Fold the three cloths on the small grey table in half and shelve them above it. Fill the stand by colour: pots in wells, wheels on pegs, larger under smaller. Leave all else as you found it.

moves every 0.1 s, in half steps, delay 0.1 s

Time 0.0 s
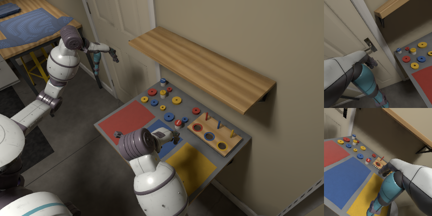C549 R489690359500600500563499577119t521486652i530630654m506630655e511713263 L412676488500600500436500423119t521514652i530370654m506370654e326711457

hold
R500502500 L500502500
Re495498492 Le493496496
R500502500e492492486 L500502500e490492494
Re489486480 Le487490490
Re486486476 Le486490489
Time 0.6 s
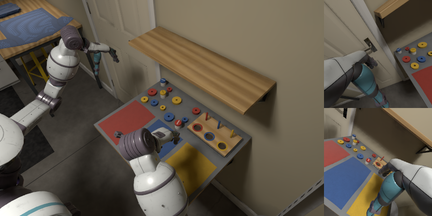C549 R489690359500600500563500577119t521486652i530630654m506630655e509711261 L412676488500600500436500423119t521514652i530370654m506370654e324709456

R500502500e486482473 Le482486487
Re482480471 Le480486486
Re483478469 Le481484484
Re482478471 Le483484485
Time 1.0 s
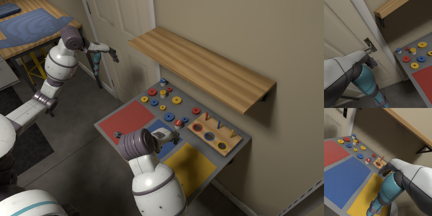C549 R489690359500600500563500577119t521486652i530630654m506630655e507708257 L412676488500600500436500423119t521514652i530370654m506370654e321707454

Re485480475 Le483484485
Re485480477 L500500500e486484489
R500500500e491482481 Le489488491
R501498498e492486486 L500500500e492490493
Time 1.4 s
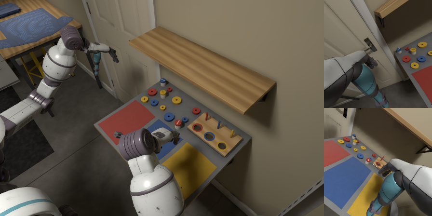C549 R489690359500600500563500577119t521486652i530630654m506630655e504704252 L412676488500600501436500423119t521514652i530370654m506370654e318703451

Re495492492 L500498500e496494495
L500498500
hold
hold
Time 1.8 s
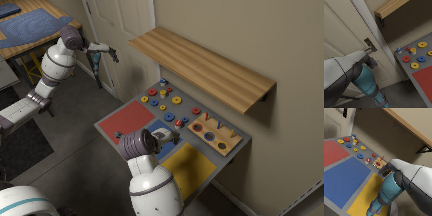C549 R489690358500600500563500577119t521486652i530630654m506630655e503702250 L412676488500600500436500423119t521514652i530370654m506370654e317702450

hold
R488502516t500501500i500499500m500499500e507488511 L502506489500502500500t500499500i500501500m500501500e482494503
R478504533502502501500t500504501i500496501m500496500e515476525 L504518477498506499500t500496501i500504501m500504500e462488505
R467508552502504501500t500507501i500493501m500493500e523468544 L506530466499508497500t500493501i500507501m500508500e446484505
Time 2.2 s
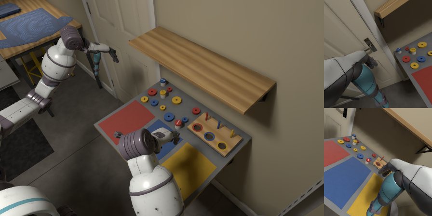C549 R488690361500600500563500577119t521487652i530628654m506630654e504700252 L413677487499600500435500424119t521513652i530372654m506370654e313701451

R460510564502506501500t500509501i500491501m500490500e524468558 L505536459498510496500t500491501i500509501m500510500e452496499
R456512571503506502500t500510500i500491500m500489500e522468569 L506540455496510495500t500490500i500510500m500510500e467514490
R456512571502504504500t500510500i500491500m500489500e519466569 L507540453495510497500t500490500i500509500m500510500
R456514571502504504500t500510500i500490500m500490500e518466571 L510542452497510498500t500490500i500509500m500510500
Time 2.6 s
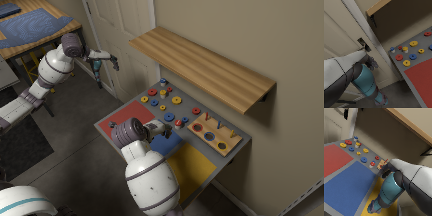C549 R481692372499600501566500575101t522497653i530618655m506619654e508695262 L414684479501600499431500428101t522503653i530382655m506381654e307701450

R457512570503504502500t500510500i500490500m500490500e512476574 L509538454498512496500t500490500i500510500m500511500
R459510562503504502500t500511500i500490500m500490500e509478568 L506538457498510496500t500489500i500510500m500511500
R463508555503504502500t500511500i500490500m500489500e504484560 L505530464497508498500t500489500i500510500m500511500
R473506542t500502500i500499500m500499500e499494548 L506524471497506498500t500501500i500499500m500501500
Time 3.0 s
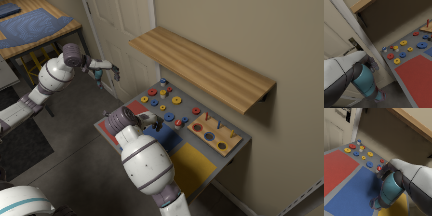C549 R472695386497600502568500573075t522510653i530605655m506606654e511689277 L416692470503600498426500433075t522490653i530395655m506395654e304708447

R482506531502502501500t501513499i500492499m500495499 L505516480498506499500t500492500i500506500m500503500
R490504517t499500500i500497500m500497500 L503510488t500501500i500502500
Rt500502500i500496500m500495500 Lt500497500i500504500m500505500
Rt500506500i500495500m500498500 Lt500497500i500503500m500501500
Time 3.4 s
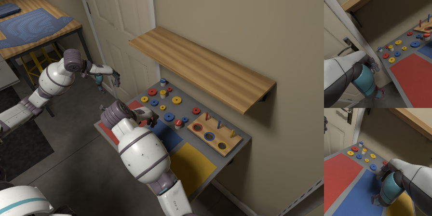C549 R468696393496600503570500572057t522521653i530597654m506599654e510689286 L417696465503600496423500436062t522483653i530401655m506400655e303710445

Rt501519497i500488498m500495499 Lt501482498i500512498m500505499
Rt500499500i500500499m500499500 Lt499500500i500502500m500501500
Ri500505501 Lt500499500i500500499m500502500
R500502500i500507501e499496495 L499502502t499507501i500495501m500499501e495498497
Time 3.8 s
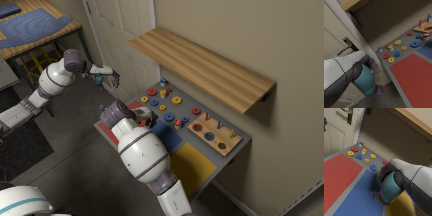C549 R468696393496600503570500572047t522526652i530592654m506595654e510689286 L417696465503600496423500436051t522476653i530407654m506404654e303710445

Re498494492 Lm500499500e492494493
Rt500499500e497490489 Lt500502500e491490492
Re495490488 Le491490492
R500502500e496486486 L501502498e489486491
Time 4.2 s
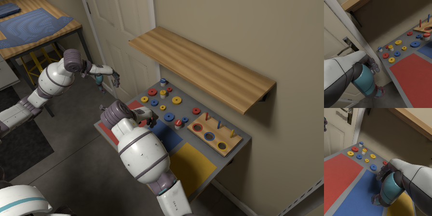C549 R468696393496600503570500572056t521520653i530596655m506596654e510688285 L416696465503600496423500436056t521480654i530404655m506404654e302709444

Re495484485 Le488484488
Re494480483 Le485482486
Re492478482 Le483480485
R499502497e493476480 L500502500e483476485
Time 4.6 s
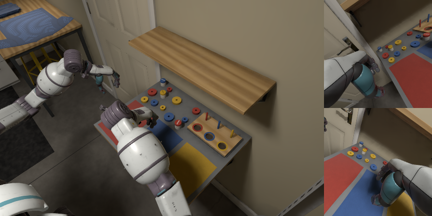C549 R468696393496600503570500572056t521520653i530596655m506596654e509684282 L417696465503600496423500436056t521480653i530404655m506403654e300706442

Re492474479 Le482476483
R500504500e492470479 Le481472482
Re491468481 L500502500e481470482
Re489470480 Le481470482
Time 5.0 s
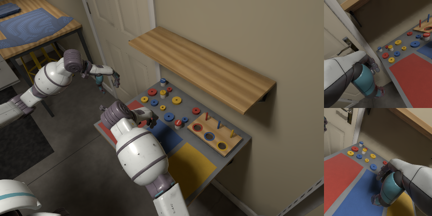C549 R468696393496600503570500571056t521520653i530596655m506596654e507678278 L417696465503600496423500436056t521480653i530404655m506403654e296700439

Re489468480 L498504499e482470480
Re489466480 Le482468480
R499502497e489466480 Le483466481
Re489466480 Le486466480
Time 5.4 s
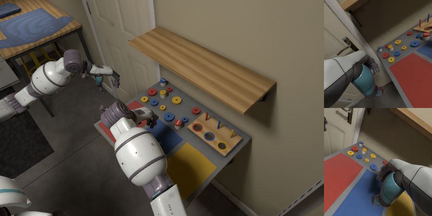C549 R468697393496600503570500572056t521520653i530596655m506596654e505672275 L417697465503600496423500436056t521480653i530404655m506403654e293694435

Re488464481 Le486466480
Re487462483 Le487464479
Re485460482 Le487462479
Re485458482 Le487460479
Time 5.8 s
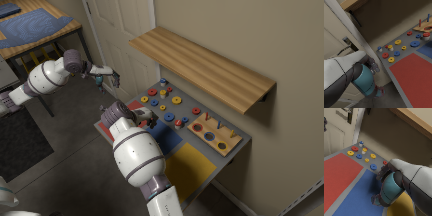C549 R468697393496600503570500571056t521520653i530596655m506596654e502662270 L417696465503600496423500436056t521480653i530404655m506403654e289684430

R498500499e484458484 L498500499e487460479
Re486464485 Le491466481
Re488472488 L500498500e493472484
R501500498e492478490 Le495480488
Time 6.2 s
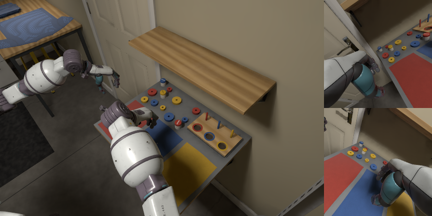C549 R468696393496600503570500571056t521520653i530596655m506596654e499656268 L416696465503600496423500436056t521480653i530404655m506403654e288678427

Re492480493 L502496501e496482491
R502494501 Le497486494
L500494500
L500496500
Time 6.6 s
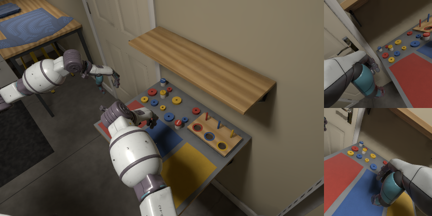C549 R468696393496600503570500571056t521520653i530596655m506596654e497652267 L416696465503600496423500436056t521480653i530404655m506403654e287674425

hold
hold
R500496500
hold
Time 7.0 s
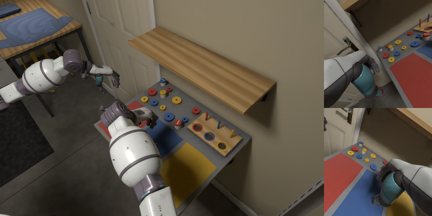C549 R468696393496600503570500571056t521520653i530596655m506596654e497652267 L416696465503600496423500436056t521480653i530404655m506403654e287674425

hold
Re488520497
R499498502e475546495
Re465562496
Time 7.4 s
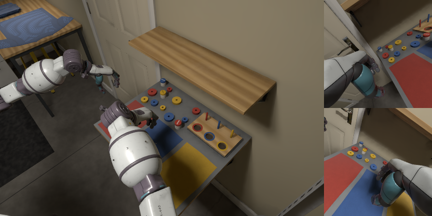C549 R468696393496600504570500571056t521520653i530596655m506596654e497653266 L416696465503600496423500436056t521480653i530404655m506403654e287674425

Re463566497
Re461566500
Re457566502
R497500501e453566505
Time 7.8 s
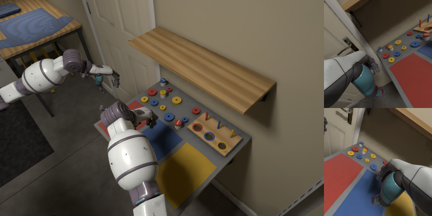C549 R468696393496600504570500571056t521520653i530596655m506596654e487670266 L416696465503600496423500436056t521480653i530404655m506403654e287674424

Re450564506
Re447566508
Re443566510
R499500502e440564516
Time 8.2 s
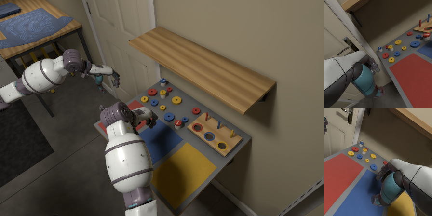C549 R468696393496600504570500571056t521520653i530596655m506596654e476683267 L416696465503600496423500436056t521480653i530404655m506403654e287674424

Re438560519
R497500501e435558520 L500500500
Re431556522
Re426554526
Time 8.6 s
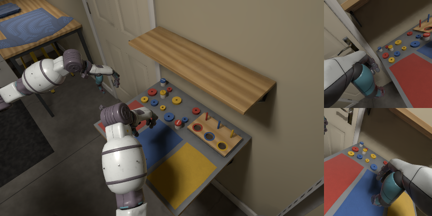C549 R468696393496600504570500571056t522520653i530596655m506596654e462695271 L417696465503600496423500436056t521480653i530404655m506403654e287674425

Re428548527
Re454530519
hold
hold
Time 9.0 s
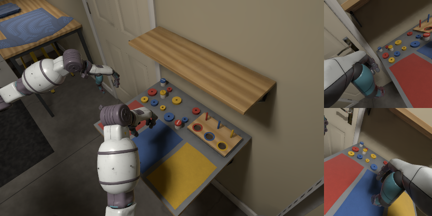C549 R468696393496600504570500571056t522520653i530596655m506596654e453702275 L416696465503600496423500436056t521480653i530404655m506403654e287674424

R500498500500498500500
hold
R499500502
R493508512 L501506494
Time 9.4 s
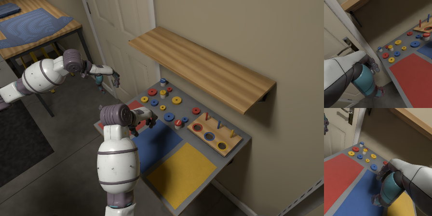C549 R468696393496600504570500572056t522520653i530596655m506596654e453702275 L417696465503600496423500436056t521480653i530404655m506403654e287674425

R484516523502500501500 L506516485499500497500
R476526537 L510528476499502497500
R468532546503498499500 L511534469499502497500
R463536555504496500500 L513538466499502497500
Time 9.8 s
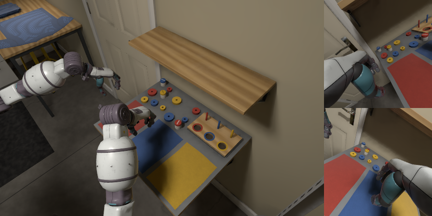C549 R464700399496600504570500572056t522520653i530596655m506596654e449703279 L418700462504600496423501437056t521480653i530404655m506403654e287677422

R463538555 L514540464498502496500
R461538554504498500500 L516540465498502496500
R464538553504498500500 L515538467498502496500
R465542551504498500500 L512540468498502496500
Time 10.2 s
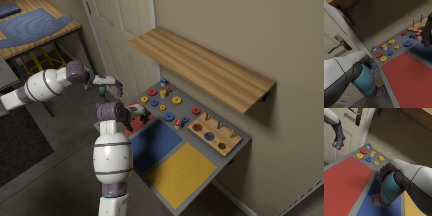C549 R456708410495600506568499573056t522520653i530596655m506596654e443706285 L421708454507600494422502438056t521480653i530404655m506403654e287682418

R466544550506498501500 L511542469499502497500
R472546537 L511548474499502497500
R481548524 L509552480
R490544513 L506546490
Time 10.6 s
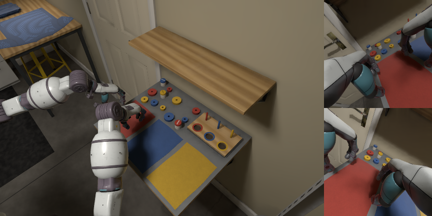C549 R451716419494599509567498574056t522520653i530596654m506596654e438707289 L423716449508599493421502439056t521480653i530404655m506403654e287685414

R494536506e496504491 L506536494
R499522502e502500492 L504520498
R500508500e502500497
Re498500499
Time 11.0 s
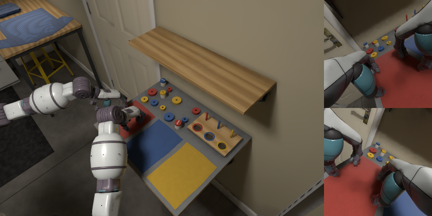C549 R449723421494599509567497574056t522520653i530596654m506596654e437708288 L425724447509599493421503439056t521480653i530404655m506403654e287688412

hold
hold
R500506500 L500506500
R500514500 L500514500
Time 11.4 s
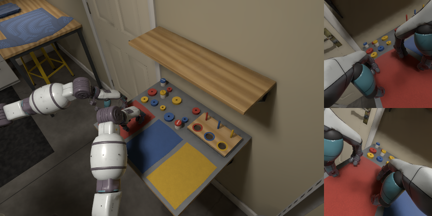C549 R449723421494599509567497574056t522520653i530596654m506596654e437708287 L424724447509599493421503439056t521480653i530404655m506403654e287688412

R500514500 L500516500
R500510500 L500510500
R500506500 L500506500
R500508500 L500508500
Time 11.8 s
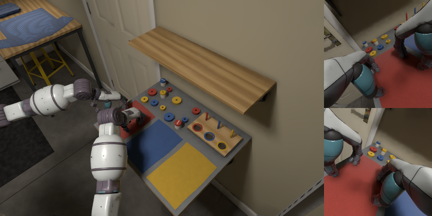C549 R449726421494599509567497574056t522520653i530596654m506596654e436709287 L424726447509599493421503439057t521480653i530404655m506403654e287689411

R500508500 L500508500
Rm500501500 L500510500
hold
hold
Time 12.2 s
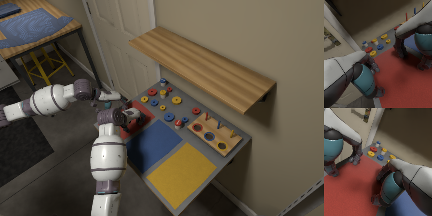C549 R449726420494599509567497574056t521520653i530596654m506596654e436709287 L424726447508599493421502439056t521480653i530404655m506403654e287688411

Rm500500501 L500508500m500501500
Lt500501500
R502506501 L500506500
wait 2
Rt500502500i500497500m500498500 L502506501500500500500t500498500i500504499m500503500
Rt500505500i500495500m500495500 L502508501499500502500t500496500i500506499m500505500
hold
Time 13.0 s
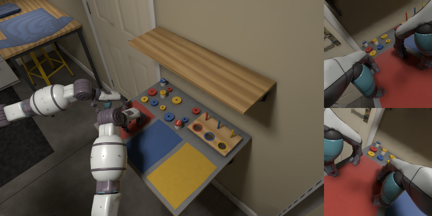C549 R449726421494599509567497574056t522520653i530596655m506596654e436709287 L424726447508599493421502439056t521480653i530405655m506403654e287689411

Ri500495500m500495500 Lt500495500i500504500m500505500
Rt500504500i500495500m499500500 Li500504500m500505500
Rt500505500i500495500m500501500 L498508499497500501500t500495500
Ri500495500 Lt500495500i500504500m500505500
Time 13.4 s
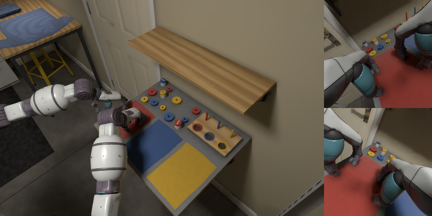C549 R449726421494599509567497574049t522522653i530589655m506594655e436709287 L425726447508599493421502439050t521478653i530411654m506405655e288688411

Rt500505500i500495500 L500510500t500495500m500505500
Rt500505500i500495500 L500510500499500502500t500495500i500503501m500506500
Rt500506500i500495500 L498510499t500495500i500504501
Ri500495500 Lt500495500i500505500m500501500
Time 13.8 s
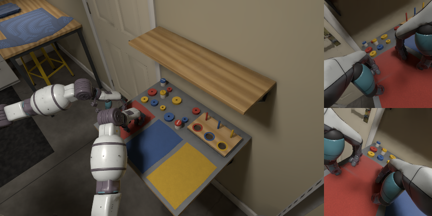C549 R449726420494599509567497574045t522524654i530583655m506596655e436709287 L425726447508599493421502439043t521474653i530415655m506406655e288688411

Rt500507500i500495500 Lt500495500i500507500
Ri500495500 Lt500495500i500507500
Rt500508499i500495500 Lt500494500i500506500
Rt500509499i500495500 Lt500494499i500507499m500501499
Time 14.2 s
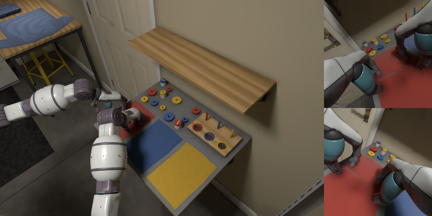C549 R449726420494599509567498574041t522525654i530576655m506596655e436709287 L425726447508599493421502439036t521470654i530423655m506405655e288688411

Ri500495500 Lt500498499i500507499
Rt500506500i500495500
Rt500506500i500494500 Li500504500m500500501
R502508501t500507499i500494500 Lt500499500i500504501m500500501
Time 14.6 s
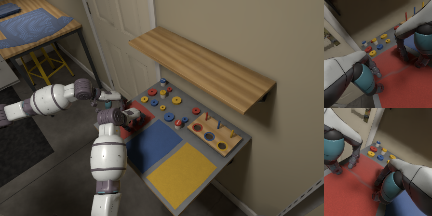C549 R449726420494599509567497574033t521530654i530570655m506596655e436709287 L424726447507599493421501439031t521469653i530431654m506405654e288688411

Rt500509499i500494500 Li500504500
Ri500494499 Li500506500m500499500
Rt500506500 Lt500494499i500504499m500502500
Rt500506499 L499512502t502480495i500511495m500507499
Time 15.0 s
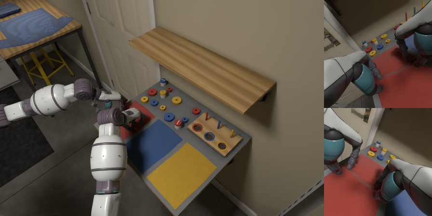C549 R449726420494599509567497574023t521535654i530562655m506596654e436709287 L424726447508599493421502439028t521469653i530437655m506405654e288688411

Rt500507499 Lt503467490i499518491m500512498
Rt500508499 L500510500t504467488i499519490m500514497
R502508501 Li498520490m500511497
Rt500506500 L498508499t505474489i497522490m500508498
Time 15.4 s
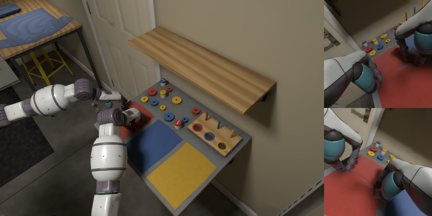C549 R449726421494599509567497574018t521539654i530561654m506595654e436709287 L425727447508599493421502439006t520454650i531441653m506414653e288689411

Rt500507499 L497508501t506475489i498523489m500505499
Rt500508499 L499510502t506477490m500504500
R502510501t500508499 Lt507478491m500504500
Rt500507499 Lt508477491
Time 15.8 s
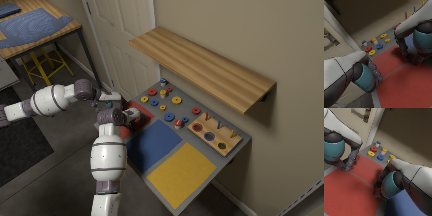C549 R449726420494599509567497574016t521542654i530561654m506595654e436709287 L425727447508599492421501439000t517447648i530443653m506422651e288689411

Rt500508499 Lt508477490m500504499
Rt500509499
Lt509479491m500504500
Rt500510499
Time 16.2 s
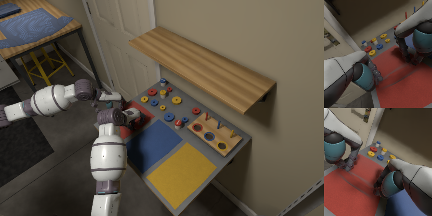C549 R449726420494599509567497574015t521544655i530562655m506596655e436709287 L425727447508599493421502439000t516443648i530443653m506426650e288689411

Rt500508498 L499506502
R503506502t502521493i499490496m500495499 L499502502t509479490m500502499
R503502502t503534486i499481492m500490498 L499498502
R503496502t505543480i499474487m500487497 L499492502
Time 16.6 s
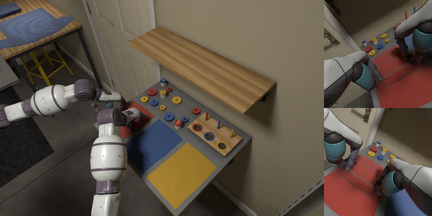C549 R449726420494599509567498574012t521546655i530563655m506594654e436709287 L425727447507599492421501439000t515440647i530446652m506427651e288689411

R502490501t506536482i499474487 L499488502t509482492
R500486500m500495499 L500488500t509488495i499513493m500501500
R498488499t510525487 L500490500t508494498i499509496m500498501
R500490500t510521489i498481490 L500490500t508492497i499510495m500499501
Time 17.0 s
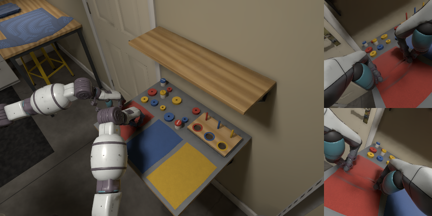C549 R449724421494599509567497574000t515567647i530555652m506582652e436708287 L424725447507599492421501439000t515440647i529446652m506426651e288688412

R500492500t506487506i500505502m500503503 L500492500t506511506i500494502m500497503
Rt506489506m500500503 L500496500t505509506m500500503
Rt506487505i500508502m500498502 Lm500502502
R500500500m500495500 L500500500t506506504i500494502m500504500
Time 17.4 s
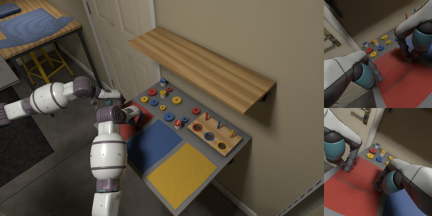C549 R449722421494599509567497574000t515562650i530557653m506584654e436708288 L424723447507599492421501439000t515443650i530443653m506423654e288688412

R500498500t507490503m500494500 L500498500i500493502m500505500
R500494500t506490503i501507502m500495500 L500494500t506507503i501493502m500505500
R500492500i501507503m500495500 L500490500m500506500
R500488500t505490503i502507503m500494499 L500486500t505508502m500507499
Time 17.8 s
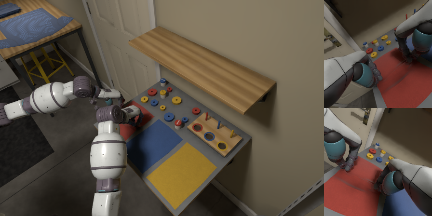C549 R449722421494599509567497574000t515561649i530558652m506577655e437708288 L424723447507599492421501439000t515441650i530441653m505427655e288687412

R500488500i502507503m500494500 L500486500i501495502m500507499
R498488499m500494500 L498486499501500498500t504500500i501500500m501501499
R499488497m500495500 L498486499t502496499i500503499m501499499
R501486498m500494499 L498486499t503482493i499512495m501503497
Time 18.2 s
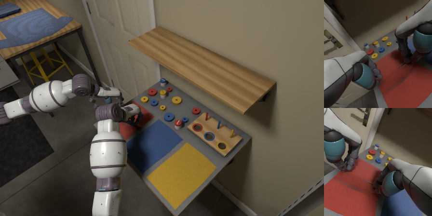C549 R449719421494599509567497574000t518552652i532564655m506571655e437708289 L425719447508599493421502439000t519449652i531435655m506434655e288687413

R500486500t501506497i499494497m500497498 L501484498t503482493i499512495m500505497
R500486500t503520491i499485493m500494496 L501484498t502491496i499506497m500502499
R500488500t504529486i499479490m500492495 L500486500t501499500i499501500m500499501
R500488500t503520491i498486494m500494497 L499488502t501501500i499499500
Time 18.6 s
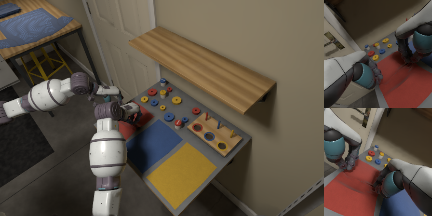C549 R449716420494599509567497574000t519554651i533562654m506566653e437707290 L425716447508599493421502439000t519445651i533437654m506433653e288686414

R500490500t504511495i502491497m500497499 L500490500t501501500
R500492500t504504498i505495499m501499500 L500492500
Rt501496501i499504502m500501501 Li500501500
Rt501494502i499505502m500502501 Lt501499500
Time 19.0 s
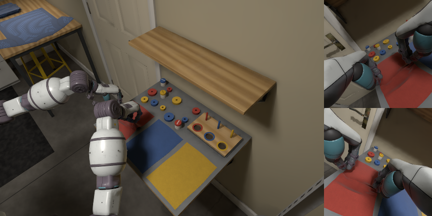C549 R449714420494599509567497574000t518556649i534559653m505566653e438707291 L424714447508599493421502439000t519447651i532435655m506432654e288685414

Rt501495501 L500500500
hold
Rt501504498i500497498m500498499 Li501501500
Rt501499500i500502500m500503500 Lt501504501i500496501m499495501
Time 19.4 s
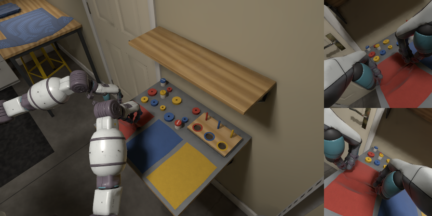C549 R449714420494599509567497574000t519551651i533564655m505568654e438707291 L424714447508599493421502439000t519447652i532436655m506432654e288685415

R501504503498498499500t501482503i500519503m500518502 L502504501502500501500t501521502i500482502m499483501
R502506504498496499500t500465503i501534502m500528501 L502506501t501533501i501468501m500471500
R504508505498496499500t500467502i499528501m501521500 L503508499502498501500t501532500i500471499m500478499
R505508503498496499500t501479500i498521498m501517499 L503508499501498503500i498480498m500484499
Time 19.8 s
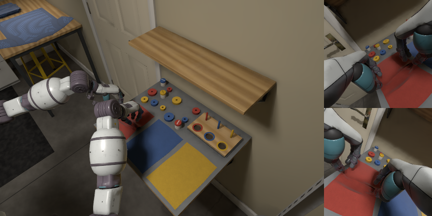C549 R450714421495600508566497575028t520534653i534581657m505585656e438707291 L425714447508600494421502439030t520466653i533418657m505415655e289685414

R502508504497496501500t501492499i497509498 L503508499i498492499
R505508503497496501500t501498500 L503506502501500503500
R504508505498496499500 L503508502t501500500i499500499
R505508503498496499500 L503508502502498501500
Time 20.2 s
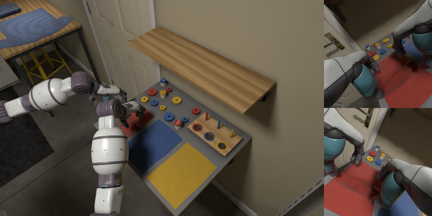C549 R451716422495600506564499577067t520514653i531601655m506602655e440706292 L425716448506600494421501438067t520486653i531399655m505399654e290686414

R502508504498496499500t501500501i499500500 L503508499503498502500
R504506505498496499500t501500500 L503508499
R504508505497494498500 L503508499501500503500
R505508503 L502508501501498503500
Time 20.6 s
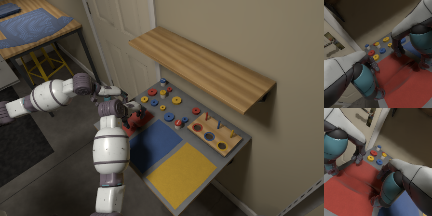C549 R451717422495600505561499579067t521514653i530601655m506602655e441705292 L426717448505600496422501438066t521485653i530399654m505399654e291687414

R505508503498496499500 L502508501501498503500
R504508505498496499500 L502508501
R504506505498494499500 L503508499501500503500
R502508504498496499500 L503508499
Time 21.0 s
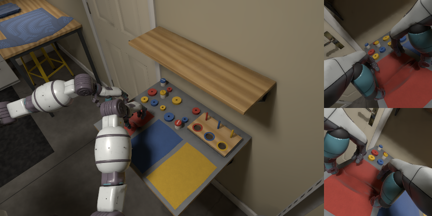C549 R452719423496600503559500581067t521514653i530601655m506602655e442705293 L426719448503600496422500437066t521485653i530399654m505399654e292687414

R503508502498496499500 L503506499501498503500
R502506501 L502504501
R502504501 L502504501
L502504501502500501500
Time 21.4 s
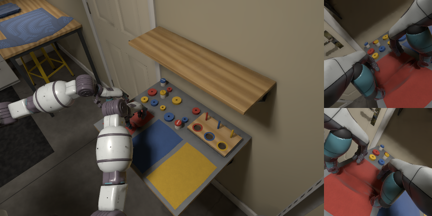C549 R453720424497600502557500582067t521514653i530601655m506602655e442704293 L427720448502600496423499436066t521485653i530399654m505399654e293687414

hold
R500498500500498500500
hold
R502500501
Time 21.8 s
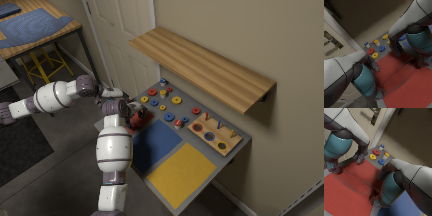C549 R453721424497600502556500583067t521514653i530601655m506602655e442704293 L427721448501600497423499436066t521485653i530399654m505399654e294687413

hold
hold
R498504499 L498504499
R498508499 L498508499
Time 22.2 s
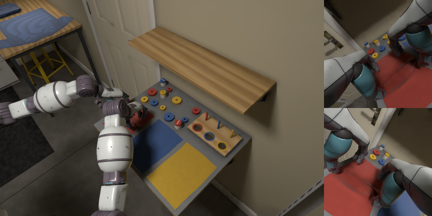C549 R453721424497600502556500583067t521514653i530601655m506602655e443704293 L427721448501600497423499436066t521485653i530399654m505399654e294687413

R500512500 L500512500
R500514500500502500500 L500512500498500499500
R500516500 L500514500
R498516499 L499516502
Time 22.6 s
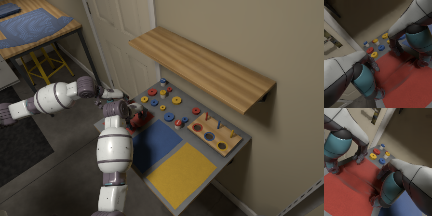C549 R453723424497600502557501582067t521514653i530601655m506602655e442704292 L427723448502600496423499436066t521485653i530399654m505399654e293688413

R500512500 L499512502
R500508500 L500508500
L500504500
hold
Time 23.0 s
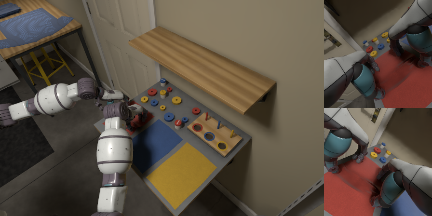C549 R453725424497600502557501582067t521514653i530601655m506602655e441705292 L427725448502600496423499436066t521485653i530399654m505399654e293689412

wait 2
R500502500 L500502500
R500504500 L500504500
R500506500 L500506500
R500506500 L500506500
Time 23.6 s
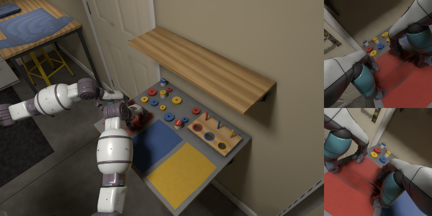C549 R453726424497600502557501582067t521514653i530601655m506602655e441705292 L426726448502600496423499436066t521485653i530399654m505399654e293689412

R500506500 L500506500
R500508500 L500506500
L498508499
Lm501499501
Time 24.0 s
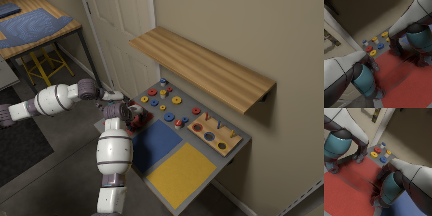C549 R453726424497600502557500582067t521514653i530601655m506601654e441705291 L427726448502600497423499436066t521485653i530399654m505399654e293689412

L500508500
Rm499500501
Ri500500499
L501506498
Rt500501500m500500501
L500506500
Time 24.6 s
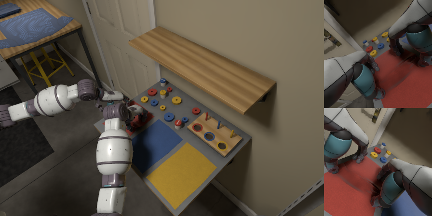C549 R453726424497600502557499582066t521515653i530601654m505601654e441705291 L426726448502600497423500436066t521485653i530399654m506399654e293689411

Lm500499502
R501506498 Lm500498502
hold
Rt500504500i500496500m500496500 Lt500496500i500504500m500503500
Rt500507500i500493501m500493500 L500508500500500500500t500492501i500507501m500507500
R502506501498500499500t500510500i500490501m500489500 Lt500490501i500510501m500510500
R501506498t500511500i500489500m501500500 L499506497t500489500i500511500m500501500
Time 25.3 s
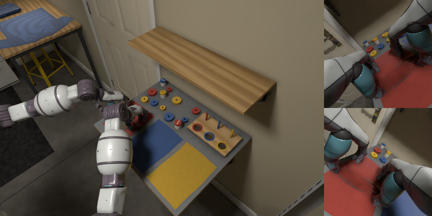C549 R453726424498600503556499583056t521520653i530594655m506599655e441705291 L427726448503600498423501436056t521480654i530406655m506403655e292689411

Rt500510500i500495500m500503500 Li500506500
Rt500497500i500495500 Lt500500499m500501499
Rt501511498i500492498m500492499 Lt501489498i499509498m500509499
Rt502525494i500483496m500486498 L501508503t502475494i499518495m500514498
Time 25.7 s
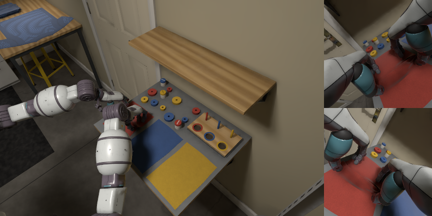C549 R453726423498600502557500582049t521523653i530587655m506599654e441705291 L426726448503600498423501436048t521475653i530413655m506402654e292689411

R502506501t503537489i500479493m500483497 Lt504464490i499523493m501516497
R500506500t503529490i500482494m500485497 Lt503472491i500518494m501514497
Rt501513496i500490497m500490498 Lt501489496i500509498m500511498
R501504498t500505499i499494499m500495500 L498504499t500496499i500506499m500505500
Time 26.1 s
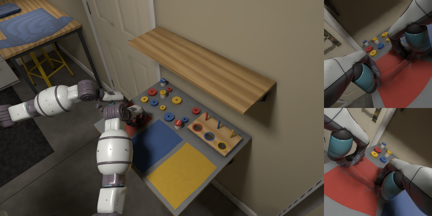C549 R453727424498600502557500582005t523550647i530571650m506580651e441705291 L426727448503600498423500436004t523449648i529430651m506420651e292690411

R500504500t500500501i499496500m500499501 L500506500t500501501i500503500m500502501
R500506500t499496502i500498501m500501502 Lt499505502i500501501m500500501
Rt499494503i500499501 Lt499506503i500500502m500500502
R500508500t499494503i500500502m500501502 L498508499t499507503i500498502
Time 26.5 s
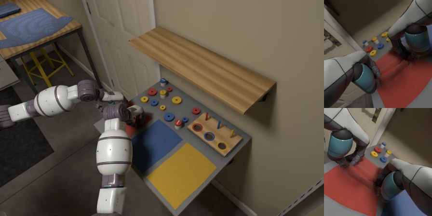C549 R453727424498600502557499582007t522547649i530570652m506578652e441705291 L427727448503600498423501436006t523453649i529432652m506421652e292689411

R500510500t499495502i500501501 L498510499
Rt499495502 Lt500504501
R500512500499500502500t500495502i500502501
Rt499494502 Lt500504501i500497501
Lt500505501
R500510500t500497501i500500501m500500501 L499510502t500502501i500499501m500501501
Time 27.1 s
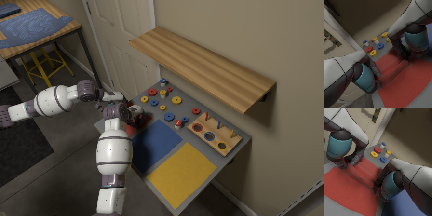C549 R453727424498600502557499582008t522545651i529569653m506578653e441705291 L426727448503600498423501436011t522457651i529431653m506421653e292690411

R500508500t500501500i500497500m500499501 L499508502t500497500i500502500m500502501
R500506500t501507498i500494498m500497500 L499506502t501492498i500505499m500504500
Ri500494498m500496500 Lt501491498
R498504499t501507498i500494498 L500506500i500504498m500504499
L498504499
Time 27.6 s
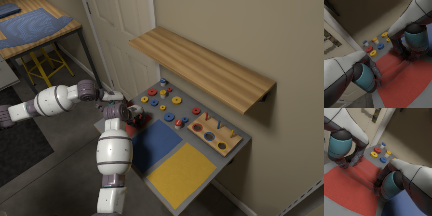C549 R453727424498600502557499582005t522546651i530567653m506576653e441705291 L427727448503600498423501436005t523453651i529433653m506423653e292690411

Rt500507498m500497499 Lt500494498i500505498m500504499
Ri500494498m500497499 Li500505499
Rt500507498 Lm500503500
L500506500t500494498
Rt501508498i500493498m500498500 Lt500493498i500506498m500503500
R500506500
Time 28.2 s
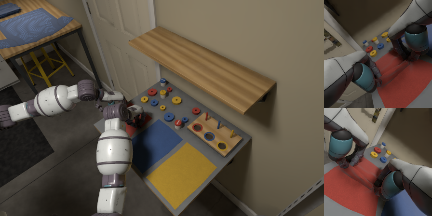C549 R453727424498600502557499582003t522547651i530567654m506573653e441705291 L427727448503600498423501436003t522453651i530434653m506426653e293690411

Rm500498500
Rt501509498i499492498 Lt500492498m500503499
Ri499492497 L498508499
Rm500498500
Rt501510497i500491497 Li500507498
hold
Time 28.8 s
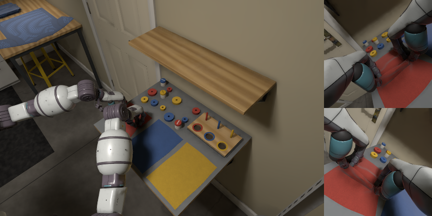C549 R453726424498600502557500582002t522547652i530567654m506571653e441705291 L427727448503600498423501436002t522452651i530433653m506427653e293690411

Rt501510497 Lm500503500
Ri499490497m500498500 Lt500492498
Rt501511497 Lt500491497i499507497
Li499508497m500502499
Rt501512496i500490496
Rt501513496i500489496m500498499 L499506502
R500502500 L499500502
R500496500 L499494502
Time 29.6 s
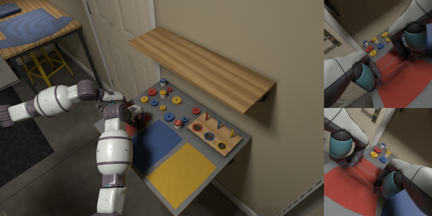C549 R453726424498600502557499582000t522547653i530566655m506569653e441705291 L427727448503600497423501436000t522452652i530434654m506430653e293690411

R500488500 L499486502m500501500
R500480500 L499478502
R501478498 L500476500
R499480497 L501478498
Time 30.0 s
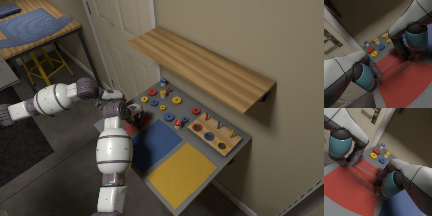C549 R453723424498600502557500582000t522547653i530567655m506568653e441705292 L426723448503600498423500436000t522452652i530434654m506430652e293689412

R498480499 L501480498
R498478499 L500478500497502501500
R498478499500500500500 L500478500
R498480499 L500478500500502500500
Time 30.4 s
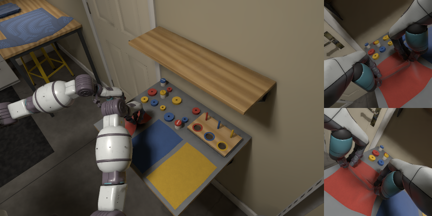C549 R453718424498600502557499582000t522547653i530567655m506568653e442704293 L426719448502600497423500437000t522452652i530434654m506431652e293688413

R498480499500502500500 L500480500500502500500
R498478499 L500478500500502500500
R498478499500502500500 L500478500
R501478498 L500478500500502500500
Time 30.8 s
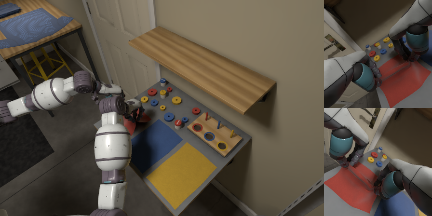C549 R453714423498600503557499582000t522547653i530567655m506568653e442704294 L426714448503600497422500438000t522452652i530434654m506431652e293686415

R501478498500502500500 L500478500
R498476499 L500478500499502502500
R497478498 L500478500
R498478499498502499500 L500476500500502500500
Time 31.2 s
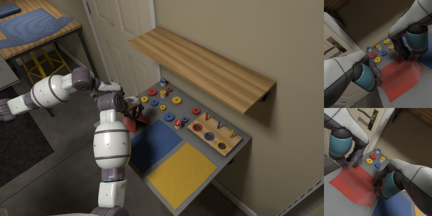C549 R452709423498600503558499581000t522547653i530567655m506568653e443703296 L426709448502600497421500439000t522452652i530434654m506431652e294685416

R498478499 L500478500
R498478499499502502500 L500478500500502500500
R498478499 L500478500
R498478499500502500500e509492508 L500478500500502500500
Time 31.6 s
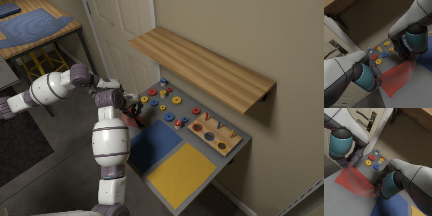C549 R452704423497600502560500580000t522547653i530567655m506568653e443702298 L426704448502600497420500440000t522452652i530434654m506431652e295683418

R498476499 L502478501
R498476499500502500500 L499478502500502500500
R498478499 L500478500
R498478499500502500500 L500478500500502500500
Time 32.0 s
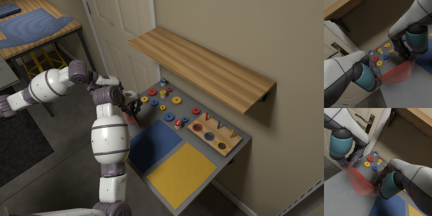C549 R452699422498600503561499580000t522547653i530567655m506568653e445701300 L426699448502600497420500440000t522452652i530434654m506431652e296682419

R498478499 L502476501
R498478499 L500478500
R500478500500502500500e516488509 L500480500499502502500
R501482498e525484505 L500484500
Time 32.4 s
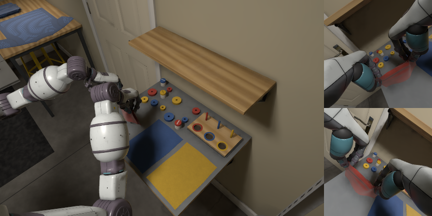C549 R451695422498600503561499579000t522547653i530566655m506568653e445700302 L427695448502600497419500441000t522452652i530434654m506431652e296680421

R501488498e528482500 L502486501
R500492500e523484500 L500490500
Re513490501
hold
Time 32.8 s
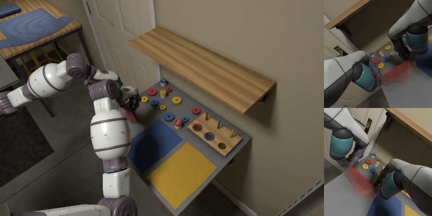C549 R451692422498600503562499579000t522547653i530566655m506568653e450696302 L427692448502600497419499442000t522452652i530434654m506431652e297679422

hold
R500498500
hold
hold
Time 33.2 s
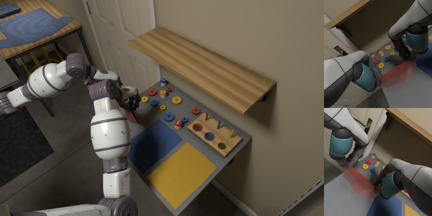C549 R451692422498600503562499579000t522547653i530566655m506568653e451696302 L426692448502600497419499442000t522452652i530434654m506431652e297679422

hold
hold
hold
hold
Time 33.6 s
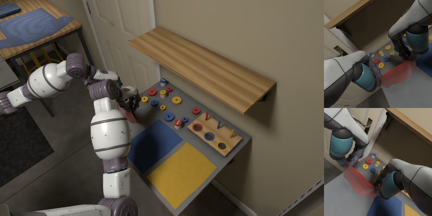C549 R451692422498600503562499579000t522547653i530566655m506568653e451696302 L426692448502600497419499442000t522452652i530434654m506431652e297679422

hold
hold
hold
hold
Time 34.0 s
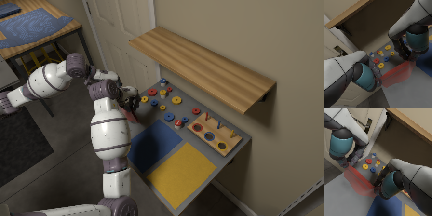C549 R451692422498600503562499579000t522547653i530566655m506568653e451696302 L426692448502600497419499442000t522452652i530434654m506431652e297679422

hold
hold
hold
R502484501502500497500 L502484501502500497500
R503468502505500496500 L505466503506502494500
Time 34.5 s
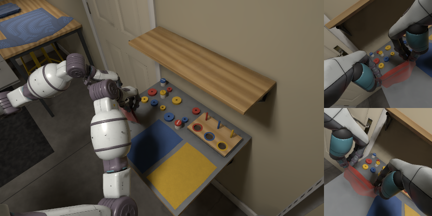C549 R451692422498600503562499579000t522547653i530566655m506568653e451696302 L426692448502600497419499442000t522452652i530434654m506431652e297679422

R507448504507502492500 L506448506508502491500e497484512
R509438505509502489500 L509440505509500489500
R508432507512500488500 L509432505512500488500
R509434505512500488500 L509432505512500488500
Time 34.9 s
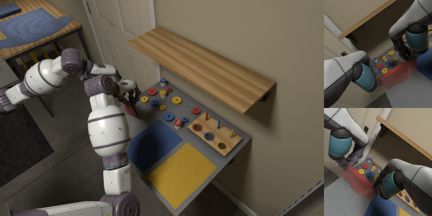C549 R453679424505599510562489578000t522547653i530567655m506568653e453693305 L428679450510599504419510443000t522452652i530434654m506431652e297676425

R509432505512500488500 L510432506512500488500
R508430507510500487500e521476519 L510432506512500488500
R508432507510500487500e521474519 L508432507512502488500
R508432507512502488500e519474518 L508432507512502488500
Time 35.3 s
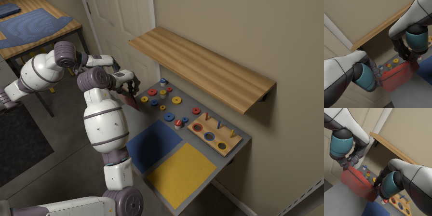C549 R455665425514597517560478576000t522547653i530567655m506568653e457688309 L431665451518598512420522444000t522452652i530434654m506431652e299673427

R508432507511502490500 L508434507510500487500
R508432507512500488500 L510434506510500487500
R508432507512500488500 L509432508512500488500
R510434506512500488500 L509432508512500488500
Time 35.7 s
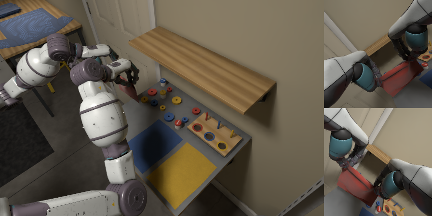C549 R457651427522594525559467574000t522547653i530567655m506568653e460683313 L433650453526594519422533447000t521452652i530434654m506431652e301670429

R510434506512500488500 L510434506512500488500
R509434508512500488500 L510434506512502488500
R509434508512502488500e518468520 L511432509512502488500
R511432509509500489500 L512434512510500487500
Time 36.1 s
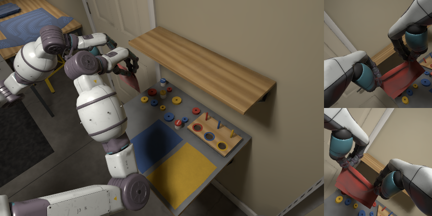C549 R460636428530590532556456570000t522547653i530567655m506568653e463678317 L435636455534590527425543450000t521452652i530434654m506431652e304667431

R513434510509500489500 L512434512509500489500
R513434513510500492500 L512436512510500492500e519476516
R515436514510500492500 L513434513510500492500e519474516
R515434514508500491500 L516434512509500489500e522476513
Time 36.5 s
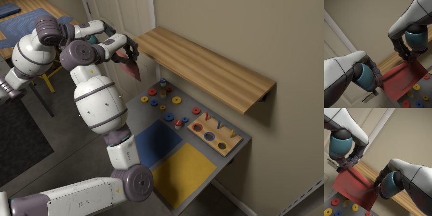C549 R463623431536585538553448567000t522547653i530567655m506568653e467671322 L438622458540586532428551453000t521452652i530434654m506431652e308662434

R516434512509500489500 L516434512509500489500
R516436512511500490500 L516438512509500489500
R520438517511500490500 L520438517509500489500
R525442521511500490500e518466513 L525442521511500490500
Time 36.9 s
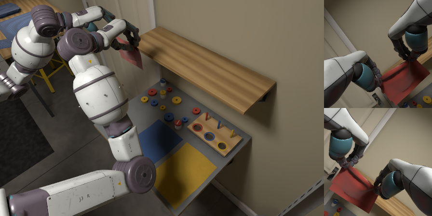C549 R466609434542580543549440563000t522548652i530567655m506568653e469664326 L442609461547580537432559457000t521452652i530434654m506431652e314658437

R530450527508500491500e518468508 L530448527511500490500
R537456531508500491500 L536456533508500491500
R542464539506500494500 L542464539506500494500
R547474542505498496500 L546476544505500496500
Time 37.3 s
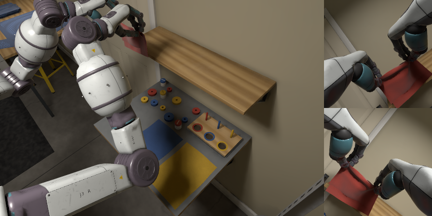C549 R474599441546575546546435560000t522548652i530567655m506568653e472658328 L450599467551576542435565460000t521452652i530434654m506431652e321654438

R550486546 L550486546
R552494547504500498500 L552494547
R552498547e506484506 L552498547502500497500
R552502547e507484504 L552502547
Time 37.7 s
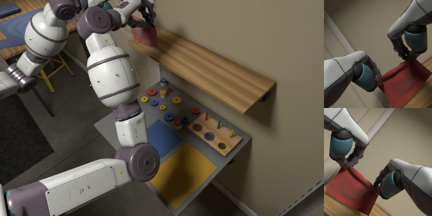C549 R484597451547574548545433560000t522548652i530567655m506568653e473654331 L460597477552574542436566461000t521452652i530434654m506431652e329650438

R553504545e506484506 L550502546
R552502547504498498500 L550502546502500497500
R552502547 L552502547
R552504547504500498500 L552504547
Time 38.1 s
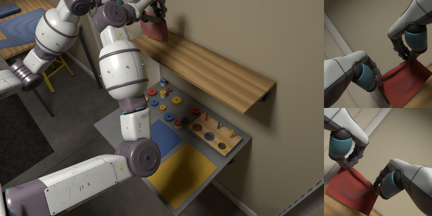C549 R494597459548573548544432559000t522548652i530567655m506568653e473651332 L470597486553573543437567462000t521452652i530434654m506431652e335648438

R552502547 L552502547502498497500
R550504546 L550502546
R545504542502498497500e504476509 L545504542504500498500e532476498
R540504535e515468502 L540502538
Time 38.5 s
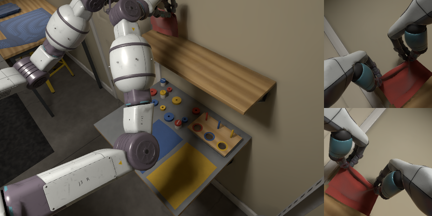C549 R504598469548573549544432558000t522548652i530567655m506568653e473647336 L480597495553573543438568462000t521452652i530434654m506431652e344644437

R533500526e518466497 L529502529
R524502519e515474497 L522502518
R513500510503500499500e509486496 L513500510
hold
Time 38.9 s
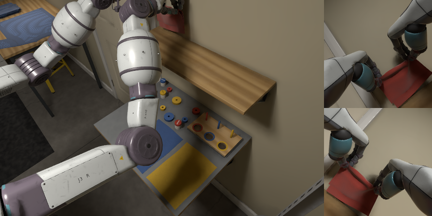C549 R511598474549572549543431558000t522548652i530567655m506568653e476640336 L487598501553572544438569463000t521452652i530434654m506431652e350639437

hold
hold
hold
hold
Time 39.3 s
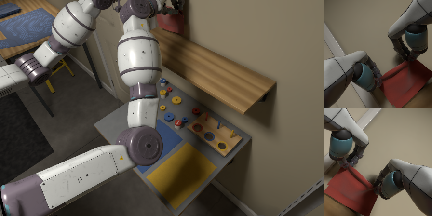C549 R511598474549571550543430558000t522548652i530567655m506568653e476640336 L486598501554572544438569463000t521452652i530434654m506431652e350639436

hold
hold
hold
hold
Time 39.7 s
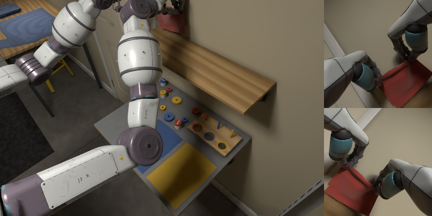C549 R511598474549571550543430558000t522548652i530567655m506568653e476640336 L487598501554572544438569463000t521452652i530434654m506431652e350639436

hold
hold
R501508503 L499508502
R500518504 L498518503
R496528502 L496528502500498500500
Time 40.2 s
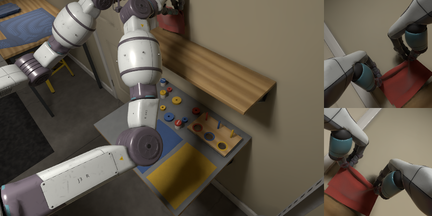C549 R511599474549571550543430558000t522548652i530567655m506568653e476640336 L486599501554572544438569463000t521452652i530434654m506431652e349639436

R492532498 L491530499
R487530490 L486530492
R483528485 L483528485
R480526483 L481526482
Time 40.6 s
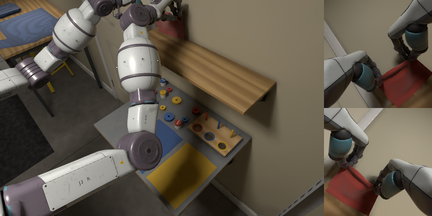C549 R509605474549571550542430558000t522548652i530567655m506568653e475645334 L484605500553572545439569462000t521452652i530434654m506431652e347644436

R480526483 L479524481
R480526483 L480526483
R480528483 L480526483
R480526483 L480526483
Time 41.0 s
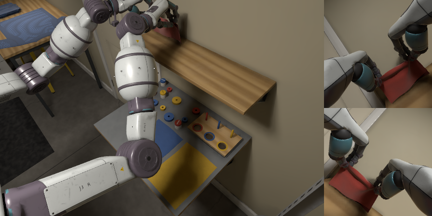C549 R505610470549571550542430557000t522548652i530567655m506568653e475650331 L480610497553572545439569462000t521452652i530434654m506431652e342650435

R481526482e504518481 L480526483
R479524481e504518481 L481526482
R481526482 L479526481
R480526483 L478526482
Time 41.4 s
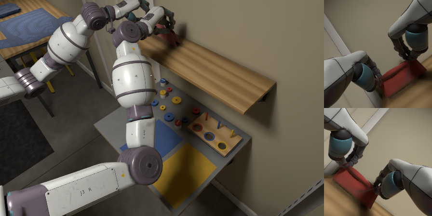C549 R500615466549571550542430557000t522548652i530567655m506568653e475655327 L476615493554572545439569462000t521452652i530434654m506431652e337656434

R478524482 L477524484
R478524482 L478522482
R478524482 L479524481
R479522481 L479524481
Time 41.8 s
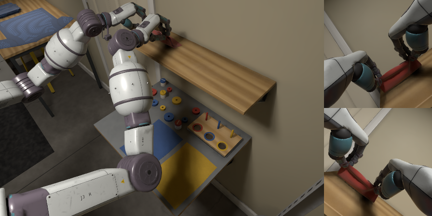C549 R495621462549571550542430557000t522548652i530567655m506568653e473661323 L471621488553572545439569462000t521452652i530434654m506431652e331662432

R479524481 L479522481e473516495
R479524481 L478524482
R478524482 L478522482
R480522483 L480524483
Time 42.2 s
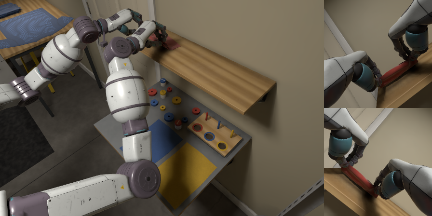C549 R491626458549571550542430558000t522548652i530567655m506568653e472666319 L466626485553572545439569462000t521452652i530434654m506431652e325666430

R483518485 L483518485
R488514488 L488514488
R491512492 L491512492
hold
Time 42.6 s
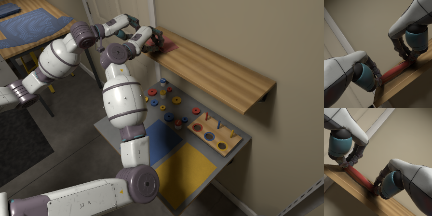C549 R488629456549571550542430558000t522548652i530567655m506568653e471669317 L463629482554572545439569462000t521452651i530434654m506431652e322669429

R498504499
hold
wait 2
Rt501506497i499494497m500502500 Lt501497499i500503499m500497501
Rt500495500i499506499m500508501 Lt500506501i500493501m500492502
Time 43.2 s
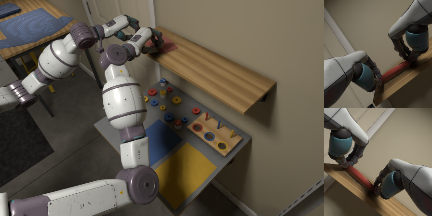C549 R488630455549571550543430558000t522548652i530567655m506568653e471669317 L463629482553572545439569462000t521452652i530434654m506430653e321669429

Rt500488501i500514500m500512502 Lt500513502i500486501m500489502
Rt500487501i500514500m500510501 Lt500513502i500485501
Rt500491501i500509500 Lt500508501i500491500
Rt500497500i500502500 Li500497500
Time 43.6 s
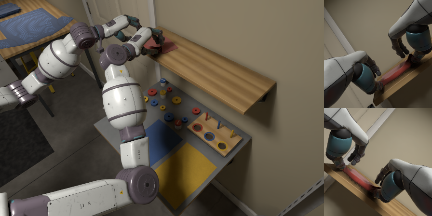C549 R488630455549571550543430558024t521536653i530581655m506580654e471669317 L463629482553572545439569462024t521464653i530420655m506420655e321669429

hold
hold
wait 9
R492498493e508498495 L493500491
R483498485500498500500 L486498485
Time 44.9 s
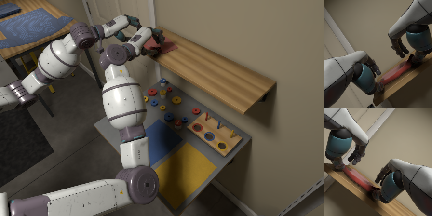C549 R488630455549571550543430558026t522535653i530581655m506581654e471669317 L463629482553572545439569462026t521465653i530418655m506419655e321669429

R475496476 L476496477
R471494471 L471492471497500501500
R467496469499500502500 L468494467
R468498467 L470498468
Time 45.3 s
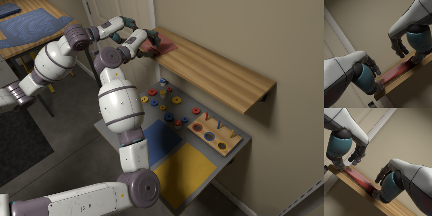C549 R481629449549571550542430558026t522535653i530581655m506581654e472671314 L457628476553572544438569462026t521465653i530418655m506419655e317671428

R470500468496500502500 L471502467499500502500
R473502468e500506488 L471504467498500503500
R471504467496500502500e501506487 L471504467498500503500
R472504465e500508488 L471504467498500503500
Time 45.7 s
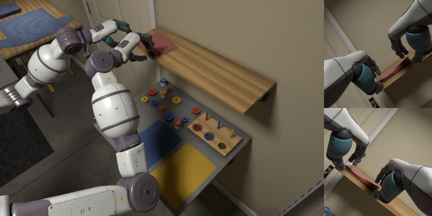C549 R475629442548573549543432559026t522535653i530581655m506581654e471673311 L451629469552573543438568461026t521465653i530418655m506419655e312673427

R471504467498500503500e498510492 L471502467498500503500e476502502
R473502468498502503500e498508492 L473502468496500502500e477500500
R473502470 L475502471496500502500
R476502474496500502500 L479504473
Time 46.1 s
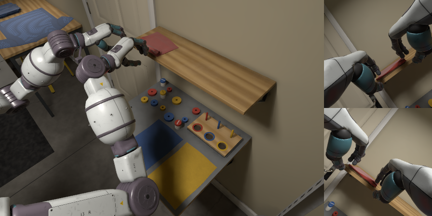C549 R470629436547574549544433560026t522535653i530581655m506581654e471675310 L446630463551575542437566460026t521465653i530418655m506419655e308674427

R482504480 L483504478
R488498486 L488500486499500502500
L492500493
R498502499
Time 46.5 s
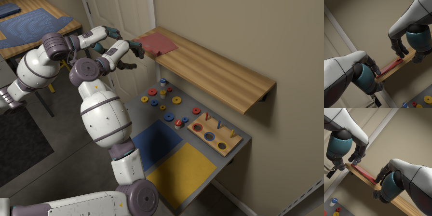C549 R466630432546575548545434561026t522535653i530581655m506581654e470676308 L442630459551575542436565459026t521465653i530418655m506419655e305675426

hold
hold
R503514488498500503500t500498500i500502500m500502500 L503514488498500503500t500501500m500499500
R505530473493500508500t500494500i500505500m500506500 L506532474493500508500t500505500i500496500m500495500
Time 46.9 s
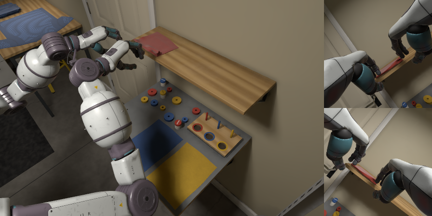C549 R466630432546575547545434561026t522535653i530581655m506581654e470677308 L442630459550576542436565459026t521465653i530418655m506419655e305675426

R509550457491500511500t500491500i500508500m500509500 L510550455491500511500t500508500i500493500m500492500
R513560447488502512500t500489500i500510500m500510500e506520446 L514558445488500512500t500510500i500490500m500490500
R514568441487502513500t500489500i500511500m500510500 L513566443487500513500t500511500i500489500m500490500
R514566441487500513500t500489500i500511500m500510500 L512566444486500515500t500511500i500489500m500489500
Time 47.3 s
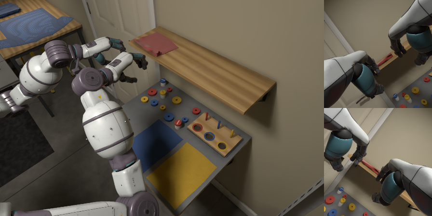C549 R468641423540581542550442565047t521524653i530591655m506592654e470681300 L444641449545582536431557455045t521474653i530410655m506409655e307678423

R512568444486500515500t500489500i500511500m500511500 L513568443486502515500t500511500i500489500m500489500
R514568445486502515500t500489500i500511500m500511500 L514568445486500515500t500511500i500490500m500489500
R515570446486502515500t500489500i500511500m500511500e504514438 L515568446486500515500t500511500i500490500m500490500e522518483
R519572448485500514500 L519570448486500515500t500509500i500492500m500492500e522516483
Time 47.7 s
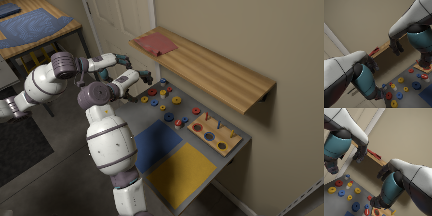C549 R470656411532588534555453569075t521511653i530606655m506606654e470685287 L446656437536589528426545450073t521488654i530396655m506395655e311683419

R523572453485500514500 L521572452488500516500
R524574456485500517500 L523574453486500515500
R525576457485500517500 L523576458486500515500
R527574458485500517500 L527574458486500515500
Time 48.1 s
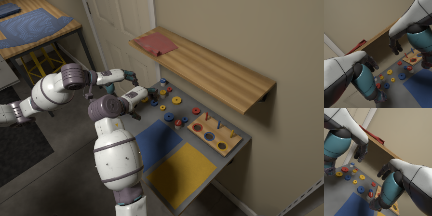C549 R475673399520595524560469574086t521505653i530611655m506611654e471688270 L450673426525595518421531446086t521495654i530389655m506389655e317688413

R529574459486500515500 L528574461486500515500
R528578461486500515500 L529576459485502517500
R529578459484500516500 L528576461485500517500
R526576460484500516500e503494455 L528576461486500515500e531514479
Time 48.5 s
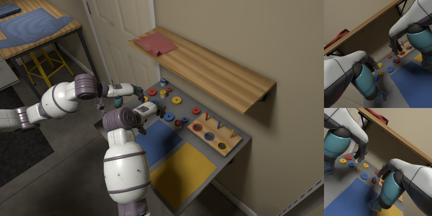C549 R479687392511598515562481576086t521505653i530611655m506611654e470689262 L455687418515598509419518445086t521495654i530389655m506389655e322691409

R527578462485500517500e503494460 L527578462485500514500
R525578466486500515500e500498465 L524580468485500514500
R522582471488500512500e491504467 L520582470488500512500
R516584477493500508500e484508468 L514584476493500508500
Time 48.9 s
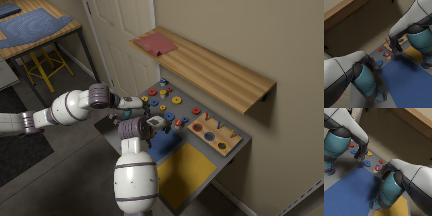C549 R484703384500600504563497577086t521505653i530611655m506611654e470688253 L460704410504600499418503443086t521495654i530389655m506389655e329694404

R506580485e481512473 L508578486
R501570494 L501568494
R498558499 L498556499
R500538500 L499540502
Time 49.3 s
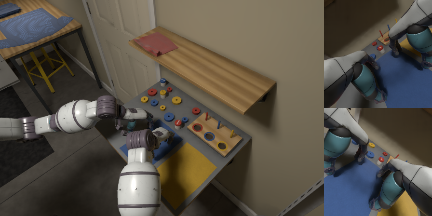C549 R486719381497600502563500577086t521505653i530611655m506611654e467690248 L461719407502600497418500443086t521495654i530389655m506389655e328698398

R500522500 L499524502
hold
hold
hold
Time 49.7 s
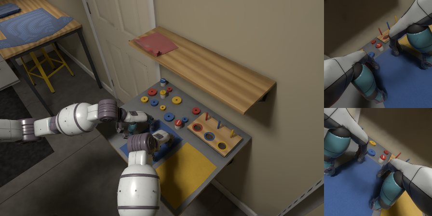C549 R486723381498600503563500577086t521505653i530611655m506611654e465692247 L461723408502600497418500443086t521495654i530389655m506389655e327699397

R500502500 L500502500
R500506500 L500506500
R500512500 L500512500
R498516499 L500516500503500499500
R498516499501500498500 L500516500
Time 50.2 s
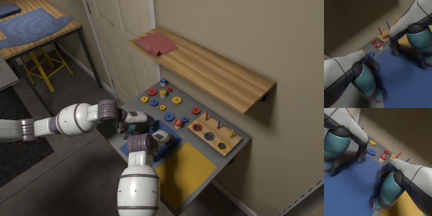C549 R486724381498600503563500577086t521505653i530611655m506611654e465692247 L461724408502600497418500443086t521495654i530389655m506389655e326700397

R500516500 L498514499
R498516499 L498514499
R499514497 L500516500
R501512498 L500514500
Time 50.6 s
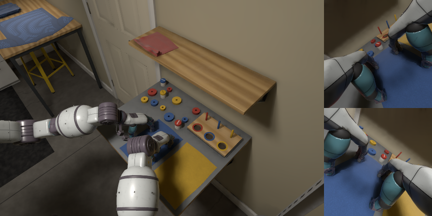C549 R486726381499600503563498577086t521505653i530611655m506611654e464692246 L461726408503600499418502443086t521495654i530389655m506388655e326700396

R500510500 L500512500
Rm501500501 L500510500
R500508500t500499501 L500508500
L500506500
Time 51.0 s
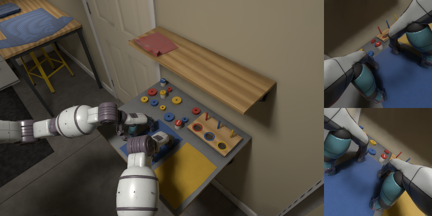C549 R486726381499600503563498577086t521505653i530611655m506611654e464692246 L461727408503600499418501443087t521495653i530389655m506388654e326700396

R500506500
Rm500500501 Lt501500499
Rt500501500i500499500m500499500 L500504500m500501500
R500506500t500506500i500496500m500497500
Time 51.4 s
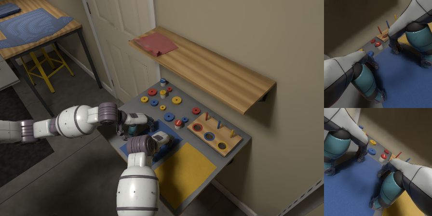C549 R486726381499600503564499577085t521506654i530611655m506611654e464693246 L461727408503600499418501443087t521495653i530389655m506388654e326700396

Rt500511500i500492500m500496500 L500506500t501500500
Rt500512500i500493500m500495500
Rt500509500
Rt500506500m500495500 Lt501500501
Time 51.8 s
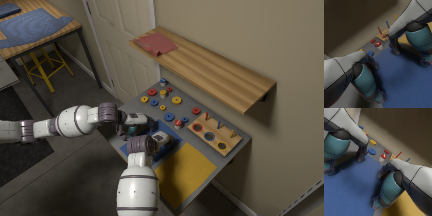C549 R485726381498600503563499577076t521510654i530604655m506609654e464692246 L461727408503600499418502443087t521496653i530389655m506388654e326701396

Rt500504500
Rt500502500
Rt500503500m500497500 Lt500498500i500501500m500502501
Rt501509500i500496500m500495500 Lt500496500i500504500m500505501
R500508500t501515498i500492499m500493499 L500508500m500505500
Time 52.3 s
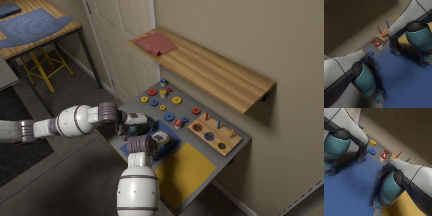C549 R486726381498600503563499577073t521511654i530603655m506606655e464692246 L461726408503600499418501443086t521495653i530390655m506389655e326700396

R500510500t501517498i500492499m500493499 L500510500t500495500i500504500
Rt501517498i500492499m500492499 Li500504500m500500499
Rt501515498i500492499m500491499 Lt500495500i500504500m500499500
Rt501514498i500492499m500491499 Lt500495500i500504500
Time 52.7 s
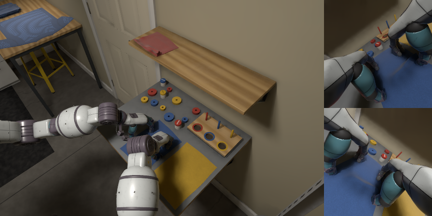C549 R485726381498600503563499577054t521522653i530594654m506599654e464692246 L461727408503600499418501443081t521493653i530395655m506390654e326700396

Rt501512499i500493500m500492500 Lt500495500i500504500
Rt501510499i500494500m500493500 Lt500499500i500505500
R503508499t500509499i500495500m500492500 Li500505500
R501510498499502502500t500508499i500494499m500491499 Li500505500
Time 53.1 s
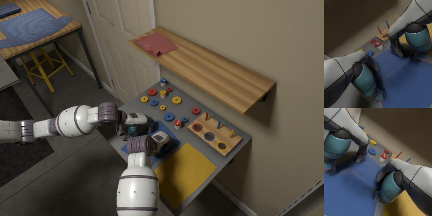C549 R485726381499600503563498578032t522535651i530584653m506592654e464693246 L461727408503600498418501443078t521493653i530400655m506390654e326700396

Rt500506499i500495499m500491499 Li500505500
Rt500505499i500495499m500490499 Li500505499
Rt500504499 Li500506499
Ri500497500m500491499 Li500505500
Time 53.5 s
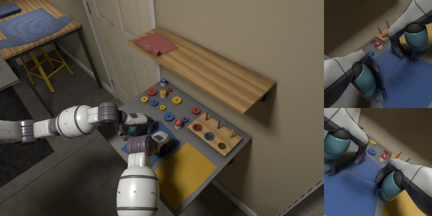C549 R486726382499600504563498577019t523544650i530578652m506587654e464693246 L461727408503600498418501443075t521494653i530406655m506390654e326700396

R500512496t500503500i500497500m499491499
Rt500503500 Li500503500
Rt500503500i500497500m500491499 Li500505500
R499510495t500503500i500497500
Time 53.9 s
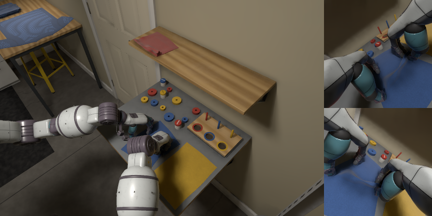C549 R486726382499600504563498577012t523547650i530574652m506584654e464693246 L461727408503600498418501443073t521494653i530412654m506390654e326700396

Rt500503499m500490498 Li500504500
Rt500503499i500497499m500490498 Li500505500
Rt500503499
Li500505500
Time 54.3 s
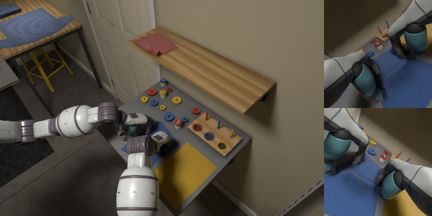C549 R486726382499600504563498577006t523550649i530571652m506580654e464693246 L461727408503600498418501443070t521494653i530417654m506390654e326700396

Ri500497500 L499506502i500505500
Rt500503500m500493499 L499508502i500505500
R500512496t500504499 Li500505500
R500512496t500505499i500496499m500492498 Li500505500
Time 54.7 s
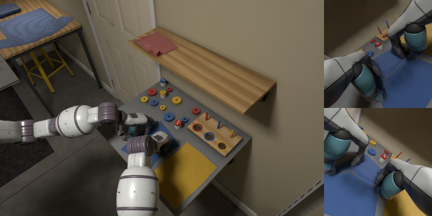C549 R486726382499600504563498577004t523550650i530570652m507578654e464693246 L461727408503600498418501443067t521493653i530423655m506390654e326700396

Li500506500
R500510496t500505499 Li500507499
Rt500506499i499495499m500496500 L500510500t500491500i500505498m500503500
Rt500506498 Lt501484500i500509497m500505500
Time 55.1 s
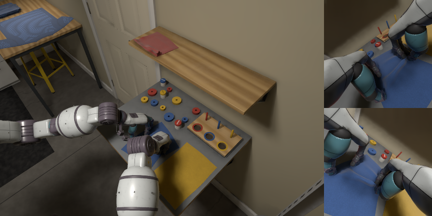C549 R486726381498600503564498577001t523550650i530570653m507573653e464693246 L461726408503600498418502443065t521493653i530427656m506390654e326700396

Ri500494499 L498510499499500502500t501479499i500511496m500507500
Rt500507498i500493498m500495499 Lt501480499m500508500
R501512498 Lt501482498i499507498m500508499
Rt500508498 L502508501t501486498i499506499m500509499
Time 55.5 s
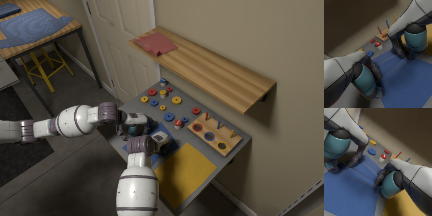C549 R486726382499600504564498577000t522550651i530569653m507572653e464693246 L461727408502600498418501443042t522478653i530439651m506394654e326700396

Ri500493498m500495499 L500508500t501488498i500506499m500509499
Lt501488499i500506500m500508500
Rt501509497 Lt500492499i500506500m500508500
Ri499492497m500495498 Lt500493499i500505499m500508500
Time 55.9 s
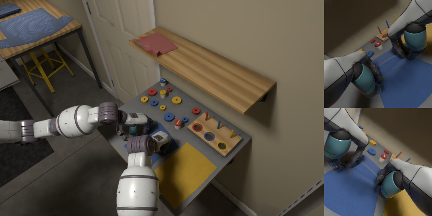C549 R486726382499600503564498577000t523550651i530569654m506571654e464693246 L461727408503600498418501443024t523467651i529445651m506401653e326700396

Lt500492498m500508499
Lm500508499
Rm500495499 Lt500492499
Lt500491499m500504500
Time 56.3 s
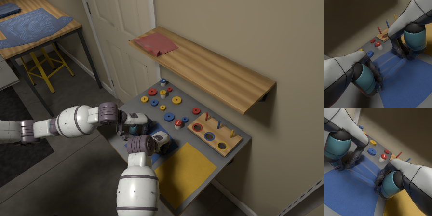C549 R486726382499600503564498577000t522550651i529569654m506571653e464693246 L461727408503600498418501443016t522464651i530447652m506409653e326701396

Lm500503500
Lt501490498m500503500
L501506503m500503500
hold
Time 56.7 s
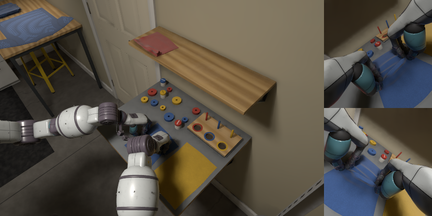C549 R486726382499600504564498577000t522550651i529569654m506571654e464693246 L461727407502600498418501443011t522462652i530446652m506414653e326700396

Li500496501m500502500
hold
Li499496501
Li499496501
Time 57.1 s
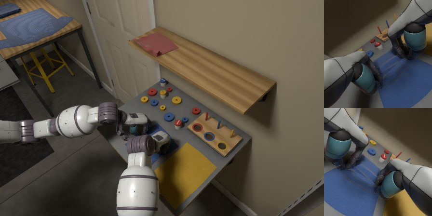C549 R486726382499600504564498577000t522550651i529569654m506571654e464693246 L461727408503600498418501443009t522458651i530443652m506416653e326700396

Li499496501
Li500496501
Lt501496499i500496501
Li500496501
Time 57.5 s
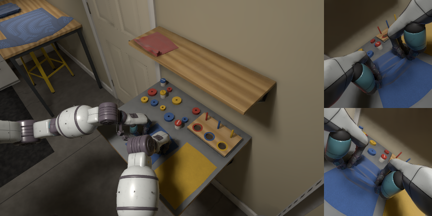C549 R486726382499600504564498577000t522550651i529569654m506571654e464693246 L461727408503600498418501443009t522456650i529438653m506416653e326700396

Li500496501
Li500496501
Li500496501
Li500496501
Li500496501
Lt500497502m499504501
Li500496501
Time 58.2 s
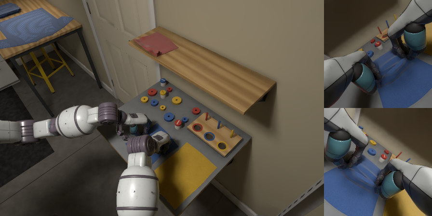C549 R486726382499600504564498577000t522550651i529569654m506571654e464693246 L461727408503600498418501443009t522455650i529435654m506416653e326700396

Li500496501m499504501
Lt500499501i500496500m500505500
Li500496500m500505500
Li500496500m500506499
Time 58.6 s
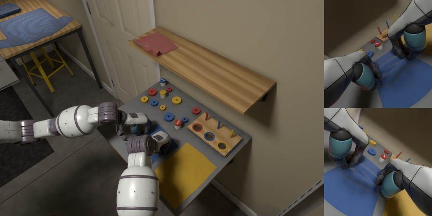C549 R486726382499600504564498577000t522550651i529569654m506571654e464693246 L462727408503600498417502444008t522453652i529431655m505418655e326700396

Li500496500m500506499
Li500496500m500506499
Li500496500m500506499
Li500496500
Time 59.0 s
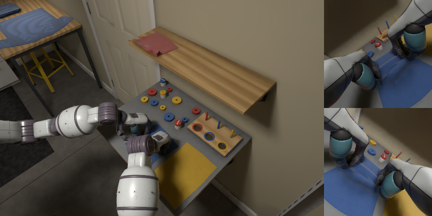C549 R486726382499600504564498577000t522550651i529569654m506571654e464693246 L462726408503600499417502444009t522453653i529428653m506419655e326700396

Lm500507499
Li500496500
Li500495500
Lm500507498
Li500493501
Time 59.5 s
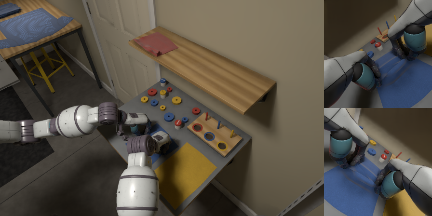C549 R486726382499600504564498577000t522550651i529569654m506571654e464693246 L462726408503600499417502444010t522453653i529426652m505419655e326700396

Li501493502m500507498
L497508501i501492501
R500508496 L497502501i500492501
R500502496 L497494501i500492501
R500498496 L497486501i500491501m501507498
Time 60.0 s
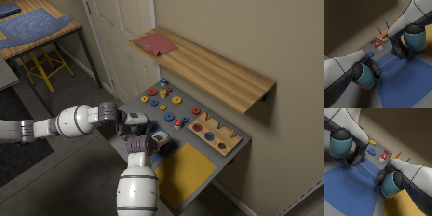C549 R486726382499600503564498577000t522550651i529569654m506571654e464693246 L462726408503600499417502444012t522453653i530421653m505421655e326700396

R499494497t501510497m500495498 L500480500i500492501m501506498
R499490497 L501480498i500493501m500506498
R500492500i500491497 L500484500i500495501m500506499
R500496500 L500492500m500506498
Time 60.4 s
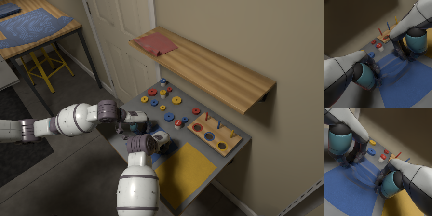C549 R486724381498600503564499577000t522551651i529570654m506568653e464692246 L461723408503600498418501443013t522453653i530410654m506430652e327700396

hold
Rm500496499 Lm500503499
R500500500 L500500500t499510501i500514500m500485504
Rt501511497i500490497 Lt499514500i500510499m500481504
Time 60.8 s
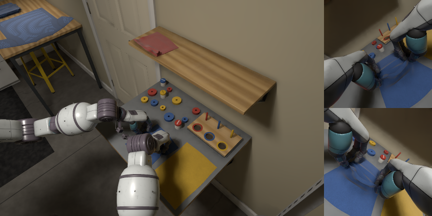C549 R486724381498600503564499577000t522551651i530570654m506568653e464692246 L461722408502600498418501443011t522453653i530407655m506436650e327700397

Rt501511496 Lt500515500i500504499m500481503
Lt500513500i500494500m500487501
Rt501512496i499489496m500496498 L503502499t500512500i500490500m500489500
L503502499502500501500t500511500i500489500m500489500
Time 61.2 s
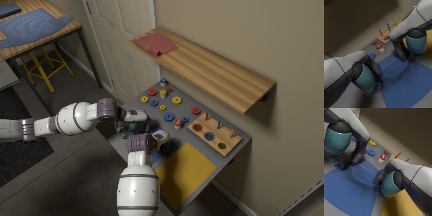C549 R486723381498600503564499577000t523551652i530569654m506567654e464692247 L461721408502600498418501443035t521469653i530414654m506414655e327699397

Lt500511500i500489500m500489500
Lt500511500i500489500m500489500
L500502500t500509500i500492500
L503502499
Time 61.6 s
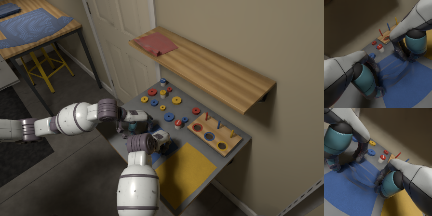C549 R486724381498600503564499577000t522551652i530569654m505567654e464692247 L462721408502600499418501443063t521483653i530400654m506400655e328699397

hold
hold
L500502500502500501500
hold
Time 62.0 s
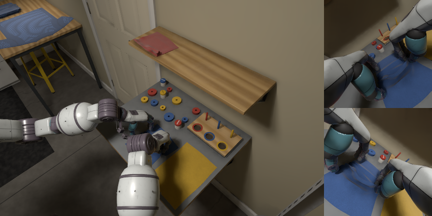C549 R486724381498600503564499577000t522551652i530569654m505567654e464692247 L462721408502600499418501443072t521488653i530396654m506396655e328699397

L503502499
hold
hold
hold
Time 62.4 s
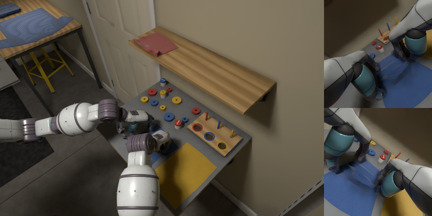C549 R486724381498600503564499577000t522551652i530569654m505567654e464692247 L462722408502600500418501443072t521488653i530396654m506396655e329699397

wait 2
Lt500495500i500503500m500503500
R500500500502500501500 L501502498t500492500i500506500m500506500
R500500500503500502500 L501504498501500503500i500509500m500509500
R501500498502500504500 L501504498i500505500m500505500
R501502498502500504500 L503502499t500497500i500505500m500505500
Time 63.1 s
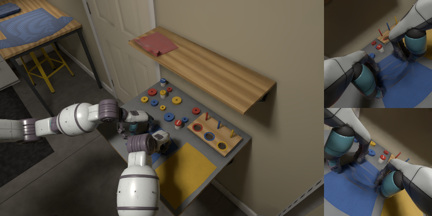C549 R486723381497600504564499577000t522551652i530569654m505567654e464692246 L463722408501600500418501443060t521482653i530402654m506402655e329699397

R500502500502500504500 L503504499t500497500i500504500
R500502500 L501504498t500496500m500503500
R501500498502500504500 L501504498t500498500i500501500
L501504498t501493499i500504499m500503499
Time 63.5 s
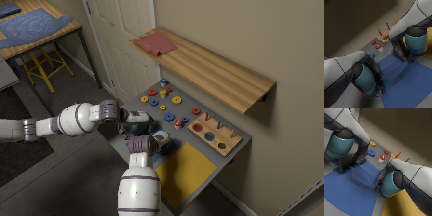C549 R486724381495600505564499577000t522551652i530569654m505567654e464692245 L463722407500600500418500443051t521478653i530407654m506407655e330699396

R501500498503498502500 Lt500501500i500500501m500501500
R502500501 L501502498502500501500t500501500i500499500m500499500
R502500501502500501500 Lt500502500
Lm500499500
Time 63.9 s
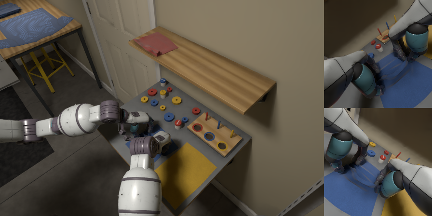C549 R486724381493600507563499578000t522551652i530569654m505567654e464692244 L463723407500600501418500443049t521477653i530408655m506408654e330699396

hold
hold
L500504500
L500512500498500499500
L500518500497500498500
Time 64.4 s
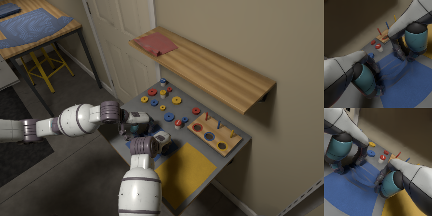C549 R486724381493599507563499577000t522551652i530569654m505567654e464692244 L463724407500600501418500443049t522476653i530408654m506408654e330699396

L499518502497500498500
L501516503498498496500
L499518502498498496500
L498520499
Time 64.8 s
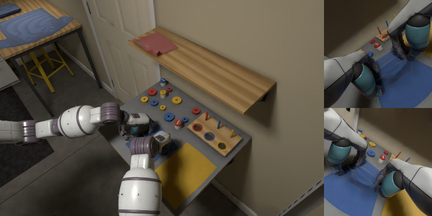C549 R486723381493599508563499577000t522551652i530569654m505567654e464692244 L463727407502600498418501443049t522477653i530408654m506408654e328700395

L498518499
L500514500t500495500i500502500m500501500
L500512500t501491499i500505499m500502500
Lt501487498i500507499m500504500
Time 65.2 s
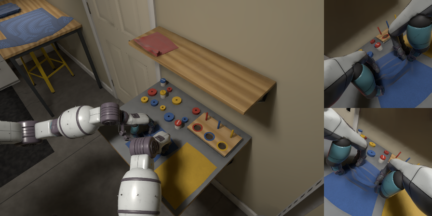C549 R486724381493599507563499577000t522551652i530569654m505567654e464692244 L463727407503600498418501443048t521476653i530408654m506408653e328701394

L498510499t501488498
L498508499t500495499i500502500
Lt499501501
Lt499504502i500499501
R500500500 L497510498m500502501
Lm500503501
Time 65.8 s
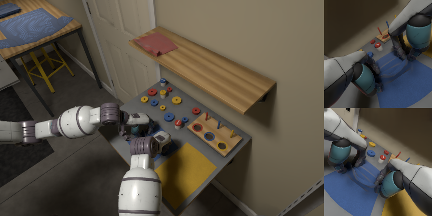C549 R486724381493599507563499577000t522551652i530569654m505567654e464692244 L464727408503600499418502443035t522466652i530413654m506410654e328701394

hold
hold
Lt500503500m500503500
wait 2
Lt500499500i500502500m500504500
L497510498t500493499i500505499m500506499
L497508498t501487498i500509498m500508499
Lt501488497
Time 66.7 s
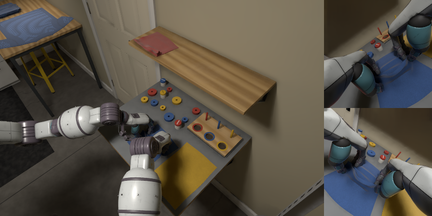C549 R486724381493599507563499577000t522551652i530569654m505567654e464692244 L464727408504600499418502443034t522466652i530415654m506410654e328701394

Lt501492498i500506499m500508499
Lt500495499i500504500m500507499
Li500503500m500506499
Lt500497500i500503500m500506500
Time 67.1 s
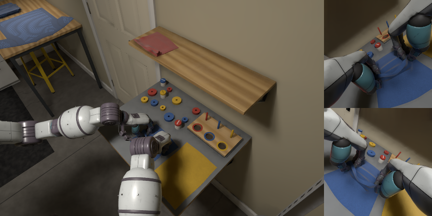C549 R486724381493599507563499577000t522551652i530569654m505567654e464692244 L464727408503600499418502443014t523454650i530424652m506417653e328701394

Lt500496499i500503499m500506499
L498508499t500496499i500503499
Lt500496499i500504499m500505499
hold
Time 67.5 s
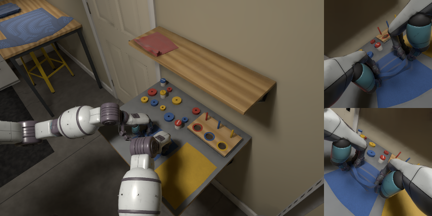C549 R486724381493599507563499577000t522551652i530569654m505567654e464692244 L464727408503600498418502443008t523452650i530427652m506422653e328701394

Lt500496499m500504500
Lt500495499i500503500
Lm500504500
Li500504499
Lt501494498i500505499m500505499
Lt501493498
hold
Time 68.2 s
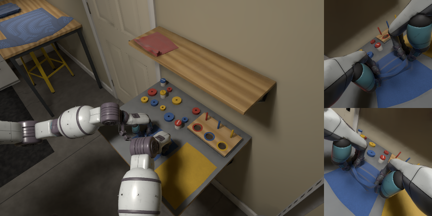C549 R486724381493599507563499577000t522551652i530569654m505567654e464692244 L464727408503600498418502443004t522451650i530429653m506426653e328701394

Li499505498
Li499506498m501503499
Lt502493498
hold
Lm500502500
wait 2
Lt502492498i500506499
Lm500503499
Li500505499
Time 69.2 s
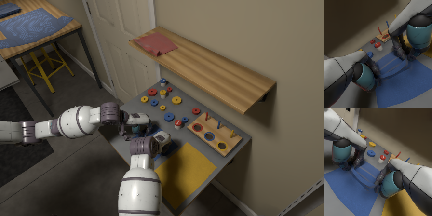C549 R486724381493599507563499577000t522551652i530569654m505567654e464692244 L463727407503600498418501443001t522450651i529430653m506428653e328701394

Lt501492497i500506498
Lt501491497m500503499
R502498501 L498504499
R502494501498500499500 L497498498497502501500
R503488502497500498500 L496490500
R502486504497500498500 L496480500497500501500
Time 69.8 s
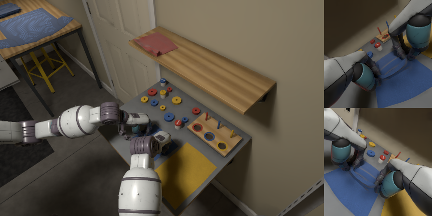C549 R486722381494600506563499577000t522551652i530569654m505567654e465692245 L463726407503600497418500443000t522450651i530430653m506430653e328701395

R501484503497500498500 L498472499497500501500
R500482500495500497500 L498472499
R502480501 L499474502i500507498
R502478501 L499474502499500502500
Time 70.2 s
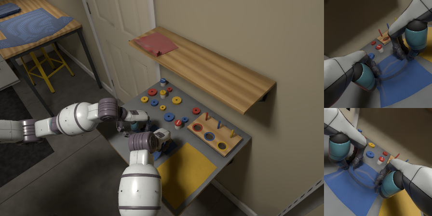C549 R486719381495600504563500577000t522551652i530569654m505567654e466691247 L462721407503600496418500443000t522450651i530430653m506430653e328700396

R502478501 L499474502
R502476501 L500472500m500503499
R500476500499500497500 L498474499
R500474500 L500474500
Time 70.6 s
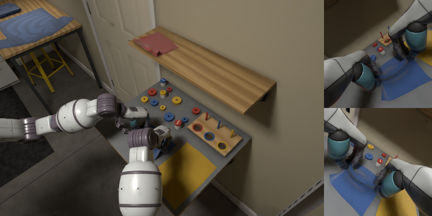C549 R487714382496600504563500577000t522551652i530569654m505567654e467690248 L462715407502600495418499443000t522450651i530430653m506430653e330698397

R500474500 L500474500t501491497m500502500
R503474499 L500474500501502498500
R503474499 L500474500
R500474500 L500474500t501490497
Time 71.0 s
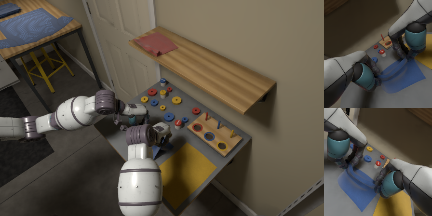C549 R487709382497600504563499577000t522551652i530569654m505567654e469689249 L462710407503600496417500444000t522450651i530430653m506431653e331697398

R498474499502500501500 L500474500i499507498
R500474500 L500474500m500503499
R500474500 L500474500i500508497e507490511
R502472501 L500472500t501490497i500509497e507490511
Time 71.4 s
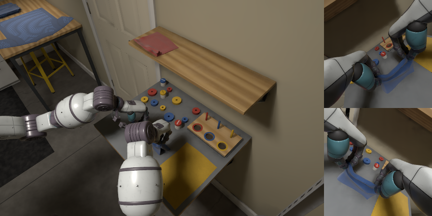C549 R487703381497600505563499577000t522551652i530569654m505567654e470688250 L462704407503600496417500444000t522450651i529430654m506431653e333696400

R502474501 L499474502e506492510
R500474500501500498500 L499474502500498500500t501489496m500503499e508492507
R500474500 L500474500
R501472498 L501472498501500498500
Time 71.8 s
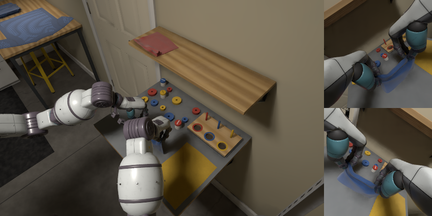C549 R487698382497600505563498577000t522551652i530569654m505567654e472686251 L462699408503600496418500443000t522449651i530430654m506432653e334694402

R501476498 L500476500i500509497
R500478500 L499480502
R499484502 L502484501
R500488500 L502488501
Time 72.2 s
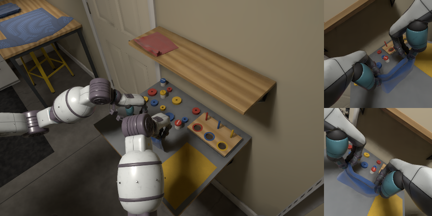C549 R487692381497600505563498577000t522551652i530569654m505567654e474685253 L462693408504600497418501443000t522449651i530430654m506432653e336692403

R500494500 L500492500
hold
hold
hold
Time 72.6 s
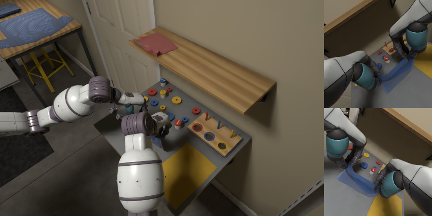C549 R487691381497600505563498577000t522551652i530569654m505567654e474684253 L462692408504600496417501444000t522449651i530430654m506432653e337692403

R502484504502500497500 L501486503502500497500
R504466505506500494500 L504468505506500494500
R506448506508500491500 L508448507508500491500
R508440507509500489500e518482506 L508438507511500490500
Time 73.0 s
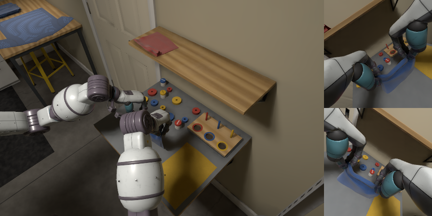C549 R488687382500600508563494577000t522551652i530569654m505567654e475684254 L463688408507600499418505444000t522449651i530430654m506432653e337692404

R509434508509500489500 L508432510511500490500
R509432508511500490500 L508432510511500490500
R509436508511500490500 L509434508509500489500
R508434510512500488500 L508432510510500487500
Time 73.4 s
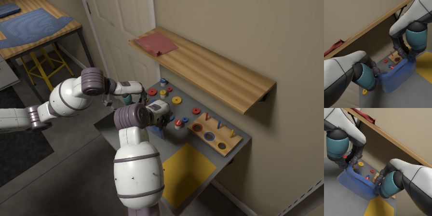C549 R490673384508599515562484576000t522551652i530569654m505567654e478680256 L465674410514599506418515444000t522449651i530430654m506432653e340688407

R508432510510500487500 L508432510512500488500e512478519
R509434508510500487500 L508434510512500488500e513476521
R509434508512500488500 L508432510512500488500
R508436510511500490500 L509434508510500487500
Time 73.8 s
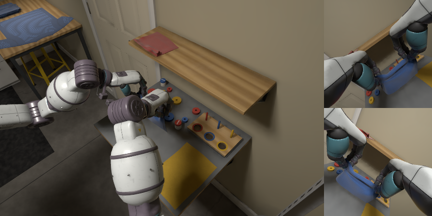C549 R492659386517596522560472575000t522551652i530569654m505567654e481677259 L467660413523596514420527446000t522449651i530430654m506433653e343684410

R508432510511500490500 L509432508510500487500
R508432510510500487500 L508434510511500490500
R508434510510500487500 L510432511511500490500
R510434511512500488500 L510432511512498488500
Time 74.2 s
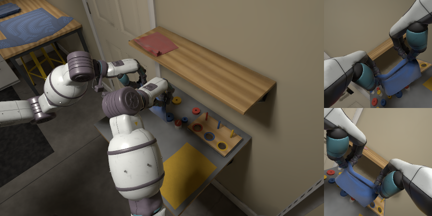C549 R494645388524593529558462572000t522551652i530569654m505567654e484674263 L469646415530593521423537448000t522449651i530430654m506433653e346679413

R512434512512500488500e516478516 L510434511510498487500e516474516
R512434512511500490500 L511434509510500487500
R512434512511500490500 L512434512511500490500
R513436513508500491500 L513434513510500492500
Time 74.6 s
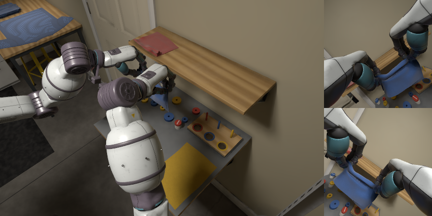C549 R496631391531588536555453569000t522551652i530569654m505566654e487670267 L472631417538588528427547451000t522449651i530430654m506433653e350674416

R513434513508500491500 L515434514508500491500
R515432514510500492500 L513434513509500489500
R514436515511500490500 L512436514509500489500e509460524
R514436515509500489500 L514436515508500491500e503448534
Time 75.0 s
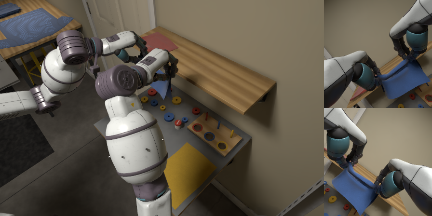C549 R500616394538583542551444565000t522551652i530569654m505566654e490664274 L475616420544583534431556454000t522449651i530430654m506433653e355666420

R518438517509500489500 L518438520510500492500e501442538
R522442522509500489500 L524442523509502489500e505454526
R530448527511500490500 L529448529509500489500
R536456533510500492500 L536456533508500491500
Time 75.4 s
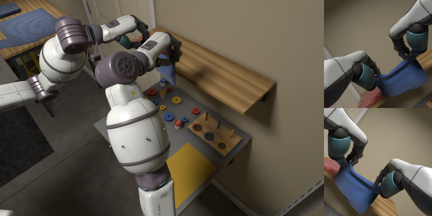C549 R505603399544577547546436562000t522551652i530569654m505566654e492659279 L480603426549578539434563458000t522449651i530430654m506433653e357656426

R542466539506500494500 L543466537507500492500
R546476544505500496500e505480526 L547476542
R550486546 L547486546502500497500e510468511
R550494548502500497500 L549494547e497454524
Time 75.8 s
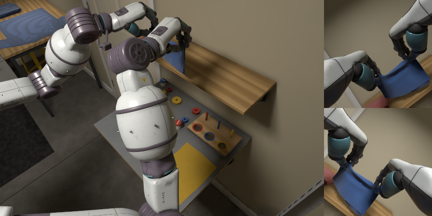C549 R513598406546575549545434560000t522551652i530569654m505566654e493656284 L489598433551575541436566460000t522449651i530430654m506433653e360652426

R550502548 L550500548502500497500e498460520
R549504547 L549502550
R552506547504500498500 L552506547502502497500
R552506547 L553504545
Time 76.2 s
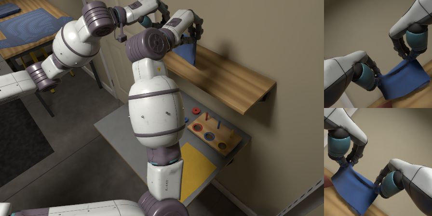C549 R525597418546574549544433559000t522551652i530569654m505566654e493653291 L500598444553574542437567461000t522449651i530430654m506433653e363643429

R552506547 L552506547
R552502547502500497500 L550504548502500497500
R549504547 L550506548e523480493
R549504547 L549504547502500497500e525476494
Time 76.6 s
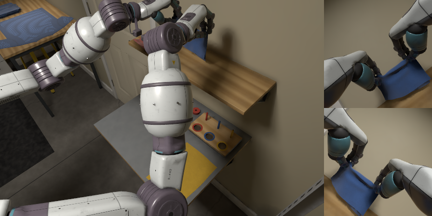C549 R536598427547573550543432559000t522551652i530569654m505566654e492651298 L511599454553573542437568461000t522449651i530430654m506433653e368639427

R545504542504500498500 L545502542e525478494
R539506537 L540506535
R532506528 L532506528
R524500519 L523500520502500497500
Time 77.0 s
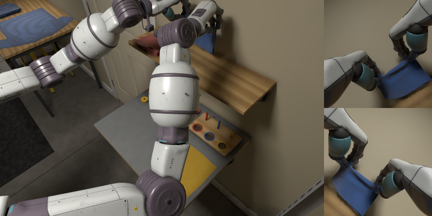C549 R544599435548572551543431558000t522551652i530569654m505566654e492648303 L520599462554573543438568462000t522449651i530430654m506433653e373635425

R510502511 L513502510
R502500504501500498500
hold
hold
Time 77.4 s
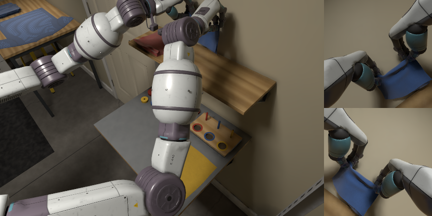C549 R546599437548571551543430558000t522551652i530569654m505566654e491648304 L521599463555572543439569462000t522449651i530430654m506433653e374634425

hold
R502510501 L501508503
R502518504 L502516504
R502530504500498500500 L504528505499500502500
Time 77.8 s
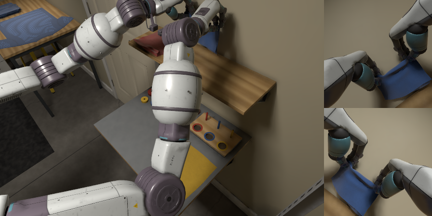C549 R546600437548571551542430557000t522551652i530569654m505566654e491648304 L521600463555572543439569462000t522449651i530430654m506433653e374635425

R501534503 L503532502
R498538496 L498534496
R491534492e498518480 L492534490
R485530486 L485530486
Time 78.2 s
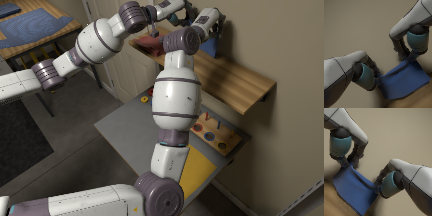C549 R546608437548571551542430558000t522551652i530569654m505566654e490653301 L521608463554572543438569462000t522449651i530430654m506433653e373640424

R481526482 L480528483
R480528479 L479526481
R479528481 L479526481e479524504
R481526482 L481526482e479522504
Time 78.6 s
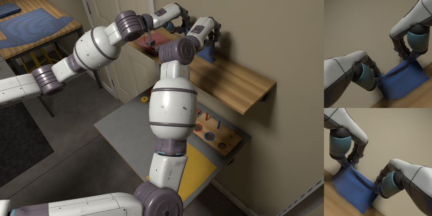C549 R542613433548571551542430558000t522551652i530569654m505566654e489656297 L517612460554572543438569462000t522449651i530430654m506433653e370645424

R481526482 L480526483
R479526481 L479526481
R479526481 L479524481
R479524481 L479526481
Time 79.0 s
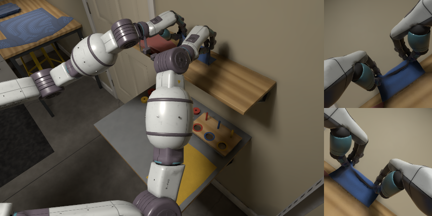C549 R538618429548571552542430558000t522551652i530569654m505566654e488661292 L513618456555572543438569462000t522449651i530430654m506433653e365650424

R479526481 L479524481
R479524481 L479524481
R479526481 L479526481
R479524481 L479524481
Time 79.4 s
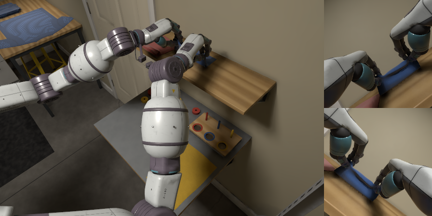C549 R533624425548571551542430558000t522551652i530569654m505566654e486667286 L508623451555572543439569462000t522449651i530430654m506433653e360657423

R479524481 L479526481e479520499
R481522482 L481520482
R481520484 L481520484
R487516487 L487516487
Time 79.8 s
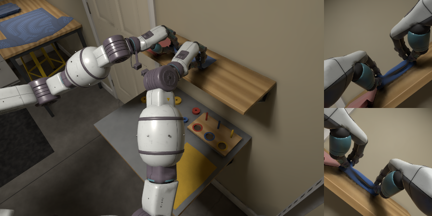C549 R529628421548571551542430558000t522551652i530569654m505566654e485670283 L504628448554572543439569462000t522449651i530430654m506433653e357660423

R492510490 L492510490
R496506495 L496506495
hold
hold
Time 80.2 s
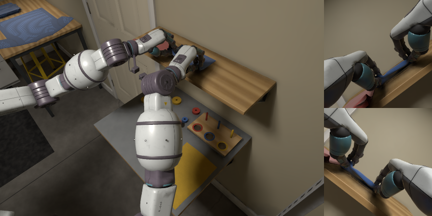C549 R527630419548571551542430558000t522551652i530569654m505566654e484672280 L503630446554572543438569462000t522449651i530430654m506433653e355663422

hold
R499500497 L499500497
R499500495 L499500495
R500500493 L498500492502500501500
R498500492 L499500490
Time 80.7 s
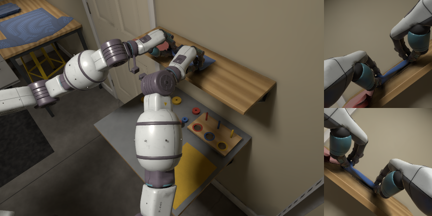C549 R527630419548571551542430558000t522551652i530569654m505566654e484672280 L502630446554572543438569462000t522449651i530430654m506433653e355663422

R497500489499500502500 L497500489
R497500489 L497500489
R498498492 L498500492
L500500493
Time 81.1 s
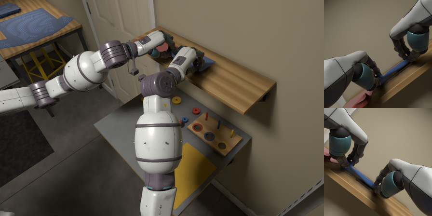C549 R526630417547572551542431558000t522551652i530569654m505566654e484672278 L502630444554572543438569462000t522449651i530430654m506433653e355664422

R501500498
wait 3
Rt501512496 L500500500
Rt500505498i500495498m500501500 Lt501496498i499504498m500498500
Rt500493500i500505499m500509500 Lt500508501i500495500m500491501
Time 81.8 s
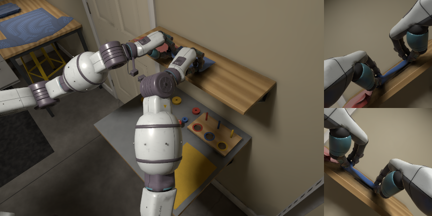C549 R526630416547572551542431558000t522551652i530569654m505566654e484672278 L502630443554572543438569462000t522449651i530430654m506433653e355664421

Rt499485501i500511500m500514501 Lt500515502i500489501m500487502
Rt499484502i500512501m500512501 Lt500516502i500488501m500489501
Li500493500
Rt500496500 Lt500504500i500498500m500498500
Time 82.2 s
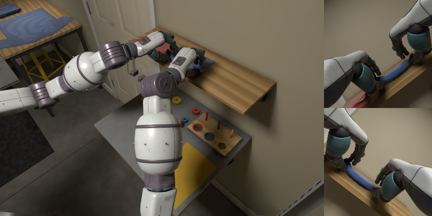C549 R526630416547572551542431558023t521537653i530580655m505580655e484672278 L502630443554572543438569462024t522464653i530419655m506420654e355664421

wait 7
Rt500499501
hold
hold
R500500500
hold
R498500499t500499500
R492500493 L492500493
R485498486 L485498486
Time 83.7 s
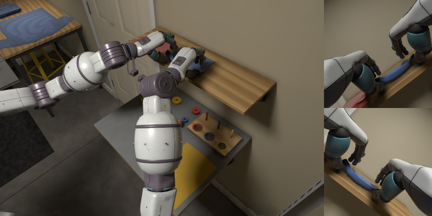C549 R526630416547572551542431558026t521535654i530582655m505581655e484672278 L502630443554572543438569462027t522465653i530418655m506419654e355664421

R476496477e501504479 L475496479
R471496471e499504474 L470496473
R469498470e497506473 L467498469498500499500
R468498472e495508476 L469500470
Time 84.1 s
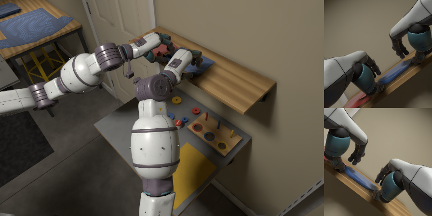C549 R522629412548572551542430558027t521535654i530582655m505581655e484673274 L497629439554572543438569463027t522465653i530418655m506419654e352666421

R469502470e497508477 L470502473499498502500
R469504470499502502500e497506477 L471504471498498503500e486506504
R469502470498502503500 L470502468498500503500
R469502470496502502500 L470500468498500503500
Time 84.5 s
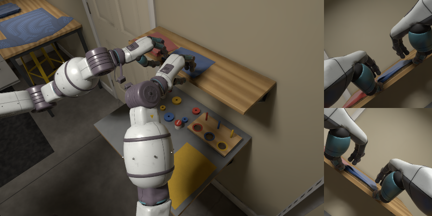C549 R514630405548572551543431558027t521534654i530582655m505581655e483675268 L490630432554573543438568461027t522465653i530419655m506419654e348669421

R470506468 L469506470
R469504470496500502500 L469506470498498503500
R472502472 L472502472500498504500
R476504477496500502500 L477502475
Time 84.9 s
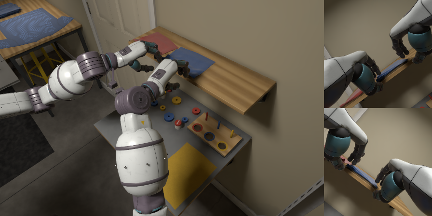C549 R508630399547574549544433559027t521534654i530582655m505581655e482676264 L483630425552574542437567460027t522465653i530418655m506419654e345671420

R483504481 L483504481498500503500
R487502487 L487502487
R492502493 L492500493
hold
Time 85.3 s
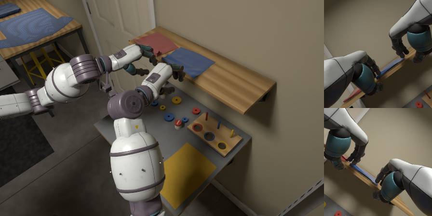C549 R505631395546574548544433560027t521534654i530582655m505581655e482677262 L480631422551575542436566460027t522465653i530418655m506419654e345672420

hold
hold
Re494508510
R499498502e476528525 Le500494504
Re459546538
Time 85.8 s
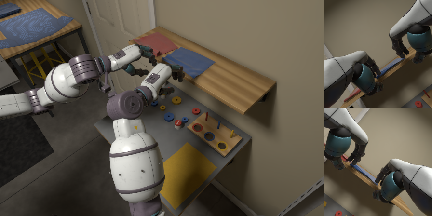C549 R504631395546575548545434560027t521534654i530582655m505581655e481677262 L480631422551575542436565460027t522465653i530418655m506419654e345672420

Re453550544
Re450548545
Re448546548
Re447542550
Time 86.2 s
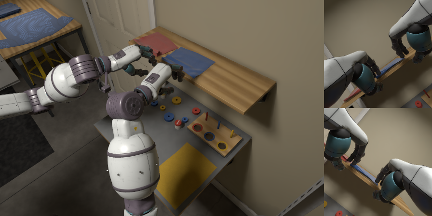C549 R504631395546575548545434560027t521534654i530582655m505581655e472687270 L480631422550576542436565459027t522465653i530418655m506419654e345672420

R497502501e445540551
Re444536553
Re441532556
R499500502e440530558
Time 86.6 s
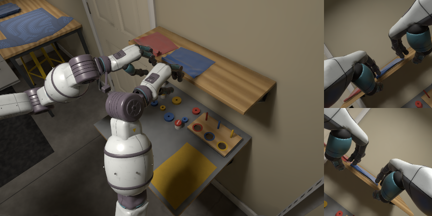C549 R504631395546575548545434560027t521534654i530582655m505581655e461695280 L480631421551575542436565460027t522465653i530418655m506419654e345672420

Re432532564
hold
Re486504515
hold
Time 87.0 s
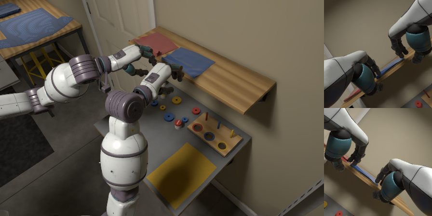C549 R504631395546574548545434560027t521534654i530582655m505581655e451700289 L480631422551576542436565459027t522465653i530418655m506419654e345672420

hold
hold
R501502498499500502500i500499500 L501502498i500499500m500499500
R503514488495500504500t500497500i500503500m500503500 L503516488498500503500t500504500i500496500m500496500
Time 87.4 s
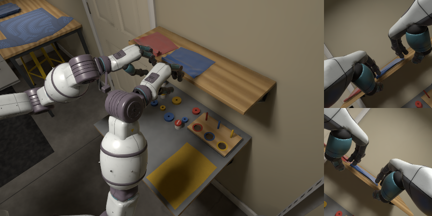C549 R504631395547574548545434560027t521534654i530582655m505581655e450701290 L480631421551575542436565460027t522465653i530418655m506419654e345672420

R506530474494500506500t500493500i500506500m500507500 L506530474494500506500t500508500i500493500m500492500
R512548456492500509500t500491500i500510500m500510500 L512546456491500511500t500510500i500490500m500490500
R515558444488500512500t500489500i500511500m500511500 L515556444489500514500t500511500i500489500m500489500e522514474
R515562439485498514500t500489500i500511500m500511500 L516562437489502514500t500511500i500489500m500489500e523516472
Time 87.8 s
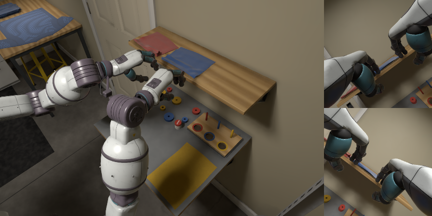C549 R505637390543578545547438562039t521528654i530588655m505588655e450702285 L481637417547579539433561457042t522473653i530411655m506411654e347674418

R515564439485498514500t500489500i500510500m500510500 L515564439487502513500t500511500i500490500m500490500e523518469
R516568442486498515500t500489500i500510500m500510500 L513570443486500515500t500511500i500490500m500490500e524522468
R515564444487500513500t500489500i500511500m500510500 L515564444487500513500t500511500i500489500m500490500
R516566445486500515500t500490500i500510500m500510500 L516566445489502514500t500509500i500491500m500491500
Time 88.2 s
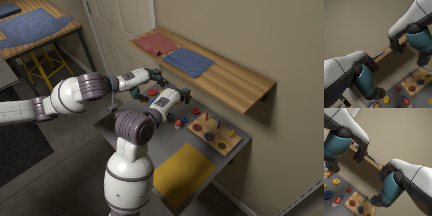C549 R508650377535586537552449569067t521515654i530602655m505602655e449704272 L483650404539586531427550453069t521486653i530397655m506397655e352678411

R517572447485500514500 L518570446488502516500i500495500m500495500
R520570449485500514500 L520568449486502515500
R521572452485500514500 L519572451486500515500e524516468
R522574455485500517500 L521574457486500515500
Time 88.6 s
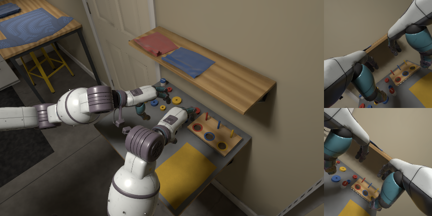C549 R511665366526592528556461573086t521505654i530611655m505611655e447705260 L487665392530592523422538450086t521495653i530389655m506389655e356683404

R520576458485498517500 L522574459486500515500
R522576459484498516500 L523576458485502517500
R523576458485500514500e494500471 L523576458486502515500
R523576460485500514500e492500474 L523576458486502515500
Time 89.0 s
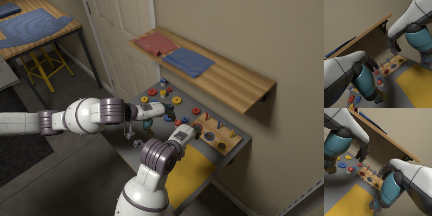C549 R515680356515597518559476577087t521505654i530611655m505612655e446705251 L491681383519597514419524447086t521495653i530389655m506389655e361686396

R521578461485500514500 L521578461486500515500
R522578462484500516500 L522576462486500515500e522506467
R521582464485500517500 L521582464485500517500e520496489
R518582469488498512500 L517580471488502512500e513490505
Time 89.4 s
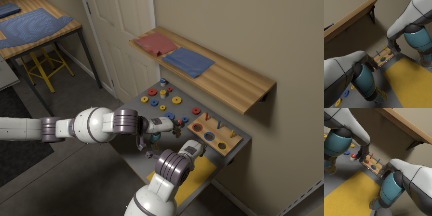C549 R519697348505600508561491579087t521505654i530611655m505612655e445705246 L495697374508600504416509446086t521495653i530389655m506389655e365688389

R511584477493500508500 L512582479493500508500e501500498
R505578487496500502500 L505578487e489514487
R501568494 L502568492e485520486
R499554497 L499554497e484518491
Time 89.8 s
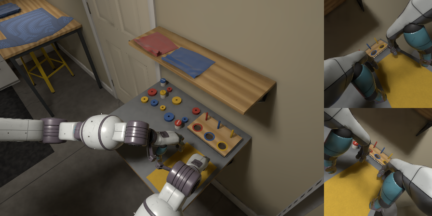C549 R522714343498600502561500579087t521505654i530611655m505612655e442706242 L498714369501600498416500446086t521495653i530389655m506389655e367688387

R498542499500500500500 L500542500e487512495
R500522500 L499520502e490506497
R500508500 L500508500
hold
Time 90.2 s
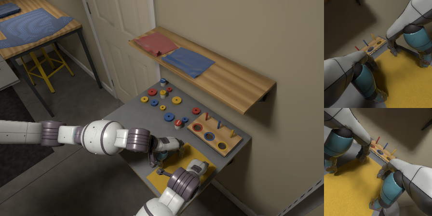C549 R522722342498600502561500580087t521505654i530611655m505612655e439707241 L498722369501600498416500446086t521495653i530389655m506389655e365691386

L500500500
L499502502
R500508500 L499508502
R500514500 L499514502
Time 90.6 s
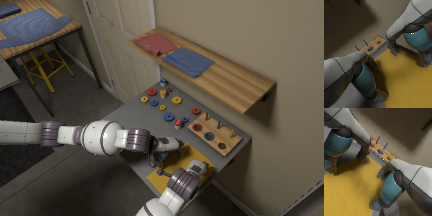C549 R522723342498600502561500580087t521505654i530611655m505612655e439707241 L498723369502600498416500446086t521495653i530389655m506389655e365691386

R500518500498500499500 L499518502
R502516501 L499518502500502500500
R500518500 L500518500
R501520498 L500518500
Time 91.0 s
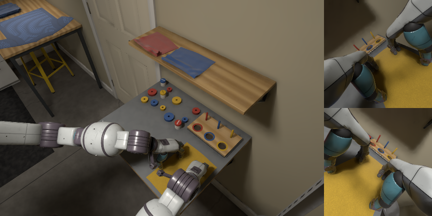C549 R522725342499600501561500580086t521505654i530611655m506610654e438708240 L497726369501600498416500446086t521495653i530389655m506389654e364692385

R499516497m500501501 L500518500
R501512498496500502500t501502500i500499500m500498501 L500516500
Rt501505500i500496500m500496500 L499514502
Rt501509500i500494500m500495500 L499512502
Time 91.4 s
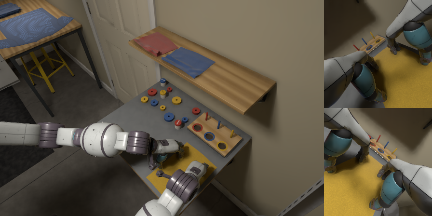C549 R522726342500600501561499580085t521506654i530611655m506611654e437708240 L497727369502600499416501446086t521495653i530389655m505389654e363692385

R500510500 L499510502
Rt500506500i500497500m500495501 Lt500501501
Rt500503500 L502508501
R501508498t500501500
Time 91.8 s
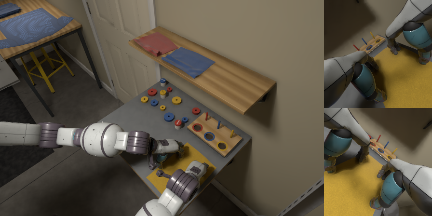C549 R522726342500600501561499580079t521509653i530608655m506611654e437708240 L497727369502600499416501446086t522495653i530389655m506389654e363692385

Lm501500502
Lt500502500m500500501
Rt500499500i500501500 Lt500497500i500503500m500502500
Lt500491500i500506500m500503500
Lt500486500i500509500m500505500
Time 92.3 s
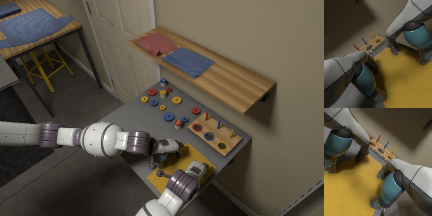C549 R522726342500600501560499580079t521509653i530607655m506610654e437708240 L497727369502600499416501446085t522495654i530391655m506389654e363692385

Lt500488500
Lm500507500
Rt500506500i500496500m500493500 Lt501485499i500507500m500510500
R500510500499500502500t500513500i500491500m500491500 L500508500t501483498i500509499m500512499
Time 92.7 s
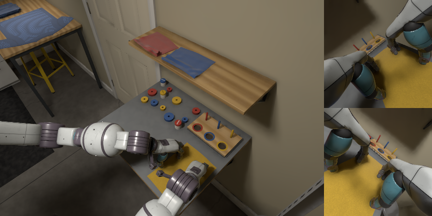C549 R522726342500600501560499580079t521509654i530608655m506610654e437708240 L497727369502600499416501446073t521488654i530398655m506391654e363692385

Rt501518499i500488500m500489500 Lt501482498i500509499m500512499
R499510497t501518498i500490499m500488499 Lt501484498i500510499m500513499
Rt501518498i500491499m500488499 L501508503t501486498i500509499m500512499
Rt501514498i500490499m500487499 L501510503t500488498i500509499m500511499
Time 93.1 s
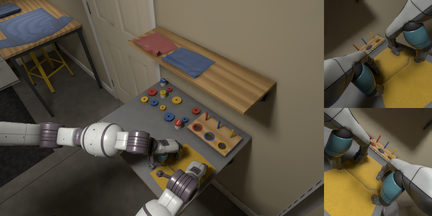C549 R522726342500600501560499580054t522524653i530595654m506602654e437708240 L497727369502600499415501447042t523470652i530411654m506405653e363692385

Rt501512498i500490499m500488499 Lt500489498i500508499m500509500
Rt500510498i500490498m500488499 Lt500491499i500507499m500508500
R499510497t500508498i499489498m500491499 L498510499t500493499i500506499m500509500
Rt500506499i499489499m500493500 Lt500494499i500506499m500510499
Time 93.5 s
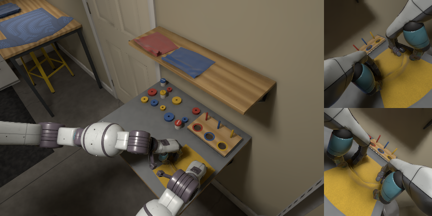C549 R522726342500600502560499580028t523539650i530589653m506587653e437708240 L498727369502600499415501447022t523458650i530421652m506412654e363692385

R498510496t500505500i499489499m500495500 Lt500495499m500510499
Rt500505500i500489499m500496500 Lt500496499i500505499m500510498
Rt500505499i500488498m500495500 Lt500496500m500509499
Rt500505499i500487498m500495500 Lt500497500i500503500m500509499
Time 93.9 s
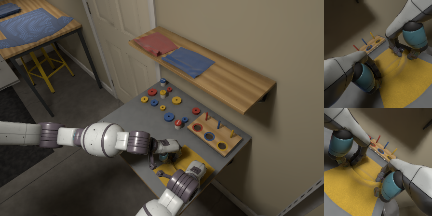C549 R522726343500600502561498580015t523546650i530584654m506579653e437708240 L498727369502600499415502447009t523452649i530427651m506417653e363692385

Rt500504499i500487497 Lt500497499i500503500m500509499
Rt500504499i500488497m500496499 L496512500t500496499i500504500m500509499
Rt500504500i499489498 Lm500509498
Rt500503500m500497500 Lt500497499i500503499m500509498
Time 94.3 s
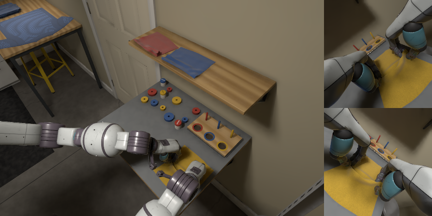C549 R522726343500600502561498580005t523551649i530578653m506575652e437708240 L498727369503600499415502447003t523448649i530430652m506420654e363692385

Rt500503500i499490498m500497500 L494510499t500497499i499503499
Rt500503499i500489497m500497500 Lm500508499
Rt500503499i500489497m500497500 Lt500498500i500503500
Rt500503499i500490497m500497500 L496512500t500497500i500503500
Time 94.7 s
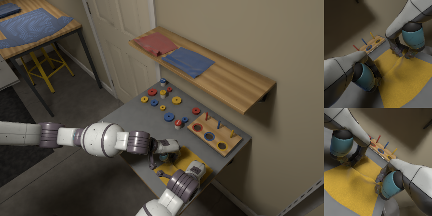C549 R522726342500600502561499580000t523553649i530573653m506572652e437708240 L498727369503600499415502447000t523447648i529432651m506424654e363692385

Rt500504499 Li500504499m500507498
L496512500t501495499i500504499m500507498
Rt500505499i499493498m500496499 Li500505499m500507498
R499510497i499492498 L498510499t501495498
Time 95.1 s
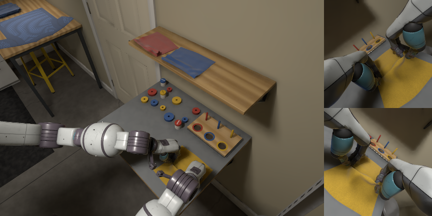C549 R522726342500600502560499580000t523553649i530572653m506571653e437708240 L498727369502600499415501447000t522446649i530433652m506429653e363692385

Li500506498m500504499
Rt500506498i500491497m500497499 Lt501494498i500506498
hold
Rm500497499 Lm501504499
hold
L498512499t501493498
Rt500507498 Lm500504499
Li499506498
Rm500497499 Li499507498
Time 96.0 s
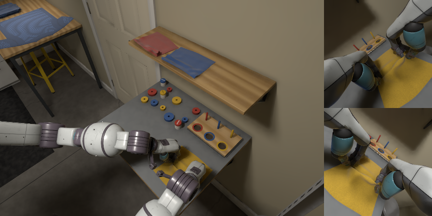C549 R522726342500600502561499580000t523553650i530572653m506569653e437708240 L498727369502600499416501446000t522446650i530433652m506431653e363692385

hold
Ri500490497m501496499 Lt502492498
L497512498t502492497m500504498
Lm500505498
R499506497t500508497i499490497m500496499 L498506499t502492497i500508497
R499502497 L498498499
R501496498 L498490499
R501490498t500509497m500496498 L498484499t502492497
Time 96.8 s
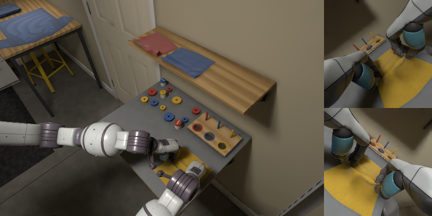C549 R522726342499600502560499580000t523553650i530571654m506568653e437708240 L497726369502600499416501446000t521446650i530433653m506434652e363692385

Ri500490496 L500486500
R498498499
hold
Rm500496499 Lt500509504i500496502m500496503
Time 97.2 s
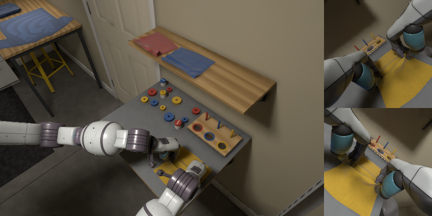C549 R522724342499600501560500580000t523552650i530570654m506568653e438708240 L497724369502600499416500446000t521446650i530433653m506435652e364692385

Lt500505504i500500502m500500503
Lt501503503i500502501m500501502
R500500500i499490496 L500500500t501496500i500505500m500505500
Lt500504500i500496500m500494500
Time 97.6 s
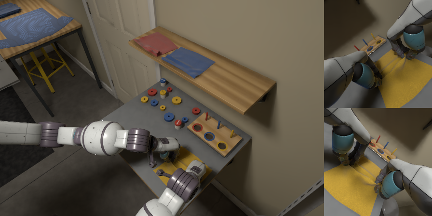C549 R522724342499600501560500580000t523552650i530570654m506567653e438708240 L497724369501600498416500446000t521451654i530433655m506435655e364692385

R500498500 L500500500t500508500i500492500m500489500
R500496500 L500500500t500512500i500488500m500487500
R500494500502500501500 Lt500512500i500488500m500488500
R500494500 L503498499t500512500i500489500m500489500
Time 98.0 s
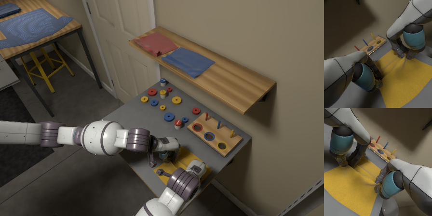C549 R522723342499600501560500580000t523552650i530570654m506567653e439707240 L497723369502600498416500446016t521460654i530424655m506424654e364691385

R501494498501500503500 Lt500511500i500489500m500489500
R501492498501500503500 L502498501t500508500m500492500
R500494500 L502500501
R500494500502500501500 L502498501
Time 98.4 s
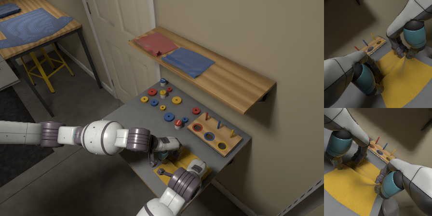C549 R522721342498600502560500580000t523552650i530570654m506567653e439707240 L498723369501600498416500446040t521472654i530412655m506411654e365691385

R500494500 L503498499
R501494498502500501500
R500494500 L501500498
R500494500501500503500 L500500500
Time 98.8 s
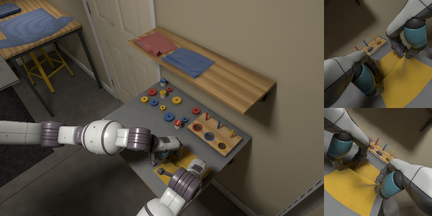C549 R522720342497600503560499580000t523552650i530570654m506567653e440707240 L498722369501600498416500446042t521473654i530411655m506410655e365691385

R500496500 L502498501
hold
hold
R500500500
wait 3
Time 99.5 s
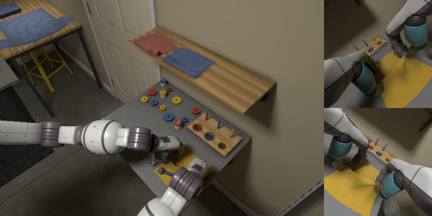C549 R522719342496600503560499580000t523552650i530570654m506567653e440707241 L499722370501600498416500446042t521473654i530411655m506410655e365691385

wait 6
L498504499502498501500
L496508495
L494510494
L494510494502500501500
L496512495
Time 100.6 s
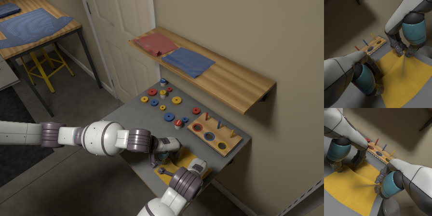C549 R522719342496600503560500580000t523552650i530570654m506567653e440707241 L498723369501600499416500446042t521473654i530411655m506410655e365691385

L498514496
L498514499
L498514499
L498512499
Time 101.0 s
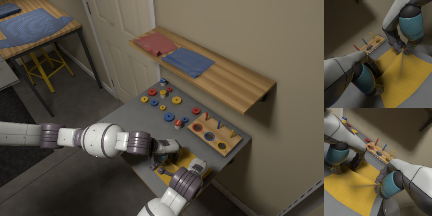C549 R522719342496600503560500580000t523552650i530570654m506567653e440707241 L497726368501600500416500446042t521473654i530411655m506410655e364692384

hold
hold
L500506500t501501500
Lm500501500
hold
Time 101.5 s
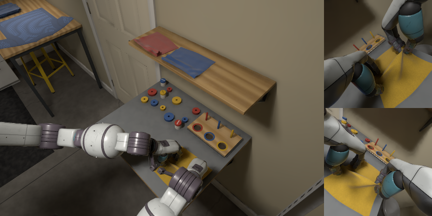C549 R522719342496600503560500580000t523552650i530570654m506567653e440707241 L497726368501600500416500446042t521473653i530411655m506410654e364692384

Lt501501500
hold
Lt501500500i500501500m500501500
L498504499t501496500i500505500m500504500
Li500506500m500505500
L500502500t500495500i500506500m500505500
Lt500495500i500506500m500505500
Lt500495500i500506500m500505500
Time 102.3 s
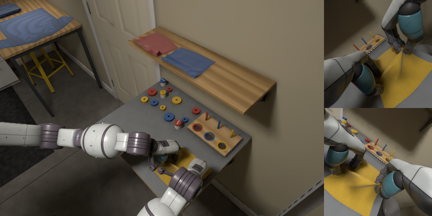C549 R522719342496600503560499580000t523552650i530570654m506567653e440707241 L497726368501600500416500446036t521471653i530416655m506415655e364692384

L500504500t500495500i500507500m500505500
Lt500494500i500507500m500505500
L500502500t500493500i500508500m500505500
Lt500493499i500508499m500505500
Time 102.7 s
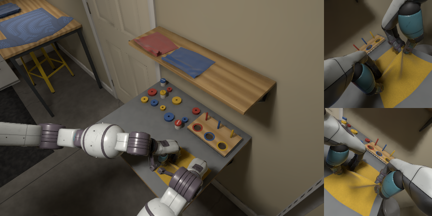C549 R522719342496600503560499580000t523552650i530570654m506567653e440707241 L497726368501600500416500446026t521468654i530423656m506421655e364692384

Lt500498499i500509499m500505500
L500504500i500508499m500505499
Li500506500m500506500
Li500506499m500505500
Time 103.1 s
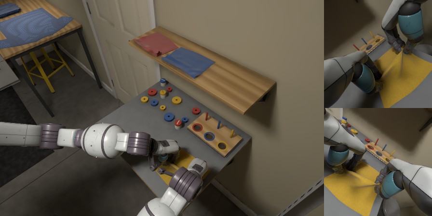C549 R522719342496600503560499580000t523552650i530570654m506567653e440707241 L497726368501600500416500446014t521464653i530433655m506427654e364692384

Li500506499m500505500
Lm500506500
Lm500506500
Lm500506499
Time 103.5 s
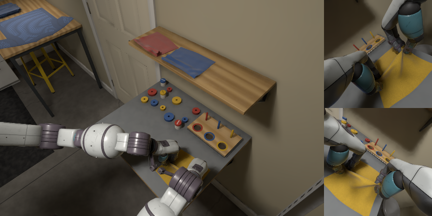C549 R522719342496600503560499580000t523552650i530570654m506567653e440707241 L497726368501600500416501446009t521464653i530439655m506433655e364692384

Lt501494500i499503499m500502499
Lt501488498i499507498m500503498
Lt502482495i499510496m501505497
Lt502482495i499510496m501505498
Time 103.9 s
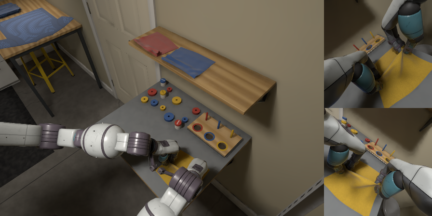C549 R522719342496600503560500580000t523552650i530570654m506567653e440707241 L497726368501600500416500446003t521463653i530441654m506437654e364692384

L502502501
hold
Lt502484496i500510496m500503499
hold
hold
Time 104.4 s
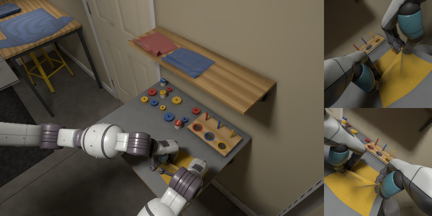C549 R522719342496600503560499580000t523552650i530570654m506567653e440707241 L497726368501600500416500446000t521459653i529440654m506441653e364692384

hold
L500504500t502484495
hold
hold
hold
hold
L500502500
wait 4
L501496503
R500498500 L502490504498500499500
R500494500 L504482505
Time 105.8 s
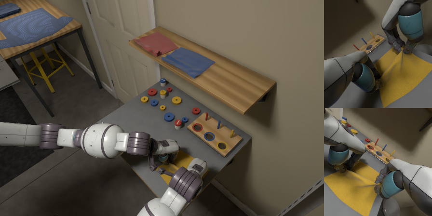C549 R522719342496600503560500580000t523552650i530570654m506567653e440707241 L497726368501600500416500446000t521459653i529440654m506441653e364693384

R500492500 L507476504498500499500
R498492499 L507474504498500499500
R499492497 L505474503496500500500
R499490497498502499500 L504474505
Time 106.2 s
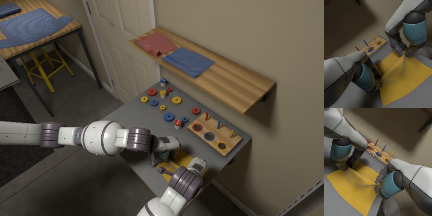C549 R522717342496600504560499580000t523552650i530570654m506567653e441706241 L498721369501600498416500446000t521459653i529440654m506441653e365691384

R500486500 L504472505498500499500
R499484502 L503474502
R500482500 L502474501
R500480500 L502472501e505484519
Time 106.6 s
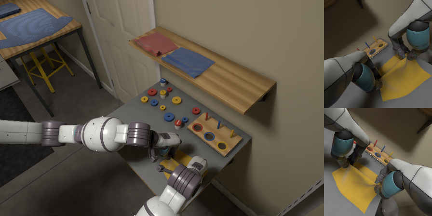C549 R522714342497600503561500579000t523552650i530570654m506567653e442706241 L499715370502600497416500446000t521459653i529440654m506441653e367690385

R500478500501500498500 L502472501501502498500e506478529
R500476500 L501472503e506476529
R500474500 L500476500e506478525
R502472501 L502472501e508482518
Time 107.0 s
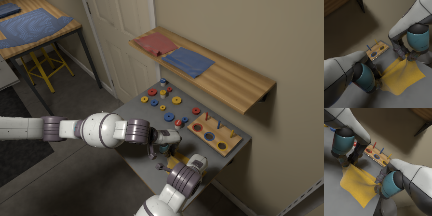C549 R522709342498600503561499579000t523552650i530570654m506567653e444705241 L499709370503600497416501446000t521459653i529440654m506441653e368685391

R502474501502500501500 L500474500e506488510
R500476500 L500474500500500500500
R500472500501500498500 L502470501
R500472500 L500472500
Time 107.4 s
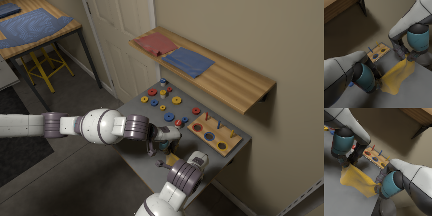C549 R522704342498600504561498579000t523552650i530570654m506567653e446704242 L499704370503600498416501446000t521459653i529440654m506441653e370683392

R500472500 L500474500501498498500
R502474501 L500474500
R502474501 L500474500
R500474500503500499500 L500472500
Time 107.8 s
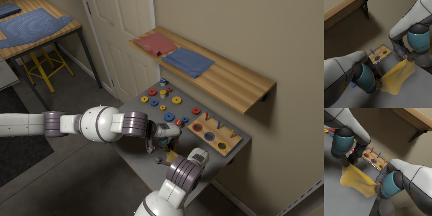C549 R522699342498600504561498579000t523552650i530570654m506567653e448703242 L499699370504600498416502446000t521459653i529440654m506441653e371682393

R500474500 L500474500
R500476500 L502476501
R503476499 L502478501501502498500
R502484501 L500482500
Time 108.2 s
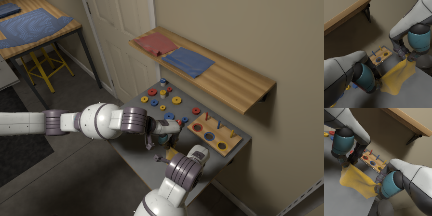C549 R522693342499600505561496579000t523552650i530570654m506567653e450702243 L499693370504600498416502446000t521459653i529440654m506441653e372680393

R500488500 L500488500
L500494500
hold
hold
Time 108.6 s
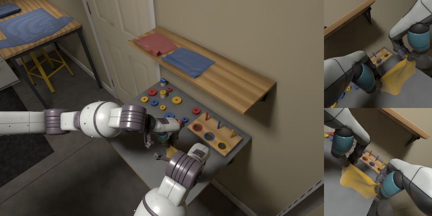C549 R522691342499600505561496579000t523552650i530570654m506567653e452701244 L499691370505600498416503446000t521459653i529440654m506441653e373679394

hold
R503486502502500497500 L502484501504498498500e502490508
R504468505504500493500 L504468505506498494500
R508448507508500491500e509496512 L508448507508500491500
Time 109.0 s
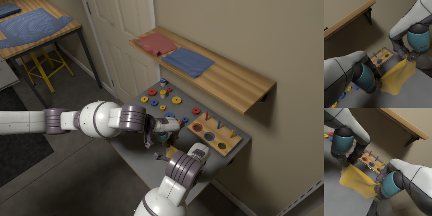C549 R523689343500600506561495579000t523552650i530570654m506567653e452701244 L500689370506600500416505446000t521459653i529440654m506441653e373679394

R508440507511500490500e511496516 L507440509508500491500
R508434510511500490500 L508432507511500490500
R508434510509500489500 L509432508511500490500
R511434509509500489500 L509432508512500488500
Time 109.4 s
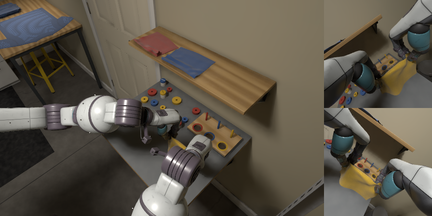C549 R524677345507599513560485578000t523552650i530570654m506567653e454700246 L502677372513599507417514447000t521459653i529440654m506441653e375675397

R511434509512500488500 L509432508510500487500e511472516
R508434510512498488500 L508434510509500489500
R508432510512498488500 L508432510511500490500
R509434508509500489500 L509432508511500490500e512448535
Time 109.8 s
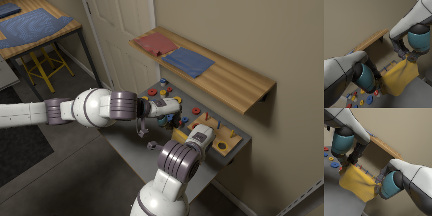C549 R527663347516597520558474577000t523552650i530570654m506567653e459697249 L504663375521597513418525448000t521459653i529440654m506441653e378669400

R509436508509500489500 L509432508512500488500e511438544
R510434511512500488500 L507432511512500488500e510448534
R510436511511500490500 L508438510509500489500e511468516
R510432511512500488500 L509432508509500489500e512470512
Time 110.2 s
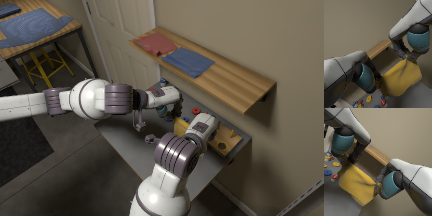C549 R529649349523593527556464575000t523552650i530570654m506567653e463694252 L506649377528593521421535450000t521459653i529440654m506441653e380659406

R511432509512500488500 L511432509510500487500e511468509
R510436511511500490500 L510434511512500488500
R512436512509500489500e521484527 L511434513511500490500
R513436513509500489500 L512434512509500489500
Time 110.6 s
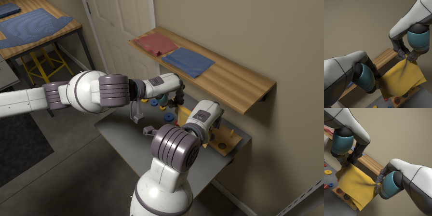C549 R531635351530589534552455572000t523552650i530570654m506567653e468690256 L508634379536589528424545453000t521459653i529440654m506441653e383652408

R513436513511500490500 L512436512508500491500
R513434513510500492500 L512434512508500491500e513464510
R513436513508500491500 L513434513508500491500e513460510
R514436515508500491500 L513434513509500489500e511462509
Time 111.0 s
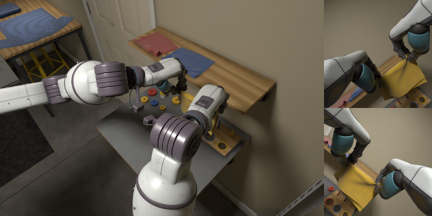C549 R535621354536585539549447569000t523552650i530570654m506567653e473686262 L511620381542585533427553456000t521459653i529440654m506441653e386646410

R514436515509500489500 L515436514509500489500e506446517
R518438517509500489500 L518436517511500490500e502430529
R521440519511500490500 L519440523511500490500e503440523
R529448526511500490500 L526448527508500491500e505462512
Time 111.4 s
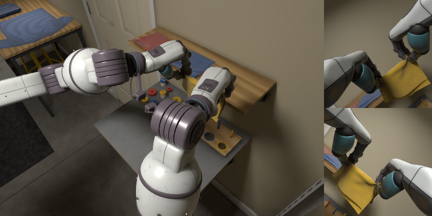C549 R538608358542579544545440566000t523552650i530570654m506567653e479680267 L515607385547579539431561460000t521459653i529440654m506441653e387634414

R535452532511500490500 L533452531508500491500e507472504
R540462538507500492500 L540460538507502492500e507474500
R543472541 L545472542e508478498
R547482546502500497500 L547484546502500497500e506470501
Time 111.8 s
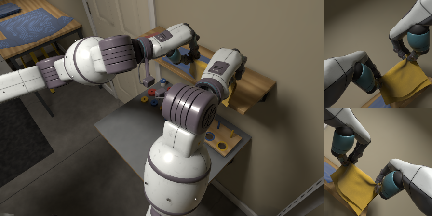C549 R546599364546575548542434563000t523552650i530570654m506567653e483675273 L522597392551575542434566463000t521459653i529440654m506441653e389627415

R549492547 L550492546e503454511
R550498548502500497500 L552496547502500497500e502456508
R549502547502500497500 L550502548e504472500
R549502547 L550504546e504462500
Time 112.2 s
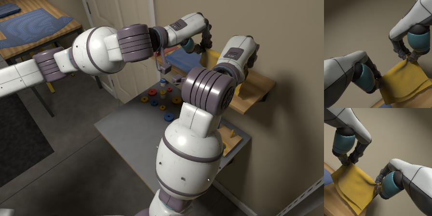C549 R556597374547574549541433562000t523552650i530570654m506567653e486670280 L533596402552574544435567464000t521459653i529440654m506441653e390619416

R549504547504500498500 L550502546502502497500e506454501
R550502548 L550502546e506446501
R550504548 L550506546e507438500
R550504548502502497500 L552502547e510430494
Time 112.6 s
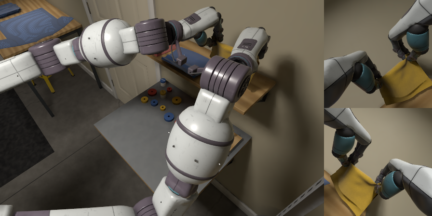C549 R567597384547573550540432561000t523552650i530570654m506567653e487665287 L543596411553573544436568464000t521459653i529440654m506441653e392609415

R549502547 L550502546499500497500e513432487
R545504542502500497500 L545502542500500496500e513444482
R539500537 L539500537e514454480
R529504529 L530502527501502498500e515468483
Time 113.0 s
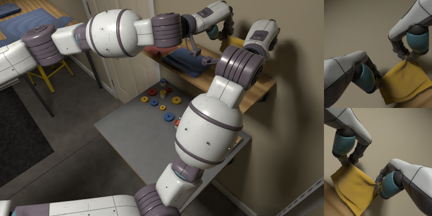C549 R577597393548572550540431561000t523552650i530570654m506567653e488660294 L553596421554571545437569465000t521459653i529440654m506441653e395596413

R520502521 L523504520e511480486
R512502512
L503500502
R498502499501500498500
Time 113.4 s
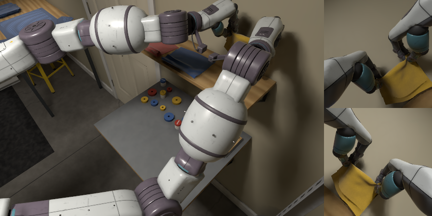C549 R581598397549571550539431560000t523552650i530570654m506567653e489657298 L557596425554571544437570465000t521459653i529440654m506441653e397591409

hold
hold
hold
R503508502 L502508504
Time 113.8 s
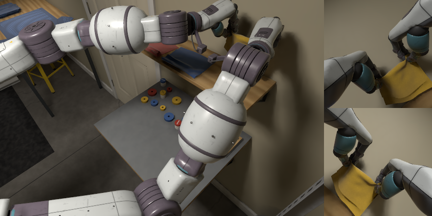C549 R580598397549571551539430560000t523552650i530570654m506567653e489657297 L557596424555571544437570465000t521459653i529440654m506441653e397591409

R507516504 L506516506
R509526505 L509526505
R509530505 L510532506
R503534502501502503500 L505534503
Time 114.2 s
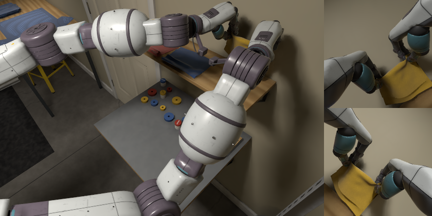C549 R582601398549571551539430560000t523552650i530570654m506567653e488658297 L558600425554571544437570465000t521459653i529440654m506441653e398593409

R498534496 L498534496
R489530491500500500500 L489530491502500501500e490512513
R485526486 L485528486e486510515
R482526483 L482524483e486512515
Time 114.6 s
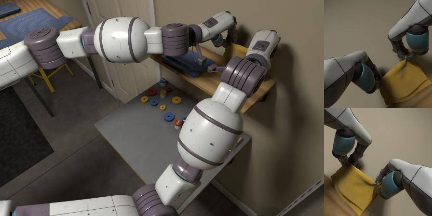C549 R581608397549571550540430560000t523552650i530570654m506567653e486663295 L558607425554571545437570466000t521459653i529440654m506441653e397597410

R483524481 L482526480e486514515
R483528481 L482526483
R482528483 L481526484
R481524484 L482524483
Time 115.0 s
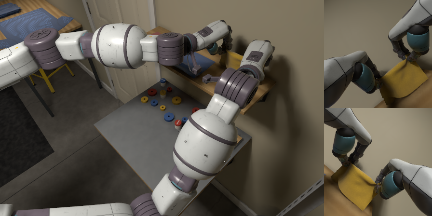C549 R577614393549571551540430560000t523552650i530570654m506567653e484669291 L554612421554571545437570466000t521459653i529440654m506441653e395599413

R481524482 L481524482
R481524482 L481526482
R482526480 L481524482
R481524482 L482524480e489510510
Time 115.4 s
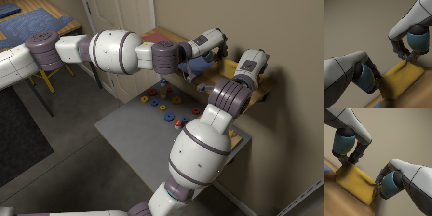C549 R573618389549571551540430560000t523552650i530570654m506567653e481674286 L550617417554571545437570466000t521459653i529440654m506441653e392603416

R481524482 L482524480e489508510
R481522482 L481522482e488510509
R481524482 L480524483e488514509
R479522481 L479522481e489512510
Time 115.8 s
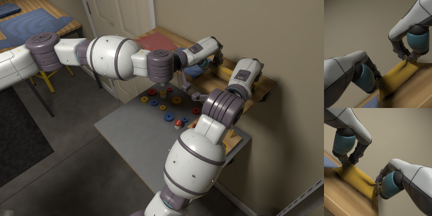C549 R569623385549571550539430560000t523552650i530570654m506567653e478679281 L546622413554571545437570466000t521459653i529440654m506441653e390606418

R479524481 L480522479e489514510
R482520483 L482520483e490512508
R486516485 L485516486500500500500e492508505
R488514488 L488514488
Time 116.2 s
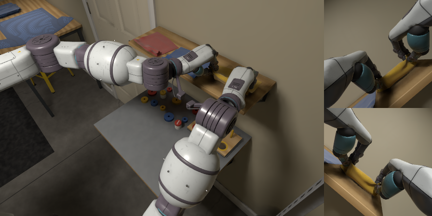C549 R565628381549571550539430560000t523552650i530570654m506567653e474684276 L541626409555571545437570466000t521459653i529440654m506441653e387609420

R491512492 L492512490
R496506495 L496506495
hold
R500500500
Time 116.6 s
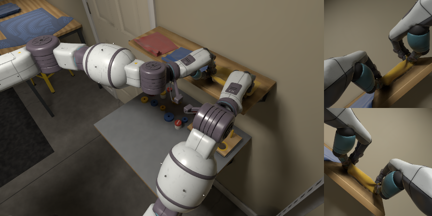C549 R563629380549571550539430560000t523552650i530570654m506567653e473686274 L540628408555571545437570466000t521459653i529440654m506441653e387610420

hold
R499498502
R504492505 L506494506
R510486511 L513486510
R519478516 L522480518
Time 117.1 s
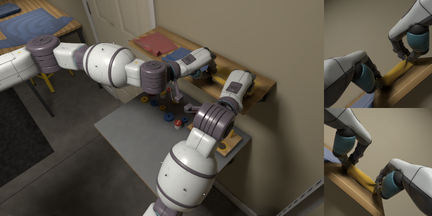C549 R564628381549571550540430560000t523552650i530570654m506567653e473685275 L541627408554571545437570466000t521459653i529440654m506441653e387610420

R523474520 L525476524
R525470521 L528474528
R524470523 L529472526e514478488
R524470523 L530474524e515476486
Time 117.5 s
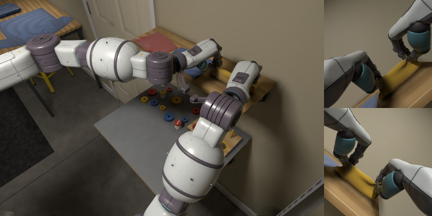C549 R569622385549571550540431560000t523552650i530570654m506567653e478679281 L547622414554571545437569466000t521459653i529440654m506441653e390606417

R525468521 L528470523
R524468523 L527474525
R524470523 L525476524
R525470524 L525478524
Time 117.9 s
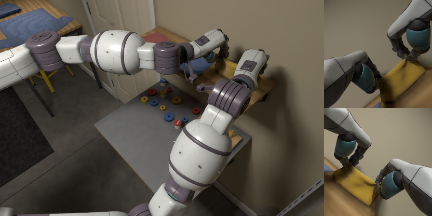C549 R574616390549571550540431560000t523552650i530570654m506567653e481674285 L552617418554571545437569466000t521459653i529440654m506441653e393603415

R525468524 L524478523
R525468524 L523478520
R525470524 L523480520e515482483
R525472521 L521482519e515484483
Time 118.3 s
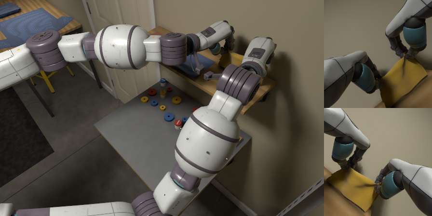C549 R579610395548572550540431560000t523552650i530570654m506567653e485667291 L557612423554571545437569466000t521459653i529440654m506441653e396601411

R521476519 L518484517e512488484
R517482515 L513486513
R510486511 L508490510
R504494505500500500500 L505496503
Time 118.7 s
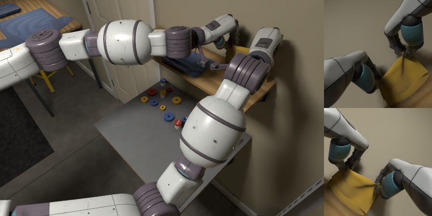C549 R583606399548571550540431560000t523552650i530570654m506567653e488660296 L561609426554571545437570466000t521459653i529440654m506441653e400597407

R502496501
L500498500
hold
hold
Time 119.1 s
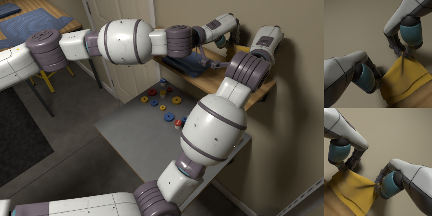C549 R584605399548571551540431560000t523552650i530570654m506567653e488660296 L561609427554571545437570466000t521459653i529440654m506441653e400597407

R496502495 L498506499
R490504489 L496510495
R486508485e491520492 L491518492498500499500
R482510483 L489520491
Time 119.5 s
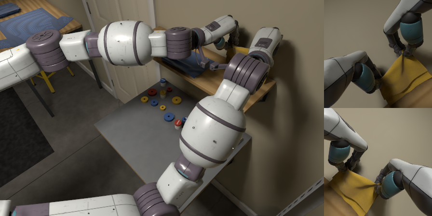C549 R582606397549571550540431560000t523552650i530570654m506567653e488661295 L560610426554571545437570466000t521459653i529440654m506441653e399598407

R480514483 L489522491
R481516482 L489522491499500502500
R484520484 L490522489
R486526485 L490524489
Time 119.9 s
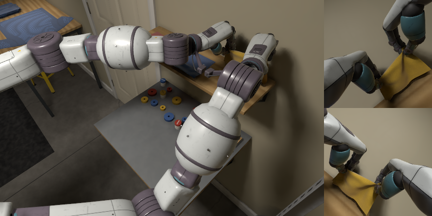C549 R578609394549571551540430560000t523552650i530570654m506567653e486665292 L558615424554571544437569465000t521459653i529440654m506441653e398601410

R487526487 L490522489
R487526487 L491520492e492506509
R488526488 L491520492e490506508
R488526488 L488522493e490510508
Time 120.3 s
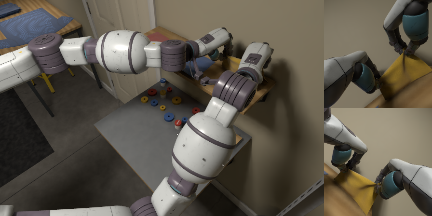C549 R576614391549571550540430560000t523552650i530570654m506567653e483670289 L556619422555571544437569465000t521459653i529440654m506441653e396604411

R487524487 L490522489
R487526487 L490522489
R487526487 L488520488
R487524487 L487514487
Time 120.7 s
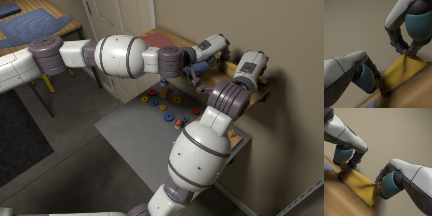C549 R573619388549571550540431560000t523552650i530570654m506567653e481675285 L554624420554572544437569465000t521459653i529440654m506441653e394606413

R483522485 L485514486
R481522484 L481514484
R484520484 L480512483
R484520484 L481510482e488500512
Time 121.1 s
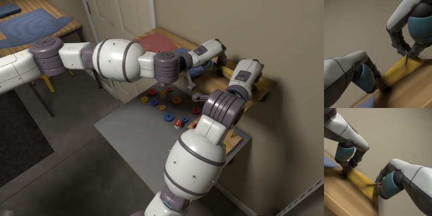C549 R569624385549571550540430560000t523552650i530570654m506567653e477680280 L550627416554571544437569465000t521459653i529440654m506441653e392609416

R484520484 L482510483
R483522485 L482508483
R485518486 L484508484
R487516487 L485506486
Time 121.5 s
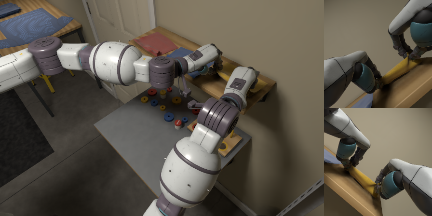C549 R566628382549571550540431560000t523552650i530570654m506567653e475683277 L546629413554571544437569465000t521459653i529440654m506441653e390610417

R490510489 L488504488
R492512493 L492506490
R495506497
R498502499
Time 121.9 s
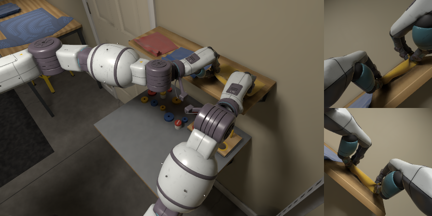C549 R564630380549571550540431560000t523552650i530570654m506567653e473686274 L544630411554571544437569465000t521459653i529440654m506441653e389611418

hold
hold
R498498499i500490497 L498498499
R498496499t500503499i500495498m500501499 Lt502490497i500503498m500497500
R498496499t499492502i500504500m500509501 L498496499t501499499i501489501m499486501
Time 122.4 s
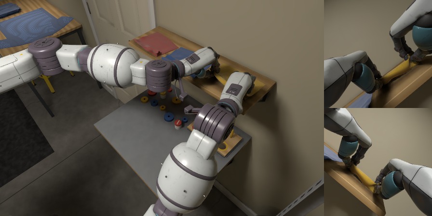C549 R564630380549571550540431560000t523552650i530570654m506567653e473686274 L544630411554572544437569465000t521459653i529440654m506441653e389611418

R498496499t499484502i500510500m500514501 L498496499t501506500i500482501m500485500
R499496497t499483502i500511501 L498496499t501508501i500480500m500484501
R499496497i500507501 L497496498t500507501m500489501
R498496499t500496501 L498496496i500494500m500494501
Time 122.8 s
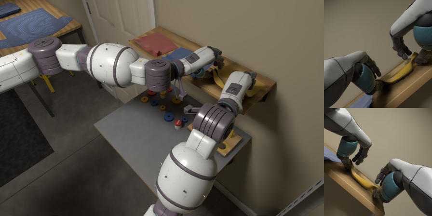C549 R563629379549571550540431560025t522535653i530581654m506581654e473686274 L543629411554572544437569465024t522465653i529420655m506421654e388611419

R498496499 L499496497i500499500
L500498500
hold
hold
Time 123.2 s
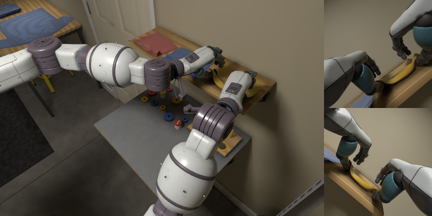C549 R563629379549571550540431560026t522534653i530581655m506581654e473685274 L543628410554572544437569465027t521466653i530418655m506419655e388611419

R492500493e491508499 L492498493
R483500485503500499500 L483498485
R472500477 L472496477e488494512
R467500469 L466496471e485494514
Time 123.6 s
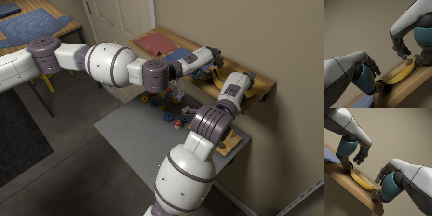C549 R561629378549571551539430559026t522534653i530581655m506581654e472687273 L541628409554572544437569465027t521466653i530418655m506419655e387611419

R466496466 L466492466503500499500e486496512
R467498469 L466494466e487498511
R469498470499500502500 L467498469499500502500e488498512
R471498471498500503500 L466494471e489496510
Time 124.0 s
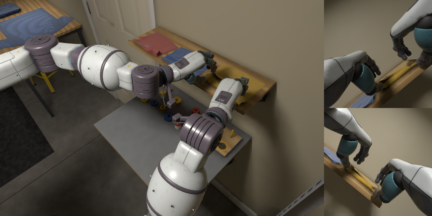C549 R554629371549570551539430559026t522534653i530581655m506581654e468690268 L534627402555571545437570466027t521466653i530418655m506419655e384610422

R470494473 L467492469498500503500e490494508
R470494473496500502500 L465490468498500503500e491492507
R471496471495500504500 L465492468497500505500e494494506
R472494472 L467492469e494494506
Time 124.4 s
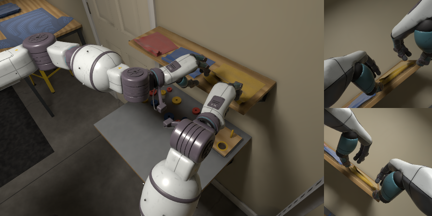C549 R547628365548572550540431560026t522534653i530581655m506581654e467692264 L527625395554572543436569465027t521466653i530418655m506419655e382609424

R475496476498498503500 L472494472498500503500e495494504
R477496480498500503500 L475494476e496494502
R482496483 L479496481498498503500
R488498488 L485498486
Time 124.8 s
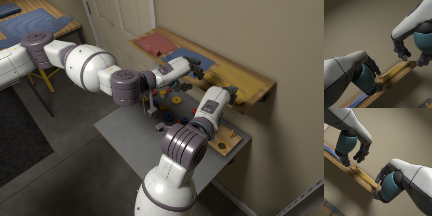C549 R542627360547574549542433561026t522534653i530581655m506581654e466692260 L521624390553574542435567464027t521466653i530418655m506419655e381608425

R494500494 L493500491499500502500
hold
hold
hold
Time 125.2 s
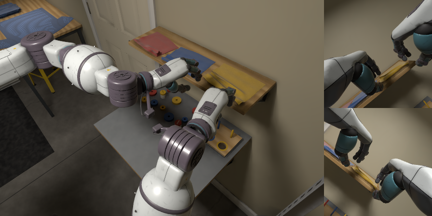C549 R541627359546574549542433561026t522534653i530581655m506581654e465693259 L519624388552574542434566464027t521466653i530418655m506419655e381608426

L502502501497498501500t500502500i500499500m500498500
L505504503495496504500t500505500i500495500m500494500
L510506503494494506500t500508500i500492500m500491500
L511506504494494506500t500510500i500490500m500490500
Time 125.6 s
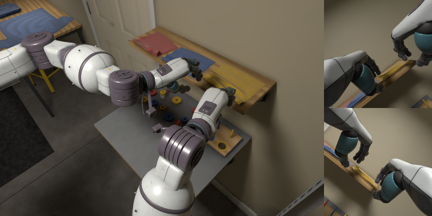C549 R541627359546574549542433562026t522534653i530581655m506581654e465693259 L520625389550576541434564461034t521469653i530415655m506415655e381608425

L510508506492494505500t500511500i500489500m500490500
L510508506492494505500t500511500i500489500m500489500
L510506506494494506500t500511500i500489500m500489500
L512506507495496504500t500511500i500489500m500489500
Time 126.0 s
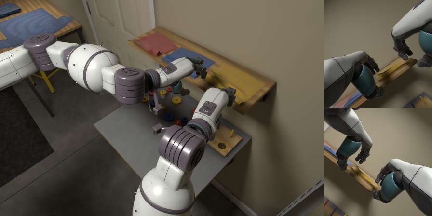C549 R541627359546574549542433562026t522534653i530581655m506581654e465693259 L522626390545580539434559455061t521482653i530401655m506401655e384609423

L511506509498498503500t500511500i500489500m500490500e508494495
L510506511498498503500t500511500i500490500m500490500e505494496
L509504508t500511500i500490500m500489500e505496496
L509506508t500511500i500490500m500489500
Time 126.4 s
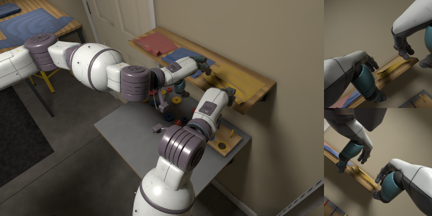C549 R541627359546574549542433561026t522534653i530581655m506581654e466693259 L524627391542582539433557452089t521496653i530387655m506388655e386608421

L509508508t500511500i500490500m500489500
L511504509t500511499i500493500m500490500
L511504509t501508499i500492499m500491500
L508506510
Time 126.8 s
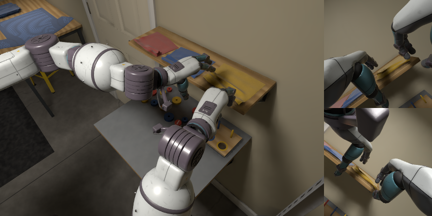C549 R541627359546574549542433561026t522534653i530581655m506581654e465693259 L526629393542582539433557452117t521511653i530374655m506373655e387608420

L509506508
L509504508
L509506508
L510506511
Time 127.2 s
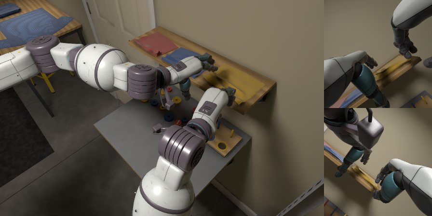C549 R541627359546574549542433561026t522534653i530581655m506581654e465693259 L528630395542582538433556452119t522513652i530372654m506370655e387609420

L510506511
L510504511
L508504510
L509506508e503496499
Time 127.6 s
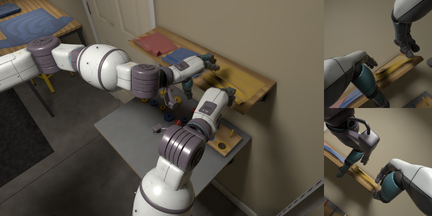C549 R541627359546574549542433562026t522534653i530581655m506581654e465693259 L530631397542582538433556452119t522514652i530372654m506369655e388610419

L509506508
L511504509
L510504511
L508504510
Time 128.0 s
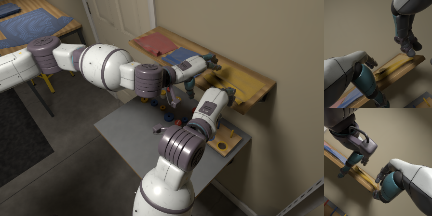C549 R541627359546574549542433561026t522534653i530581655m506581654e466693259 L532632399542582539433557452119t522514652i530372654m506369655e388610419

L508506507
L508504507
L506504506
L505502503
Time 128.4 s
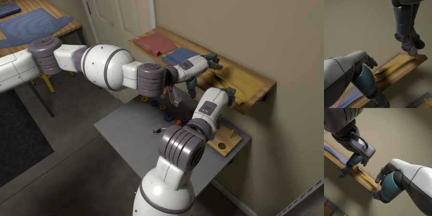C549 R541627359546574549542433561026t522534653i530581655m506581654e466693259 L534633401542582539433556452119t522514652i530372654m506369655e389611418

L503500502
hold
L500500500
hold
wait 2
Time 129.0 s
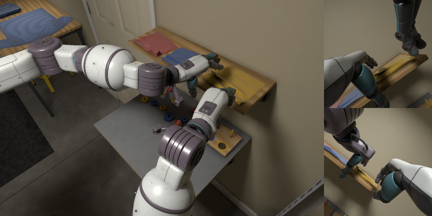C549 R541627359546574549542433561026t522534653i530581655m506581654e466693259 L534633401542582539433557452119t522514652i530372654m506369655e389611418

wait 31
L498504496
L494508494
L492512493
L491514492
L490516489
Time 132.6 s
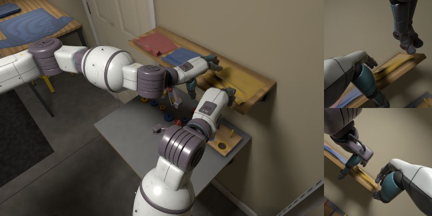C549 R541627359546574549542433561026t522534653i530581655m506581654e466693259 L534634400542582539433557452119t522514652i530372654m506369655e389612418

L490516489501500498500e497506501
L493518491e497504501
L496518495
L498522499
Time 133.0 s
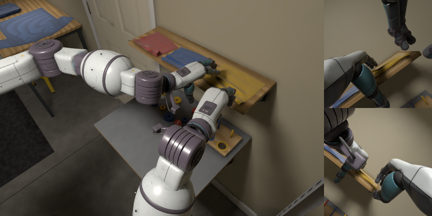C549 R541626359546574549542433561026t522534653i530581655m506581654e465693259 L532638398543581539433558453119t522514652i530372654m506369655e388614419

R500500500 L500518500
L500514500
L500510500
hold
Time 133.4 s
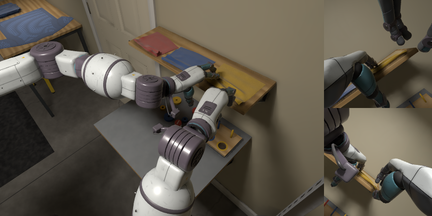C549 R541627359546574549542433561026t522534653i530581655m506581654e466693259 L532642397543582539433557453119t522514652i530372654m506369655e388615419

hold
hold
L500502500
hold
L500502500
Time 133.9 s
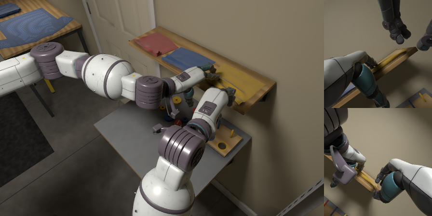C549 R541627359546574549542433561026t522534653i530581655m506581654e465693259 L531642397543582539433557453119t522514652i530372654m506369655e388616419

L500502500
L500504500
hold
L500502500
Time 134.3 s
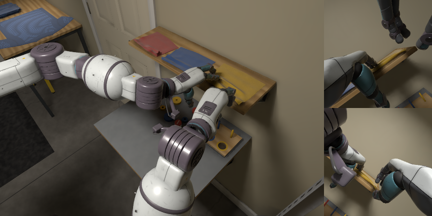C549 R541627359546574549542433561026t522534653i530581655m506581654e465693259 L531643397543582539433557453119t522514652i530372654m506369655e388616418

L500502500
hold
L500502500
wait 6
L497500498
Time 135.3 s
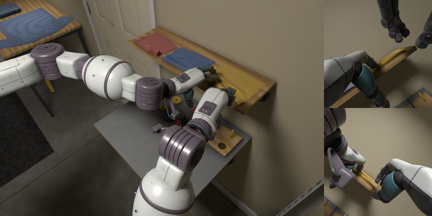C549 R541627359546574549542433561026t522534653i530581655m506581654e465693259 L531643397543582539433557453119t522514652i530372654m506369655e388617418

L494502494
L491502492
L489504491
L489502491
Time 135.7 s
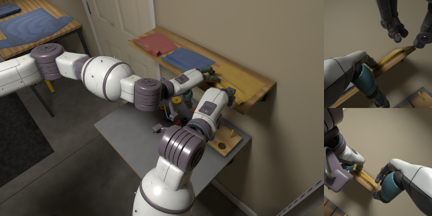C549 R541627359546574549542433561026t522534653i530581655m506581654e465693259 L530644396543582539433558453119t522514652i530372654m506369655e387617419

L490504489
L490502489
L490504489
L490504489
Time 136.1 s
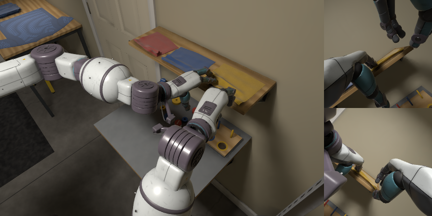C549 R541627359546574549542433561026t522534653i530581655m506581654e465693259 L528644394543582539433558453119t522514652i530371654m506369655e386618419

L490504489
L490502489
L490502489
L492502493m500501500
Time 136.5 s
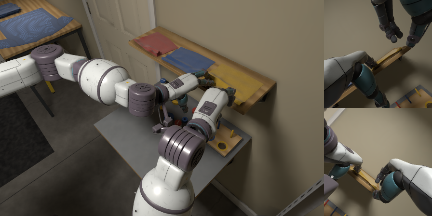C549 R541627359546574549542433561026t522534653i530581655m506581654e465693259 L526645392543582539433558453119t522514652i530371654m506369655e386619420

hold
L498502499
hold
Lm500501499
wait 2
Li500498499
hold
L500498500t499494502i500502501m500504501
L500488500498500503500t499490502i500505501m500507501
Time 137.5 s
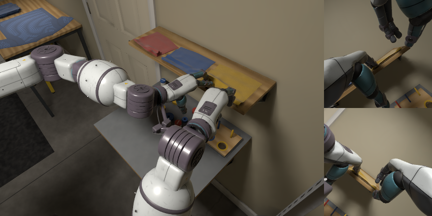C549 R541627359546574549542433561026t522534653i530581655m506581654e465693259 L525645391543581539433558453119t522513652i530371654m506370654e385619420

L500476500494500506500t499488501i500508501m500510501
L502460501492500509500t500489500i500510500m500511500
L501452503491500511500t500491500i500510500m500511500e508464498
L504452505488500512500t500491500i500510500m500510500e509462496
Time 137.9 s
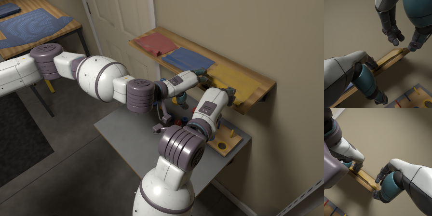C549 R541627359546574549542433561026t522534653i530581655m506581654e466693259 L525641391540584536431554451099t521500654i530381655m506381655e386617420

L506462506485500514500t500490500i500510500m500510500e511468493
L509470508484498516500t500490500i500510500m500510500e515472490
L510470511484498516500t500491500i500510500m500511500
L510472511483500518500t500499500i500504500m500505500
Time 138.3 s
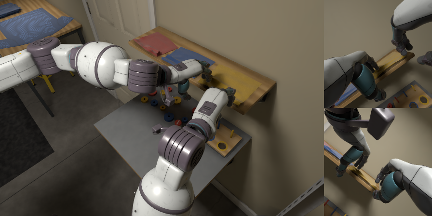C549 R541627359546574549542433561026t522534653i530581655m506581654e465693259 L525632392531591528427542446074t521488654i529394655m506394655e388610419

L513470510483500518500t500499500i500504500m500504500
L514472511484500516500t500498500e519454483
L515478514484498516500e516440484
L518474517485498514500t500499500i500502500m500502500e516434481
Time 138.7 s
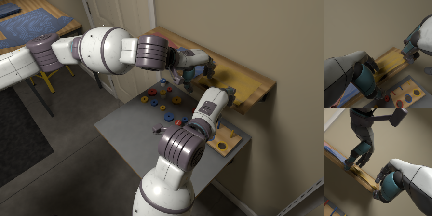C549 R541627359546574549542433561026t522534653i530581655m506581654e466693259 L528628394519597517423525442064t521485654i529401655m506401655e392603415

L521478519485500514500t500494499i500506499m500503499e519440476
L528482528488500512500t500500499i500501500m500500499e521446473
L534486534492498509500t500500499m500499500e525452466
L539488537493498508500t500502500e528458461
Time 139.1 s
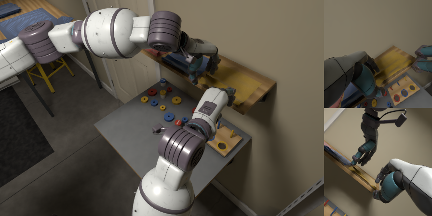C549 R541627359546574549542433562026t522534653i530581655m506581654e465693259 L531623398508599507421510439056t521480653i529405655m506403654e396591410

L540490535494498506500e531464455
L535496535494498506500e532480454
L530496532495500504500e531492455
L524496526496500502500
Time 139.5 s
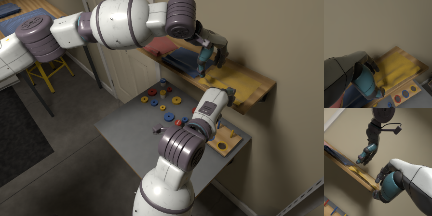C549 R541627359546574549542433561026t522534653i530581655m506581654e466693259 L540621406501600501422502438060t521482653i529403655m506402654e405583398

L518498517
L509500508500498500500
hold
hold
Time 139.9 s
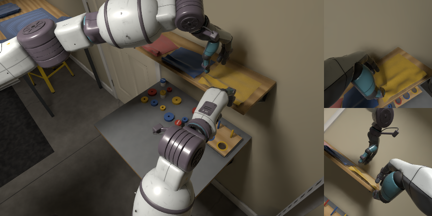C549 R541627359546574549542433562026t522534653i530581655m506581654e465693259 L543621409500600499422500437060t521482653i529403655m506402654e407584394

hold
R500498500499500502500t500499500i500501500m500501500 L488500500501500498500
R500496500496500502500t500496500i500505500m500505500 L477498500502502497500
R499494502495500504500t500492500i500508500m500508500 L461494503505502496500
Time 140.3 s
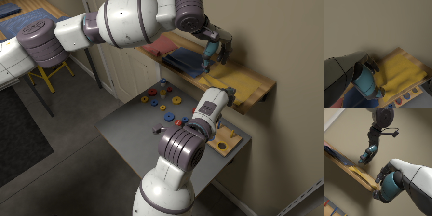C549 R541627359546574549542434562027t522534653i530581655m506581654e466693259 L542621408501600500422500437060t521482653i529403655m506402654e407584395

R498492503494500506500t500490500i500510500m500510500 L451492501506500494500
R499490502494502506500t500489500i500510500m500511500 L445492498506500494500
R501490498494502506500t500489500i500511500m500511500 L445494498505500496500
R503494499496502507500t500489500i500511500m500511500 L445494498505502496500e448490553
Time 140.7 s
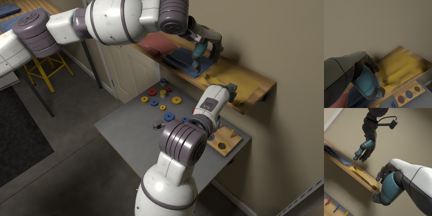C549 R541625359543578546545437564049t521524653i530593655m505593654e469690260 L533619409505600504422507438060t521482653i529403655m506402654e396583409

R503492499496502507500t500489500i500511500m500511500 L447494499505502496500e447488550
R501492503495500504500t500489500i500510500m500511500 L447492499505502496500
R499494502494500506500t500489500i500510500m500510500 L446496501505500496500
R501490503494502506500t500489500i500511500m500510500 L447494499503500495500
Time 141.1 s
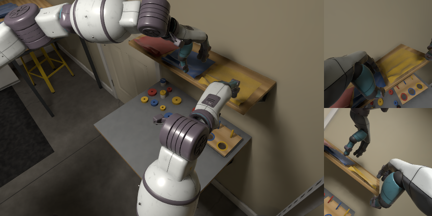C549 R541624359540581543548441565077t521510654i530607655m505607654e472687261 L522618408509599509422513439060t521482653i529403655m506402654e385581420

R501492503494502506500t500489500i500511500m500510500 L448494502505500496500
R500494504494502506500t500489500i500511500m500511500 L447498504505500496500
R499492506494502506500t500489499i500510499m500511500 L449498505505502496500e451494532
R499492509493502508500t500491498i500508499m500510500 L451498504505502496500e453492528
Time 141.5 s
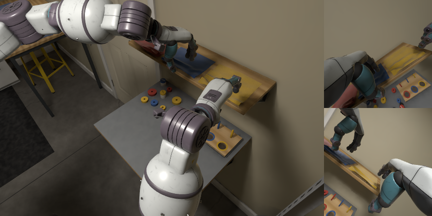C549 R541623360537584539551446567106t521495654i530622655m505621655e476683263 L511617409514598513422519440060t521482653i529403655m506402654e375581428

R499492509491502511500 L455498506504502498500
R499494509487502513500 L456504507503502499500
R500492512487504513500 L459502511503502499500
R499490513487504513500 L461500512501502498500
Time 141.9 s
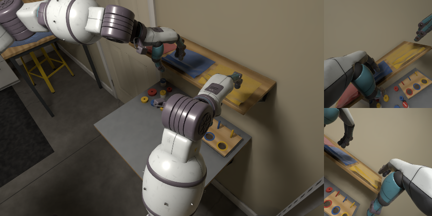C549 R540622361531589533556454569119t521486652i530630653m505630655e480678267 L501617410517597515422523442060t521482653i529403655m506402654e366581434

R497494512487504513500 L459504511501502498500
R497492512487504513500 L459504511503502499500e460498521
R499492513487504513500 L459504511503502499500e461496519
R500492516486504515500 L461502512503502499500e459500518
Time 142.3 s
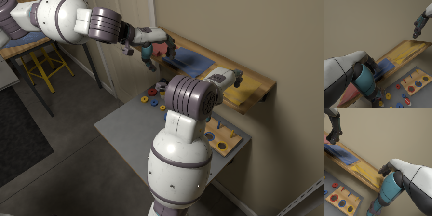C549 R540620363523594524562466571119t521486652i530630653m505630655e485671272 L493618412519597517422525443060t521482653i529403655m506402654e358581438

R502492517486504515500 L461502512501502498500e459502518
R502494520487504513500 L461502512501502498500
R503500523487504513500 L461508512503502499500
R506496525490504513500 L462502510504502498500
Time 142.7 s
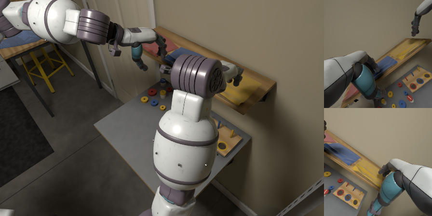C549 R539620366513598515567480572119t521486652i530630653m505631655e490664280 L485618415520596518421527445060t521482653i529403655m506402654e349582442

R507498527491504511500 L462502510504502498500
R511504537490502508500 L461506512
R516504544494502503500 L462506513501502498500e458502512
R521508547496502502500 L465504512
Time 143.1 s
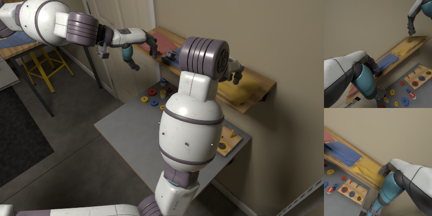C549 R541620372505600508570491571119t521486652i530630653m505631655e492657287 L477619417522595521421530447060t521482653i529403655m506402654e341583445

R521512547499502502500 L468504511503502499500
R523512548499502502500 L472504509
R525512545497502501500 L472504509
R525510545497504501500 L473504507500502500500
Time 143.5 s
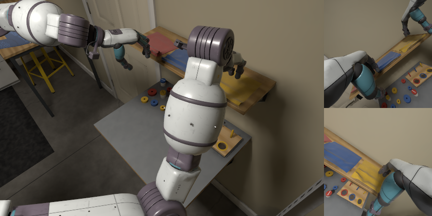C549 R545622382503600505571495571119t521486652i530630653m505631655e492653294 L470620419523595522421532448060t521482653i529403655m506402654e333584447

R522510545497504501500 L472506509501502498500
R521510547 L472506509
R522510545497502501500 L472504509503500499500e469498505
R522510541 L477502507503502499500
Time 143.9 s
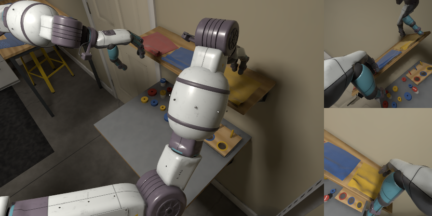C549 R550624391501600502572498569119t521486652i530630653m505631655e492649301 L464621421524594522420533449060t521482653i529403655m506402654e326586449

R519510534500502500500 L480502507
R515508525500502500500 L483504506
R509506519 L487502502
R505502512 L495500501
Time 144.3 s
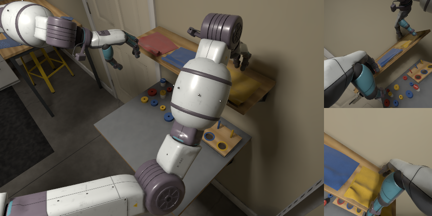C549 R554626399500600501573500568119t521486652i530630653m505631655e491645307 L460621422525594523420534450060t521482653i529403655m506402654e321586449

hold
hold
R501498498500500500500
hold
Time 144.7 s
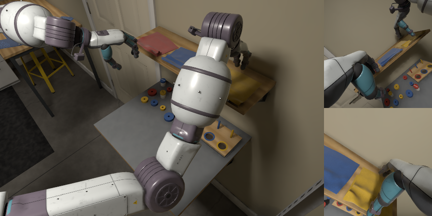C549 R555626400500600501573499568119t521486652i530630653m505631655e491645308 L459621423525594523420533450060t521482653i529403655m506402654e320586450

hold
hold
R500506500
R502512501499500497500
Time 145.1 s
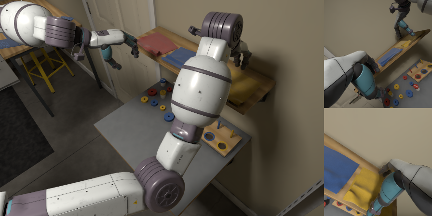C549 R555626400500600501573499568119t521486652i530630653m505631655e491645308 L459621423525594523420533450060t521482653i529403655m506402654e320586450

R501518503498500496500
R498520503496500495500
R498522503496500495500
R498524503496500495500
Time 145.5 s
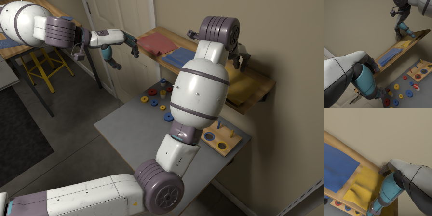C549 R555630401503600499573499568119t521486652i530630653m505631655e491647307 L459621423525594523420533450060t521482653i529403655m506402654e320586449

R499518502
R499512502
hold
hold
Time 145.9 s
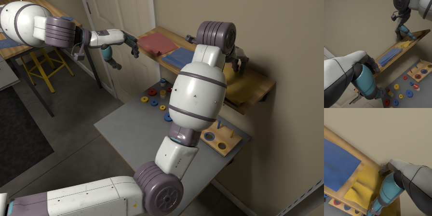C549 R555633401504600497573499568119t521486652i530630653m505631655e490648307 L459621423525594523420533450060t521482653i529403655m506402654e320586450

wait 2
R500502500
R500504500
hold
R500504500
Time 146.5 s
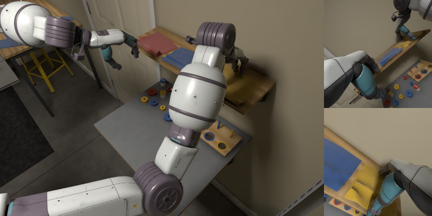C549 R554634401504600497573499568119t521486652i530630653m505631655e490649307 L459621423525594523420533450060t521482653i529403655m506402654e320586450

R500504500
R500504500
R500504500
hold
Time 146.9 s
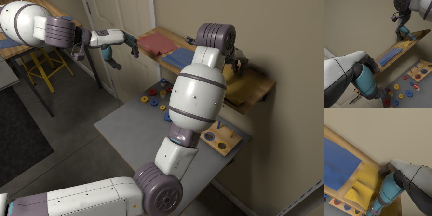C549 R554634401504600498573499568119t521486652i530630653m505631655e490649306 L459621423525594523420533450060t521482653i529403655m506402654e320586450

R500504500498502499500
hold
R502504501500500500500m501499500
hold
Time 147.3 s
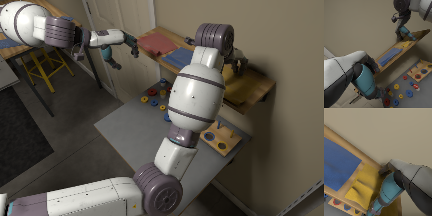C549 R554634401505600497574498568119t521486652i530630653m505631654e490649306 L459621423525594523420533450060t521482653i529403655m506402654e320586449

Rt501501500
hold
R500504500i499499500
hold
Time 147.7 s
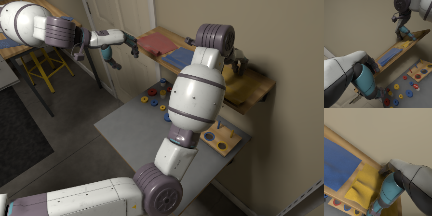C549 R555634401505600498573498568119t522486651i530630653m506631654e490649306 L459621422525594523420533450060t521482653i529403655m506402654e320586449

Rm500499500
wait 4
Rt500501500i501499500
Ri501498500
Rt500502500i500497501m499499501
Ri500496501
Rt501502500i500494502
Rt500499501i500493502
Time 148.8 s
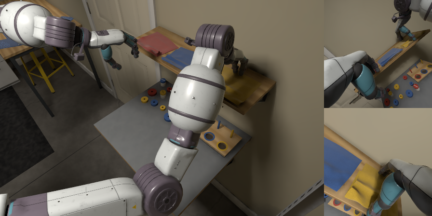C549 R554634401505600498573497568119t522488651i530627654m505630655e490650306 L459621422525594523420533450060t521482653i529403655m506402654e320586449

Ri500493502m500499500
Rt500498500i500493502
Ri500493502m501501500
Ri500493502
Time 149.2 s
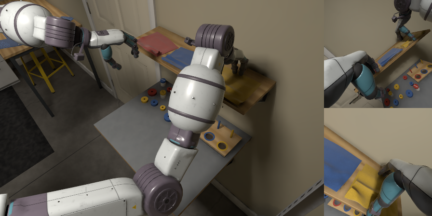C549 R555634401506600498573497568119t522486652i530623655m505629655e490650306 L459621422525594523420533450060t521482653i529403655m506402654e320586449

hold
Ri500494501
hold
Ri500496500
hold
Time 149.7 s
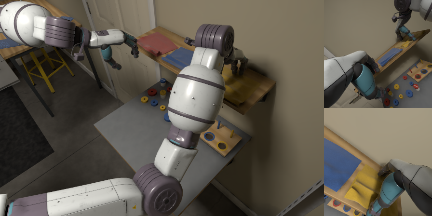C549 R555634401506600499573497568119t522486652i529620656m506630655e490650306 L459621422525594523420533450060t521482653i529403655m506402654e320586449

hold
Ri500496501
Rt501508501i500488503
Rt502512502
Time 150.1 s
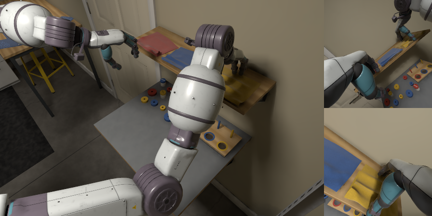C549 R555634401506600499573497568119t522486652i529620655m506630655e490650306 L459621422525594523420533450060t521482653i529403655m506402654e320586450

Rt502513502
Rt502514501
Rt502514500
Rt502515500
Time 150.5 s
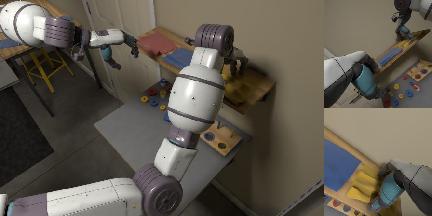C549 R554634401506600499573497568100t524502654i529614658m506630655e490650306 L459621422525594523420533450060t521482653i529403655m506402654e320586449

Rt502519500 L502500501
Rt502520499
Rt502519499
Rt501512499
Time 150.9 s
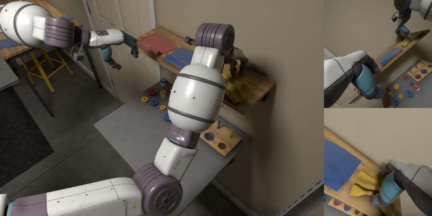C549 R554633401505600498573497568076t527525653i529612658m506630655e490649306 L459621422525594523420533450060t521482653i529403655m506402654e320586449

Rt499500500
Rt498490500
Rt498489500
Rt498488500
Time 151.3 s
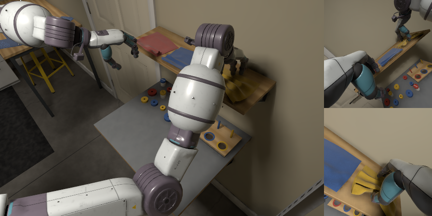C549 R554633401506600499574497568077t526524653i529612658m506630655e490650306 L459621422525594523420533450060t521482653i529403655m506402654e320586450

Rt497487500
Rt497489500
hold
Rt499500500
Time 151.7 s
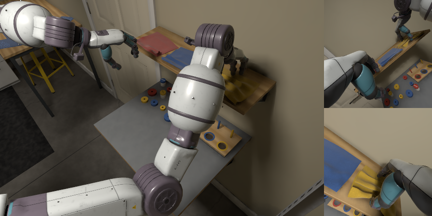C549 R554633401506600499574497568091t523510653i529612658m506630655e490650306 L459621422525594523420533450060t521482653i529403655m506402654e320586450

R502502501500500500500t502505501
R502498501497500501500t503508501
R503494499495500504500t504512501
R503482499495500504500
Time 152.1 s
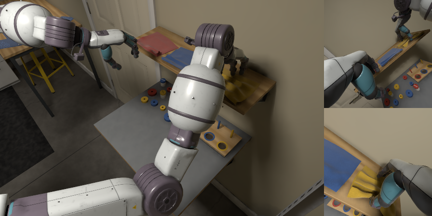C549 R555633401506600498574497568085t525514654i529609658m506630655e490650306 L459621422525594523420533450060t521482653i529403655m506402654e320586450

R504472498496500502500t501502499
R510468492499498502500t500497499
R515478490501496503500t500495499
R511492493t500497500
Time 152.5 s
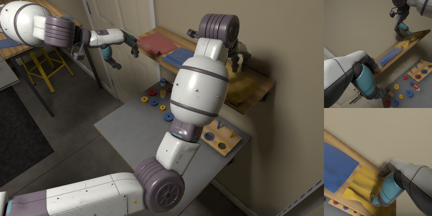C549 R556628400504600497573500568081t526518653i529609658m506630655e491645308 L459621423525594523420534450060t521482653i529403655m506402654e320586449

hold
hold
hold
Rt496498500i500503500m500500499
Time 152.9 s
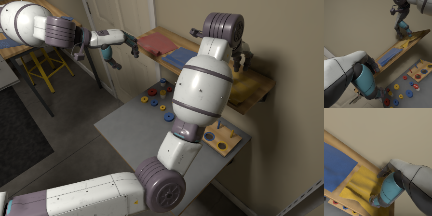C549 R557627400503600497572500569083t526516653i529609658m506630655e492644308 L459621423525594523420533450060t521482653i529403655m506402654e320586449

R496500502t495501500i500513496m500496499
R495500504t496505500i500508496m500493500
R492500509t499509500i500501497m500490500
R489500510502500501500t500508500i500494499m500490500
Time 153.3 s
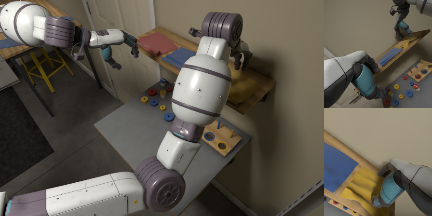C549 R556627400503600497572500569079t521520653i529617655m506623654e491644308 L459621422525594523420533450060t521482653i529403655m506402654e320586449

R488500512t500507500i500491500m500489500
R489502510t500506500i500490500m500490500
R488500512t500506500i500490500m500489500
R488500512501502503500t500506500i500490500m500489500
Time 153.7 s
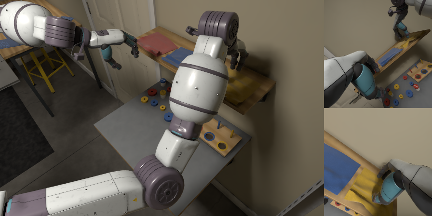C549 R554627402503600498572500569060t522528653i529606655m506611654e491644310 L459621423525594523420533450060t521482653i529403655m506402654e320586450

R488500512t500506500i500490500m500489500
R488500512t499500500i500489500m499490500
R487502511502500501500t500501500i500489500m499490500
R487500511t500501500i500489500m500489500
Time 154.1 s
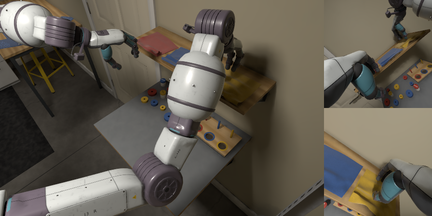C549 R551627405501600498573500568042t521532653i529592655m506597654e490644311 L459621423525594523420533450060t521482653i529403655m506402654e320586449

R489500510t500502500i501495500m500489500
R489498510t500502500i501495500m500490500
R488500512t500502500m500501500
R488502512502502501500t501509498i500493499m500500499
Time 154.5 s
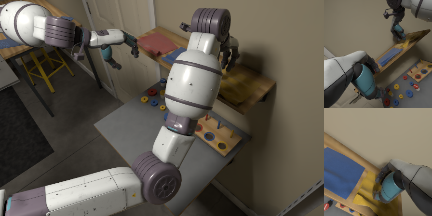C549 R549626407501600499573500568029t521534653i530583655m506584654e489644313 L459621422525594523420533450060t521482653i529403655m506402654e320586449

R489500510t500501500i500498500m500497500
R490500508t500504499i499497499m500496500 L500500500
R491500507t499496501i500502501m500500501
R494500506i500502500m500499500
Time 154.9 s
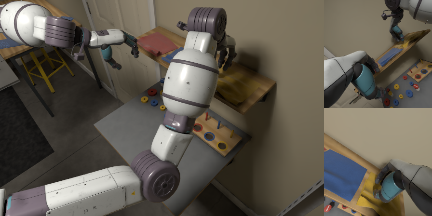C549 R547627409501600500574500568022t522538653i530579654m506583654e488645314 L459621423525594523420533450060t521482653i529403655m506402654e320586449

hold
Rm500498500
Rt500499500
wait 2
R500504500
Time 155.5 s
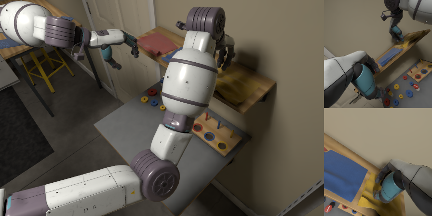C549 R546626410501600500574500568027t521535653i530581654m506581655e488645315 L459621422525594523420533450060t521482653i529403655m506402654e320586450

R500510500502500501500
R500514500
R501516498
R501518498
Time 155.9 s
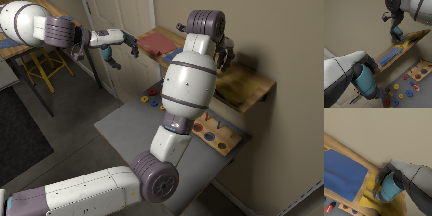C549 R546629410500600500574500568027t521534653i530581654m506581655e487646314 L459621423525594523420533450060t521482653i529403655m506402654e320586450

R501520498
R500516500
R500508500
R500504500
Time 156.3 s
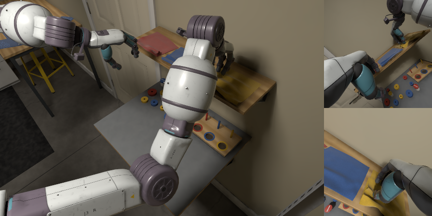C549 R546632409500600501574500568026t521535653i530581654m506581655e487648313 L459621422525594523420533450060t521482653i529403655m506402654e320586450

hold
hold
hold
R500500500
R500502500
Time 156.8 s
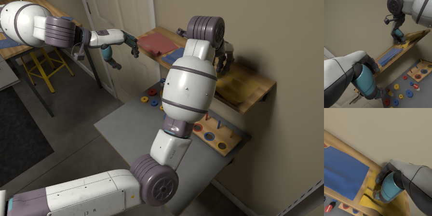C549 R546632409500600500574500568026t521535653i530581654m506581655e487649313 L459621423525594523420533450060t521482653i529403655m506402654e320586450

R500504500
R500506500
hold
R500504500
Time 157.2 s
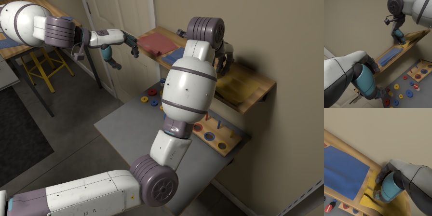C549 R546633409500600500574500568026t521535653i530581654m506581655e487649313 L459621423525594523420533450060t521482653i529403655m506402654e320586449

R500504500
R500506500
R500506500
hold
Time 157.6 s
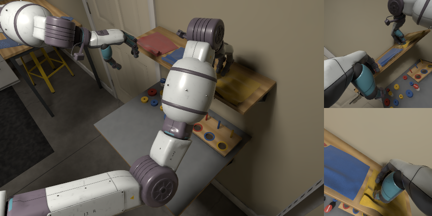C549 R546633409500600501574499568026t521535653i530581654m506581655e487650313 L459621422525594523420533450060t521482653i529403655m506402654e320586449

R500506500500500500500i500500501
hold
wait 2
R501508503
R504508505500500500500
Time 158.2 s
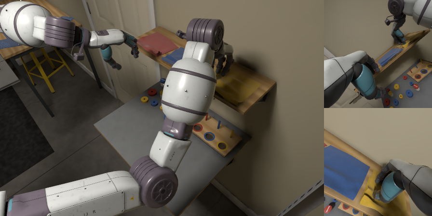C549 R546633409501600501574499568026t521535653i530581655m506581655e487650312 L459621422525594523420533450060t521482653i529403655m506402654e320586450

R508506510
R512506512
R513506513
R513506513i500503500
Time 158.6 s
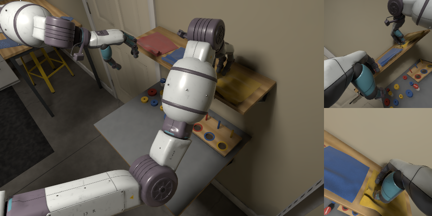C549 R548633411501600502574498568025t521534653i530579655m506581655e487649313 L459621422525594523420533450060t521482653i529403655m506402654e320586449

R513506513
R513504510t501501500i500504500
R513504510
R512506512
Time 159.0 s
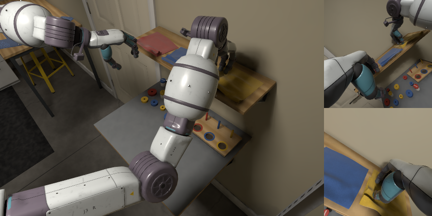C549 R550633413501600501574499568026t521534653i530581654m506581654e487647315 L459621422525594523420533450060t521482653i529403655m506402654e320586450

R512506512i500502501
hold
Rm500501500
R502506501
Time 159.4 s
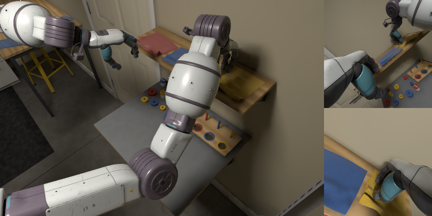C549 R552633415501600501574498568026t522535653i530581655m506581654e487645316 L459621422525594523420533450060t521482653i529403655m506402654e320586449

hold
Rt500499499i500503500m500502500
R500506500t500495499i500507500m500505500
R497506498t500490499i500512500m500508500
R495506497t500485500i500516501m500512500
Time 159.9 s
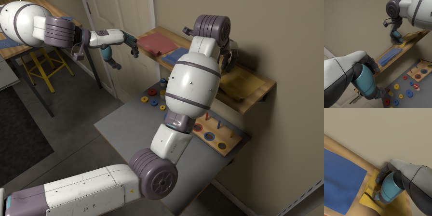C549 R552634414501600502574498568035t522531652i530586654m506586654e487646316 L459621422525594523420533450060t521482653i529403655m506402654e320586450

R496504495t500483500i500518500m500515500
R496504495t500484500i500519500m500517500
R496506495t500484500i500517499m501515500
R496506495t500489500i500513499m500505500
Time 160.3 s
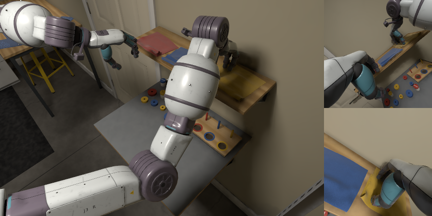C549 R551634413501600502574498568072t522514652i530608654m506604654e487647315 L459621422525594523420533450060t521482653i529403655m506402654e320586449

R496504495t500494500i500501499
R494504494t500506501i500495501m500500501
R494506494t501515500i500489501m500498500
R496506495t501521499i500487501m500495500
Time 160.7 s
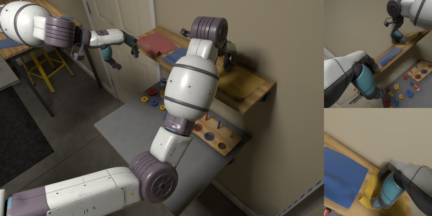C549 R550634413501600501574498568072t521514653i530608654m506604654e487648315 L459621422525594523420533450060t521482653i529403655m506402654e320586449

R496506495t501519498i500489500m500494499
R496506495t500510499i500493500m500494500
R496506495i500495500m500495500
Rt500498501
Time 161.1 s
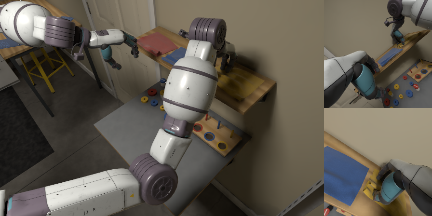C549 R549634412501600502574498568044t522534652i530598655m506597654e487649314 L459621423525594523420533450060t521482653i529403655m506402654e320586449

Rt500498501m500497500
R500506500t500497501i500498500
hold
Rm500499501
hold
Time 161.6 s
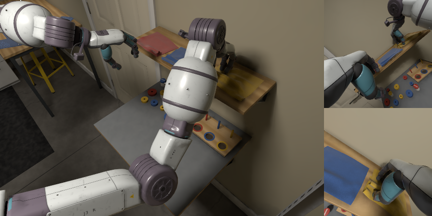C549 R548634411501600502574498568042t522532652i530596655m506594654e487649314 L459621422525594523420533450060t521482653i529403655m506402654e320586449

Rt500497501m500499500
R503506502500500500500
R506506506501500498500
R509508508
R511508509
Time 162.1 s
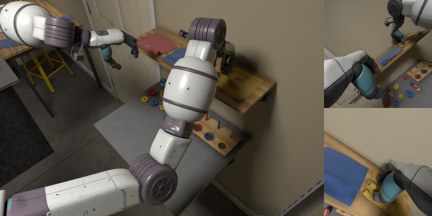C549 R549634412502600502574497568044t522529653i529595655m506593654e487649314 L459621422525594523420533450060t521482653i529403655m506402654e320586450

R513508510
R512506512
R512508512
R510508511
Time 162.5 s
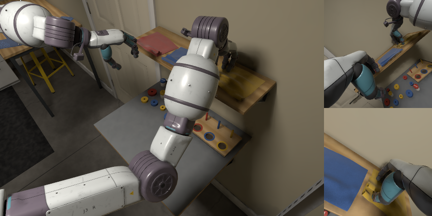C549 R551634414501600502574498568046t522527654i529595655m506593654e487647316 L459621422525594523420533450060t521482653i529403655m506402654e320586450

hold
R505506503
hold
hold
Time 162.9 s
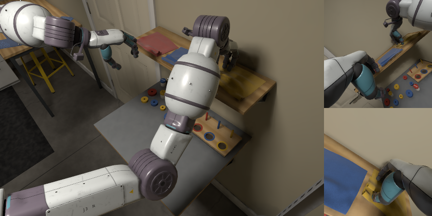C549 R552634414501600502574498568046t522527654i529595655m506593654e487646316 L459621422525594523420533450060t521482653i529403655m506402654e320586449

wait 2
Rt497483500
Rt496482500
Rt496482500
Rt497482499
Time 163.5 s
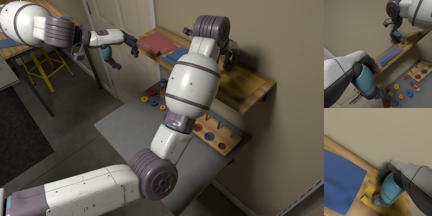C549 R552634415501600502574498568058t519515654i529595655m506593654e487646316 L459621423525594523420533450060t521482653i529403655m506402654e320586449

Rt498485499
R500506500t499488498
Rt499493499
Rt500495500
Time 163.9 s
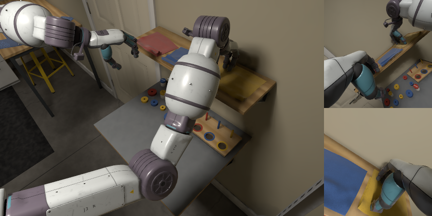C549 R552634415502600502574497568072t517501653i529594655m506592654e487646316 L459621422525594523420533450060t521482653i529403655m506402654e320586450

Rt500498500
hold
hold
R500492500
R498482499
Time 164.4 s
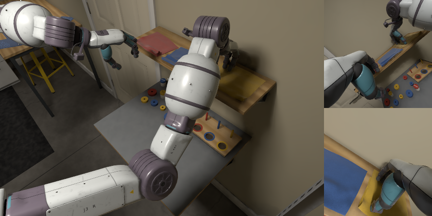C549 R552633415502600502574497568073t516500653i529594655m506592654e487646316 L459621422525594523420533450060t521482653i529403655m506402654e320586450

R498474499497498501500
R498476499
R498484499
hold
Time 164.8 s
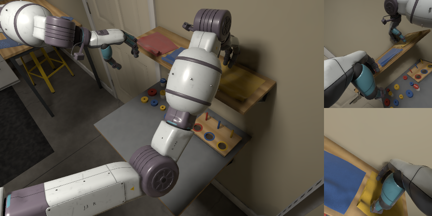C549 R552629414501600501573498568074t516499653i529594655m506592654e487643317 L459621422525594523420533450060t521482653i529403655m506402654e320586449

hold
R509498493500498500500t505502501i500509500m500508501
R515496486t505506501m500511501
R524492475501496503500t504509500m500509500
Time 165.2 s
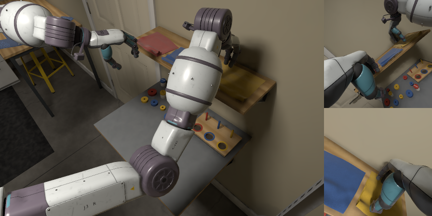C549 R553628413501600501572498569079t520501653i530601655m506599655e488642317 L459621423525594523420533450060t521482653i529403655m506402654e320586450

R528492468501494503500t501511500
R532490465502494501500t500501500i500499500m500500499
R531494467502494501500t500505501i500495500m500497500
R533494468499494502500t500504500i500501500m500501500
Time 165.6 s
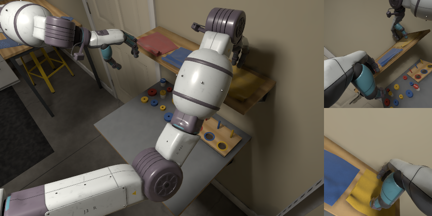C549 R558626407500600502570498572074t521508653i530602655m506603654e490641314 L459621422525594523420533450060t521482653i529403655m506402654e320586449

R533494468499494502500t500507500i500498500m500499500
R531496467501492503500t500501499i500503500m500502500
R532502465501492503500
R532502465500492500500t500499500
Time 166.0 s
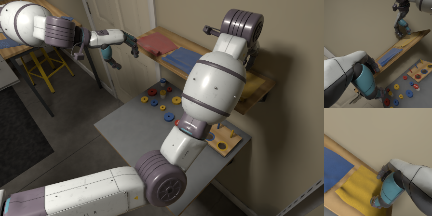C549 R565625401499600502566500575068t521513653i530602655m506603654e493639310 L459621423525594523420533450060t521482653i529403655m506402654e320586449

R531502467500494500500
R527504470500494500500
R525504473499494502500
R519504479
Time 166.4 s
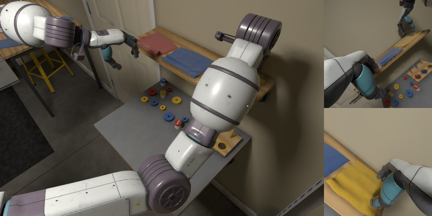C549 R571626393498600501562500579070t521513653i530603655m506603654e495637305 L459621422525594523420533450060t521482653i529403655m506402654e320586449

R515502486502498501500
hold
R502500497500498500500
hold
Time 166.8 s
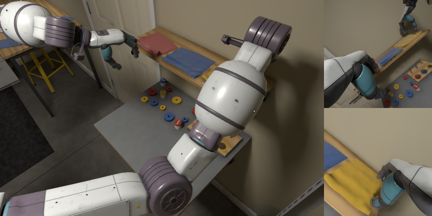C549 R573626391498600502561500579070t521513653i530603655m506603654e496637304 L459621422525594523420533450060t521482653i529403655m506402654e320586450

R500500500
L500500500
R498500499 B501500500
R496500495 B503500500
R493500491 B506500500
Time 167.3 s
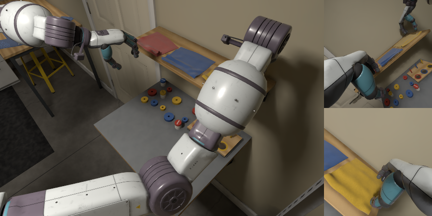C549 R573626391498600502560500580070t521513653i530603655m506603654e496637304 L459621423525594523420533450060t521482653i529403655m506402654e320586450

R491502488 B508500500
R490504485 B510500500
R487504483 B512500500
R483500481 B514500500
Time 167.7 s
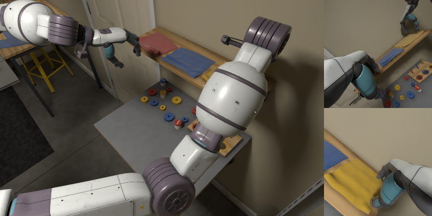C549 R573626391498600502561500580070t521513653i530603655m506603654e499640304 L462621426525594523420533450060t521482653i529403655m506402654e323586453

R480500479 B515500500
R479502476 B516500500
R480502474 B516500500
R482500475 B516500500
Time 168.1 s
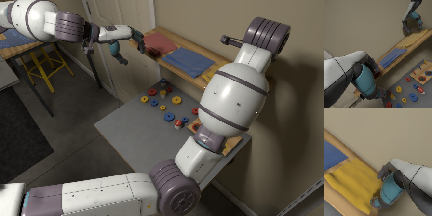C549 R573626391499600502561499580070t521513653i530603655m506603654e503644305 L466621431525594523420533450060t521482653i529403655m506402654e327586458

R480502474 B516500500
R479498476 B516500500
R481500477 B515500500
R483500481 B513500500
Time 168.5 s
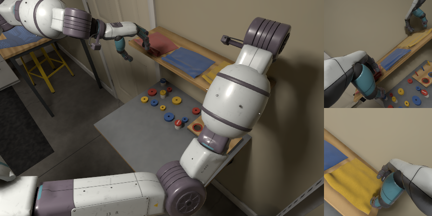C549 R573626391499600502560499580070t521513653i530603655m506603654e505647305 L470621435525594523420533450060t521482653i529403655m506402654e331586462

R485500482 B511500500
R489500484 B510500500
R489498487 B508500500
R493500491 B505500500
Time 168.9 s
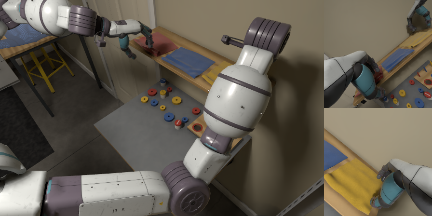C549 R573626391499600502561500580070t521513653i530603655m506603654e509650307 L473621439525594523420533450060t521482653i529403655m506402654e334586466

B503500500
hold
R498498499
R498500499
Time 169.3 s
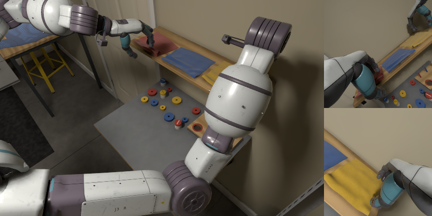C549 R574626391498600501560500580070t521513653i530603655m506603654e509650307 L473621440525594523420533450060t521482653i529403655m506402654e335586467

hold
hold
hold
L515498495499500502500t500503500i500496499m500497500
L531496490496500502500t500505500i500494499m500495500
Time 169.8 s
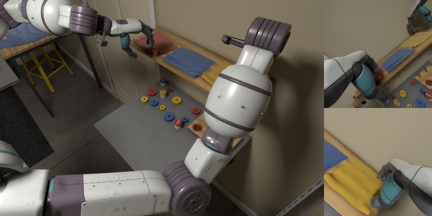C549 R573626391498600501560500580070t521513653i530603655m506603654e509650307 L473621440525594523420533450060t521482653i529403655m506402654e335586467

L550494486494500506500i500495500
L561496483493500508500
L568494480493500508500e573484483
L568494480492500505500e569484481
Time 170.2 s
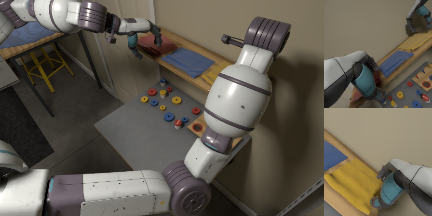C549 R573626391498600501560500580070t521513653i530603655m506603654e509650307 L482620437521596519419528449070t521487653i529397655m506397654e345585465

L568492480492500505500
L565492480492500505500
L565492480494500506500
L567494481494500506500e567490472
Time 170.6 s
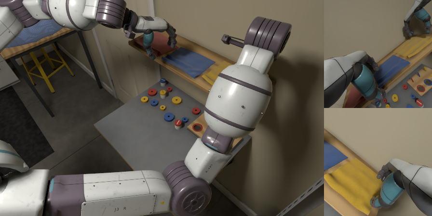C549 R573626391498600501560500580070t521513653i530603655m506603654e509650307 L497619432516598513418521447070t521487653i529397655m506397654e364582459

L568496480492500505500e567490470
L567496481492502505500
L567498484494500506500
R501502503 L566502486494500506500
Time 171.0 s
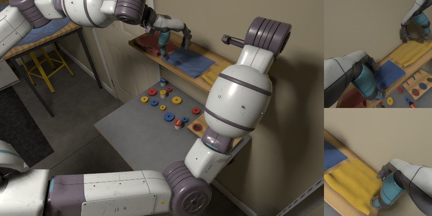C549 R573626391498600501560500580070t521513653i530603655m506603654e509650307 L510618429512599508417515447070t521487653i529397655m506397654e374581454

L568506487495500504500
R502502504499500502500 L568508487495500504500e560502461
R502502504 L568510487495500504500e563500456
R502502504 L567508488494500503500e561504455
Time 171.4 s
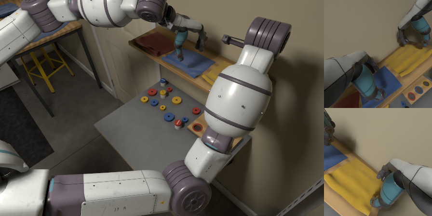C549 R574627392498600501561500580070t521513653i530603655m506603654e509650307 L523619426507600504416508446070t521487653i529397655m506397654e388581446

L567510488494500503500e563508451
R503502502 L567512488495500504500
R502502504499500502500 L567514488494500506500
R504504505 L566516490494500506500
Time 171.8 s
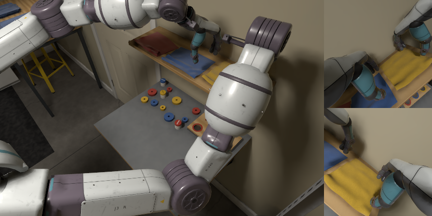C549 R574627392497600501561501580070t521513653i530603655m506603654e509649308 L539621423502600499416501446070t521487653i529397655m506397654e405583432

R504506505 L556524491
R506510506 L541532494
R503508506 L524530498
R502506508 L513526501
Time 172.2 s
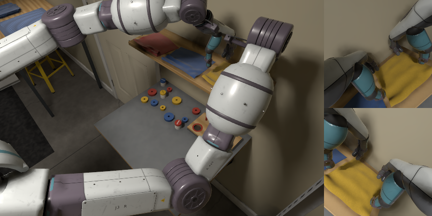C549 R575628393497600500560502580070t521513653i530603655m506603654e509649309 L549626421499600496416497446070t521487653i529397655m506397654e413586424

L506514501
hold
hold
hold
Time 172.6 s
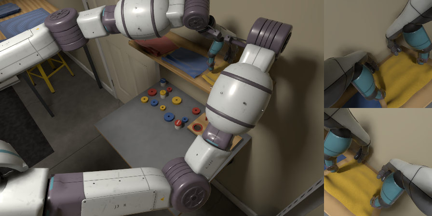C549 R575629394497600500560502580070t521513653i530603655m506603654e509649309 L551629421500600497416498446070t521487653i529397655m506397654e414588423

R500502500 L500502500
R500508500 L500508500
R500514500 L502514501
R500518500499500502500 L502518501499500502500
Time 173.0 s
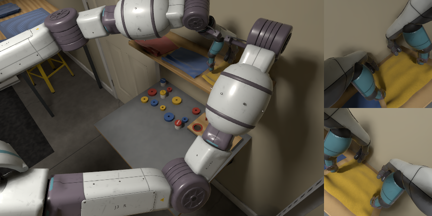C549 R575630394497600500560502580070t521513653i530603655m506603654e509650309 L551630421500600497416498446070t521487653i529397655m506397654e414589423

R500518500 L500518500
R501520498499500502500 L501518498497500501500
R501518498 L500518500
R500514500 L500512500
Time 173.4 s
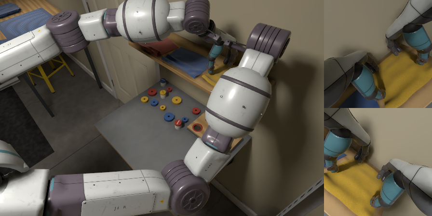C549 R576633394496600500560502580070t521513653i530603655m506603654e508651308 L551633421499600496416497446070t521487653i529397655m506397654e415590423

R502512501 L500512500
R502508501 L502508501
Rm500499501
Ri501499500
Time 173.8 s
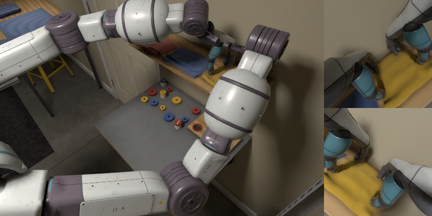C549 R575633394497600501561501580071t521513653i529604655m506604654e508652308 L551634421500600496416498446071t521487653i529397655m506396654e414591423

R502506501 L502504501
Lm499501502
R502504501m499499501
hold
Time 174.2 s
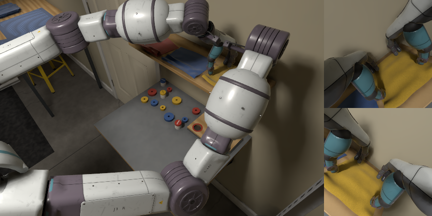C549 R575633394497600501561501580070t521513653i530603655m506604654e508652308 L551634421500600496416498446070t521487653i529397655m506397654e414591423

hold
Rm500499501
Ri499500500
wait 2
R499506497 L498506499m500499500
R495506492 L492504493
R490506489 L487504490
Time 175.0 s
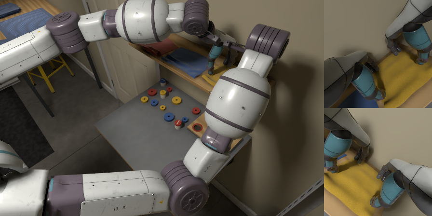C549 R575633394497600501560502580070t521513653i529603655m506604655e508652307 L551634420500600496416498446071t521487653i529397655m505396655e414591424

R487506487 L487504487m500501500
R487506487 L488504486
R489506487m501498500 L488504486
R489506487 L488506488m501502500
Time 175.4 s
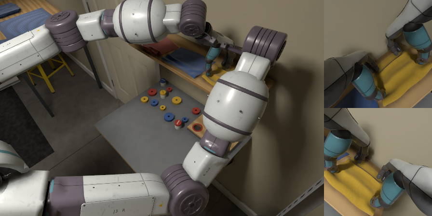C549 R573633392497600500560502580070t521513653i529603655m505604655e508653306 L548634418500600496416498446071t521487653i529397655m505396654e412591426

R487506487 L488506488
R487506487m500499500 L488504488
R487506487 L487504487
R488506488 L487506487
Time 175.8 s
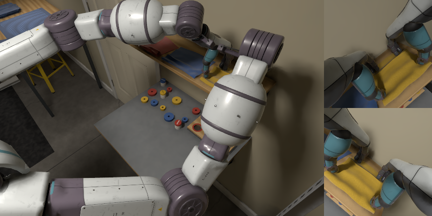C549 R570633389497600500560502580070t521513653i529603655m506603655e507655303 L546634416500600496416498446071t521487653i529397655m506397654e410591428

R488506488498500503500 L487506487
R488506488 L487506487m499501501
R487506487m499500500 L488506486
R487506487 L489506487
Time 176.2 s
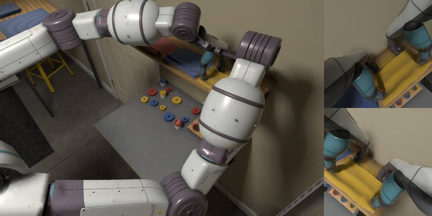C549 R567633386496600500561502580070t521513653i529603655m506603654e507657301 L543634413500600496416498446071t521487653i529397655m506397654e408591430

R487506487 L489506487
R492506490m500500501 L490506489
hold
hold
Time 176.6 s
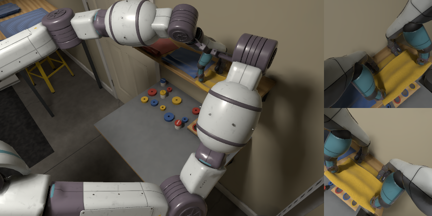C549 R565633384496600500560502580070t521513653i529603655m505603654e506658300 L540634411500600496416498446071t521487653i529397655m505397655e407591432

hold
R500506500 L500506500
R496506495m501499501 L496506495m501501500
R492506490 L491506492498500503500
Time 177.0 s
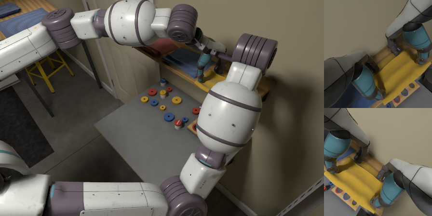C549 R564633384496600500560502580070t521513653i529603655m505604655e506658299 L540634410500600496416498446071t521487653i529397655m505397655e407591432

R488506488m501499500 L487506487
R487506487498500503500 L488504486
R488506486 L488504486
R489504487 L488504488498500503500
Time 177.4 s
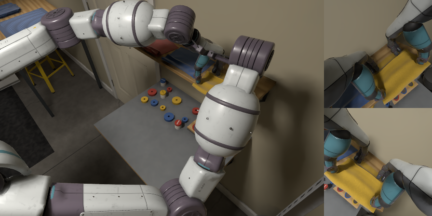C549 R561633381496600500560502580070t521513653i529603655m506604654e506660297 L537634408500600496416497446070t521487653i529397655m506397654e406591433

R488504488496500502500 L488504488m499500500
R487504487m499499500 L487506487496500502500
R487506487498500503500 L487504487496500502500
R487506487498500503500 L487504487
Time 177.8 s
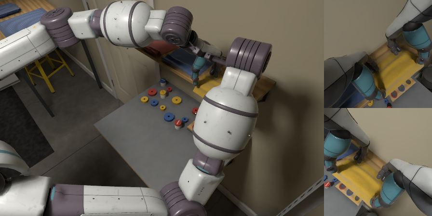C549 R559633379496600499560503580070t521513653i529603655m506603654e506661296 L535634406499600495416496446071t521487653i529397655m505397654e405591434

R488504488m500499501 L488506486498500503500
R488506488498500503500 L488506488
R488506488 L488504488
R487506487 L487506487m501500501
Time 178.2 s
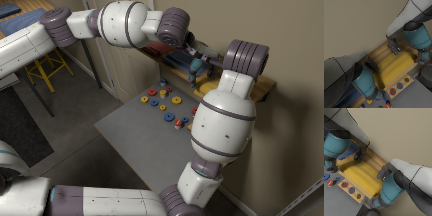C549 R556633376495600499560504580070t521513653i529603655m506603654e505662294 L532634403498600495416496446071t521487653i529397655m505396654e404591435

R487506487495502504500 L488506486496500502500
R488506488 L489504487
R488506488 L489506487m500501501
R489506487 L487506487498500503500
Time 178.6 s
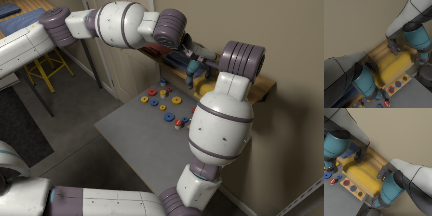C549 R554633374494600498561505579070t521513653i529603655m506603655e505663293 L529634401498600494416495446071t521487653i529397655m506396654e402592436

R488506486 L487506487
R487506487498500503500 L487506487
R488506488 L488506488498500503500m500502500
R490506489497500505500 L488506488
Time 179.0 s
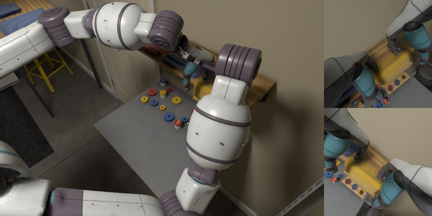C549 R551633371494600498561505579070t521513653i529603655m506603655e504664291 L526633398498600494416495446071t521487653i529397655m506396655e402592437

R493506491 L493506491496500502500
R498506496
L500504500498500503500
Lm499501501
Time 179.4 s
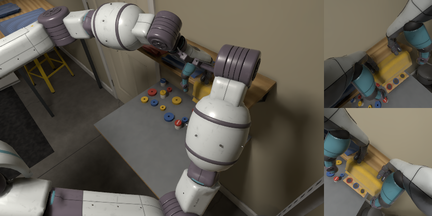C549 R550633370493600497561506579070t521513653i529603655m506603655e504664290 L525633397497600493416494446070t521487653i529397655m506397654e401592438

L501506498
hold
Rm500501500
hold
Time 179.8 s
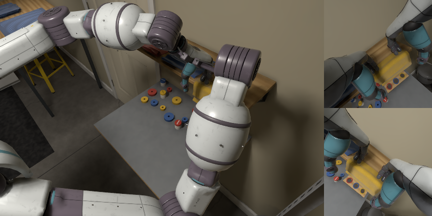C549 R550632370493600497561507579070t521513653i529603655m506603655e504664290 L525633397497600493416493446070t521487653i529397655m505397655e401592437

Lm501500500
hold
hold
hold
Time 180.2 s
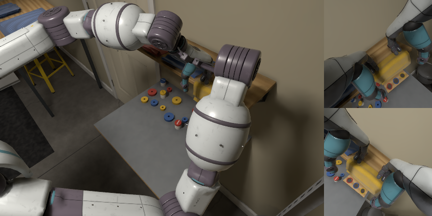C549 R550633370493600497561507579070t521513653i529603655m506603654e504664290 L525633397497600493416493446070t521487653i529397655m506397654e401592437

Rm500500501 Lm500499500
hold
hold
hold
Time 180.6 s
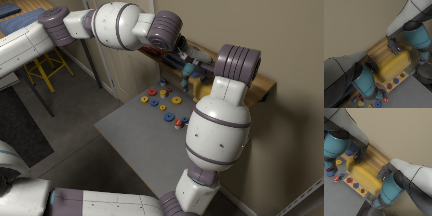C549 R550633370493600497561507579070t521513653i529603655m506603654e504664290 L525634397496600493416493446071t521487653i529397655m506397654e401592437

Lm499500501
hold
hold
Lm500499501
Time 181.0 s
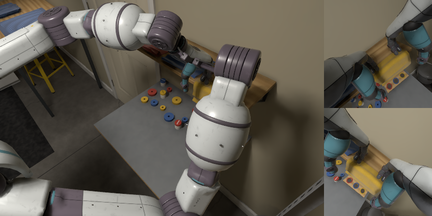C549 R550633370493600497561507579070t521513653i529603655m506603654e504664290 L525633397496600493416493446071t521487653i529397655m505397654e401592437

hold
hold
hold
R498506499 L498506499
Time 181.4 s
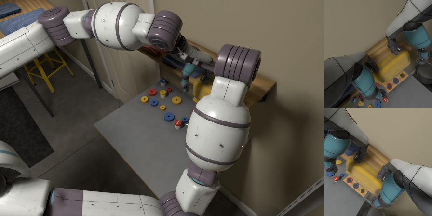C549 R549633370493600497561507579070t521513653i529603655m506603654e504664290 L525633397497600493416493446071t521487653i529397655m506397655e401592437

R496506495500500500500 L498506496500500500500
R494506494 L494506494
R494506494500500500500 L492506493500500500500
R494506494500500500500 L492506493500500500500
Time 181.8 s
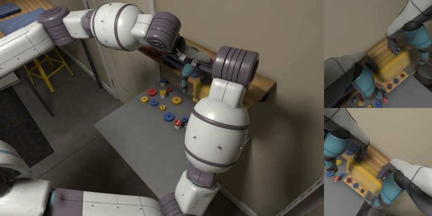C549 R549633369494600498561506579070t521513653i529603655m506604655e504665289 L524633396497600494416494446071t521487653i529397655m505395655e401592438

R494506494 L495506492500500500500
R496506495500500500500 L496506495m500501500
Lm501502500
hold
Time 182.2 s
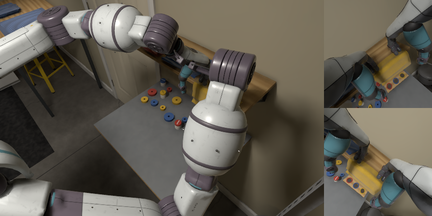C549 R548633368495600499561504579070t521513653i529603655m506604655e503666288 L523634395498600495416496446071t521487653i529397655m506396655e400592438

hold
Lm500501500
Rm500499500
hold
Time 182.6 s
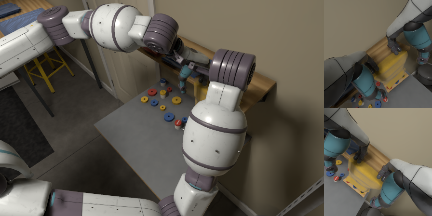C549 R548633368495600499561504579070t521513653i529603655m506604655e503666288 L523634395498600495416496446071t521487653i529397655m506397654e400592438

hold
hold
Lm499501500
hold
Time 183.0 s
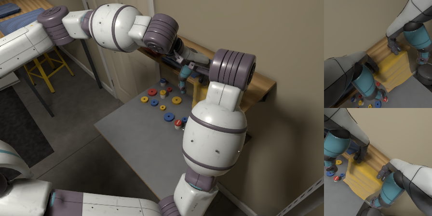C549 R548633368495600499561504579070t521513653i529603655m506603654e503666288 L523634395498600495416495446071t521487653i529397655m506397654e400592438

hold
hold
hold
hold
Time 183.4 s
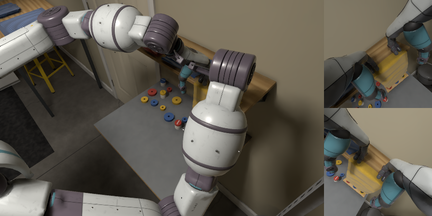C549 R548633368495600499561504579070t521513653i529603655m506603654e503666288 L523634395498600494416495446070t521487653i529397655m506397654e400592438

hold
Lm500500501
hold
Rm499499500
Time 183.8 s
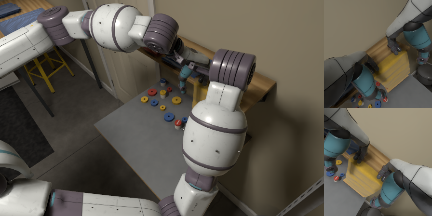C549 R548633368495600499561504579070t521513653i529603655m506603654e503666288 L523634395498600494416495446070t521487653i529397655m506397654e400592438

hold
hold
hold
Lm500499500
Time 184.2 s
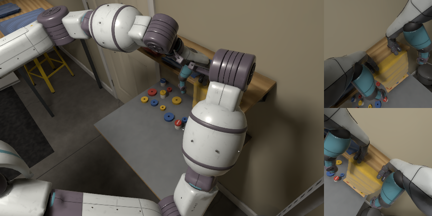C549 R548633368495600499561504579070t521513653i529603655m505603654e503666288 L523634395498600495416496446071t521487653i529397655m506397655e400592438

hold
hold
Rm501500500
hold
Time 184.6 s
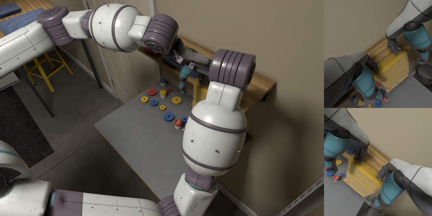C549 R548633368495600499561504579070t521513653i529603655m505603654e503666288 L523634395498600495416495446071t521487653i529397655m506397654e400592439

hold
Rm500500501
hold
hold
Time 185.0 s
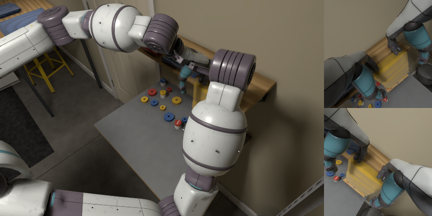C549 R548633368495600499561504579070t521513653i529603655m506603654e503666288 L523634395498600495416495446071t521487653i529397655m506397654e400592438

hold
hold
hold
hold
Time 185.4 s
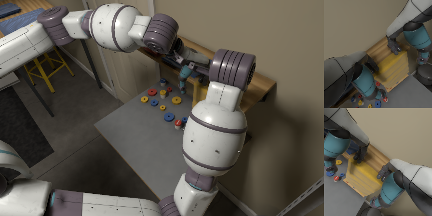C549 R548633368495600499561504579070t521513653i529603655m506603655e503666288 L523634395498600495416495446071t521487653i529397655m506397654e400592438

hold
hold
Rm499501500
R506506506 L507506504
R513506513 L514506511
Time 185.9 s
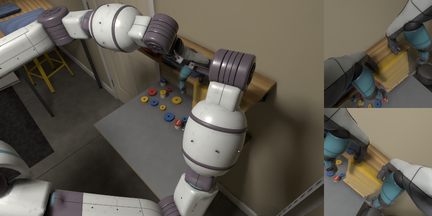C549 R548633368495600499561504579070t521513653i529603655m506603655e503666288 L523634395498600495416495446071t521487653i529397655m506397654e400592438

R519506516 L519506516
R520506517499500502500 L519506518
R519506518m500502501 L519506518m500498501
R519506518499500502500m500503501 L519506518m500497501
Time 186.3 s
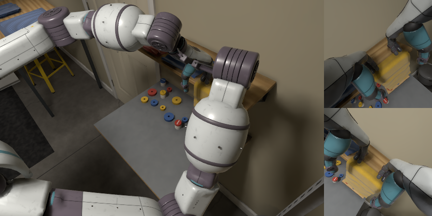C549 R551633371495600498561505579069t521513653i529603655m505601654e504664290 L526634398498600494416495446070t521487653i529397655m506398654e402592437

R519506518m500504501 L519506516
R520506517 L518506517m500496501
R520506517m500505502 L519506518
R520506517 L519506518m500496501
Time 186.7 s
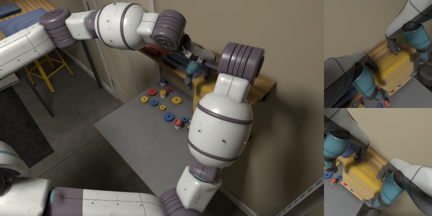C549 R554633374494600498561505579069t521513653i529603655m506602654e505663292 L529634400498600494416495446070t521487653i529397655m506398654e403593436

R519506518m500505502 L520508517m500496501
R519506518499500502500m500505501 L520508517m500496501
R519508518 L520506517
R520506517m500505501 L519506518
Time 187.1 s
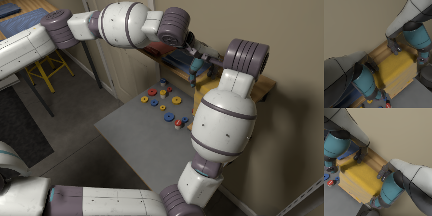C549 R558633377494600498561505579070t521513653i529603655m506603655e506660295 L533634404498600494416495446070t521487653i529397655m506398654e405593434

R520506517 L519506518m499495501
R519506518 L521506519497500501500
R519506518 L520506517
R519506518 L520506517
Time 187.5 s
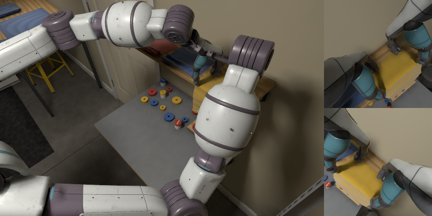C549 R561633381494600498561505579071t521513653i529603655m506604655e507658298 L537633407498600494416495446071t521487653i529397655m506396654e407594432

R519506518 L520506517499500502500
R519506518499500502500m500503500 L519506518
R521506519 L519506518
R519506518 L519506518m500497501
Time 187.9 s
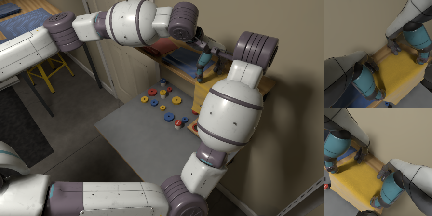C549 R564632383494600498561505579071t521513653i529603655m506604655e507657300 L540633410497600494416494446071t521487653i529397655m505396654e408594431

R519506518 L519506518
R519506518m500502501 L519506518
R520506517 L520506517
R520506517497500501500 L519506518
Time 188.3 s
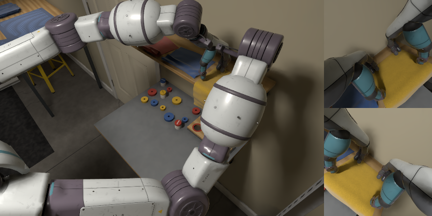C549 R568633387494600498560506579070t521513653i529603655m506604654e508654303 L543633414497600494416494446071t521487653i529397655m506396655e411594427

R520506517m500502501 L520506517499500502500
R519506518499500502500 L520506517
R519506518 L520506517
R519508518 L519508518
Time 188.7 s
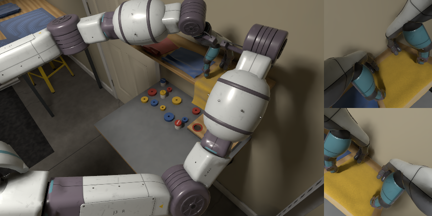C549 R572632390493600497560506579070t521513653i529603655m506603655e509651306 L547633417497600494416494446071t521487653i529397655m506396655e414594424

R519508518m499503500 L519506518
R518508517 L519506518m500497501
R513506513 L513506513
hold
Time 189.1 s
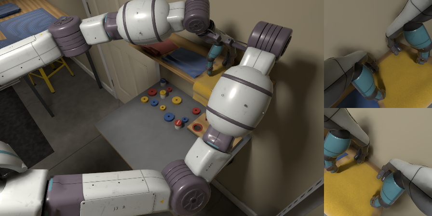C549 R575633393493600498560506579070t521513653i529603655m505603654e509649308 L550633420497600493416494446071t521487653i529397655m506396655e416594421

Rm500503501
hold
Lm500497501
hold
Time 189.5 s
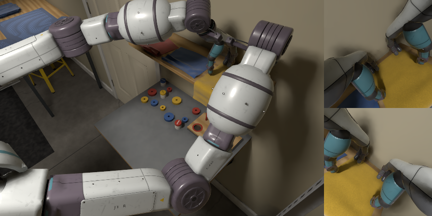C549 R575633394493600498560506579070t521513653i529603655m505604654e509649308 L551633420497600494416494446071t521487653i529397655m506396655e416594421

hold
hold
hold
Lm500498500
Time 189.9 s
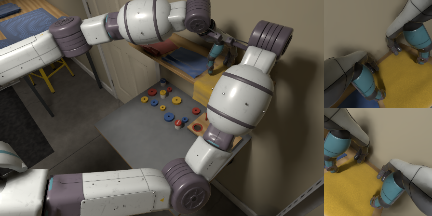C549 R575633394493600498560506579070t521513653i529603655m505604654e509649308 L551633420497600494416494446071t521487653i529397655m506396655e416594421

hold
hold
R500502500m501502501 L503500499
R498496499500500500500 L499494497500500500500m500498501e496484502
R497490498501500498500 L498486496501500498500e491474507
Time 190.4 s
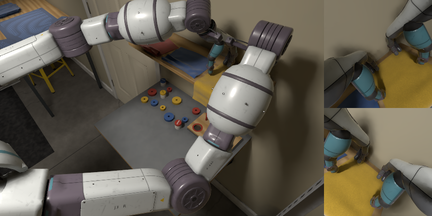C549 R575632394493600498560506579071t521513653i529603655m506604655e509649308 L551633420497600494416494446071t521487653i529397655m506396654e416594421

R496486495502500497500 L496482495e490472508
R496490495m499499500 L495488497501500498500m500501500e495484504
Rm499498499 Lm500502499e498494503
hold
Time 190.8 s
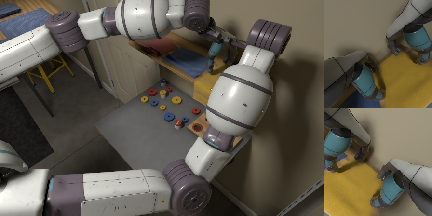C549 R574630393495600499561504579071t521513653i529603655m506605655e509649308 L550630420498600495416496446072t521487653i529397655m506395655e415589423

hold
hold
hold
R493500496t500497500i500503500m500503500 L494500494t500502500i500498500m500498500
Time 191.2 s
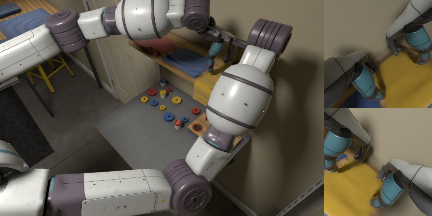C549 R575630393495600499561504579070t521513653i529603655m505603654e510649308 L550630420498600495416496446071t521487653i529397655m506397654e415589423

R489500491501500498500t500494500i500506500m500506500 L490500489t500506500i500494500m500494500
R487498487t500492500i500508500m500507500 L487500487501500498500t500508500i500493500m500493500
R483498485503500499500 L483500485502500497500
R481500484503500499500 L481500484
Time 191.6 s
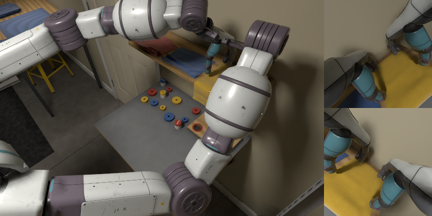C549 R572630391496600499561503579083t521506653i529610655m505610654e509650306 L548630418499600495416497446083t521494653i529390655m506390654e413589425

R481500484502500497500 L481498484503500499500
R481500484 L482500483503500499500
R484504484503500499500 L482502483501500498500
R486506485 L485508486
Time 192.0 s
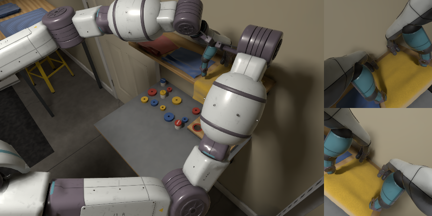C549 R568630388498600502561500579086t521505653i529611655m505611654e508655302 L544630414501600498416500446086t521495653i529390655m506389654e409589429

R488510488 L488508488500500500500
R491508492 L492510490
R494508494 L493508496
hold
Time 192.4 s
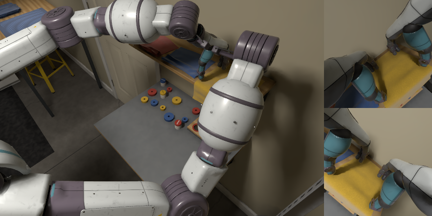C549 R566631386498600502561499579086t521505653i529611655m505611654e507657300 L542631412502600498416500446086t521495653i529390655m506389654e408589431

L498500499
R500500500
hold
L500504500
R500506500 L500508500
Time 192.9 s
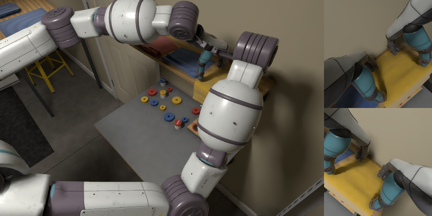C549 R566631385498600502561500579086t521505653i529611655m505611654e507657299 L541631412501600498416500446086t521495653i529390655m506389654e407590431

R500510500 L500514500
R500512500 L500514500
R500510500 L500512500
R500508500 L499508502
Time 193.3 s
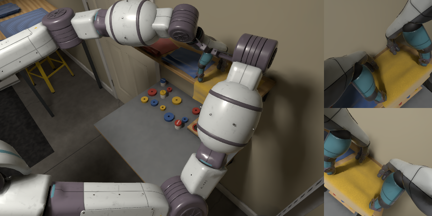C549 R566633385498600502561500579086t521505653i529611655m505611654e507658299 L541634412501600498416500446086t521495653i529390655m506389654e407591431

R500508500 L499508502
L500510500m500499501
R502510501m501500501
hold
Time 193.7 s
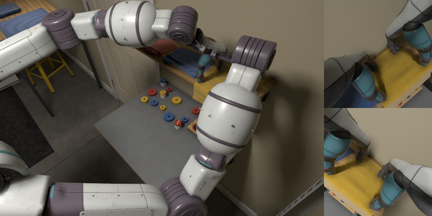C549 R566633385498600502561499579086t521505653i529611655m505611654e506659298 L541634412502600498416501446086t521495653i529390655m506389654e407592431

hold
L503510502
hold
Lm499500501
Rm500500501
hold
Rt500501500 Lt501499501
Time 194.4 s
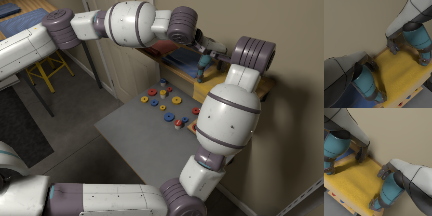C549 R566633385499600503561498579087t521505653i529611655m506611654e506659298 L541634412502600499416501446087t521496653i529390655m506389654e407592432

hold
R502510501499500502500 L502508501499500502500
R502510501500500500500 L502508501501500498500
Lt500498500i500501500m500501500
Lt500494500i500504500m500503500
Lt500489500i500507500m500504499
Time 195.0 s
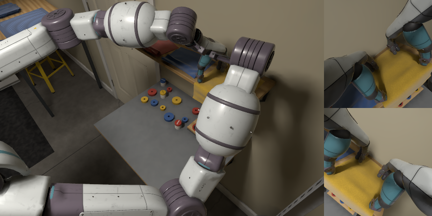C549 R566633385500600503561497579086t521505653i529611655m506612655e506660298 L541634412503600499416502446086t522495654i529390655m505389655e407592432

Li500506500m500504500
Lt500493500m500504500
Li500502500m500504500
Lt500497500
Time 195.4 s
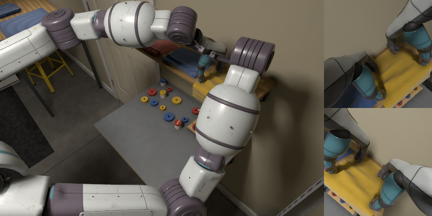C549 R566633385500600503561497579086t521505653i529611655m506612655e506660298 L541634412502600499416501446075t521490654i529397655m505393654e407592432

hold
Lt500498500m500502500
Lt500499500
hold
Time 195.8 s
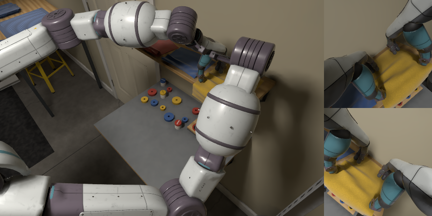C549 R566633385500600503561498579086t521505653i529611655m506612655e506660298 L541634412502600499416501446073t521489654i529398655m506396654e407592432

hold
hold
Rt501500500
Rm500500499 Lt500499500
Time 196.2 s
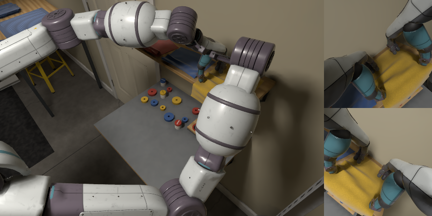C549 R566633385500600503561497579086t521505653i529611655m506611655e506660298 L541634412503600499416501446073t521490653i529398655m506397654e407592432

hold
Li500499500
R501508503
Rt500501500i500499500m500498501 Lt500498500i501500500
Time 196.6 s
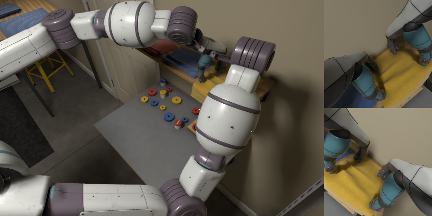C549 R566634385499600503561498579087t521505653i529611655m506612654e506659298 L541634412503600499416501446073t521490653i529397655m506397654e407592432

Rt500505500i500496500m500495501 Lt500493500i500504500m500502500
R502510501i500495500 L502508501500500500500t501486500i500508500m500504500
Rt500505500i500495500m500495500 Lt501480498i500511499m500506499
Rt500505500i500495500m500495500 L503510502t501482498i500511499m500508499
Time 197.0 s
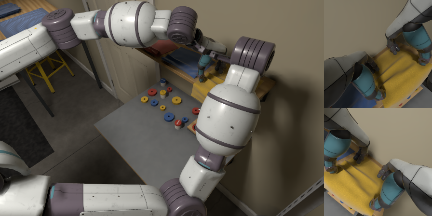C549 R566633385500600503561498579081t521507653i529608655m506609654e506659298 L541634412502600499416501446066t521486653i530401655m506398654e407592432

Rt500505500i500495500m500495500 Lt501485498i500510499m500509500
Rt500506500i500495500m500495500 Lt501489499i500509499m500509500
R502512501t500506500i500495500m500495500 L503510502t500490499i500508499m500509500
R502512501i500495500m500495500 Lt500492499i500507499m500508500
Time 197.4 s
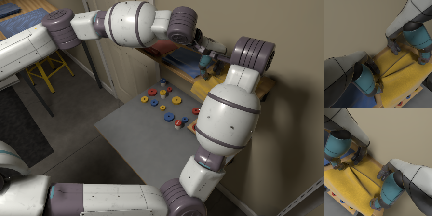C549 R566633385499600503561498579073t521509653i529602655m506604654e506659298 L541635412502600499416501446034t523466651i530415653m506408653e407592432

Rt500506500i500495500m500495500 Lt500493499i500507499m500507500
R503510502i500495500m499496500 Lt500493498i500506499m500507499
Rt501506500i500495500m499496500 L502510501t500494498i500506499m500507499
Rt500506500i501495500m500496500 L502510501t500495499
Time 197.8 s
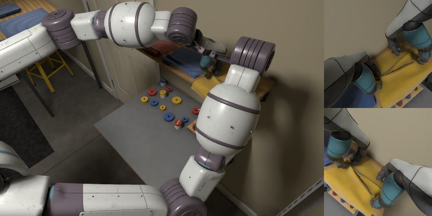C549 R565633385499600503561498579064t521513653i529595655m506599654e506659298 L541635412503600499416502446016t523456650i530424652m506417653e407592432

Ri501495500m500496501 Lt500496500i500504500m500504501
Rt500506501i500495500m500496501 Lm500503501
Ri500495500m500496500 L502510501t500495499i500505499m500504500
Rt501506500i500495500m500495500 Lt500494499i500505499m500504500
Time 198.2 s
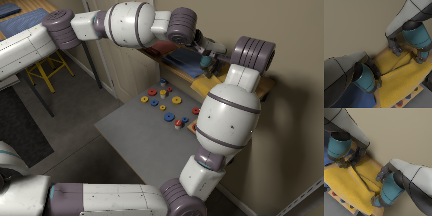C549 R566633385499600503561498579055t521517653i530589655m506594654e506659298 L541635412503600499416502446008t523453650i530427653m506422653e407592432

R503512502i500495500m500495500 Li500505499m500504500
Rt500506500i500495500m500495500 Lt500494499i500506499m500504500
Rt500506500i500495500m499495500 Lt500494499m500504500
Rt500506500i500495500m499495500 Lt500494498i500506499m500504500
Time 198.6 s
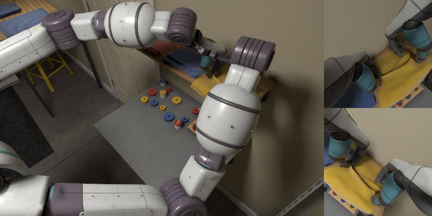C549 R565633385499600503561499579045t521520653i530583655m506588654e506659298 L541635412503600499416502446004t523451650i530430652m506425652e407592432

Rt500507500i500495500m500495500 Lt500493498m500504500
R503510502t500507500i500495500m500495500 Lt500492498i500507498m500505500
Rt500508500i500494500m500495500 Lm500505499
Rt500508500i500494500m500495500 Lt500491497i499507498
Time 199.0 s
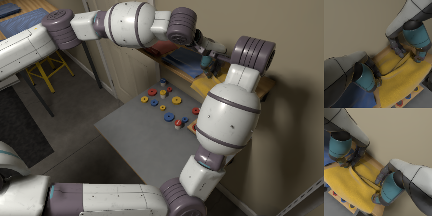C549 R565633385499600502561499579033t521524654i530575655m506581654e506659298 L541635412503600499416502446002t524451651i530430653m506428653e407592432

Rt501508500i500494500m500495500 L503510499m500505499
Rt501509499i500494499m500495500 Lt500490497i499508497
Rt501509499i500494499m500495500
Rt500508499i500495500m500495500
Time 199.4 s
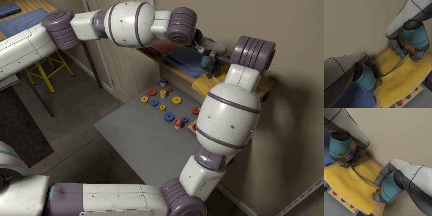C549 R565633385499600502561499579021t521530654i530569655m506575654e506659298 L541635412503600499416502446001t523451651i529430653m506430653e407592432

Rt500506500i500496500m500495500 Li500509497m500504499
Rt500506500i500495500m500495500
Rt500506500m500495500 Lt500489496
Rt500507500m500495500
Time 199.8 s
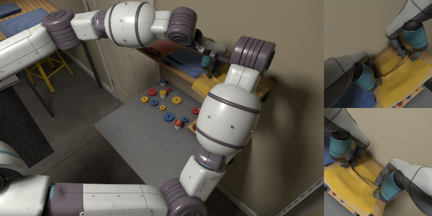C549 R565633385499600503561498579008t521538654i530563655m506568655e506659298 L541635412503600499416502446000t523451651i530431654m506430653e407592432

Rt500507500m500495500
Rt500502500m500494500
Rt501509498i499495498m500498499
Rt501516496i499491497m500497498
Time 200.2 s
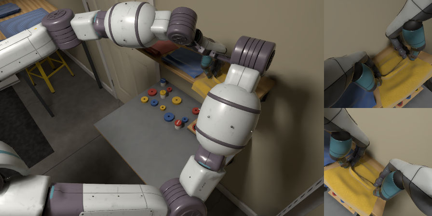C549 R565633385499600503561498579002t521541654i530562655m506563655e506659298 L541635412503600499416502446000t523451651i530431654m505430653e407592432

Rt502522493i499487495m501495497
Rt502521493
Rt502521493
hold
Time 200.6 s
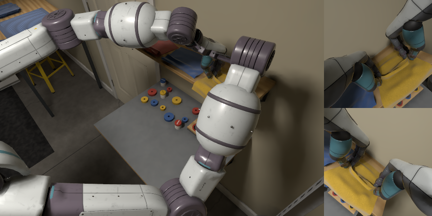C549 R566633385499600503561498579000t521543654i530561654m506560653e506659298 L541635412503600499416502446000t523451651i530431654m505430653e407592432

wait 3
R502506504 L503504499
R504498505501500498500 L503496499
R504486505 L503484502500500500500
R503476502 L503472502501500498500
R502470501502500497500 L502466501
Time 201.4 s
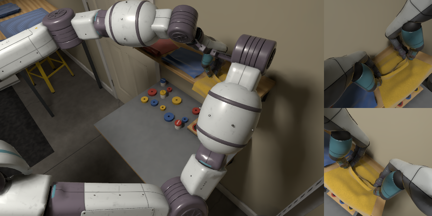C549 R566631386500600503561498579000t521543654i530561654m506560653e507659299 L542632412503600499416502446000t523451651i530431654m506432653e407591432

R500470500 L500468500501500498500
R502472501 L502470501501500498500e499478497
R504472505503500499500 L503470502502500497500e497466498
R506474506505498496500 L504470505505500496500e497468498
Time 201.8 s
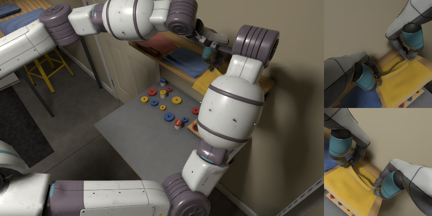C549 R567625386501600504561496579000t521543654i530561654m506560653e508655300 L542625412504600500416504446000t523451651i530431654m506432653e407588431

R506474506507498492500 L504470505507500492500e495478501
R505474503510500487500 L504472505509500489500e492484505
R504470505513500487500 L505470503513500487500
R504472505513500487500 L505472503513500487500
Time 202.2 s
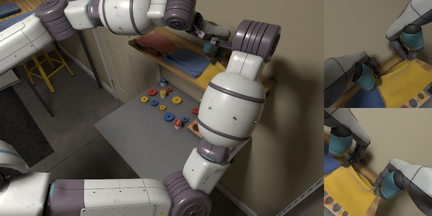C549 R568618387508599510560487579000t521543654i530561654m506560653e509653301 L543618414510599506416512447000t523451651i530431654m506432653e406582431

R506474506513500487500 L507474504513500487500
R508476507513500487500 L508474507513500487500
R508472507513500487500 L507472509513498487500
R508472507513500487500 L507472509513500487500
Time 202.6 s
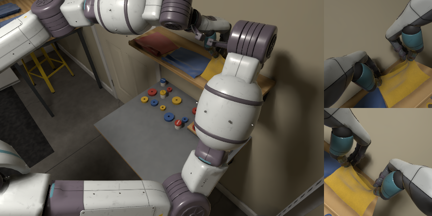C549 R570612389517597519558474577000t521543654i530561654m506560653e508655300 L545612415520597515418525448000t523451651i530431654m506432653e404579433

R507474509513500487500 L508474507513500487500
R508478510513500487500 L508476507513500487500
R510480511514500488500 L509480508513500487500e494488503
R511482509515500486500 L510484511513500487500
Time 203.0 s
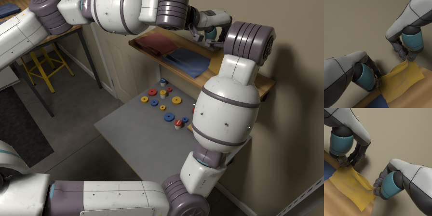C549 R572606391526592528555462575000t521543654i530561654m506560653e508656299 L547606417529593524421537451000t523451651i530430654m506432653e402577433

R511486509514500485500 L511486509513500487500
R511490509514500485500 L509488508512500484500
R510490511514500485500 L511490509514500485500
R510494511513500487500 L510494511513500487500
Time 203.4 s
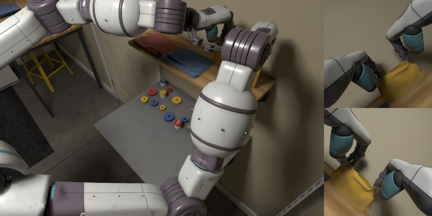C549 R575603393537585537550448570000t521543654i530561654m506560653e505660299 L550603419540586533427551455000t523450651i530430654m506432653e401577434

R510494511513500487500 L512494512513500487500
R512496512514500485500 L512496512514500485500i500510497e498504503
R512498512514500485500 L512498512514500485500
R510498511513500487500 L510496511513500487500m501503499
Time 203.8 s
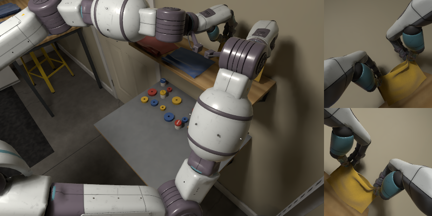C549 R577601396544578544545439565000t521543654i530561654m506560653e504664298 L552601422547579540431561460000t523450651i530431654m506432653e401577435

R509496508512500488500 L508496510509500489500
R508498507508500491500 L508496507508500491500t500489496
R506500506506500494500 L506500506506500494500m500503499
hold
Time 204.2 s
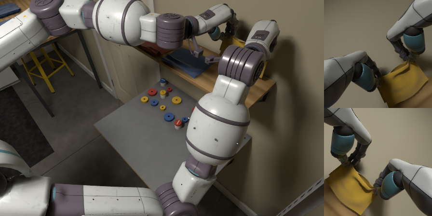C549 R579600397550571549540431560000t521543654i530561654m506560653e501668298 L554600424553572545436569465000t523451651i530431654m506432653e401579435

L502502501501500498500
R500500500
hold
Li499510496
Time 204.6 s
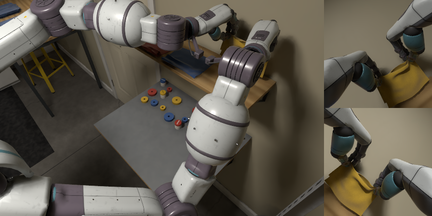C549 R579600398550571550539430560000t521543654i530561654m506560653e501668298 L555600424553571545437569465000t523451651i530431654m506432653e401580435

hold
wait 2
R503508499 L502506501
R504514500 L503514502
R507524500 L506524501
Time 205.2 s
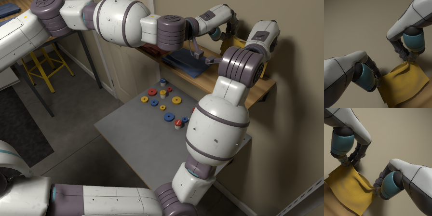C549 R579601397550571550539430560000t521543654i530561654m506560653e501668298 L555601424553571545437569465000t523451651i529431654m506432653e401580435

R510528499e488516497 L509528501502500501500e508508495
R505530496 L506530497
R500528493 L500528493
R493528489 L493528489
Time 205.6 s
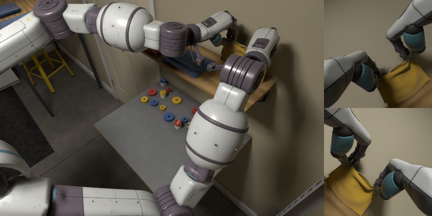C549 R581606397550571550539430560000t521543654i530561654m506560653e499671297 L556606424553571546437569466000t523451651i529431654m506432653e403582434

R489526487 L488526488
R488524486 L487524487
R485526486 L485524486e497506505
R485524486 L485524486e497504505
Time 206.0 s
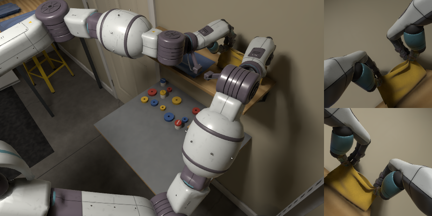C549 R578612394550571550539430560000t521543654i530561654m506560653e496676293 L554612421553571546437569466000t523451651i529431654m506432653e402586436

R486524485 L485522486e497506505
R484522484 L483522485e497510505
R483522485 L484522484e495510504
R483520485 L484522484e495508504
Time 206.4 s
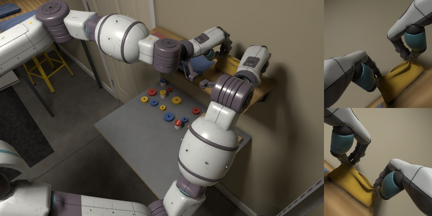C549 R575617391550571550539430560000t521543654i530561654m506560653e492681289 L550617418553571546437569466000t523451651i529431654m506432653e401588437

R483522485 L484522484
R484524484 L483522485
R484520484 L483520485
R484520484 L482520483
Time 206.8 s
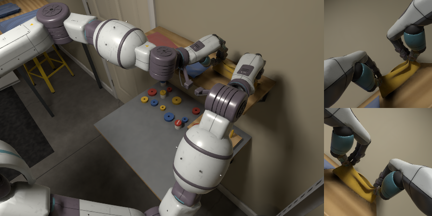C549 R572621388550571550539430560000t521543654i530561654m506560653e489684285 L547621415553571546437569466000t523451651i529431654m506432653e400589438

R481520484 L482520483
R482520483 L481520484e499506502
R482518483 L481520484e499504502
R482520483 L482520483e499504502
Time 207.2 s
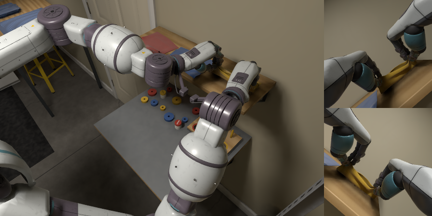C549 R567625384550571550539430560000t521543654i530561654m506560653e485688280 L542625411553571546437569466000t523451651i529431654m506432653e399591439

R481522484 L482520483
R483518485 L485516486
R487514487 L487514487
R490512489 L489512491
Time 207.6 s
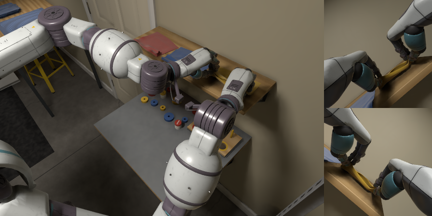C549 R564629381550571550539430560000t521543654i530561654m506560653e482691277 L539629408553571546437569466000t523451651i529431654m506432653e399593440

R492508493 L492508490
R496504495 L496504495
hold
hold
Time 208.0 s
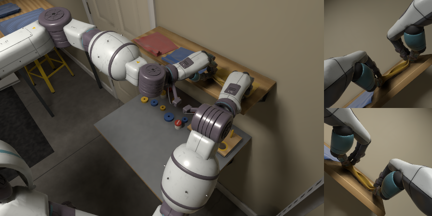C549 R563630380550571550539430560000t521543654i530561654m506560653e480692275 L538630407553571546437569466000t523451651i529431654m506432653e398594440

hold
Rt502518494i499490496m500499499 Lt500491497i500508497m500501499
Rt501508497i500505501m499508500 Lt499500500i500500499m500495500
Rt500496499i500515501m499515500 Lt498511502i500491500m500489501
Rt500492500i500514500m500515501 Lt498514502i500489500m500488501
Rt500489500i500518498m500513501 Lt499513502i500490501
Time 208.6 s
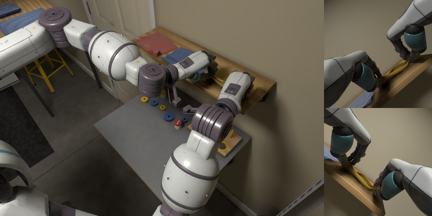C549 R563630380550571550539430560002t521544653i530566656m506568653e480692275 L538630407553571546437569466005t522453652i530428654m506427653e398594440

Rt500494500i500511499 Lt500506501
Ri500505500 Lt500502500
hold
Rt501498501
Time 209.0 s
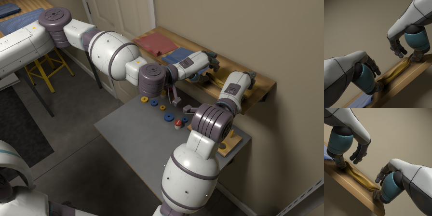C549 R563630380550571550539430560025t521536653i530581654m506581654e480692275 L538630407553571546437569466026t521465653i530419655m506419654e399594440

hold
hold
hold
Rt501497501
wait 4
Rt501496500
hold
hold
Rt501496501
R495502497 L495500497
R489502491 L489500491
R481502482e485512494 L481498482e499494502
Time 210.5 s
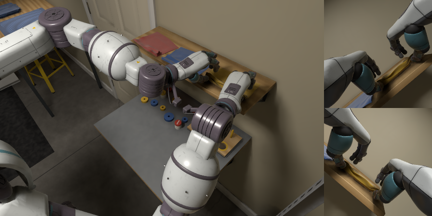C549 R563630380550571550539430560025t521535653i530581654m506581654e480692275 L538630407553571546437569466026t521465653i530419655m506419654e398594440

R473500475e482514487 L474498473e500492500
R469498470t501495501 L470496468501498498500e497494501
R467498469t501495501 L467496469e497496501
R467496469t500495501 L469494470e497494501
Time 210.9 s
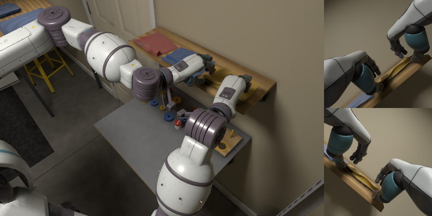C549 R557630375550571549539430560025t522535653i530581654m506581654e477695272 L533630402554571546437570465026t521465653i530419655m506419654e398593441

R469496470 L469496470e499494502
R468492472502500501500t499502500 L469494470e499492502
R469492470t499503499 L468492472e499492502
R469490470t499503499 L469488470e498492499
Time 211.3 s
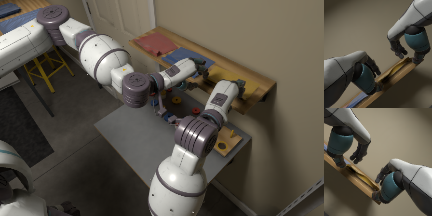C549 R551629369550571550539430560029t522531654i530581654m506581654e474697267 L526629396554571546438570465026t521465653i530419655m506419654e397592441

R469488470 L469490470e498492499
R471490471 L471490471e501492498
R475494476 L475494476e504494498
R479494481 L479494481
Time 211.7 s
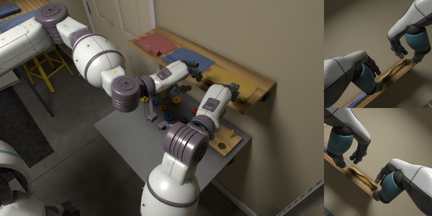C549 R544626363550570550539430559026t521534653i530581654m506581654e471698263 L519626390554571546438570465026t521465653i530419655m506419654e397591441

R485492486 L485494486
R490496489 L489498491
L496500495
hold
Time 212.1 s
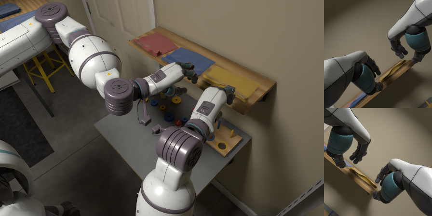C549 R540625360550571550539430560026t521534653i530581654m506581654e470698261 L516625386553571546438570465026t521465653i530419655m506419654e397590441

hold
hold
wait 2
L499502502497502501500
L498504503496502502500
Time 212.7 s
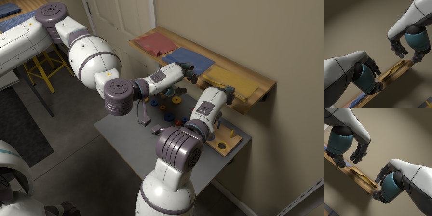C549 R540625359550571550539430560026t521534653i530581654m506581654e470698261 L516625386553571546437570465026t521465653i530419655m506419654e397590441

L497508505496502502500e490518508
L496508507495502501500e489528510
L493510508492502502500e487534513
L492512509491502504500e485536514
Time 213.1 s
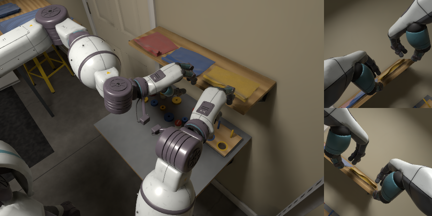C549 R540625359550571550539430560026t521534653i530581654m506581654e470698260 L515626387553573543436568464026t521465653i530419655m506419654e395593442

L492514509491502504500e482540515
L492512514489504503500e476542516
L491518516486504504500e473550519
L489518519486504504500e470554519
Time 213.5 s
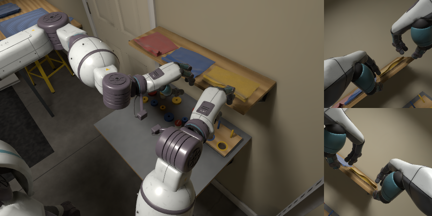C549 R540625359550571550539430560026t521534653i530581654m506581654e470698260 L514629388552577537434563461026t521465653i530419655m506419654e392601446

L487518522486504504500e468558518
L485520526486504504500e464564518
L483520529486504504500e458568517
L479522532485504503500e454570515
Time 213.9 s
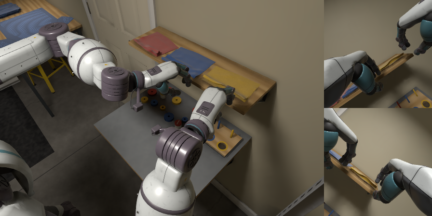C549 R540626359550571550539430560026t521534653i530581654m506581654e470698260 L511633393550582528431557456026t521465653i530419655m506419654e385613450

L477524535485504503500e450572514
L474528540485504503500e445576514
L474526545486504501500e440574511
L468530551486502501500e435576508
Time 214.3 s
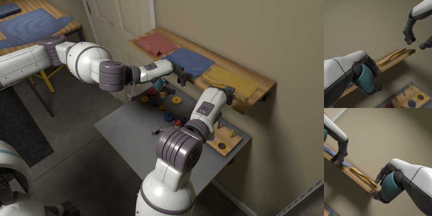C549 R540625359550571550539430560026t521534653i530581654m506581654e470698260 L506638399549586517428551453026t521465653i530419655m506419654e375628453

L464530553487502499500e431576503
L460532556487502499500e427576501
L457534558488502500500e423576497
L452536562489500498500e420572495
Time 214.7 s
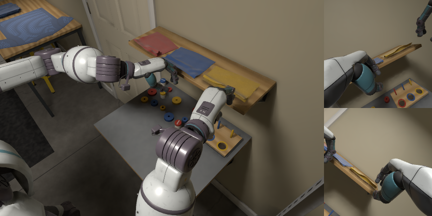C549 R540625359550571550539430560026t521534653i530581654m506581654e470698260 L499644409549587508427545449026t521465653i530419655m506419654e361643454

L449538563490500497500e416570490
L445540565492500498500e412566488
L442538568494498499500e411562485
L436540569494498499500e409556481
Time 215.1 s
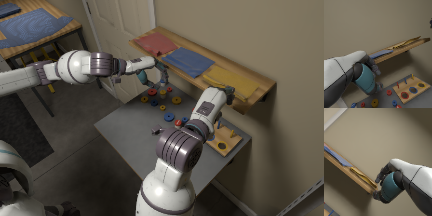C549 R540625359550571550539430560026t521534653i530581654m506581654e470698260 L489652422550587501427542446026t521465653i530419655m506419654e343658452

L431542566496498500500e407554477
L428540567497496498500e405546476
L425540565499496497500e404540474
L423540564501496498500e405536472
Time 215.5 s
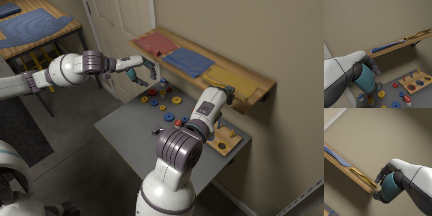C549 R540625359550571550539430560026t521534653i530581654m506581654e470698260 L473661438550586499429541443026t521465653i530419655m506419654e319670447

L421536560503496499500e408528471
L420536557504496500500e408522471
L419532555506498501500e411516471
L419530550506498501500e413512470
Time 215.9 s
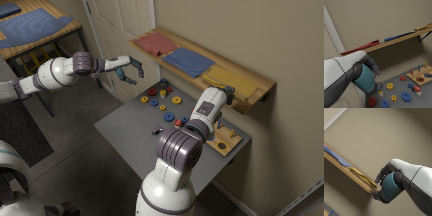C549 R540625359550571550539430560026t521534653i530581654m506581654e470698260 L458667449551586502430543443026t521465653i530419655m506419654e304674442

L420526546508498502500e418506470
L421524544508498502500e419500471
L425520541508498502500e424496471
L428518536510498503500e429492475
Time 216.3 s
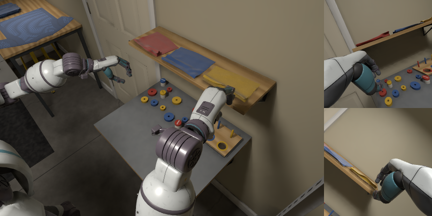C549 R540625359550571550539430560026t521534653i530581654m506581654e470698260 L441673459550586507430545444026t521465653i530419655m506419654e286676436

L431514531510498503500e433488477
L434512529510498503500e437486477
L438508526509500505500e443484478
L442506524509500505500e448482481
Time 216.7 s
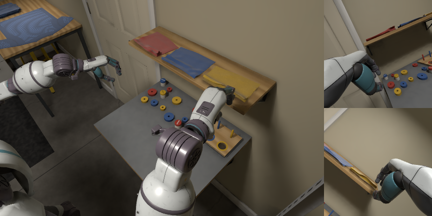C549 R540625359550571550539430560026t521534653i530581654m506581654e470698260 L425676467548586514430548447026t521465653i530419655m506419654e269673430

L448504521510500503500e452482483
L453504517510500503500e456482484
L459500515510502503500e461480487
L462500513509502505500e465480489
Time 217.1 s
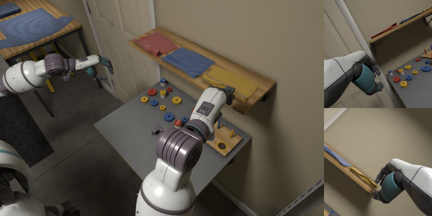C549 R540625360550571550539430560026t521534653i530581654m506581654e470698260 L414677471546587519428549450026t521465653i530419655m506419654e259669426

L466502510507502504500e471482490
L472498509507500504500e473484491
L474498508505500503500e478486494
L480498507505500503500e482488494
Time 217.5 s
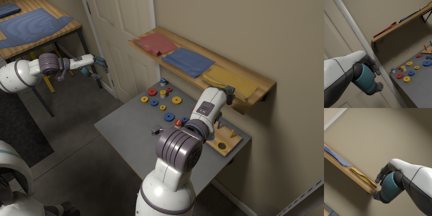C549 R540625359550571550539430560026t521534653i530581654m506581654e470698260 L408677473544587524426550454026t521465653i530419655m506419654e253665424

L485500505503502502500e486490496
L489496503
L492500502502500501500
hold
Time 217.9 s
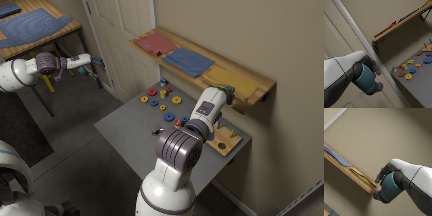C549 R540625359550571550539430560026t521534653i530581654m506581654e470698260 L405676474543587525426550456026t521465653i530419655m506419654e251663424

hold
hold
Ri500501501
Rt500492502i499511503m500493496
Rt500475503i497528503m501478477
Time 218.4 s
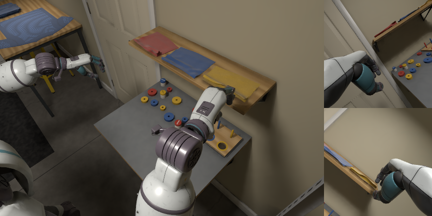C549 R540625359550571550539430560027t521534653i530583655m506581654e470698260 L404676474543587526426550456026t521465653i530419655m506419654e251663423

Rt501465501i494539499m502477458
Rt501466498i493533496m503487453
Rt500475496i495519495m501496466
Rm500499485
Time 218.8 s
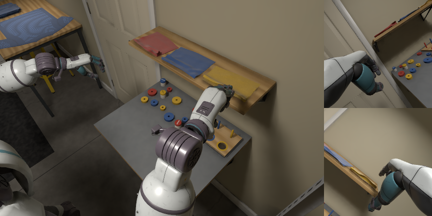C549 R540625359550571550539430560075t522495654i523625654m508556604e470698260 L404676474543587526426550456026t521465653i530419655m506419654e251663423

Rm500498493
hold
R497506501499502502500t500503501i500497501
R490522506499504509500t500507501i500493501
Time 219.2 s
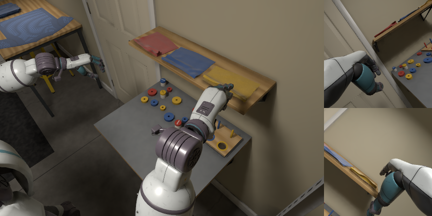C549 R540626359550571550540430560083t521487652i522626654m508554593e470698261 L404676474543587526426550456026t521465653i530419655m506419654e251663423

R481542512499506518500t500510501i500491501
R472562516497508524500t500510500i500490500
R468576518497510528500t500510500i500491500
R466580519495512532500t500510500i500490500
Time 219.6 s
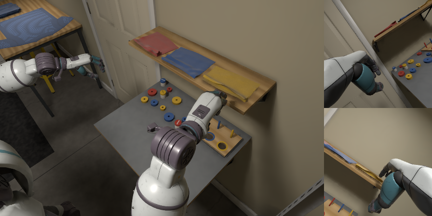C549 R535638362541579546553438558063t521500653i522613655m508554593e464703264 L404676474543587526426550456026t521465653i530419655m506419654e251663423

R466580519495512532500t500511500i500490500
R465578521495512532500t500511500i500490500e456528535
R465580524497510533500t500511500i500491500
R468576527498510531500t500503500i500496500
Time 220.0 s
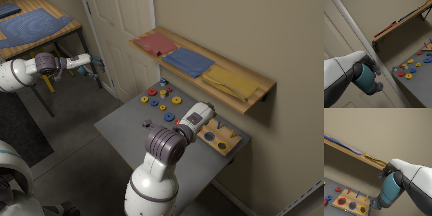C549 R527655366525587542571454554043t521514653i522600655m508554593e455709271 L404676474543587526426550456026t521465653i530419655m506419654e251663423

R469576533496512530500t500503500i500497500
R469574540500514528500t500503500
R470572547504516525500t499500500
R472570555506518522500t500505500i500493499m500500499e447522539
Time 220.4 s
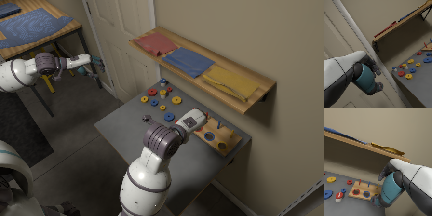C549 R521669373512591541582468547039t521517653i522598655m508554593e448712277 L404676474543587526426550456026t521465653i530419655m506419654e251663423

R473566561507520520500t500502500i499500500m501500500e467514520
R475566562507520520500e478508510
R477566563507518520500i500503500m500500501e485504505
R477564563508518521500e497500501
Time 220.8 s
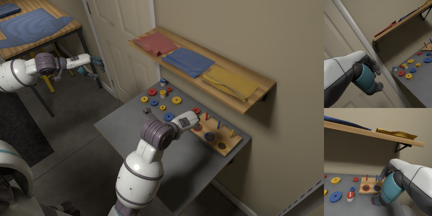C549 R515685387502589545593481533036t521519653i521597655m509554593e439716283 L404676474543587526426550456026t521465653i530419655m506419654e251663424

R477566563508520521500e503498499
R477566563508520521500e500500507
R477564563508518518500e492502518
R480564562506516517500e497500517
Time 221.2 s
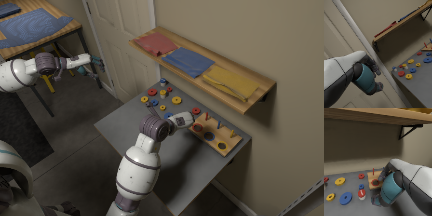C549 R510699400495587550598495519036t521519653i522597655m509554593e438716284 L404676474543587526426550456026t521465653i530419655m506419654e251663424

R485558561505512512500e508496514
R493554556503506506500e516494509
R498552547e520494502
R502538536e514496504
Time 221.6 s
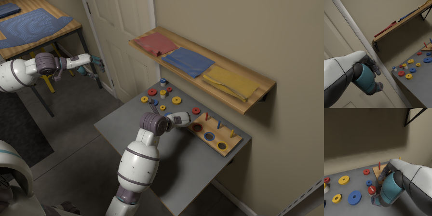C549 R508709411492585552599501513036t521519653i522597655m509554593e440715286 L404676474543587526426550456026t521465653i530419655m506419654e251663423

R502524524
R500512512
hold
hold
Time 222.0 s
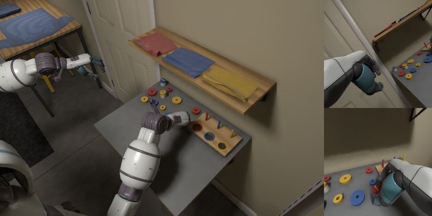C549 R509713416492585552599501513036t521519653i522597655m509554593e442714288 L404676474543587526426550456026t521465653i530419655m506419654e251663423

hold
hold
R502506501
R502514504
R504522505
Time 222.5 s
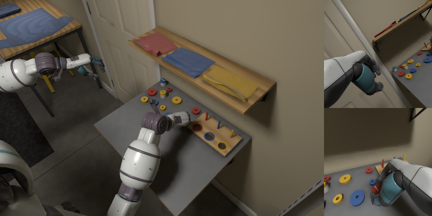C549 R509714416493585552599501513036t521519653i522597655m509554593e441714288 L404676474543587526426550456026t521465653i530419655m506419654e251663423

R504524505
R505526508501500498500
R505526508
R503520506
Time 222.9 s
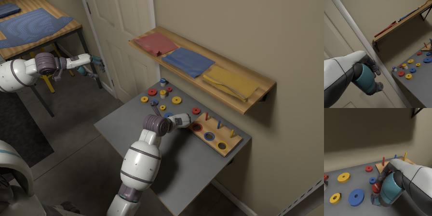C549 R510719417493585552599500513036t521519653i522597655m509554593e440715288 L404676474543587526426550456026t521465653i530419655m506419654e251663423

R501512503
R502506501
R500504500
hold
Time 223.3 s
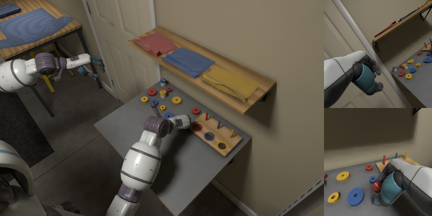C549 R510722418493585552599500513036t521519653i522597655m509554593e440715288 L404676474543587526426550456026t521465653i530419655m506419654e251663424

hold
Rt500504500i500497500
Rt500505500i500495500
Rt500505500i500495500
Rt500504500i500495500
Rt500504500i500495500
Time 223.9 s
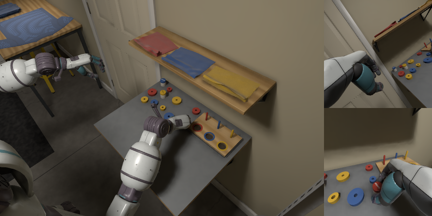C549 R510722418493585552599500513030t521523653i522593655m509554593e440715288 L404676474543587526426550456026t521465653i530419655m506419654e251663423

Rt500504500i501495500
Rt500504500i501495500
Rt500504500i501495500
Rt500504500i500496500
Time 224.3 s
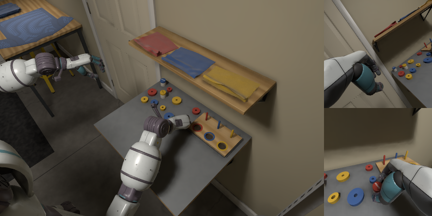C549 R510722418493585552599500513022t521528653i523587655m509554593e440715288 L404676474543587526426550456026t521465653i530419655m506419654e251663423

Rt500501500i500496500
Rt500501500i500499500
Rt500506499i500495499m500500498
Rt501512497i501490497m500499496
Rt501515497i502487497
Rt501514497m500500496
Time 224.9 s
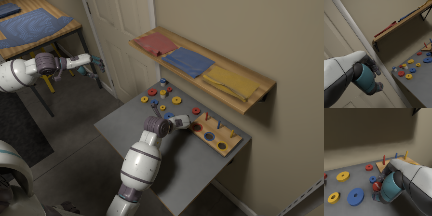C549 R510722418493585552599500513018t521531653i523583655m509554591e440715288 L404676474543587526426550456026t521465653i530419655m506419654e251663423

Rt501514497i502486497m500500496
Rm500500496
Rm500500496
hold
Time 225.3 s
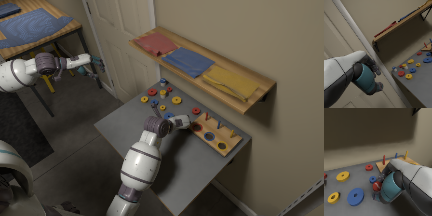C549 R510722418493585552599500513017t521531653i523583655m509554586e440715288 L404676474543587526426550456026t521465653i530419655m506419654e251663423

R500494500m500500496
R500482500
R503468499m500501497
R504458500e519492507
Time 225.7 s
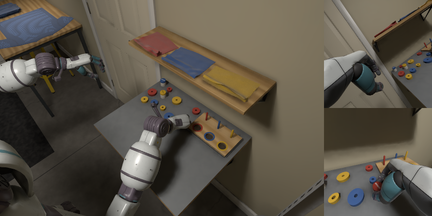C549 R510720418493585552599500513017t521531653i523583655m509554581e440715288 L404676474543587526426550456026t521465653i530419655m506419654e251663423

R514462496
R530474492m500501498
R545490487
R551496488 L500500500
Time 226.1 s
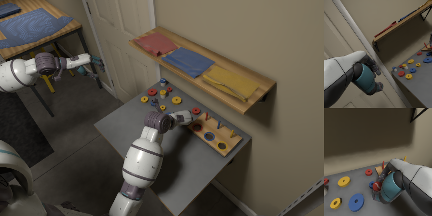C549 R513713417493585552599500513017t521531653i523583655m509555579e444713289 L404676474543587526426550456026t521465653i530419655m506419654e251663423

R549500487
R549502487
R549500487
R548498489
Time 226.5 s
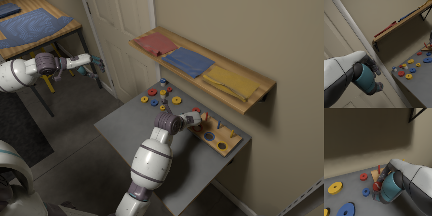C549 R525713414493585552599500513018t521531653i523583655m509556578e451711288 L404676474543587526426550456026t521465653i530419655m506419654e251663423

R547502488
R542504488
R530508492500500500500e519492491
R516512496
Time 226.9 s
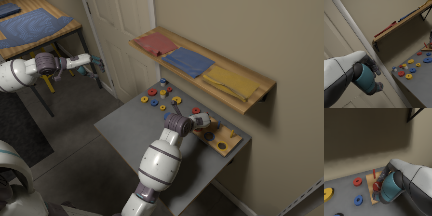C549 R533713412493585552599500513018t521531653i523583655m509556578e454709288 L404676474543587526426550456026t521465653i530419655m506419654e251663423

R505514499
hold
hold
hold
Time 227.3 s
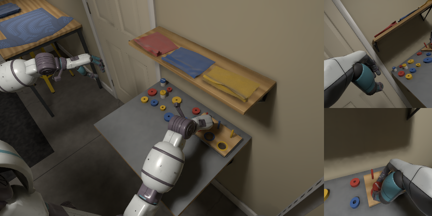C549 R535715412493585553599500513018t521531653i523583655m509556578e456709287 L404676474543587526426550456026t521465653i530419655m506419654e251663423

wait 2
R498502503
R498506503
R499508502
R498508499
R498508499
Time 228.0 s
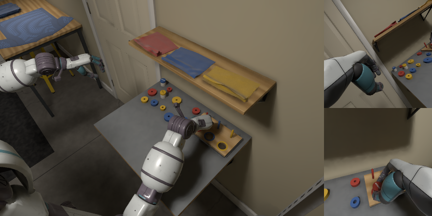C549 R535716412493585553599500513018t521531653i523583655m509556578e455709287 L404676474543587526426550456026t521465653i530419655m506419654e251663423

R500510500
R500510500
R500510500
R500510500
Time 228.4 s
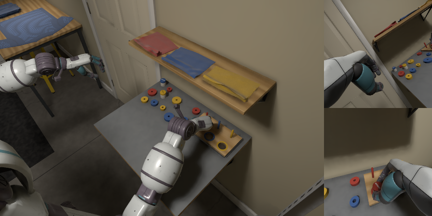C549 R535718412493585553599500513018t521531653i523583655m509556578e454709286 L404676474543587526426550456026t521465653i530419655m506419654e251663423

R500510500
R498512499
R500500500
R500498500
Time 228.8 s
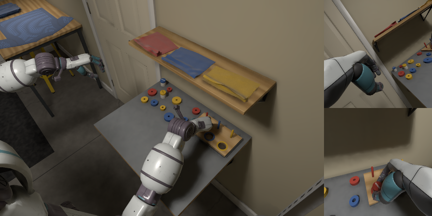C549 R535719412493585553599500513018t522531653i523583655m509556578e454709286 L404676474543587526426550456026t521465653i530419655m506419654e251663423

hold
hold
hold
hold
Rt500507499i501493499
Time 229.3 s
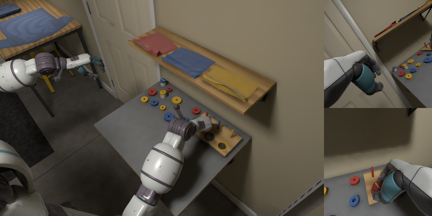C549 R535719412493585553599500513018t522531653i523583655m509556578e454709286 L404676474543587526426550456026t521465653i530419655m506419654e251663423

Rt501500500i500499500
Rt500499500i500501500
hold
Rt500499500i500501500
Ri500501500
Rt500495500i499505500m500500501
Rt500492500i499508500m500499507
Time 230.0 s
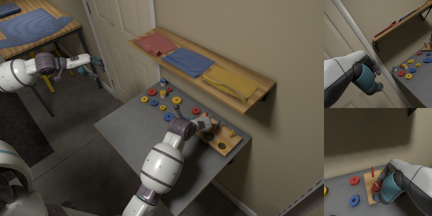C549 R535719412493585553599500513021t522529653i523585655m509556578e454709286 L404676474543587526426550456026t521465653i530419655m506419654e251663423

Rt500491500i499510500m500498509
Ri499507500m500498509
Rm500500507
Rm500501505
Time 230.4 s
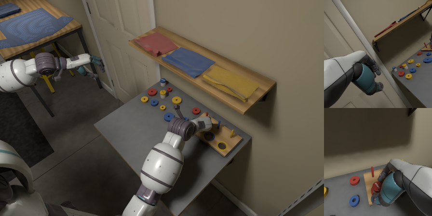C549 R535719412493585553599500513034t521520653i521595655m509553587e454709286 L404676474543587526426550456026t521465653i530419655m506419654e251663423

hold
hold
Rm500500501
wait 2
R499480497
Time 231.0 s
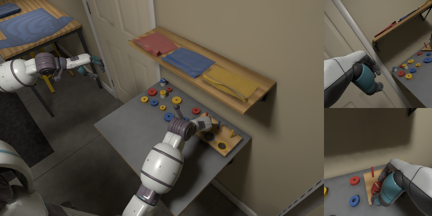C549 R535719412493585553599500513036t522519653i521597655m509554593e454709286 L404676474543587526426550456026t521465653i530419655m506419654e251663423

R498460496
R483448513
R465456535
R448470557
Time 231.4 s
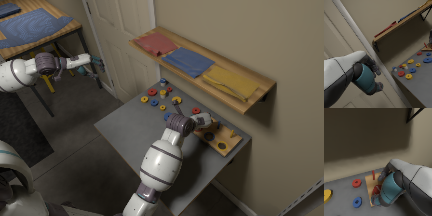C549 R533712413493585553599500513036t521519653i521597655m509554593e455709288 L404676474543587526426550456026t521465653i530419655m506419654e251663423

R441486569e483502553
R438498575
R439498573e481500552
R437498572e504492537
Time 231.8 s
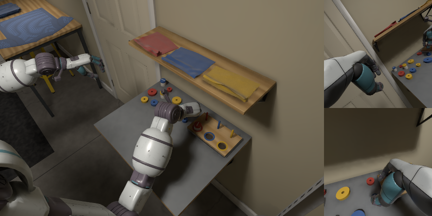C549 R521709428493585553599500513036t522519653i521597655m509554593e452709299 L404676474543587526426550456026t521465653i530419655m506419654e251663423

R440498571e515486534
R441498569e524482530
R439500573e517482538
R443502573e523478539
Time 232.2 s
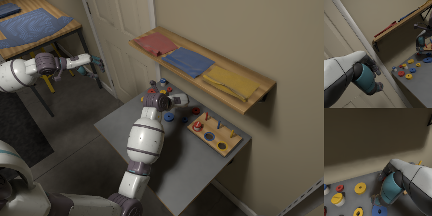C549 R508709442493585552599500513036t522519653i521597655m509554593e453707307 L404676474543587526426550456026t521465653i530419655m506419654e251663423

R444506576e531472542
R453510577e534468545
R459514578501498498500e534464548
R464516574e529464549
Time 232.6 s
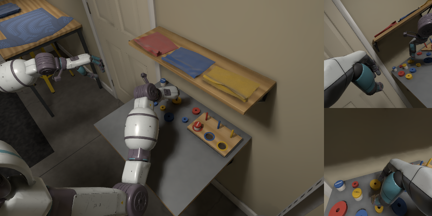C549 R497710458493585552599500513036t522519653i521597655m509554593e459701316 L404676474543587526426550456026t521465653i530419655m506419654e251663423

R470516563e527464544
R476512549e513474538
R484508535e499486530
R489504519e494496518
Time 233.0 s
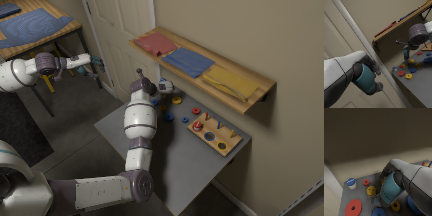C549 R491714471493585552599500514036t522519653i521597655m509554593e464694325 L404676474543587526426550456026t521465653i530419655m506419654e251663423

hold
hold
hold
hold
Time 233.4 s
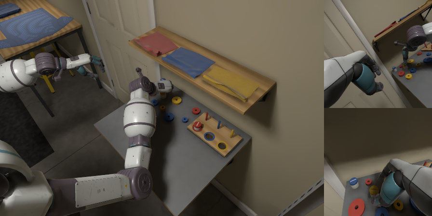C549 R490714473493585553599500514036t522519653i521597655m509554593e463694328 L404676474543587526426550456026t521465653i530419655m506419654e251663423

hold
R501506503
R500514507
R498520511
R497524512500502500500
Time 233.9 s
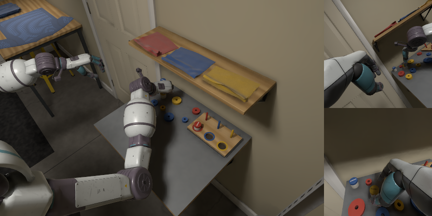C549 R490715473493585553599500514036t522519653i521597655m509554593e463694328 L404676474543587526426550456026t521465653i530419655m506419654e251663423

R499526513
R499526513
R499518509
R499512506
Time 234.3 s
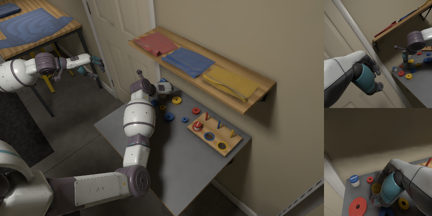C549 R490720476493585553599500513036t522519653i521597655m509554593e460694330 L404676474543587526426550456026t521465653i530419655m506419654e251663423

hold
R499502502
hold
hold
Rt500504500i501495500
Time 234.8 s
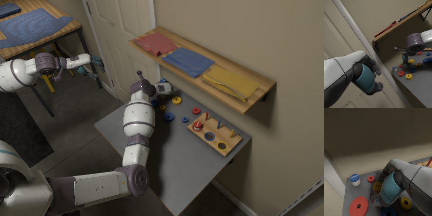C549 R490722477493585553599500513036t522519653i521597655m509554593e460694331 L404676474543587526426550456026t521465653i530419655m506419654e251663423

Rt500505500i501494500
Rt500505500i501494500
Rt500505500i501494500
Rt500504500i501494500
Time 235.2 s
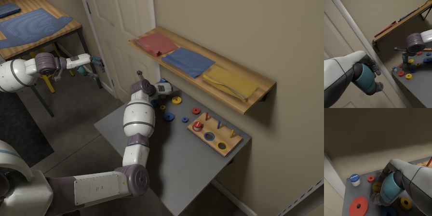C549 R490722477493585553599500513028t522524654i522590655m509554593e460694331 L404676474543587526426550456026t521465653i530419655m506419654e251663423

Rt500504500i501494500
Rt500505500i500494500
Rt500505500i500494500
Rt500505500i500499500
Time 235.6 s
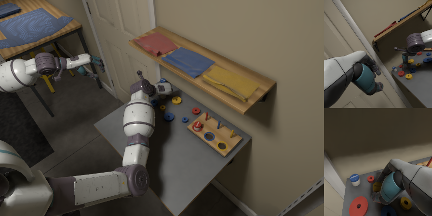C549 R490722477493585553599500513020t522529654i523583655m509554593e460694331 L404676474543587526426550456026t521465653i530419655m506419654e251663423

Rt500504499i501495499
Rt500509498i501490497m500500497
Rt501513497i502485496m500499496
Rt501514497i502485496m500500496
Rt501515496i502485496m500500496
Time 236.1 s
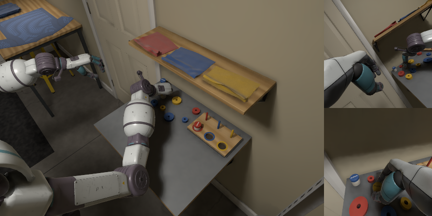C549 R490722477493585553599500513017t522530653i523582655m509554590e460694331 L404676474543587526426550456026t521465653i530419655m506419654e251663423

Rm500500496
Rm500500496
R500500500t501514497m500500496
R501490498
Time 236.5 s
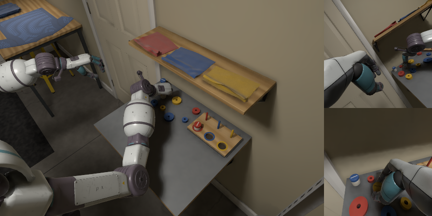C549 R490722477493585553599500513017t521531653i523582655m509554584e460694331 L404676474543587526426550456026t521465653i530419655m506419654e251663423

R500474496m500500496
R504458486e518492492
R511450469
R522460450m500502498
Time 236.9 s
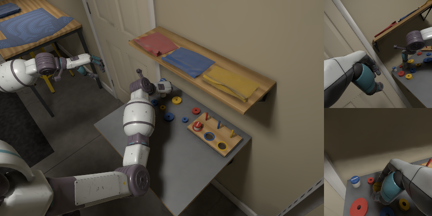C549 R490717476493585553599500513017t521531653i523582655m509554580e461694330 L404676474543587526426550456026t521465653i530419655m506419654e251663423

R530480434
R535494428
R536500426499500502500e532508430
R536500426
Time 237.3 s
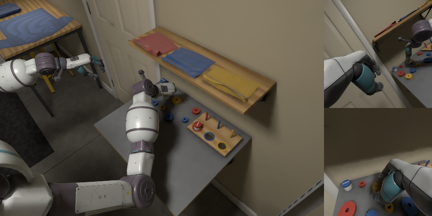C549 R495712463493585553599500513018t521531653i523582655m509556579e466695319 L404676474543587526426550456026t521465653i530419655m506419654e251663423

R536500426
R536500426
R536498426e525498426
R535500425e526494425
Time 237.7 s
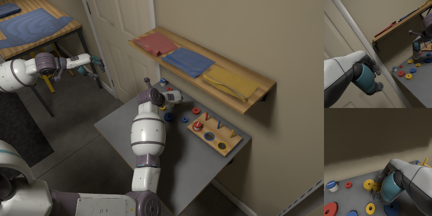C549 R503711448493585553599500513018t521531653i523582655m509556578e471697305 L404676474543587526426550456026t521465653i530419655m506419654e251663423

R536500426e523492425
R536502426e520494426
R535500425e520492426
R535498425e519488425
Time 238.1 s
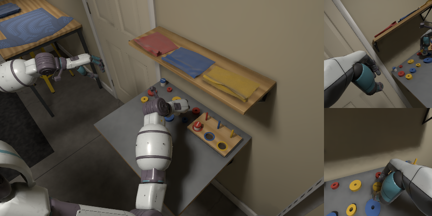C549 R510711432493585553599500513018t521531653i523582655m509556578e476696289 L404676474543587526426550456026t521465653i530419655m506419654e251663423

R536498426
R537500425
R536502426499500502500
R542500429e518476430
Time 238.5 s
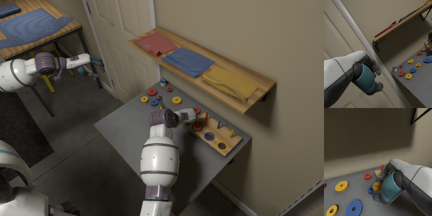C549 R517711417493585553599500513018t521531653i523582655m509556578e479693273 L404676474543587526426550456026t521465653i530419655m506419654e251663423

R550500434e521470433
R556502440e521468440
R560502445
R564502447
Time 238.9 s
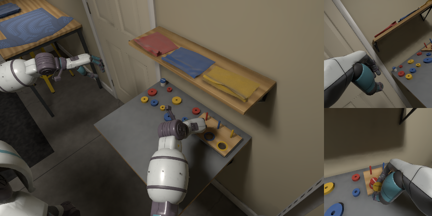C549 R529711402493585552599500513018t521531653i523582655m509556578e484686257 L404676474543587526426550456026t521465653i530419655m506419654e251663423

R565502445
R564502447
R564500447e517464455
R566502451e518462462
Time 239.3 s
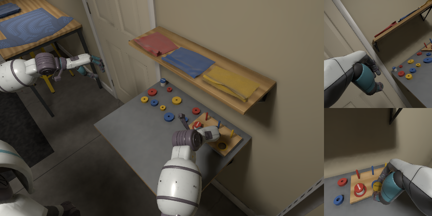C549 R540711392493585552599500513018t521531653i523582655m509556578e486681250 L404676474543587526426550456026t521465653i530419655m506419654e251663423

R569502457e518466473
R570506472
R565510487
R551512500
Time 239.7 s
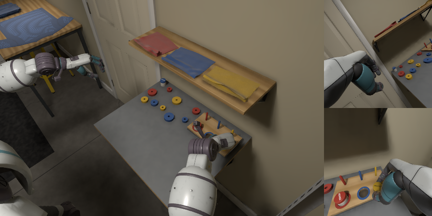C549 R554712384493585552599500513018t521531653i523582655m509556578e490675244 L404676474543587526426550456026t521465653i530419655m506419654e251663423

R530518501
R512518500
R503510499
hold
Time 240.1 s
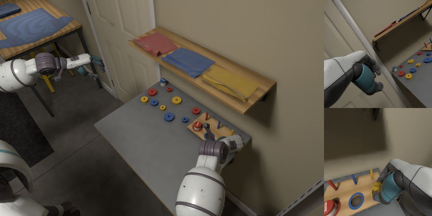C549 R562715384493585552599500514018t521531653i523582655m509556578e491675246 L404676474543587526426550456026t521465653i530419655m506419654e251663423

hold
hold
hold
R498500503
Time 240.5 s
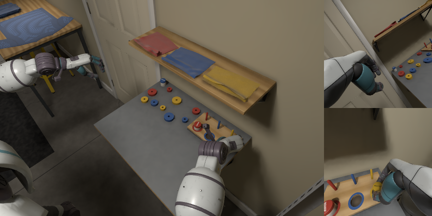C549 R562715384493585552599500513018t521531653i523582655m509556578e490675247 L404676474543587526426550456026t521465653i530419655m506419654e251663423

R496502507
R496504507
R500508504
R502508501
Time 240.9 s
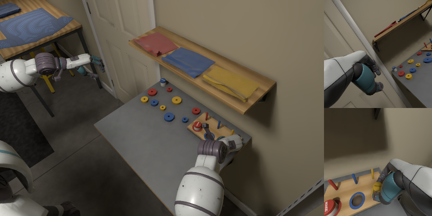C549 R561716385493585552599500513018t521531653i523582655m509556578e490676247 L404676474543587526426550456026t521465653i530419655m506419654e251663423

R500508500
R498508499
R500510500
R500510500
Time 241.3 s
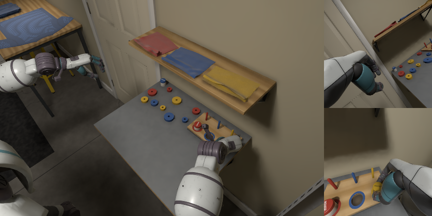C549 R561718385493585552599500513018t521531653i523582655m509556578e490676248 L404676474543587526426550456026t521465653i530419655m506419654e251663423

R500508500
R500500500
hold
hold
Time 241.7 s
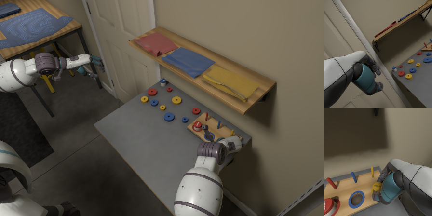C549 R561718385493585552599500513018t521530653i523582655m509556578e489677248 L404676474543587526426550456026t521465653i530419655m506419654e251663423

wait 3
Rt501509498i501491498
Rt500501500i500498500
Rt500499500i500501500
hold
Rt500499500i500501500
Ri500501500
Rt500496500i499504500
Rt500492500i499509500m500499506
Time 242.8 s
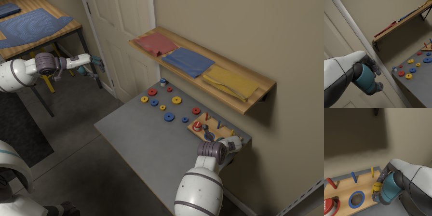C549 R561718385493585552599500513022t521528653i523584655m509556578e489677248 L404676474543587526426550456026t521465653i530419655m506419654e251663423

Rt500491500i499511500m500500507
Rt500494500m500500507
Rt500498500m500500507
Rm500499506
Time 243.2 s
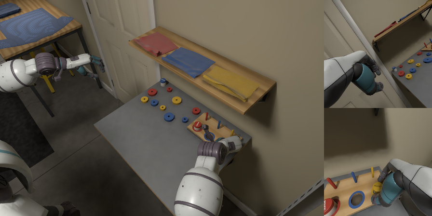C549 R561718385493585552599500513036t521519653i522595655m509556585e489677248 L404676474543587526426550456026t521465653i530419655m506419654e251663423

Rm500499505
hold
hold
hold
R498478496
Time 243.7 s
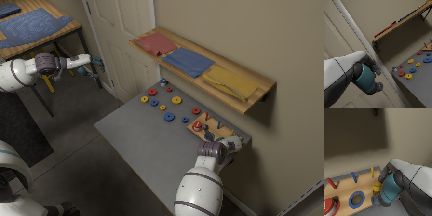C549 R561718385493585552599500513036t521519653i521596655m509554592e489677248 L404676474543587526426550456026t521465653i530419655m506419654e251663423

R493458496
R479446513
R456456535
R441470556
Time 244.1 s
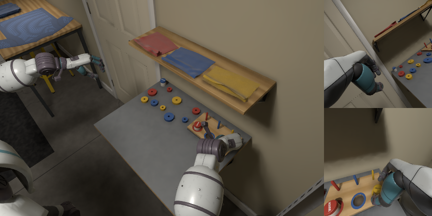C549 R559711385493585553599500513036t521519653i521596655m509554592e490675247 L404676474543587526426550456026t521465653i530419655m506419654e251663423

R434488568e495526548
R430496572
R431494571
R431494571
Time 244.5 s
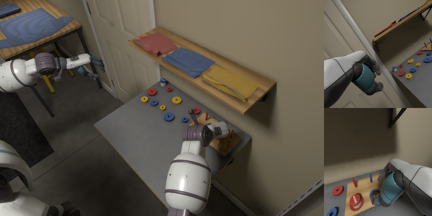C549 R546708398493585552599500513036t521519653i522596655m509554592e489680256 L404676474543587526426550456026t521465653i530419655m506419654e251663423

R431494571e484528563
R430496572500498500500e485524565
R432494572e482524566
R436500574500502500500e477528575
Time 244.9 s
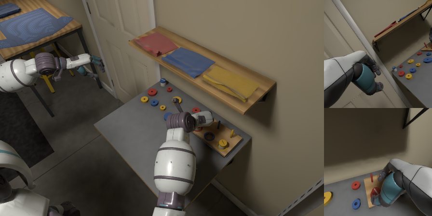C549 R532706412493585553599500513036t521519653i522596655m509554592e486687270 L404676474543587526426550456026t521465653i530419655m506419654e251663423

R438498577500504500500e476526581
R442498582500506500500e473524589
R448500585500510500500e469520593
R449504586500512500500e467516596
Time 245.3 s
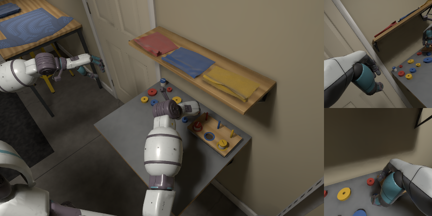C549 R519706428494585553599500511036t521519653i522596655m509554592e481692286 L404676474543587526426550456026t521465653i530419655m506419654e251663423

R449502586501510498500
R449504586499510497500
R449502586501510498500e460502595
R449500586500512500500e461496593
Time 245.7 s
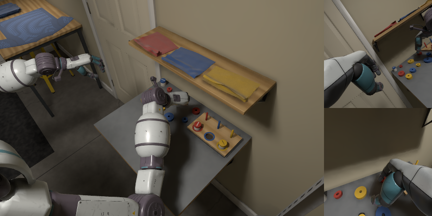C549 R509707446498585553600500503036t521519653i522596655m509554592e473695306 L404676474543587526426550456026t521465653i530419655m506419654e251663423

R450502584500512500500e460492592
R450504584500510500500e458492591
R450502584501510498500e456486590
R450502584499510497500e453482591
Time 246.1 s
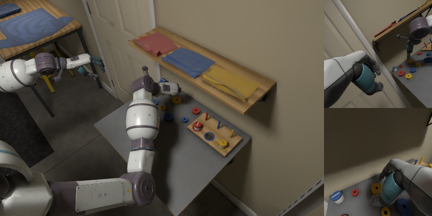C549 R499708464502585553600501495036t521519653i522596655m509554592e465693325 L404676474543587526426550456026t521465653i530419655m506419654e251663423

R454502586501510498500e453474591
R463510590500508500500e457468589
R476516588501506498500e462462584
R489518582e470460575
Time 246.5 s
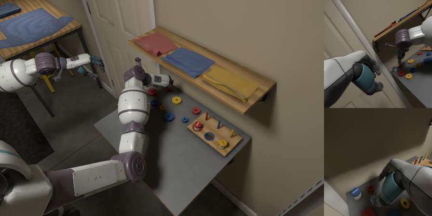C549 R490709482505585553599501489036t521519653i522596655m509554592e455688344 L404676474543587526426550456026t521465653i530419655m506419654e251663423

R497518572e489454563
R500516556e507452548
R503512539e515456534
R502504520e510474518
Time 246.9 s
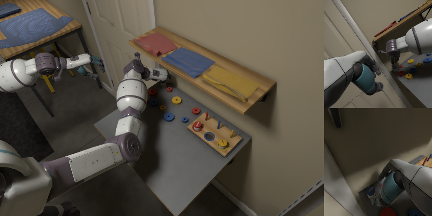C549 R489713498507585552599500487036t521519653i522596655m509554592e452679358 L404676474543587526426550456026t521465653i530419655m506419654e251663423

Re506492506
R501502498
hold
hold
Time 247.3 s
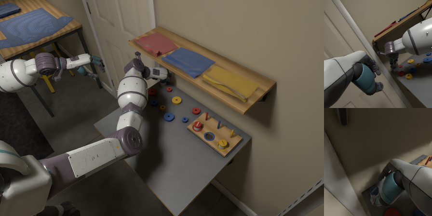C549 R489714500507585553599500487036t521519653i522596655m509554592e454676360 L404676474543587526426550456026t521465653i530419655m506419654e251663423

hold
R501506503
R500512507e508488507
R501520510e514480511
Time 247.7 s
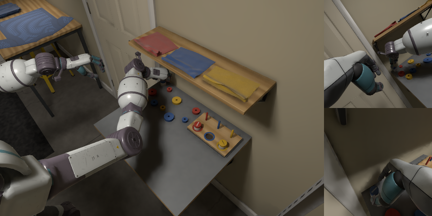C549 R489714500507585553599500487036t521519653i522596655m509554592e453676360 L404676474543587526426550456026t521465653i530419655m506419654e251663423

R503524511e516476512
R503528511e512476514
R503526511e511476513
R502518508e509480512
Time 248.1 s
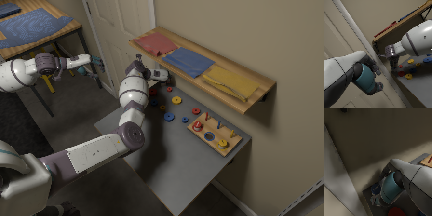C549 R489719503507585553599500487036t521519653i522596655m509554592e456671362 L404676474543587526426550456026t521465653i530419655m506419654e251663423

R500514504e507486509
Re504492505
hold
hold
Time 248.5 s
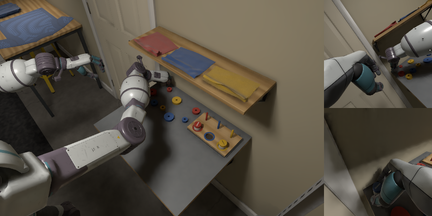C549 R489722504507585553599500487036t521519653i522596655m509554592e457668364 L404676474543587526426550456026t521465653i530419655m506419654e251663423

hold
hold
Rt500502500i500497500
Rt500505500i500494500
Rt500505500
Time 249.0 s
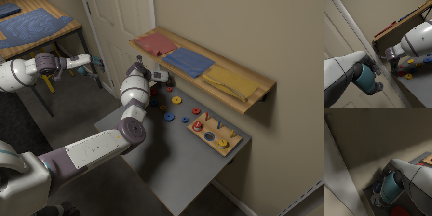C549 R489722504506585553599500488032t521521653i522593655m509554592e457668364 L404676474543587526426550456026t521465653i530419655m506419654e251663423

Rt500505500i501494500
Rt500504500i501494500
Rt500504500i501494500
Rt500504500i501494500
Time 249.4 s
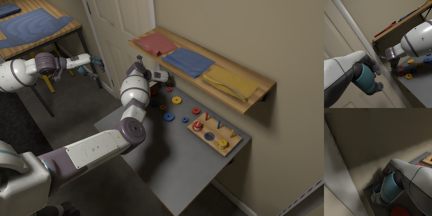C549 R489722504506585553599500488024t521526653i523586655m509554592e457668364 L404676474543587526426550456026t521465653i530419655m506419654e251663423

Rt500504500i501494500
Rt500504500i500497500
Rt500502499i500497499
Rt501507499i501491498m500500498
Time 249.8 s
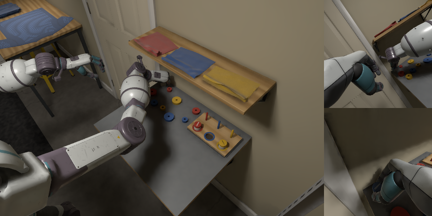C549 R489722504506585553599500488019t521529653i523583655m509554592e457668364 L404676474543587526426550456026t521465653i530419655m506419654e251663423

Rt501512497i502486496m500499496
Rt501514497i502486496
Rt501515497i502486496m500500496
Rm500500496
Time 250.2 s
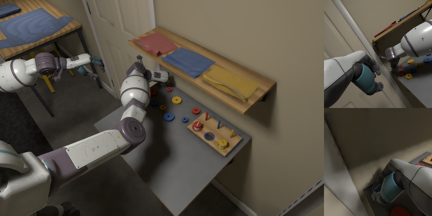C549 R489722504506585553599500488017t521529653i523581655m509554589e457668364 L404676474543587526426550456026t521465653i530419655m506419654e251663423

Rm500500496
Rm500500496
R500496500
R500482496498500499500m500500496
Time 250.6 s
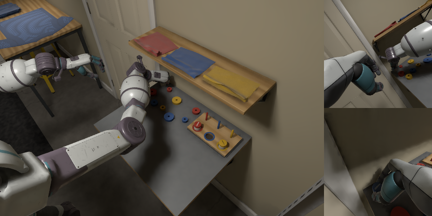C549 R489722504506585553599500488018t521529653i523581655m509554583e457668364 L404676474543587526426550456026t521465653i530419655m506419654e251663423

R498464487
R503456467
R512460444t502515497m500501498
R522476427499498502500e560526429
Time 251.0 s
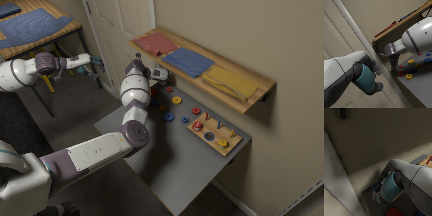C549 R489715499507585552599499487018t521529653i523581655m509554580e461669361 L404676474543587526426550456026t521465653i530419655m506419654e251663423

R528488421499496502500e561528420
R531500416499496502500e557528415
R530498418500496500500e551524414
R528498417500496500500e548518415
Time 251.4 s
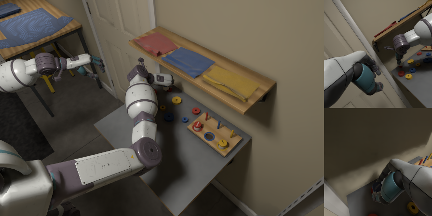C549 R496712481506585552599499490018t521529653i523581655m509555579e475676341 L404676474543587526426550456026t521465653i530419655m506419654e251663423

R528500417499496502500
R529500415499496502500
R531498416499494502500
R531500416e540504412
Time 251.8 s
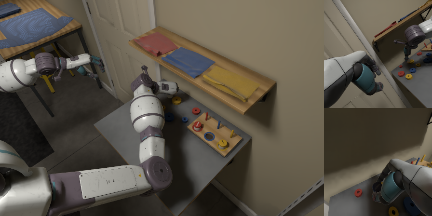C549 R500712465505585553600499492018t521529653i523581655m509555579e482678328 L404676474543587526426550456026t521465653i530419655m506419654e251663423

R531498416499496502500e539498414
R530498418499496502500e536496412
R528500417499496502500e533496413
R528498417500496500500e531492412
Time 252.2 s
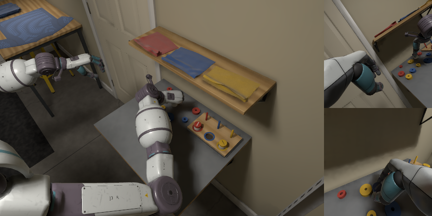C549 R506711448503585552600500496018t521529653i523581655m509555579e489679310 L404676474543587526426550456026t521465653i530419655m506419654e251663423

R529498415500496500500e528488410
R531496416500496500500e525484410
R530498418499496502500e524482412
R527500426499496502500e520480419
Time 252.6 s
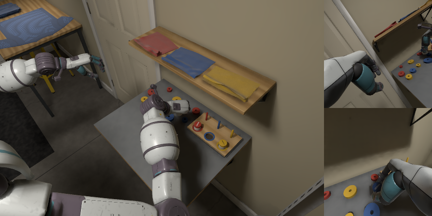C549 R512710431502585553600499498018t521529653i523581655m509555579e495677291 L404676474543587526426550456026t521465653i530419655m506419654e251663423

R524498435e517480429
R518496450500498500500
R511502462499498502500
R507498481
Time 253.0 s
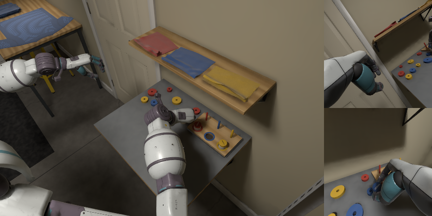C549 R517710417500585553600500500018t521529653i523581655m509555579e499672274 L404676474543587526426550456026t521465653i530419655m506419654e251663423

R504498493
hold
hold
hold
R499500502e484522500
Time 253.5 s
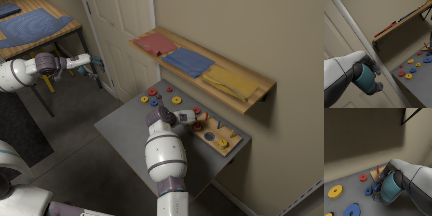C549 R517710417500585553600500501018t521529653i523581655m509555579e499672273 L404676474543587526426550456026t521465653i530419655m506419654e251663423

Re464546502
Re451560501
Re446562505
R497500501e442562508
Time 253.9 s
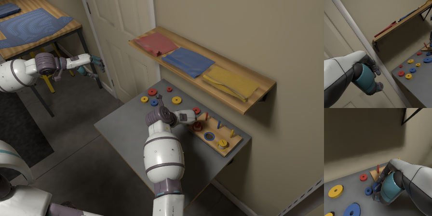C549 R517710417499585553600500501018t521529653i523581655m509555579e493679274 L404676474543587526426550456026t521465653i530419655m506419654e251663423

Re440560511
Re438558515
Re433558519
R499502502500500500500e430556521
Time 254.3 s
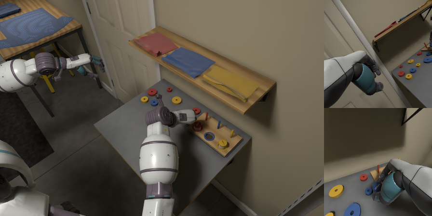C549 R517710417499585552600500501018t521529653i523581655m509555579e481691276 L404676474543587526426550456026t521465653i530419655m506419654e251663423

R499500502e428554527
Re426550531
R497500501e422548533
Re422542538
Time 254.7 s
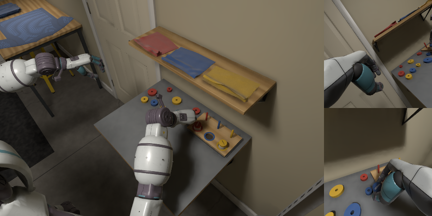C549 R517710416499585552600501501018t521529653i523581655m509555579e463705283 L404676474543587526426550456026t521465653i530419655m506419654e251663423

R498500503e420540541
Re432532537
R499500502
hold
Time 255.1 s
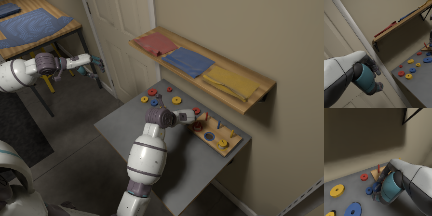C549 R517710417499585553600501501018t521529653i523581655m509555579e451710289 L404676474543587526426550456026t521465653i530419655m506419654e251663423

hold
hold
hold
R508498491
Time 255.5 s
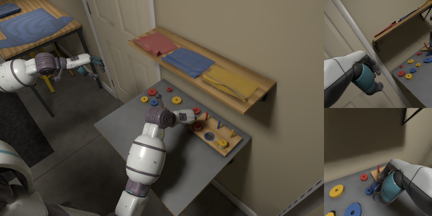C549 R517710417500585552600500501018t521529653i523581655m509555579e450711290 L404676474543587526426550456026t521465653i530419655m506419654e251663423

R518498478
R530500464
R537500457
R543498451
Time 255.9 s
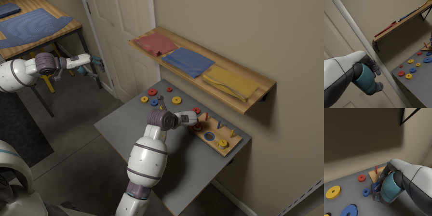C549 R520710413500585552600500501018t521529653i523581655m509555579e451710286 L404676474543587526426550456026t521465653i530419655m506419654e251663423

R540498452502498501500
R540500452
R541500454
R547500460
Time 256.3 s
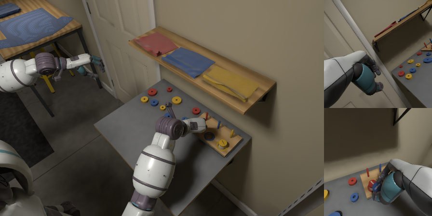C549 R529710403499585553600500502018t521529653i523581655m509555579e454709278 L404676474543587526426550456026t521465653i530419655m506419654e251663423

R549502471e525486477
R555502489
R559504502
R554508511t503516497i502487497m500501500
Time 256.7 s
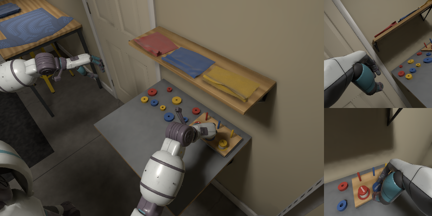C549 R539710397499585553600500502018t521529653i523581655m509555579e459707274 L404676474543587526426550456026t521465653i530419655m506419654e251663423

R543512509
R525518505
R509518501
R500514500
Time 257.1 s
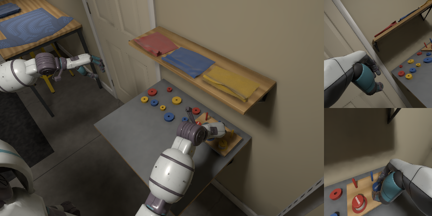C549 R548713399499585553600500502018t522531653i523582655m509556579e463705277 L404676474543587526426550456026t521465653i530419655m506419654e251663423

hold
hold
R500500500
hold
hold
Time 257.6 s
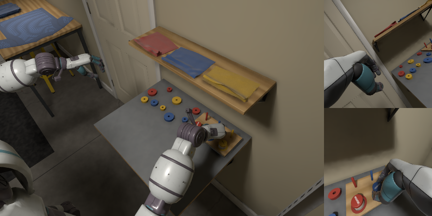C549 R548714399499585553600500501018t522531653i523582655m509556579e462705277 L404676474543587526426550456026t521465653i530419655m506419654e251663423

hold
R502502497
R504506493
R503508495
R501508498t501514497i502485496
R500510500
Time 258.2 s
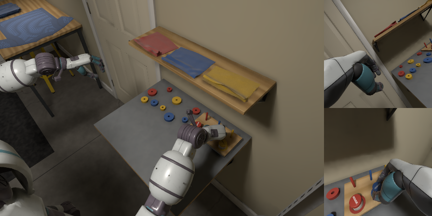C549 R549715398499585553600500501018t522531653i523582655m509556579e462705276 L404676474543587526426550456026t521465653i530419655m506419654e251663423

R500510500
R500510500
R500508500
R500510500
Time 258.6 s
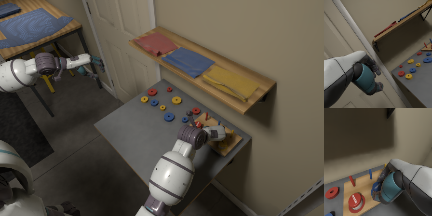C549 R549717398499585553600500501018t522530653i523582655m509556579e461705276 L404676474543587526426550456026t521465653i530419655m506419654e251663423

R500510500
R500510500
R500500500
hold
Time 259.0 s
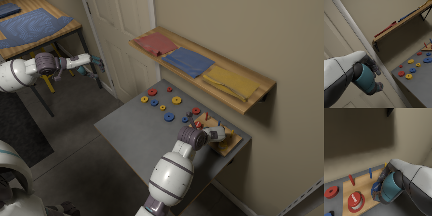C549 R549719398499585553600500501018t522530653i523581655m509556579e461706276 L404676474543587526426550456026t521465653i530419655m506419654e251663423

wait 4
Rt501513497i502486496
Rt500506499i501493499
Rt501500500i500501500
Rt500499500
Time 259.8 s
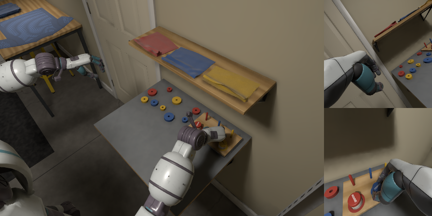C549 R549719398499585553600500501019t522530653i523581655m509556579e461706276 L404676474543587526426550456026t521465653i530419655m506419654e251663423

hold
Ri500501500
Rt500499500
Rt500495500i499506500m500500501
Rt500491500i499510500m500499507
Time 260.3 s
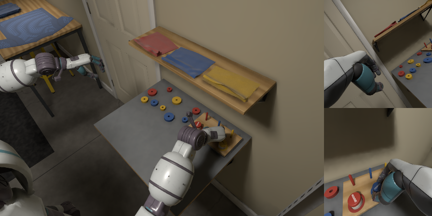C549 R549719398499585553600500501022t522528653i523584655m509556579e461706276 L404676474543587526426550456026t521465653i530419655m506419654e251663423

Rt500492500i499510500m500500507
Rt499496500m500500507
Rt499500500m499500507
Rt500501500m499499506
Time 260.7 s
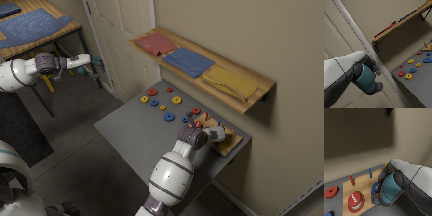C549 R549719398499585553600500501035t521520653i522595655m509555587e461706276 L404676474543587526426550456026t521465653i530419655m506419654e251663423

Rt500501500m500499504
hold
Rm500500501
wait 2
R498482496
R495466492
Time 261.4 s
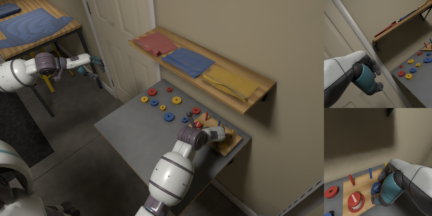C549 R549719398499585553600500501034t521521653i522595655m508554593e461706276 L404676474543587526426550456026t521465653i530419655m506419654e251663423

R496454491
R495460492
R498474496
R498490499
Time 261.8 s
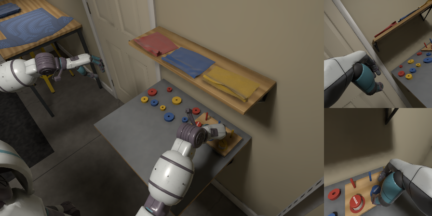C549 R548710396500585553600500501034t521521653i522595655m508554593e463705275 L404676474543587526426550456026t521465653i530419655m506419654e251663423

hold
R500500500
R496500502t500499500
R484500516500502500500t500496500i500504500
R464498534498502499500t500492500i500508500
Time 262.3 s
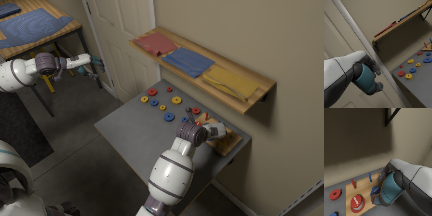C549 R547710396499585553600500501034t521521653i522595655m508554593e463705275 L404676474543587526426550456026t521465653i530419655m506419654e251663423

R443496554497504501500t500491500i500509500e481512544
R427496569496504500500i500506499e476512556
R421496574496504500500e471512564
R421496574496504500500e468512567
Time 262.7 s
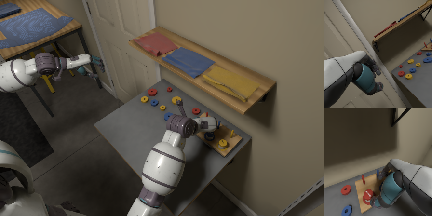C549 R537709406500585552600500499047t521512653i522605655m508554593e459707284 L404676474543587526426550456026t521465653i530419655m506419654e251663423

R423496575497504501500e467510569
R425500576498504499500e467508569
R428502578e474502564
R430506579e501490549
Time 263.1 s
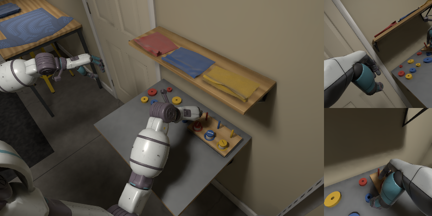C549 R519709423503586550600500495049t521511653i522605654m508554593e450709301 L404676474543587526426550456026t521465653i530419655m506419654e251663423

R433506582e511484548
R433508582e521478547
R431508582e529474549
R434506580e531470551
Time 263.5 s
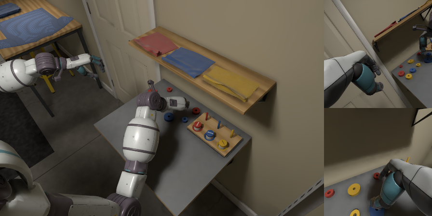C549 R507710438503587550600500495049t521511653i522605654m508554593e453707308 L404676474543587526426550456026t521465653i530419655m506419654e251663423

R434508580e536464554
R434506580e540458558
R436506581e515466565
R433508582e481480572
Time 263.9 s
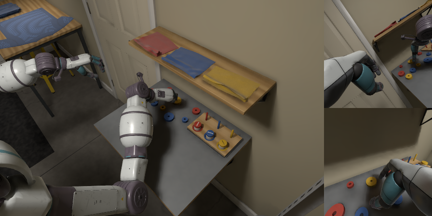C549 R493712455503587550600499495049t521511653i522605654m508554593e460699320 L404676474543587526426550456026t521465653i530419655m506419654e251663423

R433510582e461486574
R437516579e456486571
R446524573e459486562
R457532561
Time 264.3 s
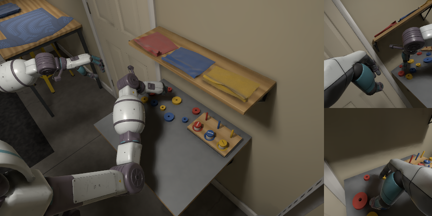C549 R478715474502587550600501495049t521511653i522605654m508554593e452694338 L404676474543587526426550456026t521465653i530419655m506419654e251663423

R471532546501500498500
R480524534
R489512519
hold
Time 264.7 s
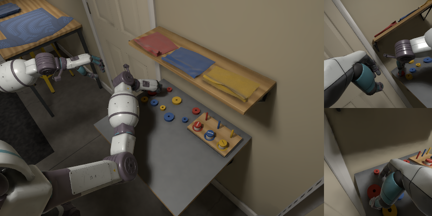C549 R473721483502587550600500495049t521511653i522605654m508554593e447693344 L404676474543587526426550456026t521465653i530419655m506419654e251663423

hold
hold
hold
hold
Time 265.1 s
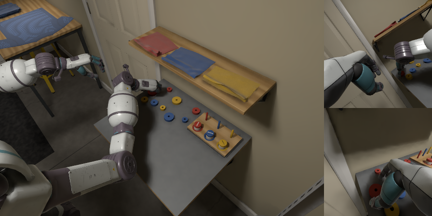C549 R472721484502587550600500495049t521511653i522605654m508554593e446693344 L404676474543587526426550456026t521465653i530419655m506419654e251663423

R499502502
R499506502
R499510502
R501510503
R500510504
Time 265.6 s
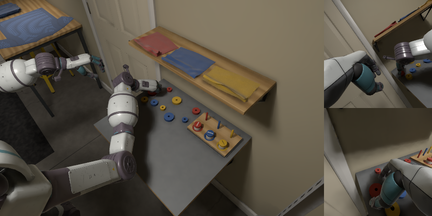C549 R472722484502587550600500495049t521511653i522605654m508554593e446693344 L404676474543587526426550456026t521465653i530419655m506419654e251663423

R500510504
R499512502
R499510502500498500500
R501510503
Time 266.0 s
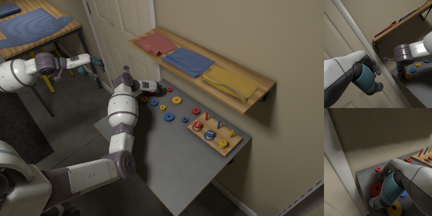C549 R472725485502587550600500495049t521511653i522605654m508554593e445693345 L404676474543587526426550456026t521465653i530419655m506419654e251663423

R501510503
R499510502
R500508500
R500508500
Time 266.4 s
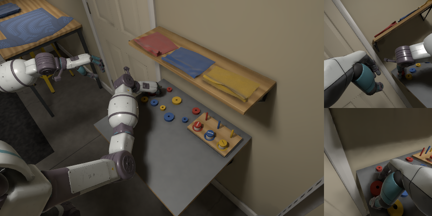C549 R472727485502587550600500496049t521511653i522605654m508554593e445693345 L404676474543587526426550456026t521465653i530419655m506419654e251663423

R500500500
hold
hold
hold
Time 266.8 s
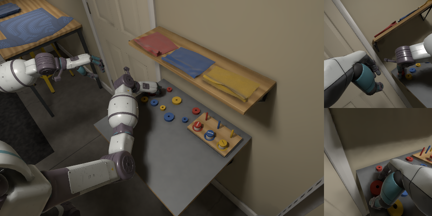C549 R472727485502587550600500496049t522511653i522605654m508554593e445694345 L404676474543587526426550456026t521465653i530419655m506419654e251663423

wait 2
Rt500504500i500496500
Rt500506500i500494500
Rt500506500i500494500
Rt500505500i500495500
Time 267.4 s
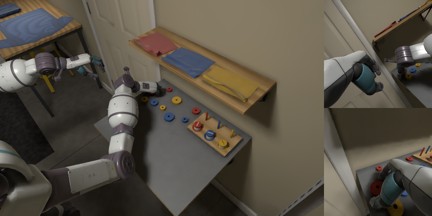C549 R472727486502587550600500496043t521514653i522601654m508554593e445693345 L404676474543587526426550456026t521465653i530419655m506419654e251663423

Rt500504500i500495500
Rt500504500i500495500
Rt500504500i500496500
Rt500504500i499500500
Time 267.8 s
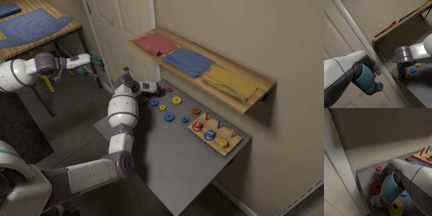C549 R472727485502587550600500496035t522519653i522595654m508554593e445693345 L404676474543587526426550456026t521465653i530419655m506419654e251663423

Rt500504500i500501500
Rt500504500
Rt499500500
Rt500506499i501493500m500500499
Rt500511498i501487499m500499496
Rt501515497i502485498
Rm500500496
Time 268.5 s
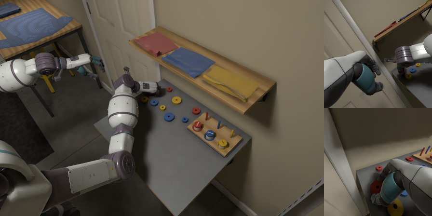C549 R472727485502587550600500496030t522524653i522593655m508554590e445693345 L404676474543587526426550456026t521465653i530419655m506419654e251663423

Rt501516497i502484497m500500496
Rm500500496
Rm500500496
hold
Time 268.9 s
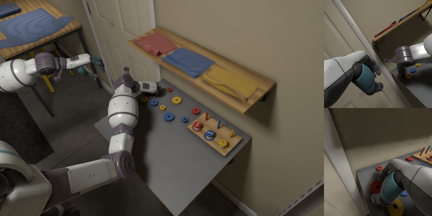C549 R472727485502587550600500496029t522524653i522593654m508554585e445693345 L404676474543587526426550456026t521465653i530419655m506419654e251663423

R500494500m500500496
R500478500
R506462494m500501497
R520456477500504500500
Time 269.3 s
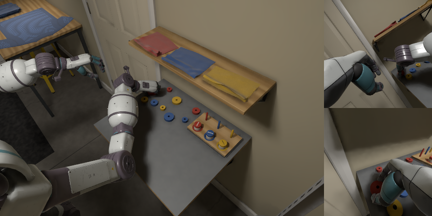C549 R472723485502587550600500496029t522524653i522593654m508554580e446693345 L404676474543587526426550456026t521465653i530419655m506419654e251663423

R536460459500506500500
R545470447499506502500m500501499e533508464
R551478442499506502500e536508459
R553482441500508500500e533510457
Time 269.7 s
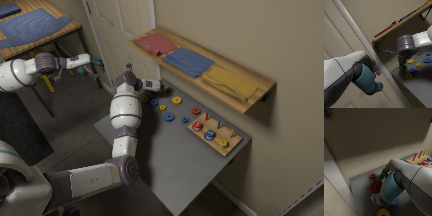C549 R481716475504587550600500492030t522524653i522593654m508556579e451695338 L404676474543587526426550456026t521465653i530419655m506419654e251663423

R553484441500508500500e528510456
R552484443500508500500e527508458
R551482442500508500500e527506458
R552482440498508499500e530504457
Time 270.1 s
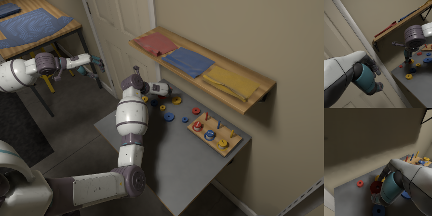C549 R491712464506586550599500487030t522524653i522593654m508556579e456696331 L404676474543587526426550456026t521465653i530419655m506419654e251663423

R553482441498508499500e542496455
R553480441499506502500e542492455
R553482441499506502500e535496456
R553482441500508500500e527498458
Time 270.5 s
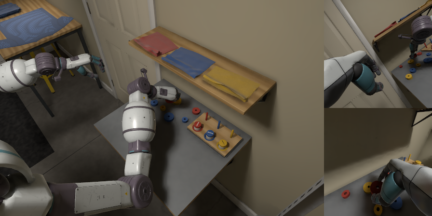C549 R503708450509587549598500482030t522524653i522593654m508556579e465696319 L404676474543587526426550456026t521465653i530419655m506419654e251663423

R554488444500506500500e527498458
R560486449500504500500e529494459
R563492451e531492460
R567492453e532490458
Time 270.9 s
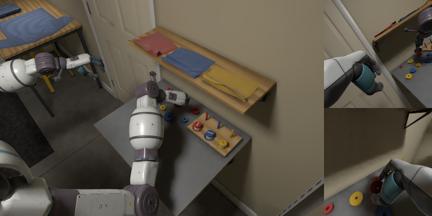C549 R513706440511586549598500478030t522524653i522593654m508556579e469696312 L404676474543587526426550456026t521465653i530419655m506419654e251663423

R567494453e530490457
R569492454e529488459
R569494454e528488461
R573494459e527486465
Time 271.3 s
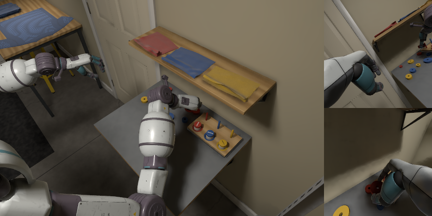C549 R527704431511587549598500479030t522524653i522593654m508556579e476694303 L404676474543587526426550456026t521465653i530419655m506419654e251663423

R570498467e524484475
R568498480e523482485
R559500491500500500500
R547502495
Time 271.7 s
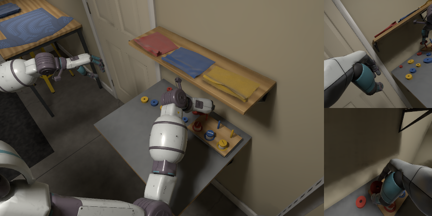C549 R543703425510587549598500479030t522524653i522593654m508556579e482690297 L404676474543587526426550456026t521465653i530419655m506419654e251663423

R532500498
R517498498
hold
hold
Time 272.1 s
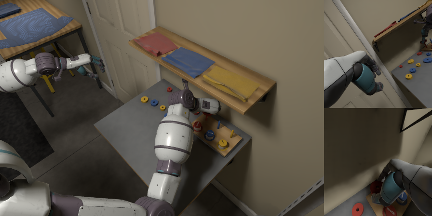C549 R547704425510587549598500479030t522524653i522593654m508556579e483689298 L404676474543587526426550456026t521465653i530419655m506419654e251663423

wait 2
R498502499
hold
R498506499
R498506499
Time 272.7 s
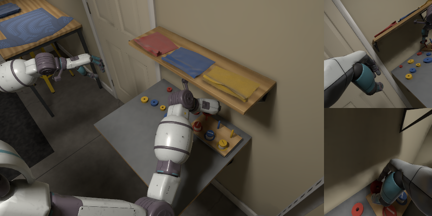C549 R547704424511587549598500479030t522524653i522593654m508556579e483689297 L404676474543587526426550456026t521465653i530419655m506419654e251663423

R498510499
R500508500
R500510500
R500510500
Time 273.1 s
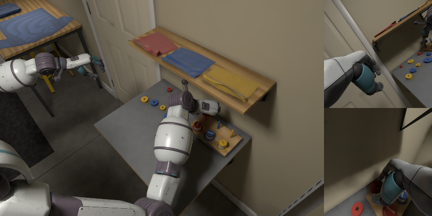C549 R547706424511587549598500479030t522524653i522593654m508556579e482690297 L404676474543587526426550456026t521465653i530419655m506419654e251663423

R500512500
R500512500
R500512500
R500512500
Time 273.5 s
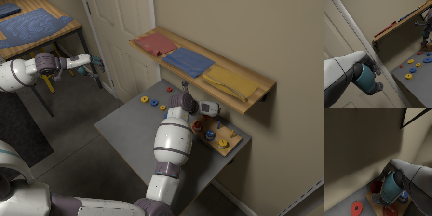C549 R547708424511587549598500479030t522524653i522593654m508556579e481690297 L404676474543587526426550456026t521465653i530419655m506419654e251663423

R499512502
R500512500
R500512500
R500512500
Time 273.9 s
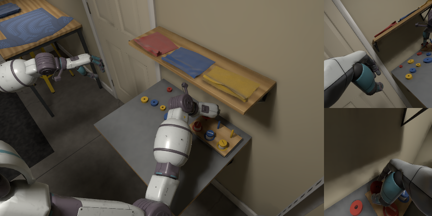C549 R547710424511587549598500479030t522524653i522593654m508556579e481691297 L404676474543587526426550456026t521465653i530419655m506419654e251663423

R498512499
R500510500e502498497
R500510500e504498498
R500510500
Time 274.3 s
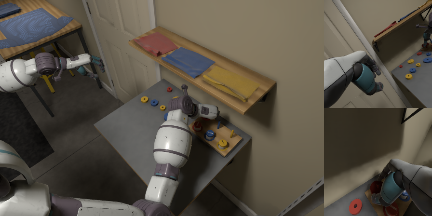C549 R547713424511587549598500478030t522524653i522593654m508556579e480691296 L404676474543587526426550456026t521465653i530419655m506419654e251663423

R498514499
R500510500
R502510501
R500512500
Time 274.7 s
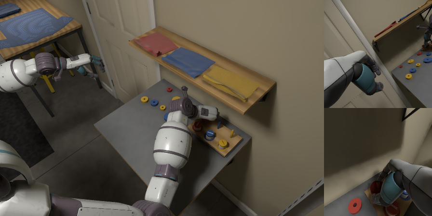C549 R547715424511587549598500479030t522524653i522593654m508556579e480692296 L404676474543587526426550456026t521465653i530419655m506419654e251663423

R500512500
R500512500
R500512500
R500512500
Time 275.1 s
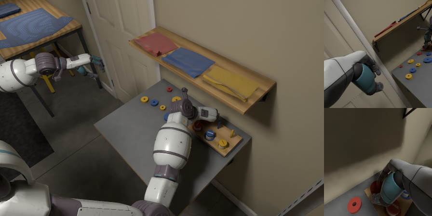C549 R547718425511587549598500478030t522524653i522593654m508556579e479692296 L404676474543587526426550456026t521465653i530419655m506419654e251663423

R501512498
R501512498
R498510499
R498508499
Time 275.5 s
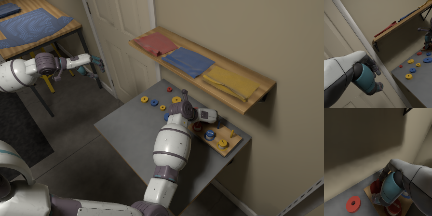C549 R547720424511587549598500479030t522524653i522593654m508556579e478693296 L404676474543587526426550456026t521465653i530419655m506419654e251663423

hold
R500500500
hold
hold
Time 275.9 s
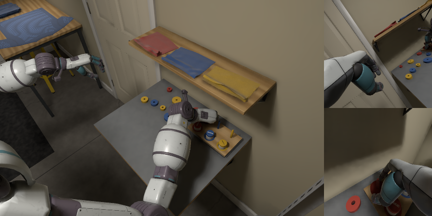C549 R547720424511587549598500479030t522524653i522593654m508556579e478693296 L404676474543587526426550456026t521465653i530419655m506419654e251663423

hold
hold
Rt502515498
Rt501510499i501490499
Rt500502500i500498500
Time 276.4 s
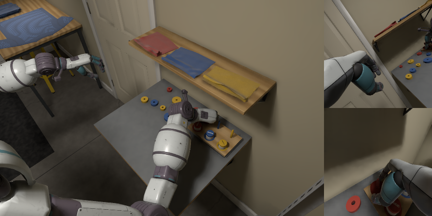C549 R547720424511587549598500478030t522524653i522593654m508556579e478693296 L404676474543587526426550456026t521465653i530419655m506419654e251663423

Rt500500499i500501500
Rt500500499
Rt500499500i500501500
hold
Rt500497500i500503500
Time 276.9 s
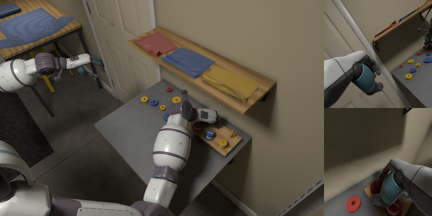C549 R547720424511587549598500478034t522521653i522595655m508556579e478693296 L404676474543587526426550456026t521465653i530419655m506419654e251663423

Rt500493500i500506500m500499505
Rm500500507
Rt500496500i500502500m500500507
Rt500499500m500500507
Rm500499506
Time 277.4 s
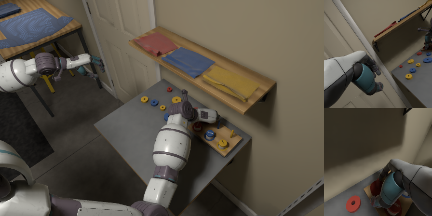C549 R547720424511587549598500478042t522515653i522600655m508555585e478693296 L404676474543587526426550456026t521465653i530419655m506419654e251663423

Rm500499505
Rm500500503
hold
R500494500
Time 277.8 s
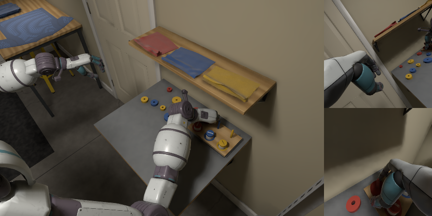C549 R547720424511587549598500478042t522515653i522600655m508554593e478693296 L404676474543587526426550456026t521465653i530419655m506419654e251663423

R498476499
R498460499
R498452499
R498458499
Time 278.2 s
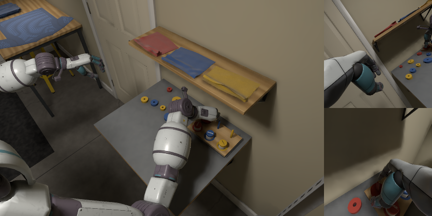C549 R547715424511586549598500478042t522515653i522600655m508555593e479692296 L404676474543587526426550456026t521465653i530419655m506419654e251663423

R500474500
hold
hold
hold
R500484500t500503500i500498500
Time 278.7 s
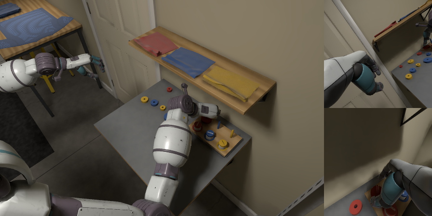C549 R547711424511587549598500478042t522515653i522600655m508555593e480691296 L404676474543587526426550456026t521465653i530419655m506419654e251663423

R497472501500498500500t500504500i500496500e512488500
R493464508500492500500t500501500i500499500
R487472513500484500500t500503500i500497500
R481486524499478502500t500500501i499500500
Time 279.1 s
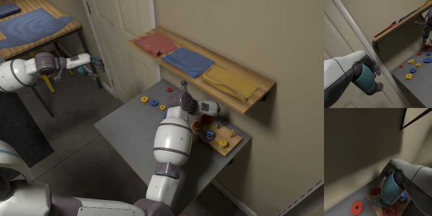C549 R546705425509586549598500482038t522518653i522598655m508555593e482689296 L404676474543587526426550456026t521465653i530419655m506419654e251663423

R480496530500472500500
R478502533500470500500i500501500
R478504533500470500500
R477502535502470501500
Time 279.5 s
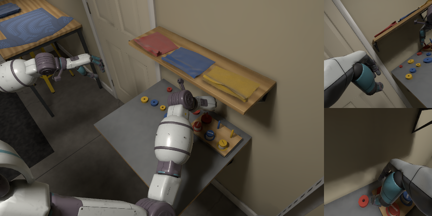C549 R541704430501587549600500499038t522518654i521597655m508555593e484688296 L404676474543587526426550456026t521465653i530419655m506419654e251663423

R478504533502468501500e517486498
R479510532502470501500e516486500
R483516529502474501500
R489534526500484500500
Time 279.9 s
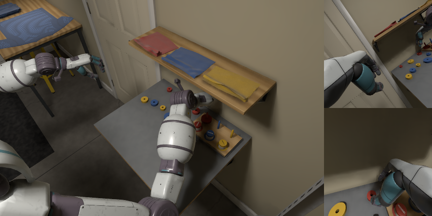C549 R536705438489587548597500522038t522518654i522598655m508555593e487685297 L404676474543587526426550456026t521465653i530419655m506419654e251663423

R497552521
R500558516
R502550513502500501500
R502538508
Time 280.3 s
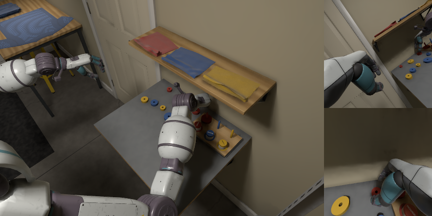C549 R535714442487587547596500527038t522518654i522598655m508555593e485686300 L404676474543587526426550456026t521465653i530419655m506419654e251663423

R503528506
R500514504
R499506502
hold
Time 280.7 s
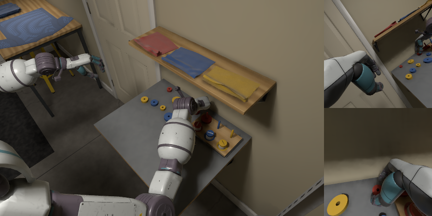C549 R535720444486587548596500527038t522518654i522598655m508555593e483688301 L404676474543587526426550456026t521465653i530419655m506419654e251663423

hold
R500502500
R500506500
R500512500
R500512500
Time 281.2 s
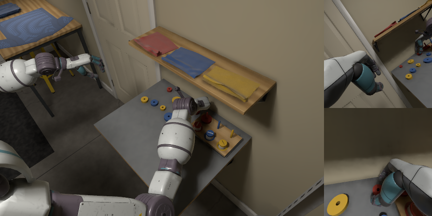C549 R535721444486587548596500527038t522518654i522598655m508555593e483688301 L404676474543587526426550456026t521465653i530419655m506419654e251663423

R500512500
R500512500
R501512498
R501512498e502500497
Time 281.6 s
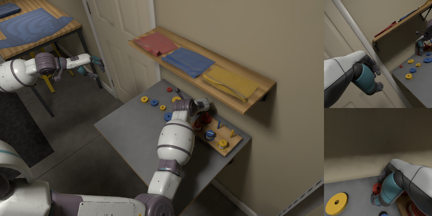C549 R535724444486587548596500527038t522518654i522598655m508555593e482689301 L404676474543587526426550456026t521465653i530419655m506419654e251663423

R500510500e502498497
R500510500
R500508500
R498508499
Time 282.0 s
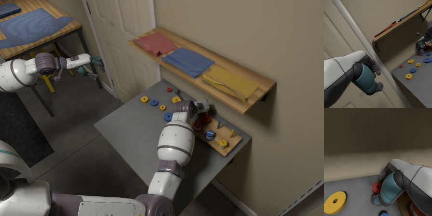C549 R535725444486587548596500527038t522518654i522598655m508555593e482689301 L404676474543587526426550456026t521465653i530419655m506419654e251663423

R500500500 L500500500
Rt499500499
hold
hold
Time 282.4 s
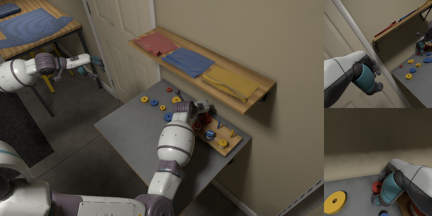C549 R535726444486587548596500527038t521518653i522598655m508555593e482689301 L404676474543587526426550456026t521465653i530419655m506419654e251663423

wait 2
Ri500499500
Rt500504500i500496500
Rt500505500i500495500
Ri500495500
Rt500504500i500495500
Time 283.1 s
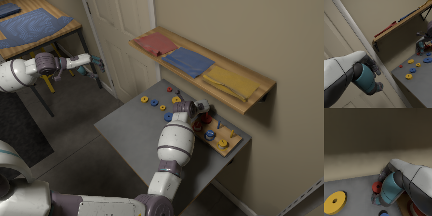C549 R535726444486587548596500527031t521522653i522593655m508554593e482689301 L404676474543587526426550456026t521465653i530419655m506419654e251663423

Ri500495500
Rt500503500i500495500
Rt500503500i500495500
Rt500504500i500495500
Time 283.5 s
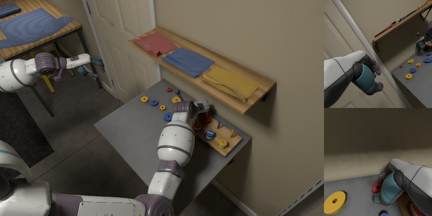C549 R536726444486587548596500527025t521526653i522588655m508554593e482689301 L404676474543587526426550456026t521465653i530419655m506419654e251663423

Ri500499500
Ri501496499
Rt501508499i502490498m500500496
Rt501514497i502484496
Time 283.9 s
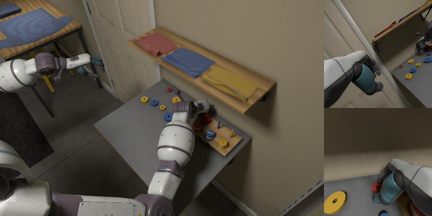C549 R535726444486587548596500527024t521526653i523587655m508555593e482689301 L404676474543587526426550456026t521465653i530419655m506419654e251663423

Rt501515497m500500496
Rt502516497i502485497m500500496
Rm500500496
Rm500500496
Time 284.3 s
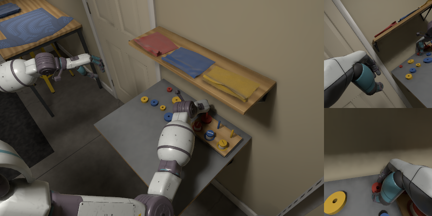C549 R535726444486587548596500527022t521527653i523585655m509555587e482689301 L404676474543587526426550456026t521465653i530419655m506419654e251663423

Rm500500496
R498490499
R497476501m500500496
R497460501
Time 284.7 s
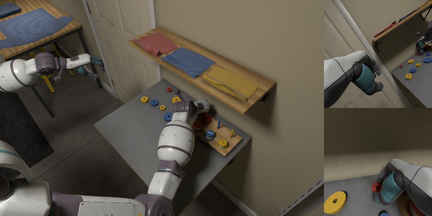C549 R535724444486587548596500527022t521527653i523585655m509555582e482689301 L404676474543587526426550456026t521465653i530419655m506419654e251663423

R497448498
R499442495m500501499
R501440491
R501442487500502500500e519484491
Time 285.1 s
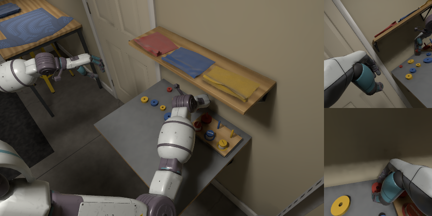C549 R535712443487587548596500527023t521527653i523585655m509556579e484687300 L404676474543587526426550456026t521465653i530419655m506419654e251663423

R504446481
R509460477500510500500
R514478476499522502500
R514494476499530502500
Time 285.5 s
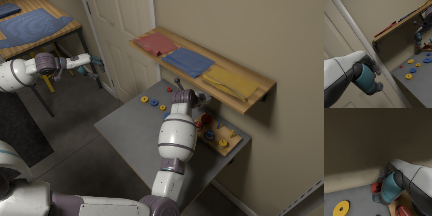C549 R536704439489587549598500522023t521527653i523585655m509556579e487685298 L404676474543587526426550456026t521465653i530419655m506419654e251663423

R517496475500530500500
R517498475500530500500
R518498473498532499500
R518500473498532499500
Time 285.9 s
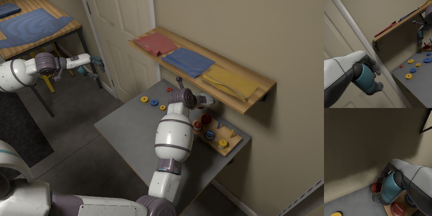C549 R540703434499586551600501501023t521527653i523585655m509556579e484687298 L404676474543587526426550456026t521465653i530419655m506419654e251663423

R518500473498530499500e489506510
R520500474498524499500e495502504
R521502473498518499500e499500497
R520506474e502500489
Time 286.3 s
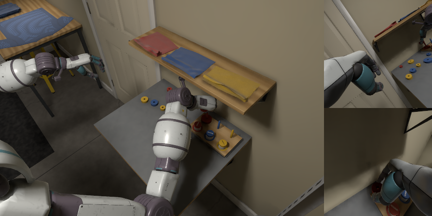C549 R545703427510587549598500480023t521527653i523585655m509556579e482689300 L404676474543587526426550456026t521465653i530419655m506419654e251663423

R519506479500504500500e504500486
R514502488
hold
hold
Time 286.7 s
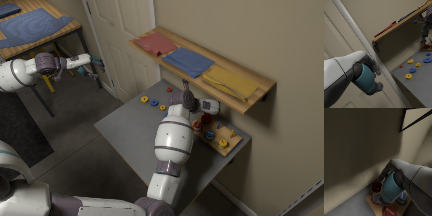C549 R548704424510587549598500479023t521527653i523585655m509556579e482689297 L404676474543587526426550456026t521465653i530419655m506419654e251663423

hold
hold
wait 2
R500502500
R500504500
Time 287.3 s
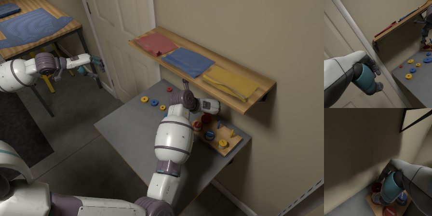C549 R548704424511587549598500479023t521527653i523585655m509556579e482689298 L404676474543587526426550456026t521465653i530419655m506419654e251663423

R498508499
R500510500
R500510500
R500510500
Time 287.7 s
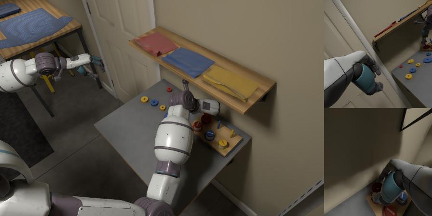C549 R548705424511587549598500479023t521527653i523585655m509556579e482689297 L404676474543587526426550456026t521465653i530419655m506419654e251663423

R498510499
R498512499
R500512500
R500512500t503516497
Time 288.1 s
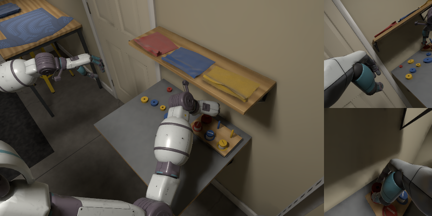C549 R548707424511587549598500478023t521527653i523585655m509556579e481690297 L404676474543587526426550456026t521465653i530419655m506419654e251663423

R500512500
R500512500
R500510500
R500512500
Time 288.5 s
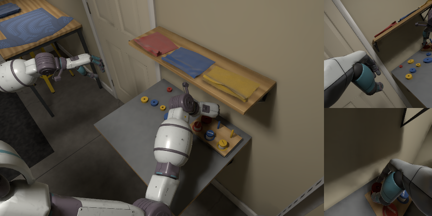C549 R548710424510587549598500479023t522527653i523585655m509556579e481691297 L404676474543587526426550456026t521465653i530419655m506419654e251663423

R500512500
R500512500
R500510500
R500510500
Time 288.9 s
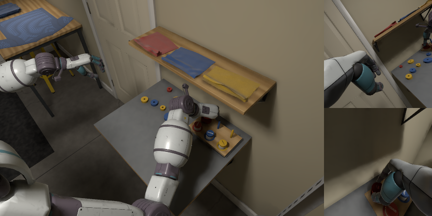C549 R548712424510587549598500478023t522527653i523585655m509556579e480691297 L404676474543587526426550456026t521465653i530419655m506419654e251663423

R500510500
R500512500
R500512500
R500510500e502498497
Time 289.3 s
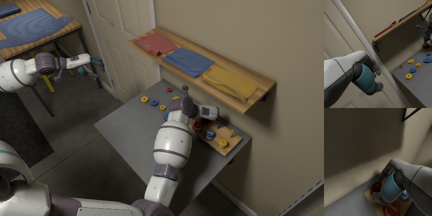C549 R548714424510587549598500479023t522527653i523585655m509556579e479692297 L404676474543587526426550456026t521465653i530419655m506419654e251663423

R500512500e502498497
R501512498
R500510500
R500506500
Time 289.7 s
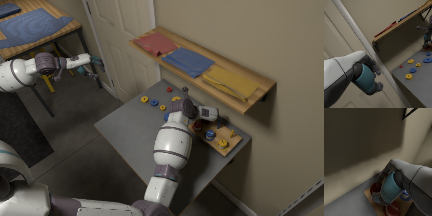C549 R548717424511587549598500478023t523527653i523585655m509556579e479692296 L404676474543587526426550456026t521465653i530419655m506419654e251663423

R500500500
hold
hold
hold
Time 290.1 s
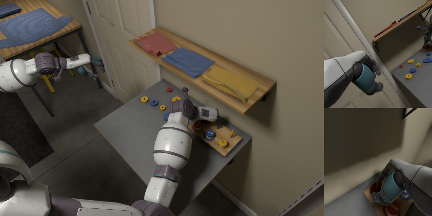C549 R548717424511587549598500478023t523527653i523585655m509556579e479692296 L404676474543587526426550456026t521465653i530419655m506419654e251663423

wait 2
Rt501509498i501492498
Rt500501500i500499500
Rt500499500i500501500
hold
Rt500499500i500501500
hold
Rt500496500i499504500
Rt500493500i499507500m500499506
Rt499495500m500500507
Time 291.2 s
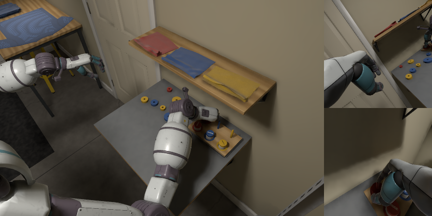C549 R548717424511587549598500478029t523523653i522590655m509556579e479692296 L404676474543587526426550456026t521465653i530419655m506419654e251663423

Rt499499500m500500507
Rt499502500m500500507
Rm500499506
Rm500499505
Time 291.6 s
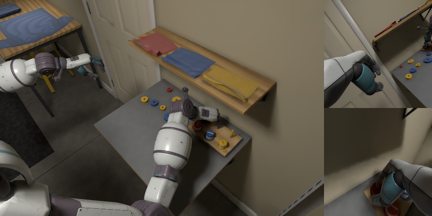C549 R548717424511587549598500478033t522521653i522594655m509555590e479692296 L404676474543587526426550456026t521465653i530419655m506419654e251663423

hold
Rm500500501
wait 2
R500482500t500501500i500498500
R498462499t500505499i500494499m500500499
R495438501t500501500i500498500m500501500
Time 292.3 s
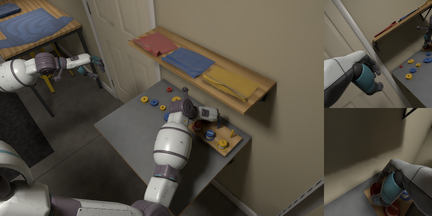C549 R548715424511587549598500478031t522522653i522593655m509554593e480692296 L404676474543587526426550456026t521465653i530419655m506419654e251663423

R487432506t500501500
R469450526m500500501e505490526
R449482544498500499500e491500539
R436502553e480508546
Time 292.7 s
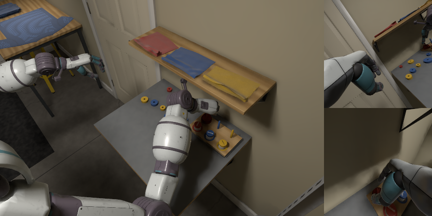C549 R545704426511586549598500478029t521524653i522592655m509555593e481690299 L404676474543587526426550456026t521465653i530419655m506419654e251663423

R436502557e476508549
R441502561500498500500
R446508564
R452512567500496500500
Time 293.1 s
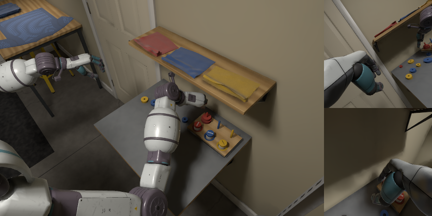C549 R532704438511587549598500479029t522524653i522592655m509554593e476691309 L404676474543587526426550456026t521465653i530419655m506419654e251663423

R455514569500494500500e478496552
R457514570e481494552
R455514569501496498500e478494552
R455514569500494500500e476494553
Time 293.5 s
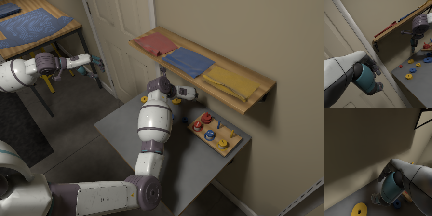C549 R521707454509587549598500482029t522524653i522592655m509554593e470691324 L404676474543587526426550456026t521465653i530419655m506419654e251663423

R456512567500494500500e474490552
R458510568e473488554
R455514569501496498500e471488553
R455516569500494500500e471488553
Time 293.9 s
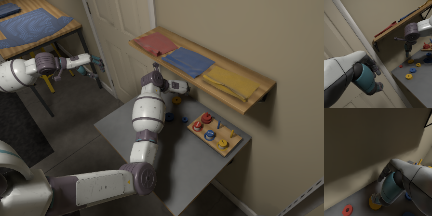C549 R513710466508587549599500485029t522524653i522592655m509554593e466689332 L404676474543587526426550456026t521465653i530419655m506419654e251663423

R455512569e471484553
R456512567502496501500
R459512566503496499500
R466524554501496498500
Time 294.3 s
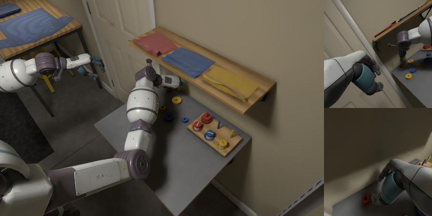C549 R504713480506587549599500488029t522524653i522592655m509554593e460685344 L404676474543587526426550456026t521465653i530419655m506419654e251663423

R475534539
R489538519500498500500
R498532508
R503520499
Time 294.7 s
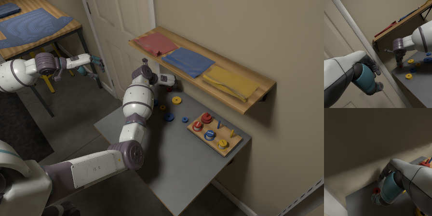C549 R498719489505587549600500490029t522524653i522592655m509554593e454683351 L404676474543587526426550456026t521465653i530419655m506419654e251663423

hold
hold
hold
R500502500
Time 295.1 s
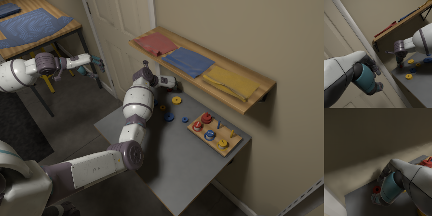C549 R499722489505587550600500491029t522524653i522592655m509554593e454684351 L404676474543587526426550456026t521465653i530419655m506419654e251663423

R500506500
R500510500
R500512500
R499510502
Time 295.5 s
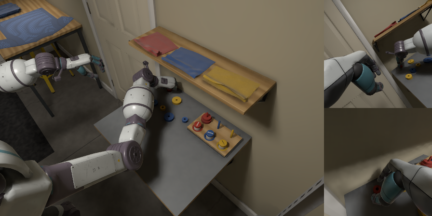C549 R499723489505587550600500491029t522524653i522592655m509554593e454684351 L404676474543587526426550456026t521465653i530419655m506419654e251663423

R499510502
R497510501
R498510499
R500510500
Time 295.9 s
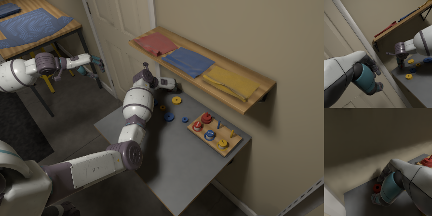C549 R498725490505587550600500491029t522524653i522592655m509554593e453684351 L404676474543587526426550456026t521465653i530419655m506419654e251663423

R500508500e505498499
R500508500
R500506500
R500500500
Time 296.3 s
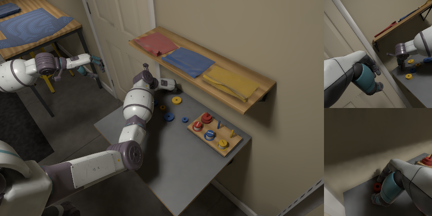C549 R498727490505587550600500490029t522524653i522592655m509554593e454684351 L404676474543587526426550456026t521465653i530419655m506419654e251663423

hold
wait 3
Rt499500500
Ri500498499
Rt500504500i501495499
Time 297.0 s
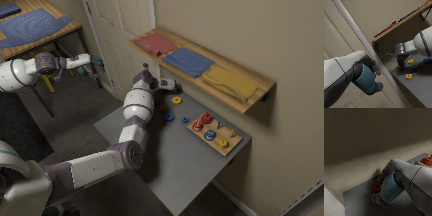C549 R498727490505587550600500490029t522524653i522592655m509554593e453684351 L404676474543587526426550456026t521465653i530419655m506419654e251663423

Rt500505500i500495500
hold
Rt500504500i500497500
Rt500503500i501495500
Rt500503500i501495500
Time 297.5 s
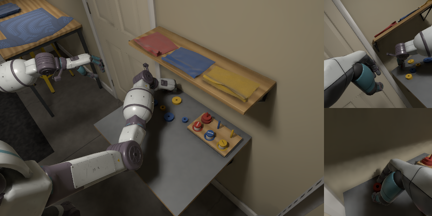C549 R498727490505587550600500490021t522529653i522586655m509554593e453684351 L404676474543587526426550456026t521465653i530419655m506419654e251663423

Rt499504500i500496500
Rt499504500i500495500
Rt499504500i500495500
Rt500502499i500497499
Rt500508498i501492498m500500497
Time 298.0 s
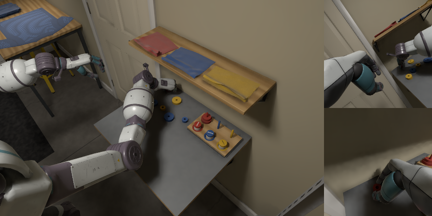C549 R498727490505587550600500490015t521532653i523581655m509554593e453684351 L404676474543587526426550456026t521465653i530419655m506419654e251663423

Rt501514496i502487496m500499496
Rt501515496i502486496m500499496
Rt501516496i502486496m500500496
Rt501510498i501490498m500500496
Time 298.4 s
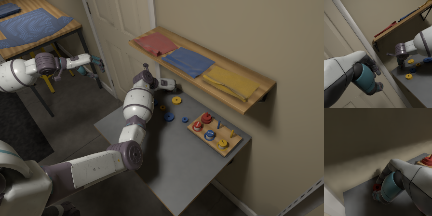C549 R498727490505587550600500490013t521534653i523580655m509554589e453684351 L404676474543587526426550456026t521465653i530419655m506419654e251663423

Rt501506499i501494499m500500496
Rm500500496
R500488500m500500496
R498470499m500500496
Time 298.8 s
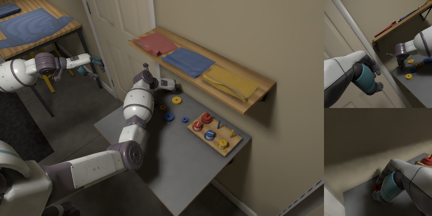C549 R498727489505587550600500490013t522533653i523580655m509554584e454684351 L404676474543587526426550456026t521465653i530419655m506419654e251663423

R505456487
R518456466500502500500m500501498
R531462447500504500500t501508499i501493498
R539470437502506501500t501509498i501491497m500502499e535516449
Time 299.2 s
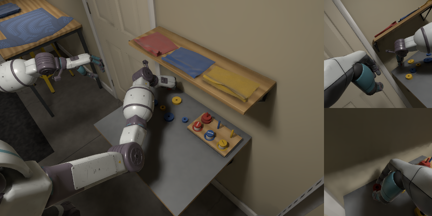C549 R500719486505587550600499490014t522533653i523580655m509554580e456685348 L404676474543587526426550456026t521465653i530419655m506419654e251663423

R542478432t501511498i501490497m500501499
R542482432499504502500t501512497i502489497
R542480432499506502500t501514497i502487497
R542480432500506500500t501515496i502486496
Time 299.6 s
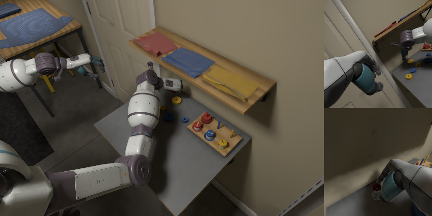C549 R508713473507586550599500487014t522533653i523580654m509556579e462689337 L404676474543587526426550456026t521465653i530419655m506419654e251663423

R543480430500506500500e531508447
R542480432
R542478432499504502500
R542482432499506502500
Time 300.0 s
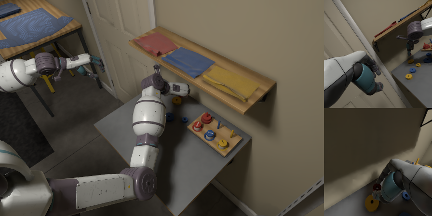C549 R518708457509586550599500483009t522537652i524577654m509556579e469691323 L404676474543587526426550456026t521465653i530419655m506419654e251663423

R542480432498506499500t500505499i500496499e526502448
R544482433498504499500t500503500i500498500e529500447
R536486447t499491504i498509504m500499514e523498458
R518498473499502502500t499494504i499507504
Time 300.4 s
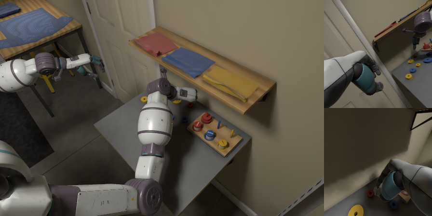C549 R526704444511586550598499480000t522548650i525567651m509556579e473692314 L404676474543587526426550456026t521465653i530419655m506419654e251663423

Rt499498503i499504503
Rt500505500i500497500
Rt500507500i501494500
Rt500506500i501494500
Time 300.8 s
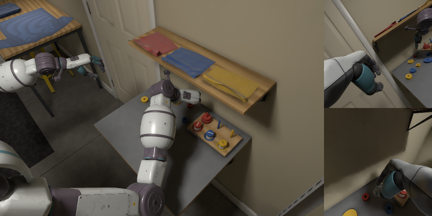C549 R528704441511586549598500479000t521545653i524572655m509555593e474692312 L404676474543587526426550456026t521465653i530419655m506419654e251663423

Rt500505500i501495500
R501502503500498500500t500496500i499504500
R499508509500492500500t500491500i499508500
R500514516500486500500t500488500i499511500
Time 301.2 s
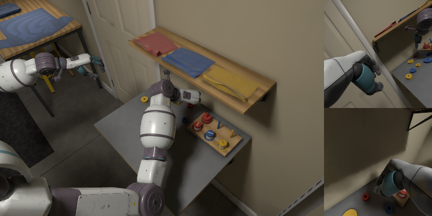C549 R528704441510586549598500479000t521548654i525568655m509555593e474692312 L404676474543587526426550456026t521465653i530419655m506419654e251663423

R501520522500480500500t500488500i499511500
R504522525500476500500t500489500i498511500
R503524527500476500500t500489500i498511500
R502524529502474501500t500490499i499510499
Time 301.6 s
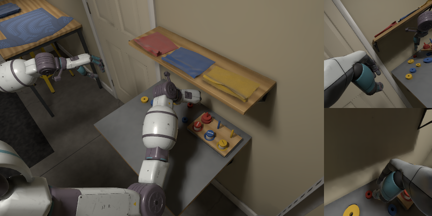C549 R528708445504587549600500492014t521534654i523582655m509555593e476691311 L404676474543587526426550456026t521465653i530419655m506419654e251663423

R500526528502474501500
R502528524500478500500
R502532520500484500500t500499500e507494500
R503532515e502498501
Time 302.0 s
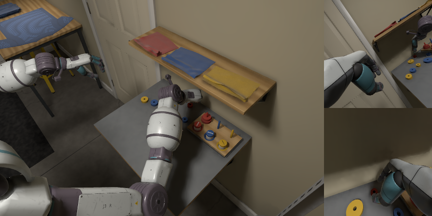C549 R528714452495587549599500511029t521524653i522592654m509555593e478689312 L404676474543587526426550456026t521465653i530419655m506419654e251663423

R501530510502496501500e497502501
R498526508e494504503
R500522504
R501516503
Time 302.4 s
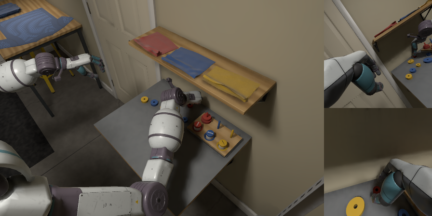C549 R528719454493587549599500514029t521524653i522592654m509555593e477689312 L404676474543587526426550456026t521465653i530419655m506419654e251663423

hold
hold
R500500500
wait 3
R500504500
R502506501
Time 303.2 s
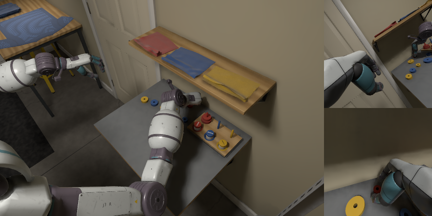C549 R528721454493587550599500513029t521524653i522592654m509555593e477690313 L404676474543587526426550456026t521465653i530419655m506419654e251663423

R502510501
R501510503
R499510502
R501510503
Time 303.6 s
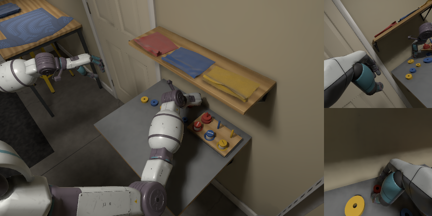C549 R528723455493587549599500513029t521524653i522592654m509555593e476690313 L404676474543587526426550456026t521465653i530419655m506419654e251663423

R502510501501500498500
R502510501
R500508500
R499508502
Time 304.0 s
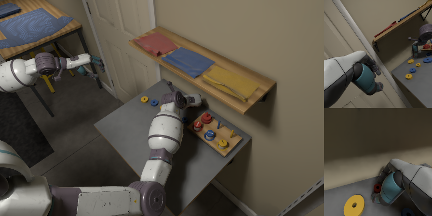C549 R528725455494586550599500513029t521524653i522592654m509555593e475690313 L404676474543587526426550456026t521465653i530419655m506419654e251663423

R500508500
R500508500
R500500500
hold
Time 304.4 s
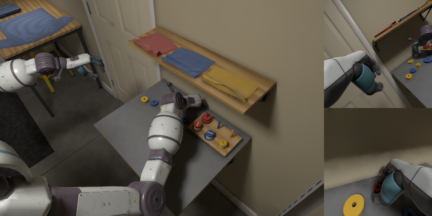C549 R528726455493586550599500513029t522524653i522592654m509555593e475691313 L404676474543587526426550456026t521465653i530419655m506419654e251663423

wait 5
R500502500
hold
R500504500
hold
hold
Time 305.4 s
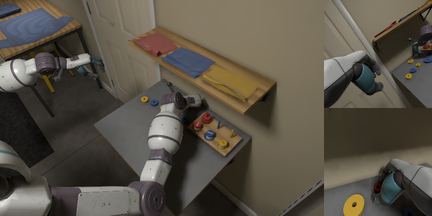C549 R528726455494586550599500513029t522524653i522592654m509555593e475691313 L404676474543587526426550456026t521465653i530419655m506419654e251663423

hold
hold
Rt499499501
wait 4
R500504500501500503500
R500504500502500504500t499498500
R500504500504500505500
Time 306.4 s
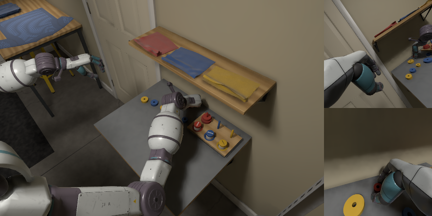C549 R528726455493586550599501513028t522525654i522592654m509555593e475691313 L404676474543587526426550456026t521465653i530419655m506419654e251663423

R500504500503500506500
hold
R500502500t500500499
Ri499500501
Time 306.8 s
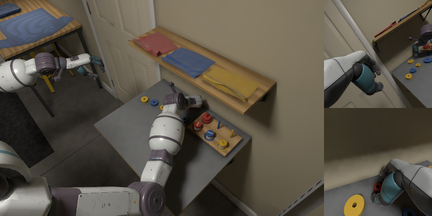C549 R528726455490585552599504513030t521523654i522592654m509555593e475691313 L404676474543587526426550456026t521465653i530419655m506419654e251663423

Rt500501500
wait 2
Rt500501500i500497500
Rt500505500i501493500
hold
Rt500505500i501492500
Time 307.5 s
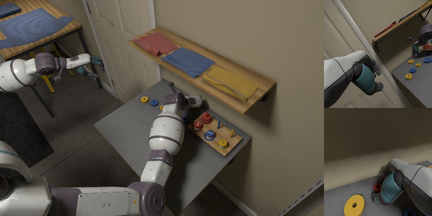C549 R528726455490585552599504513028t521525653i522591655m509555593e475691313 L404676474543587526426550456026t521465653i530419655m506419654e251663423

R499502502t500504500i501492500
Rt500504500i501492499
Rt500504500i501491499
Rt500505500i501493500
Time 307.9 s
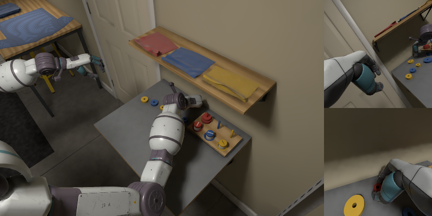C549 R528726455490585552599504513018t521531653i523582655m509555593e475691313 L404676474543587526426550456026t521465653i530419655m506419654e251663423

Rt500502499i500498499
Rt500505498i500495498m500500498
R500502500t501509498i501492497m500499496
Rt501510498i501491498
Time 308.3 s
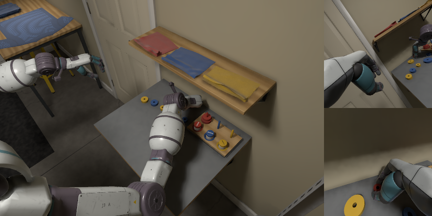C549 R528726455489585552599504513015t521532653i523580655m509555592e475691313 L404676474543587526426550456026t521465653i530419655m506419654e251663423

R500502500i501491498m500500496
Rm500500496
R500504500m500500496
Rm500500496
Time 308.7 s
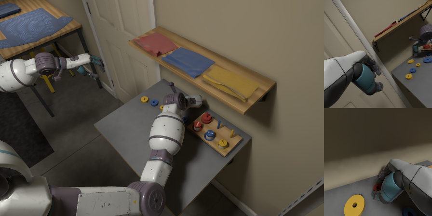C549 R528726455489585552599504513014t522533653i523579655m509554587e475691313 L404676474543587526426550456026t521465653i530419655m506419654e251663423

hold
Rm500500496
hold
Rm500501497
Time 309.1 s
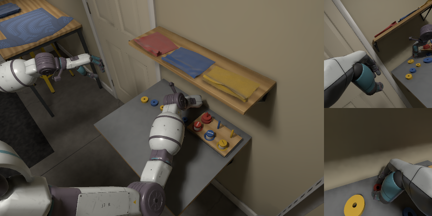C549 R528726455490585552599504514014t522532653i523579655m509554582e475691313 L404676474543587526426550456026t521465653i530419655m506419654e251663423

R500502500
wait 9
Rt500505499i501495499
Rt500501500i500499500
Rt500499500i500501500
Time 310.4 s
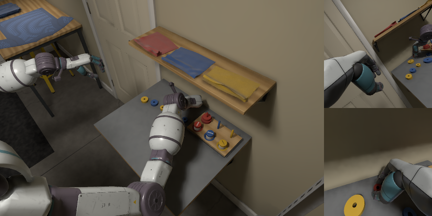C549 R528726455490585552599504513015t521532653i523579655m509555579e475691313 L404676474543587526426550456026t521465653i530419655m506419654e251663423

hold
Rt500499500i499502500
hold
Rt500497500i499505500
Rt500497500i499506500
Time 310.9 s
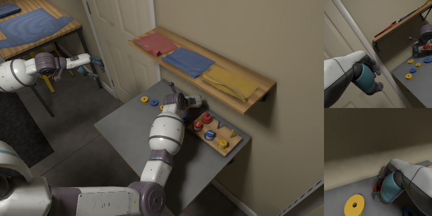C549 R528726455489585552599504514018t521530653i523580655m509555579e475691313 L404676474543587526426550456026t521465653i530419655m506419654e251663423

Ri499506500
Rt501500500i499506501
Rt500502500
Rt500502500
hold
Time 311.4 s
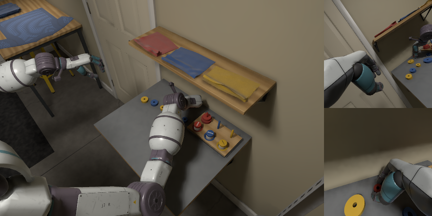C549 R528726455490585552599504514021t521529653i523584655m509555579e475691313 L404676474543587526426550456026t521465653i530419655m506419654e251663423

R500504500498500496500
R500504500496500495500
R499504502496500495500
R500502500498502496500
hold
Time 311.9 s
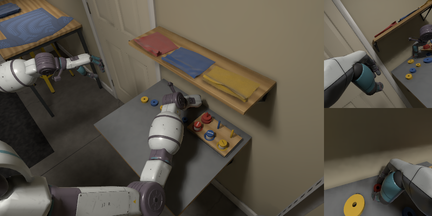C549 R528726455492586550599502514021t522529653i522585655m509555579e475691313 L404676474543587526426550456026t521465653i530419655m506419654e251663423

R502504501498500499500
hold
Ri500500499
Rt499501499
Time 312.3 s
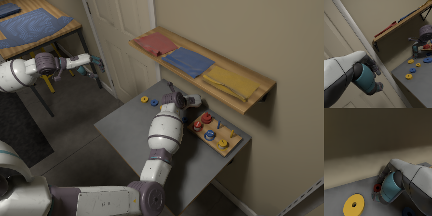C549 R528726455493587550599501513022t522529653i522587654m509555579e475691314 L404676474543587526426550456026t521465653i530419655m506419654e251663423

Ri500498500
Rt499504500i500498501m499499513
R500502500i500497500
Ri501495500
Rt500505500i501494500
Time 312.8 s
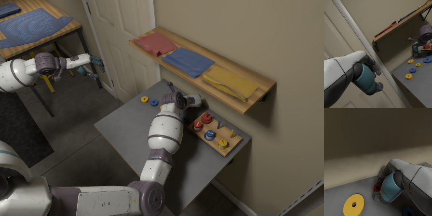C549 R528726455493587549599501513018t522530653i523584655m508554591e475691314 L404676474543587526426550456026t521465653i530419655m506419654e251663423

Rt499505500
Rt499505500
Rt499503499i500496499
Rt500508498i501492498m500500498
Rt500512497i501488497m501500496
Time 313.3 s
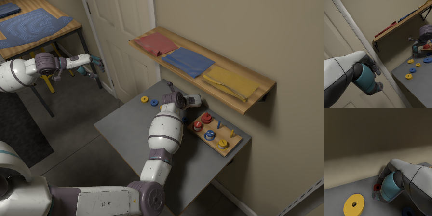C549 R528726455492587549599501513015t522531654i523580655m508554592e475691314 L404676474543587526426550456026t521465653i530419655m506419654e251663423

Rt500513497
Rt501514497i502489497m500500496
Rm500500496
Rt500513497m500500496
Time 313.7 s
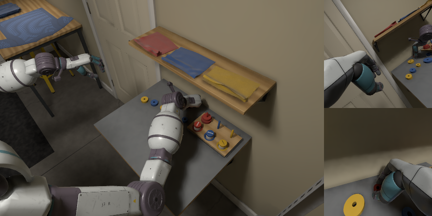C549 R528726455492587549599501513014t522532653i524578655m509554586e475691314 L404676474543587526426550456026t521465653i530419655m506419654e251663423

Rm500500496
hold
R502504501m500500496
hold
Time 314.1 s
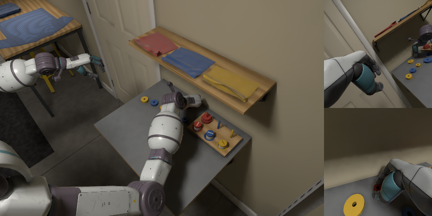C549 R528726455493587549599501513014t522532653i524578655m509555582e475691314 L404676474543587526426550456026t521465653i530419655m506419654e251663423

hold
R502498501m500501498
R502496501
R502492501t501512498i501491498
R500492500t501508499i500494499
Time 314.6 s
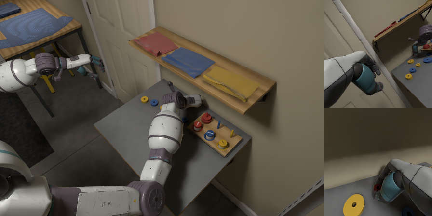C549 R528726455493587549599501513014t521533653i524579655m509555579e475691314 L404676474543587526426550456026t521465653i530419655m506419654e251663423

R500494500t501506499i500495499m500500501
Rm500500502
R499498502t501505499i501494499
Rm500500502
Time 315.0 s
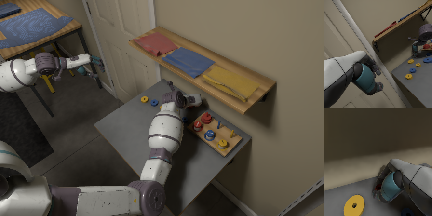C549 R528725455493587549599501513012t522535653i523578655m509555579e475690314 L404676474543587526426550456026t521465653i530419655m506419654e251663423

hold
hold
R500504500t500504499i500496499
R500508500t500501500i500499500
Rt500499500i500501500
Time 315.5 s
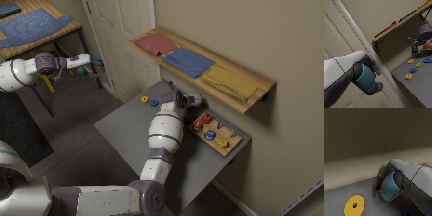C549 R528725455493587549599501513012t522534653i523578655m509555581e475690314 L404676474543587526426550456026t521465653i530419655m506419654e251663423

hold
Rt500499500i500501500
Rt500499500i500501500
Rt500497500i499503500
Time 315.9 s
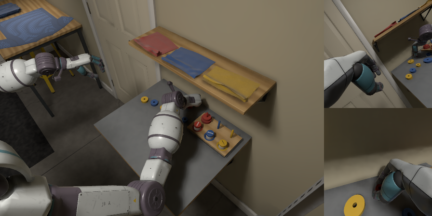C549 R528725455493587549599501513014t522533653i523579655m509555581e475691314 L404676474543587526426550456026t521465653i530419655m506419654e251663423

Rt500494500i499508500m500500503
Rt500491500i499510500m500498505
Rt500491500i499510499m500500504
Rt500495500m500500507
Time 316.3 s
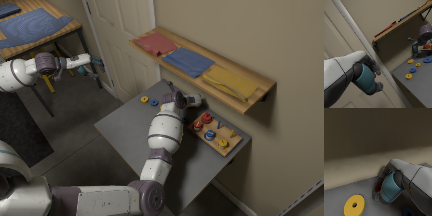C549 R528725455493587549599501513024t521527653i522587655m509555584e475691314 L404676474543587526426550456026t521465653i530419655m506419654e251663423

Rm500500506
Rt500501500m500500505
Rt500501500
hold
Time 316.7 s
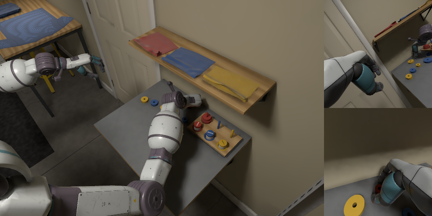C549 R528725455493587549599501513031t521523653i522593654m509554592e475691314 L404676474543587526426550456026t521465653i530419655m506419654e251663423

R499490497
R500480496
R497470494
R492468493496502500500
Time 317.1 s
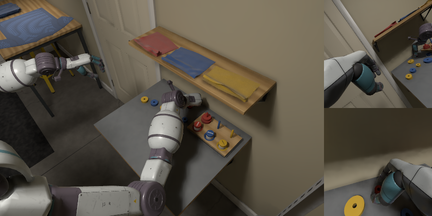C549 R528723455493587549599501513031t521523653i522593654m509555592e475690313 L404676474543587526426550456026t521465653i530419655m506419654e251663423

R491474495488508500500
R491484499481512501500
R490492501477514500500
R488496500475516499500
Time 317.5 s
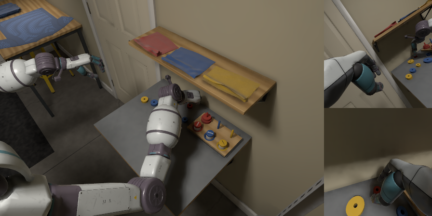C549 R526718453495591542600502507031t521523653i522593654m509555592e476689316 L404676474543587526426550456026t521465653i530419655m506419654e251663423

R487496499475516499500
R487496499477516500500e498476550
R487496499477516500500
R487496499474516501500
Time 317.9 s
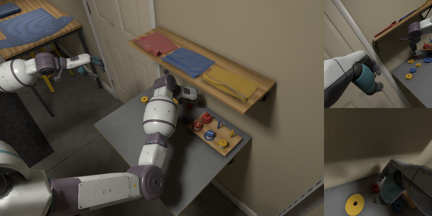C549 R524718452499596527600502496031t521523653i522593654m509555592e475686326 L404676474543587526426550456026t521465653i530419655m506419654e251663423

R488498500474514501500
R488498500475514499500
R489498498477514500500
R489498498481512501500
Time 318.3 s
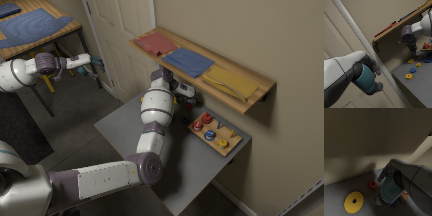C549 R521718451500599510599501485031t521523653i522593654m509555592e473681336 L404676474543587526426550456026t521465653i530419655m506419654e251663423

R494496499486510501500
R494500499488506500500
hold
hold
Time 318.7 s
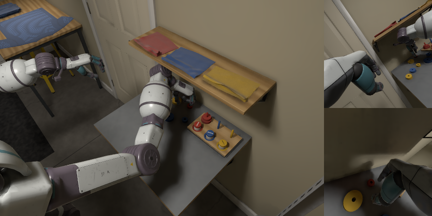C549 R520718451500600501598500479031t521523653i522593654m509555592e471677343 L404676474543587526426550456026t521465653i530419655m506419654e251663423

R498500499498502499500
hold
R500500500500500500500
hold
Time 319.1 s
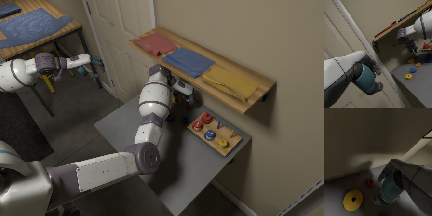C549 R520718451501600500598499478031t521523653i522593654m509555592e471677344 L404676474543587526426550456026t521465653i530419655m506419654e251663423

Rt500496501i500506502m499500506
Rt500485501i502518502m498504525
Rt500474501i503523501m497530551
Rt501473499i506526498m498558551
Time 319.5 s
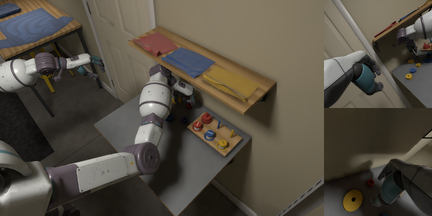C549 R520718451501600500598500479048t521513655i523606657m507556611e471677344 L404676474543587526426550456026t521465653i530419655m506419654e251663423

Rt500479497i503515498m499567532
Ri505510498m500538511
Rm500521500
hold
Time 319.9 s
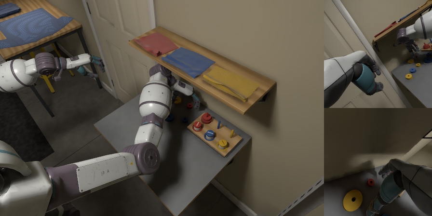C549 R520718451501600500598500479118t521487652i529627654m506624656e471677344 L404676474543587526426550456026t521465653i530419655m506419654e251663423

Rt500504501i501500500m500502499
R501500503t500508501i500496500m500494500
R502502504t500511501i500493500m500490500
R505502503t500511500i500493499m500489500
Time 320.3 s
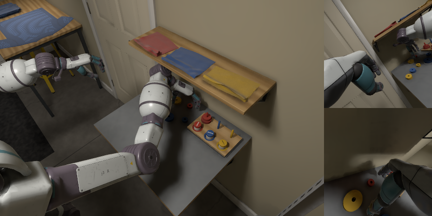C549 R520718451501600500598500479110t522493653i530622656m506624655e471677344 L404676474543587526426550456026t521465653i530419655m506419654e251663423

R507504504t500510500i500495498m500490500
R507502504t500510500i500494499m500490500
R505502503t500510500i500492500m500490500
R505502503t500511500i500490500m500489500
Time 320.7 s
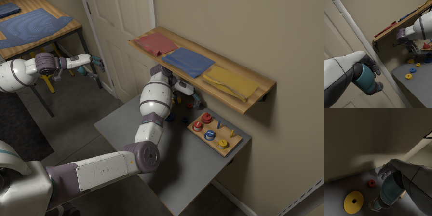C549 R521718452500600500598500479085t522506653i530613654m506610655e471676345 L404676474543587526426550456026t521465653i530419655m506419654e251663423

R505502503t500511500i500490500m500489500
R505502503t500510500i500490500m500489500
R505502503t500509500i500490500m500490500
R505504503t500501500i500489500m500495500
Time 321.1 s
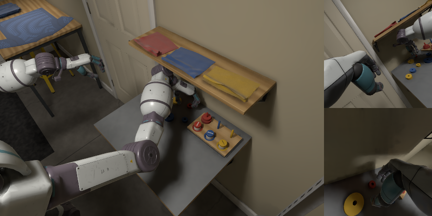C549 R522719452500600500598500479055t522521653i530599655m506595655e471675346 L404676474543587526426550456026t521465653i530419655m506419654e251663423

R505502503t500501500i500495500m500497500
R505502503t500502500i500496500
R506502506
R505504503i500498500m500499500
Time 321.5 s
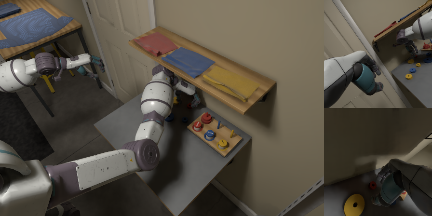C549 R523719453500600500598500479049t522522653i530592655m506592655e471675346 L404676474543587526426550456026t521465653i530419655m506419654e251663423

R505504503
R505504503t500501500i500501500
R504502505i500501500
R505502503
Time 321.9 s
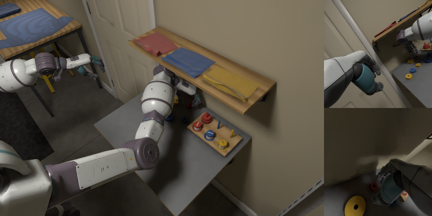C549 R525720454500600500598500479047t522524653i530591655m506591655e470674347 L404676474543587526426550456026t521465653i530419655m506419654e251663423

R505502503
R505502503i500499500
R504502505
R504502505
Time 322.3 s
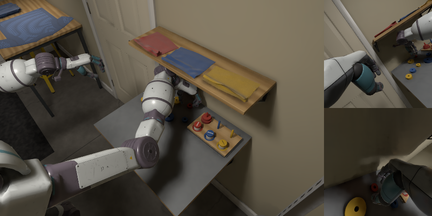C549 R526721454500600500598500479047t522524653i530591655m506591655e470673348 L404676474543587526426550456026t521465653i530419655m506419654e251663423

R504502505
R505502503499500502500
R505502503
R505502503500500500500
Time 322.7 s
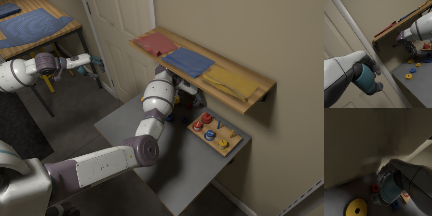C549 R526721455500600500598500479047t522524653i530591654m506591655e470672349 L404676474543587526426550456026t521465653i530419655m506419654e251663423

R502502501
hold
hold
hold
R500504500
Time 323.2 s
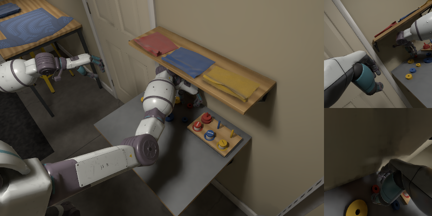C549 R527721455500600500598500479047t522524653i530591654m506591655e470672350 L404676474543587526426550456026t521465653i530419655m506419654e251663423

R500506500
R500510500
R500510500
R500510500
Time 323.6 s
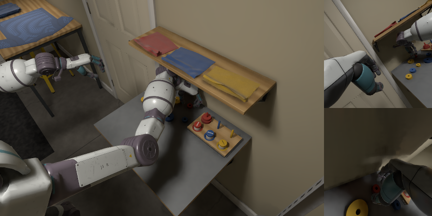C549 R527723455500600500598500479047t522524653i530591654m506591655e470672350 L404676474543587526426550456026t521465653i530419655m506419654e251663423

R502508501
R502508501
R502510501
R500510500
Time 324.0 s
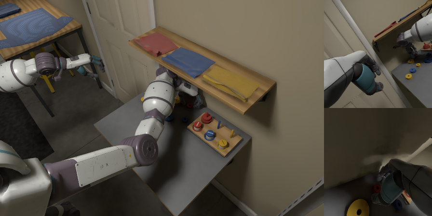C549 R527725456500600500598500479047t522524653i530591654m506591655e469672350 L404676474543587526426550456026t521465653i530419655m506419654e251663423

R500508500
R500506500
R500506500
R500508500
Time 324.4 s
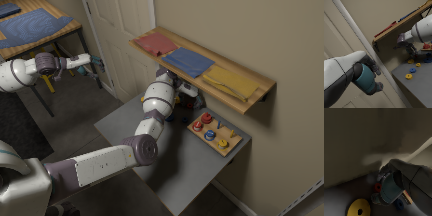C549 R527726456500600500598500479047t522524653i530591654m506591655e469673350 L404676474543587526426550456026t521465653i530419655m506419654e251663423

R500508500
R500500500
hold
hold
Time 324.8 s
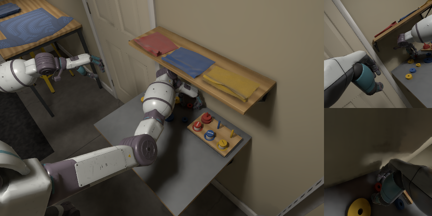C549 R527727456500600500598500479046t522524653i530591654m506591655e469673350 L404676474543587526426550456026t521465653i530419655m506419654e251663423

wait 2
Rt500501500
Rm500499500
Rt500504500i500496500m500496500
Rt500505500i500495500m500495500
Rt500505500i500495500m500495500
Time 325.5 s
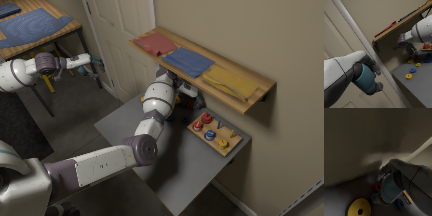C549 R527727456500600500598500479040t522527653i530588655m506588655e469673350 L404676474543587526426550456026t521465653i530419655m506419654e251663423

Rt500505500i500495500m500495500
Rt500505500i500495500m500495500
Rt500505500i500495500m500495500
Rt500505500i500495500m500495500
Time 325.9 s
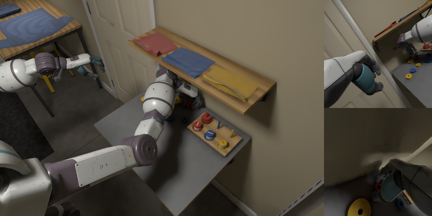C549 R527727456500600500598500479030t522532653i530582655m506582655e469673350 L404676474543587526426550456026t521465653i530419655m506419654e251663423

Rt500505500i500495500m500495500
Rt500500499i500498500m499500500
Rt500505498i500498499m500499499
R500502500t500510497i500496498m500498498
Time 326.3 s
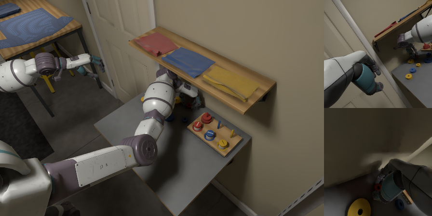C549 R527727456500600500598500479026t522533653i530579655m506580655e469673350 L404676474543587526426550456026t521465653i530419655m506419654e251663423

Rt500510498m500497499
hold
R500502500
Rt500507499i500495499
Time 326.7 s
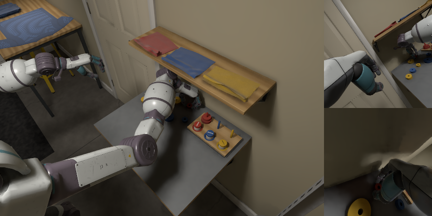C549 R527727456500600500598500479024t522535653i530579654m505580655e469673350 L404676474543587526426550456026t521465653i530419655m506419654e251663423

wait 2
Rt501509498i499494499m501496499
Rt501510497m501495498
Rt501511497i500493498
Ri500493498
hold
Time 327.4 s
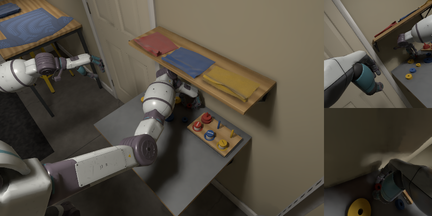C549 R527727456500600500598500479023t522535653i530578654m506579654e469673350 L404676474543587526426550456026t521465653i530419655m506419654e251663423

hold
hold
R500500500
hold
Rt500508499i500495499m500496499
Rt500507499i500496499m500497499
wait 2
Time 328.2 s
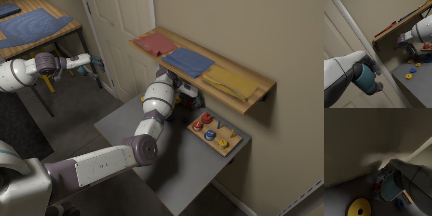C549 R527727456500600500598500479024t522535653i530578655m506579655e469673350 L404676474543587526426550456026t521465653i530419655m506419654e251663423

R500498500
R500494500
R500490500
R500488500
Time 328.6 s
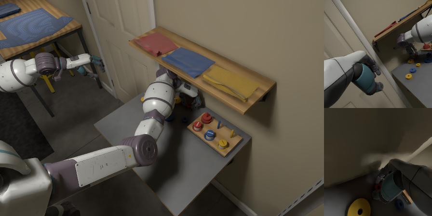C549 R527726456500600500598500479024t522535653i530578655m506579655e469673350 L404676474543587526426550456026t521465653i530419655m506419654e251663423

R500492500
hold
hold
R495490497
R492482490
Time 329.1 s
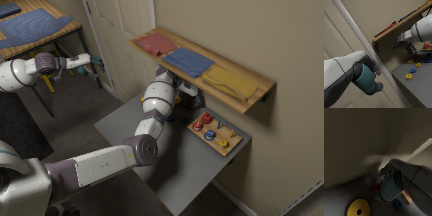C549 R527725456500600500598500479024t522535653i530578655m506579655e469673350 L404676474543587526426550456026t521465653i530419655m506419654e251663423

R489476484501494498500
R491476481502488497500
R493480480502482497500
R498484480502478497500t501510497i499495498m500496498
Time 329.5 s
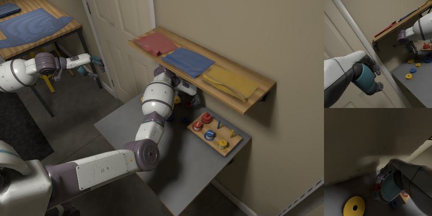C549 R525720453502600501598499483024t522535653i530578655m506579655e471676345 L404676474543587526426550456026t521465653i530419655m506419654e251663423

R498488480503474495500t501511497i499494498
R497490477502474492500
R497488477504474493500
R499488478503474495500
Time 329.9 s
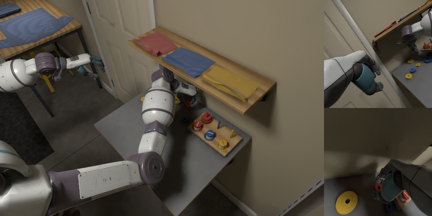C549 R525717449506600503600494500023t522535653i530578654m506579654e475680334 L404676474543587526426550456026t521465653i530419655m506419654e251663423

R499486478503474495500e529506443
R499488478503474495500
R501488479503472495500
R502488478503474495500
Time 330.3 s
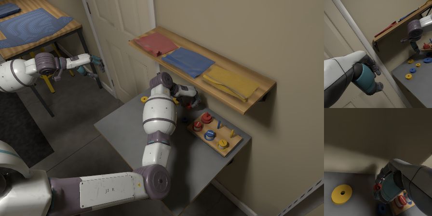C549 R524714444511599507597488521023t522535653i530578654m506579654e482682319 L404676474543587526426550456026t521465653i530419655m506419654e251663423

R504488477503474495500
R508486479503474495500
R519482476503474495500
R528480472501474494500
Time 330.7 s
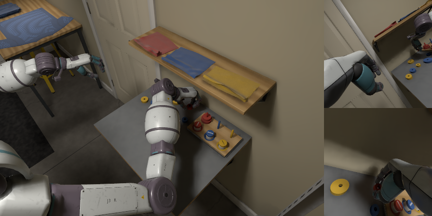C549 R525711440513598511592483537023t522535653i530578654m506579654e485682311 L404676474543587526426550456026t521465653i530419655m506419654e251663423

R535478472501474494500
R537476473501474494500e536472442
R537478473501474494500e536470442
R540482472501476494500
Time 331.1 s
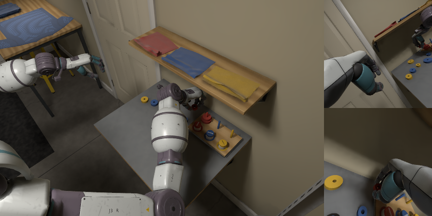C549 R531706435516598514582479553023t522535653i530578654m506579654e492678299 L404676474543587526426550456026t521465653i530419655m506419654e251663423

R541492470500486496500
R541494473
R539498477t500509498
R535502479t500507499i500496499m500497499
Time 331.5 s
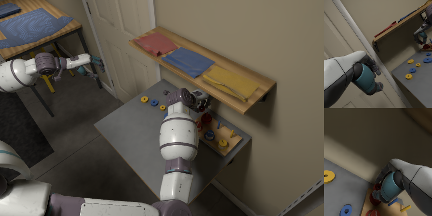C549 R540704429519597516575475562023t522535653i530578654m506579654e497674291 L404676474543587526426550456026t521465653i530419655m506419654e251663423

R526502483
R519502488
hold
hold
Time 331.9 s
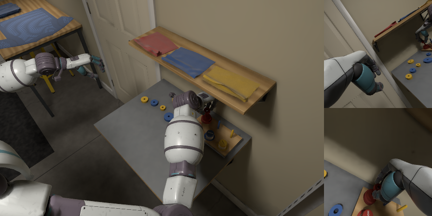C549 R545704426518597517575475562024t522535653i530578654m505579654e498673287 L404676474543587526426550456026t521465653i530419655m506419654e251663423

R501500498
hold
hold
R500500500
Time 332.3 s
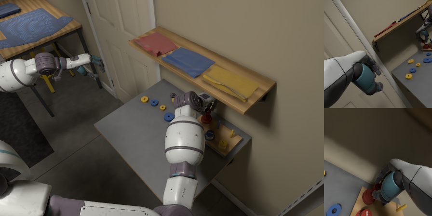C549 R546704425518597516575475561024t522535653i530578654m505579654e498673287 L404676474543587526426550456026t521465653i530419655m506419654e251663423

hold
R499504502499498502500
R499506502
R499508502499500502500
R499508502498500503500
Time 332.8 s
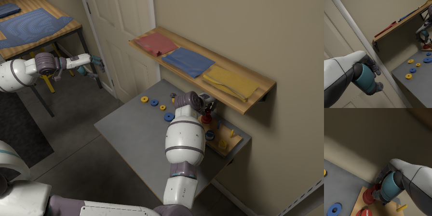C549 R546704425517597516575476562024t522535653i530578654m505579654e498673287 L404676474543587526426550456026t521465653i530419655m506419654e251663423

R502508501
R502508501496500502500
R500500500500500500500
R502498501500500500500t500510497i500495498
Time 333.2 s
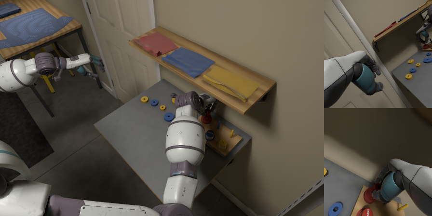C549 R546706426515598514575479563024t522535653i530578654m505579654e498673288 L404676474543587526426550456026t521465653i530419655m506419654e251663423

hold
hold
Rt500510498m501497499
hold
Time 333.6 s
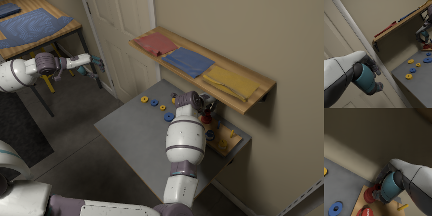C549 R546706426515598515575479563024t522535653i530578654m505579654e498673288 L404676474543587526426550456026t521465653i530419655m506419654e251663423

Rt500509498i499496499
R498502499499500502500t500508498
R498504499
R498508499
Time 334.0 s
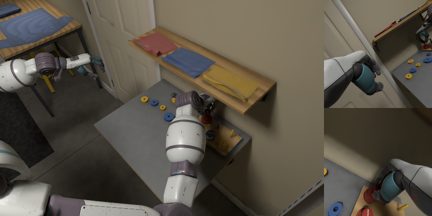C549 R546706426515598514575479563024t521535653i529578654m506579654e498672288 L404676474543587526426550456026t521465653i530419655m506419654e251663423

R500510500497500501500
R500510500496500502500
R502506501495500504500
R502510501497500505500
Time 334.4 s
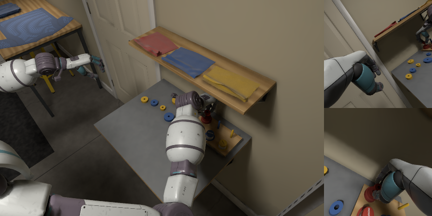C549 R546707425514598513575481563024t521535653i529578654m506579654e498673289 L404676474543587526426550456026t521465653i530419655m506419654e251663423

R502510501497500505500
R502508501
hold
hold
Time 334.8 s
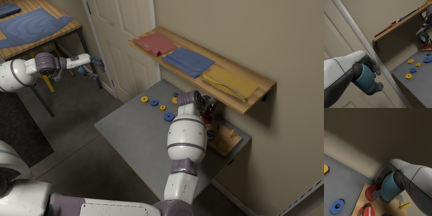C549 R546709426511599511576485563024t521535653i529578654m506579654e498672290 L404676474543587526426550456026t521465653i530419655m506419654e251663423

hold
Rt500503500i500498500m500499500
Rt500499500i500501500m500501500
hold
hold
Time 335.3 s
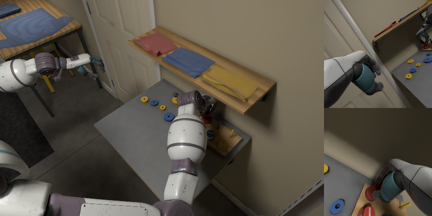C549 R546709426511599511576484563025t521534653i529579654m506580654e498672290 L404676474543587526426550456026t521465653i530419655m506419654e251663423

Rt500499500i500501500m500501500
Rt500498500i500502500m500502500
Rt500494500i500506500m500506500
Rt500494500i500508500m500507500
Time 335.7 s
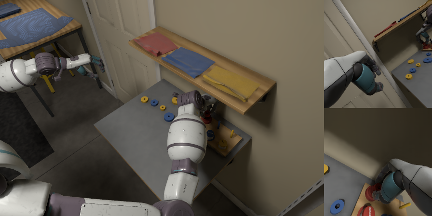C549 R546709426511599511576485563028t521532653i529581654m506582654e498672290 L404676474543587526426550456026t521465653i530419655m506419654e251663423

hold
Rm500503500
hold
hold
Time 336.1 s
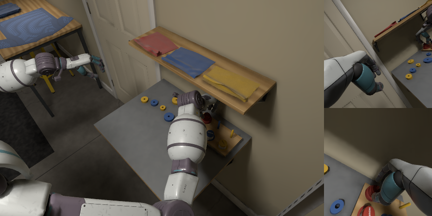C549 R546709426511599511576485563042t521527653i529589654m506589654e498672290 L404676474543587526426550456026t521465653i530419655m506419654e251663423

hold
R498496499502500497500t500498500i500503500m500502500
R497488498507502492500t500494500i500506500m500506500
R495482497513500487500t500491500i500509500m500509500
R490478497514500485500t500489500i500510500m500510500
R478482494510500487500t500490500i500509500m500509500
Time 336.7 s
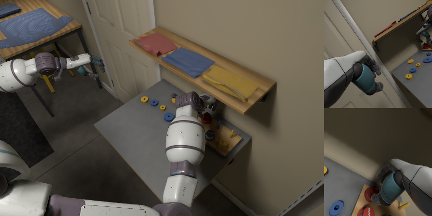C549 R546707426516597515575478562053t521521653i530595654m506595654e498674288 L404676474543587526426550456026t521465653i530419655m506419654e251663423

R465484493508500491500
R448490493502500497500
R437498493499500502500e492508493
R432506502494498506500
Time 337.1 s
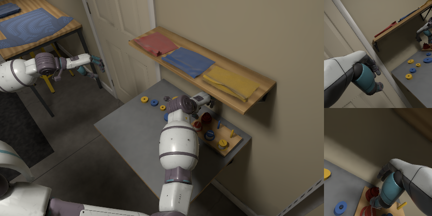C549 R539703424523595520574469560071t521512653i530603654m506604654e495676283 L404676474543587526426550456026t521465653i530419655m506419654e251663423

R432514509490496508500
R434520517489494510500
R436520523489492510500
R437522521489492510500
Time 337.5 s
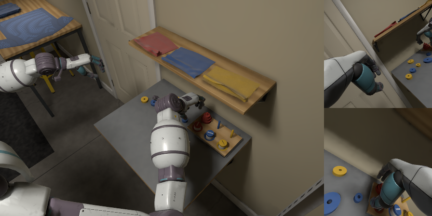C549 R525706425518597516573476564072t521512653i530604654m506604654e493679286 L404676474543587526426550456026t521465653i530419655m506419654e251663423

R437520521489492510500e492506533
R437520521489492510500e494504534
R438520522489492510500
R437522521489492510500
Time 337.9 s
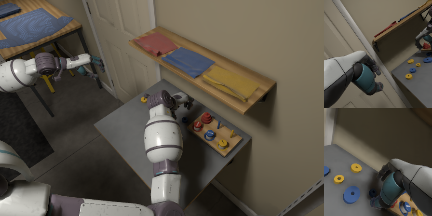C549 R511710429510599510571486569072t521512653i530604654m506604654e492680292 L404676474543587526426550456026t521465653i530419655m506419654e251663423

R439524520489494510500
R451528520490496508500
R467534520491496507500
R483534518494498506500
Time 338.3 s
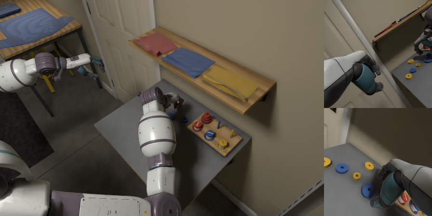C549 R499715433503600503568496573072t521512653i530604654m506604654e488683299 L404676474543587526426550456026t521465653i530419655m506419654e251663423

R493528512495500504500
R499514506
R499504502
hold
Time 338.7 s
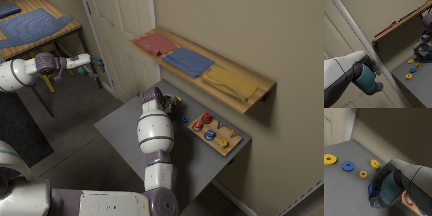C549 R496721436500600499568500573072t521512653i530604654m506604654e486684303 L404676474543587526426550456026t521465653i530419655m506419654e251663423

hold
hold
R501500503e480518502
R499500502e456540507
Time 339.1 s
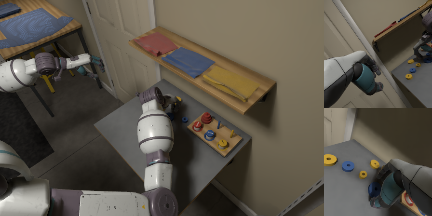C549 R497721436500600499568500573072t521512653i530604654m506604654e485685303 L404676474543587526426550456026t521465653i530419655m506419654e251663423

Re438552510
R497500501e432552513
Re429548518
R497500501500500500500e428546520
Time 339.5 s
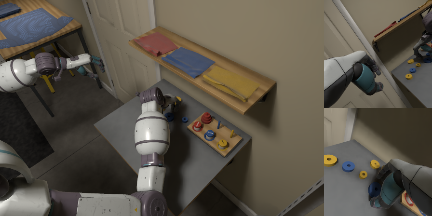C549 R497721436500600500568500574072t521512653i530604654m506604654e475693305 L404676474543587526426550456026t521465653i530419655m506419654e251663423

Re426544524
R499500502e424540527
R499500502e422536531
Re420530534
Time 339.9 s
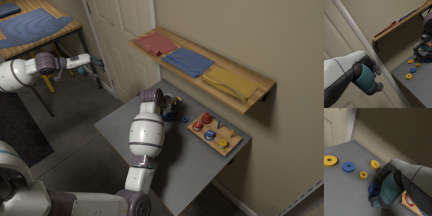C549 R497721436499600500568501573072t521512653i530604654m506604654e460702310 L404676474543587526426550456026t521465653i530419655m506419654e251663423

R496498502e419526536
Re423520536
Re449512523
R502500501
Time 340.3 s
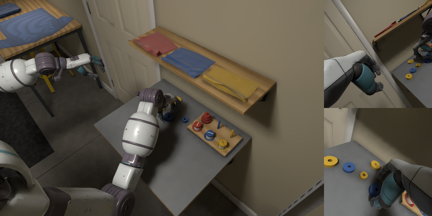C549 R496721436499600500568501573072t521512653i530604654m506604654e441708318 L404676474543587526426550456026t521465653i530419655m506419654e251663423

hold
hold
R500500500500498500500
hold
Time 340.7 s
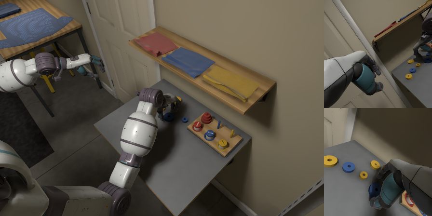C549 R497721436500600500568500573072t521512653i530604654m506604654e441708318 L404676474543587526426550456026t521465653i530419655m506419654e251663423

R498504499
R499508497e514498488
R502510497e525496482
R504510498e527496481
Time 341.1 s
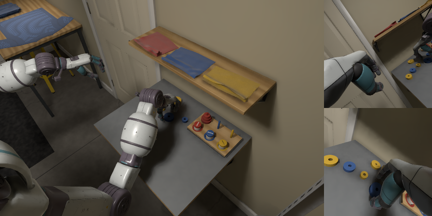C549 R496722436500600500567500574072t521512653i530604654m506604654e442708317 L404676474543587526426550456026t521465653i530419655m506419654e251663423

R501512498e524496484
R499510497e524496484
R501506498e524494484
R502510497e524496484
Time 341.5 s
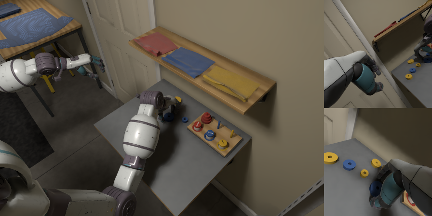C549 R497724436500600499567500574072t521512653i530604654m506604654e447707313 L404676474543587526426550456026t521465653i530419655m506419654e251663423

R501510498e523494485
R501510498e523494485
R500506500e521492487
R500508500500498500500e520494489
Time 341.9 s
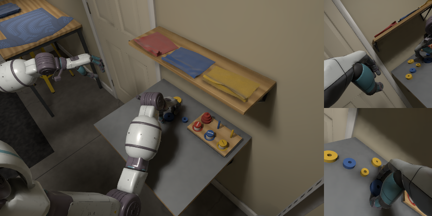C549 R497726435500600500567500574072t521512653i530604654m506604654e453705310 L404676474543587526426550456026t521465653i530419655m506419654e251663423

R500506500e514496492
R500500500500500500500e494502503
hold
Rm500501500
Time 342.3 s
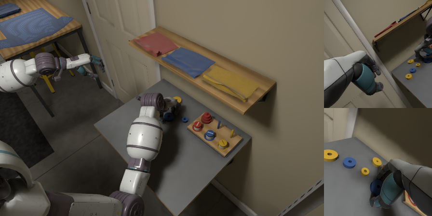C549 R497726435501600500567500574072t521512653i530604654m506604654e454705309 L404676474543587526426550456026t521465653i530419655m506419654e251663423

hold
hold
hold
Rt500504500i500496500m500497500
Rt500506500i500494500m500495500
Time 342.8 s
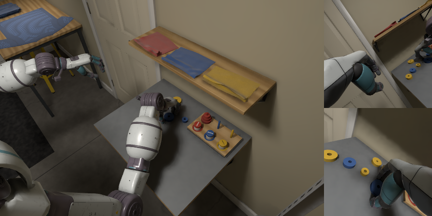C549 R497726435500600500567500574072t521511653i530604654m506604654e454705309 L404676474543587526426550456026t521465653i530419655m506419654e251663423

hold
Rt500504500i500495500m500495500
Rt500504500i500495500m500495500
Rt500504500m500495500
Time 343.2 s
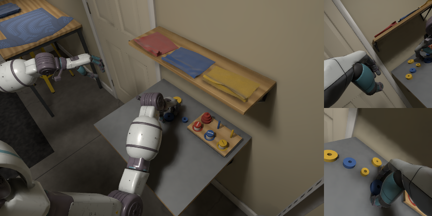C549 R497726435500600500567500574058t521518653i529596654m506597654e454705309 L404676474543587526426550456026t521465653i530419655m506419654e251663423

Rt500504500i500496500m500495500
Rt500504500i500501500m500495500
Rt500504500m500495500
Rt500501500i500500501m499500500
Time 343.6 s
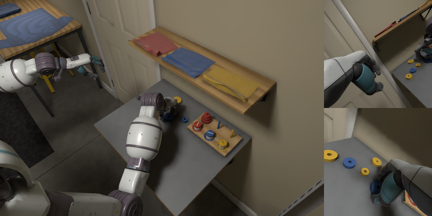C549 R497726435500600500567500574051t521522653i529594654m506593654e454705309 L404676474543587526426550456026t521465653i530419655m506419654e251663423

Rt500505499i500496500m500499499
R500502500t501510499i500493499m500497499
Rt501512499i500492499m500495499
hold
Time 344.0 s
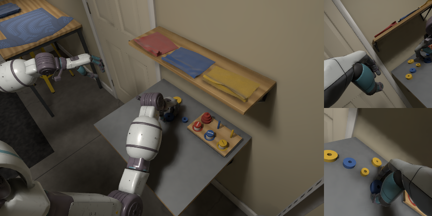C549 R497726435501600500567500574049t522524653i530593654m506593654e454705309 L404676474543587526426550456026t521465653i530419655m506419654e251663423

Rt500512498i500491499m500493499
Ri500490499
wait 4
R498486499
R499470495
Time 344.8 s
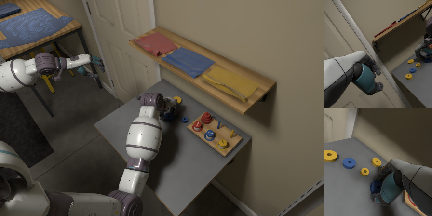C549 R497726435501600500567500574048t521524653i530592655m505592655e454705309 L404676474543587526426550456026t521465653i530419655m506419654e251663423

R512454488503502499500
R528454480504504498500
R543460474505506496500
R552468470506506494500
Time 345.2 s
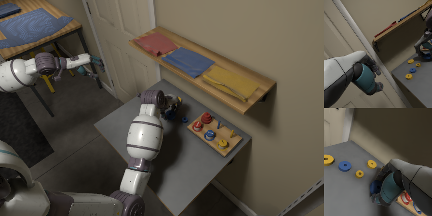C549 R500718432502600502568497573048t521523653i530592655m505591655e456705309 L404676474543587526426550456026t521465653i530419655m506419654e251663423

R556472468506506494500
R556474468506508494500
R556474468506508494500
R554478467506506494500
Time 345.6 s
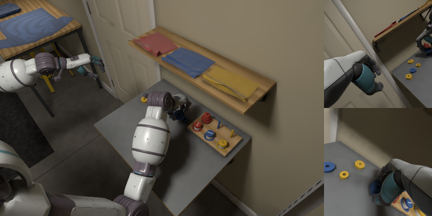C549 R513711425507600507572491569048t521523653i530592655m505591655e460703302 L404676474543587526426550456026t521465653i530419655m506419654e251663423

R555482462506504494500
R553488457506504494500
R553490457505504496500
R551490456505504496500
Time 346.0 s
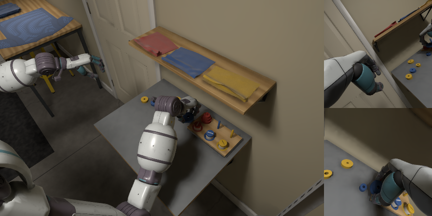C549 R523708418510599510573486566048t521523653i530592655m505591655e463703297 L404676474543587526426550456026t521465653i530419655m506419654e251663423

R552490454505502496500e521492457
R552494454504502498500e522490455
R554492455505504496500
R553492457
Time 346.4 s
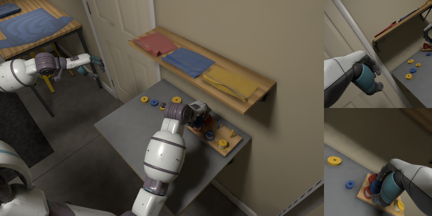C549 R534706409513598513574482564048t521523653i530592655m505591655e467702288 L404676474543587526426550456026t521465653i530419655m506419654e251663423

R555494462505502496500
R558492472505502496500
R559496495
R561494519502502497500
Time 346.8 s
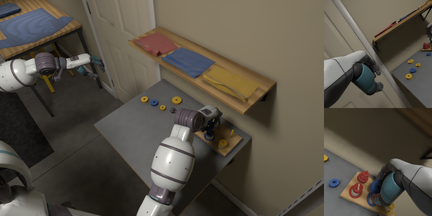C549 R547704402516597516575478562048t521523653i530591655m505591655e471699282 L404676474543587526426550456026t521465653i530419655m506419654e251663423

R553498531
R545502531
R534502525501500498500
R524500519
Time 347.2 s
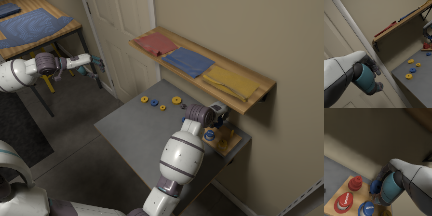C549 R558704409517597516575477562048t521523653i530591655m505591655e475695290 L404676474543587526426550456026t521465653i530419655m506419654e251663423

R511500509
hold
hold
hold
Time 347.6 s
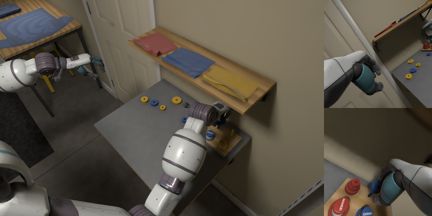C549 R559704410517597516575476562048t521523653i530591655m505591655e476695291 L404676474543587526426550456026t521465653i530419655m506419654e251663423

hold
R501502503
R502504504497500501500
R502506504496500502500
R501508503495500504500
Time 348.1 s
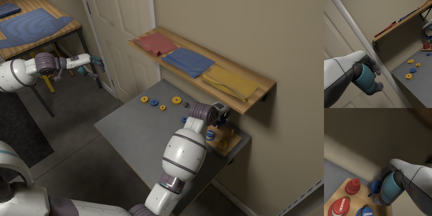C549 R559705410517597515575477562048t521523653i530591655m505591655e476695291 L404676474543587526426550456026t521465653i530419655m506419654e251663423

R502508501497500505500
R502506501498500503500
R502508501496500502500
R502508501495500504500
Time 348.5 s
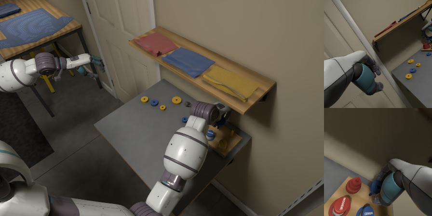C549 R559707410514598513576481563048t521523653i530591655m505591655e477694293 L404676474543587526426550456026t521465653i530419655m506419654e251663423

R502508501495500504500
R502508501497500505500
R502510501497500505500
R502508501496500502500
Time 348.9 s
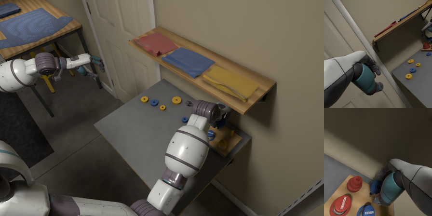C549 R560709410510599510576486563048t521523653i530591655m505591655e478693295 L404676474543587526426550456026t521465653i530419655m506419654e251663423

R502508501496500502500
R502508501495500504500
R502508501495500504500
R502510501497500505500
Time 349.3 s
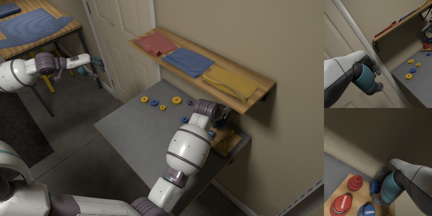C549 R560710411508599507576489564048t521523653i530591655m505591655e479692296 L404676474543587526426550456026t521465653i530419655m506419654e251663423

R500508500498500503500
R500502500
hold
hold
Rt500507499i500496499m501497499
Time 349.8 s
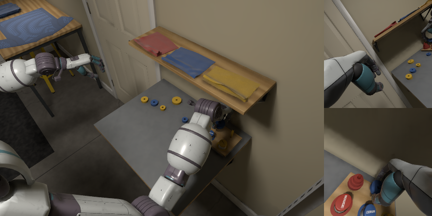C549 R560712411507600506577491564048t521523653i530591655m505591655e479691297 L404676474543587526426550456026t521465653i530419655m506419654e251663423

Rt500501500i500499500m500499500
Rt500499500i500501500m500501500
Ri500501500
Rt500499500i500501500m500501500
Ri500501500m500501500
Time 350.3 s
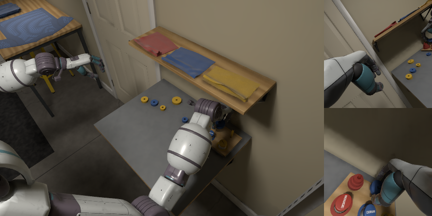C549 R560712411507600506577491564052t521521653i530593655m506593655e479691297 L404676474543587526426550456026t521465653i530419655m506419654e251663423

Rt500495500i500505500m500506500
Rt500493500i500508500m500508500
Rt500495500
hold
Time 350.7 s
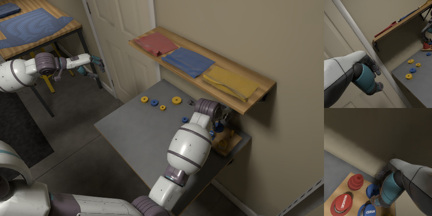C549 R560711411507600506577491564065t521515653i530600655m506600655e479691297 L404676474543587526426550456026t521465653i530419655m506419654e251663423

hold
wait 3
R498494499502500497500t500503500i500497500m500497500
R497488498507500492500t501506500i500498500m500498500
R497482498512500488500t500502500i500499500
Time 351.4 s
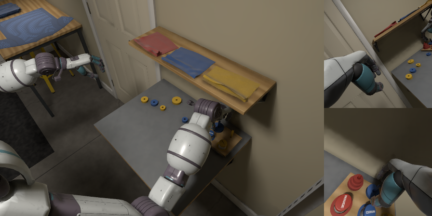C549 R560711411508599507576489564063t521517653i530600655m506600655e479692297 L404676474543587526426550456026t521465653i530419655m506419654e251663423

R495478497516500484500i500499500m500499500
R493476496517500482500
R490480494515500483500
R478482494511500490500
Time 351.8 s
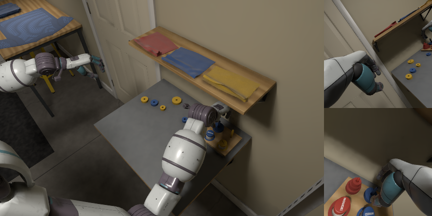C549 R559706410519597517575474561060t521518653i530599655m506598655e475695291 L404676474543587526426550456026t521465653i530419655m506419654e251663423

R459484495506500494500
R443490494501500498500
R437496497498500503500
R437502509494498506500
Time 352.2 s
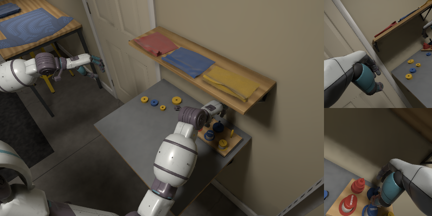C549 R549703409522595520574470561060t521518653i530599655m506598655e469700287 L404676474543587526426550456026t521465653i530419655m506419654e251663423

R439506525491496507500
R440508534491496507500
R443508538491496507500e494502534
R444508539491496507500e496500535
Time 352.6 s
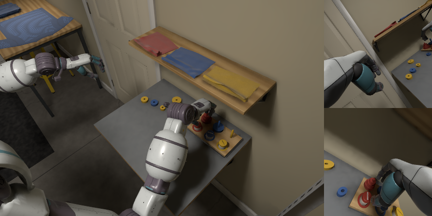C549 R537705414518597516573476563060t521518653i530599655m506598655e467702290 L404676474543587526426550456026t521465653i530419655m506419654e251663423

R444508539491496507500
R443510541493494508500
R443510541494492506500
R445508542495490504500
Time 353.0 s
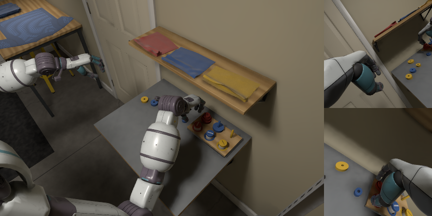C549 R526707422513598512572483567060t521518653i530599655m506598655e465702297 L404676474543587526426550456026t521465653i530419655m506419654e251663423

R448508541496488502500
R447508543498488503500
R447510543498490503500
R447508543496490502500
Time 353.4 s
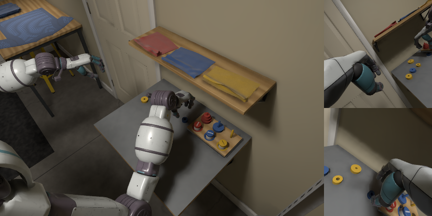C549 R514709431510599510567486573060t521518653i530599655m506598655e462702304 L404676474543587526426550456026t521465653i530419655m506419654e251663423

R447508543496488502500
R445510542496488502500
R445510542498490503500
R447508543498490503500e491494532
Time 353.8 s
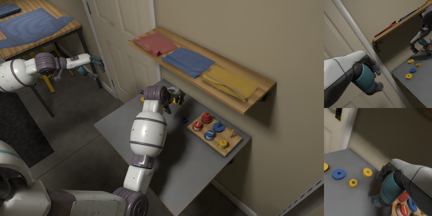C549 R503711440508599508561489579060t521518653i530599655m506598655e459702311 L404676474543587526426550456026t521465653i530419655m506419654e251663423

R449508544498490503500e513484526
R447508543496488502500e525478521
R448512541496488502500e516482524
R448508541498490503500e523478525
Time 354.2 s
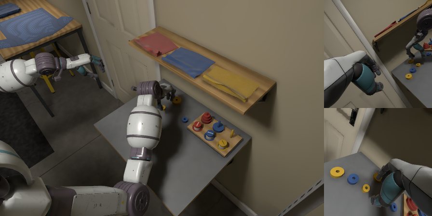C549 R491713450505600505554493584060t521518653i530599655m506598655e461699318 L404676474543587526426550456026t521465653i530419655m506419654e251663423

R447508543497490505500e519478527
R448510541497488505500e515478530
R450512542498490503500e518474529
R460522537496492502500e514478527
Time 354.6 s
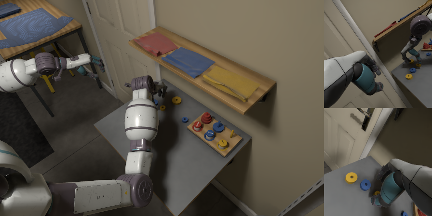C549 R481715457502600504548496587060t521518653i530599655m506598655e464695322 L404676474543587526426550456026t521465653i530419655m506419654e251663423

R473526530495494504500e514480524
R483530520495498504500e513484517
R495524513e516484509
R499514506499500502500
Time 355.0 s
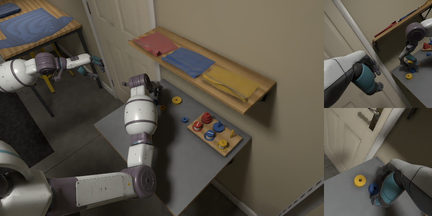C549 R475720463501600500546500589060t521518653i530599655m506598655e467691328 L404676474543587526426550456026t521465653i530419655m506419654e251663423

hold
R500500500
hold
R500502500
R500506500
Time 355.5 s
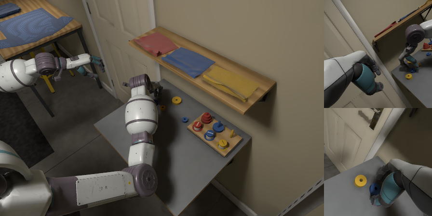C549 R475721464500600500546500589060t521518653i530599655m506598655e468689328 L404676474543587526426550456026t521465653i530419655m506419654e251663423

R500508500
R500510500
R499510502
R499512502
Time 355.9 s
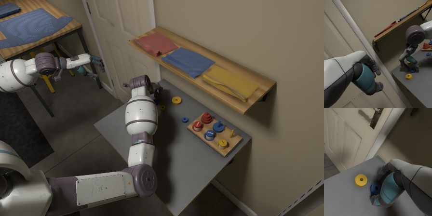C549 R475723464500600500546500589060t521518653i530599655m506598655e467690328 L404676474543587526426550456026t521465653i530419655m506419654e251663423

R499510502
R500510500
R500510500
R500510500
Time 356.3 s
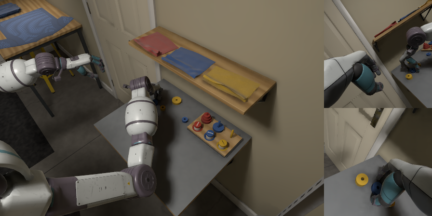C549 R475725464500600500546500589060t521518653i530599655m506598655e467690328 L404676474543587526426550456026t521465653i530419655m506419654e251663423

R499508502
R500506500
R500500500
hold
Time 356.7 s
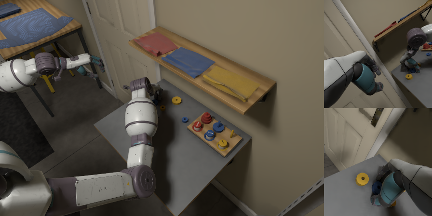C549 R475726464500600500546500589060t521518653i530598655m506598655e466691328 L404676474543587526426550456026t521465653i530419655m506419654e251663423

hold
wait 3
Rt500503500i500497500m500496500
Rt500505500i500495500m500494500
Ri500495500m500494500
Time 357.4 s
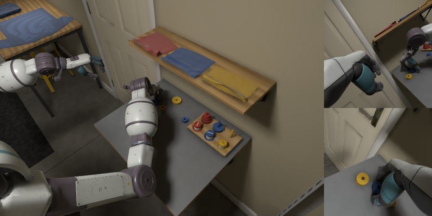C549 R475726464500600500546500589059t521518653i530598655m506597655e466691328 L404676474543587526426550456026t521465653i530419655m506419654e251663423

Rt500504500i500494500m500494500
Rt500504500i500494500m500494500
Rt500504500i500494500m500494500
Rt500504500i500494500m500494500
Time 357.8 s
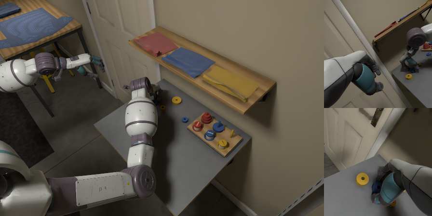C549 R475726464500600500546500589046t521524653i530591655m506589655e466691328 L404676474543587526426550456026t521465653i530419655m506419654e251663423

Rt500504500i500494500m500494500
Rt500505500i500494500m500500499
Rt500499500i500493500m500501499
Rt500503499i500497499m500497499
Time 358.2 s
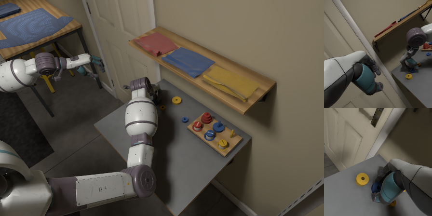C549 R475726464500600500546500589038t522527654i530585655m506585655e466691328 L404676474543587526426550456026t521465653i530419655m506419654e251663423

Rt500508498i500495498m500494499
Rt501514498i500493498m500494499
R500502500t501511498i500494498m500496499
Ri500494499
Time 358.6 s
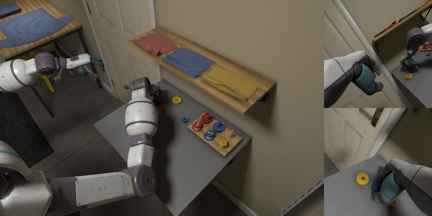C549 R475726464500600500546500589036t521527653i530583655m505583654e466691328 L404676474543587526426550456026t521465653i530419655m506419654e251663423

hold
Rm501496499
Rt500511498i500493498
Rt501513498m501495499
Rt501514498i499492498
hold
Rt501514497
Ri500492498
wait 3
R498486499
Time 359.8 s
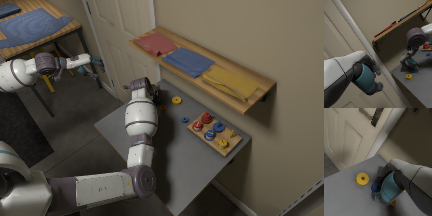C549 R475726464500600500546500589035t522528653i530583655m506583655e466691328 L404676474543587526426550456026t521465653i530419655m506419654e251663423

R499472495
R511460486503504499500t501511498i500493498
R524462470503506499500t500509498i500494499m500495498
R538472460503510499500
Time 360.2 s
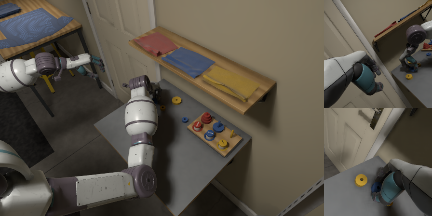C549 R476721463500600501547499588035t522528653i530583655m506584655e467690327 L404676474543587526426550456026t521465653i530419655m506419654e251663423

R547482456501512498500t501510498i499494499
R550490455501512498500
R548490454502510497500
R548488454504510498500
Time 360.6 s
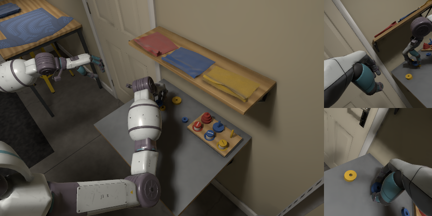C549 R484717454502600502553497585036t522527653i530583655m506583654e471691319 L404676474543587526426550456026t521465653i530419655m506419654e251663423

R548488454504512498500e523498458
R548490454501512498500
R550490455501512498500
R550488455502512497500
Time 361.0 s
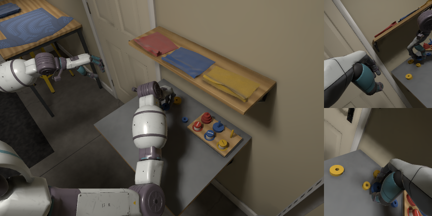C549 R496714443504600505561494579036t522527653i530583655m506583654e476691308 L404676474543587526426550456026t521465653i530419655m506419654e251663423

R547490456504512498500
R548488454504512498500
R548490454502512497500
R550488455502512497500
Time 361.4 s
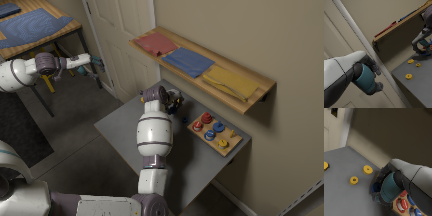C549 R506711434506600507567491574036t522527653i530583655m506583654e479692299 L404676474543587526426550456026t521465653i530419655m506419654e251663423

R548490454503510499500
R550488455504510498500e518490457
R550488455502508497500
R551492456502506497500
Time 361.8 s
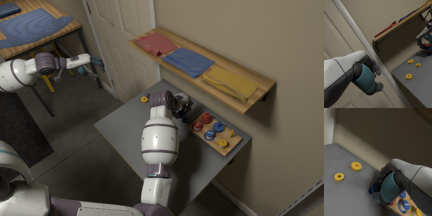C549 R516709425509599509572488568036t522527653i530583655m506583654e482690291 L404676474543587526426550456026t521465653i530419655m506419654e251663423

R551494456502504497500
R550492458505504496500
R553490457505504496500
R551492456505502496500
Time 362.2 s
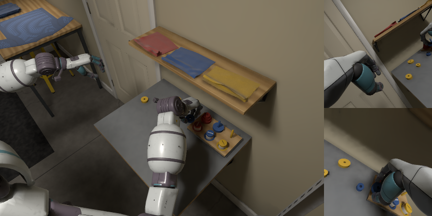C549 R527707416512599511574484565036t522527653i530583655m506583654e484688282 L404676474543587526426550456026t521465653i530419655m506419654e251663423

R553492457505502496500
R550492458504504498500
R553492457502504497500
R555492465503502495500e516482465
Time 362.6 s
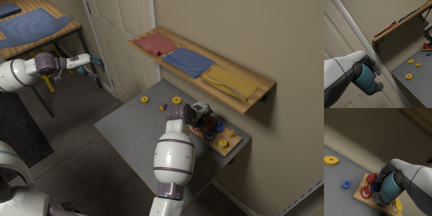C549 R536705408514598513575481564036t522527653i530583655m506583654e486687275 L404676474543587526426550456026t521465653i530419655m506419654e251663423

R560492477505502496500e517480475
R560496501504502498500
R557496522
R551500532501500498500t500511498
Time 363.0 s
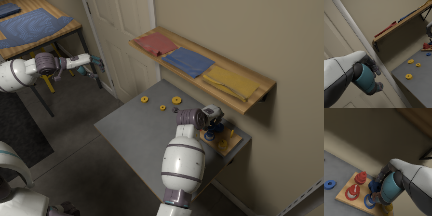C549 R549704403517597516575477562035t522527653i530583655m506583654e489683271 L404676474543587526426550456026t521465653i530419655m506419654e251663423

R543500530t500513498i500493498m500495498
R533500522t500514498i500492498m500494498
R522502518501500498500
R513502510t500512498i500494499m501495499
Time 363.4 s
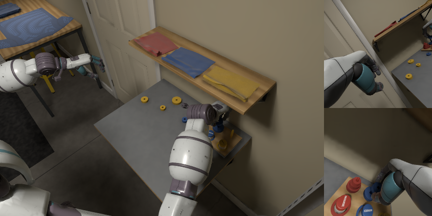C549 R558704409517597516575477562035t522527653i530583655m505583654e491681278 L404676474543587526426550456026t521465653i530419655m506419654e251663423

Rt500510498i500495499m501496499
hold
Rm500495498
hold
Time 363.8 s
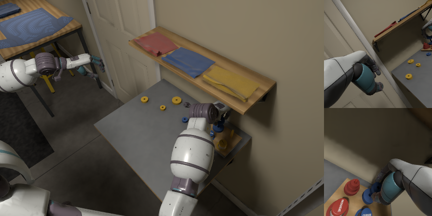C549 R560704410518597516575476562035t521527653i530583655m506583655e491681280 L404676474543587526426550456026t521465653i530419655m506419654e251663423

hold
R499500502
R500504504
R500506504499500502500
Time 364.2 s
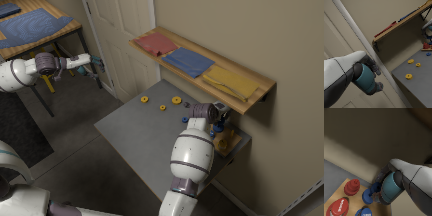C549 R560704410518597516575476562035t521527653i530583655m506583654e491681280 L404676474543587526426550456026t521465653i530419655m506419654e251663423

R501508503498500503500
R502508501498500503500
R502510501496500502500
R502510501495500504500
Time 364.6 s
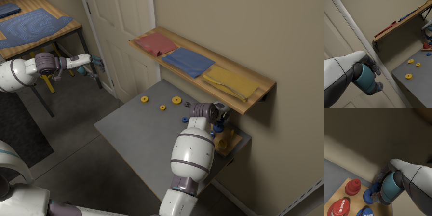C549 R560706411516598515575478562035t521527653i530583655m506583654e491681281 L404676474543587526426550456026t521465653i530419655m506419654e251663423

R502508501495500504500
R503508502495500504500
R503510502495500504500
R502510501497500505500
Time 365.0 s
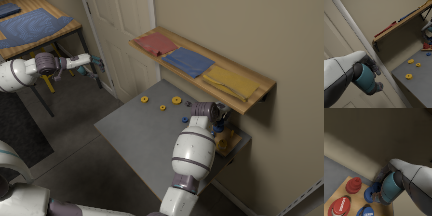C549 R560708411513598512576482563035t521527653i530583655m506583654e492680283 L404676474543587526426550456026t521465653i530419655m506419654e251663423

R500500500500500500500t501512498
R500494500t501510499
hold
hold
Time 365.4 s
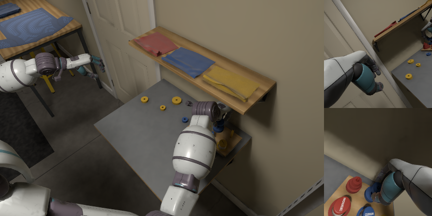C549 R560708411512599511576484563036t522527653i530583655m506583654e492680284 L404676474543587526426550456026t521465653i530419655m506419654e251663423

hold
hold
R500500500499500502500
R500502500498500503500
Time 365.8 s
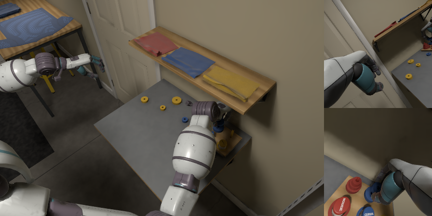C549 R560708411512599511576484563036t522527654i530583655m506583654e492680284 L404676474543587526426550456026t521465653i530419655m506419654e251663423

R499504502
R499508502496500502500
R501508503496500502500
R502506501495500504500
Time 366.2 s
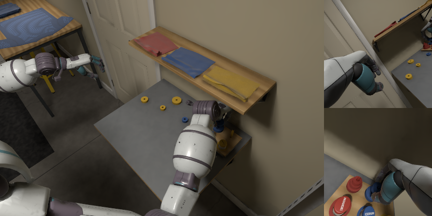C549 R560709411510599509576486563035t522527654i530583655m506583654e492680285 L404676474543587526426550456026t521465653i530419655m506419654e251663423

R500508500
R502508501498500503500
R502508501498500503500
R502506501498500503500
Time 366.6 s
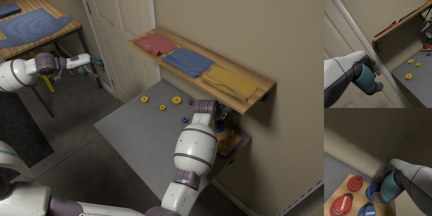C549 R560711412507599507577490564035t522527654i530583655m506583654e493679286 L404676474543587526426550456026t521465653i530419655m506419654e251663423

R500506500496500502500
R500504500
hold
hold
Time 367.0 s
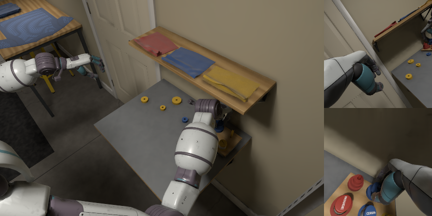C549 R560712412506600505577492564035t522527654i530583655m506583654e493679288 L404676474543587526426550456026t521465653i530419655m506419654e251663423

Rt500508498i499497499m500497499
Rt500503500i500499500m500499500
Rt500499500i501500500m500501500
Ri500501500
Rt500499500i500501500m500501500
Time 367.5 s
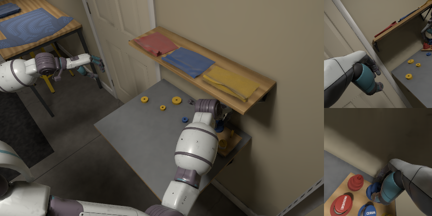C549 R560712412506600505577492564038t522526654i531584655m505584655e493679288 L404676474543587526426550456026t521465653i530419655m506419654e251663423

Ri500501500m500501500
Rt500497500i500503500m500503500
Rt500495500i500508500m500508500
Rt500494500i499510500m500510500
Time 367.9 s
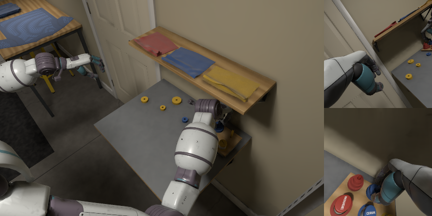C549 R560712412506600505577492564045t522523654i531588655m505588655e493679288 L404676474543587526426550456026t521465653i530419655m506419654e251663423

Rt500497500
hold
Rt500501500
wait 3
R498496499504500498500t500502500i500499500
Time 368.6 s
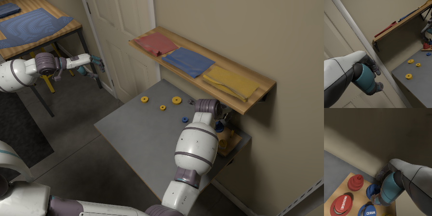C549 R560712412506600505577492564055t522520654i530595655m505595655e493679288 L404676474543587526426550456026t521465653i530419655m506419654e251663423

R498488499509500493500t500506499i500497500m500498500
R498482496512500488500t500503500i500498500
R496478495514500485500t500503500i500498500
R493480496516500484500t500499500m500498500
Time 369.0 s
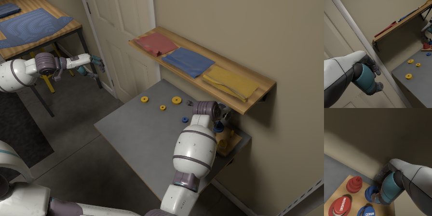C549 R560709411512599511576484563049t522524654i530593655m505594654e492680285 L404676474543587526426550456026t521465653i530419655m506419654e251663423

R490480497516500484500
R480482495513500487500
R465484493507500492500
R448490493
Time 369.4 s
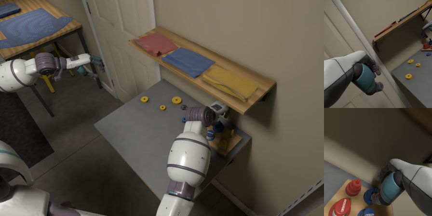C549 R557704411522595521574470561048t522524653i530592655m505592654e489684278 L404676474543587526426550456026t521465653i530419655m506419654e251663423

R440496495499500502500
R436502506495498504500
R438504519492498505500
R441506530491496507500e496504530
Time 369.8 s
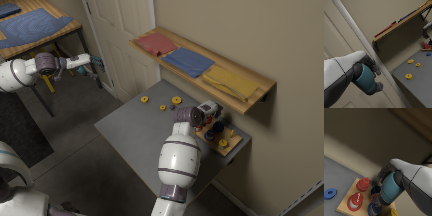C549 R543704411521596519574472562048t522524653i530592655m505592654e485688277 L404676474543587526426550456026t521465653i530419655m506419654e251663423

R440510534490496508500e498502536
R444508536490496508500
R441512537492496509500
R448516537492496509500
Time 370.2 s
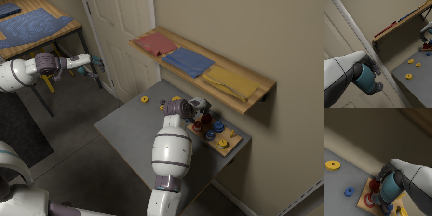C549 R532706418515598514573479565048t522524653i530592655m505592654e484688282 L404676474543587526426550456026t521465653i530419655m506419654e251663423

R451526536488496512500
R457534537486498512500
R463540539486500515500
R472544532487500513500
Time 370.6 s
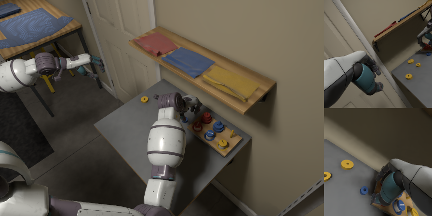C549 R521713426505600505573493567048t522524653i530592655m505592654e481690295 L404676474543587526426550456026t521465653i530419655m506419654e251663423

R483542525492500509500
R490534517494500506500
R494528510
R498512508
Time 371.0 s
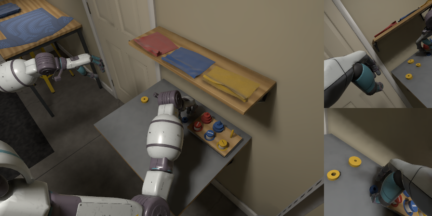C549 R519720430500600500574500568048t522524653i530592655m505592654e479691301 L404676474543587526426550456026t521465653i530419655m506419654e251663423

R499506502e505498499
R500500500500500500500
R501500498
hold
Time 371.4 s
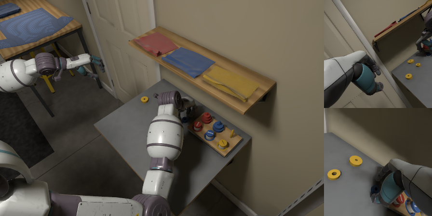C549 R518721430500600500574500568048t522524653i530592655m505592654e479691301 L404676474543587526426550456026t521465653i530419655m506419654e251663423

R500502500
R499508502
R499510502
R500510500
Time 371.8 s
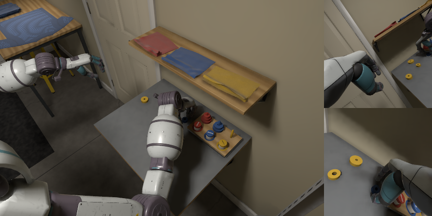C549 R518722430500600500574500568048t522524653i530592655m505592654e479691301 L404676474543587526426550456026t521465653i530419655m506419654e251663423

R498510499
R498510499
R500510500
R500510500
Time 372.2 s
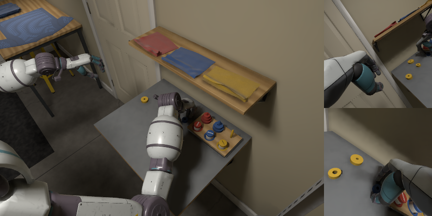C549 R518724430500600500574500568048t522524653i530592655m505592654e478691301 L404676474543587526426550456026t521465653i530419655m506419654e251663423

R500510500
R500508500
R500508500
R498508499
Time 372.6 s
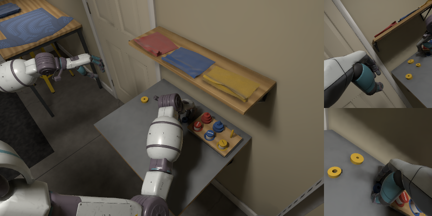C549 R518726430500600500574500568048t522524653i530592655m505592654e478692301 L404676474543587526426550456026t521465653i530419655m506419654e251663423

R498508499
R500500500
hold
hold
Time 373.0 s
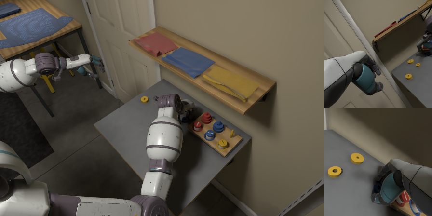C549 R518726430500600501574500568048t522524653i530592655m505592654e478692301 L404676474543587526426550456026t521465653i530419655m506419654e251663423

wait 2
Ri501500499
Rt500504500i500495500m500496500
Rt500505500i500495500m500495500
Rt500505500i500496500m500495500
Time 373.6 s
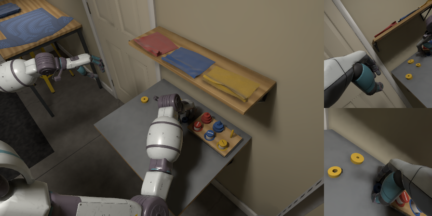C549 R518726430500600500574500568044t522525653i530590655m505590654e478692301 L404676474543587526426550456026t521465653i530419655m506419654e251663423

Rt500505500i500494500m500495500
Rt500504500m500495500
Rt500504500i500495500m500495500
R501502498t500505500i500494500m500495500
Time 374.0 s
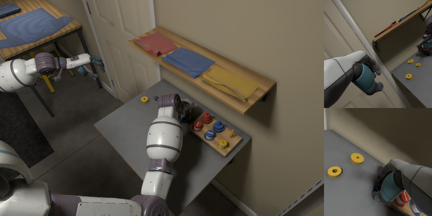C549 R518726430500600500574500568031t522532653i530583655m505582654e478692301 L404676474543587526426550456026t521465653i530419655m506419654e251663423

Rt499505500i500494500m500495500
Rt499505500i500494500m500495500
Rt499501500i500498500m500499500
R498504499t500506498i500496498m501498499
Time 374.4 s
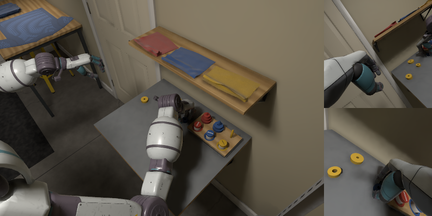C549 R518726430500600501574500568025t522534654i530579655m505579655e478692301 L404676474543587526426550456026t521465653i530419655m506419654e251663423

Rt501511497i500493497m501497498
R500502500t501514496i500491497m500496498
hold
Rm500495499
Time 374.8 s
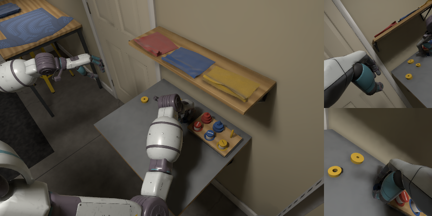C549 R518726430500600500574500568023t522535653i530578654m505579654e478692301 L404676474543587526426550456026t521465653i530419655m506419654e251663423

hold
Rt501511497i499493498m501496498
Rt501509498i499494499m500497499
hold
Rm500497499
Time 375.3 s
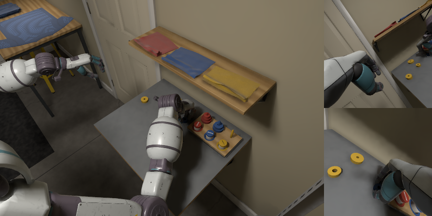C549 R518726430500600500574500568023t522535653i530578655m506579655e478692301 L404676474543587526426550456026t521465653i530419655m506419654e251663423

R500502500
hold
hold
R498486499t501512498i500493498m500496499
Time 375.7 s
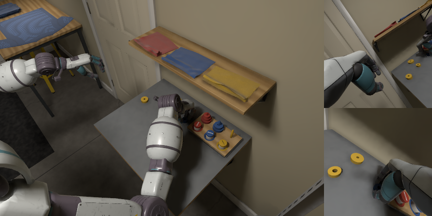C549 R518726430500600500574500568023t522535653i530578655m505579655e478692301 L404676474543587526426550456026t521465653i530419655m506419654e251663423

R498470496t501513497i500492498m500496498
R495448492502498497500
R495440485507498492500m501495498
R499436478512500488500
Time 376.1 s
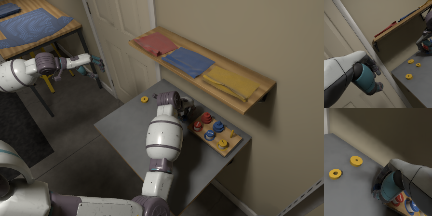C549 R517719429502600502573498568023t522535653i530578655m505579654e479691300 L404676474543587526426550456026t521465653i530419655m506419654e251663423

R508442470513502487500
R524458463509502489500
R539478458506502494500
R551492453504502498500e520488449
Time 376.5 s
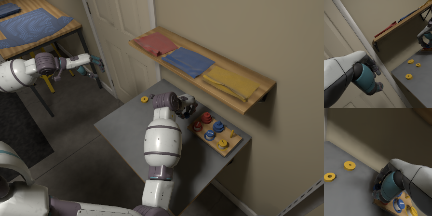C549 R521708423510599509573486567023t522535653i530578655m506579654e481691292 L404676474543587526426550456026t521465653i530419655m506419654e251663423

R553494453504502498500e520486449
R552492452504502498500e515486451
R549492452505504496500e512488452
R551492453505504496500
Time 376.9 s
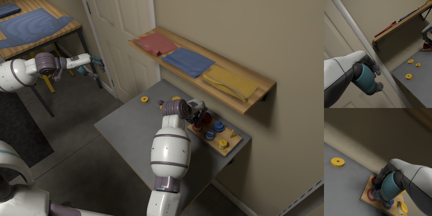C549 R533706412513598512574482565023t522535653i530578655m506579654e485688279 L404676474543586526426550456026t521465653i530419655m506419654e251663423

R551494453504502498500
R556492461504502498500t502513496
R558494472505504496500
R559496495
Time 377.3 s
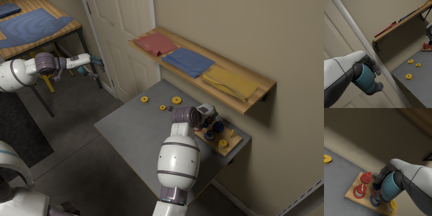C549 R544704404516598515575478563023t522536653i530578655m506579654e487685271 L404676474543587526426550456026t521465653i530419655m506419654e251663423

R559496518502500497500
R554496530
R546502529
R534502525501500498500
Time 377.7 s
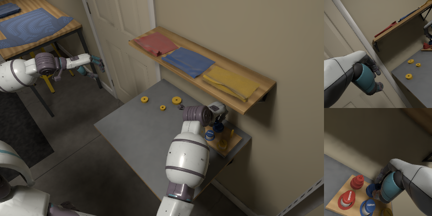C549 R554704408517597516575477563023t522536653i530578655m506579654e489683276 L404676474543587526426550456026t521465653i530419655m506419654e251663423

R524502519
R513500510
hold
hold
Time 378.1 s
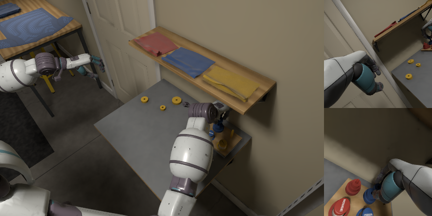C549 R559704411517597516575477562023t522536653i530578655m506579654e490682281 L404676474543587526426550456026t521465653i530419655m506419654e251663423

hold
R500502500
R502504501500502500500
R503508502
R503508502497500501500
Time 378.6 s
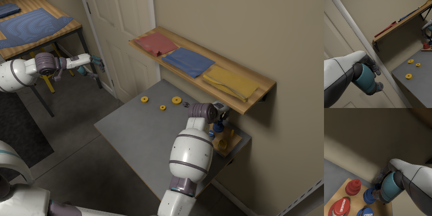C549 R559705411517597516575476562023t522536653i530578655m506579654e490683281 L404676474543587526426550456026t521465653i530419655m506419654e251663423

R502508501496500502500
R502508501497500505500
R501510503497500505500
R501508503495500504500
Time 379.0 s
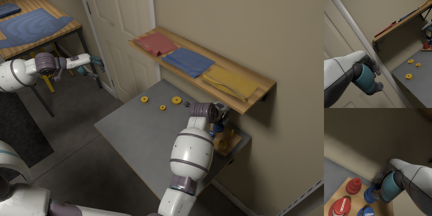C549 R559707411515598514575480562023t522536653i530578655m506579654e490682282 L404676474543587526426550456026t521465653i530419655m506419654e251663423

R501506503495500504500
R502508501495500504500
R503508499
R502508501498500503500
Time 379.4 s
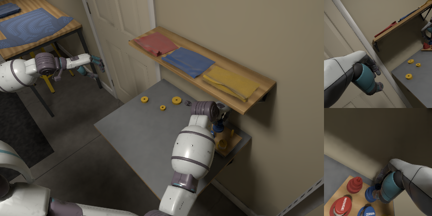C549 R559708412512599511576484563023t522536653i530578655m506579654e491682285 L404676474543587526426550456026t521465653i530419655m506419654e251663423

R502508501497500505500
R503508502495500504500t502512498i499491497
R502506501
R500504500
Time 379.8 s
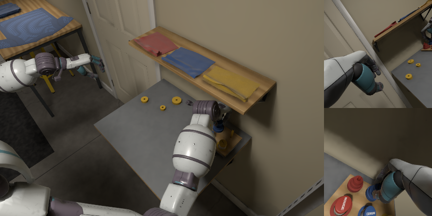C549 R560710412510599508576487563023t523535653i530577655m506578654e491681286 L404676474543587526426550456026t521465653i530419655m506419654e251663423

hold
hold
hold
Rt500507499i500496499m500498500
Rt499500500i500499500m500499500
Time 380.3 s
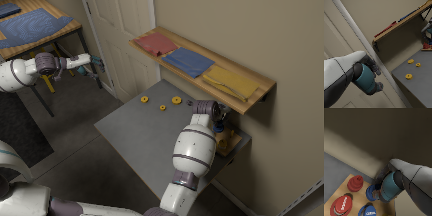C549 R560710412510599508576487563023t523535654i530577655m506578654e491681286 L404676474543587526426550456026t521465653i530419655m506419654e251663423

Rt500499500i500501500m500501500
hold
R500500500499500502500t501500500i500501500m500501500
Rt500499500i500501500m500502500
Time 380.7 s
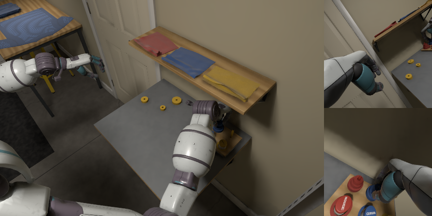C549 R560710412510599508576487563026t522533654i530579655m506579655e491681286 L404676474543587526426550456026t521465653i530419655m506419654e251663423

Rt500495500i500506500m500506500
Rt500492499i500510499m500509499
Rt499495500i500509500m500507500
Ri500505500m500504500
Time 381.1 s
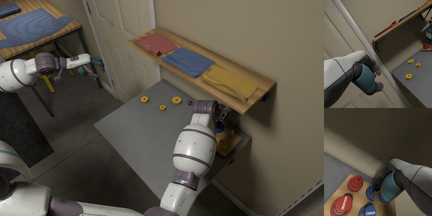C549 R559710412509599508576488563037t522528654i530585655m506585654e492681287 L404676474543587526426550456026t521465653i530419655m506419654e251663423

Rt499501500i500501500
hold
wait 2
R500494500505500496500t500499500i500501500m500502500
R498488499508500491500t500495500i500505500m500505500
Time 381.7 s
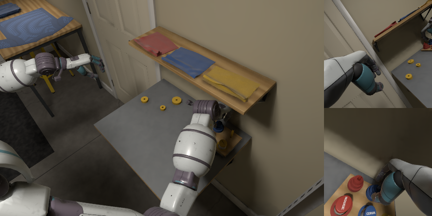C549 R559710412509599508576488563042t521527653i530589654m506589654e492681287 L404676474543587526426550456026t521465653i530419655m506419654e251663423

R496482495512500488500t500492500i500508500m500508500e494506471
R496478495515500486500t500490500i500510500m500510500e492508465
R492478493516500484500t500489500i500510500m500510500
R482484494514500485500
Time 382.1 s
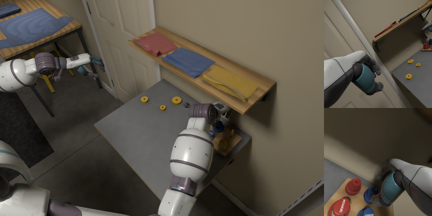C549 R559706411518597517575475562061t521518654i530599654m506599654e490682281 L404676474543587526426550456026t521465653i530419655m506419654e251663423

R464486495
R445490495501500498500
R434496498498500503500
R434500505494500506500
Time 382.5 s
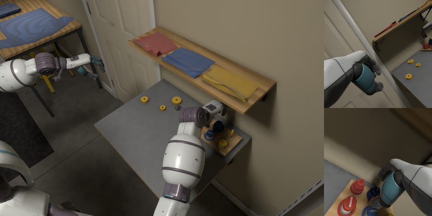C549 R549703410523595521574469560072t521512654i530604654m506604654e486687276 L404676474543587526426550456026t521465653i530419655m506419654e251663423

R436506518493498508500
R440508532491496507500
R441510537490494508500
R443508538490494508500e496502542
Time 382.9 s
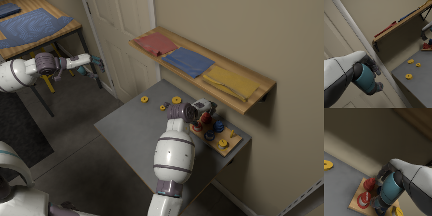C549 R538704414519597517574475563072t521512654i530604654m506604654e484689279 L404676474543587526426550456026t521465653i530419655m506419654e251663423

R444510539491496507500e496502542
R449510544493496508500
R457512554493496508500
R469510561495496504500
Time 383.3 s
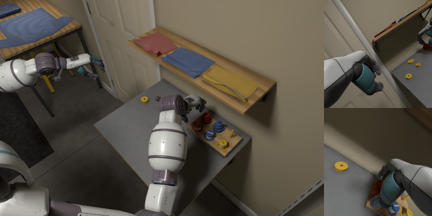C549 R525707424512599512572483567072t521512654i530604654m506604654e482690291 L404676474543587526426550456026t521465653i530419655m506419654e251663423

R473512565495498504500
R474512564495498504500
R474510564495498504500
R474512564496498502500
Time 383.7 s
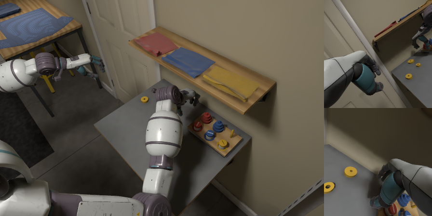C549 R520710437509599508572488569072t521512654i530604654m506604654e479689306 L404676474543587526426550456026t521465653i530419655m506419654e251663423

R476512565498498503500
R476510565498498503500e490486561
R476512565496498502500
R476512565496498502500
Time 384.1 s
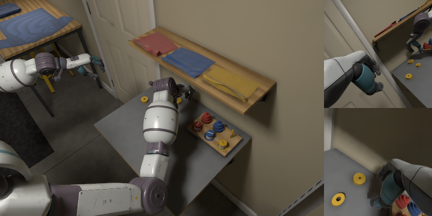C549 R516712449506600506571492570072t521512654i530604654m506604654e477688316 L404676474543587526426550456026t521465653i530419655m506419654e251663423

R474514564497496505500
R475512562497498505500
R480518551496498502500
R484528539496498502500
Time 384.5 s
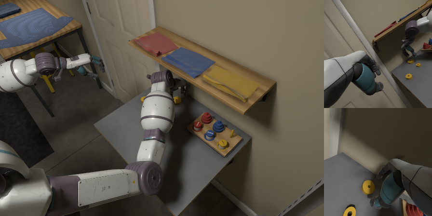C549 R510715462502600503570496571072t521512654i530604654m506604654e473684329 L404676474543587526426550456026t521465653i530419655m506419654e251663423

R492532525498500503500
R495526516498500503500
R500514504
hold
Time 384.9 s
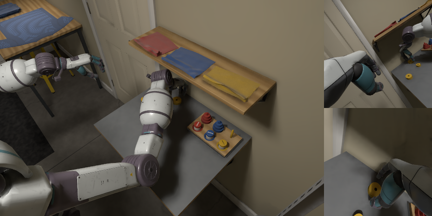C549 R509721467500600500570500571072t521512654i530604654m506604654e470683336 L404676474543587526426550456026t521465653i530419655m506419654e251663423

hold
R500500500
R499504502
R497508501
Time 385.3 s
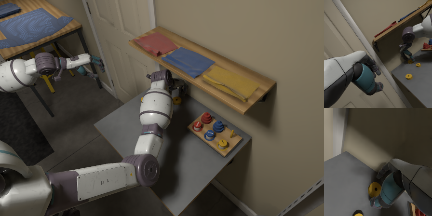C549 R508721467500600500570500571072t521512654i530604654m506604654e470683336 L404676474543587526426550456026t521465653i530419655m506419654e251663423

R497510501
R498510499
R498510499
R498510499
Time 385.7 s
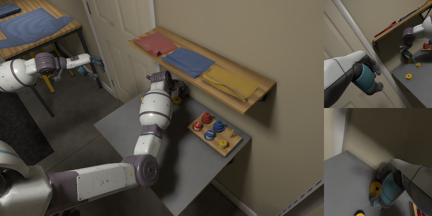C549 R508723467500600500570500571072t521512654i530604654m506604654e469684336 L404676474543587526426550456026t521465653i530419655m506419654e251663423

R497510501
R497510501
R498510499
R500510500
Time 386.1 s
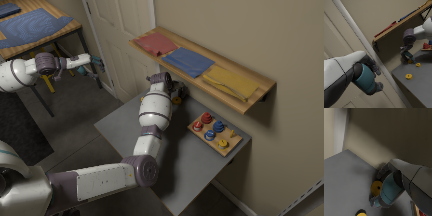C549 R508725467500600500570500571072t521512654i530604654m506604654e469684336 L404676474543587526426550456026t521465653i530419655m506419654e251663423

R500508500
R500508500
R500506500
R500500500
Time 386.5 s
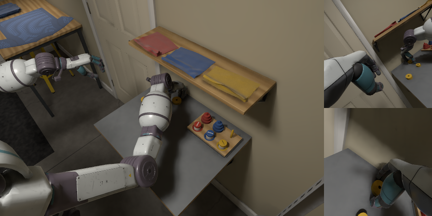C549 R508726467500600500570500571072t521511654i530604654m506604654e468684336 L404676474543587526426550456026t521465653i530419655m506419654e251663423

hold
hold
hold
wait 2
Rt500503499i500498500m500499500
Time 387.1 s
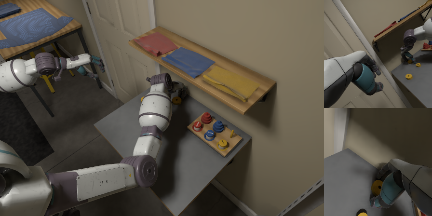C549 R508726467500600500570500571072t521511653i530604654m506604654e468685336 L404676474543587526426550456026t521465653i530419655m506419654e251663423

Rt500506500i500495500m500495500
Rt500506500i500495500
Rt500505500i500495500m500495500
R500502500t500504500i500495500m500495500
Ri500495500m500495500
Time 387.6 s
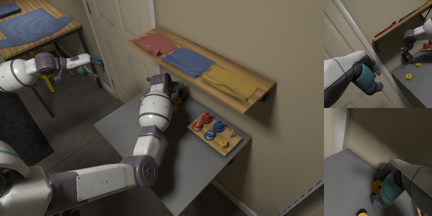C549 R508726467500600500570500571060t521518653i530598654m506598654e468684336 L404676474543587526426550456026t521465653i530419655m506419654e251663423

Rt500504500i500495500m500495500
Rt500504500i500495500m500501500
R500504500t500505500i500495500
Ri500495500
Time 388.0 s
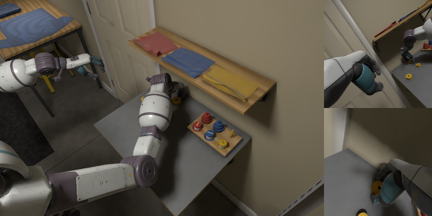C549 R508726467500600500570500571054t521520653i530593655m506595654e468684336 L404676474543587526426550456026t521465653i530419655m506419654e251663423

R500502500t500505500i500495500
Rt500505500i500499500
Rt500503500i500498500m500499500
Rt501508499i500495499m500497500
Rt501512498i500492498m500496499
Rt501513498i500491498m500496499
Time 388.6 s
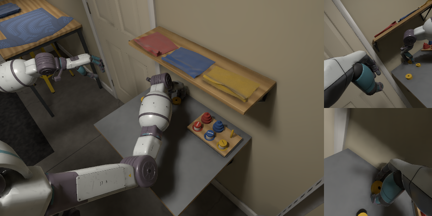C549 R508726467500600500570500571051t521522654i530591655m506596654e468685336 L404676474543587526426550456026t521465653i530419655m506419654e251663423

Rt501514497i500490498m500496499
Rt501514498
hold
Rt501513498
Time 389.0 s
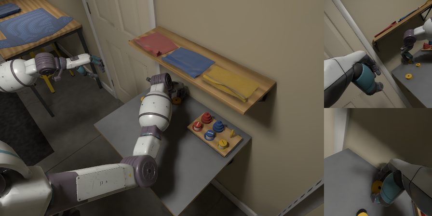C549 R508726467500600500570500571048t521523653i530590654m506594654e468684336 L404676474543587526426550456026t521465653i530419655m506419654e251663423

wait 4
R498486499
R499470495
R503458476501500498500
R506460455503502499500
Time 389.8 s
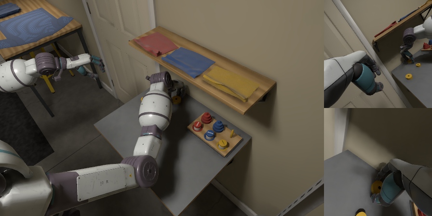C549 R507722466500600500570499571048t521523653i530590654m506594654e469684335 L404676474543587526426550456026t521465653i530419655m506419654e251663423

R509470438504502498500
R513476434504502498500
R514484432502502497500
R514484432502502497500
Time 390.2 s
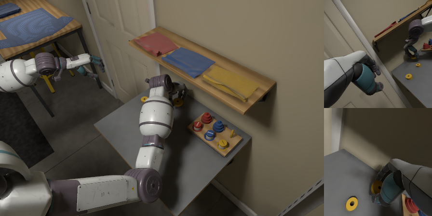C549 R510716454503600503571496570048t521523653i530590654m506594654e472688324 L404676474543587526426550456026t521465653i530419655m506419654e251663423

R515484432502502497500
R516484430504504498500e518510430
R516484430504504498500
R513484431502502497500
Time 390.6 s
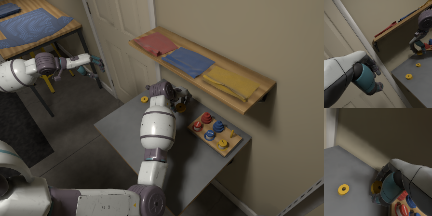C549 R513713440506600506572491569048t521523653i530590654m506594654e475691310 L404676474543587526426550456026t521465653i530419655m506419654e251663423

R511486437502502497500
R513488447
R510492459501502498500
R506492471
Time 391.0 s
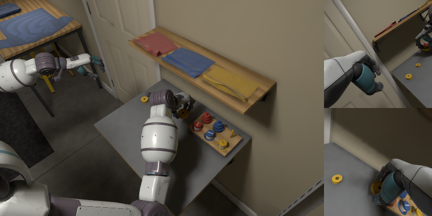C549 R515710427508599508573488568048t521523653i530590654m506594654e478693297 L404676474543587526426550456026t521465653i530419655m506419654e251663423

R503496483
R503498495500500500500
R500500500
hold
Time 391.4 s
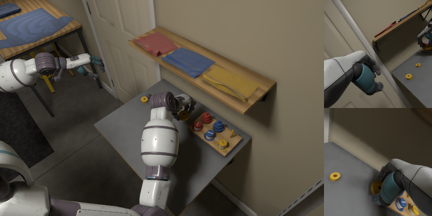C549 R516709424509599508573488567048t521523653i530590654m506594654e478693293 L404676474543587526426550456026t521465653i530419655m506419654e251663423

hold
Re481514509
Re457530519
Re444538525
R499500502e442538528
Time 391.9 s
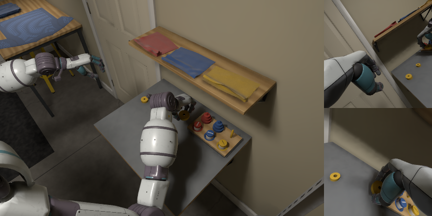C549 R516709424509599508573488567048t521523653i530590654m506594654e474696295 L404676474543587526426550456026t521465653i530419655m506419654e251663423

R499500502e440536532
Re439532533
R499498502e445524530
Re466514519
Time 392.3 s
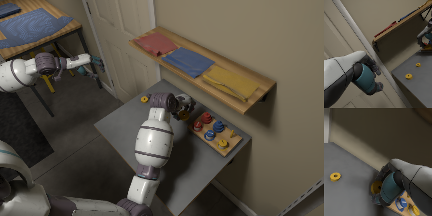C549 R516709424508599509573488567048t521523653i530590654m506594654e462703301 L404676474543587526426550456026t521465653i530419655m506419654e251663423

hold
hold
hold
hold
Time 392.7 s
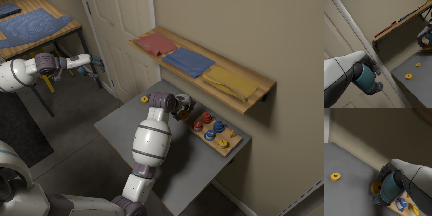C549 R516709424509599508573488567048t521523653i530590654m506594654e457705303 L404676474543587526426550456026t521465653i530419655m506419654e251663423

R511498490
R525496477501500498500
R540496463504502498500
R548496454
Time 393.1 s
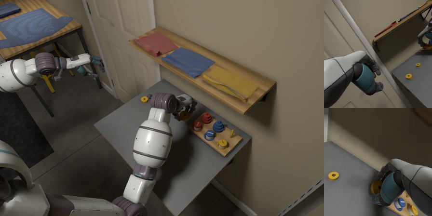C549 R518709422510599508573487567048t521523653i530590654m506594654e459705302 L404676474543587526426550456026t521465653i530419655m506419654e251663423

R552494452503502499500
R553492453504502498500
R551494453
R552496452502502497500
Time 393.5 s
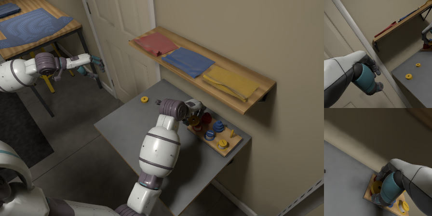C549 R528707413511599511574484566048t521523653i530590654m506594654e462704294 L404676474543587526426550456026t521465653i530419655m506419654e251663423

R553494453502502497500
R554496451502502497500
R554494451504502498500
R552494452504502498500
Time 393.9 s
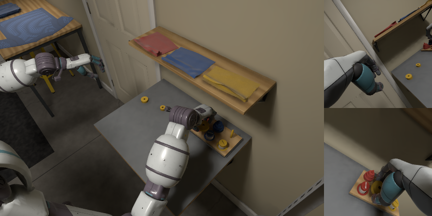C549 R539706403513598512574482565048t521523653i530590654m506594654e465703286 L404676474543587526426550456026t521465653i530419655m506419654e251663423

R552494452
R552494454502502497500
R557494459504504498500
R558496469504502498500
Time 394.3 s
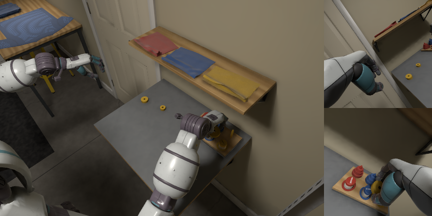C549 R551705393515598514574479563048t521523653i530590654m506594654e469700278 L404676474543587526426550456026t521465653i530419655m506419654e251663423

R561496494502502497500
R562496518502500497500
R554496530
R547500530501500498500t502513498i499490499m501497500
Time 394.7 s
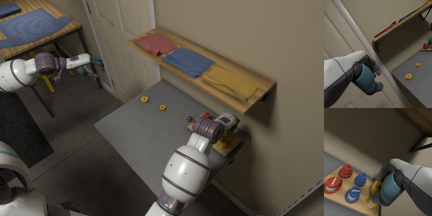C549 R563704391517597516575477562048t521523653i530590654m506594654e473697278 L404676474543587526426550456026t521465653i530419655m506419654e251663423

R533502526
R524500519
R513500510
hold
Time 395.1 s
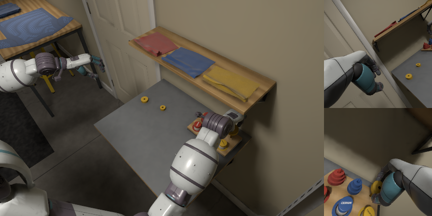C549 R571704396517597516575476562048t522523653i530590655m506594654e477694285 L404676474543587526426550456026t521465653i530419655m506419654e251663423

hold
hold
hold
R502502501
R503504502496500502500
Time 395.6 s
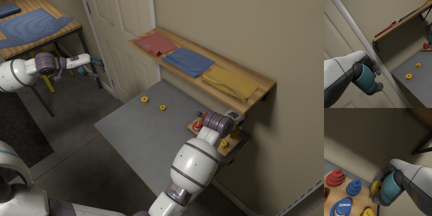C549 R572704397518597517575476562048t522523653i530590655m506594654e477694285 L404676474543587526426550456026t521465653i530419655m506419654e251663423

R503506502495500504500
R503506502495500504500
R502510501
R502508501496500502500
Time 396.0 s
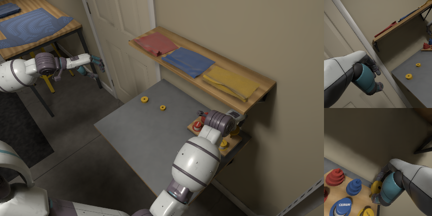C549 R572706397515598514575480563048t522523653i530590655m506594654e479693287 L404676474543587526426550456026t521465653i530419655m506419654e251663423

R501508503495500504500
R501508503497500505500
R502510501497500505500
R502510501495500504500
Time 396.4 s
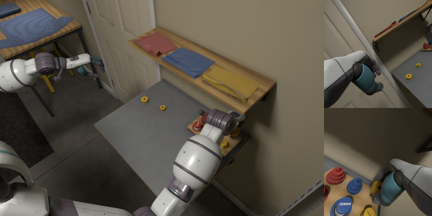C549 R572707397513598512576483563048t522523653i530590655m506593654e479692288 L404676474543587526426550456026t521465653i530419655m506419654e251663423

R502506501496500502500
R502508501496500502500
R502510501497500505500
R502508501497500505500
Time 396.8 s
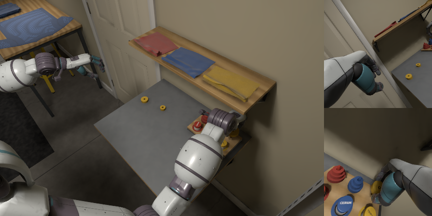C549 R572709397510599509576487564048t522523653i530590655m506593654e481691290 L404676474543587526426550456026t521465653i530419655m506419654e251663423

R502508501495500504500
R501508503
hold
R500502500499502502500
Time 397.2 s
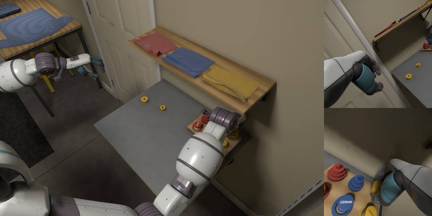C549 R573711398507600506576490564048t522523653i530590655m506593654e481690291 L404676474543587526426550456026t521465653i530419655m506419654e251663423

hold
R500500500500500500500
Rt501510498i500493498m500498499
Rt500503500i500498500m500499500
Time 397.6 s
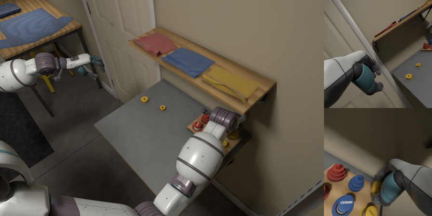C549 R573711398507600506577491563048t522523653i530590655m506593654e481690292 L404676474543587526426550456026t521465653i530419655m506419654e251663423

Rt500499500i500501500m500501500
hold
Ri500501500m500501500
Rt500499500m500501500
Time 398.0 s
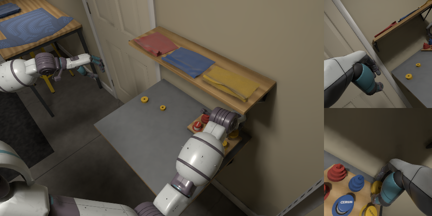C549 R573711398507600506577491563051t522521653i530591655m506595655e481690291 L404676474543587526426550456026t521465653i530419655m506419654e251663423

Rt500497500i500503500m500503500
Rt500493500i500508500m500506500
Ri500509500m500507500
Rm500504500
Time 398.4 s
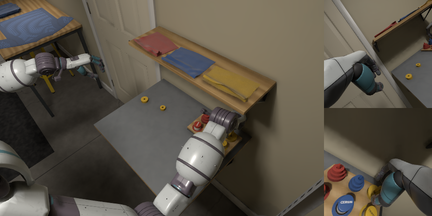C549 R573711398507600506577491563058t522518653i530595655m506598655e481690291 L404676474543587526426550456026t521465653i530419655m506419654e251663423

Rt500499500m500501500
Rm500499500
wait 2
R498494499504500498500t500503500i500497500m500497500
R498488499507500492500t500504500i500498500m500499500
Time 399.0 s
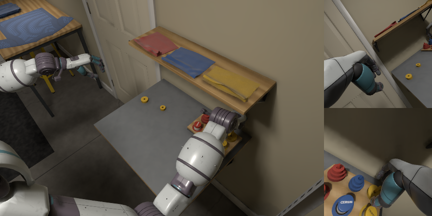C549 R573711398507599507577490563065t521515653i530601655m506601655e481691291 L404676474543587526426550456026t521465653i530419655m506419654e251663423

R498482496513500487500t500501500m500499500
R496476495515500483500t500501500i500498500m500499500
R491478495517500482500t500506499i500495499m500497499
R487480495516500484500t500502500i500498500m500499500
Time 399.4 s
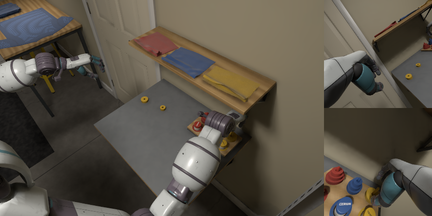C549 R572707397517597515575478562061t522518653i530598655m506599655e478693287 L404676474543587526426550456026t521465653i530419655m506419654e251663423

R471486494511500490500t500499500i500501500
R455486494
R439492497499500502500
R432496502496498502500
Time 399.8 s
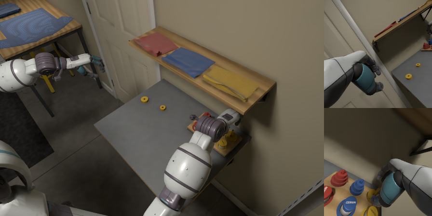C549 R566703396523595521574469560059t521518653i530598655m506598655e473698282 L404676474543587526426550456026t521465653i530419655m506419654e251663423

R433502519495498504500
R440504534495498504500
R444506544494498506500
R445506546494498506500
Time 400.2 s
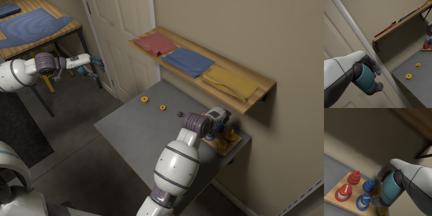C549 R552704401520596519573473562060t521518653i530598655m506599655e468701282 L404676474543587526426550456026t521465653i530419655m506419654e251663423

R445504546495498504500
R443502545495496504500
R444504544495496504500
R445506546495496504500
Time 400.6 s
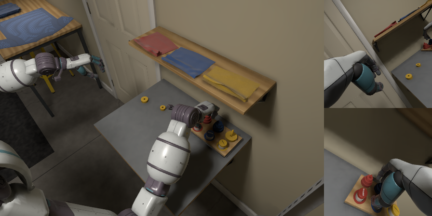C549 R540705410516597515573477564060t521518653i530598655m506599655e465703290 L404676474543587526426550456026t521465653i530419655m506419654e251663423

R445506546495498504500
R445504546495498504500
R444504544495496504500e491500532
R442508543496492502500
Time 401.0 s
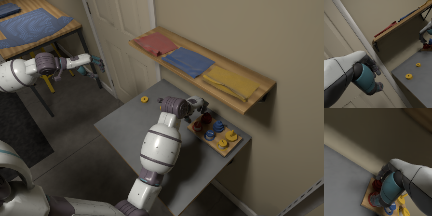C549 R527706420513598512572482567060t521518653i530598655m506599655e461704300 L404676474543587526426550456026t521465653i530419655m506419654e251663423

R443508541496490502500
R442508543496488502500
R442504543496486502500
R443506541496486502500
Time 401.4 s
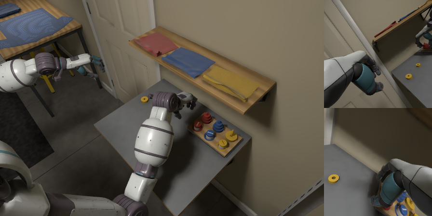C549 R517708428511599510568485572060t521518653i530598655m506599655e459704304 L404676474543587526426550456026t521465653i530419655m506419654e251663423

R442508543498486503500
R442508543498486503500
R442508543499486502500
R442506543499486502500e509490517
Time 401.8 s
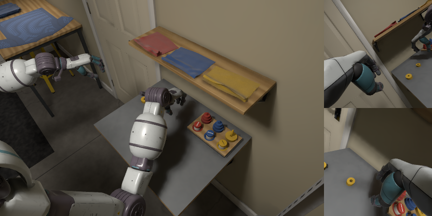C549 R503710438508599509559488580060t521518653i530598655m506599655e456704311 L404676474543587526426550456026t521465653i530419655m506419654e251663423

R442508540496486502500e525482512
R445506538496488502500e518484517
R443508541498488503500e507488523
R442508543498486503500e520482521
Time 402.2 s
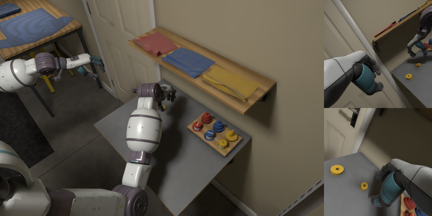C549 R491711446506600508552490585060t522518653i530598655m506598655e459701315 L404676474543587526426550456026t521465653i530419655m506419654e251663423

R442508543498486503500e519482523
R443508541498486503500e507486527
R442508540498486503500e514482527
R443504541499486502500e518478529
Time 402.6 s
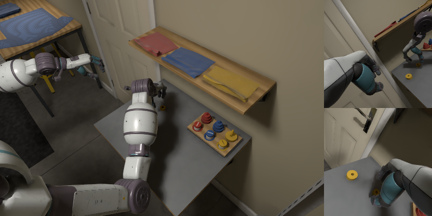C549 R479713455504600506543493590060t522518653i530598655m506599655e462697320 L404676474543587526426550456026t521465653i530419655m506419654e251663423

R443508541497488501500e514478531
R442508543496488502500e517472533
R444506544498486503500e512474535
R447510539498486503500
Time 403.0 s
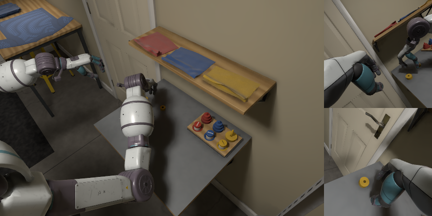C549 R467714464503600504535495594060t522518653i530598655m506599655e465691328 L404676474543587526426550456026t521465653i530419655m506419654e251663423

R455522534495490504500
R468524530496494502500
R483526525496496502500
R494526515496498502500
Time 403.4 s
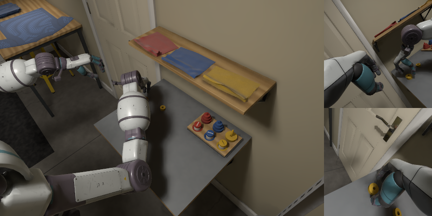C549 R460719470501600501529499596060t522518653i530598655m506599655e461691334 L404676474543587526426550456026t521465653i530419655m506419654e251663423

R499516506
hold
hold
hold
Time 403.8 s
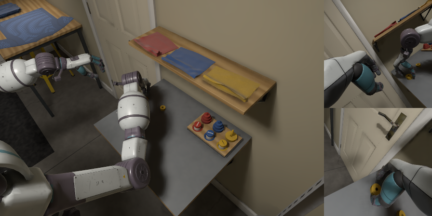C549 R460721471500600500529500596060t522518653i530598655m506599655e461690335 L404676474543587526426550456026t521465653i530419655m506419654e251663423

R500502500
R500504500
R500508500
R502510501500502500500
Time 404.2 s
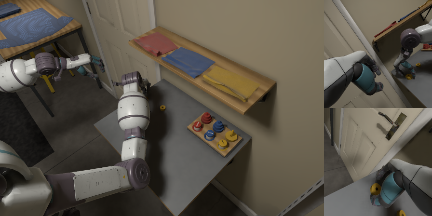C549 R460722471500600500529500596060t522518653i530598655m506599655e460691335 L404676474543587526426550456026t521465653i530419655m506419654e251663423

R503512499
R501510498
R501510498
R500510500
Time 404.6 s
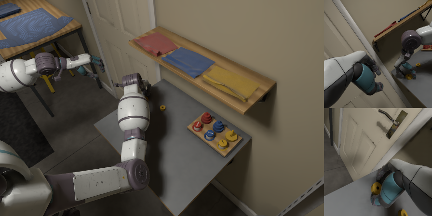C549 R460724471500600500530500595060t522518653i530598655m506599655e460691334 L404676474543587526426550456026t521465653i530419655m506419654e251663423

R500510500
R500508500
R502508501
R500508500
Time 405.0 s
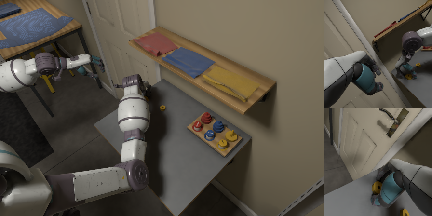C549 R460726471500600500530500595060t522518653i530598655m506599655e460692334 L404676474543587526426550456026t521465653i530419655m506419654e251663423

R500500500
Ri500501500
hold
hold
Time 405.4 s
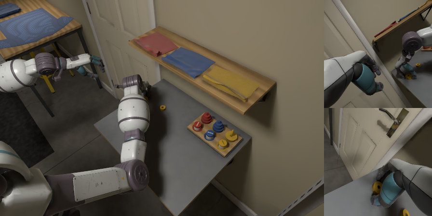C549 R460726471500600500530500595060t522518653i530598655m506599655e459692334 L404676474543587526426550456026t521465653i530419655m506419654e251663423

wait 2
Rt500501500i500499500m500499500
Rt500504500i500495500m500495500
Rt500505500
Ri500495500m500495500
Rt500504500i500495500m500495500
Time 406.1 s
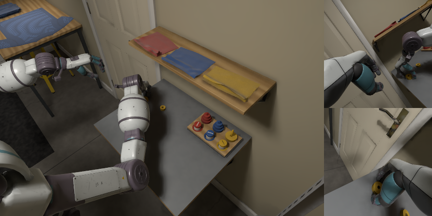C549 R460726471500600500530500595053t522521653i530594655m506594655e460692334 L404676474543587526426550456026t521465653i530419655m506419654e251663423

Rt500503500i500495500m500495500
Rt500504500i500495500m500495500
Rt500504500i500494500m500495500
Rt500504500i500494500m500495500
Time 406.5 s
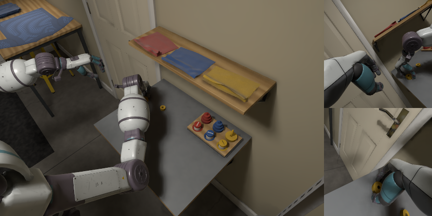C549 R460726471500600500530500595042t522526653i530588655m506588655e460692334 L404676474543587526426550456026t521465653i530419655m506419654e251663423

Rt500504500i500494500m500495500
Rt500501500i500498500m500499500
Rt500506499i500496499m500499499
R501502498t500512498i500493498m500497499
Rt500513497i500492497m500496498
R500502500t501514497i500490497m500494498
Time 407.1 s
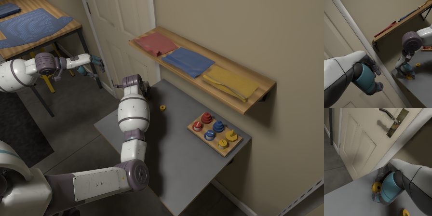C549 R460726471500600500530500595036t522528653i530584655m506585655e460692334 L404676474543587526426550456026t521465653i530419655m506419654e251663423

Ri499490498
hold
hold
hold
hold
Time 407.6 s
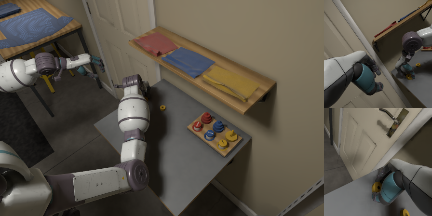C549 R460726471500600500530500595035t522528653i530584655m506584654e459692334 L404676474543587526426550456026t521465653i530419655m506419654e251663423

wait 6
R499484497
R501468494
R518460481501506498500
R537466464503512499500
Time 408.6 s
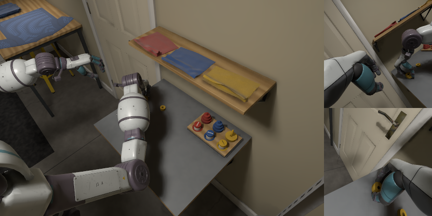C549 R461721469500600500531500595035t522528653i530584655m506584654e461691333 L404676474543587526426550456026t521465653i530419655m506419654e251663423

R552476452504514498500
R559484451504514498500
R562490450501516498500
R561490452501516498500
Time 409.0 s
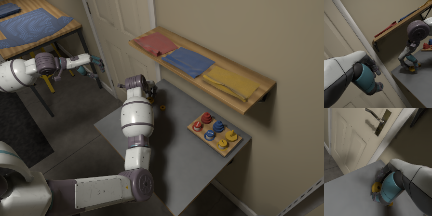C549 R473717459502600503541497591035t522528653i530584655m506584654e465693323 L404676474543587526426550456026t521465653i530419655m506419654e251663423

R559490451502516497500
R560492449502516497500e523502453
R562490450503516499500e524500456
R562488450503516499500e521500457
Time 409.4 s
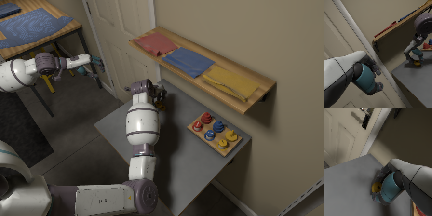C549 R486714449504600505552494585035t522528653i530584655m506584654e470694314 L404676474543586526426550456026t521465653i530419655m506419654e251663423

R560492449501516498500e516502456
R562490450502516497500e517500459
R561488452502516497500
R560492449502516497500
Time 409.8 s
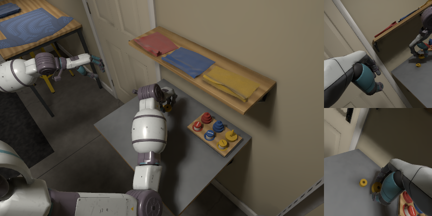C549 R497713440506600506560492580035t522528653i530584655m506584654e472694307 L404676474543587526426550456026t521465653i530419655m506419654e251663423

R560488449504516498500t500513498i500491498m500495499
R561488452504516498500
R554492455501514498500
R548494461501512498500
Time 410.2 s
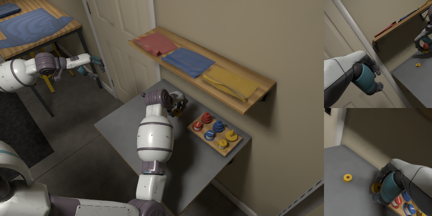C549 R510710429508599508569489571035t522528653i530584655m505584655e475694297 L404676474543587526426550456026t521465653i530419655m506419654e251663423

R539494469501510498500
R527496479501508498500
R513498489
R505498496
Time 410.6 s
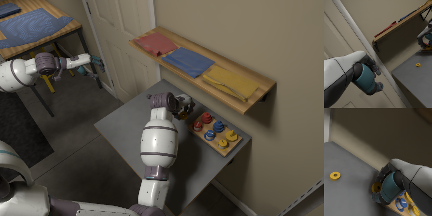C549 R516709424509599508573488568035t522528653i530584655m505584655e476694294 L404676474543587526426550456026t521465653i530419655m506419654e251663423

hold
R500500500
hold
Re483512509
R499500502e459528518
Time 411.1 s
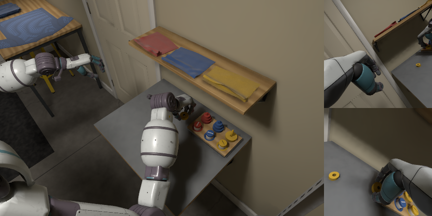C549 R517709424509599508573488567035t522528653i530584655m505584655e476694293 L404676474543587526426550456026t521465653i530419655m506419654e251663423

R496500502e444536528
Re441536530
Re440532532
Re439530533
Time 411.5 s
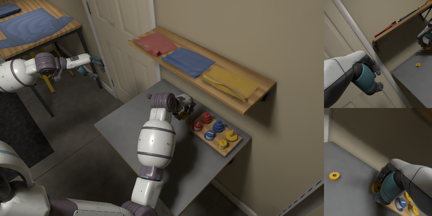C549 R517709424509599508573488567035t522528653i530584655m505584655e467700298 L404676474543587526426550456026t521465653i530419655m506419654e251663423

Re444524532
hold
hold
hold
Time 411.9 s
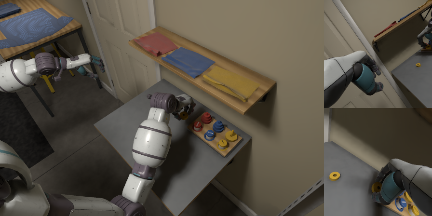C549 R517709424509599508573488567035t522528653i530584655m505584655e456705304 L404676474543587526426550456026t521465653i530419655m506419654e251663423

hold
R511498490
R524496479501502498500
R539496465
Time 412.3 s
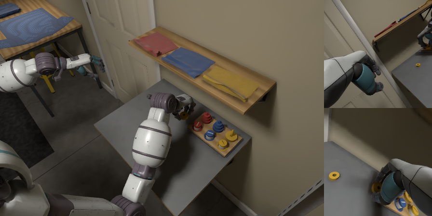C549 R517709423510599508573488567035t522528653i530584655m505584655e457705303 L404676474543587526426550456026t521465653i530419655m506419654e251663423

R548496454504502498500
R555494449
R552494452504502498500
R553492453504502498500
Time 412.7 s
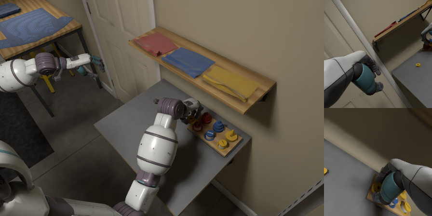C549 R527708415511599510574485566035t522528653i530584655m505584655e460705296 L404676474543587526426550456026t521465653i530419655m506419654e251663423

R552496452503502499500
R554494451504502498500
R553494453
R553494453502502497500
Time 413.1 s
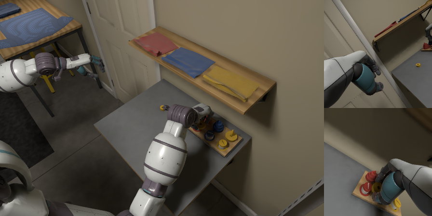C549 R538707405513598512574482565035t522528653i530584655m505584655e464703288 L404676474543587526426550456026t521465653i530419655m506419654e251663423

R553494453504504498500
R552496452
R553494453504502498500
R557492459502502497500
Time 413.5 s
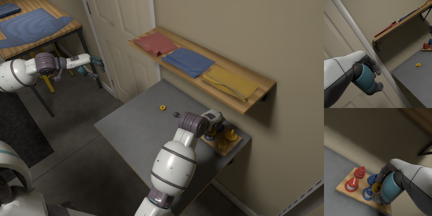C549 R549705395514598514575480563035t522528653i530584655m505584655e467702281 L404676474543587526426550456026t521465653i530419655m506419654e251663423

R558494469502502497500
R561494494502502497500
R561498519t499514497m501495498
R555498532501500498500
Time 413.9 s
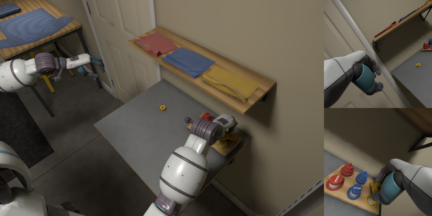C549 R561704389517597515575477562035t522528653i530583655m505584655e471699278 L404676474543587526426550456026t521465653i530419655m506419654e251663423

R547500530
R534500525501500498500
R524502519
R513500510
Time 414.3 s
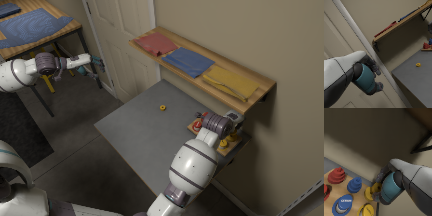C549 R571704395517597516575477562035t520529653i530583655m506585655e476695285 L404676474543587526426550456026t521465653i530419655m506419654e251663423

hold
R499500502501500498500t502514497i499493498
hold
R500500500
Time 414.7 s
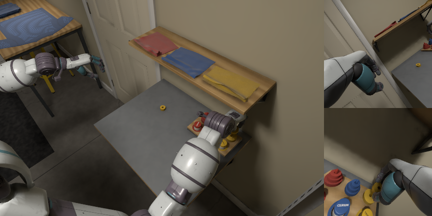C549 R573704396518597516575476562035t520529653i530583655m506585655e477694286 L404676474543587526426550456026t521465653i530419655m506419654e251663423

hold
R500500500
R499502502499500502500
R500506504498500503500
R501508503495500504500
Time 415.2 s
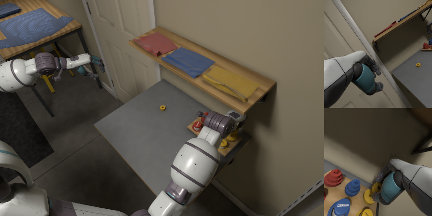C549 R573704396518597516575476562035t521529653i530583655m506585655e477694286 L404676474543587526426550456026t521465653i530419655m506419654e251663423

R502510501495500504500
R502508501495500504500
R502508501
R502508501498500503500
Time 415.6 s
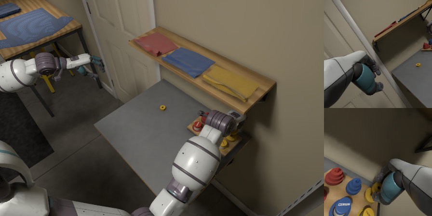C549 R573706397515598513576480562035t521529653i530583655m506585655e478693288 L404676474543587526426550456026t521465653i530419655m506419654e251663423

R502510501497500505500
R502508504495500504500
R502508504495500504500
R502508501495500504500
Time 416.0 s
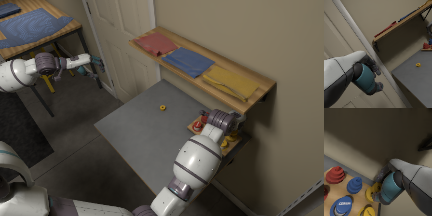C549 R573708397512599511576484563035t521529653i530583654m506585655e479692290 L404676474543587526426550456026t521465653i530419655m506419654e251663423

R502510501497500505500
R502512501498500503500
R502510501498500503500
R500508500496500502500
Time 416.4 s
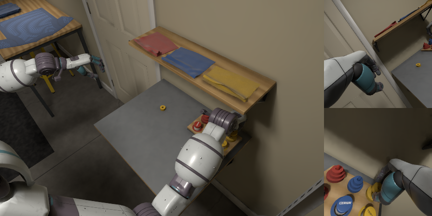C549 R573710397509599508577488563035t521529653i530583654m506585654e480692291 L404676474543587526426550456026t521465653i530419655m506419654e251663423

R502508501
hold
R500502500
hold
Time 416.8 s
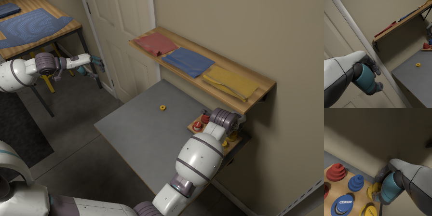C549 R573712397507600507577490563035t521529653i530583654m506585654e480691292 L404676474543587526426550456026t521465653i530419655m506419654e251663423

hold
Rt501510498i500495499m501496499
Rt500503500i500498500m500499500
Rt500499500i500501500m500501500
hold
Ri500501500m500501500
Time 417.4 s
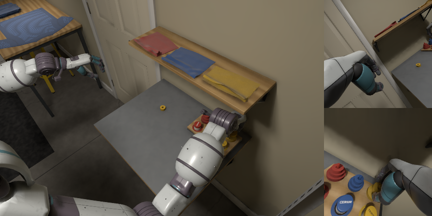C549 R573712397508599507577490563037t521527653i530584655m506586655e480691292 L404676474543587526426550456026t521465653i530419655m506419654e251663423

Rt500499500i500501500m500501500
Rt500497500i500503500m500503500
Rt500493500i500509500m500508500
Ri500510500m500508500
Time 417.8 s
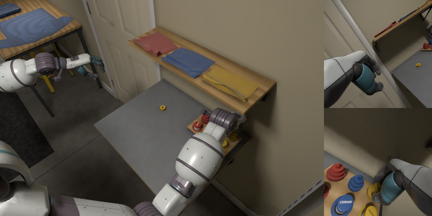C549 R573712397508599507577490563043t521525653i530587655m506589655e480691292 L404676474543587526426550456026t521465653i530419655m506419654e251663423

Rt500497500
hold
hold
hold
hold
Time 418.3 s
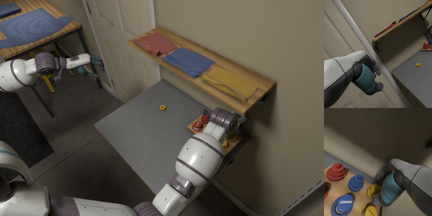C549 R573712397508599507577490563055t521520653i530596655m505596655e480691292 L404676474543587526426550456026t521465653i530419655m506419654e251663423

R498494499504500498500t500503500i500497500m500497500
R498486499507500492500t501506500m500498500
R498480496512500488500t500503500i500499500
R495476497515500486500i500499500m500499500
R491476495516500484500t500499500
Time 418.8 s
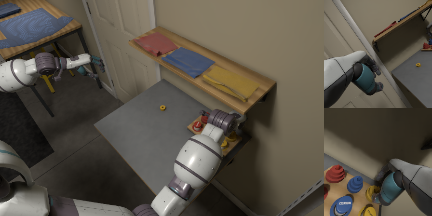C549 R573709397512599511576483563048t521525653i530593655m506594655e479693289 L404676474543587526426550456026t521465653i530419655m506419654e251663423

R487478495515500483500
R471482494509500489500
R452486495
R440492495499500502500
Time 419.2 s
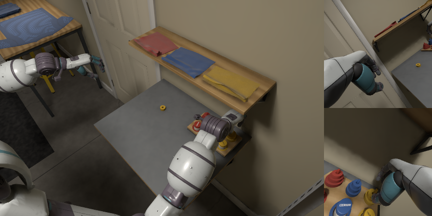C549 R570704396522595521574470560048t521524653i530592655m506593655e473697284 L404676474543587526426550456026t521465653i530419655m506419654e251663423

R434498501498498503500
R437502516495498504500
R441504533494498506500
R444504544494498506500
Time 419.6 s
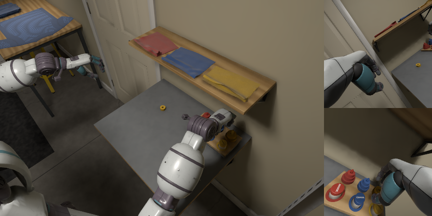C549 R556703398521596519574472561048t521524653i530592655m506593655e467701283 L404676474543587526426550456026t521465653i530419655m506419654e251663423

R446506545495498504500
R446504545495496504500
R446504545495496504500
R446502545495498504500
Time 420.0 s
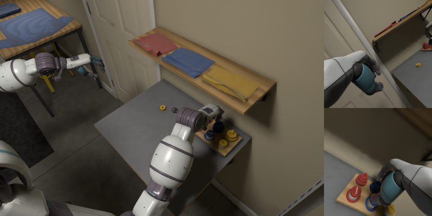C549 R546705406517597517573476563048t521524653i530592655m506593655e465703289 L404676474543587526426550456026t521465653i530419655m506419654e251663423

R446506545495498504500
R446504545495498504500
R446506545495496504500
R446506545495496504500
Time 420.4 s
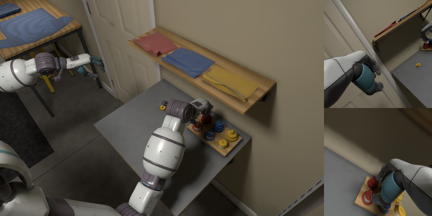C549 R534706415514598514573480565048t521524653i530592655m506593655e461704296 L404676474543587526426550456026t521465653i530419655m506419654e251663423

R446508545495496504500
R444508544495492504500
R445510542496490502500
R447510543496490502500
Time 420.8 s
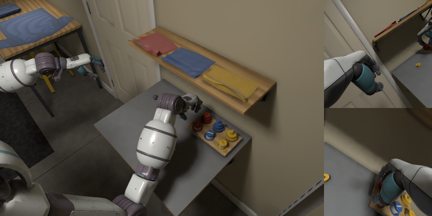C549 R522708425511599510570485569048t521524653i530592655m506593655e457704305 L404676474543587526426550456026t521465653i530419655m506419654e251663423

R447512543495488504500
R447512543495488504500
R445514542497488505500e511490516
R445512542497490505500e526484511
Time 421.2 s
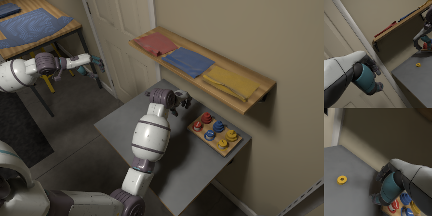C549 R512710433508599508566488575048t521524653i530592655m506593655e455704310 L404676474543587526426550456026t521465653i530419655m506419654e251663423

R451510541495490504500e518484517
R448512541495488504500e509488524
R447512543495488504500e521482519
R445514542495490504500e517484522
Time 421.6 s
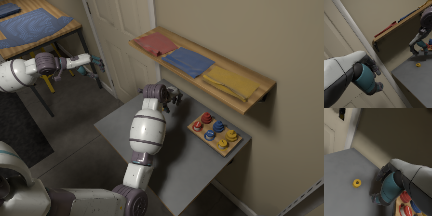C549 R500712442505600506560493580048t521524653i530592655m506593655e459701314 L404676474543587526426550456026t521465653i530419655m506419654e251663423

R451512541497490505500e503488527
R458522536497492505500e505488524
R473528530495494504500e518482517
R485530521495498504500e516486512
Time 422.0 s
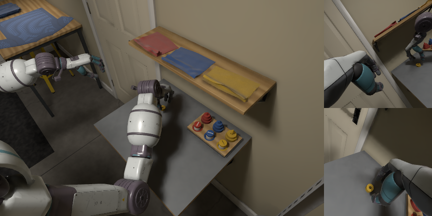C549 R490716450502600502554497584048t521524653i530592655m506593655e461698319 L404676474543587526426550456026t521465653i530419655m506419654e251663423

R495526513
R499516506499500502500
hold
hold
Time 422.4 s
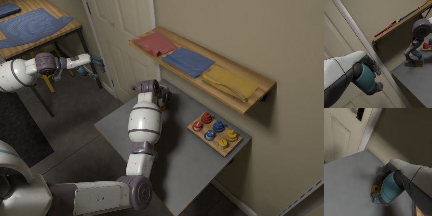C549 R488721453500600500553501585048t521524653i530592655m506593655e463696321 L404676474543587526426550456026t521465653i530419655m506419654e251663423

hold
R500502500
R500504500
R500508500
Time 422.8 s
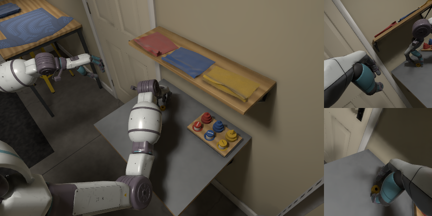C549 R488721453500600500553500585048t521524653i530592655m506593655e463696321 L404676474543587526426550456026t521465653i530419655m506419654e251663423

R500512500
R500512500
R500510500
R500510500
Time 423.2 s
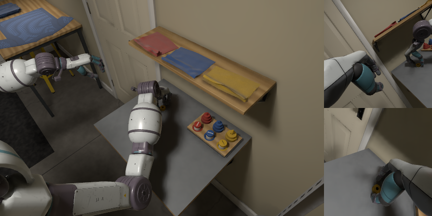C549 R488723453500600500553501585048t521524653i530592655m506593655e462697321 L404676474543587526426550456026t521465653i530419655m506419654e251663423

R500510500
R500510500
R500508500
R500508500
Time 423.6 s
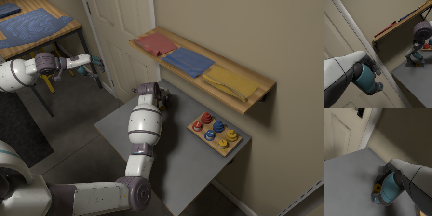C549 R488725453500600500553500585048t521524653i530592655m506593655e462697320 L404676474543587526426550456026t521465653i530419655m506419654e251663423

R500508500
R500508500
R500500500
hold
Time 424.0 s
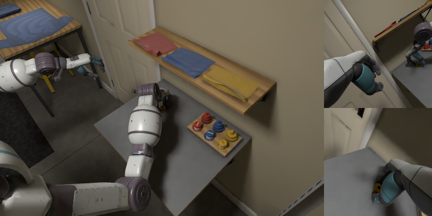C549 R488726453500600500553500584048t521524653i530592655m506593655e461697320 L404676474543587526426550456026t521465653i530419655m506419654e251663423

hold
hold
hold
hold
Rt500501500i500499500m500498500
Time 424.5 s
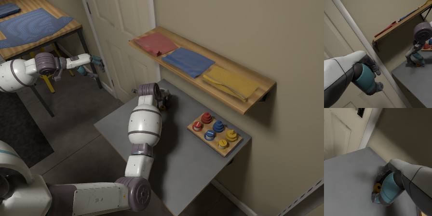C549 R488726453500600500553500585048t521524653i530592655m506593655e462697320 L404676474543587526426550456026t521465653i530419655m506419654e251663423

Rt500504500i500495500m500495500
Rt500505500m500494500
Rt500505500i500495500m500494500
Rt500504500i500494500m500494500
Rt500504500i500494500m500494500
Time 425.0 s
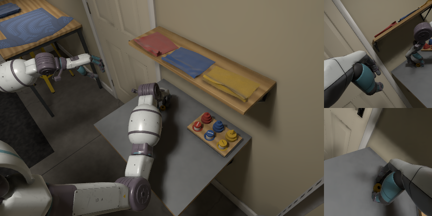C549 R488726453500600500553500584037t521529653i530587655m506585655e462697320 L404676474543587526426550456026t521465653i530419655m506419654e251663423

Rt500504500i500494500m500494500
Rt500505500i500494500m500494500
Rt500505500i500494500m500494500
Rt499500500i500493500m500499500
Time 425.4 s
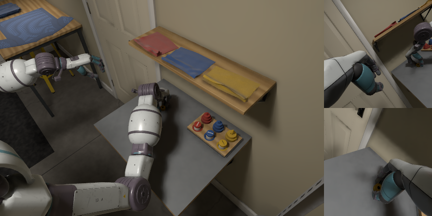C549 R488726453500600500553500584027t522533653i530581655m506579655e462697320 L404676474543587526426550456026t521465653i530419655m506419654e251663423

Ri500493500m500500499
R501502498t500506498i500497498m500496498
Rt501513497i500495497m500494498
Rt502517496i499493497m501494498
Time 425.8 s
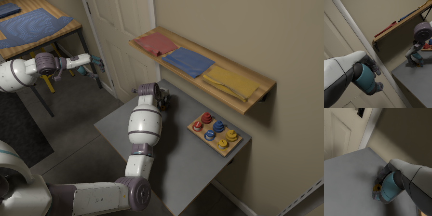C549 R488726453500600500553500584025t521532654i530576655m505578655e462697320 L404676474543587526426550456026t521465653i530419655m506419654e251663423

Rt501512498i499494499m501495499
Rt501510498
hold
R500502500i500494498
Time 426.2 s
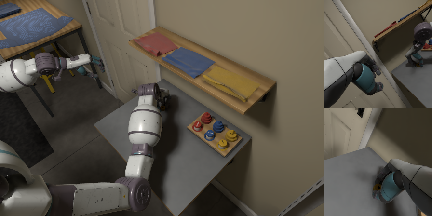C549 R488726453500600500553500585023t522534653i530577655m506577655e462697320 L404676474543587526426550456026t521465653i530419655m506419654e251663423

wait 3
Rt500512497
Rt500513497i500493498m500495498
Rt500515497i500492498m500494498
hold
R500500500
R498488499i499492497
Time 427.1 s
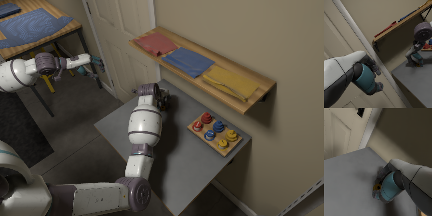C549 R488726453500600500553500584022t522534654i530577655m505577655e462697320 L404676474543587526426550456026t521465653i530419655m506419654e251663423

R499474497t500512497
R508462486503502499500t500510497i499494498m501495498
R522460474504506498500
R535468460504510498500
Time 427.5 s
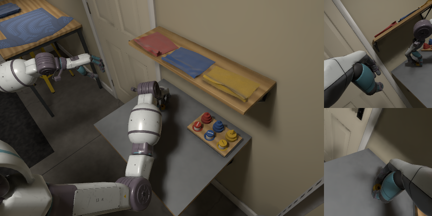C549 R489721451500600501554499584023t522534653i530577655m506577655e463697318 L404676474543587526426550456026t521465653i530419655m506419654e251663423

R544476456504512498500
R546484453504512498500t500511497
R548484454504512498500t500511498
R549484452503512495500
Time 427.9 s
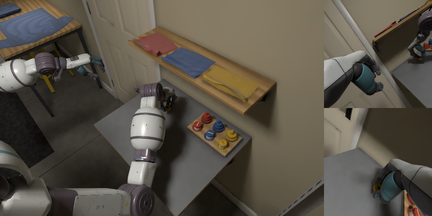C549 R496716443502600504560496580023t522534653i530577655m506577655e465698312 L404676474543587526426550456026t521465653i530419655m506419654e251663423

R549484452503512495500
R546484453505514496500
R548482454504514498500e515498462
R546486453502512497500e516496461
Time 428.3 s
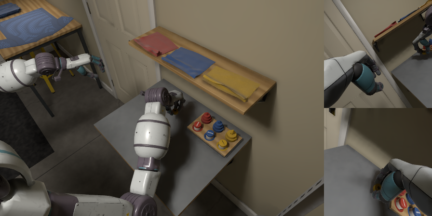C549 R507712434506600507567491574023t522534654i530577655m506577655e468699304 L404676474543587526426550456026t521465653i530419655m506419654e251663423

R549486452503512495500e515498462
R548488454505510496500e512498460
R551490453504506498500
R552492454
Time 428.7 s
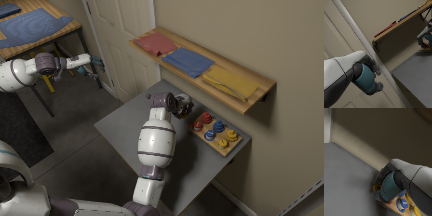C549 R518709423509599509573487567023t522534654i530577655m506577655e471698294 L404676474543587526426550456026t521465653i530419655m506419654e251663423

R551496453502502497500
R551496453502502497500
R551494453502502497500
R552494454504502498500
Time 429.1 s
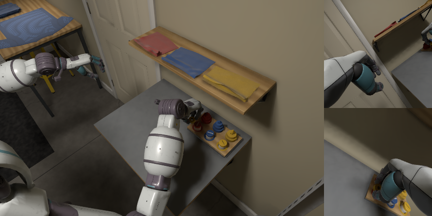C549 R527708414511599510573485566023t522534654i530577655m506577655e474697287 L404676474543587526426550456026t521465653i530419655m506419654e251663423

R551496453
R551496453503502499500
R553494453502502497500
R552494454502502497500
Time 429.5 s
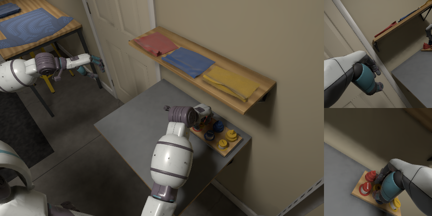C549 R538706405512598512574483565023t522534654i530577655m506577655e477695278 L404676474543587526426550456026t521465653i530419655m506419654e251663423

R551496453502502497500
R551496453504502498500
R551494453504502498500e515484458
R554494460504502498500e518482466
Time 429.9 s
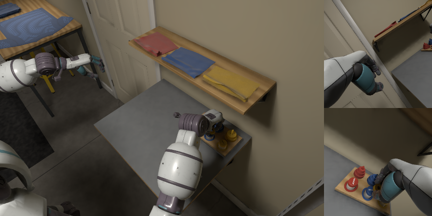C549 R549705395515598514574480564023t522534654i530577655m506577655e479692270 L404676474543587526426550456026t521465653i530419655m506419654e251663423

R558496469502502497500
R560496493502502497500
R560496517
R553498531t500512497i500494498m500495498
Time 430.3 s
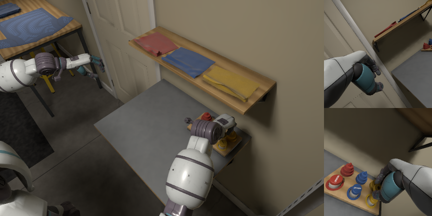C549 R561704389517597516575477562023t522534654i530577655m506577655e483689266 L404676474543587526426550456026t521465653i530419655m506419654e251663423

R548498533501500498500t500514497i500493498
R536502526t500515496i500492498
R527502518
R514500511t500513497i500493498
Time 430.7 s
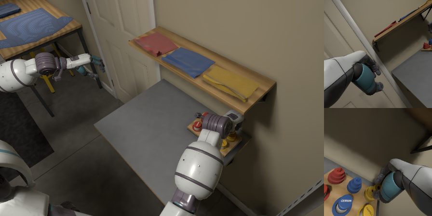C549 R571704395517597516575477562022t522534653i530577655m506577655e486686274 L404676474543587526426550456026t521465653i530419655m506419654e251663423

Rt500510498i500494498
hold
hold
Rm500495498
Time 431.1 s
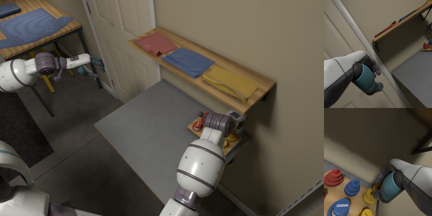C549 R573704397518597516575476562023t522534654i530577655m505578655e487686276 L404676474543587526426550456026t521465653i530419655m506419654e251663423

hold
hold
R500502500
R497506501499500502500
R499508502498500503500
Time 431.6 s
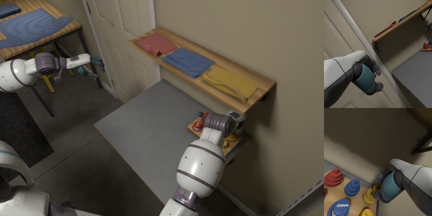C549 R573704397518597516575476562023t522534654i530577655m505577655e487686276 L404676474543587526426550456026t521465653i530419655m506419654e251663423

R502508501498500503500
R502508501496500502500
R502510501496500502500
R502508501495500504500
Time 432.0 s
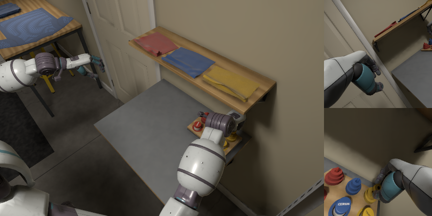C549 R572706397515598514575479562023t522534654i530577655m505577655e487686277 L404676474543587526426550456026t521465653i530419655m506419654e251663423

R502508501497500505500
R502506501497500505500
R502508501495500504500
R502508501496500502500
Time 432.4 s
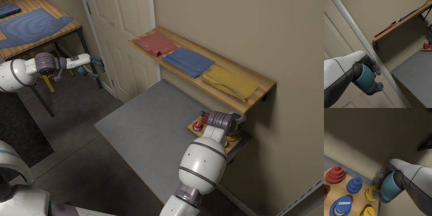C549 R573708397512599512576483563023t522534654i530577655m505577655e488685279 L404676474543587526426550456026t521465653i530419655m506419654e251663423

R501510503496500502500
R502508501498500503500
R502506501498500503500
hold
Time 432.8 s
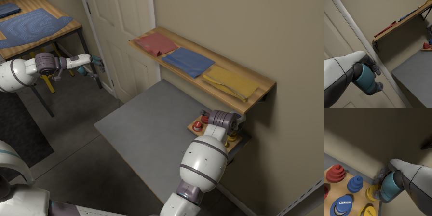C549 R573710397509599509576487563023t522534654i530577655m505577655e489684281 L404676474543587526426550456026t521465653i530419655m506419654e251663423

R500502500
hold
hold
R502500501t500507498i500497499m500497499
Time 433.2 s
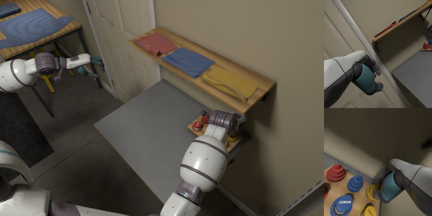C549 R573710397509599509576487563023t522534654i530577655m505577655e489684281 L404676474543587526426550456026t521465653i530419655m506419654e251663423

Rt500501500i500499500m500499500
Rt500499500i500501500m500501500
R500500500
Ri500501500m500501500
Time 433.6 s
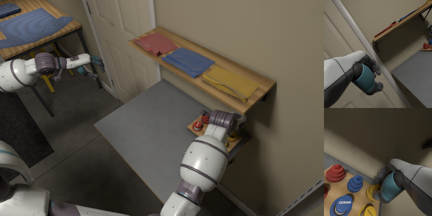C549 R573710397509599509576487563026t522532654i531578655m505578655e489684281 L404676474543587526426550456026t521465653i530419655m506419654e251663423

Rt500499500i500501500m500502500
Rt500496500i500504500m500505500
Rt500493500i500509500m500509500
Ri500510500m501509500
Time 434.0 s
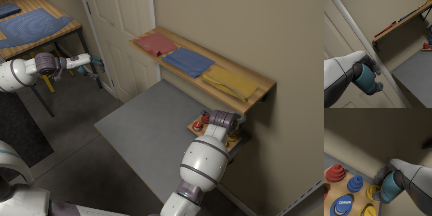C549 R573710397509599509576487563032t522530654i531581655m505582655e489684281 L404676474543587526426550456026t521465653i530419655m506419654e251663423

Rt500498500
Ri499503500m501502499
hold
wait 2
R498490499506500494500
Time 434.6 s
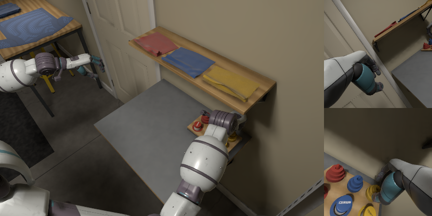C549 R573710397509599509576487563043t522526654i530589655m506589654e489684281 L404676474543587526426550456026t521465653i530419655m506419654e251663423

R495478497512500488500
R494474494515500483500
R490476494515500483500
R480482491513500487500
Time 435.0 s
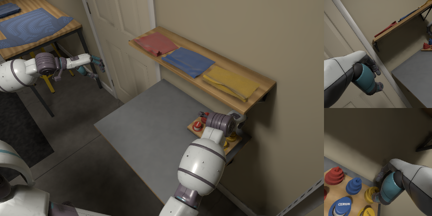C549 R573706397516597515575477562043t522526654i530589655m506589654e487686277 L404676474543587526426550456026t521465653i530419655m506419654e251663423

R469484489509500489500
R458488485506500494500
R450492482
R447494480
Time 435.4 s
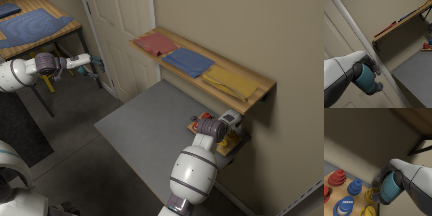C549 R567703395524594522573467560043t522526654i530589655m506589654e482690270 L404676474543587526426550456026t521465653i530419655m506419654e251663423

R447496483501500498500
R467498490
R489500496
hold
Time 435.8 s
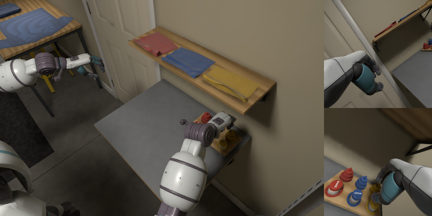C549 R557702391525594523573466560043t522526654i530589655m506589654e477693264 L404676474543587526426550456026t521465653i530419655m506419654e251663423

hold
hold
hold
R481494496t500498499i500503500m500503500
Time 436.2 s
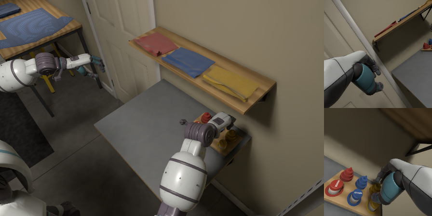C549 R558702391525594523573466560043t522526654i530589655m506589654e477693264 L404676474543587526426550456026t521465653i530419655m506419654e251663423

R463490492t500494499i500506500m500506500
R442484484501498498500t500491500i500509500m500509500e485506470
R430480482t500489500i500510500m500510500e481506466
R423476480501498498500t500489500i500510500m500511500
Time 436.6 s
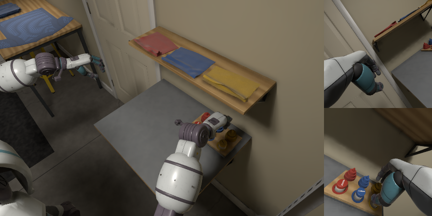C549 R551700390525594523572466560054t521521653i530595655m506595654e475694261 L404676474543587526426550456026t521465653i530419655m506419654e251663423

R421476481500498500500t500490500i500509500m500509500
R422478479500496500500m500506500
R423478480
R422478482500498500500
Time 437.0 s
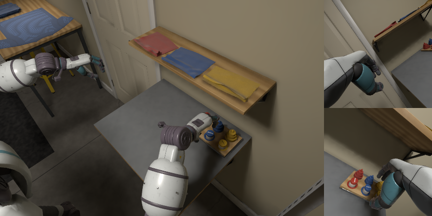C549 R535695386526593525571464561078t521509653i530607655m506607654e470696254 L404676474543587526426550456026t521465653i530419655m506419654e251663423

R422478482499498497500
R429478483
R437482484500498500500
R452486488
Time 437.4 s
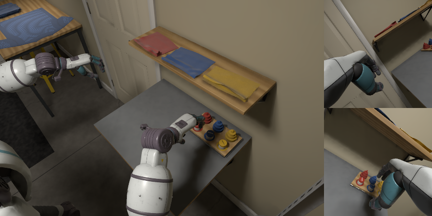C549 R519690382528593525569463562080t521508653i530608655m506608654e465698250 L404676474543587526426550456026t521465653i530419655m506419654e251663423

R466492491500498500500
R480494498
hold
hold
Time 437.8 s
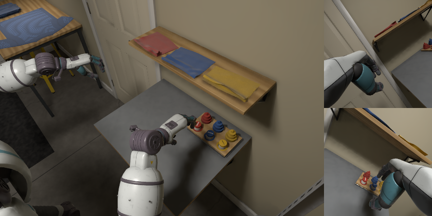C549 R511688380528593526568462563080t521508653i530608655m506608654e462699248 L404676474543587526426550456026t521465653i530419655m506419654e251663423

hold
Rt500499500i500502500m500501500 Lt500502500i500498500m500498500
Rt500495500i500505500m500505500 Lt500505500i500495500m500495500
Rt500492500i500508500m500508500 Lt500508500i500492500m500492500
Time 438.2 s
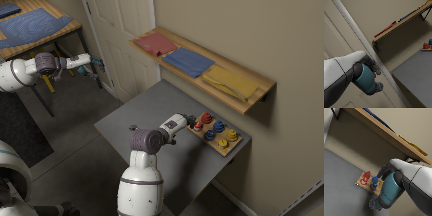C549 R511688380527593526568462563082t521507653i530609655m506609654e462699248 L404676474543587526426550456029t521466653i530417655m506418654e251663423

Rt500490500i500510500m500510500 Lt500510500i500490500m500490500
Rt500490500i500510500m500510500 Lt500511500i500489500m500489500
Rt500493500m500507500 Lt500511500i500489500m500489500
Lt500512500i500490500m500489500
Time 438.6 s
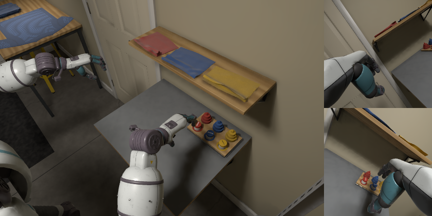C549 R511688380527593526568462563107t521495653i530622655m506621654e462699248 L404676474543587526426550456054t521478653i530405655m506405654e251663423

Lt500511500i500490500m500489500
Lt501511500i500489500m500489500
Lt501511500i500489500m500489500
Lt500511500i500489500m500490500
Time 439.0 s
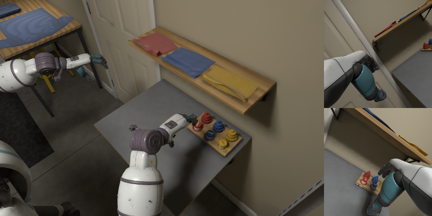C549 R511688380527593526568462563110t521493653i530623655m506623654e462699248 L404676474543587526426550456082t521492653i530391655m506390654e251663423

Lt500511500i500490500m500490500
Lt500509500i500492500m500491500
Li500495500
hold
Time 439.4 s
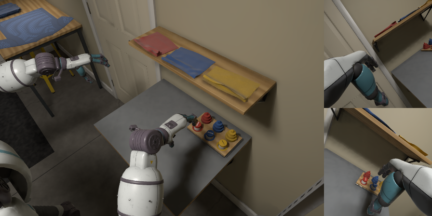C549 R511688380527593526568462563110t521493653i530623655m506623654e462699248 L404676474543587526426550456108t521506653i530378655m506378654e251663423

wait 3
E506500
E525498
E555496
E588494
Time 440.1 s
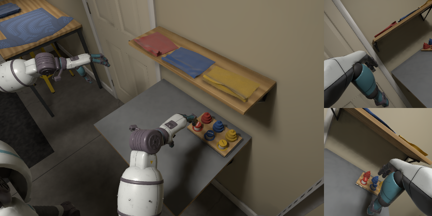C549 R511688380527593526568462563110t521493653i530623655m506623654e462699248 L404676474543587526426550456110t521507653i530377655m506377654e251663423

E618492
E642491
E657490
E663489
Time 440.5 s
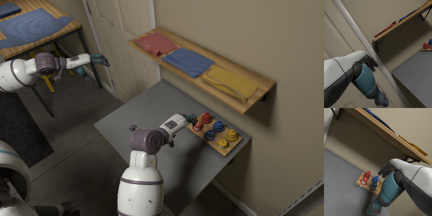C549 R511688380527593526568462563110t521493653i530623655m506623654e462699248 L404676474543587526426550456110t521507653i530377655m506377654e251663423

E658490
E643491
E619492
E588494
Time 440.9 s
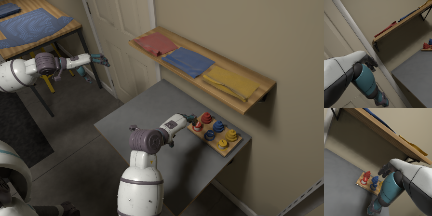C549 R511688380527593526568462563110t521493653i530623655m506623654e462699248 L404676474543587526426550456110t521507653i530377655m506377654e251663423

E553496
hold
hold
hold
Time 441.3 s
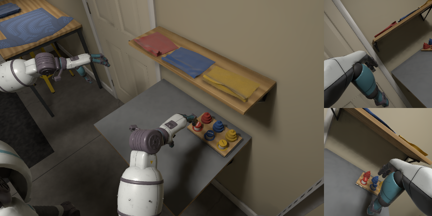C549 R511688380527593526568462563110t521493653i530623655m506623654e462699248 L404676474543587526426550456110t521507653i530377655m506377654e251663423

hold
hold
hold
hold
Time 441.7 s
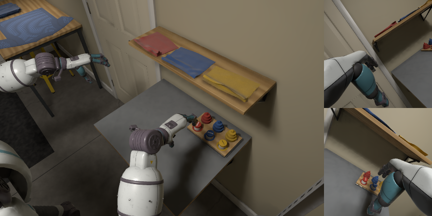C549 R511688380527593526568462563110t521493653i530623655m506623654e462699248 L404676474543587526426550456110t521507653i530377655m506377654e251663423

hold
hold
hold
hold
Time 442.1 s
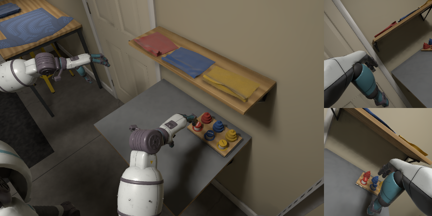C549 R511688380527593526568462563110t521493653i530623655m506623654e462699248 L404676474543587526426550456110t521507653i530377655m506377654e251663423

done
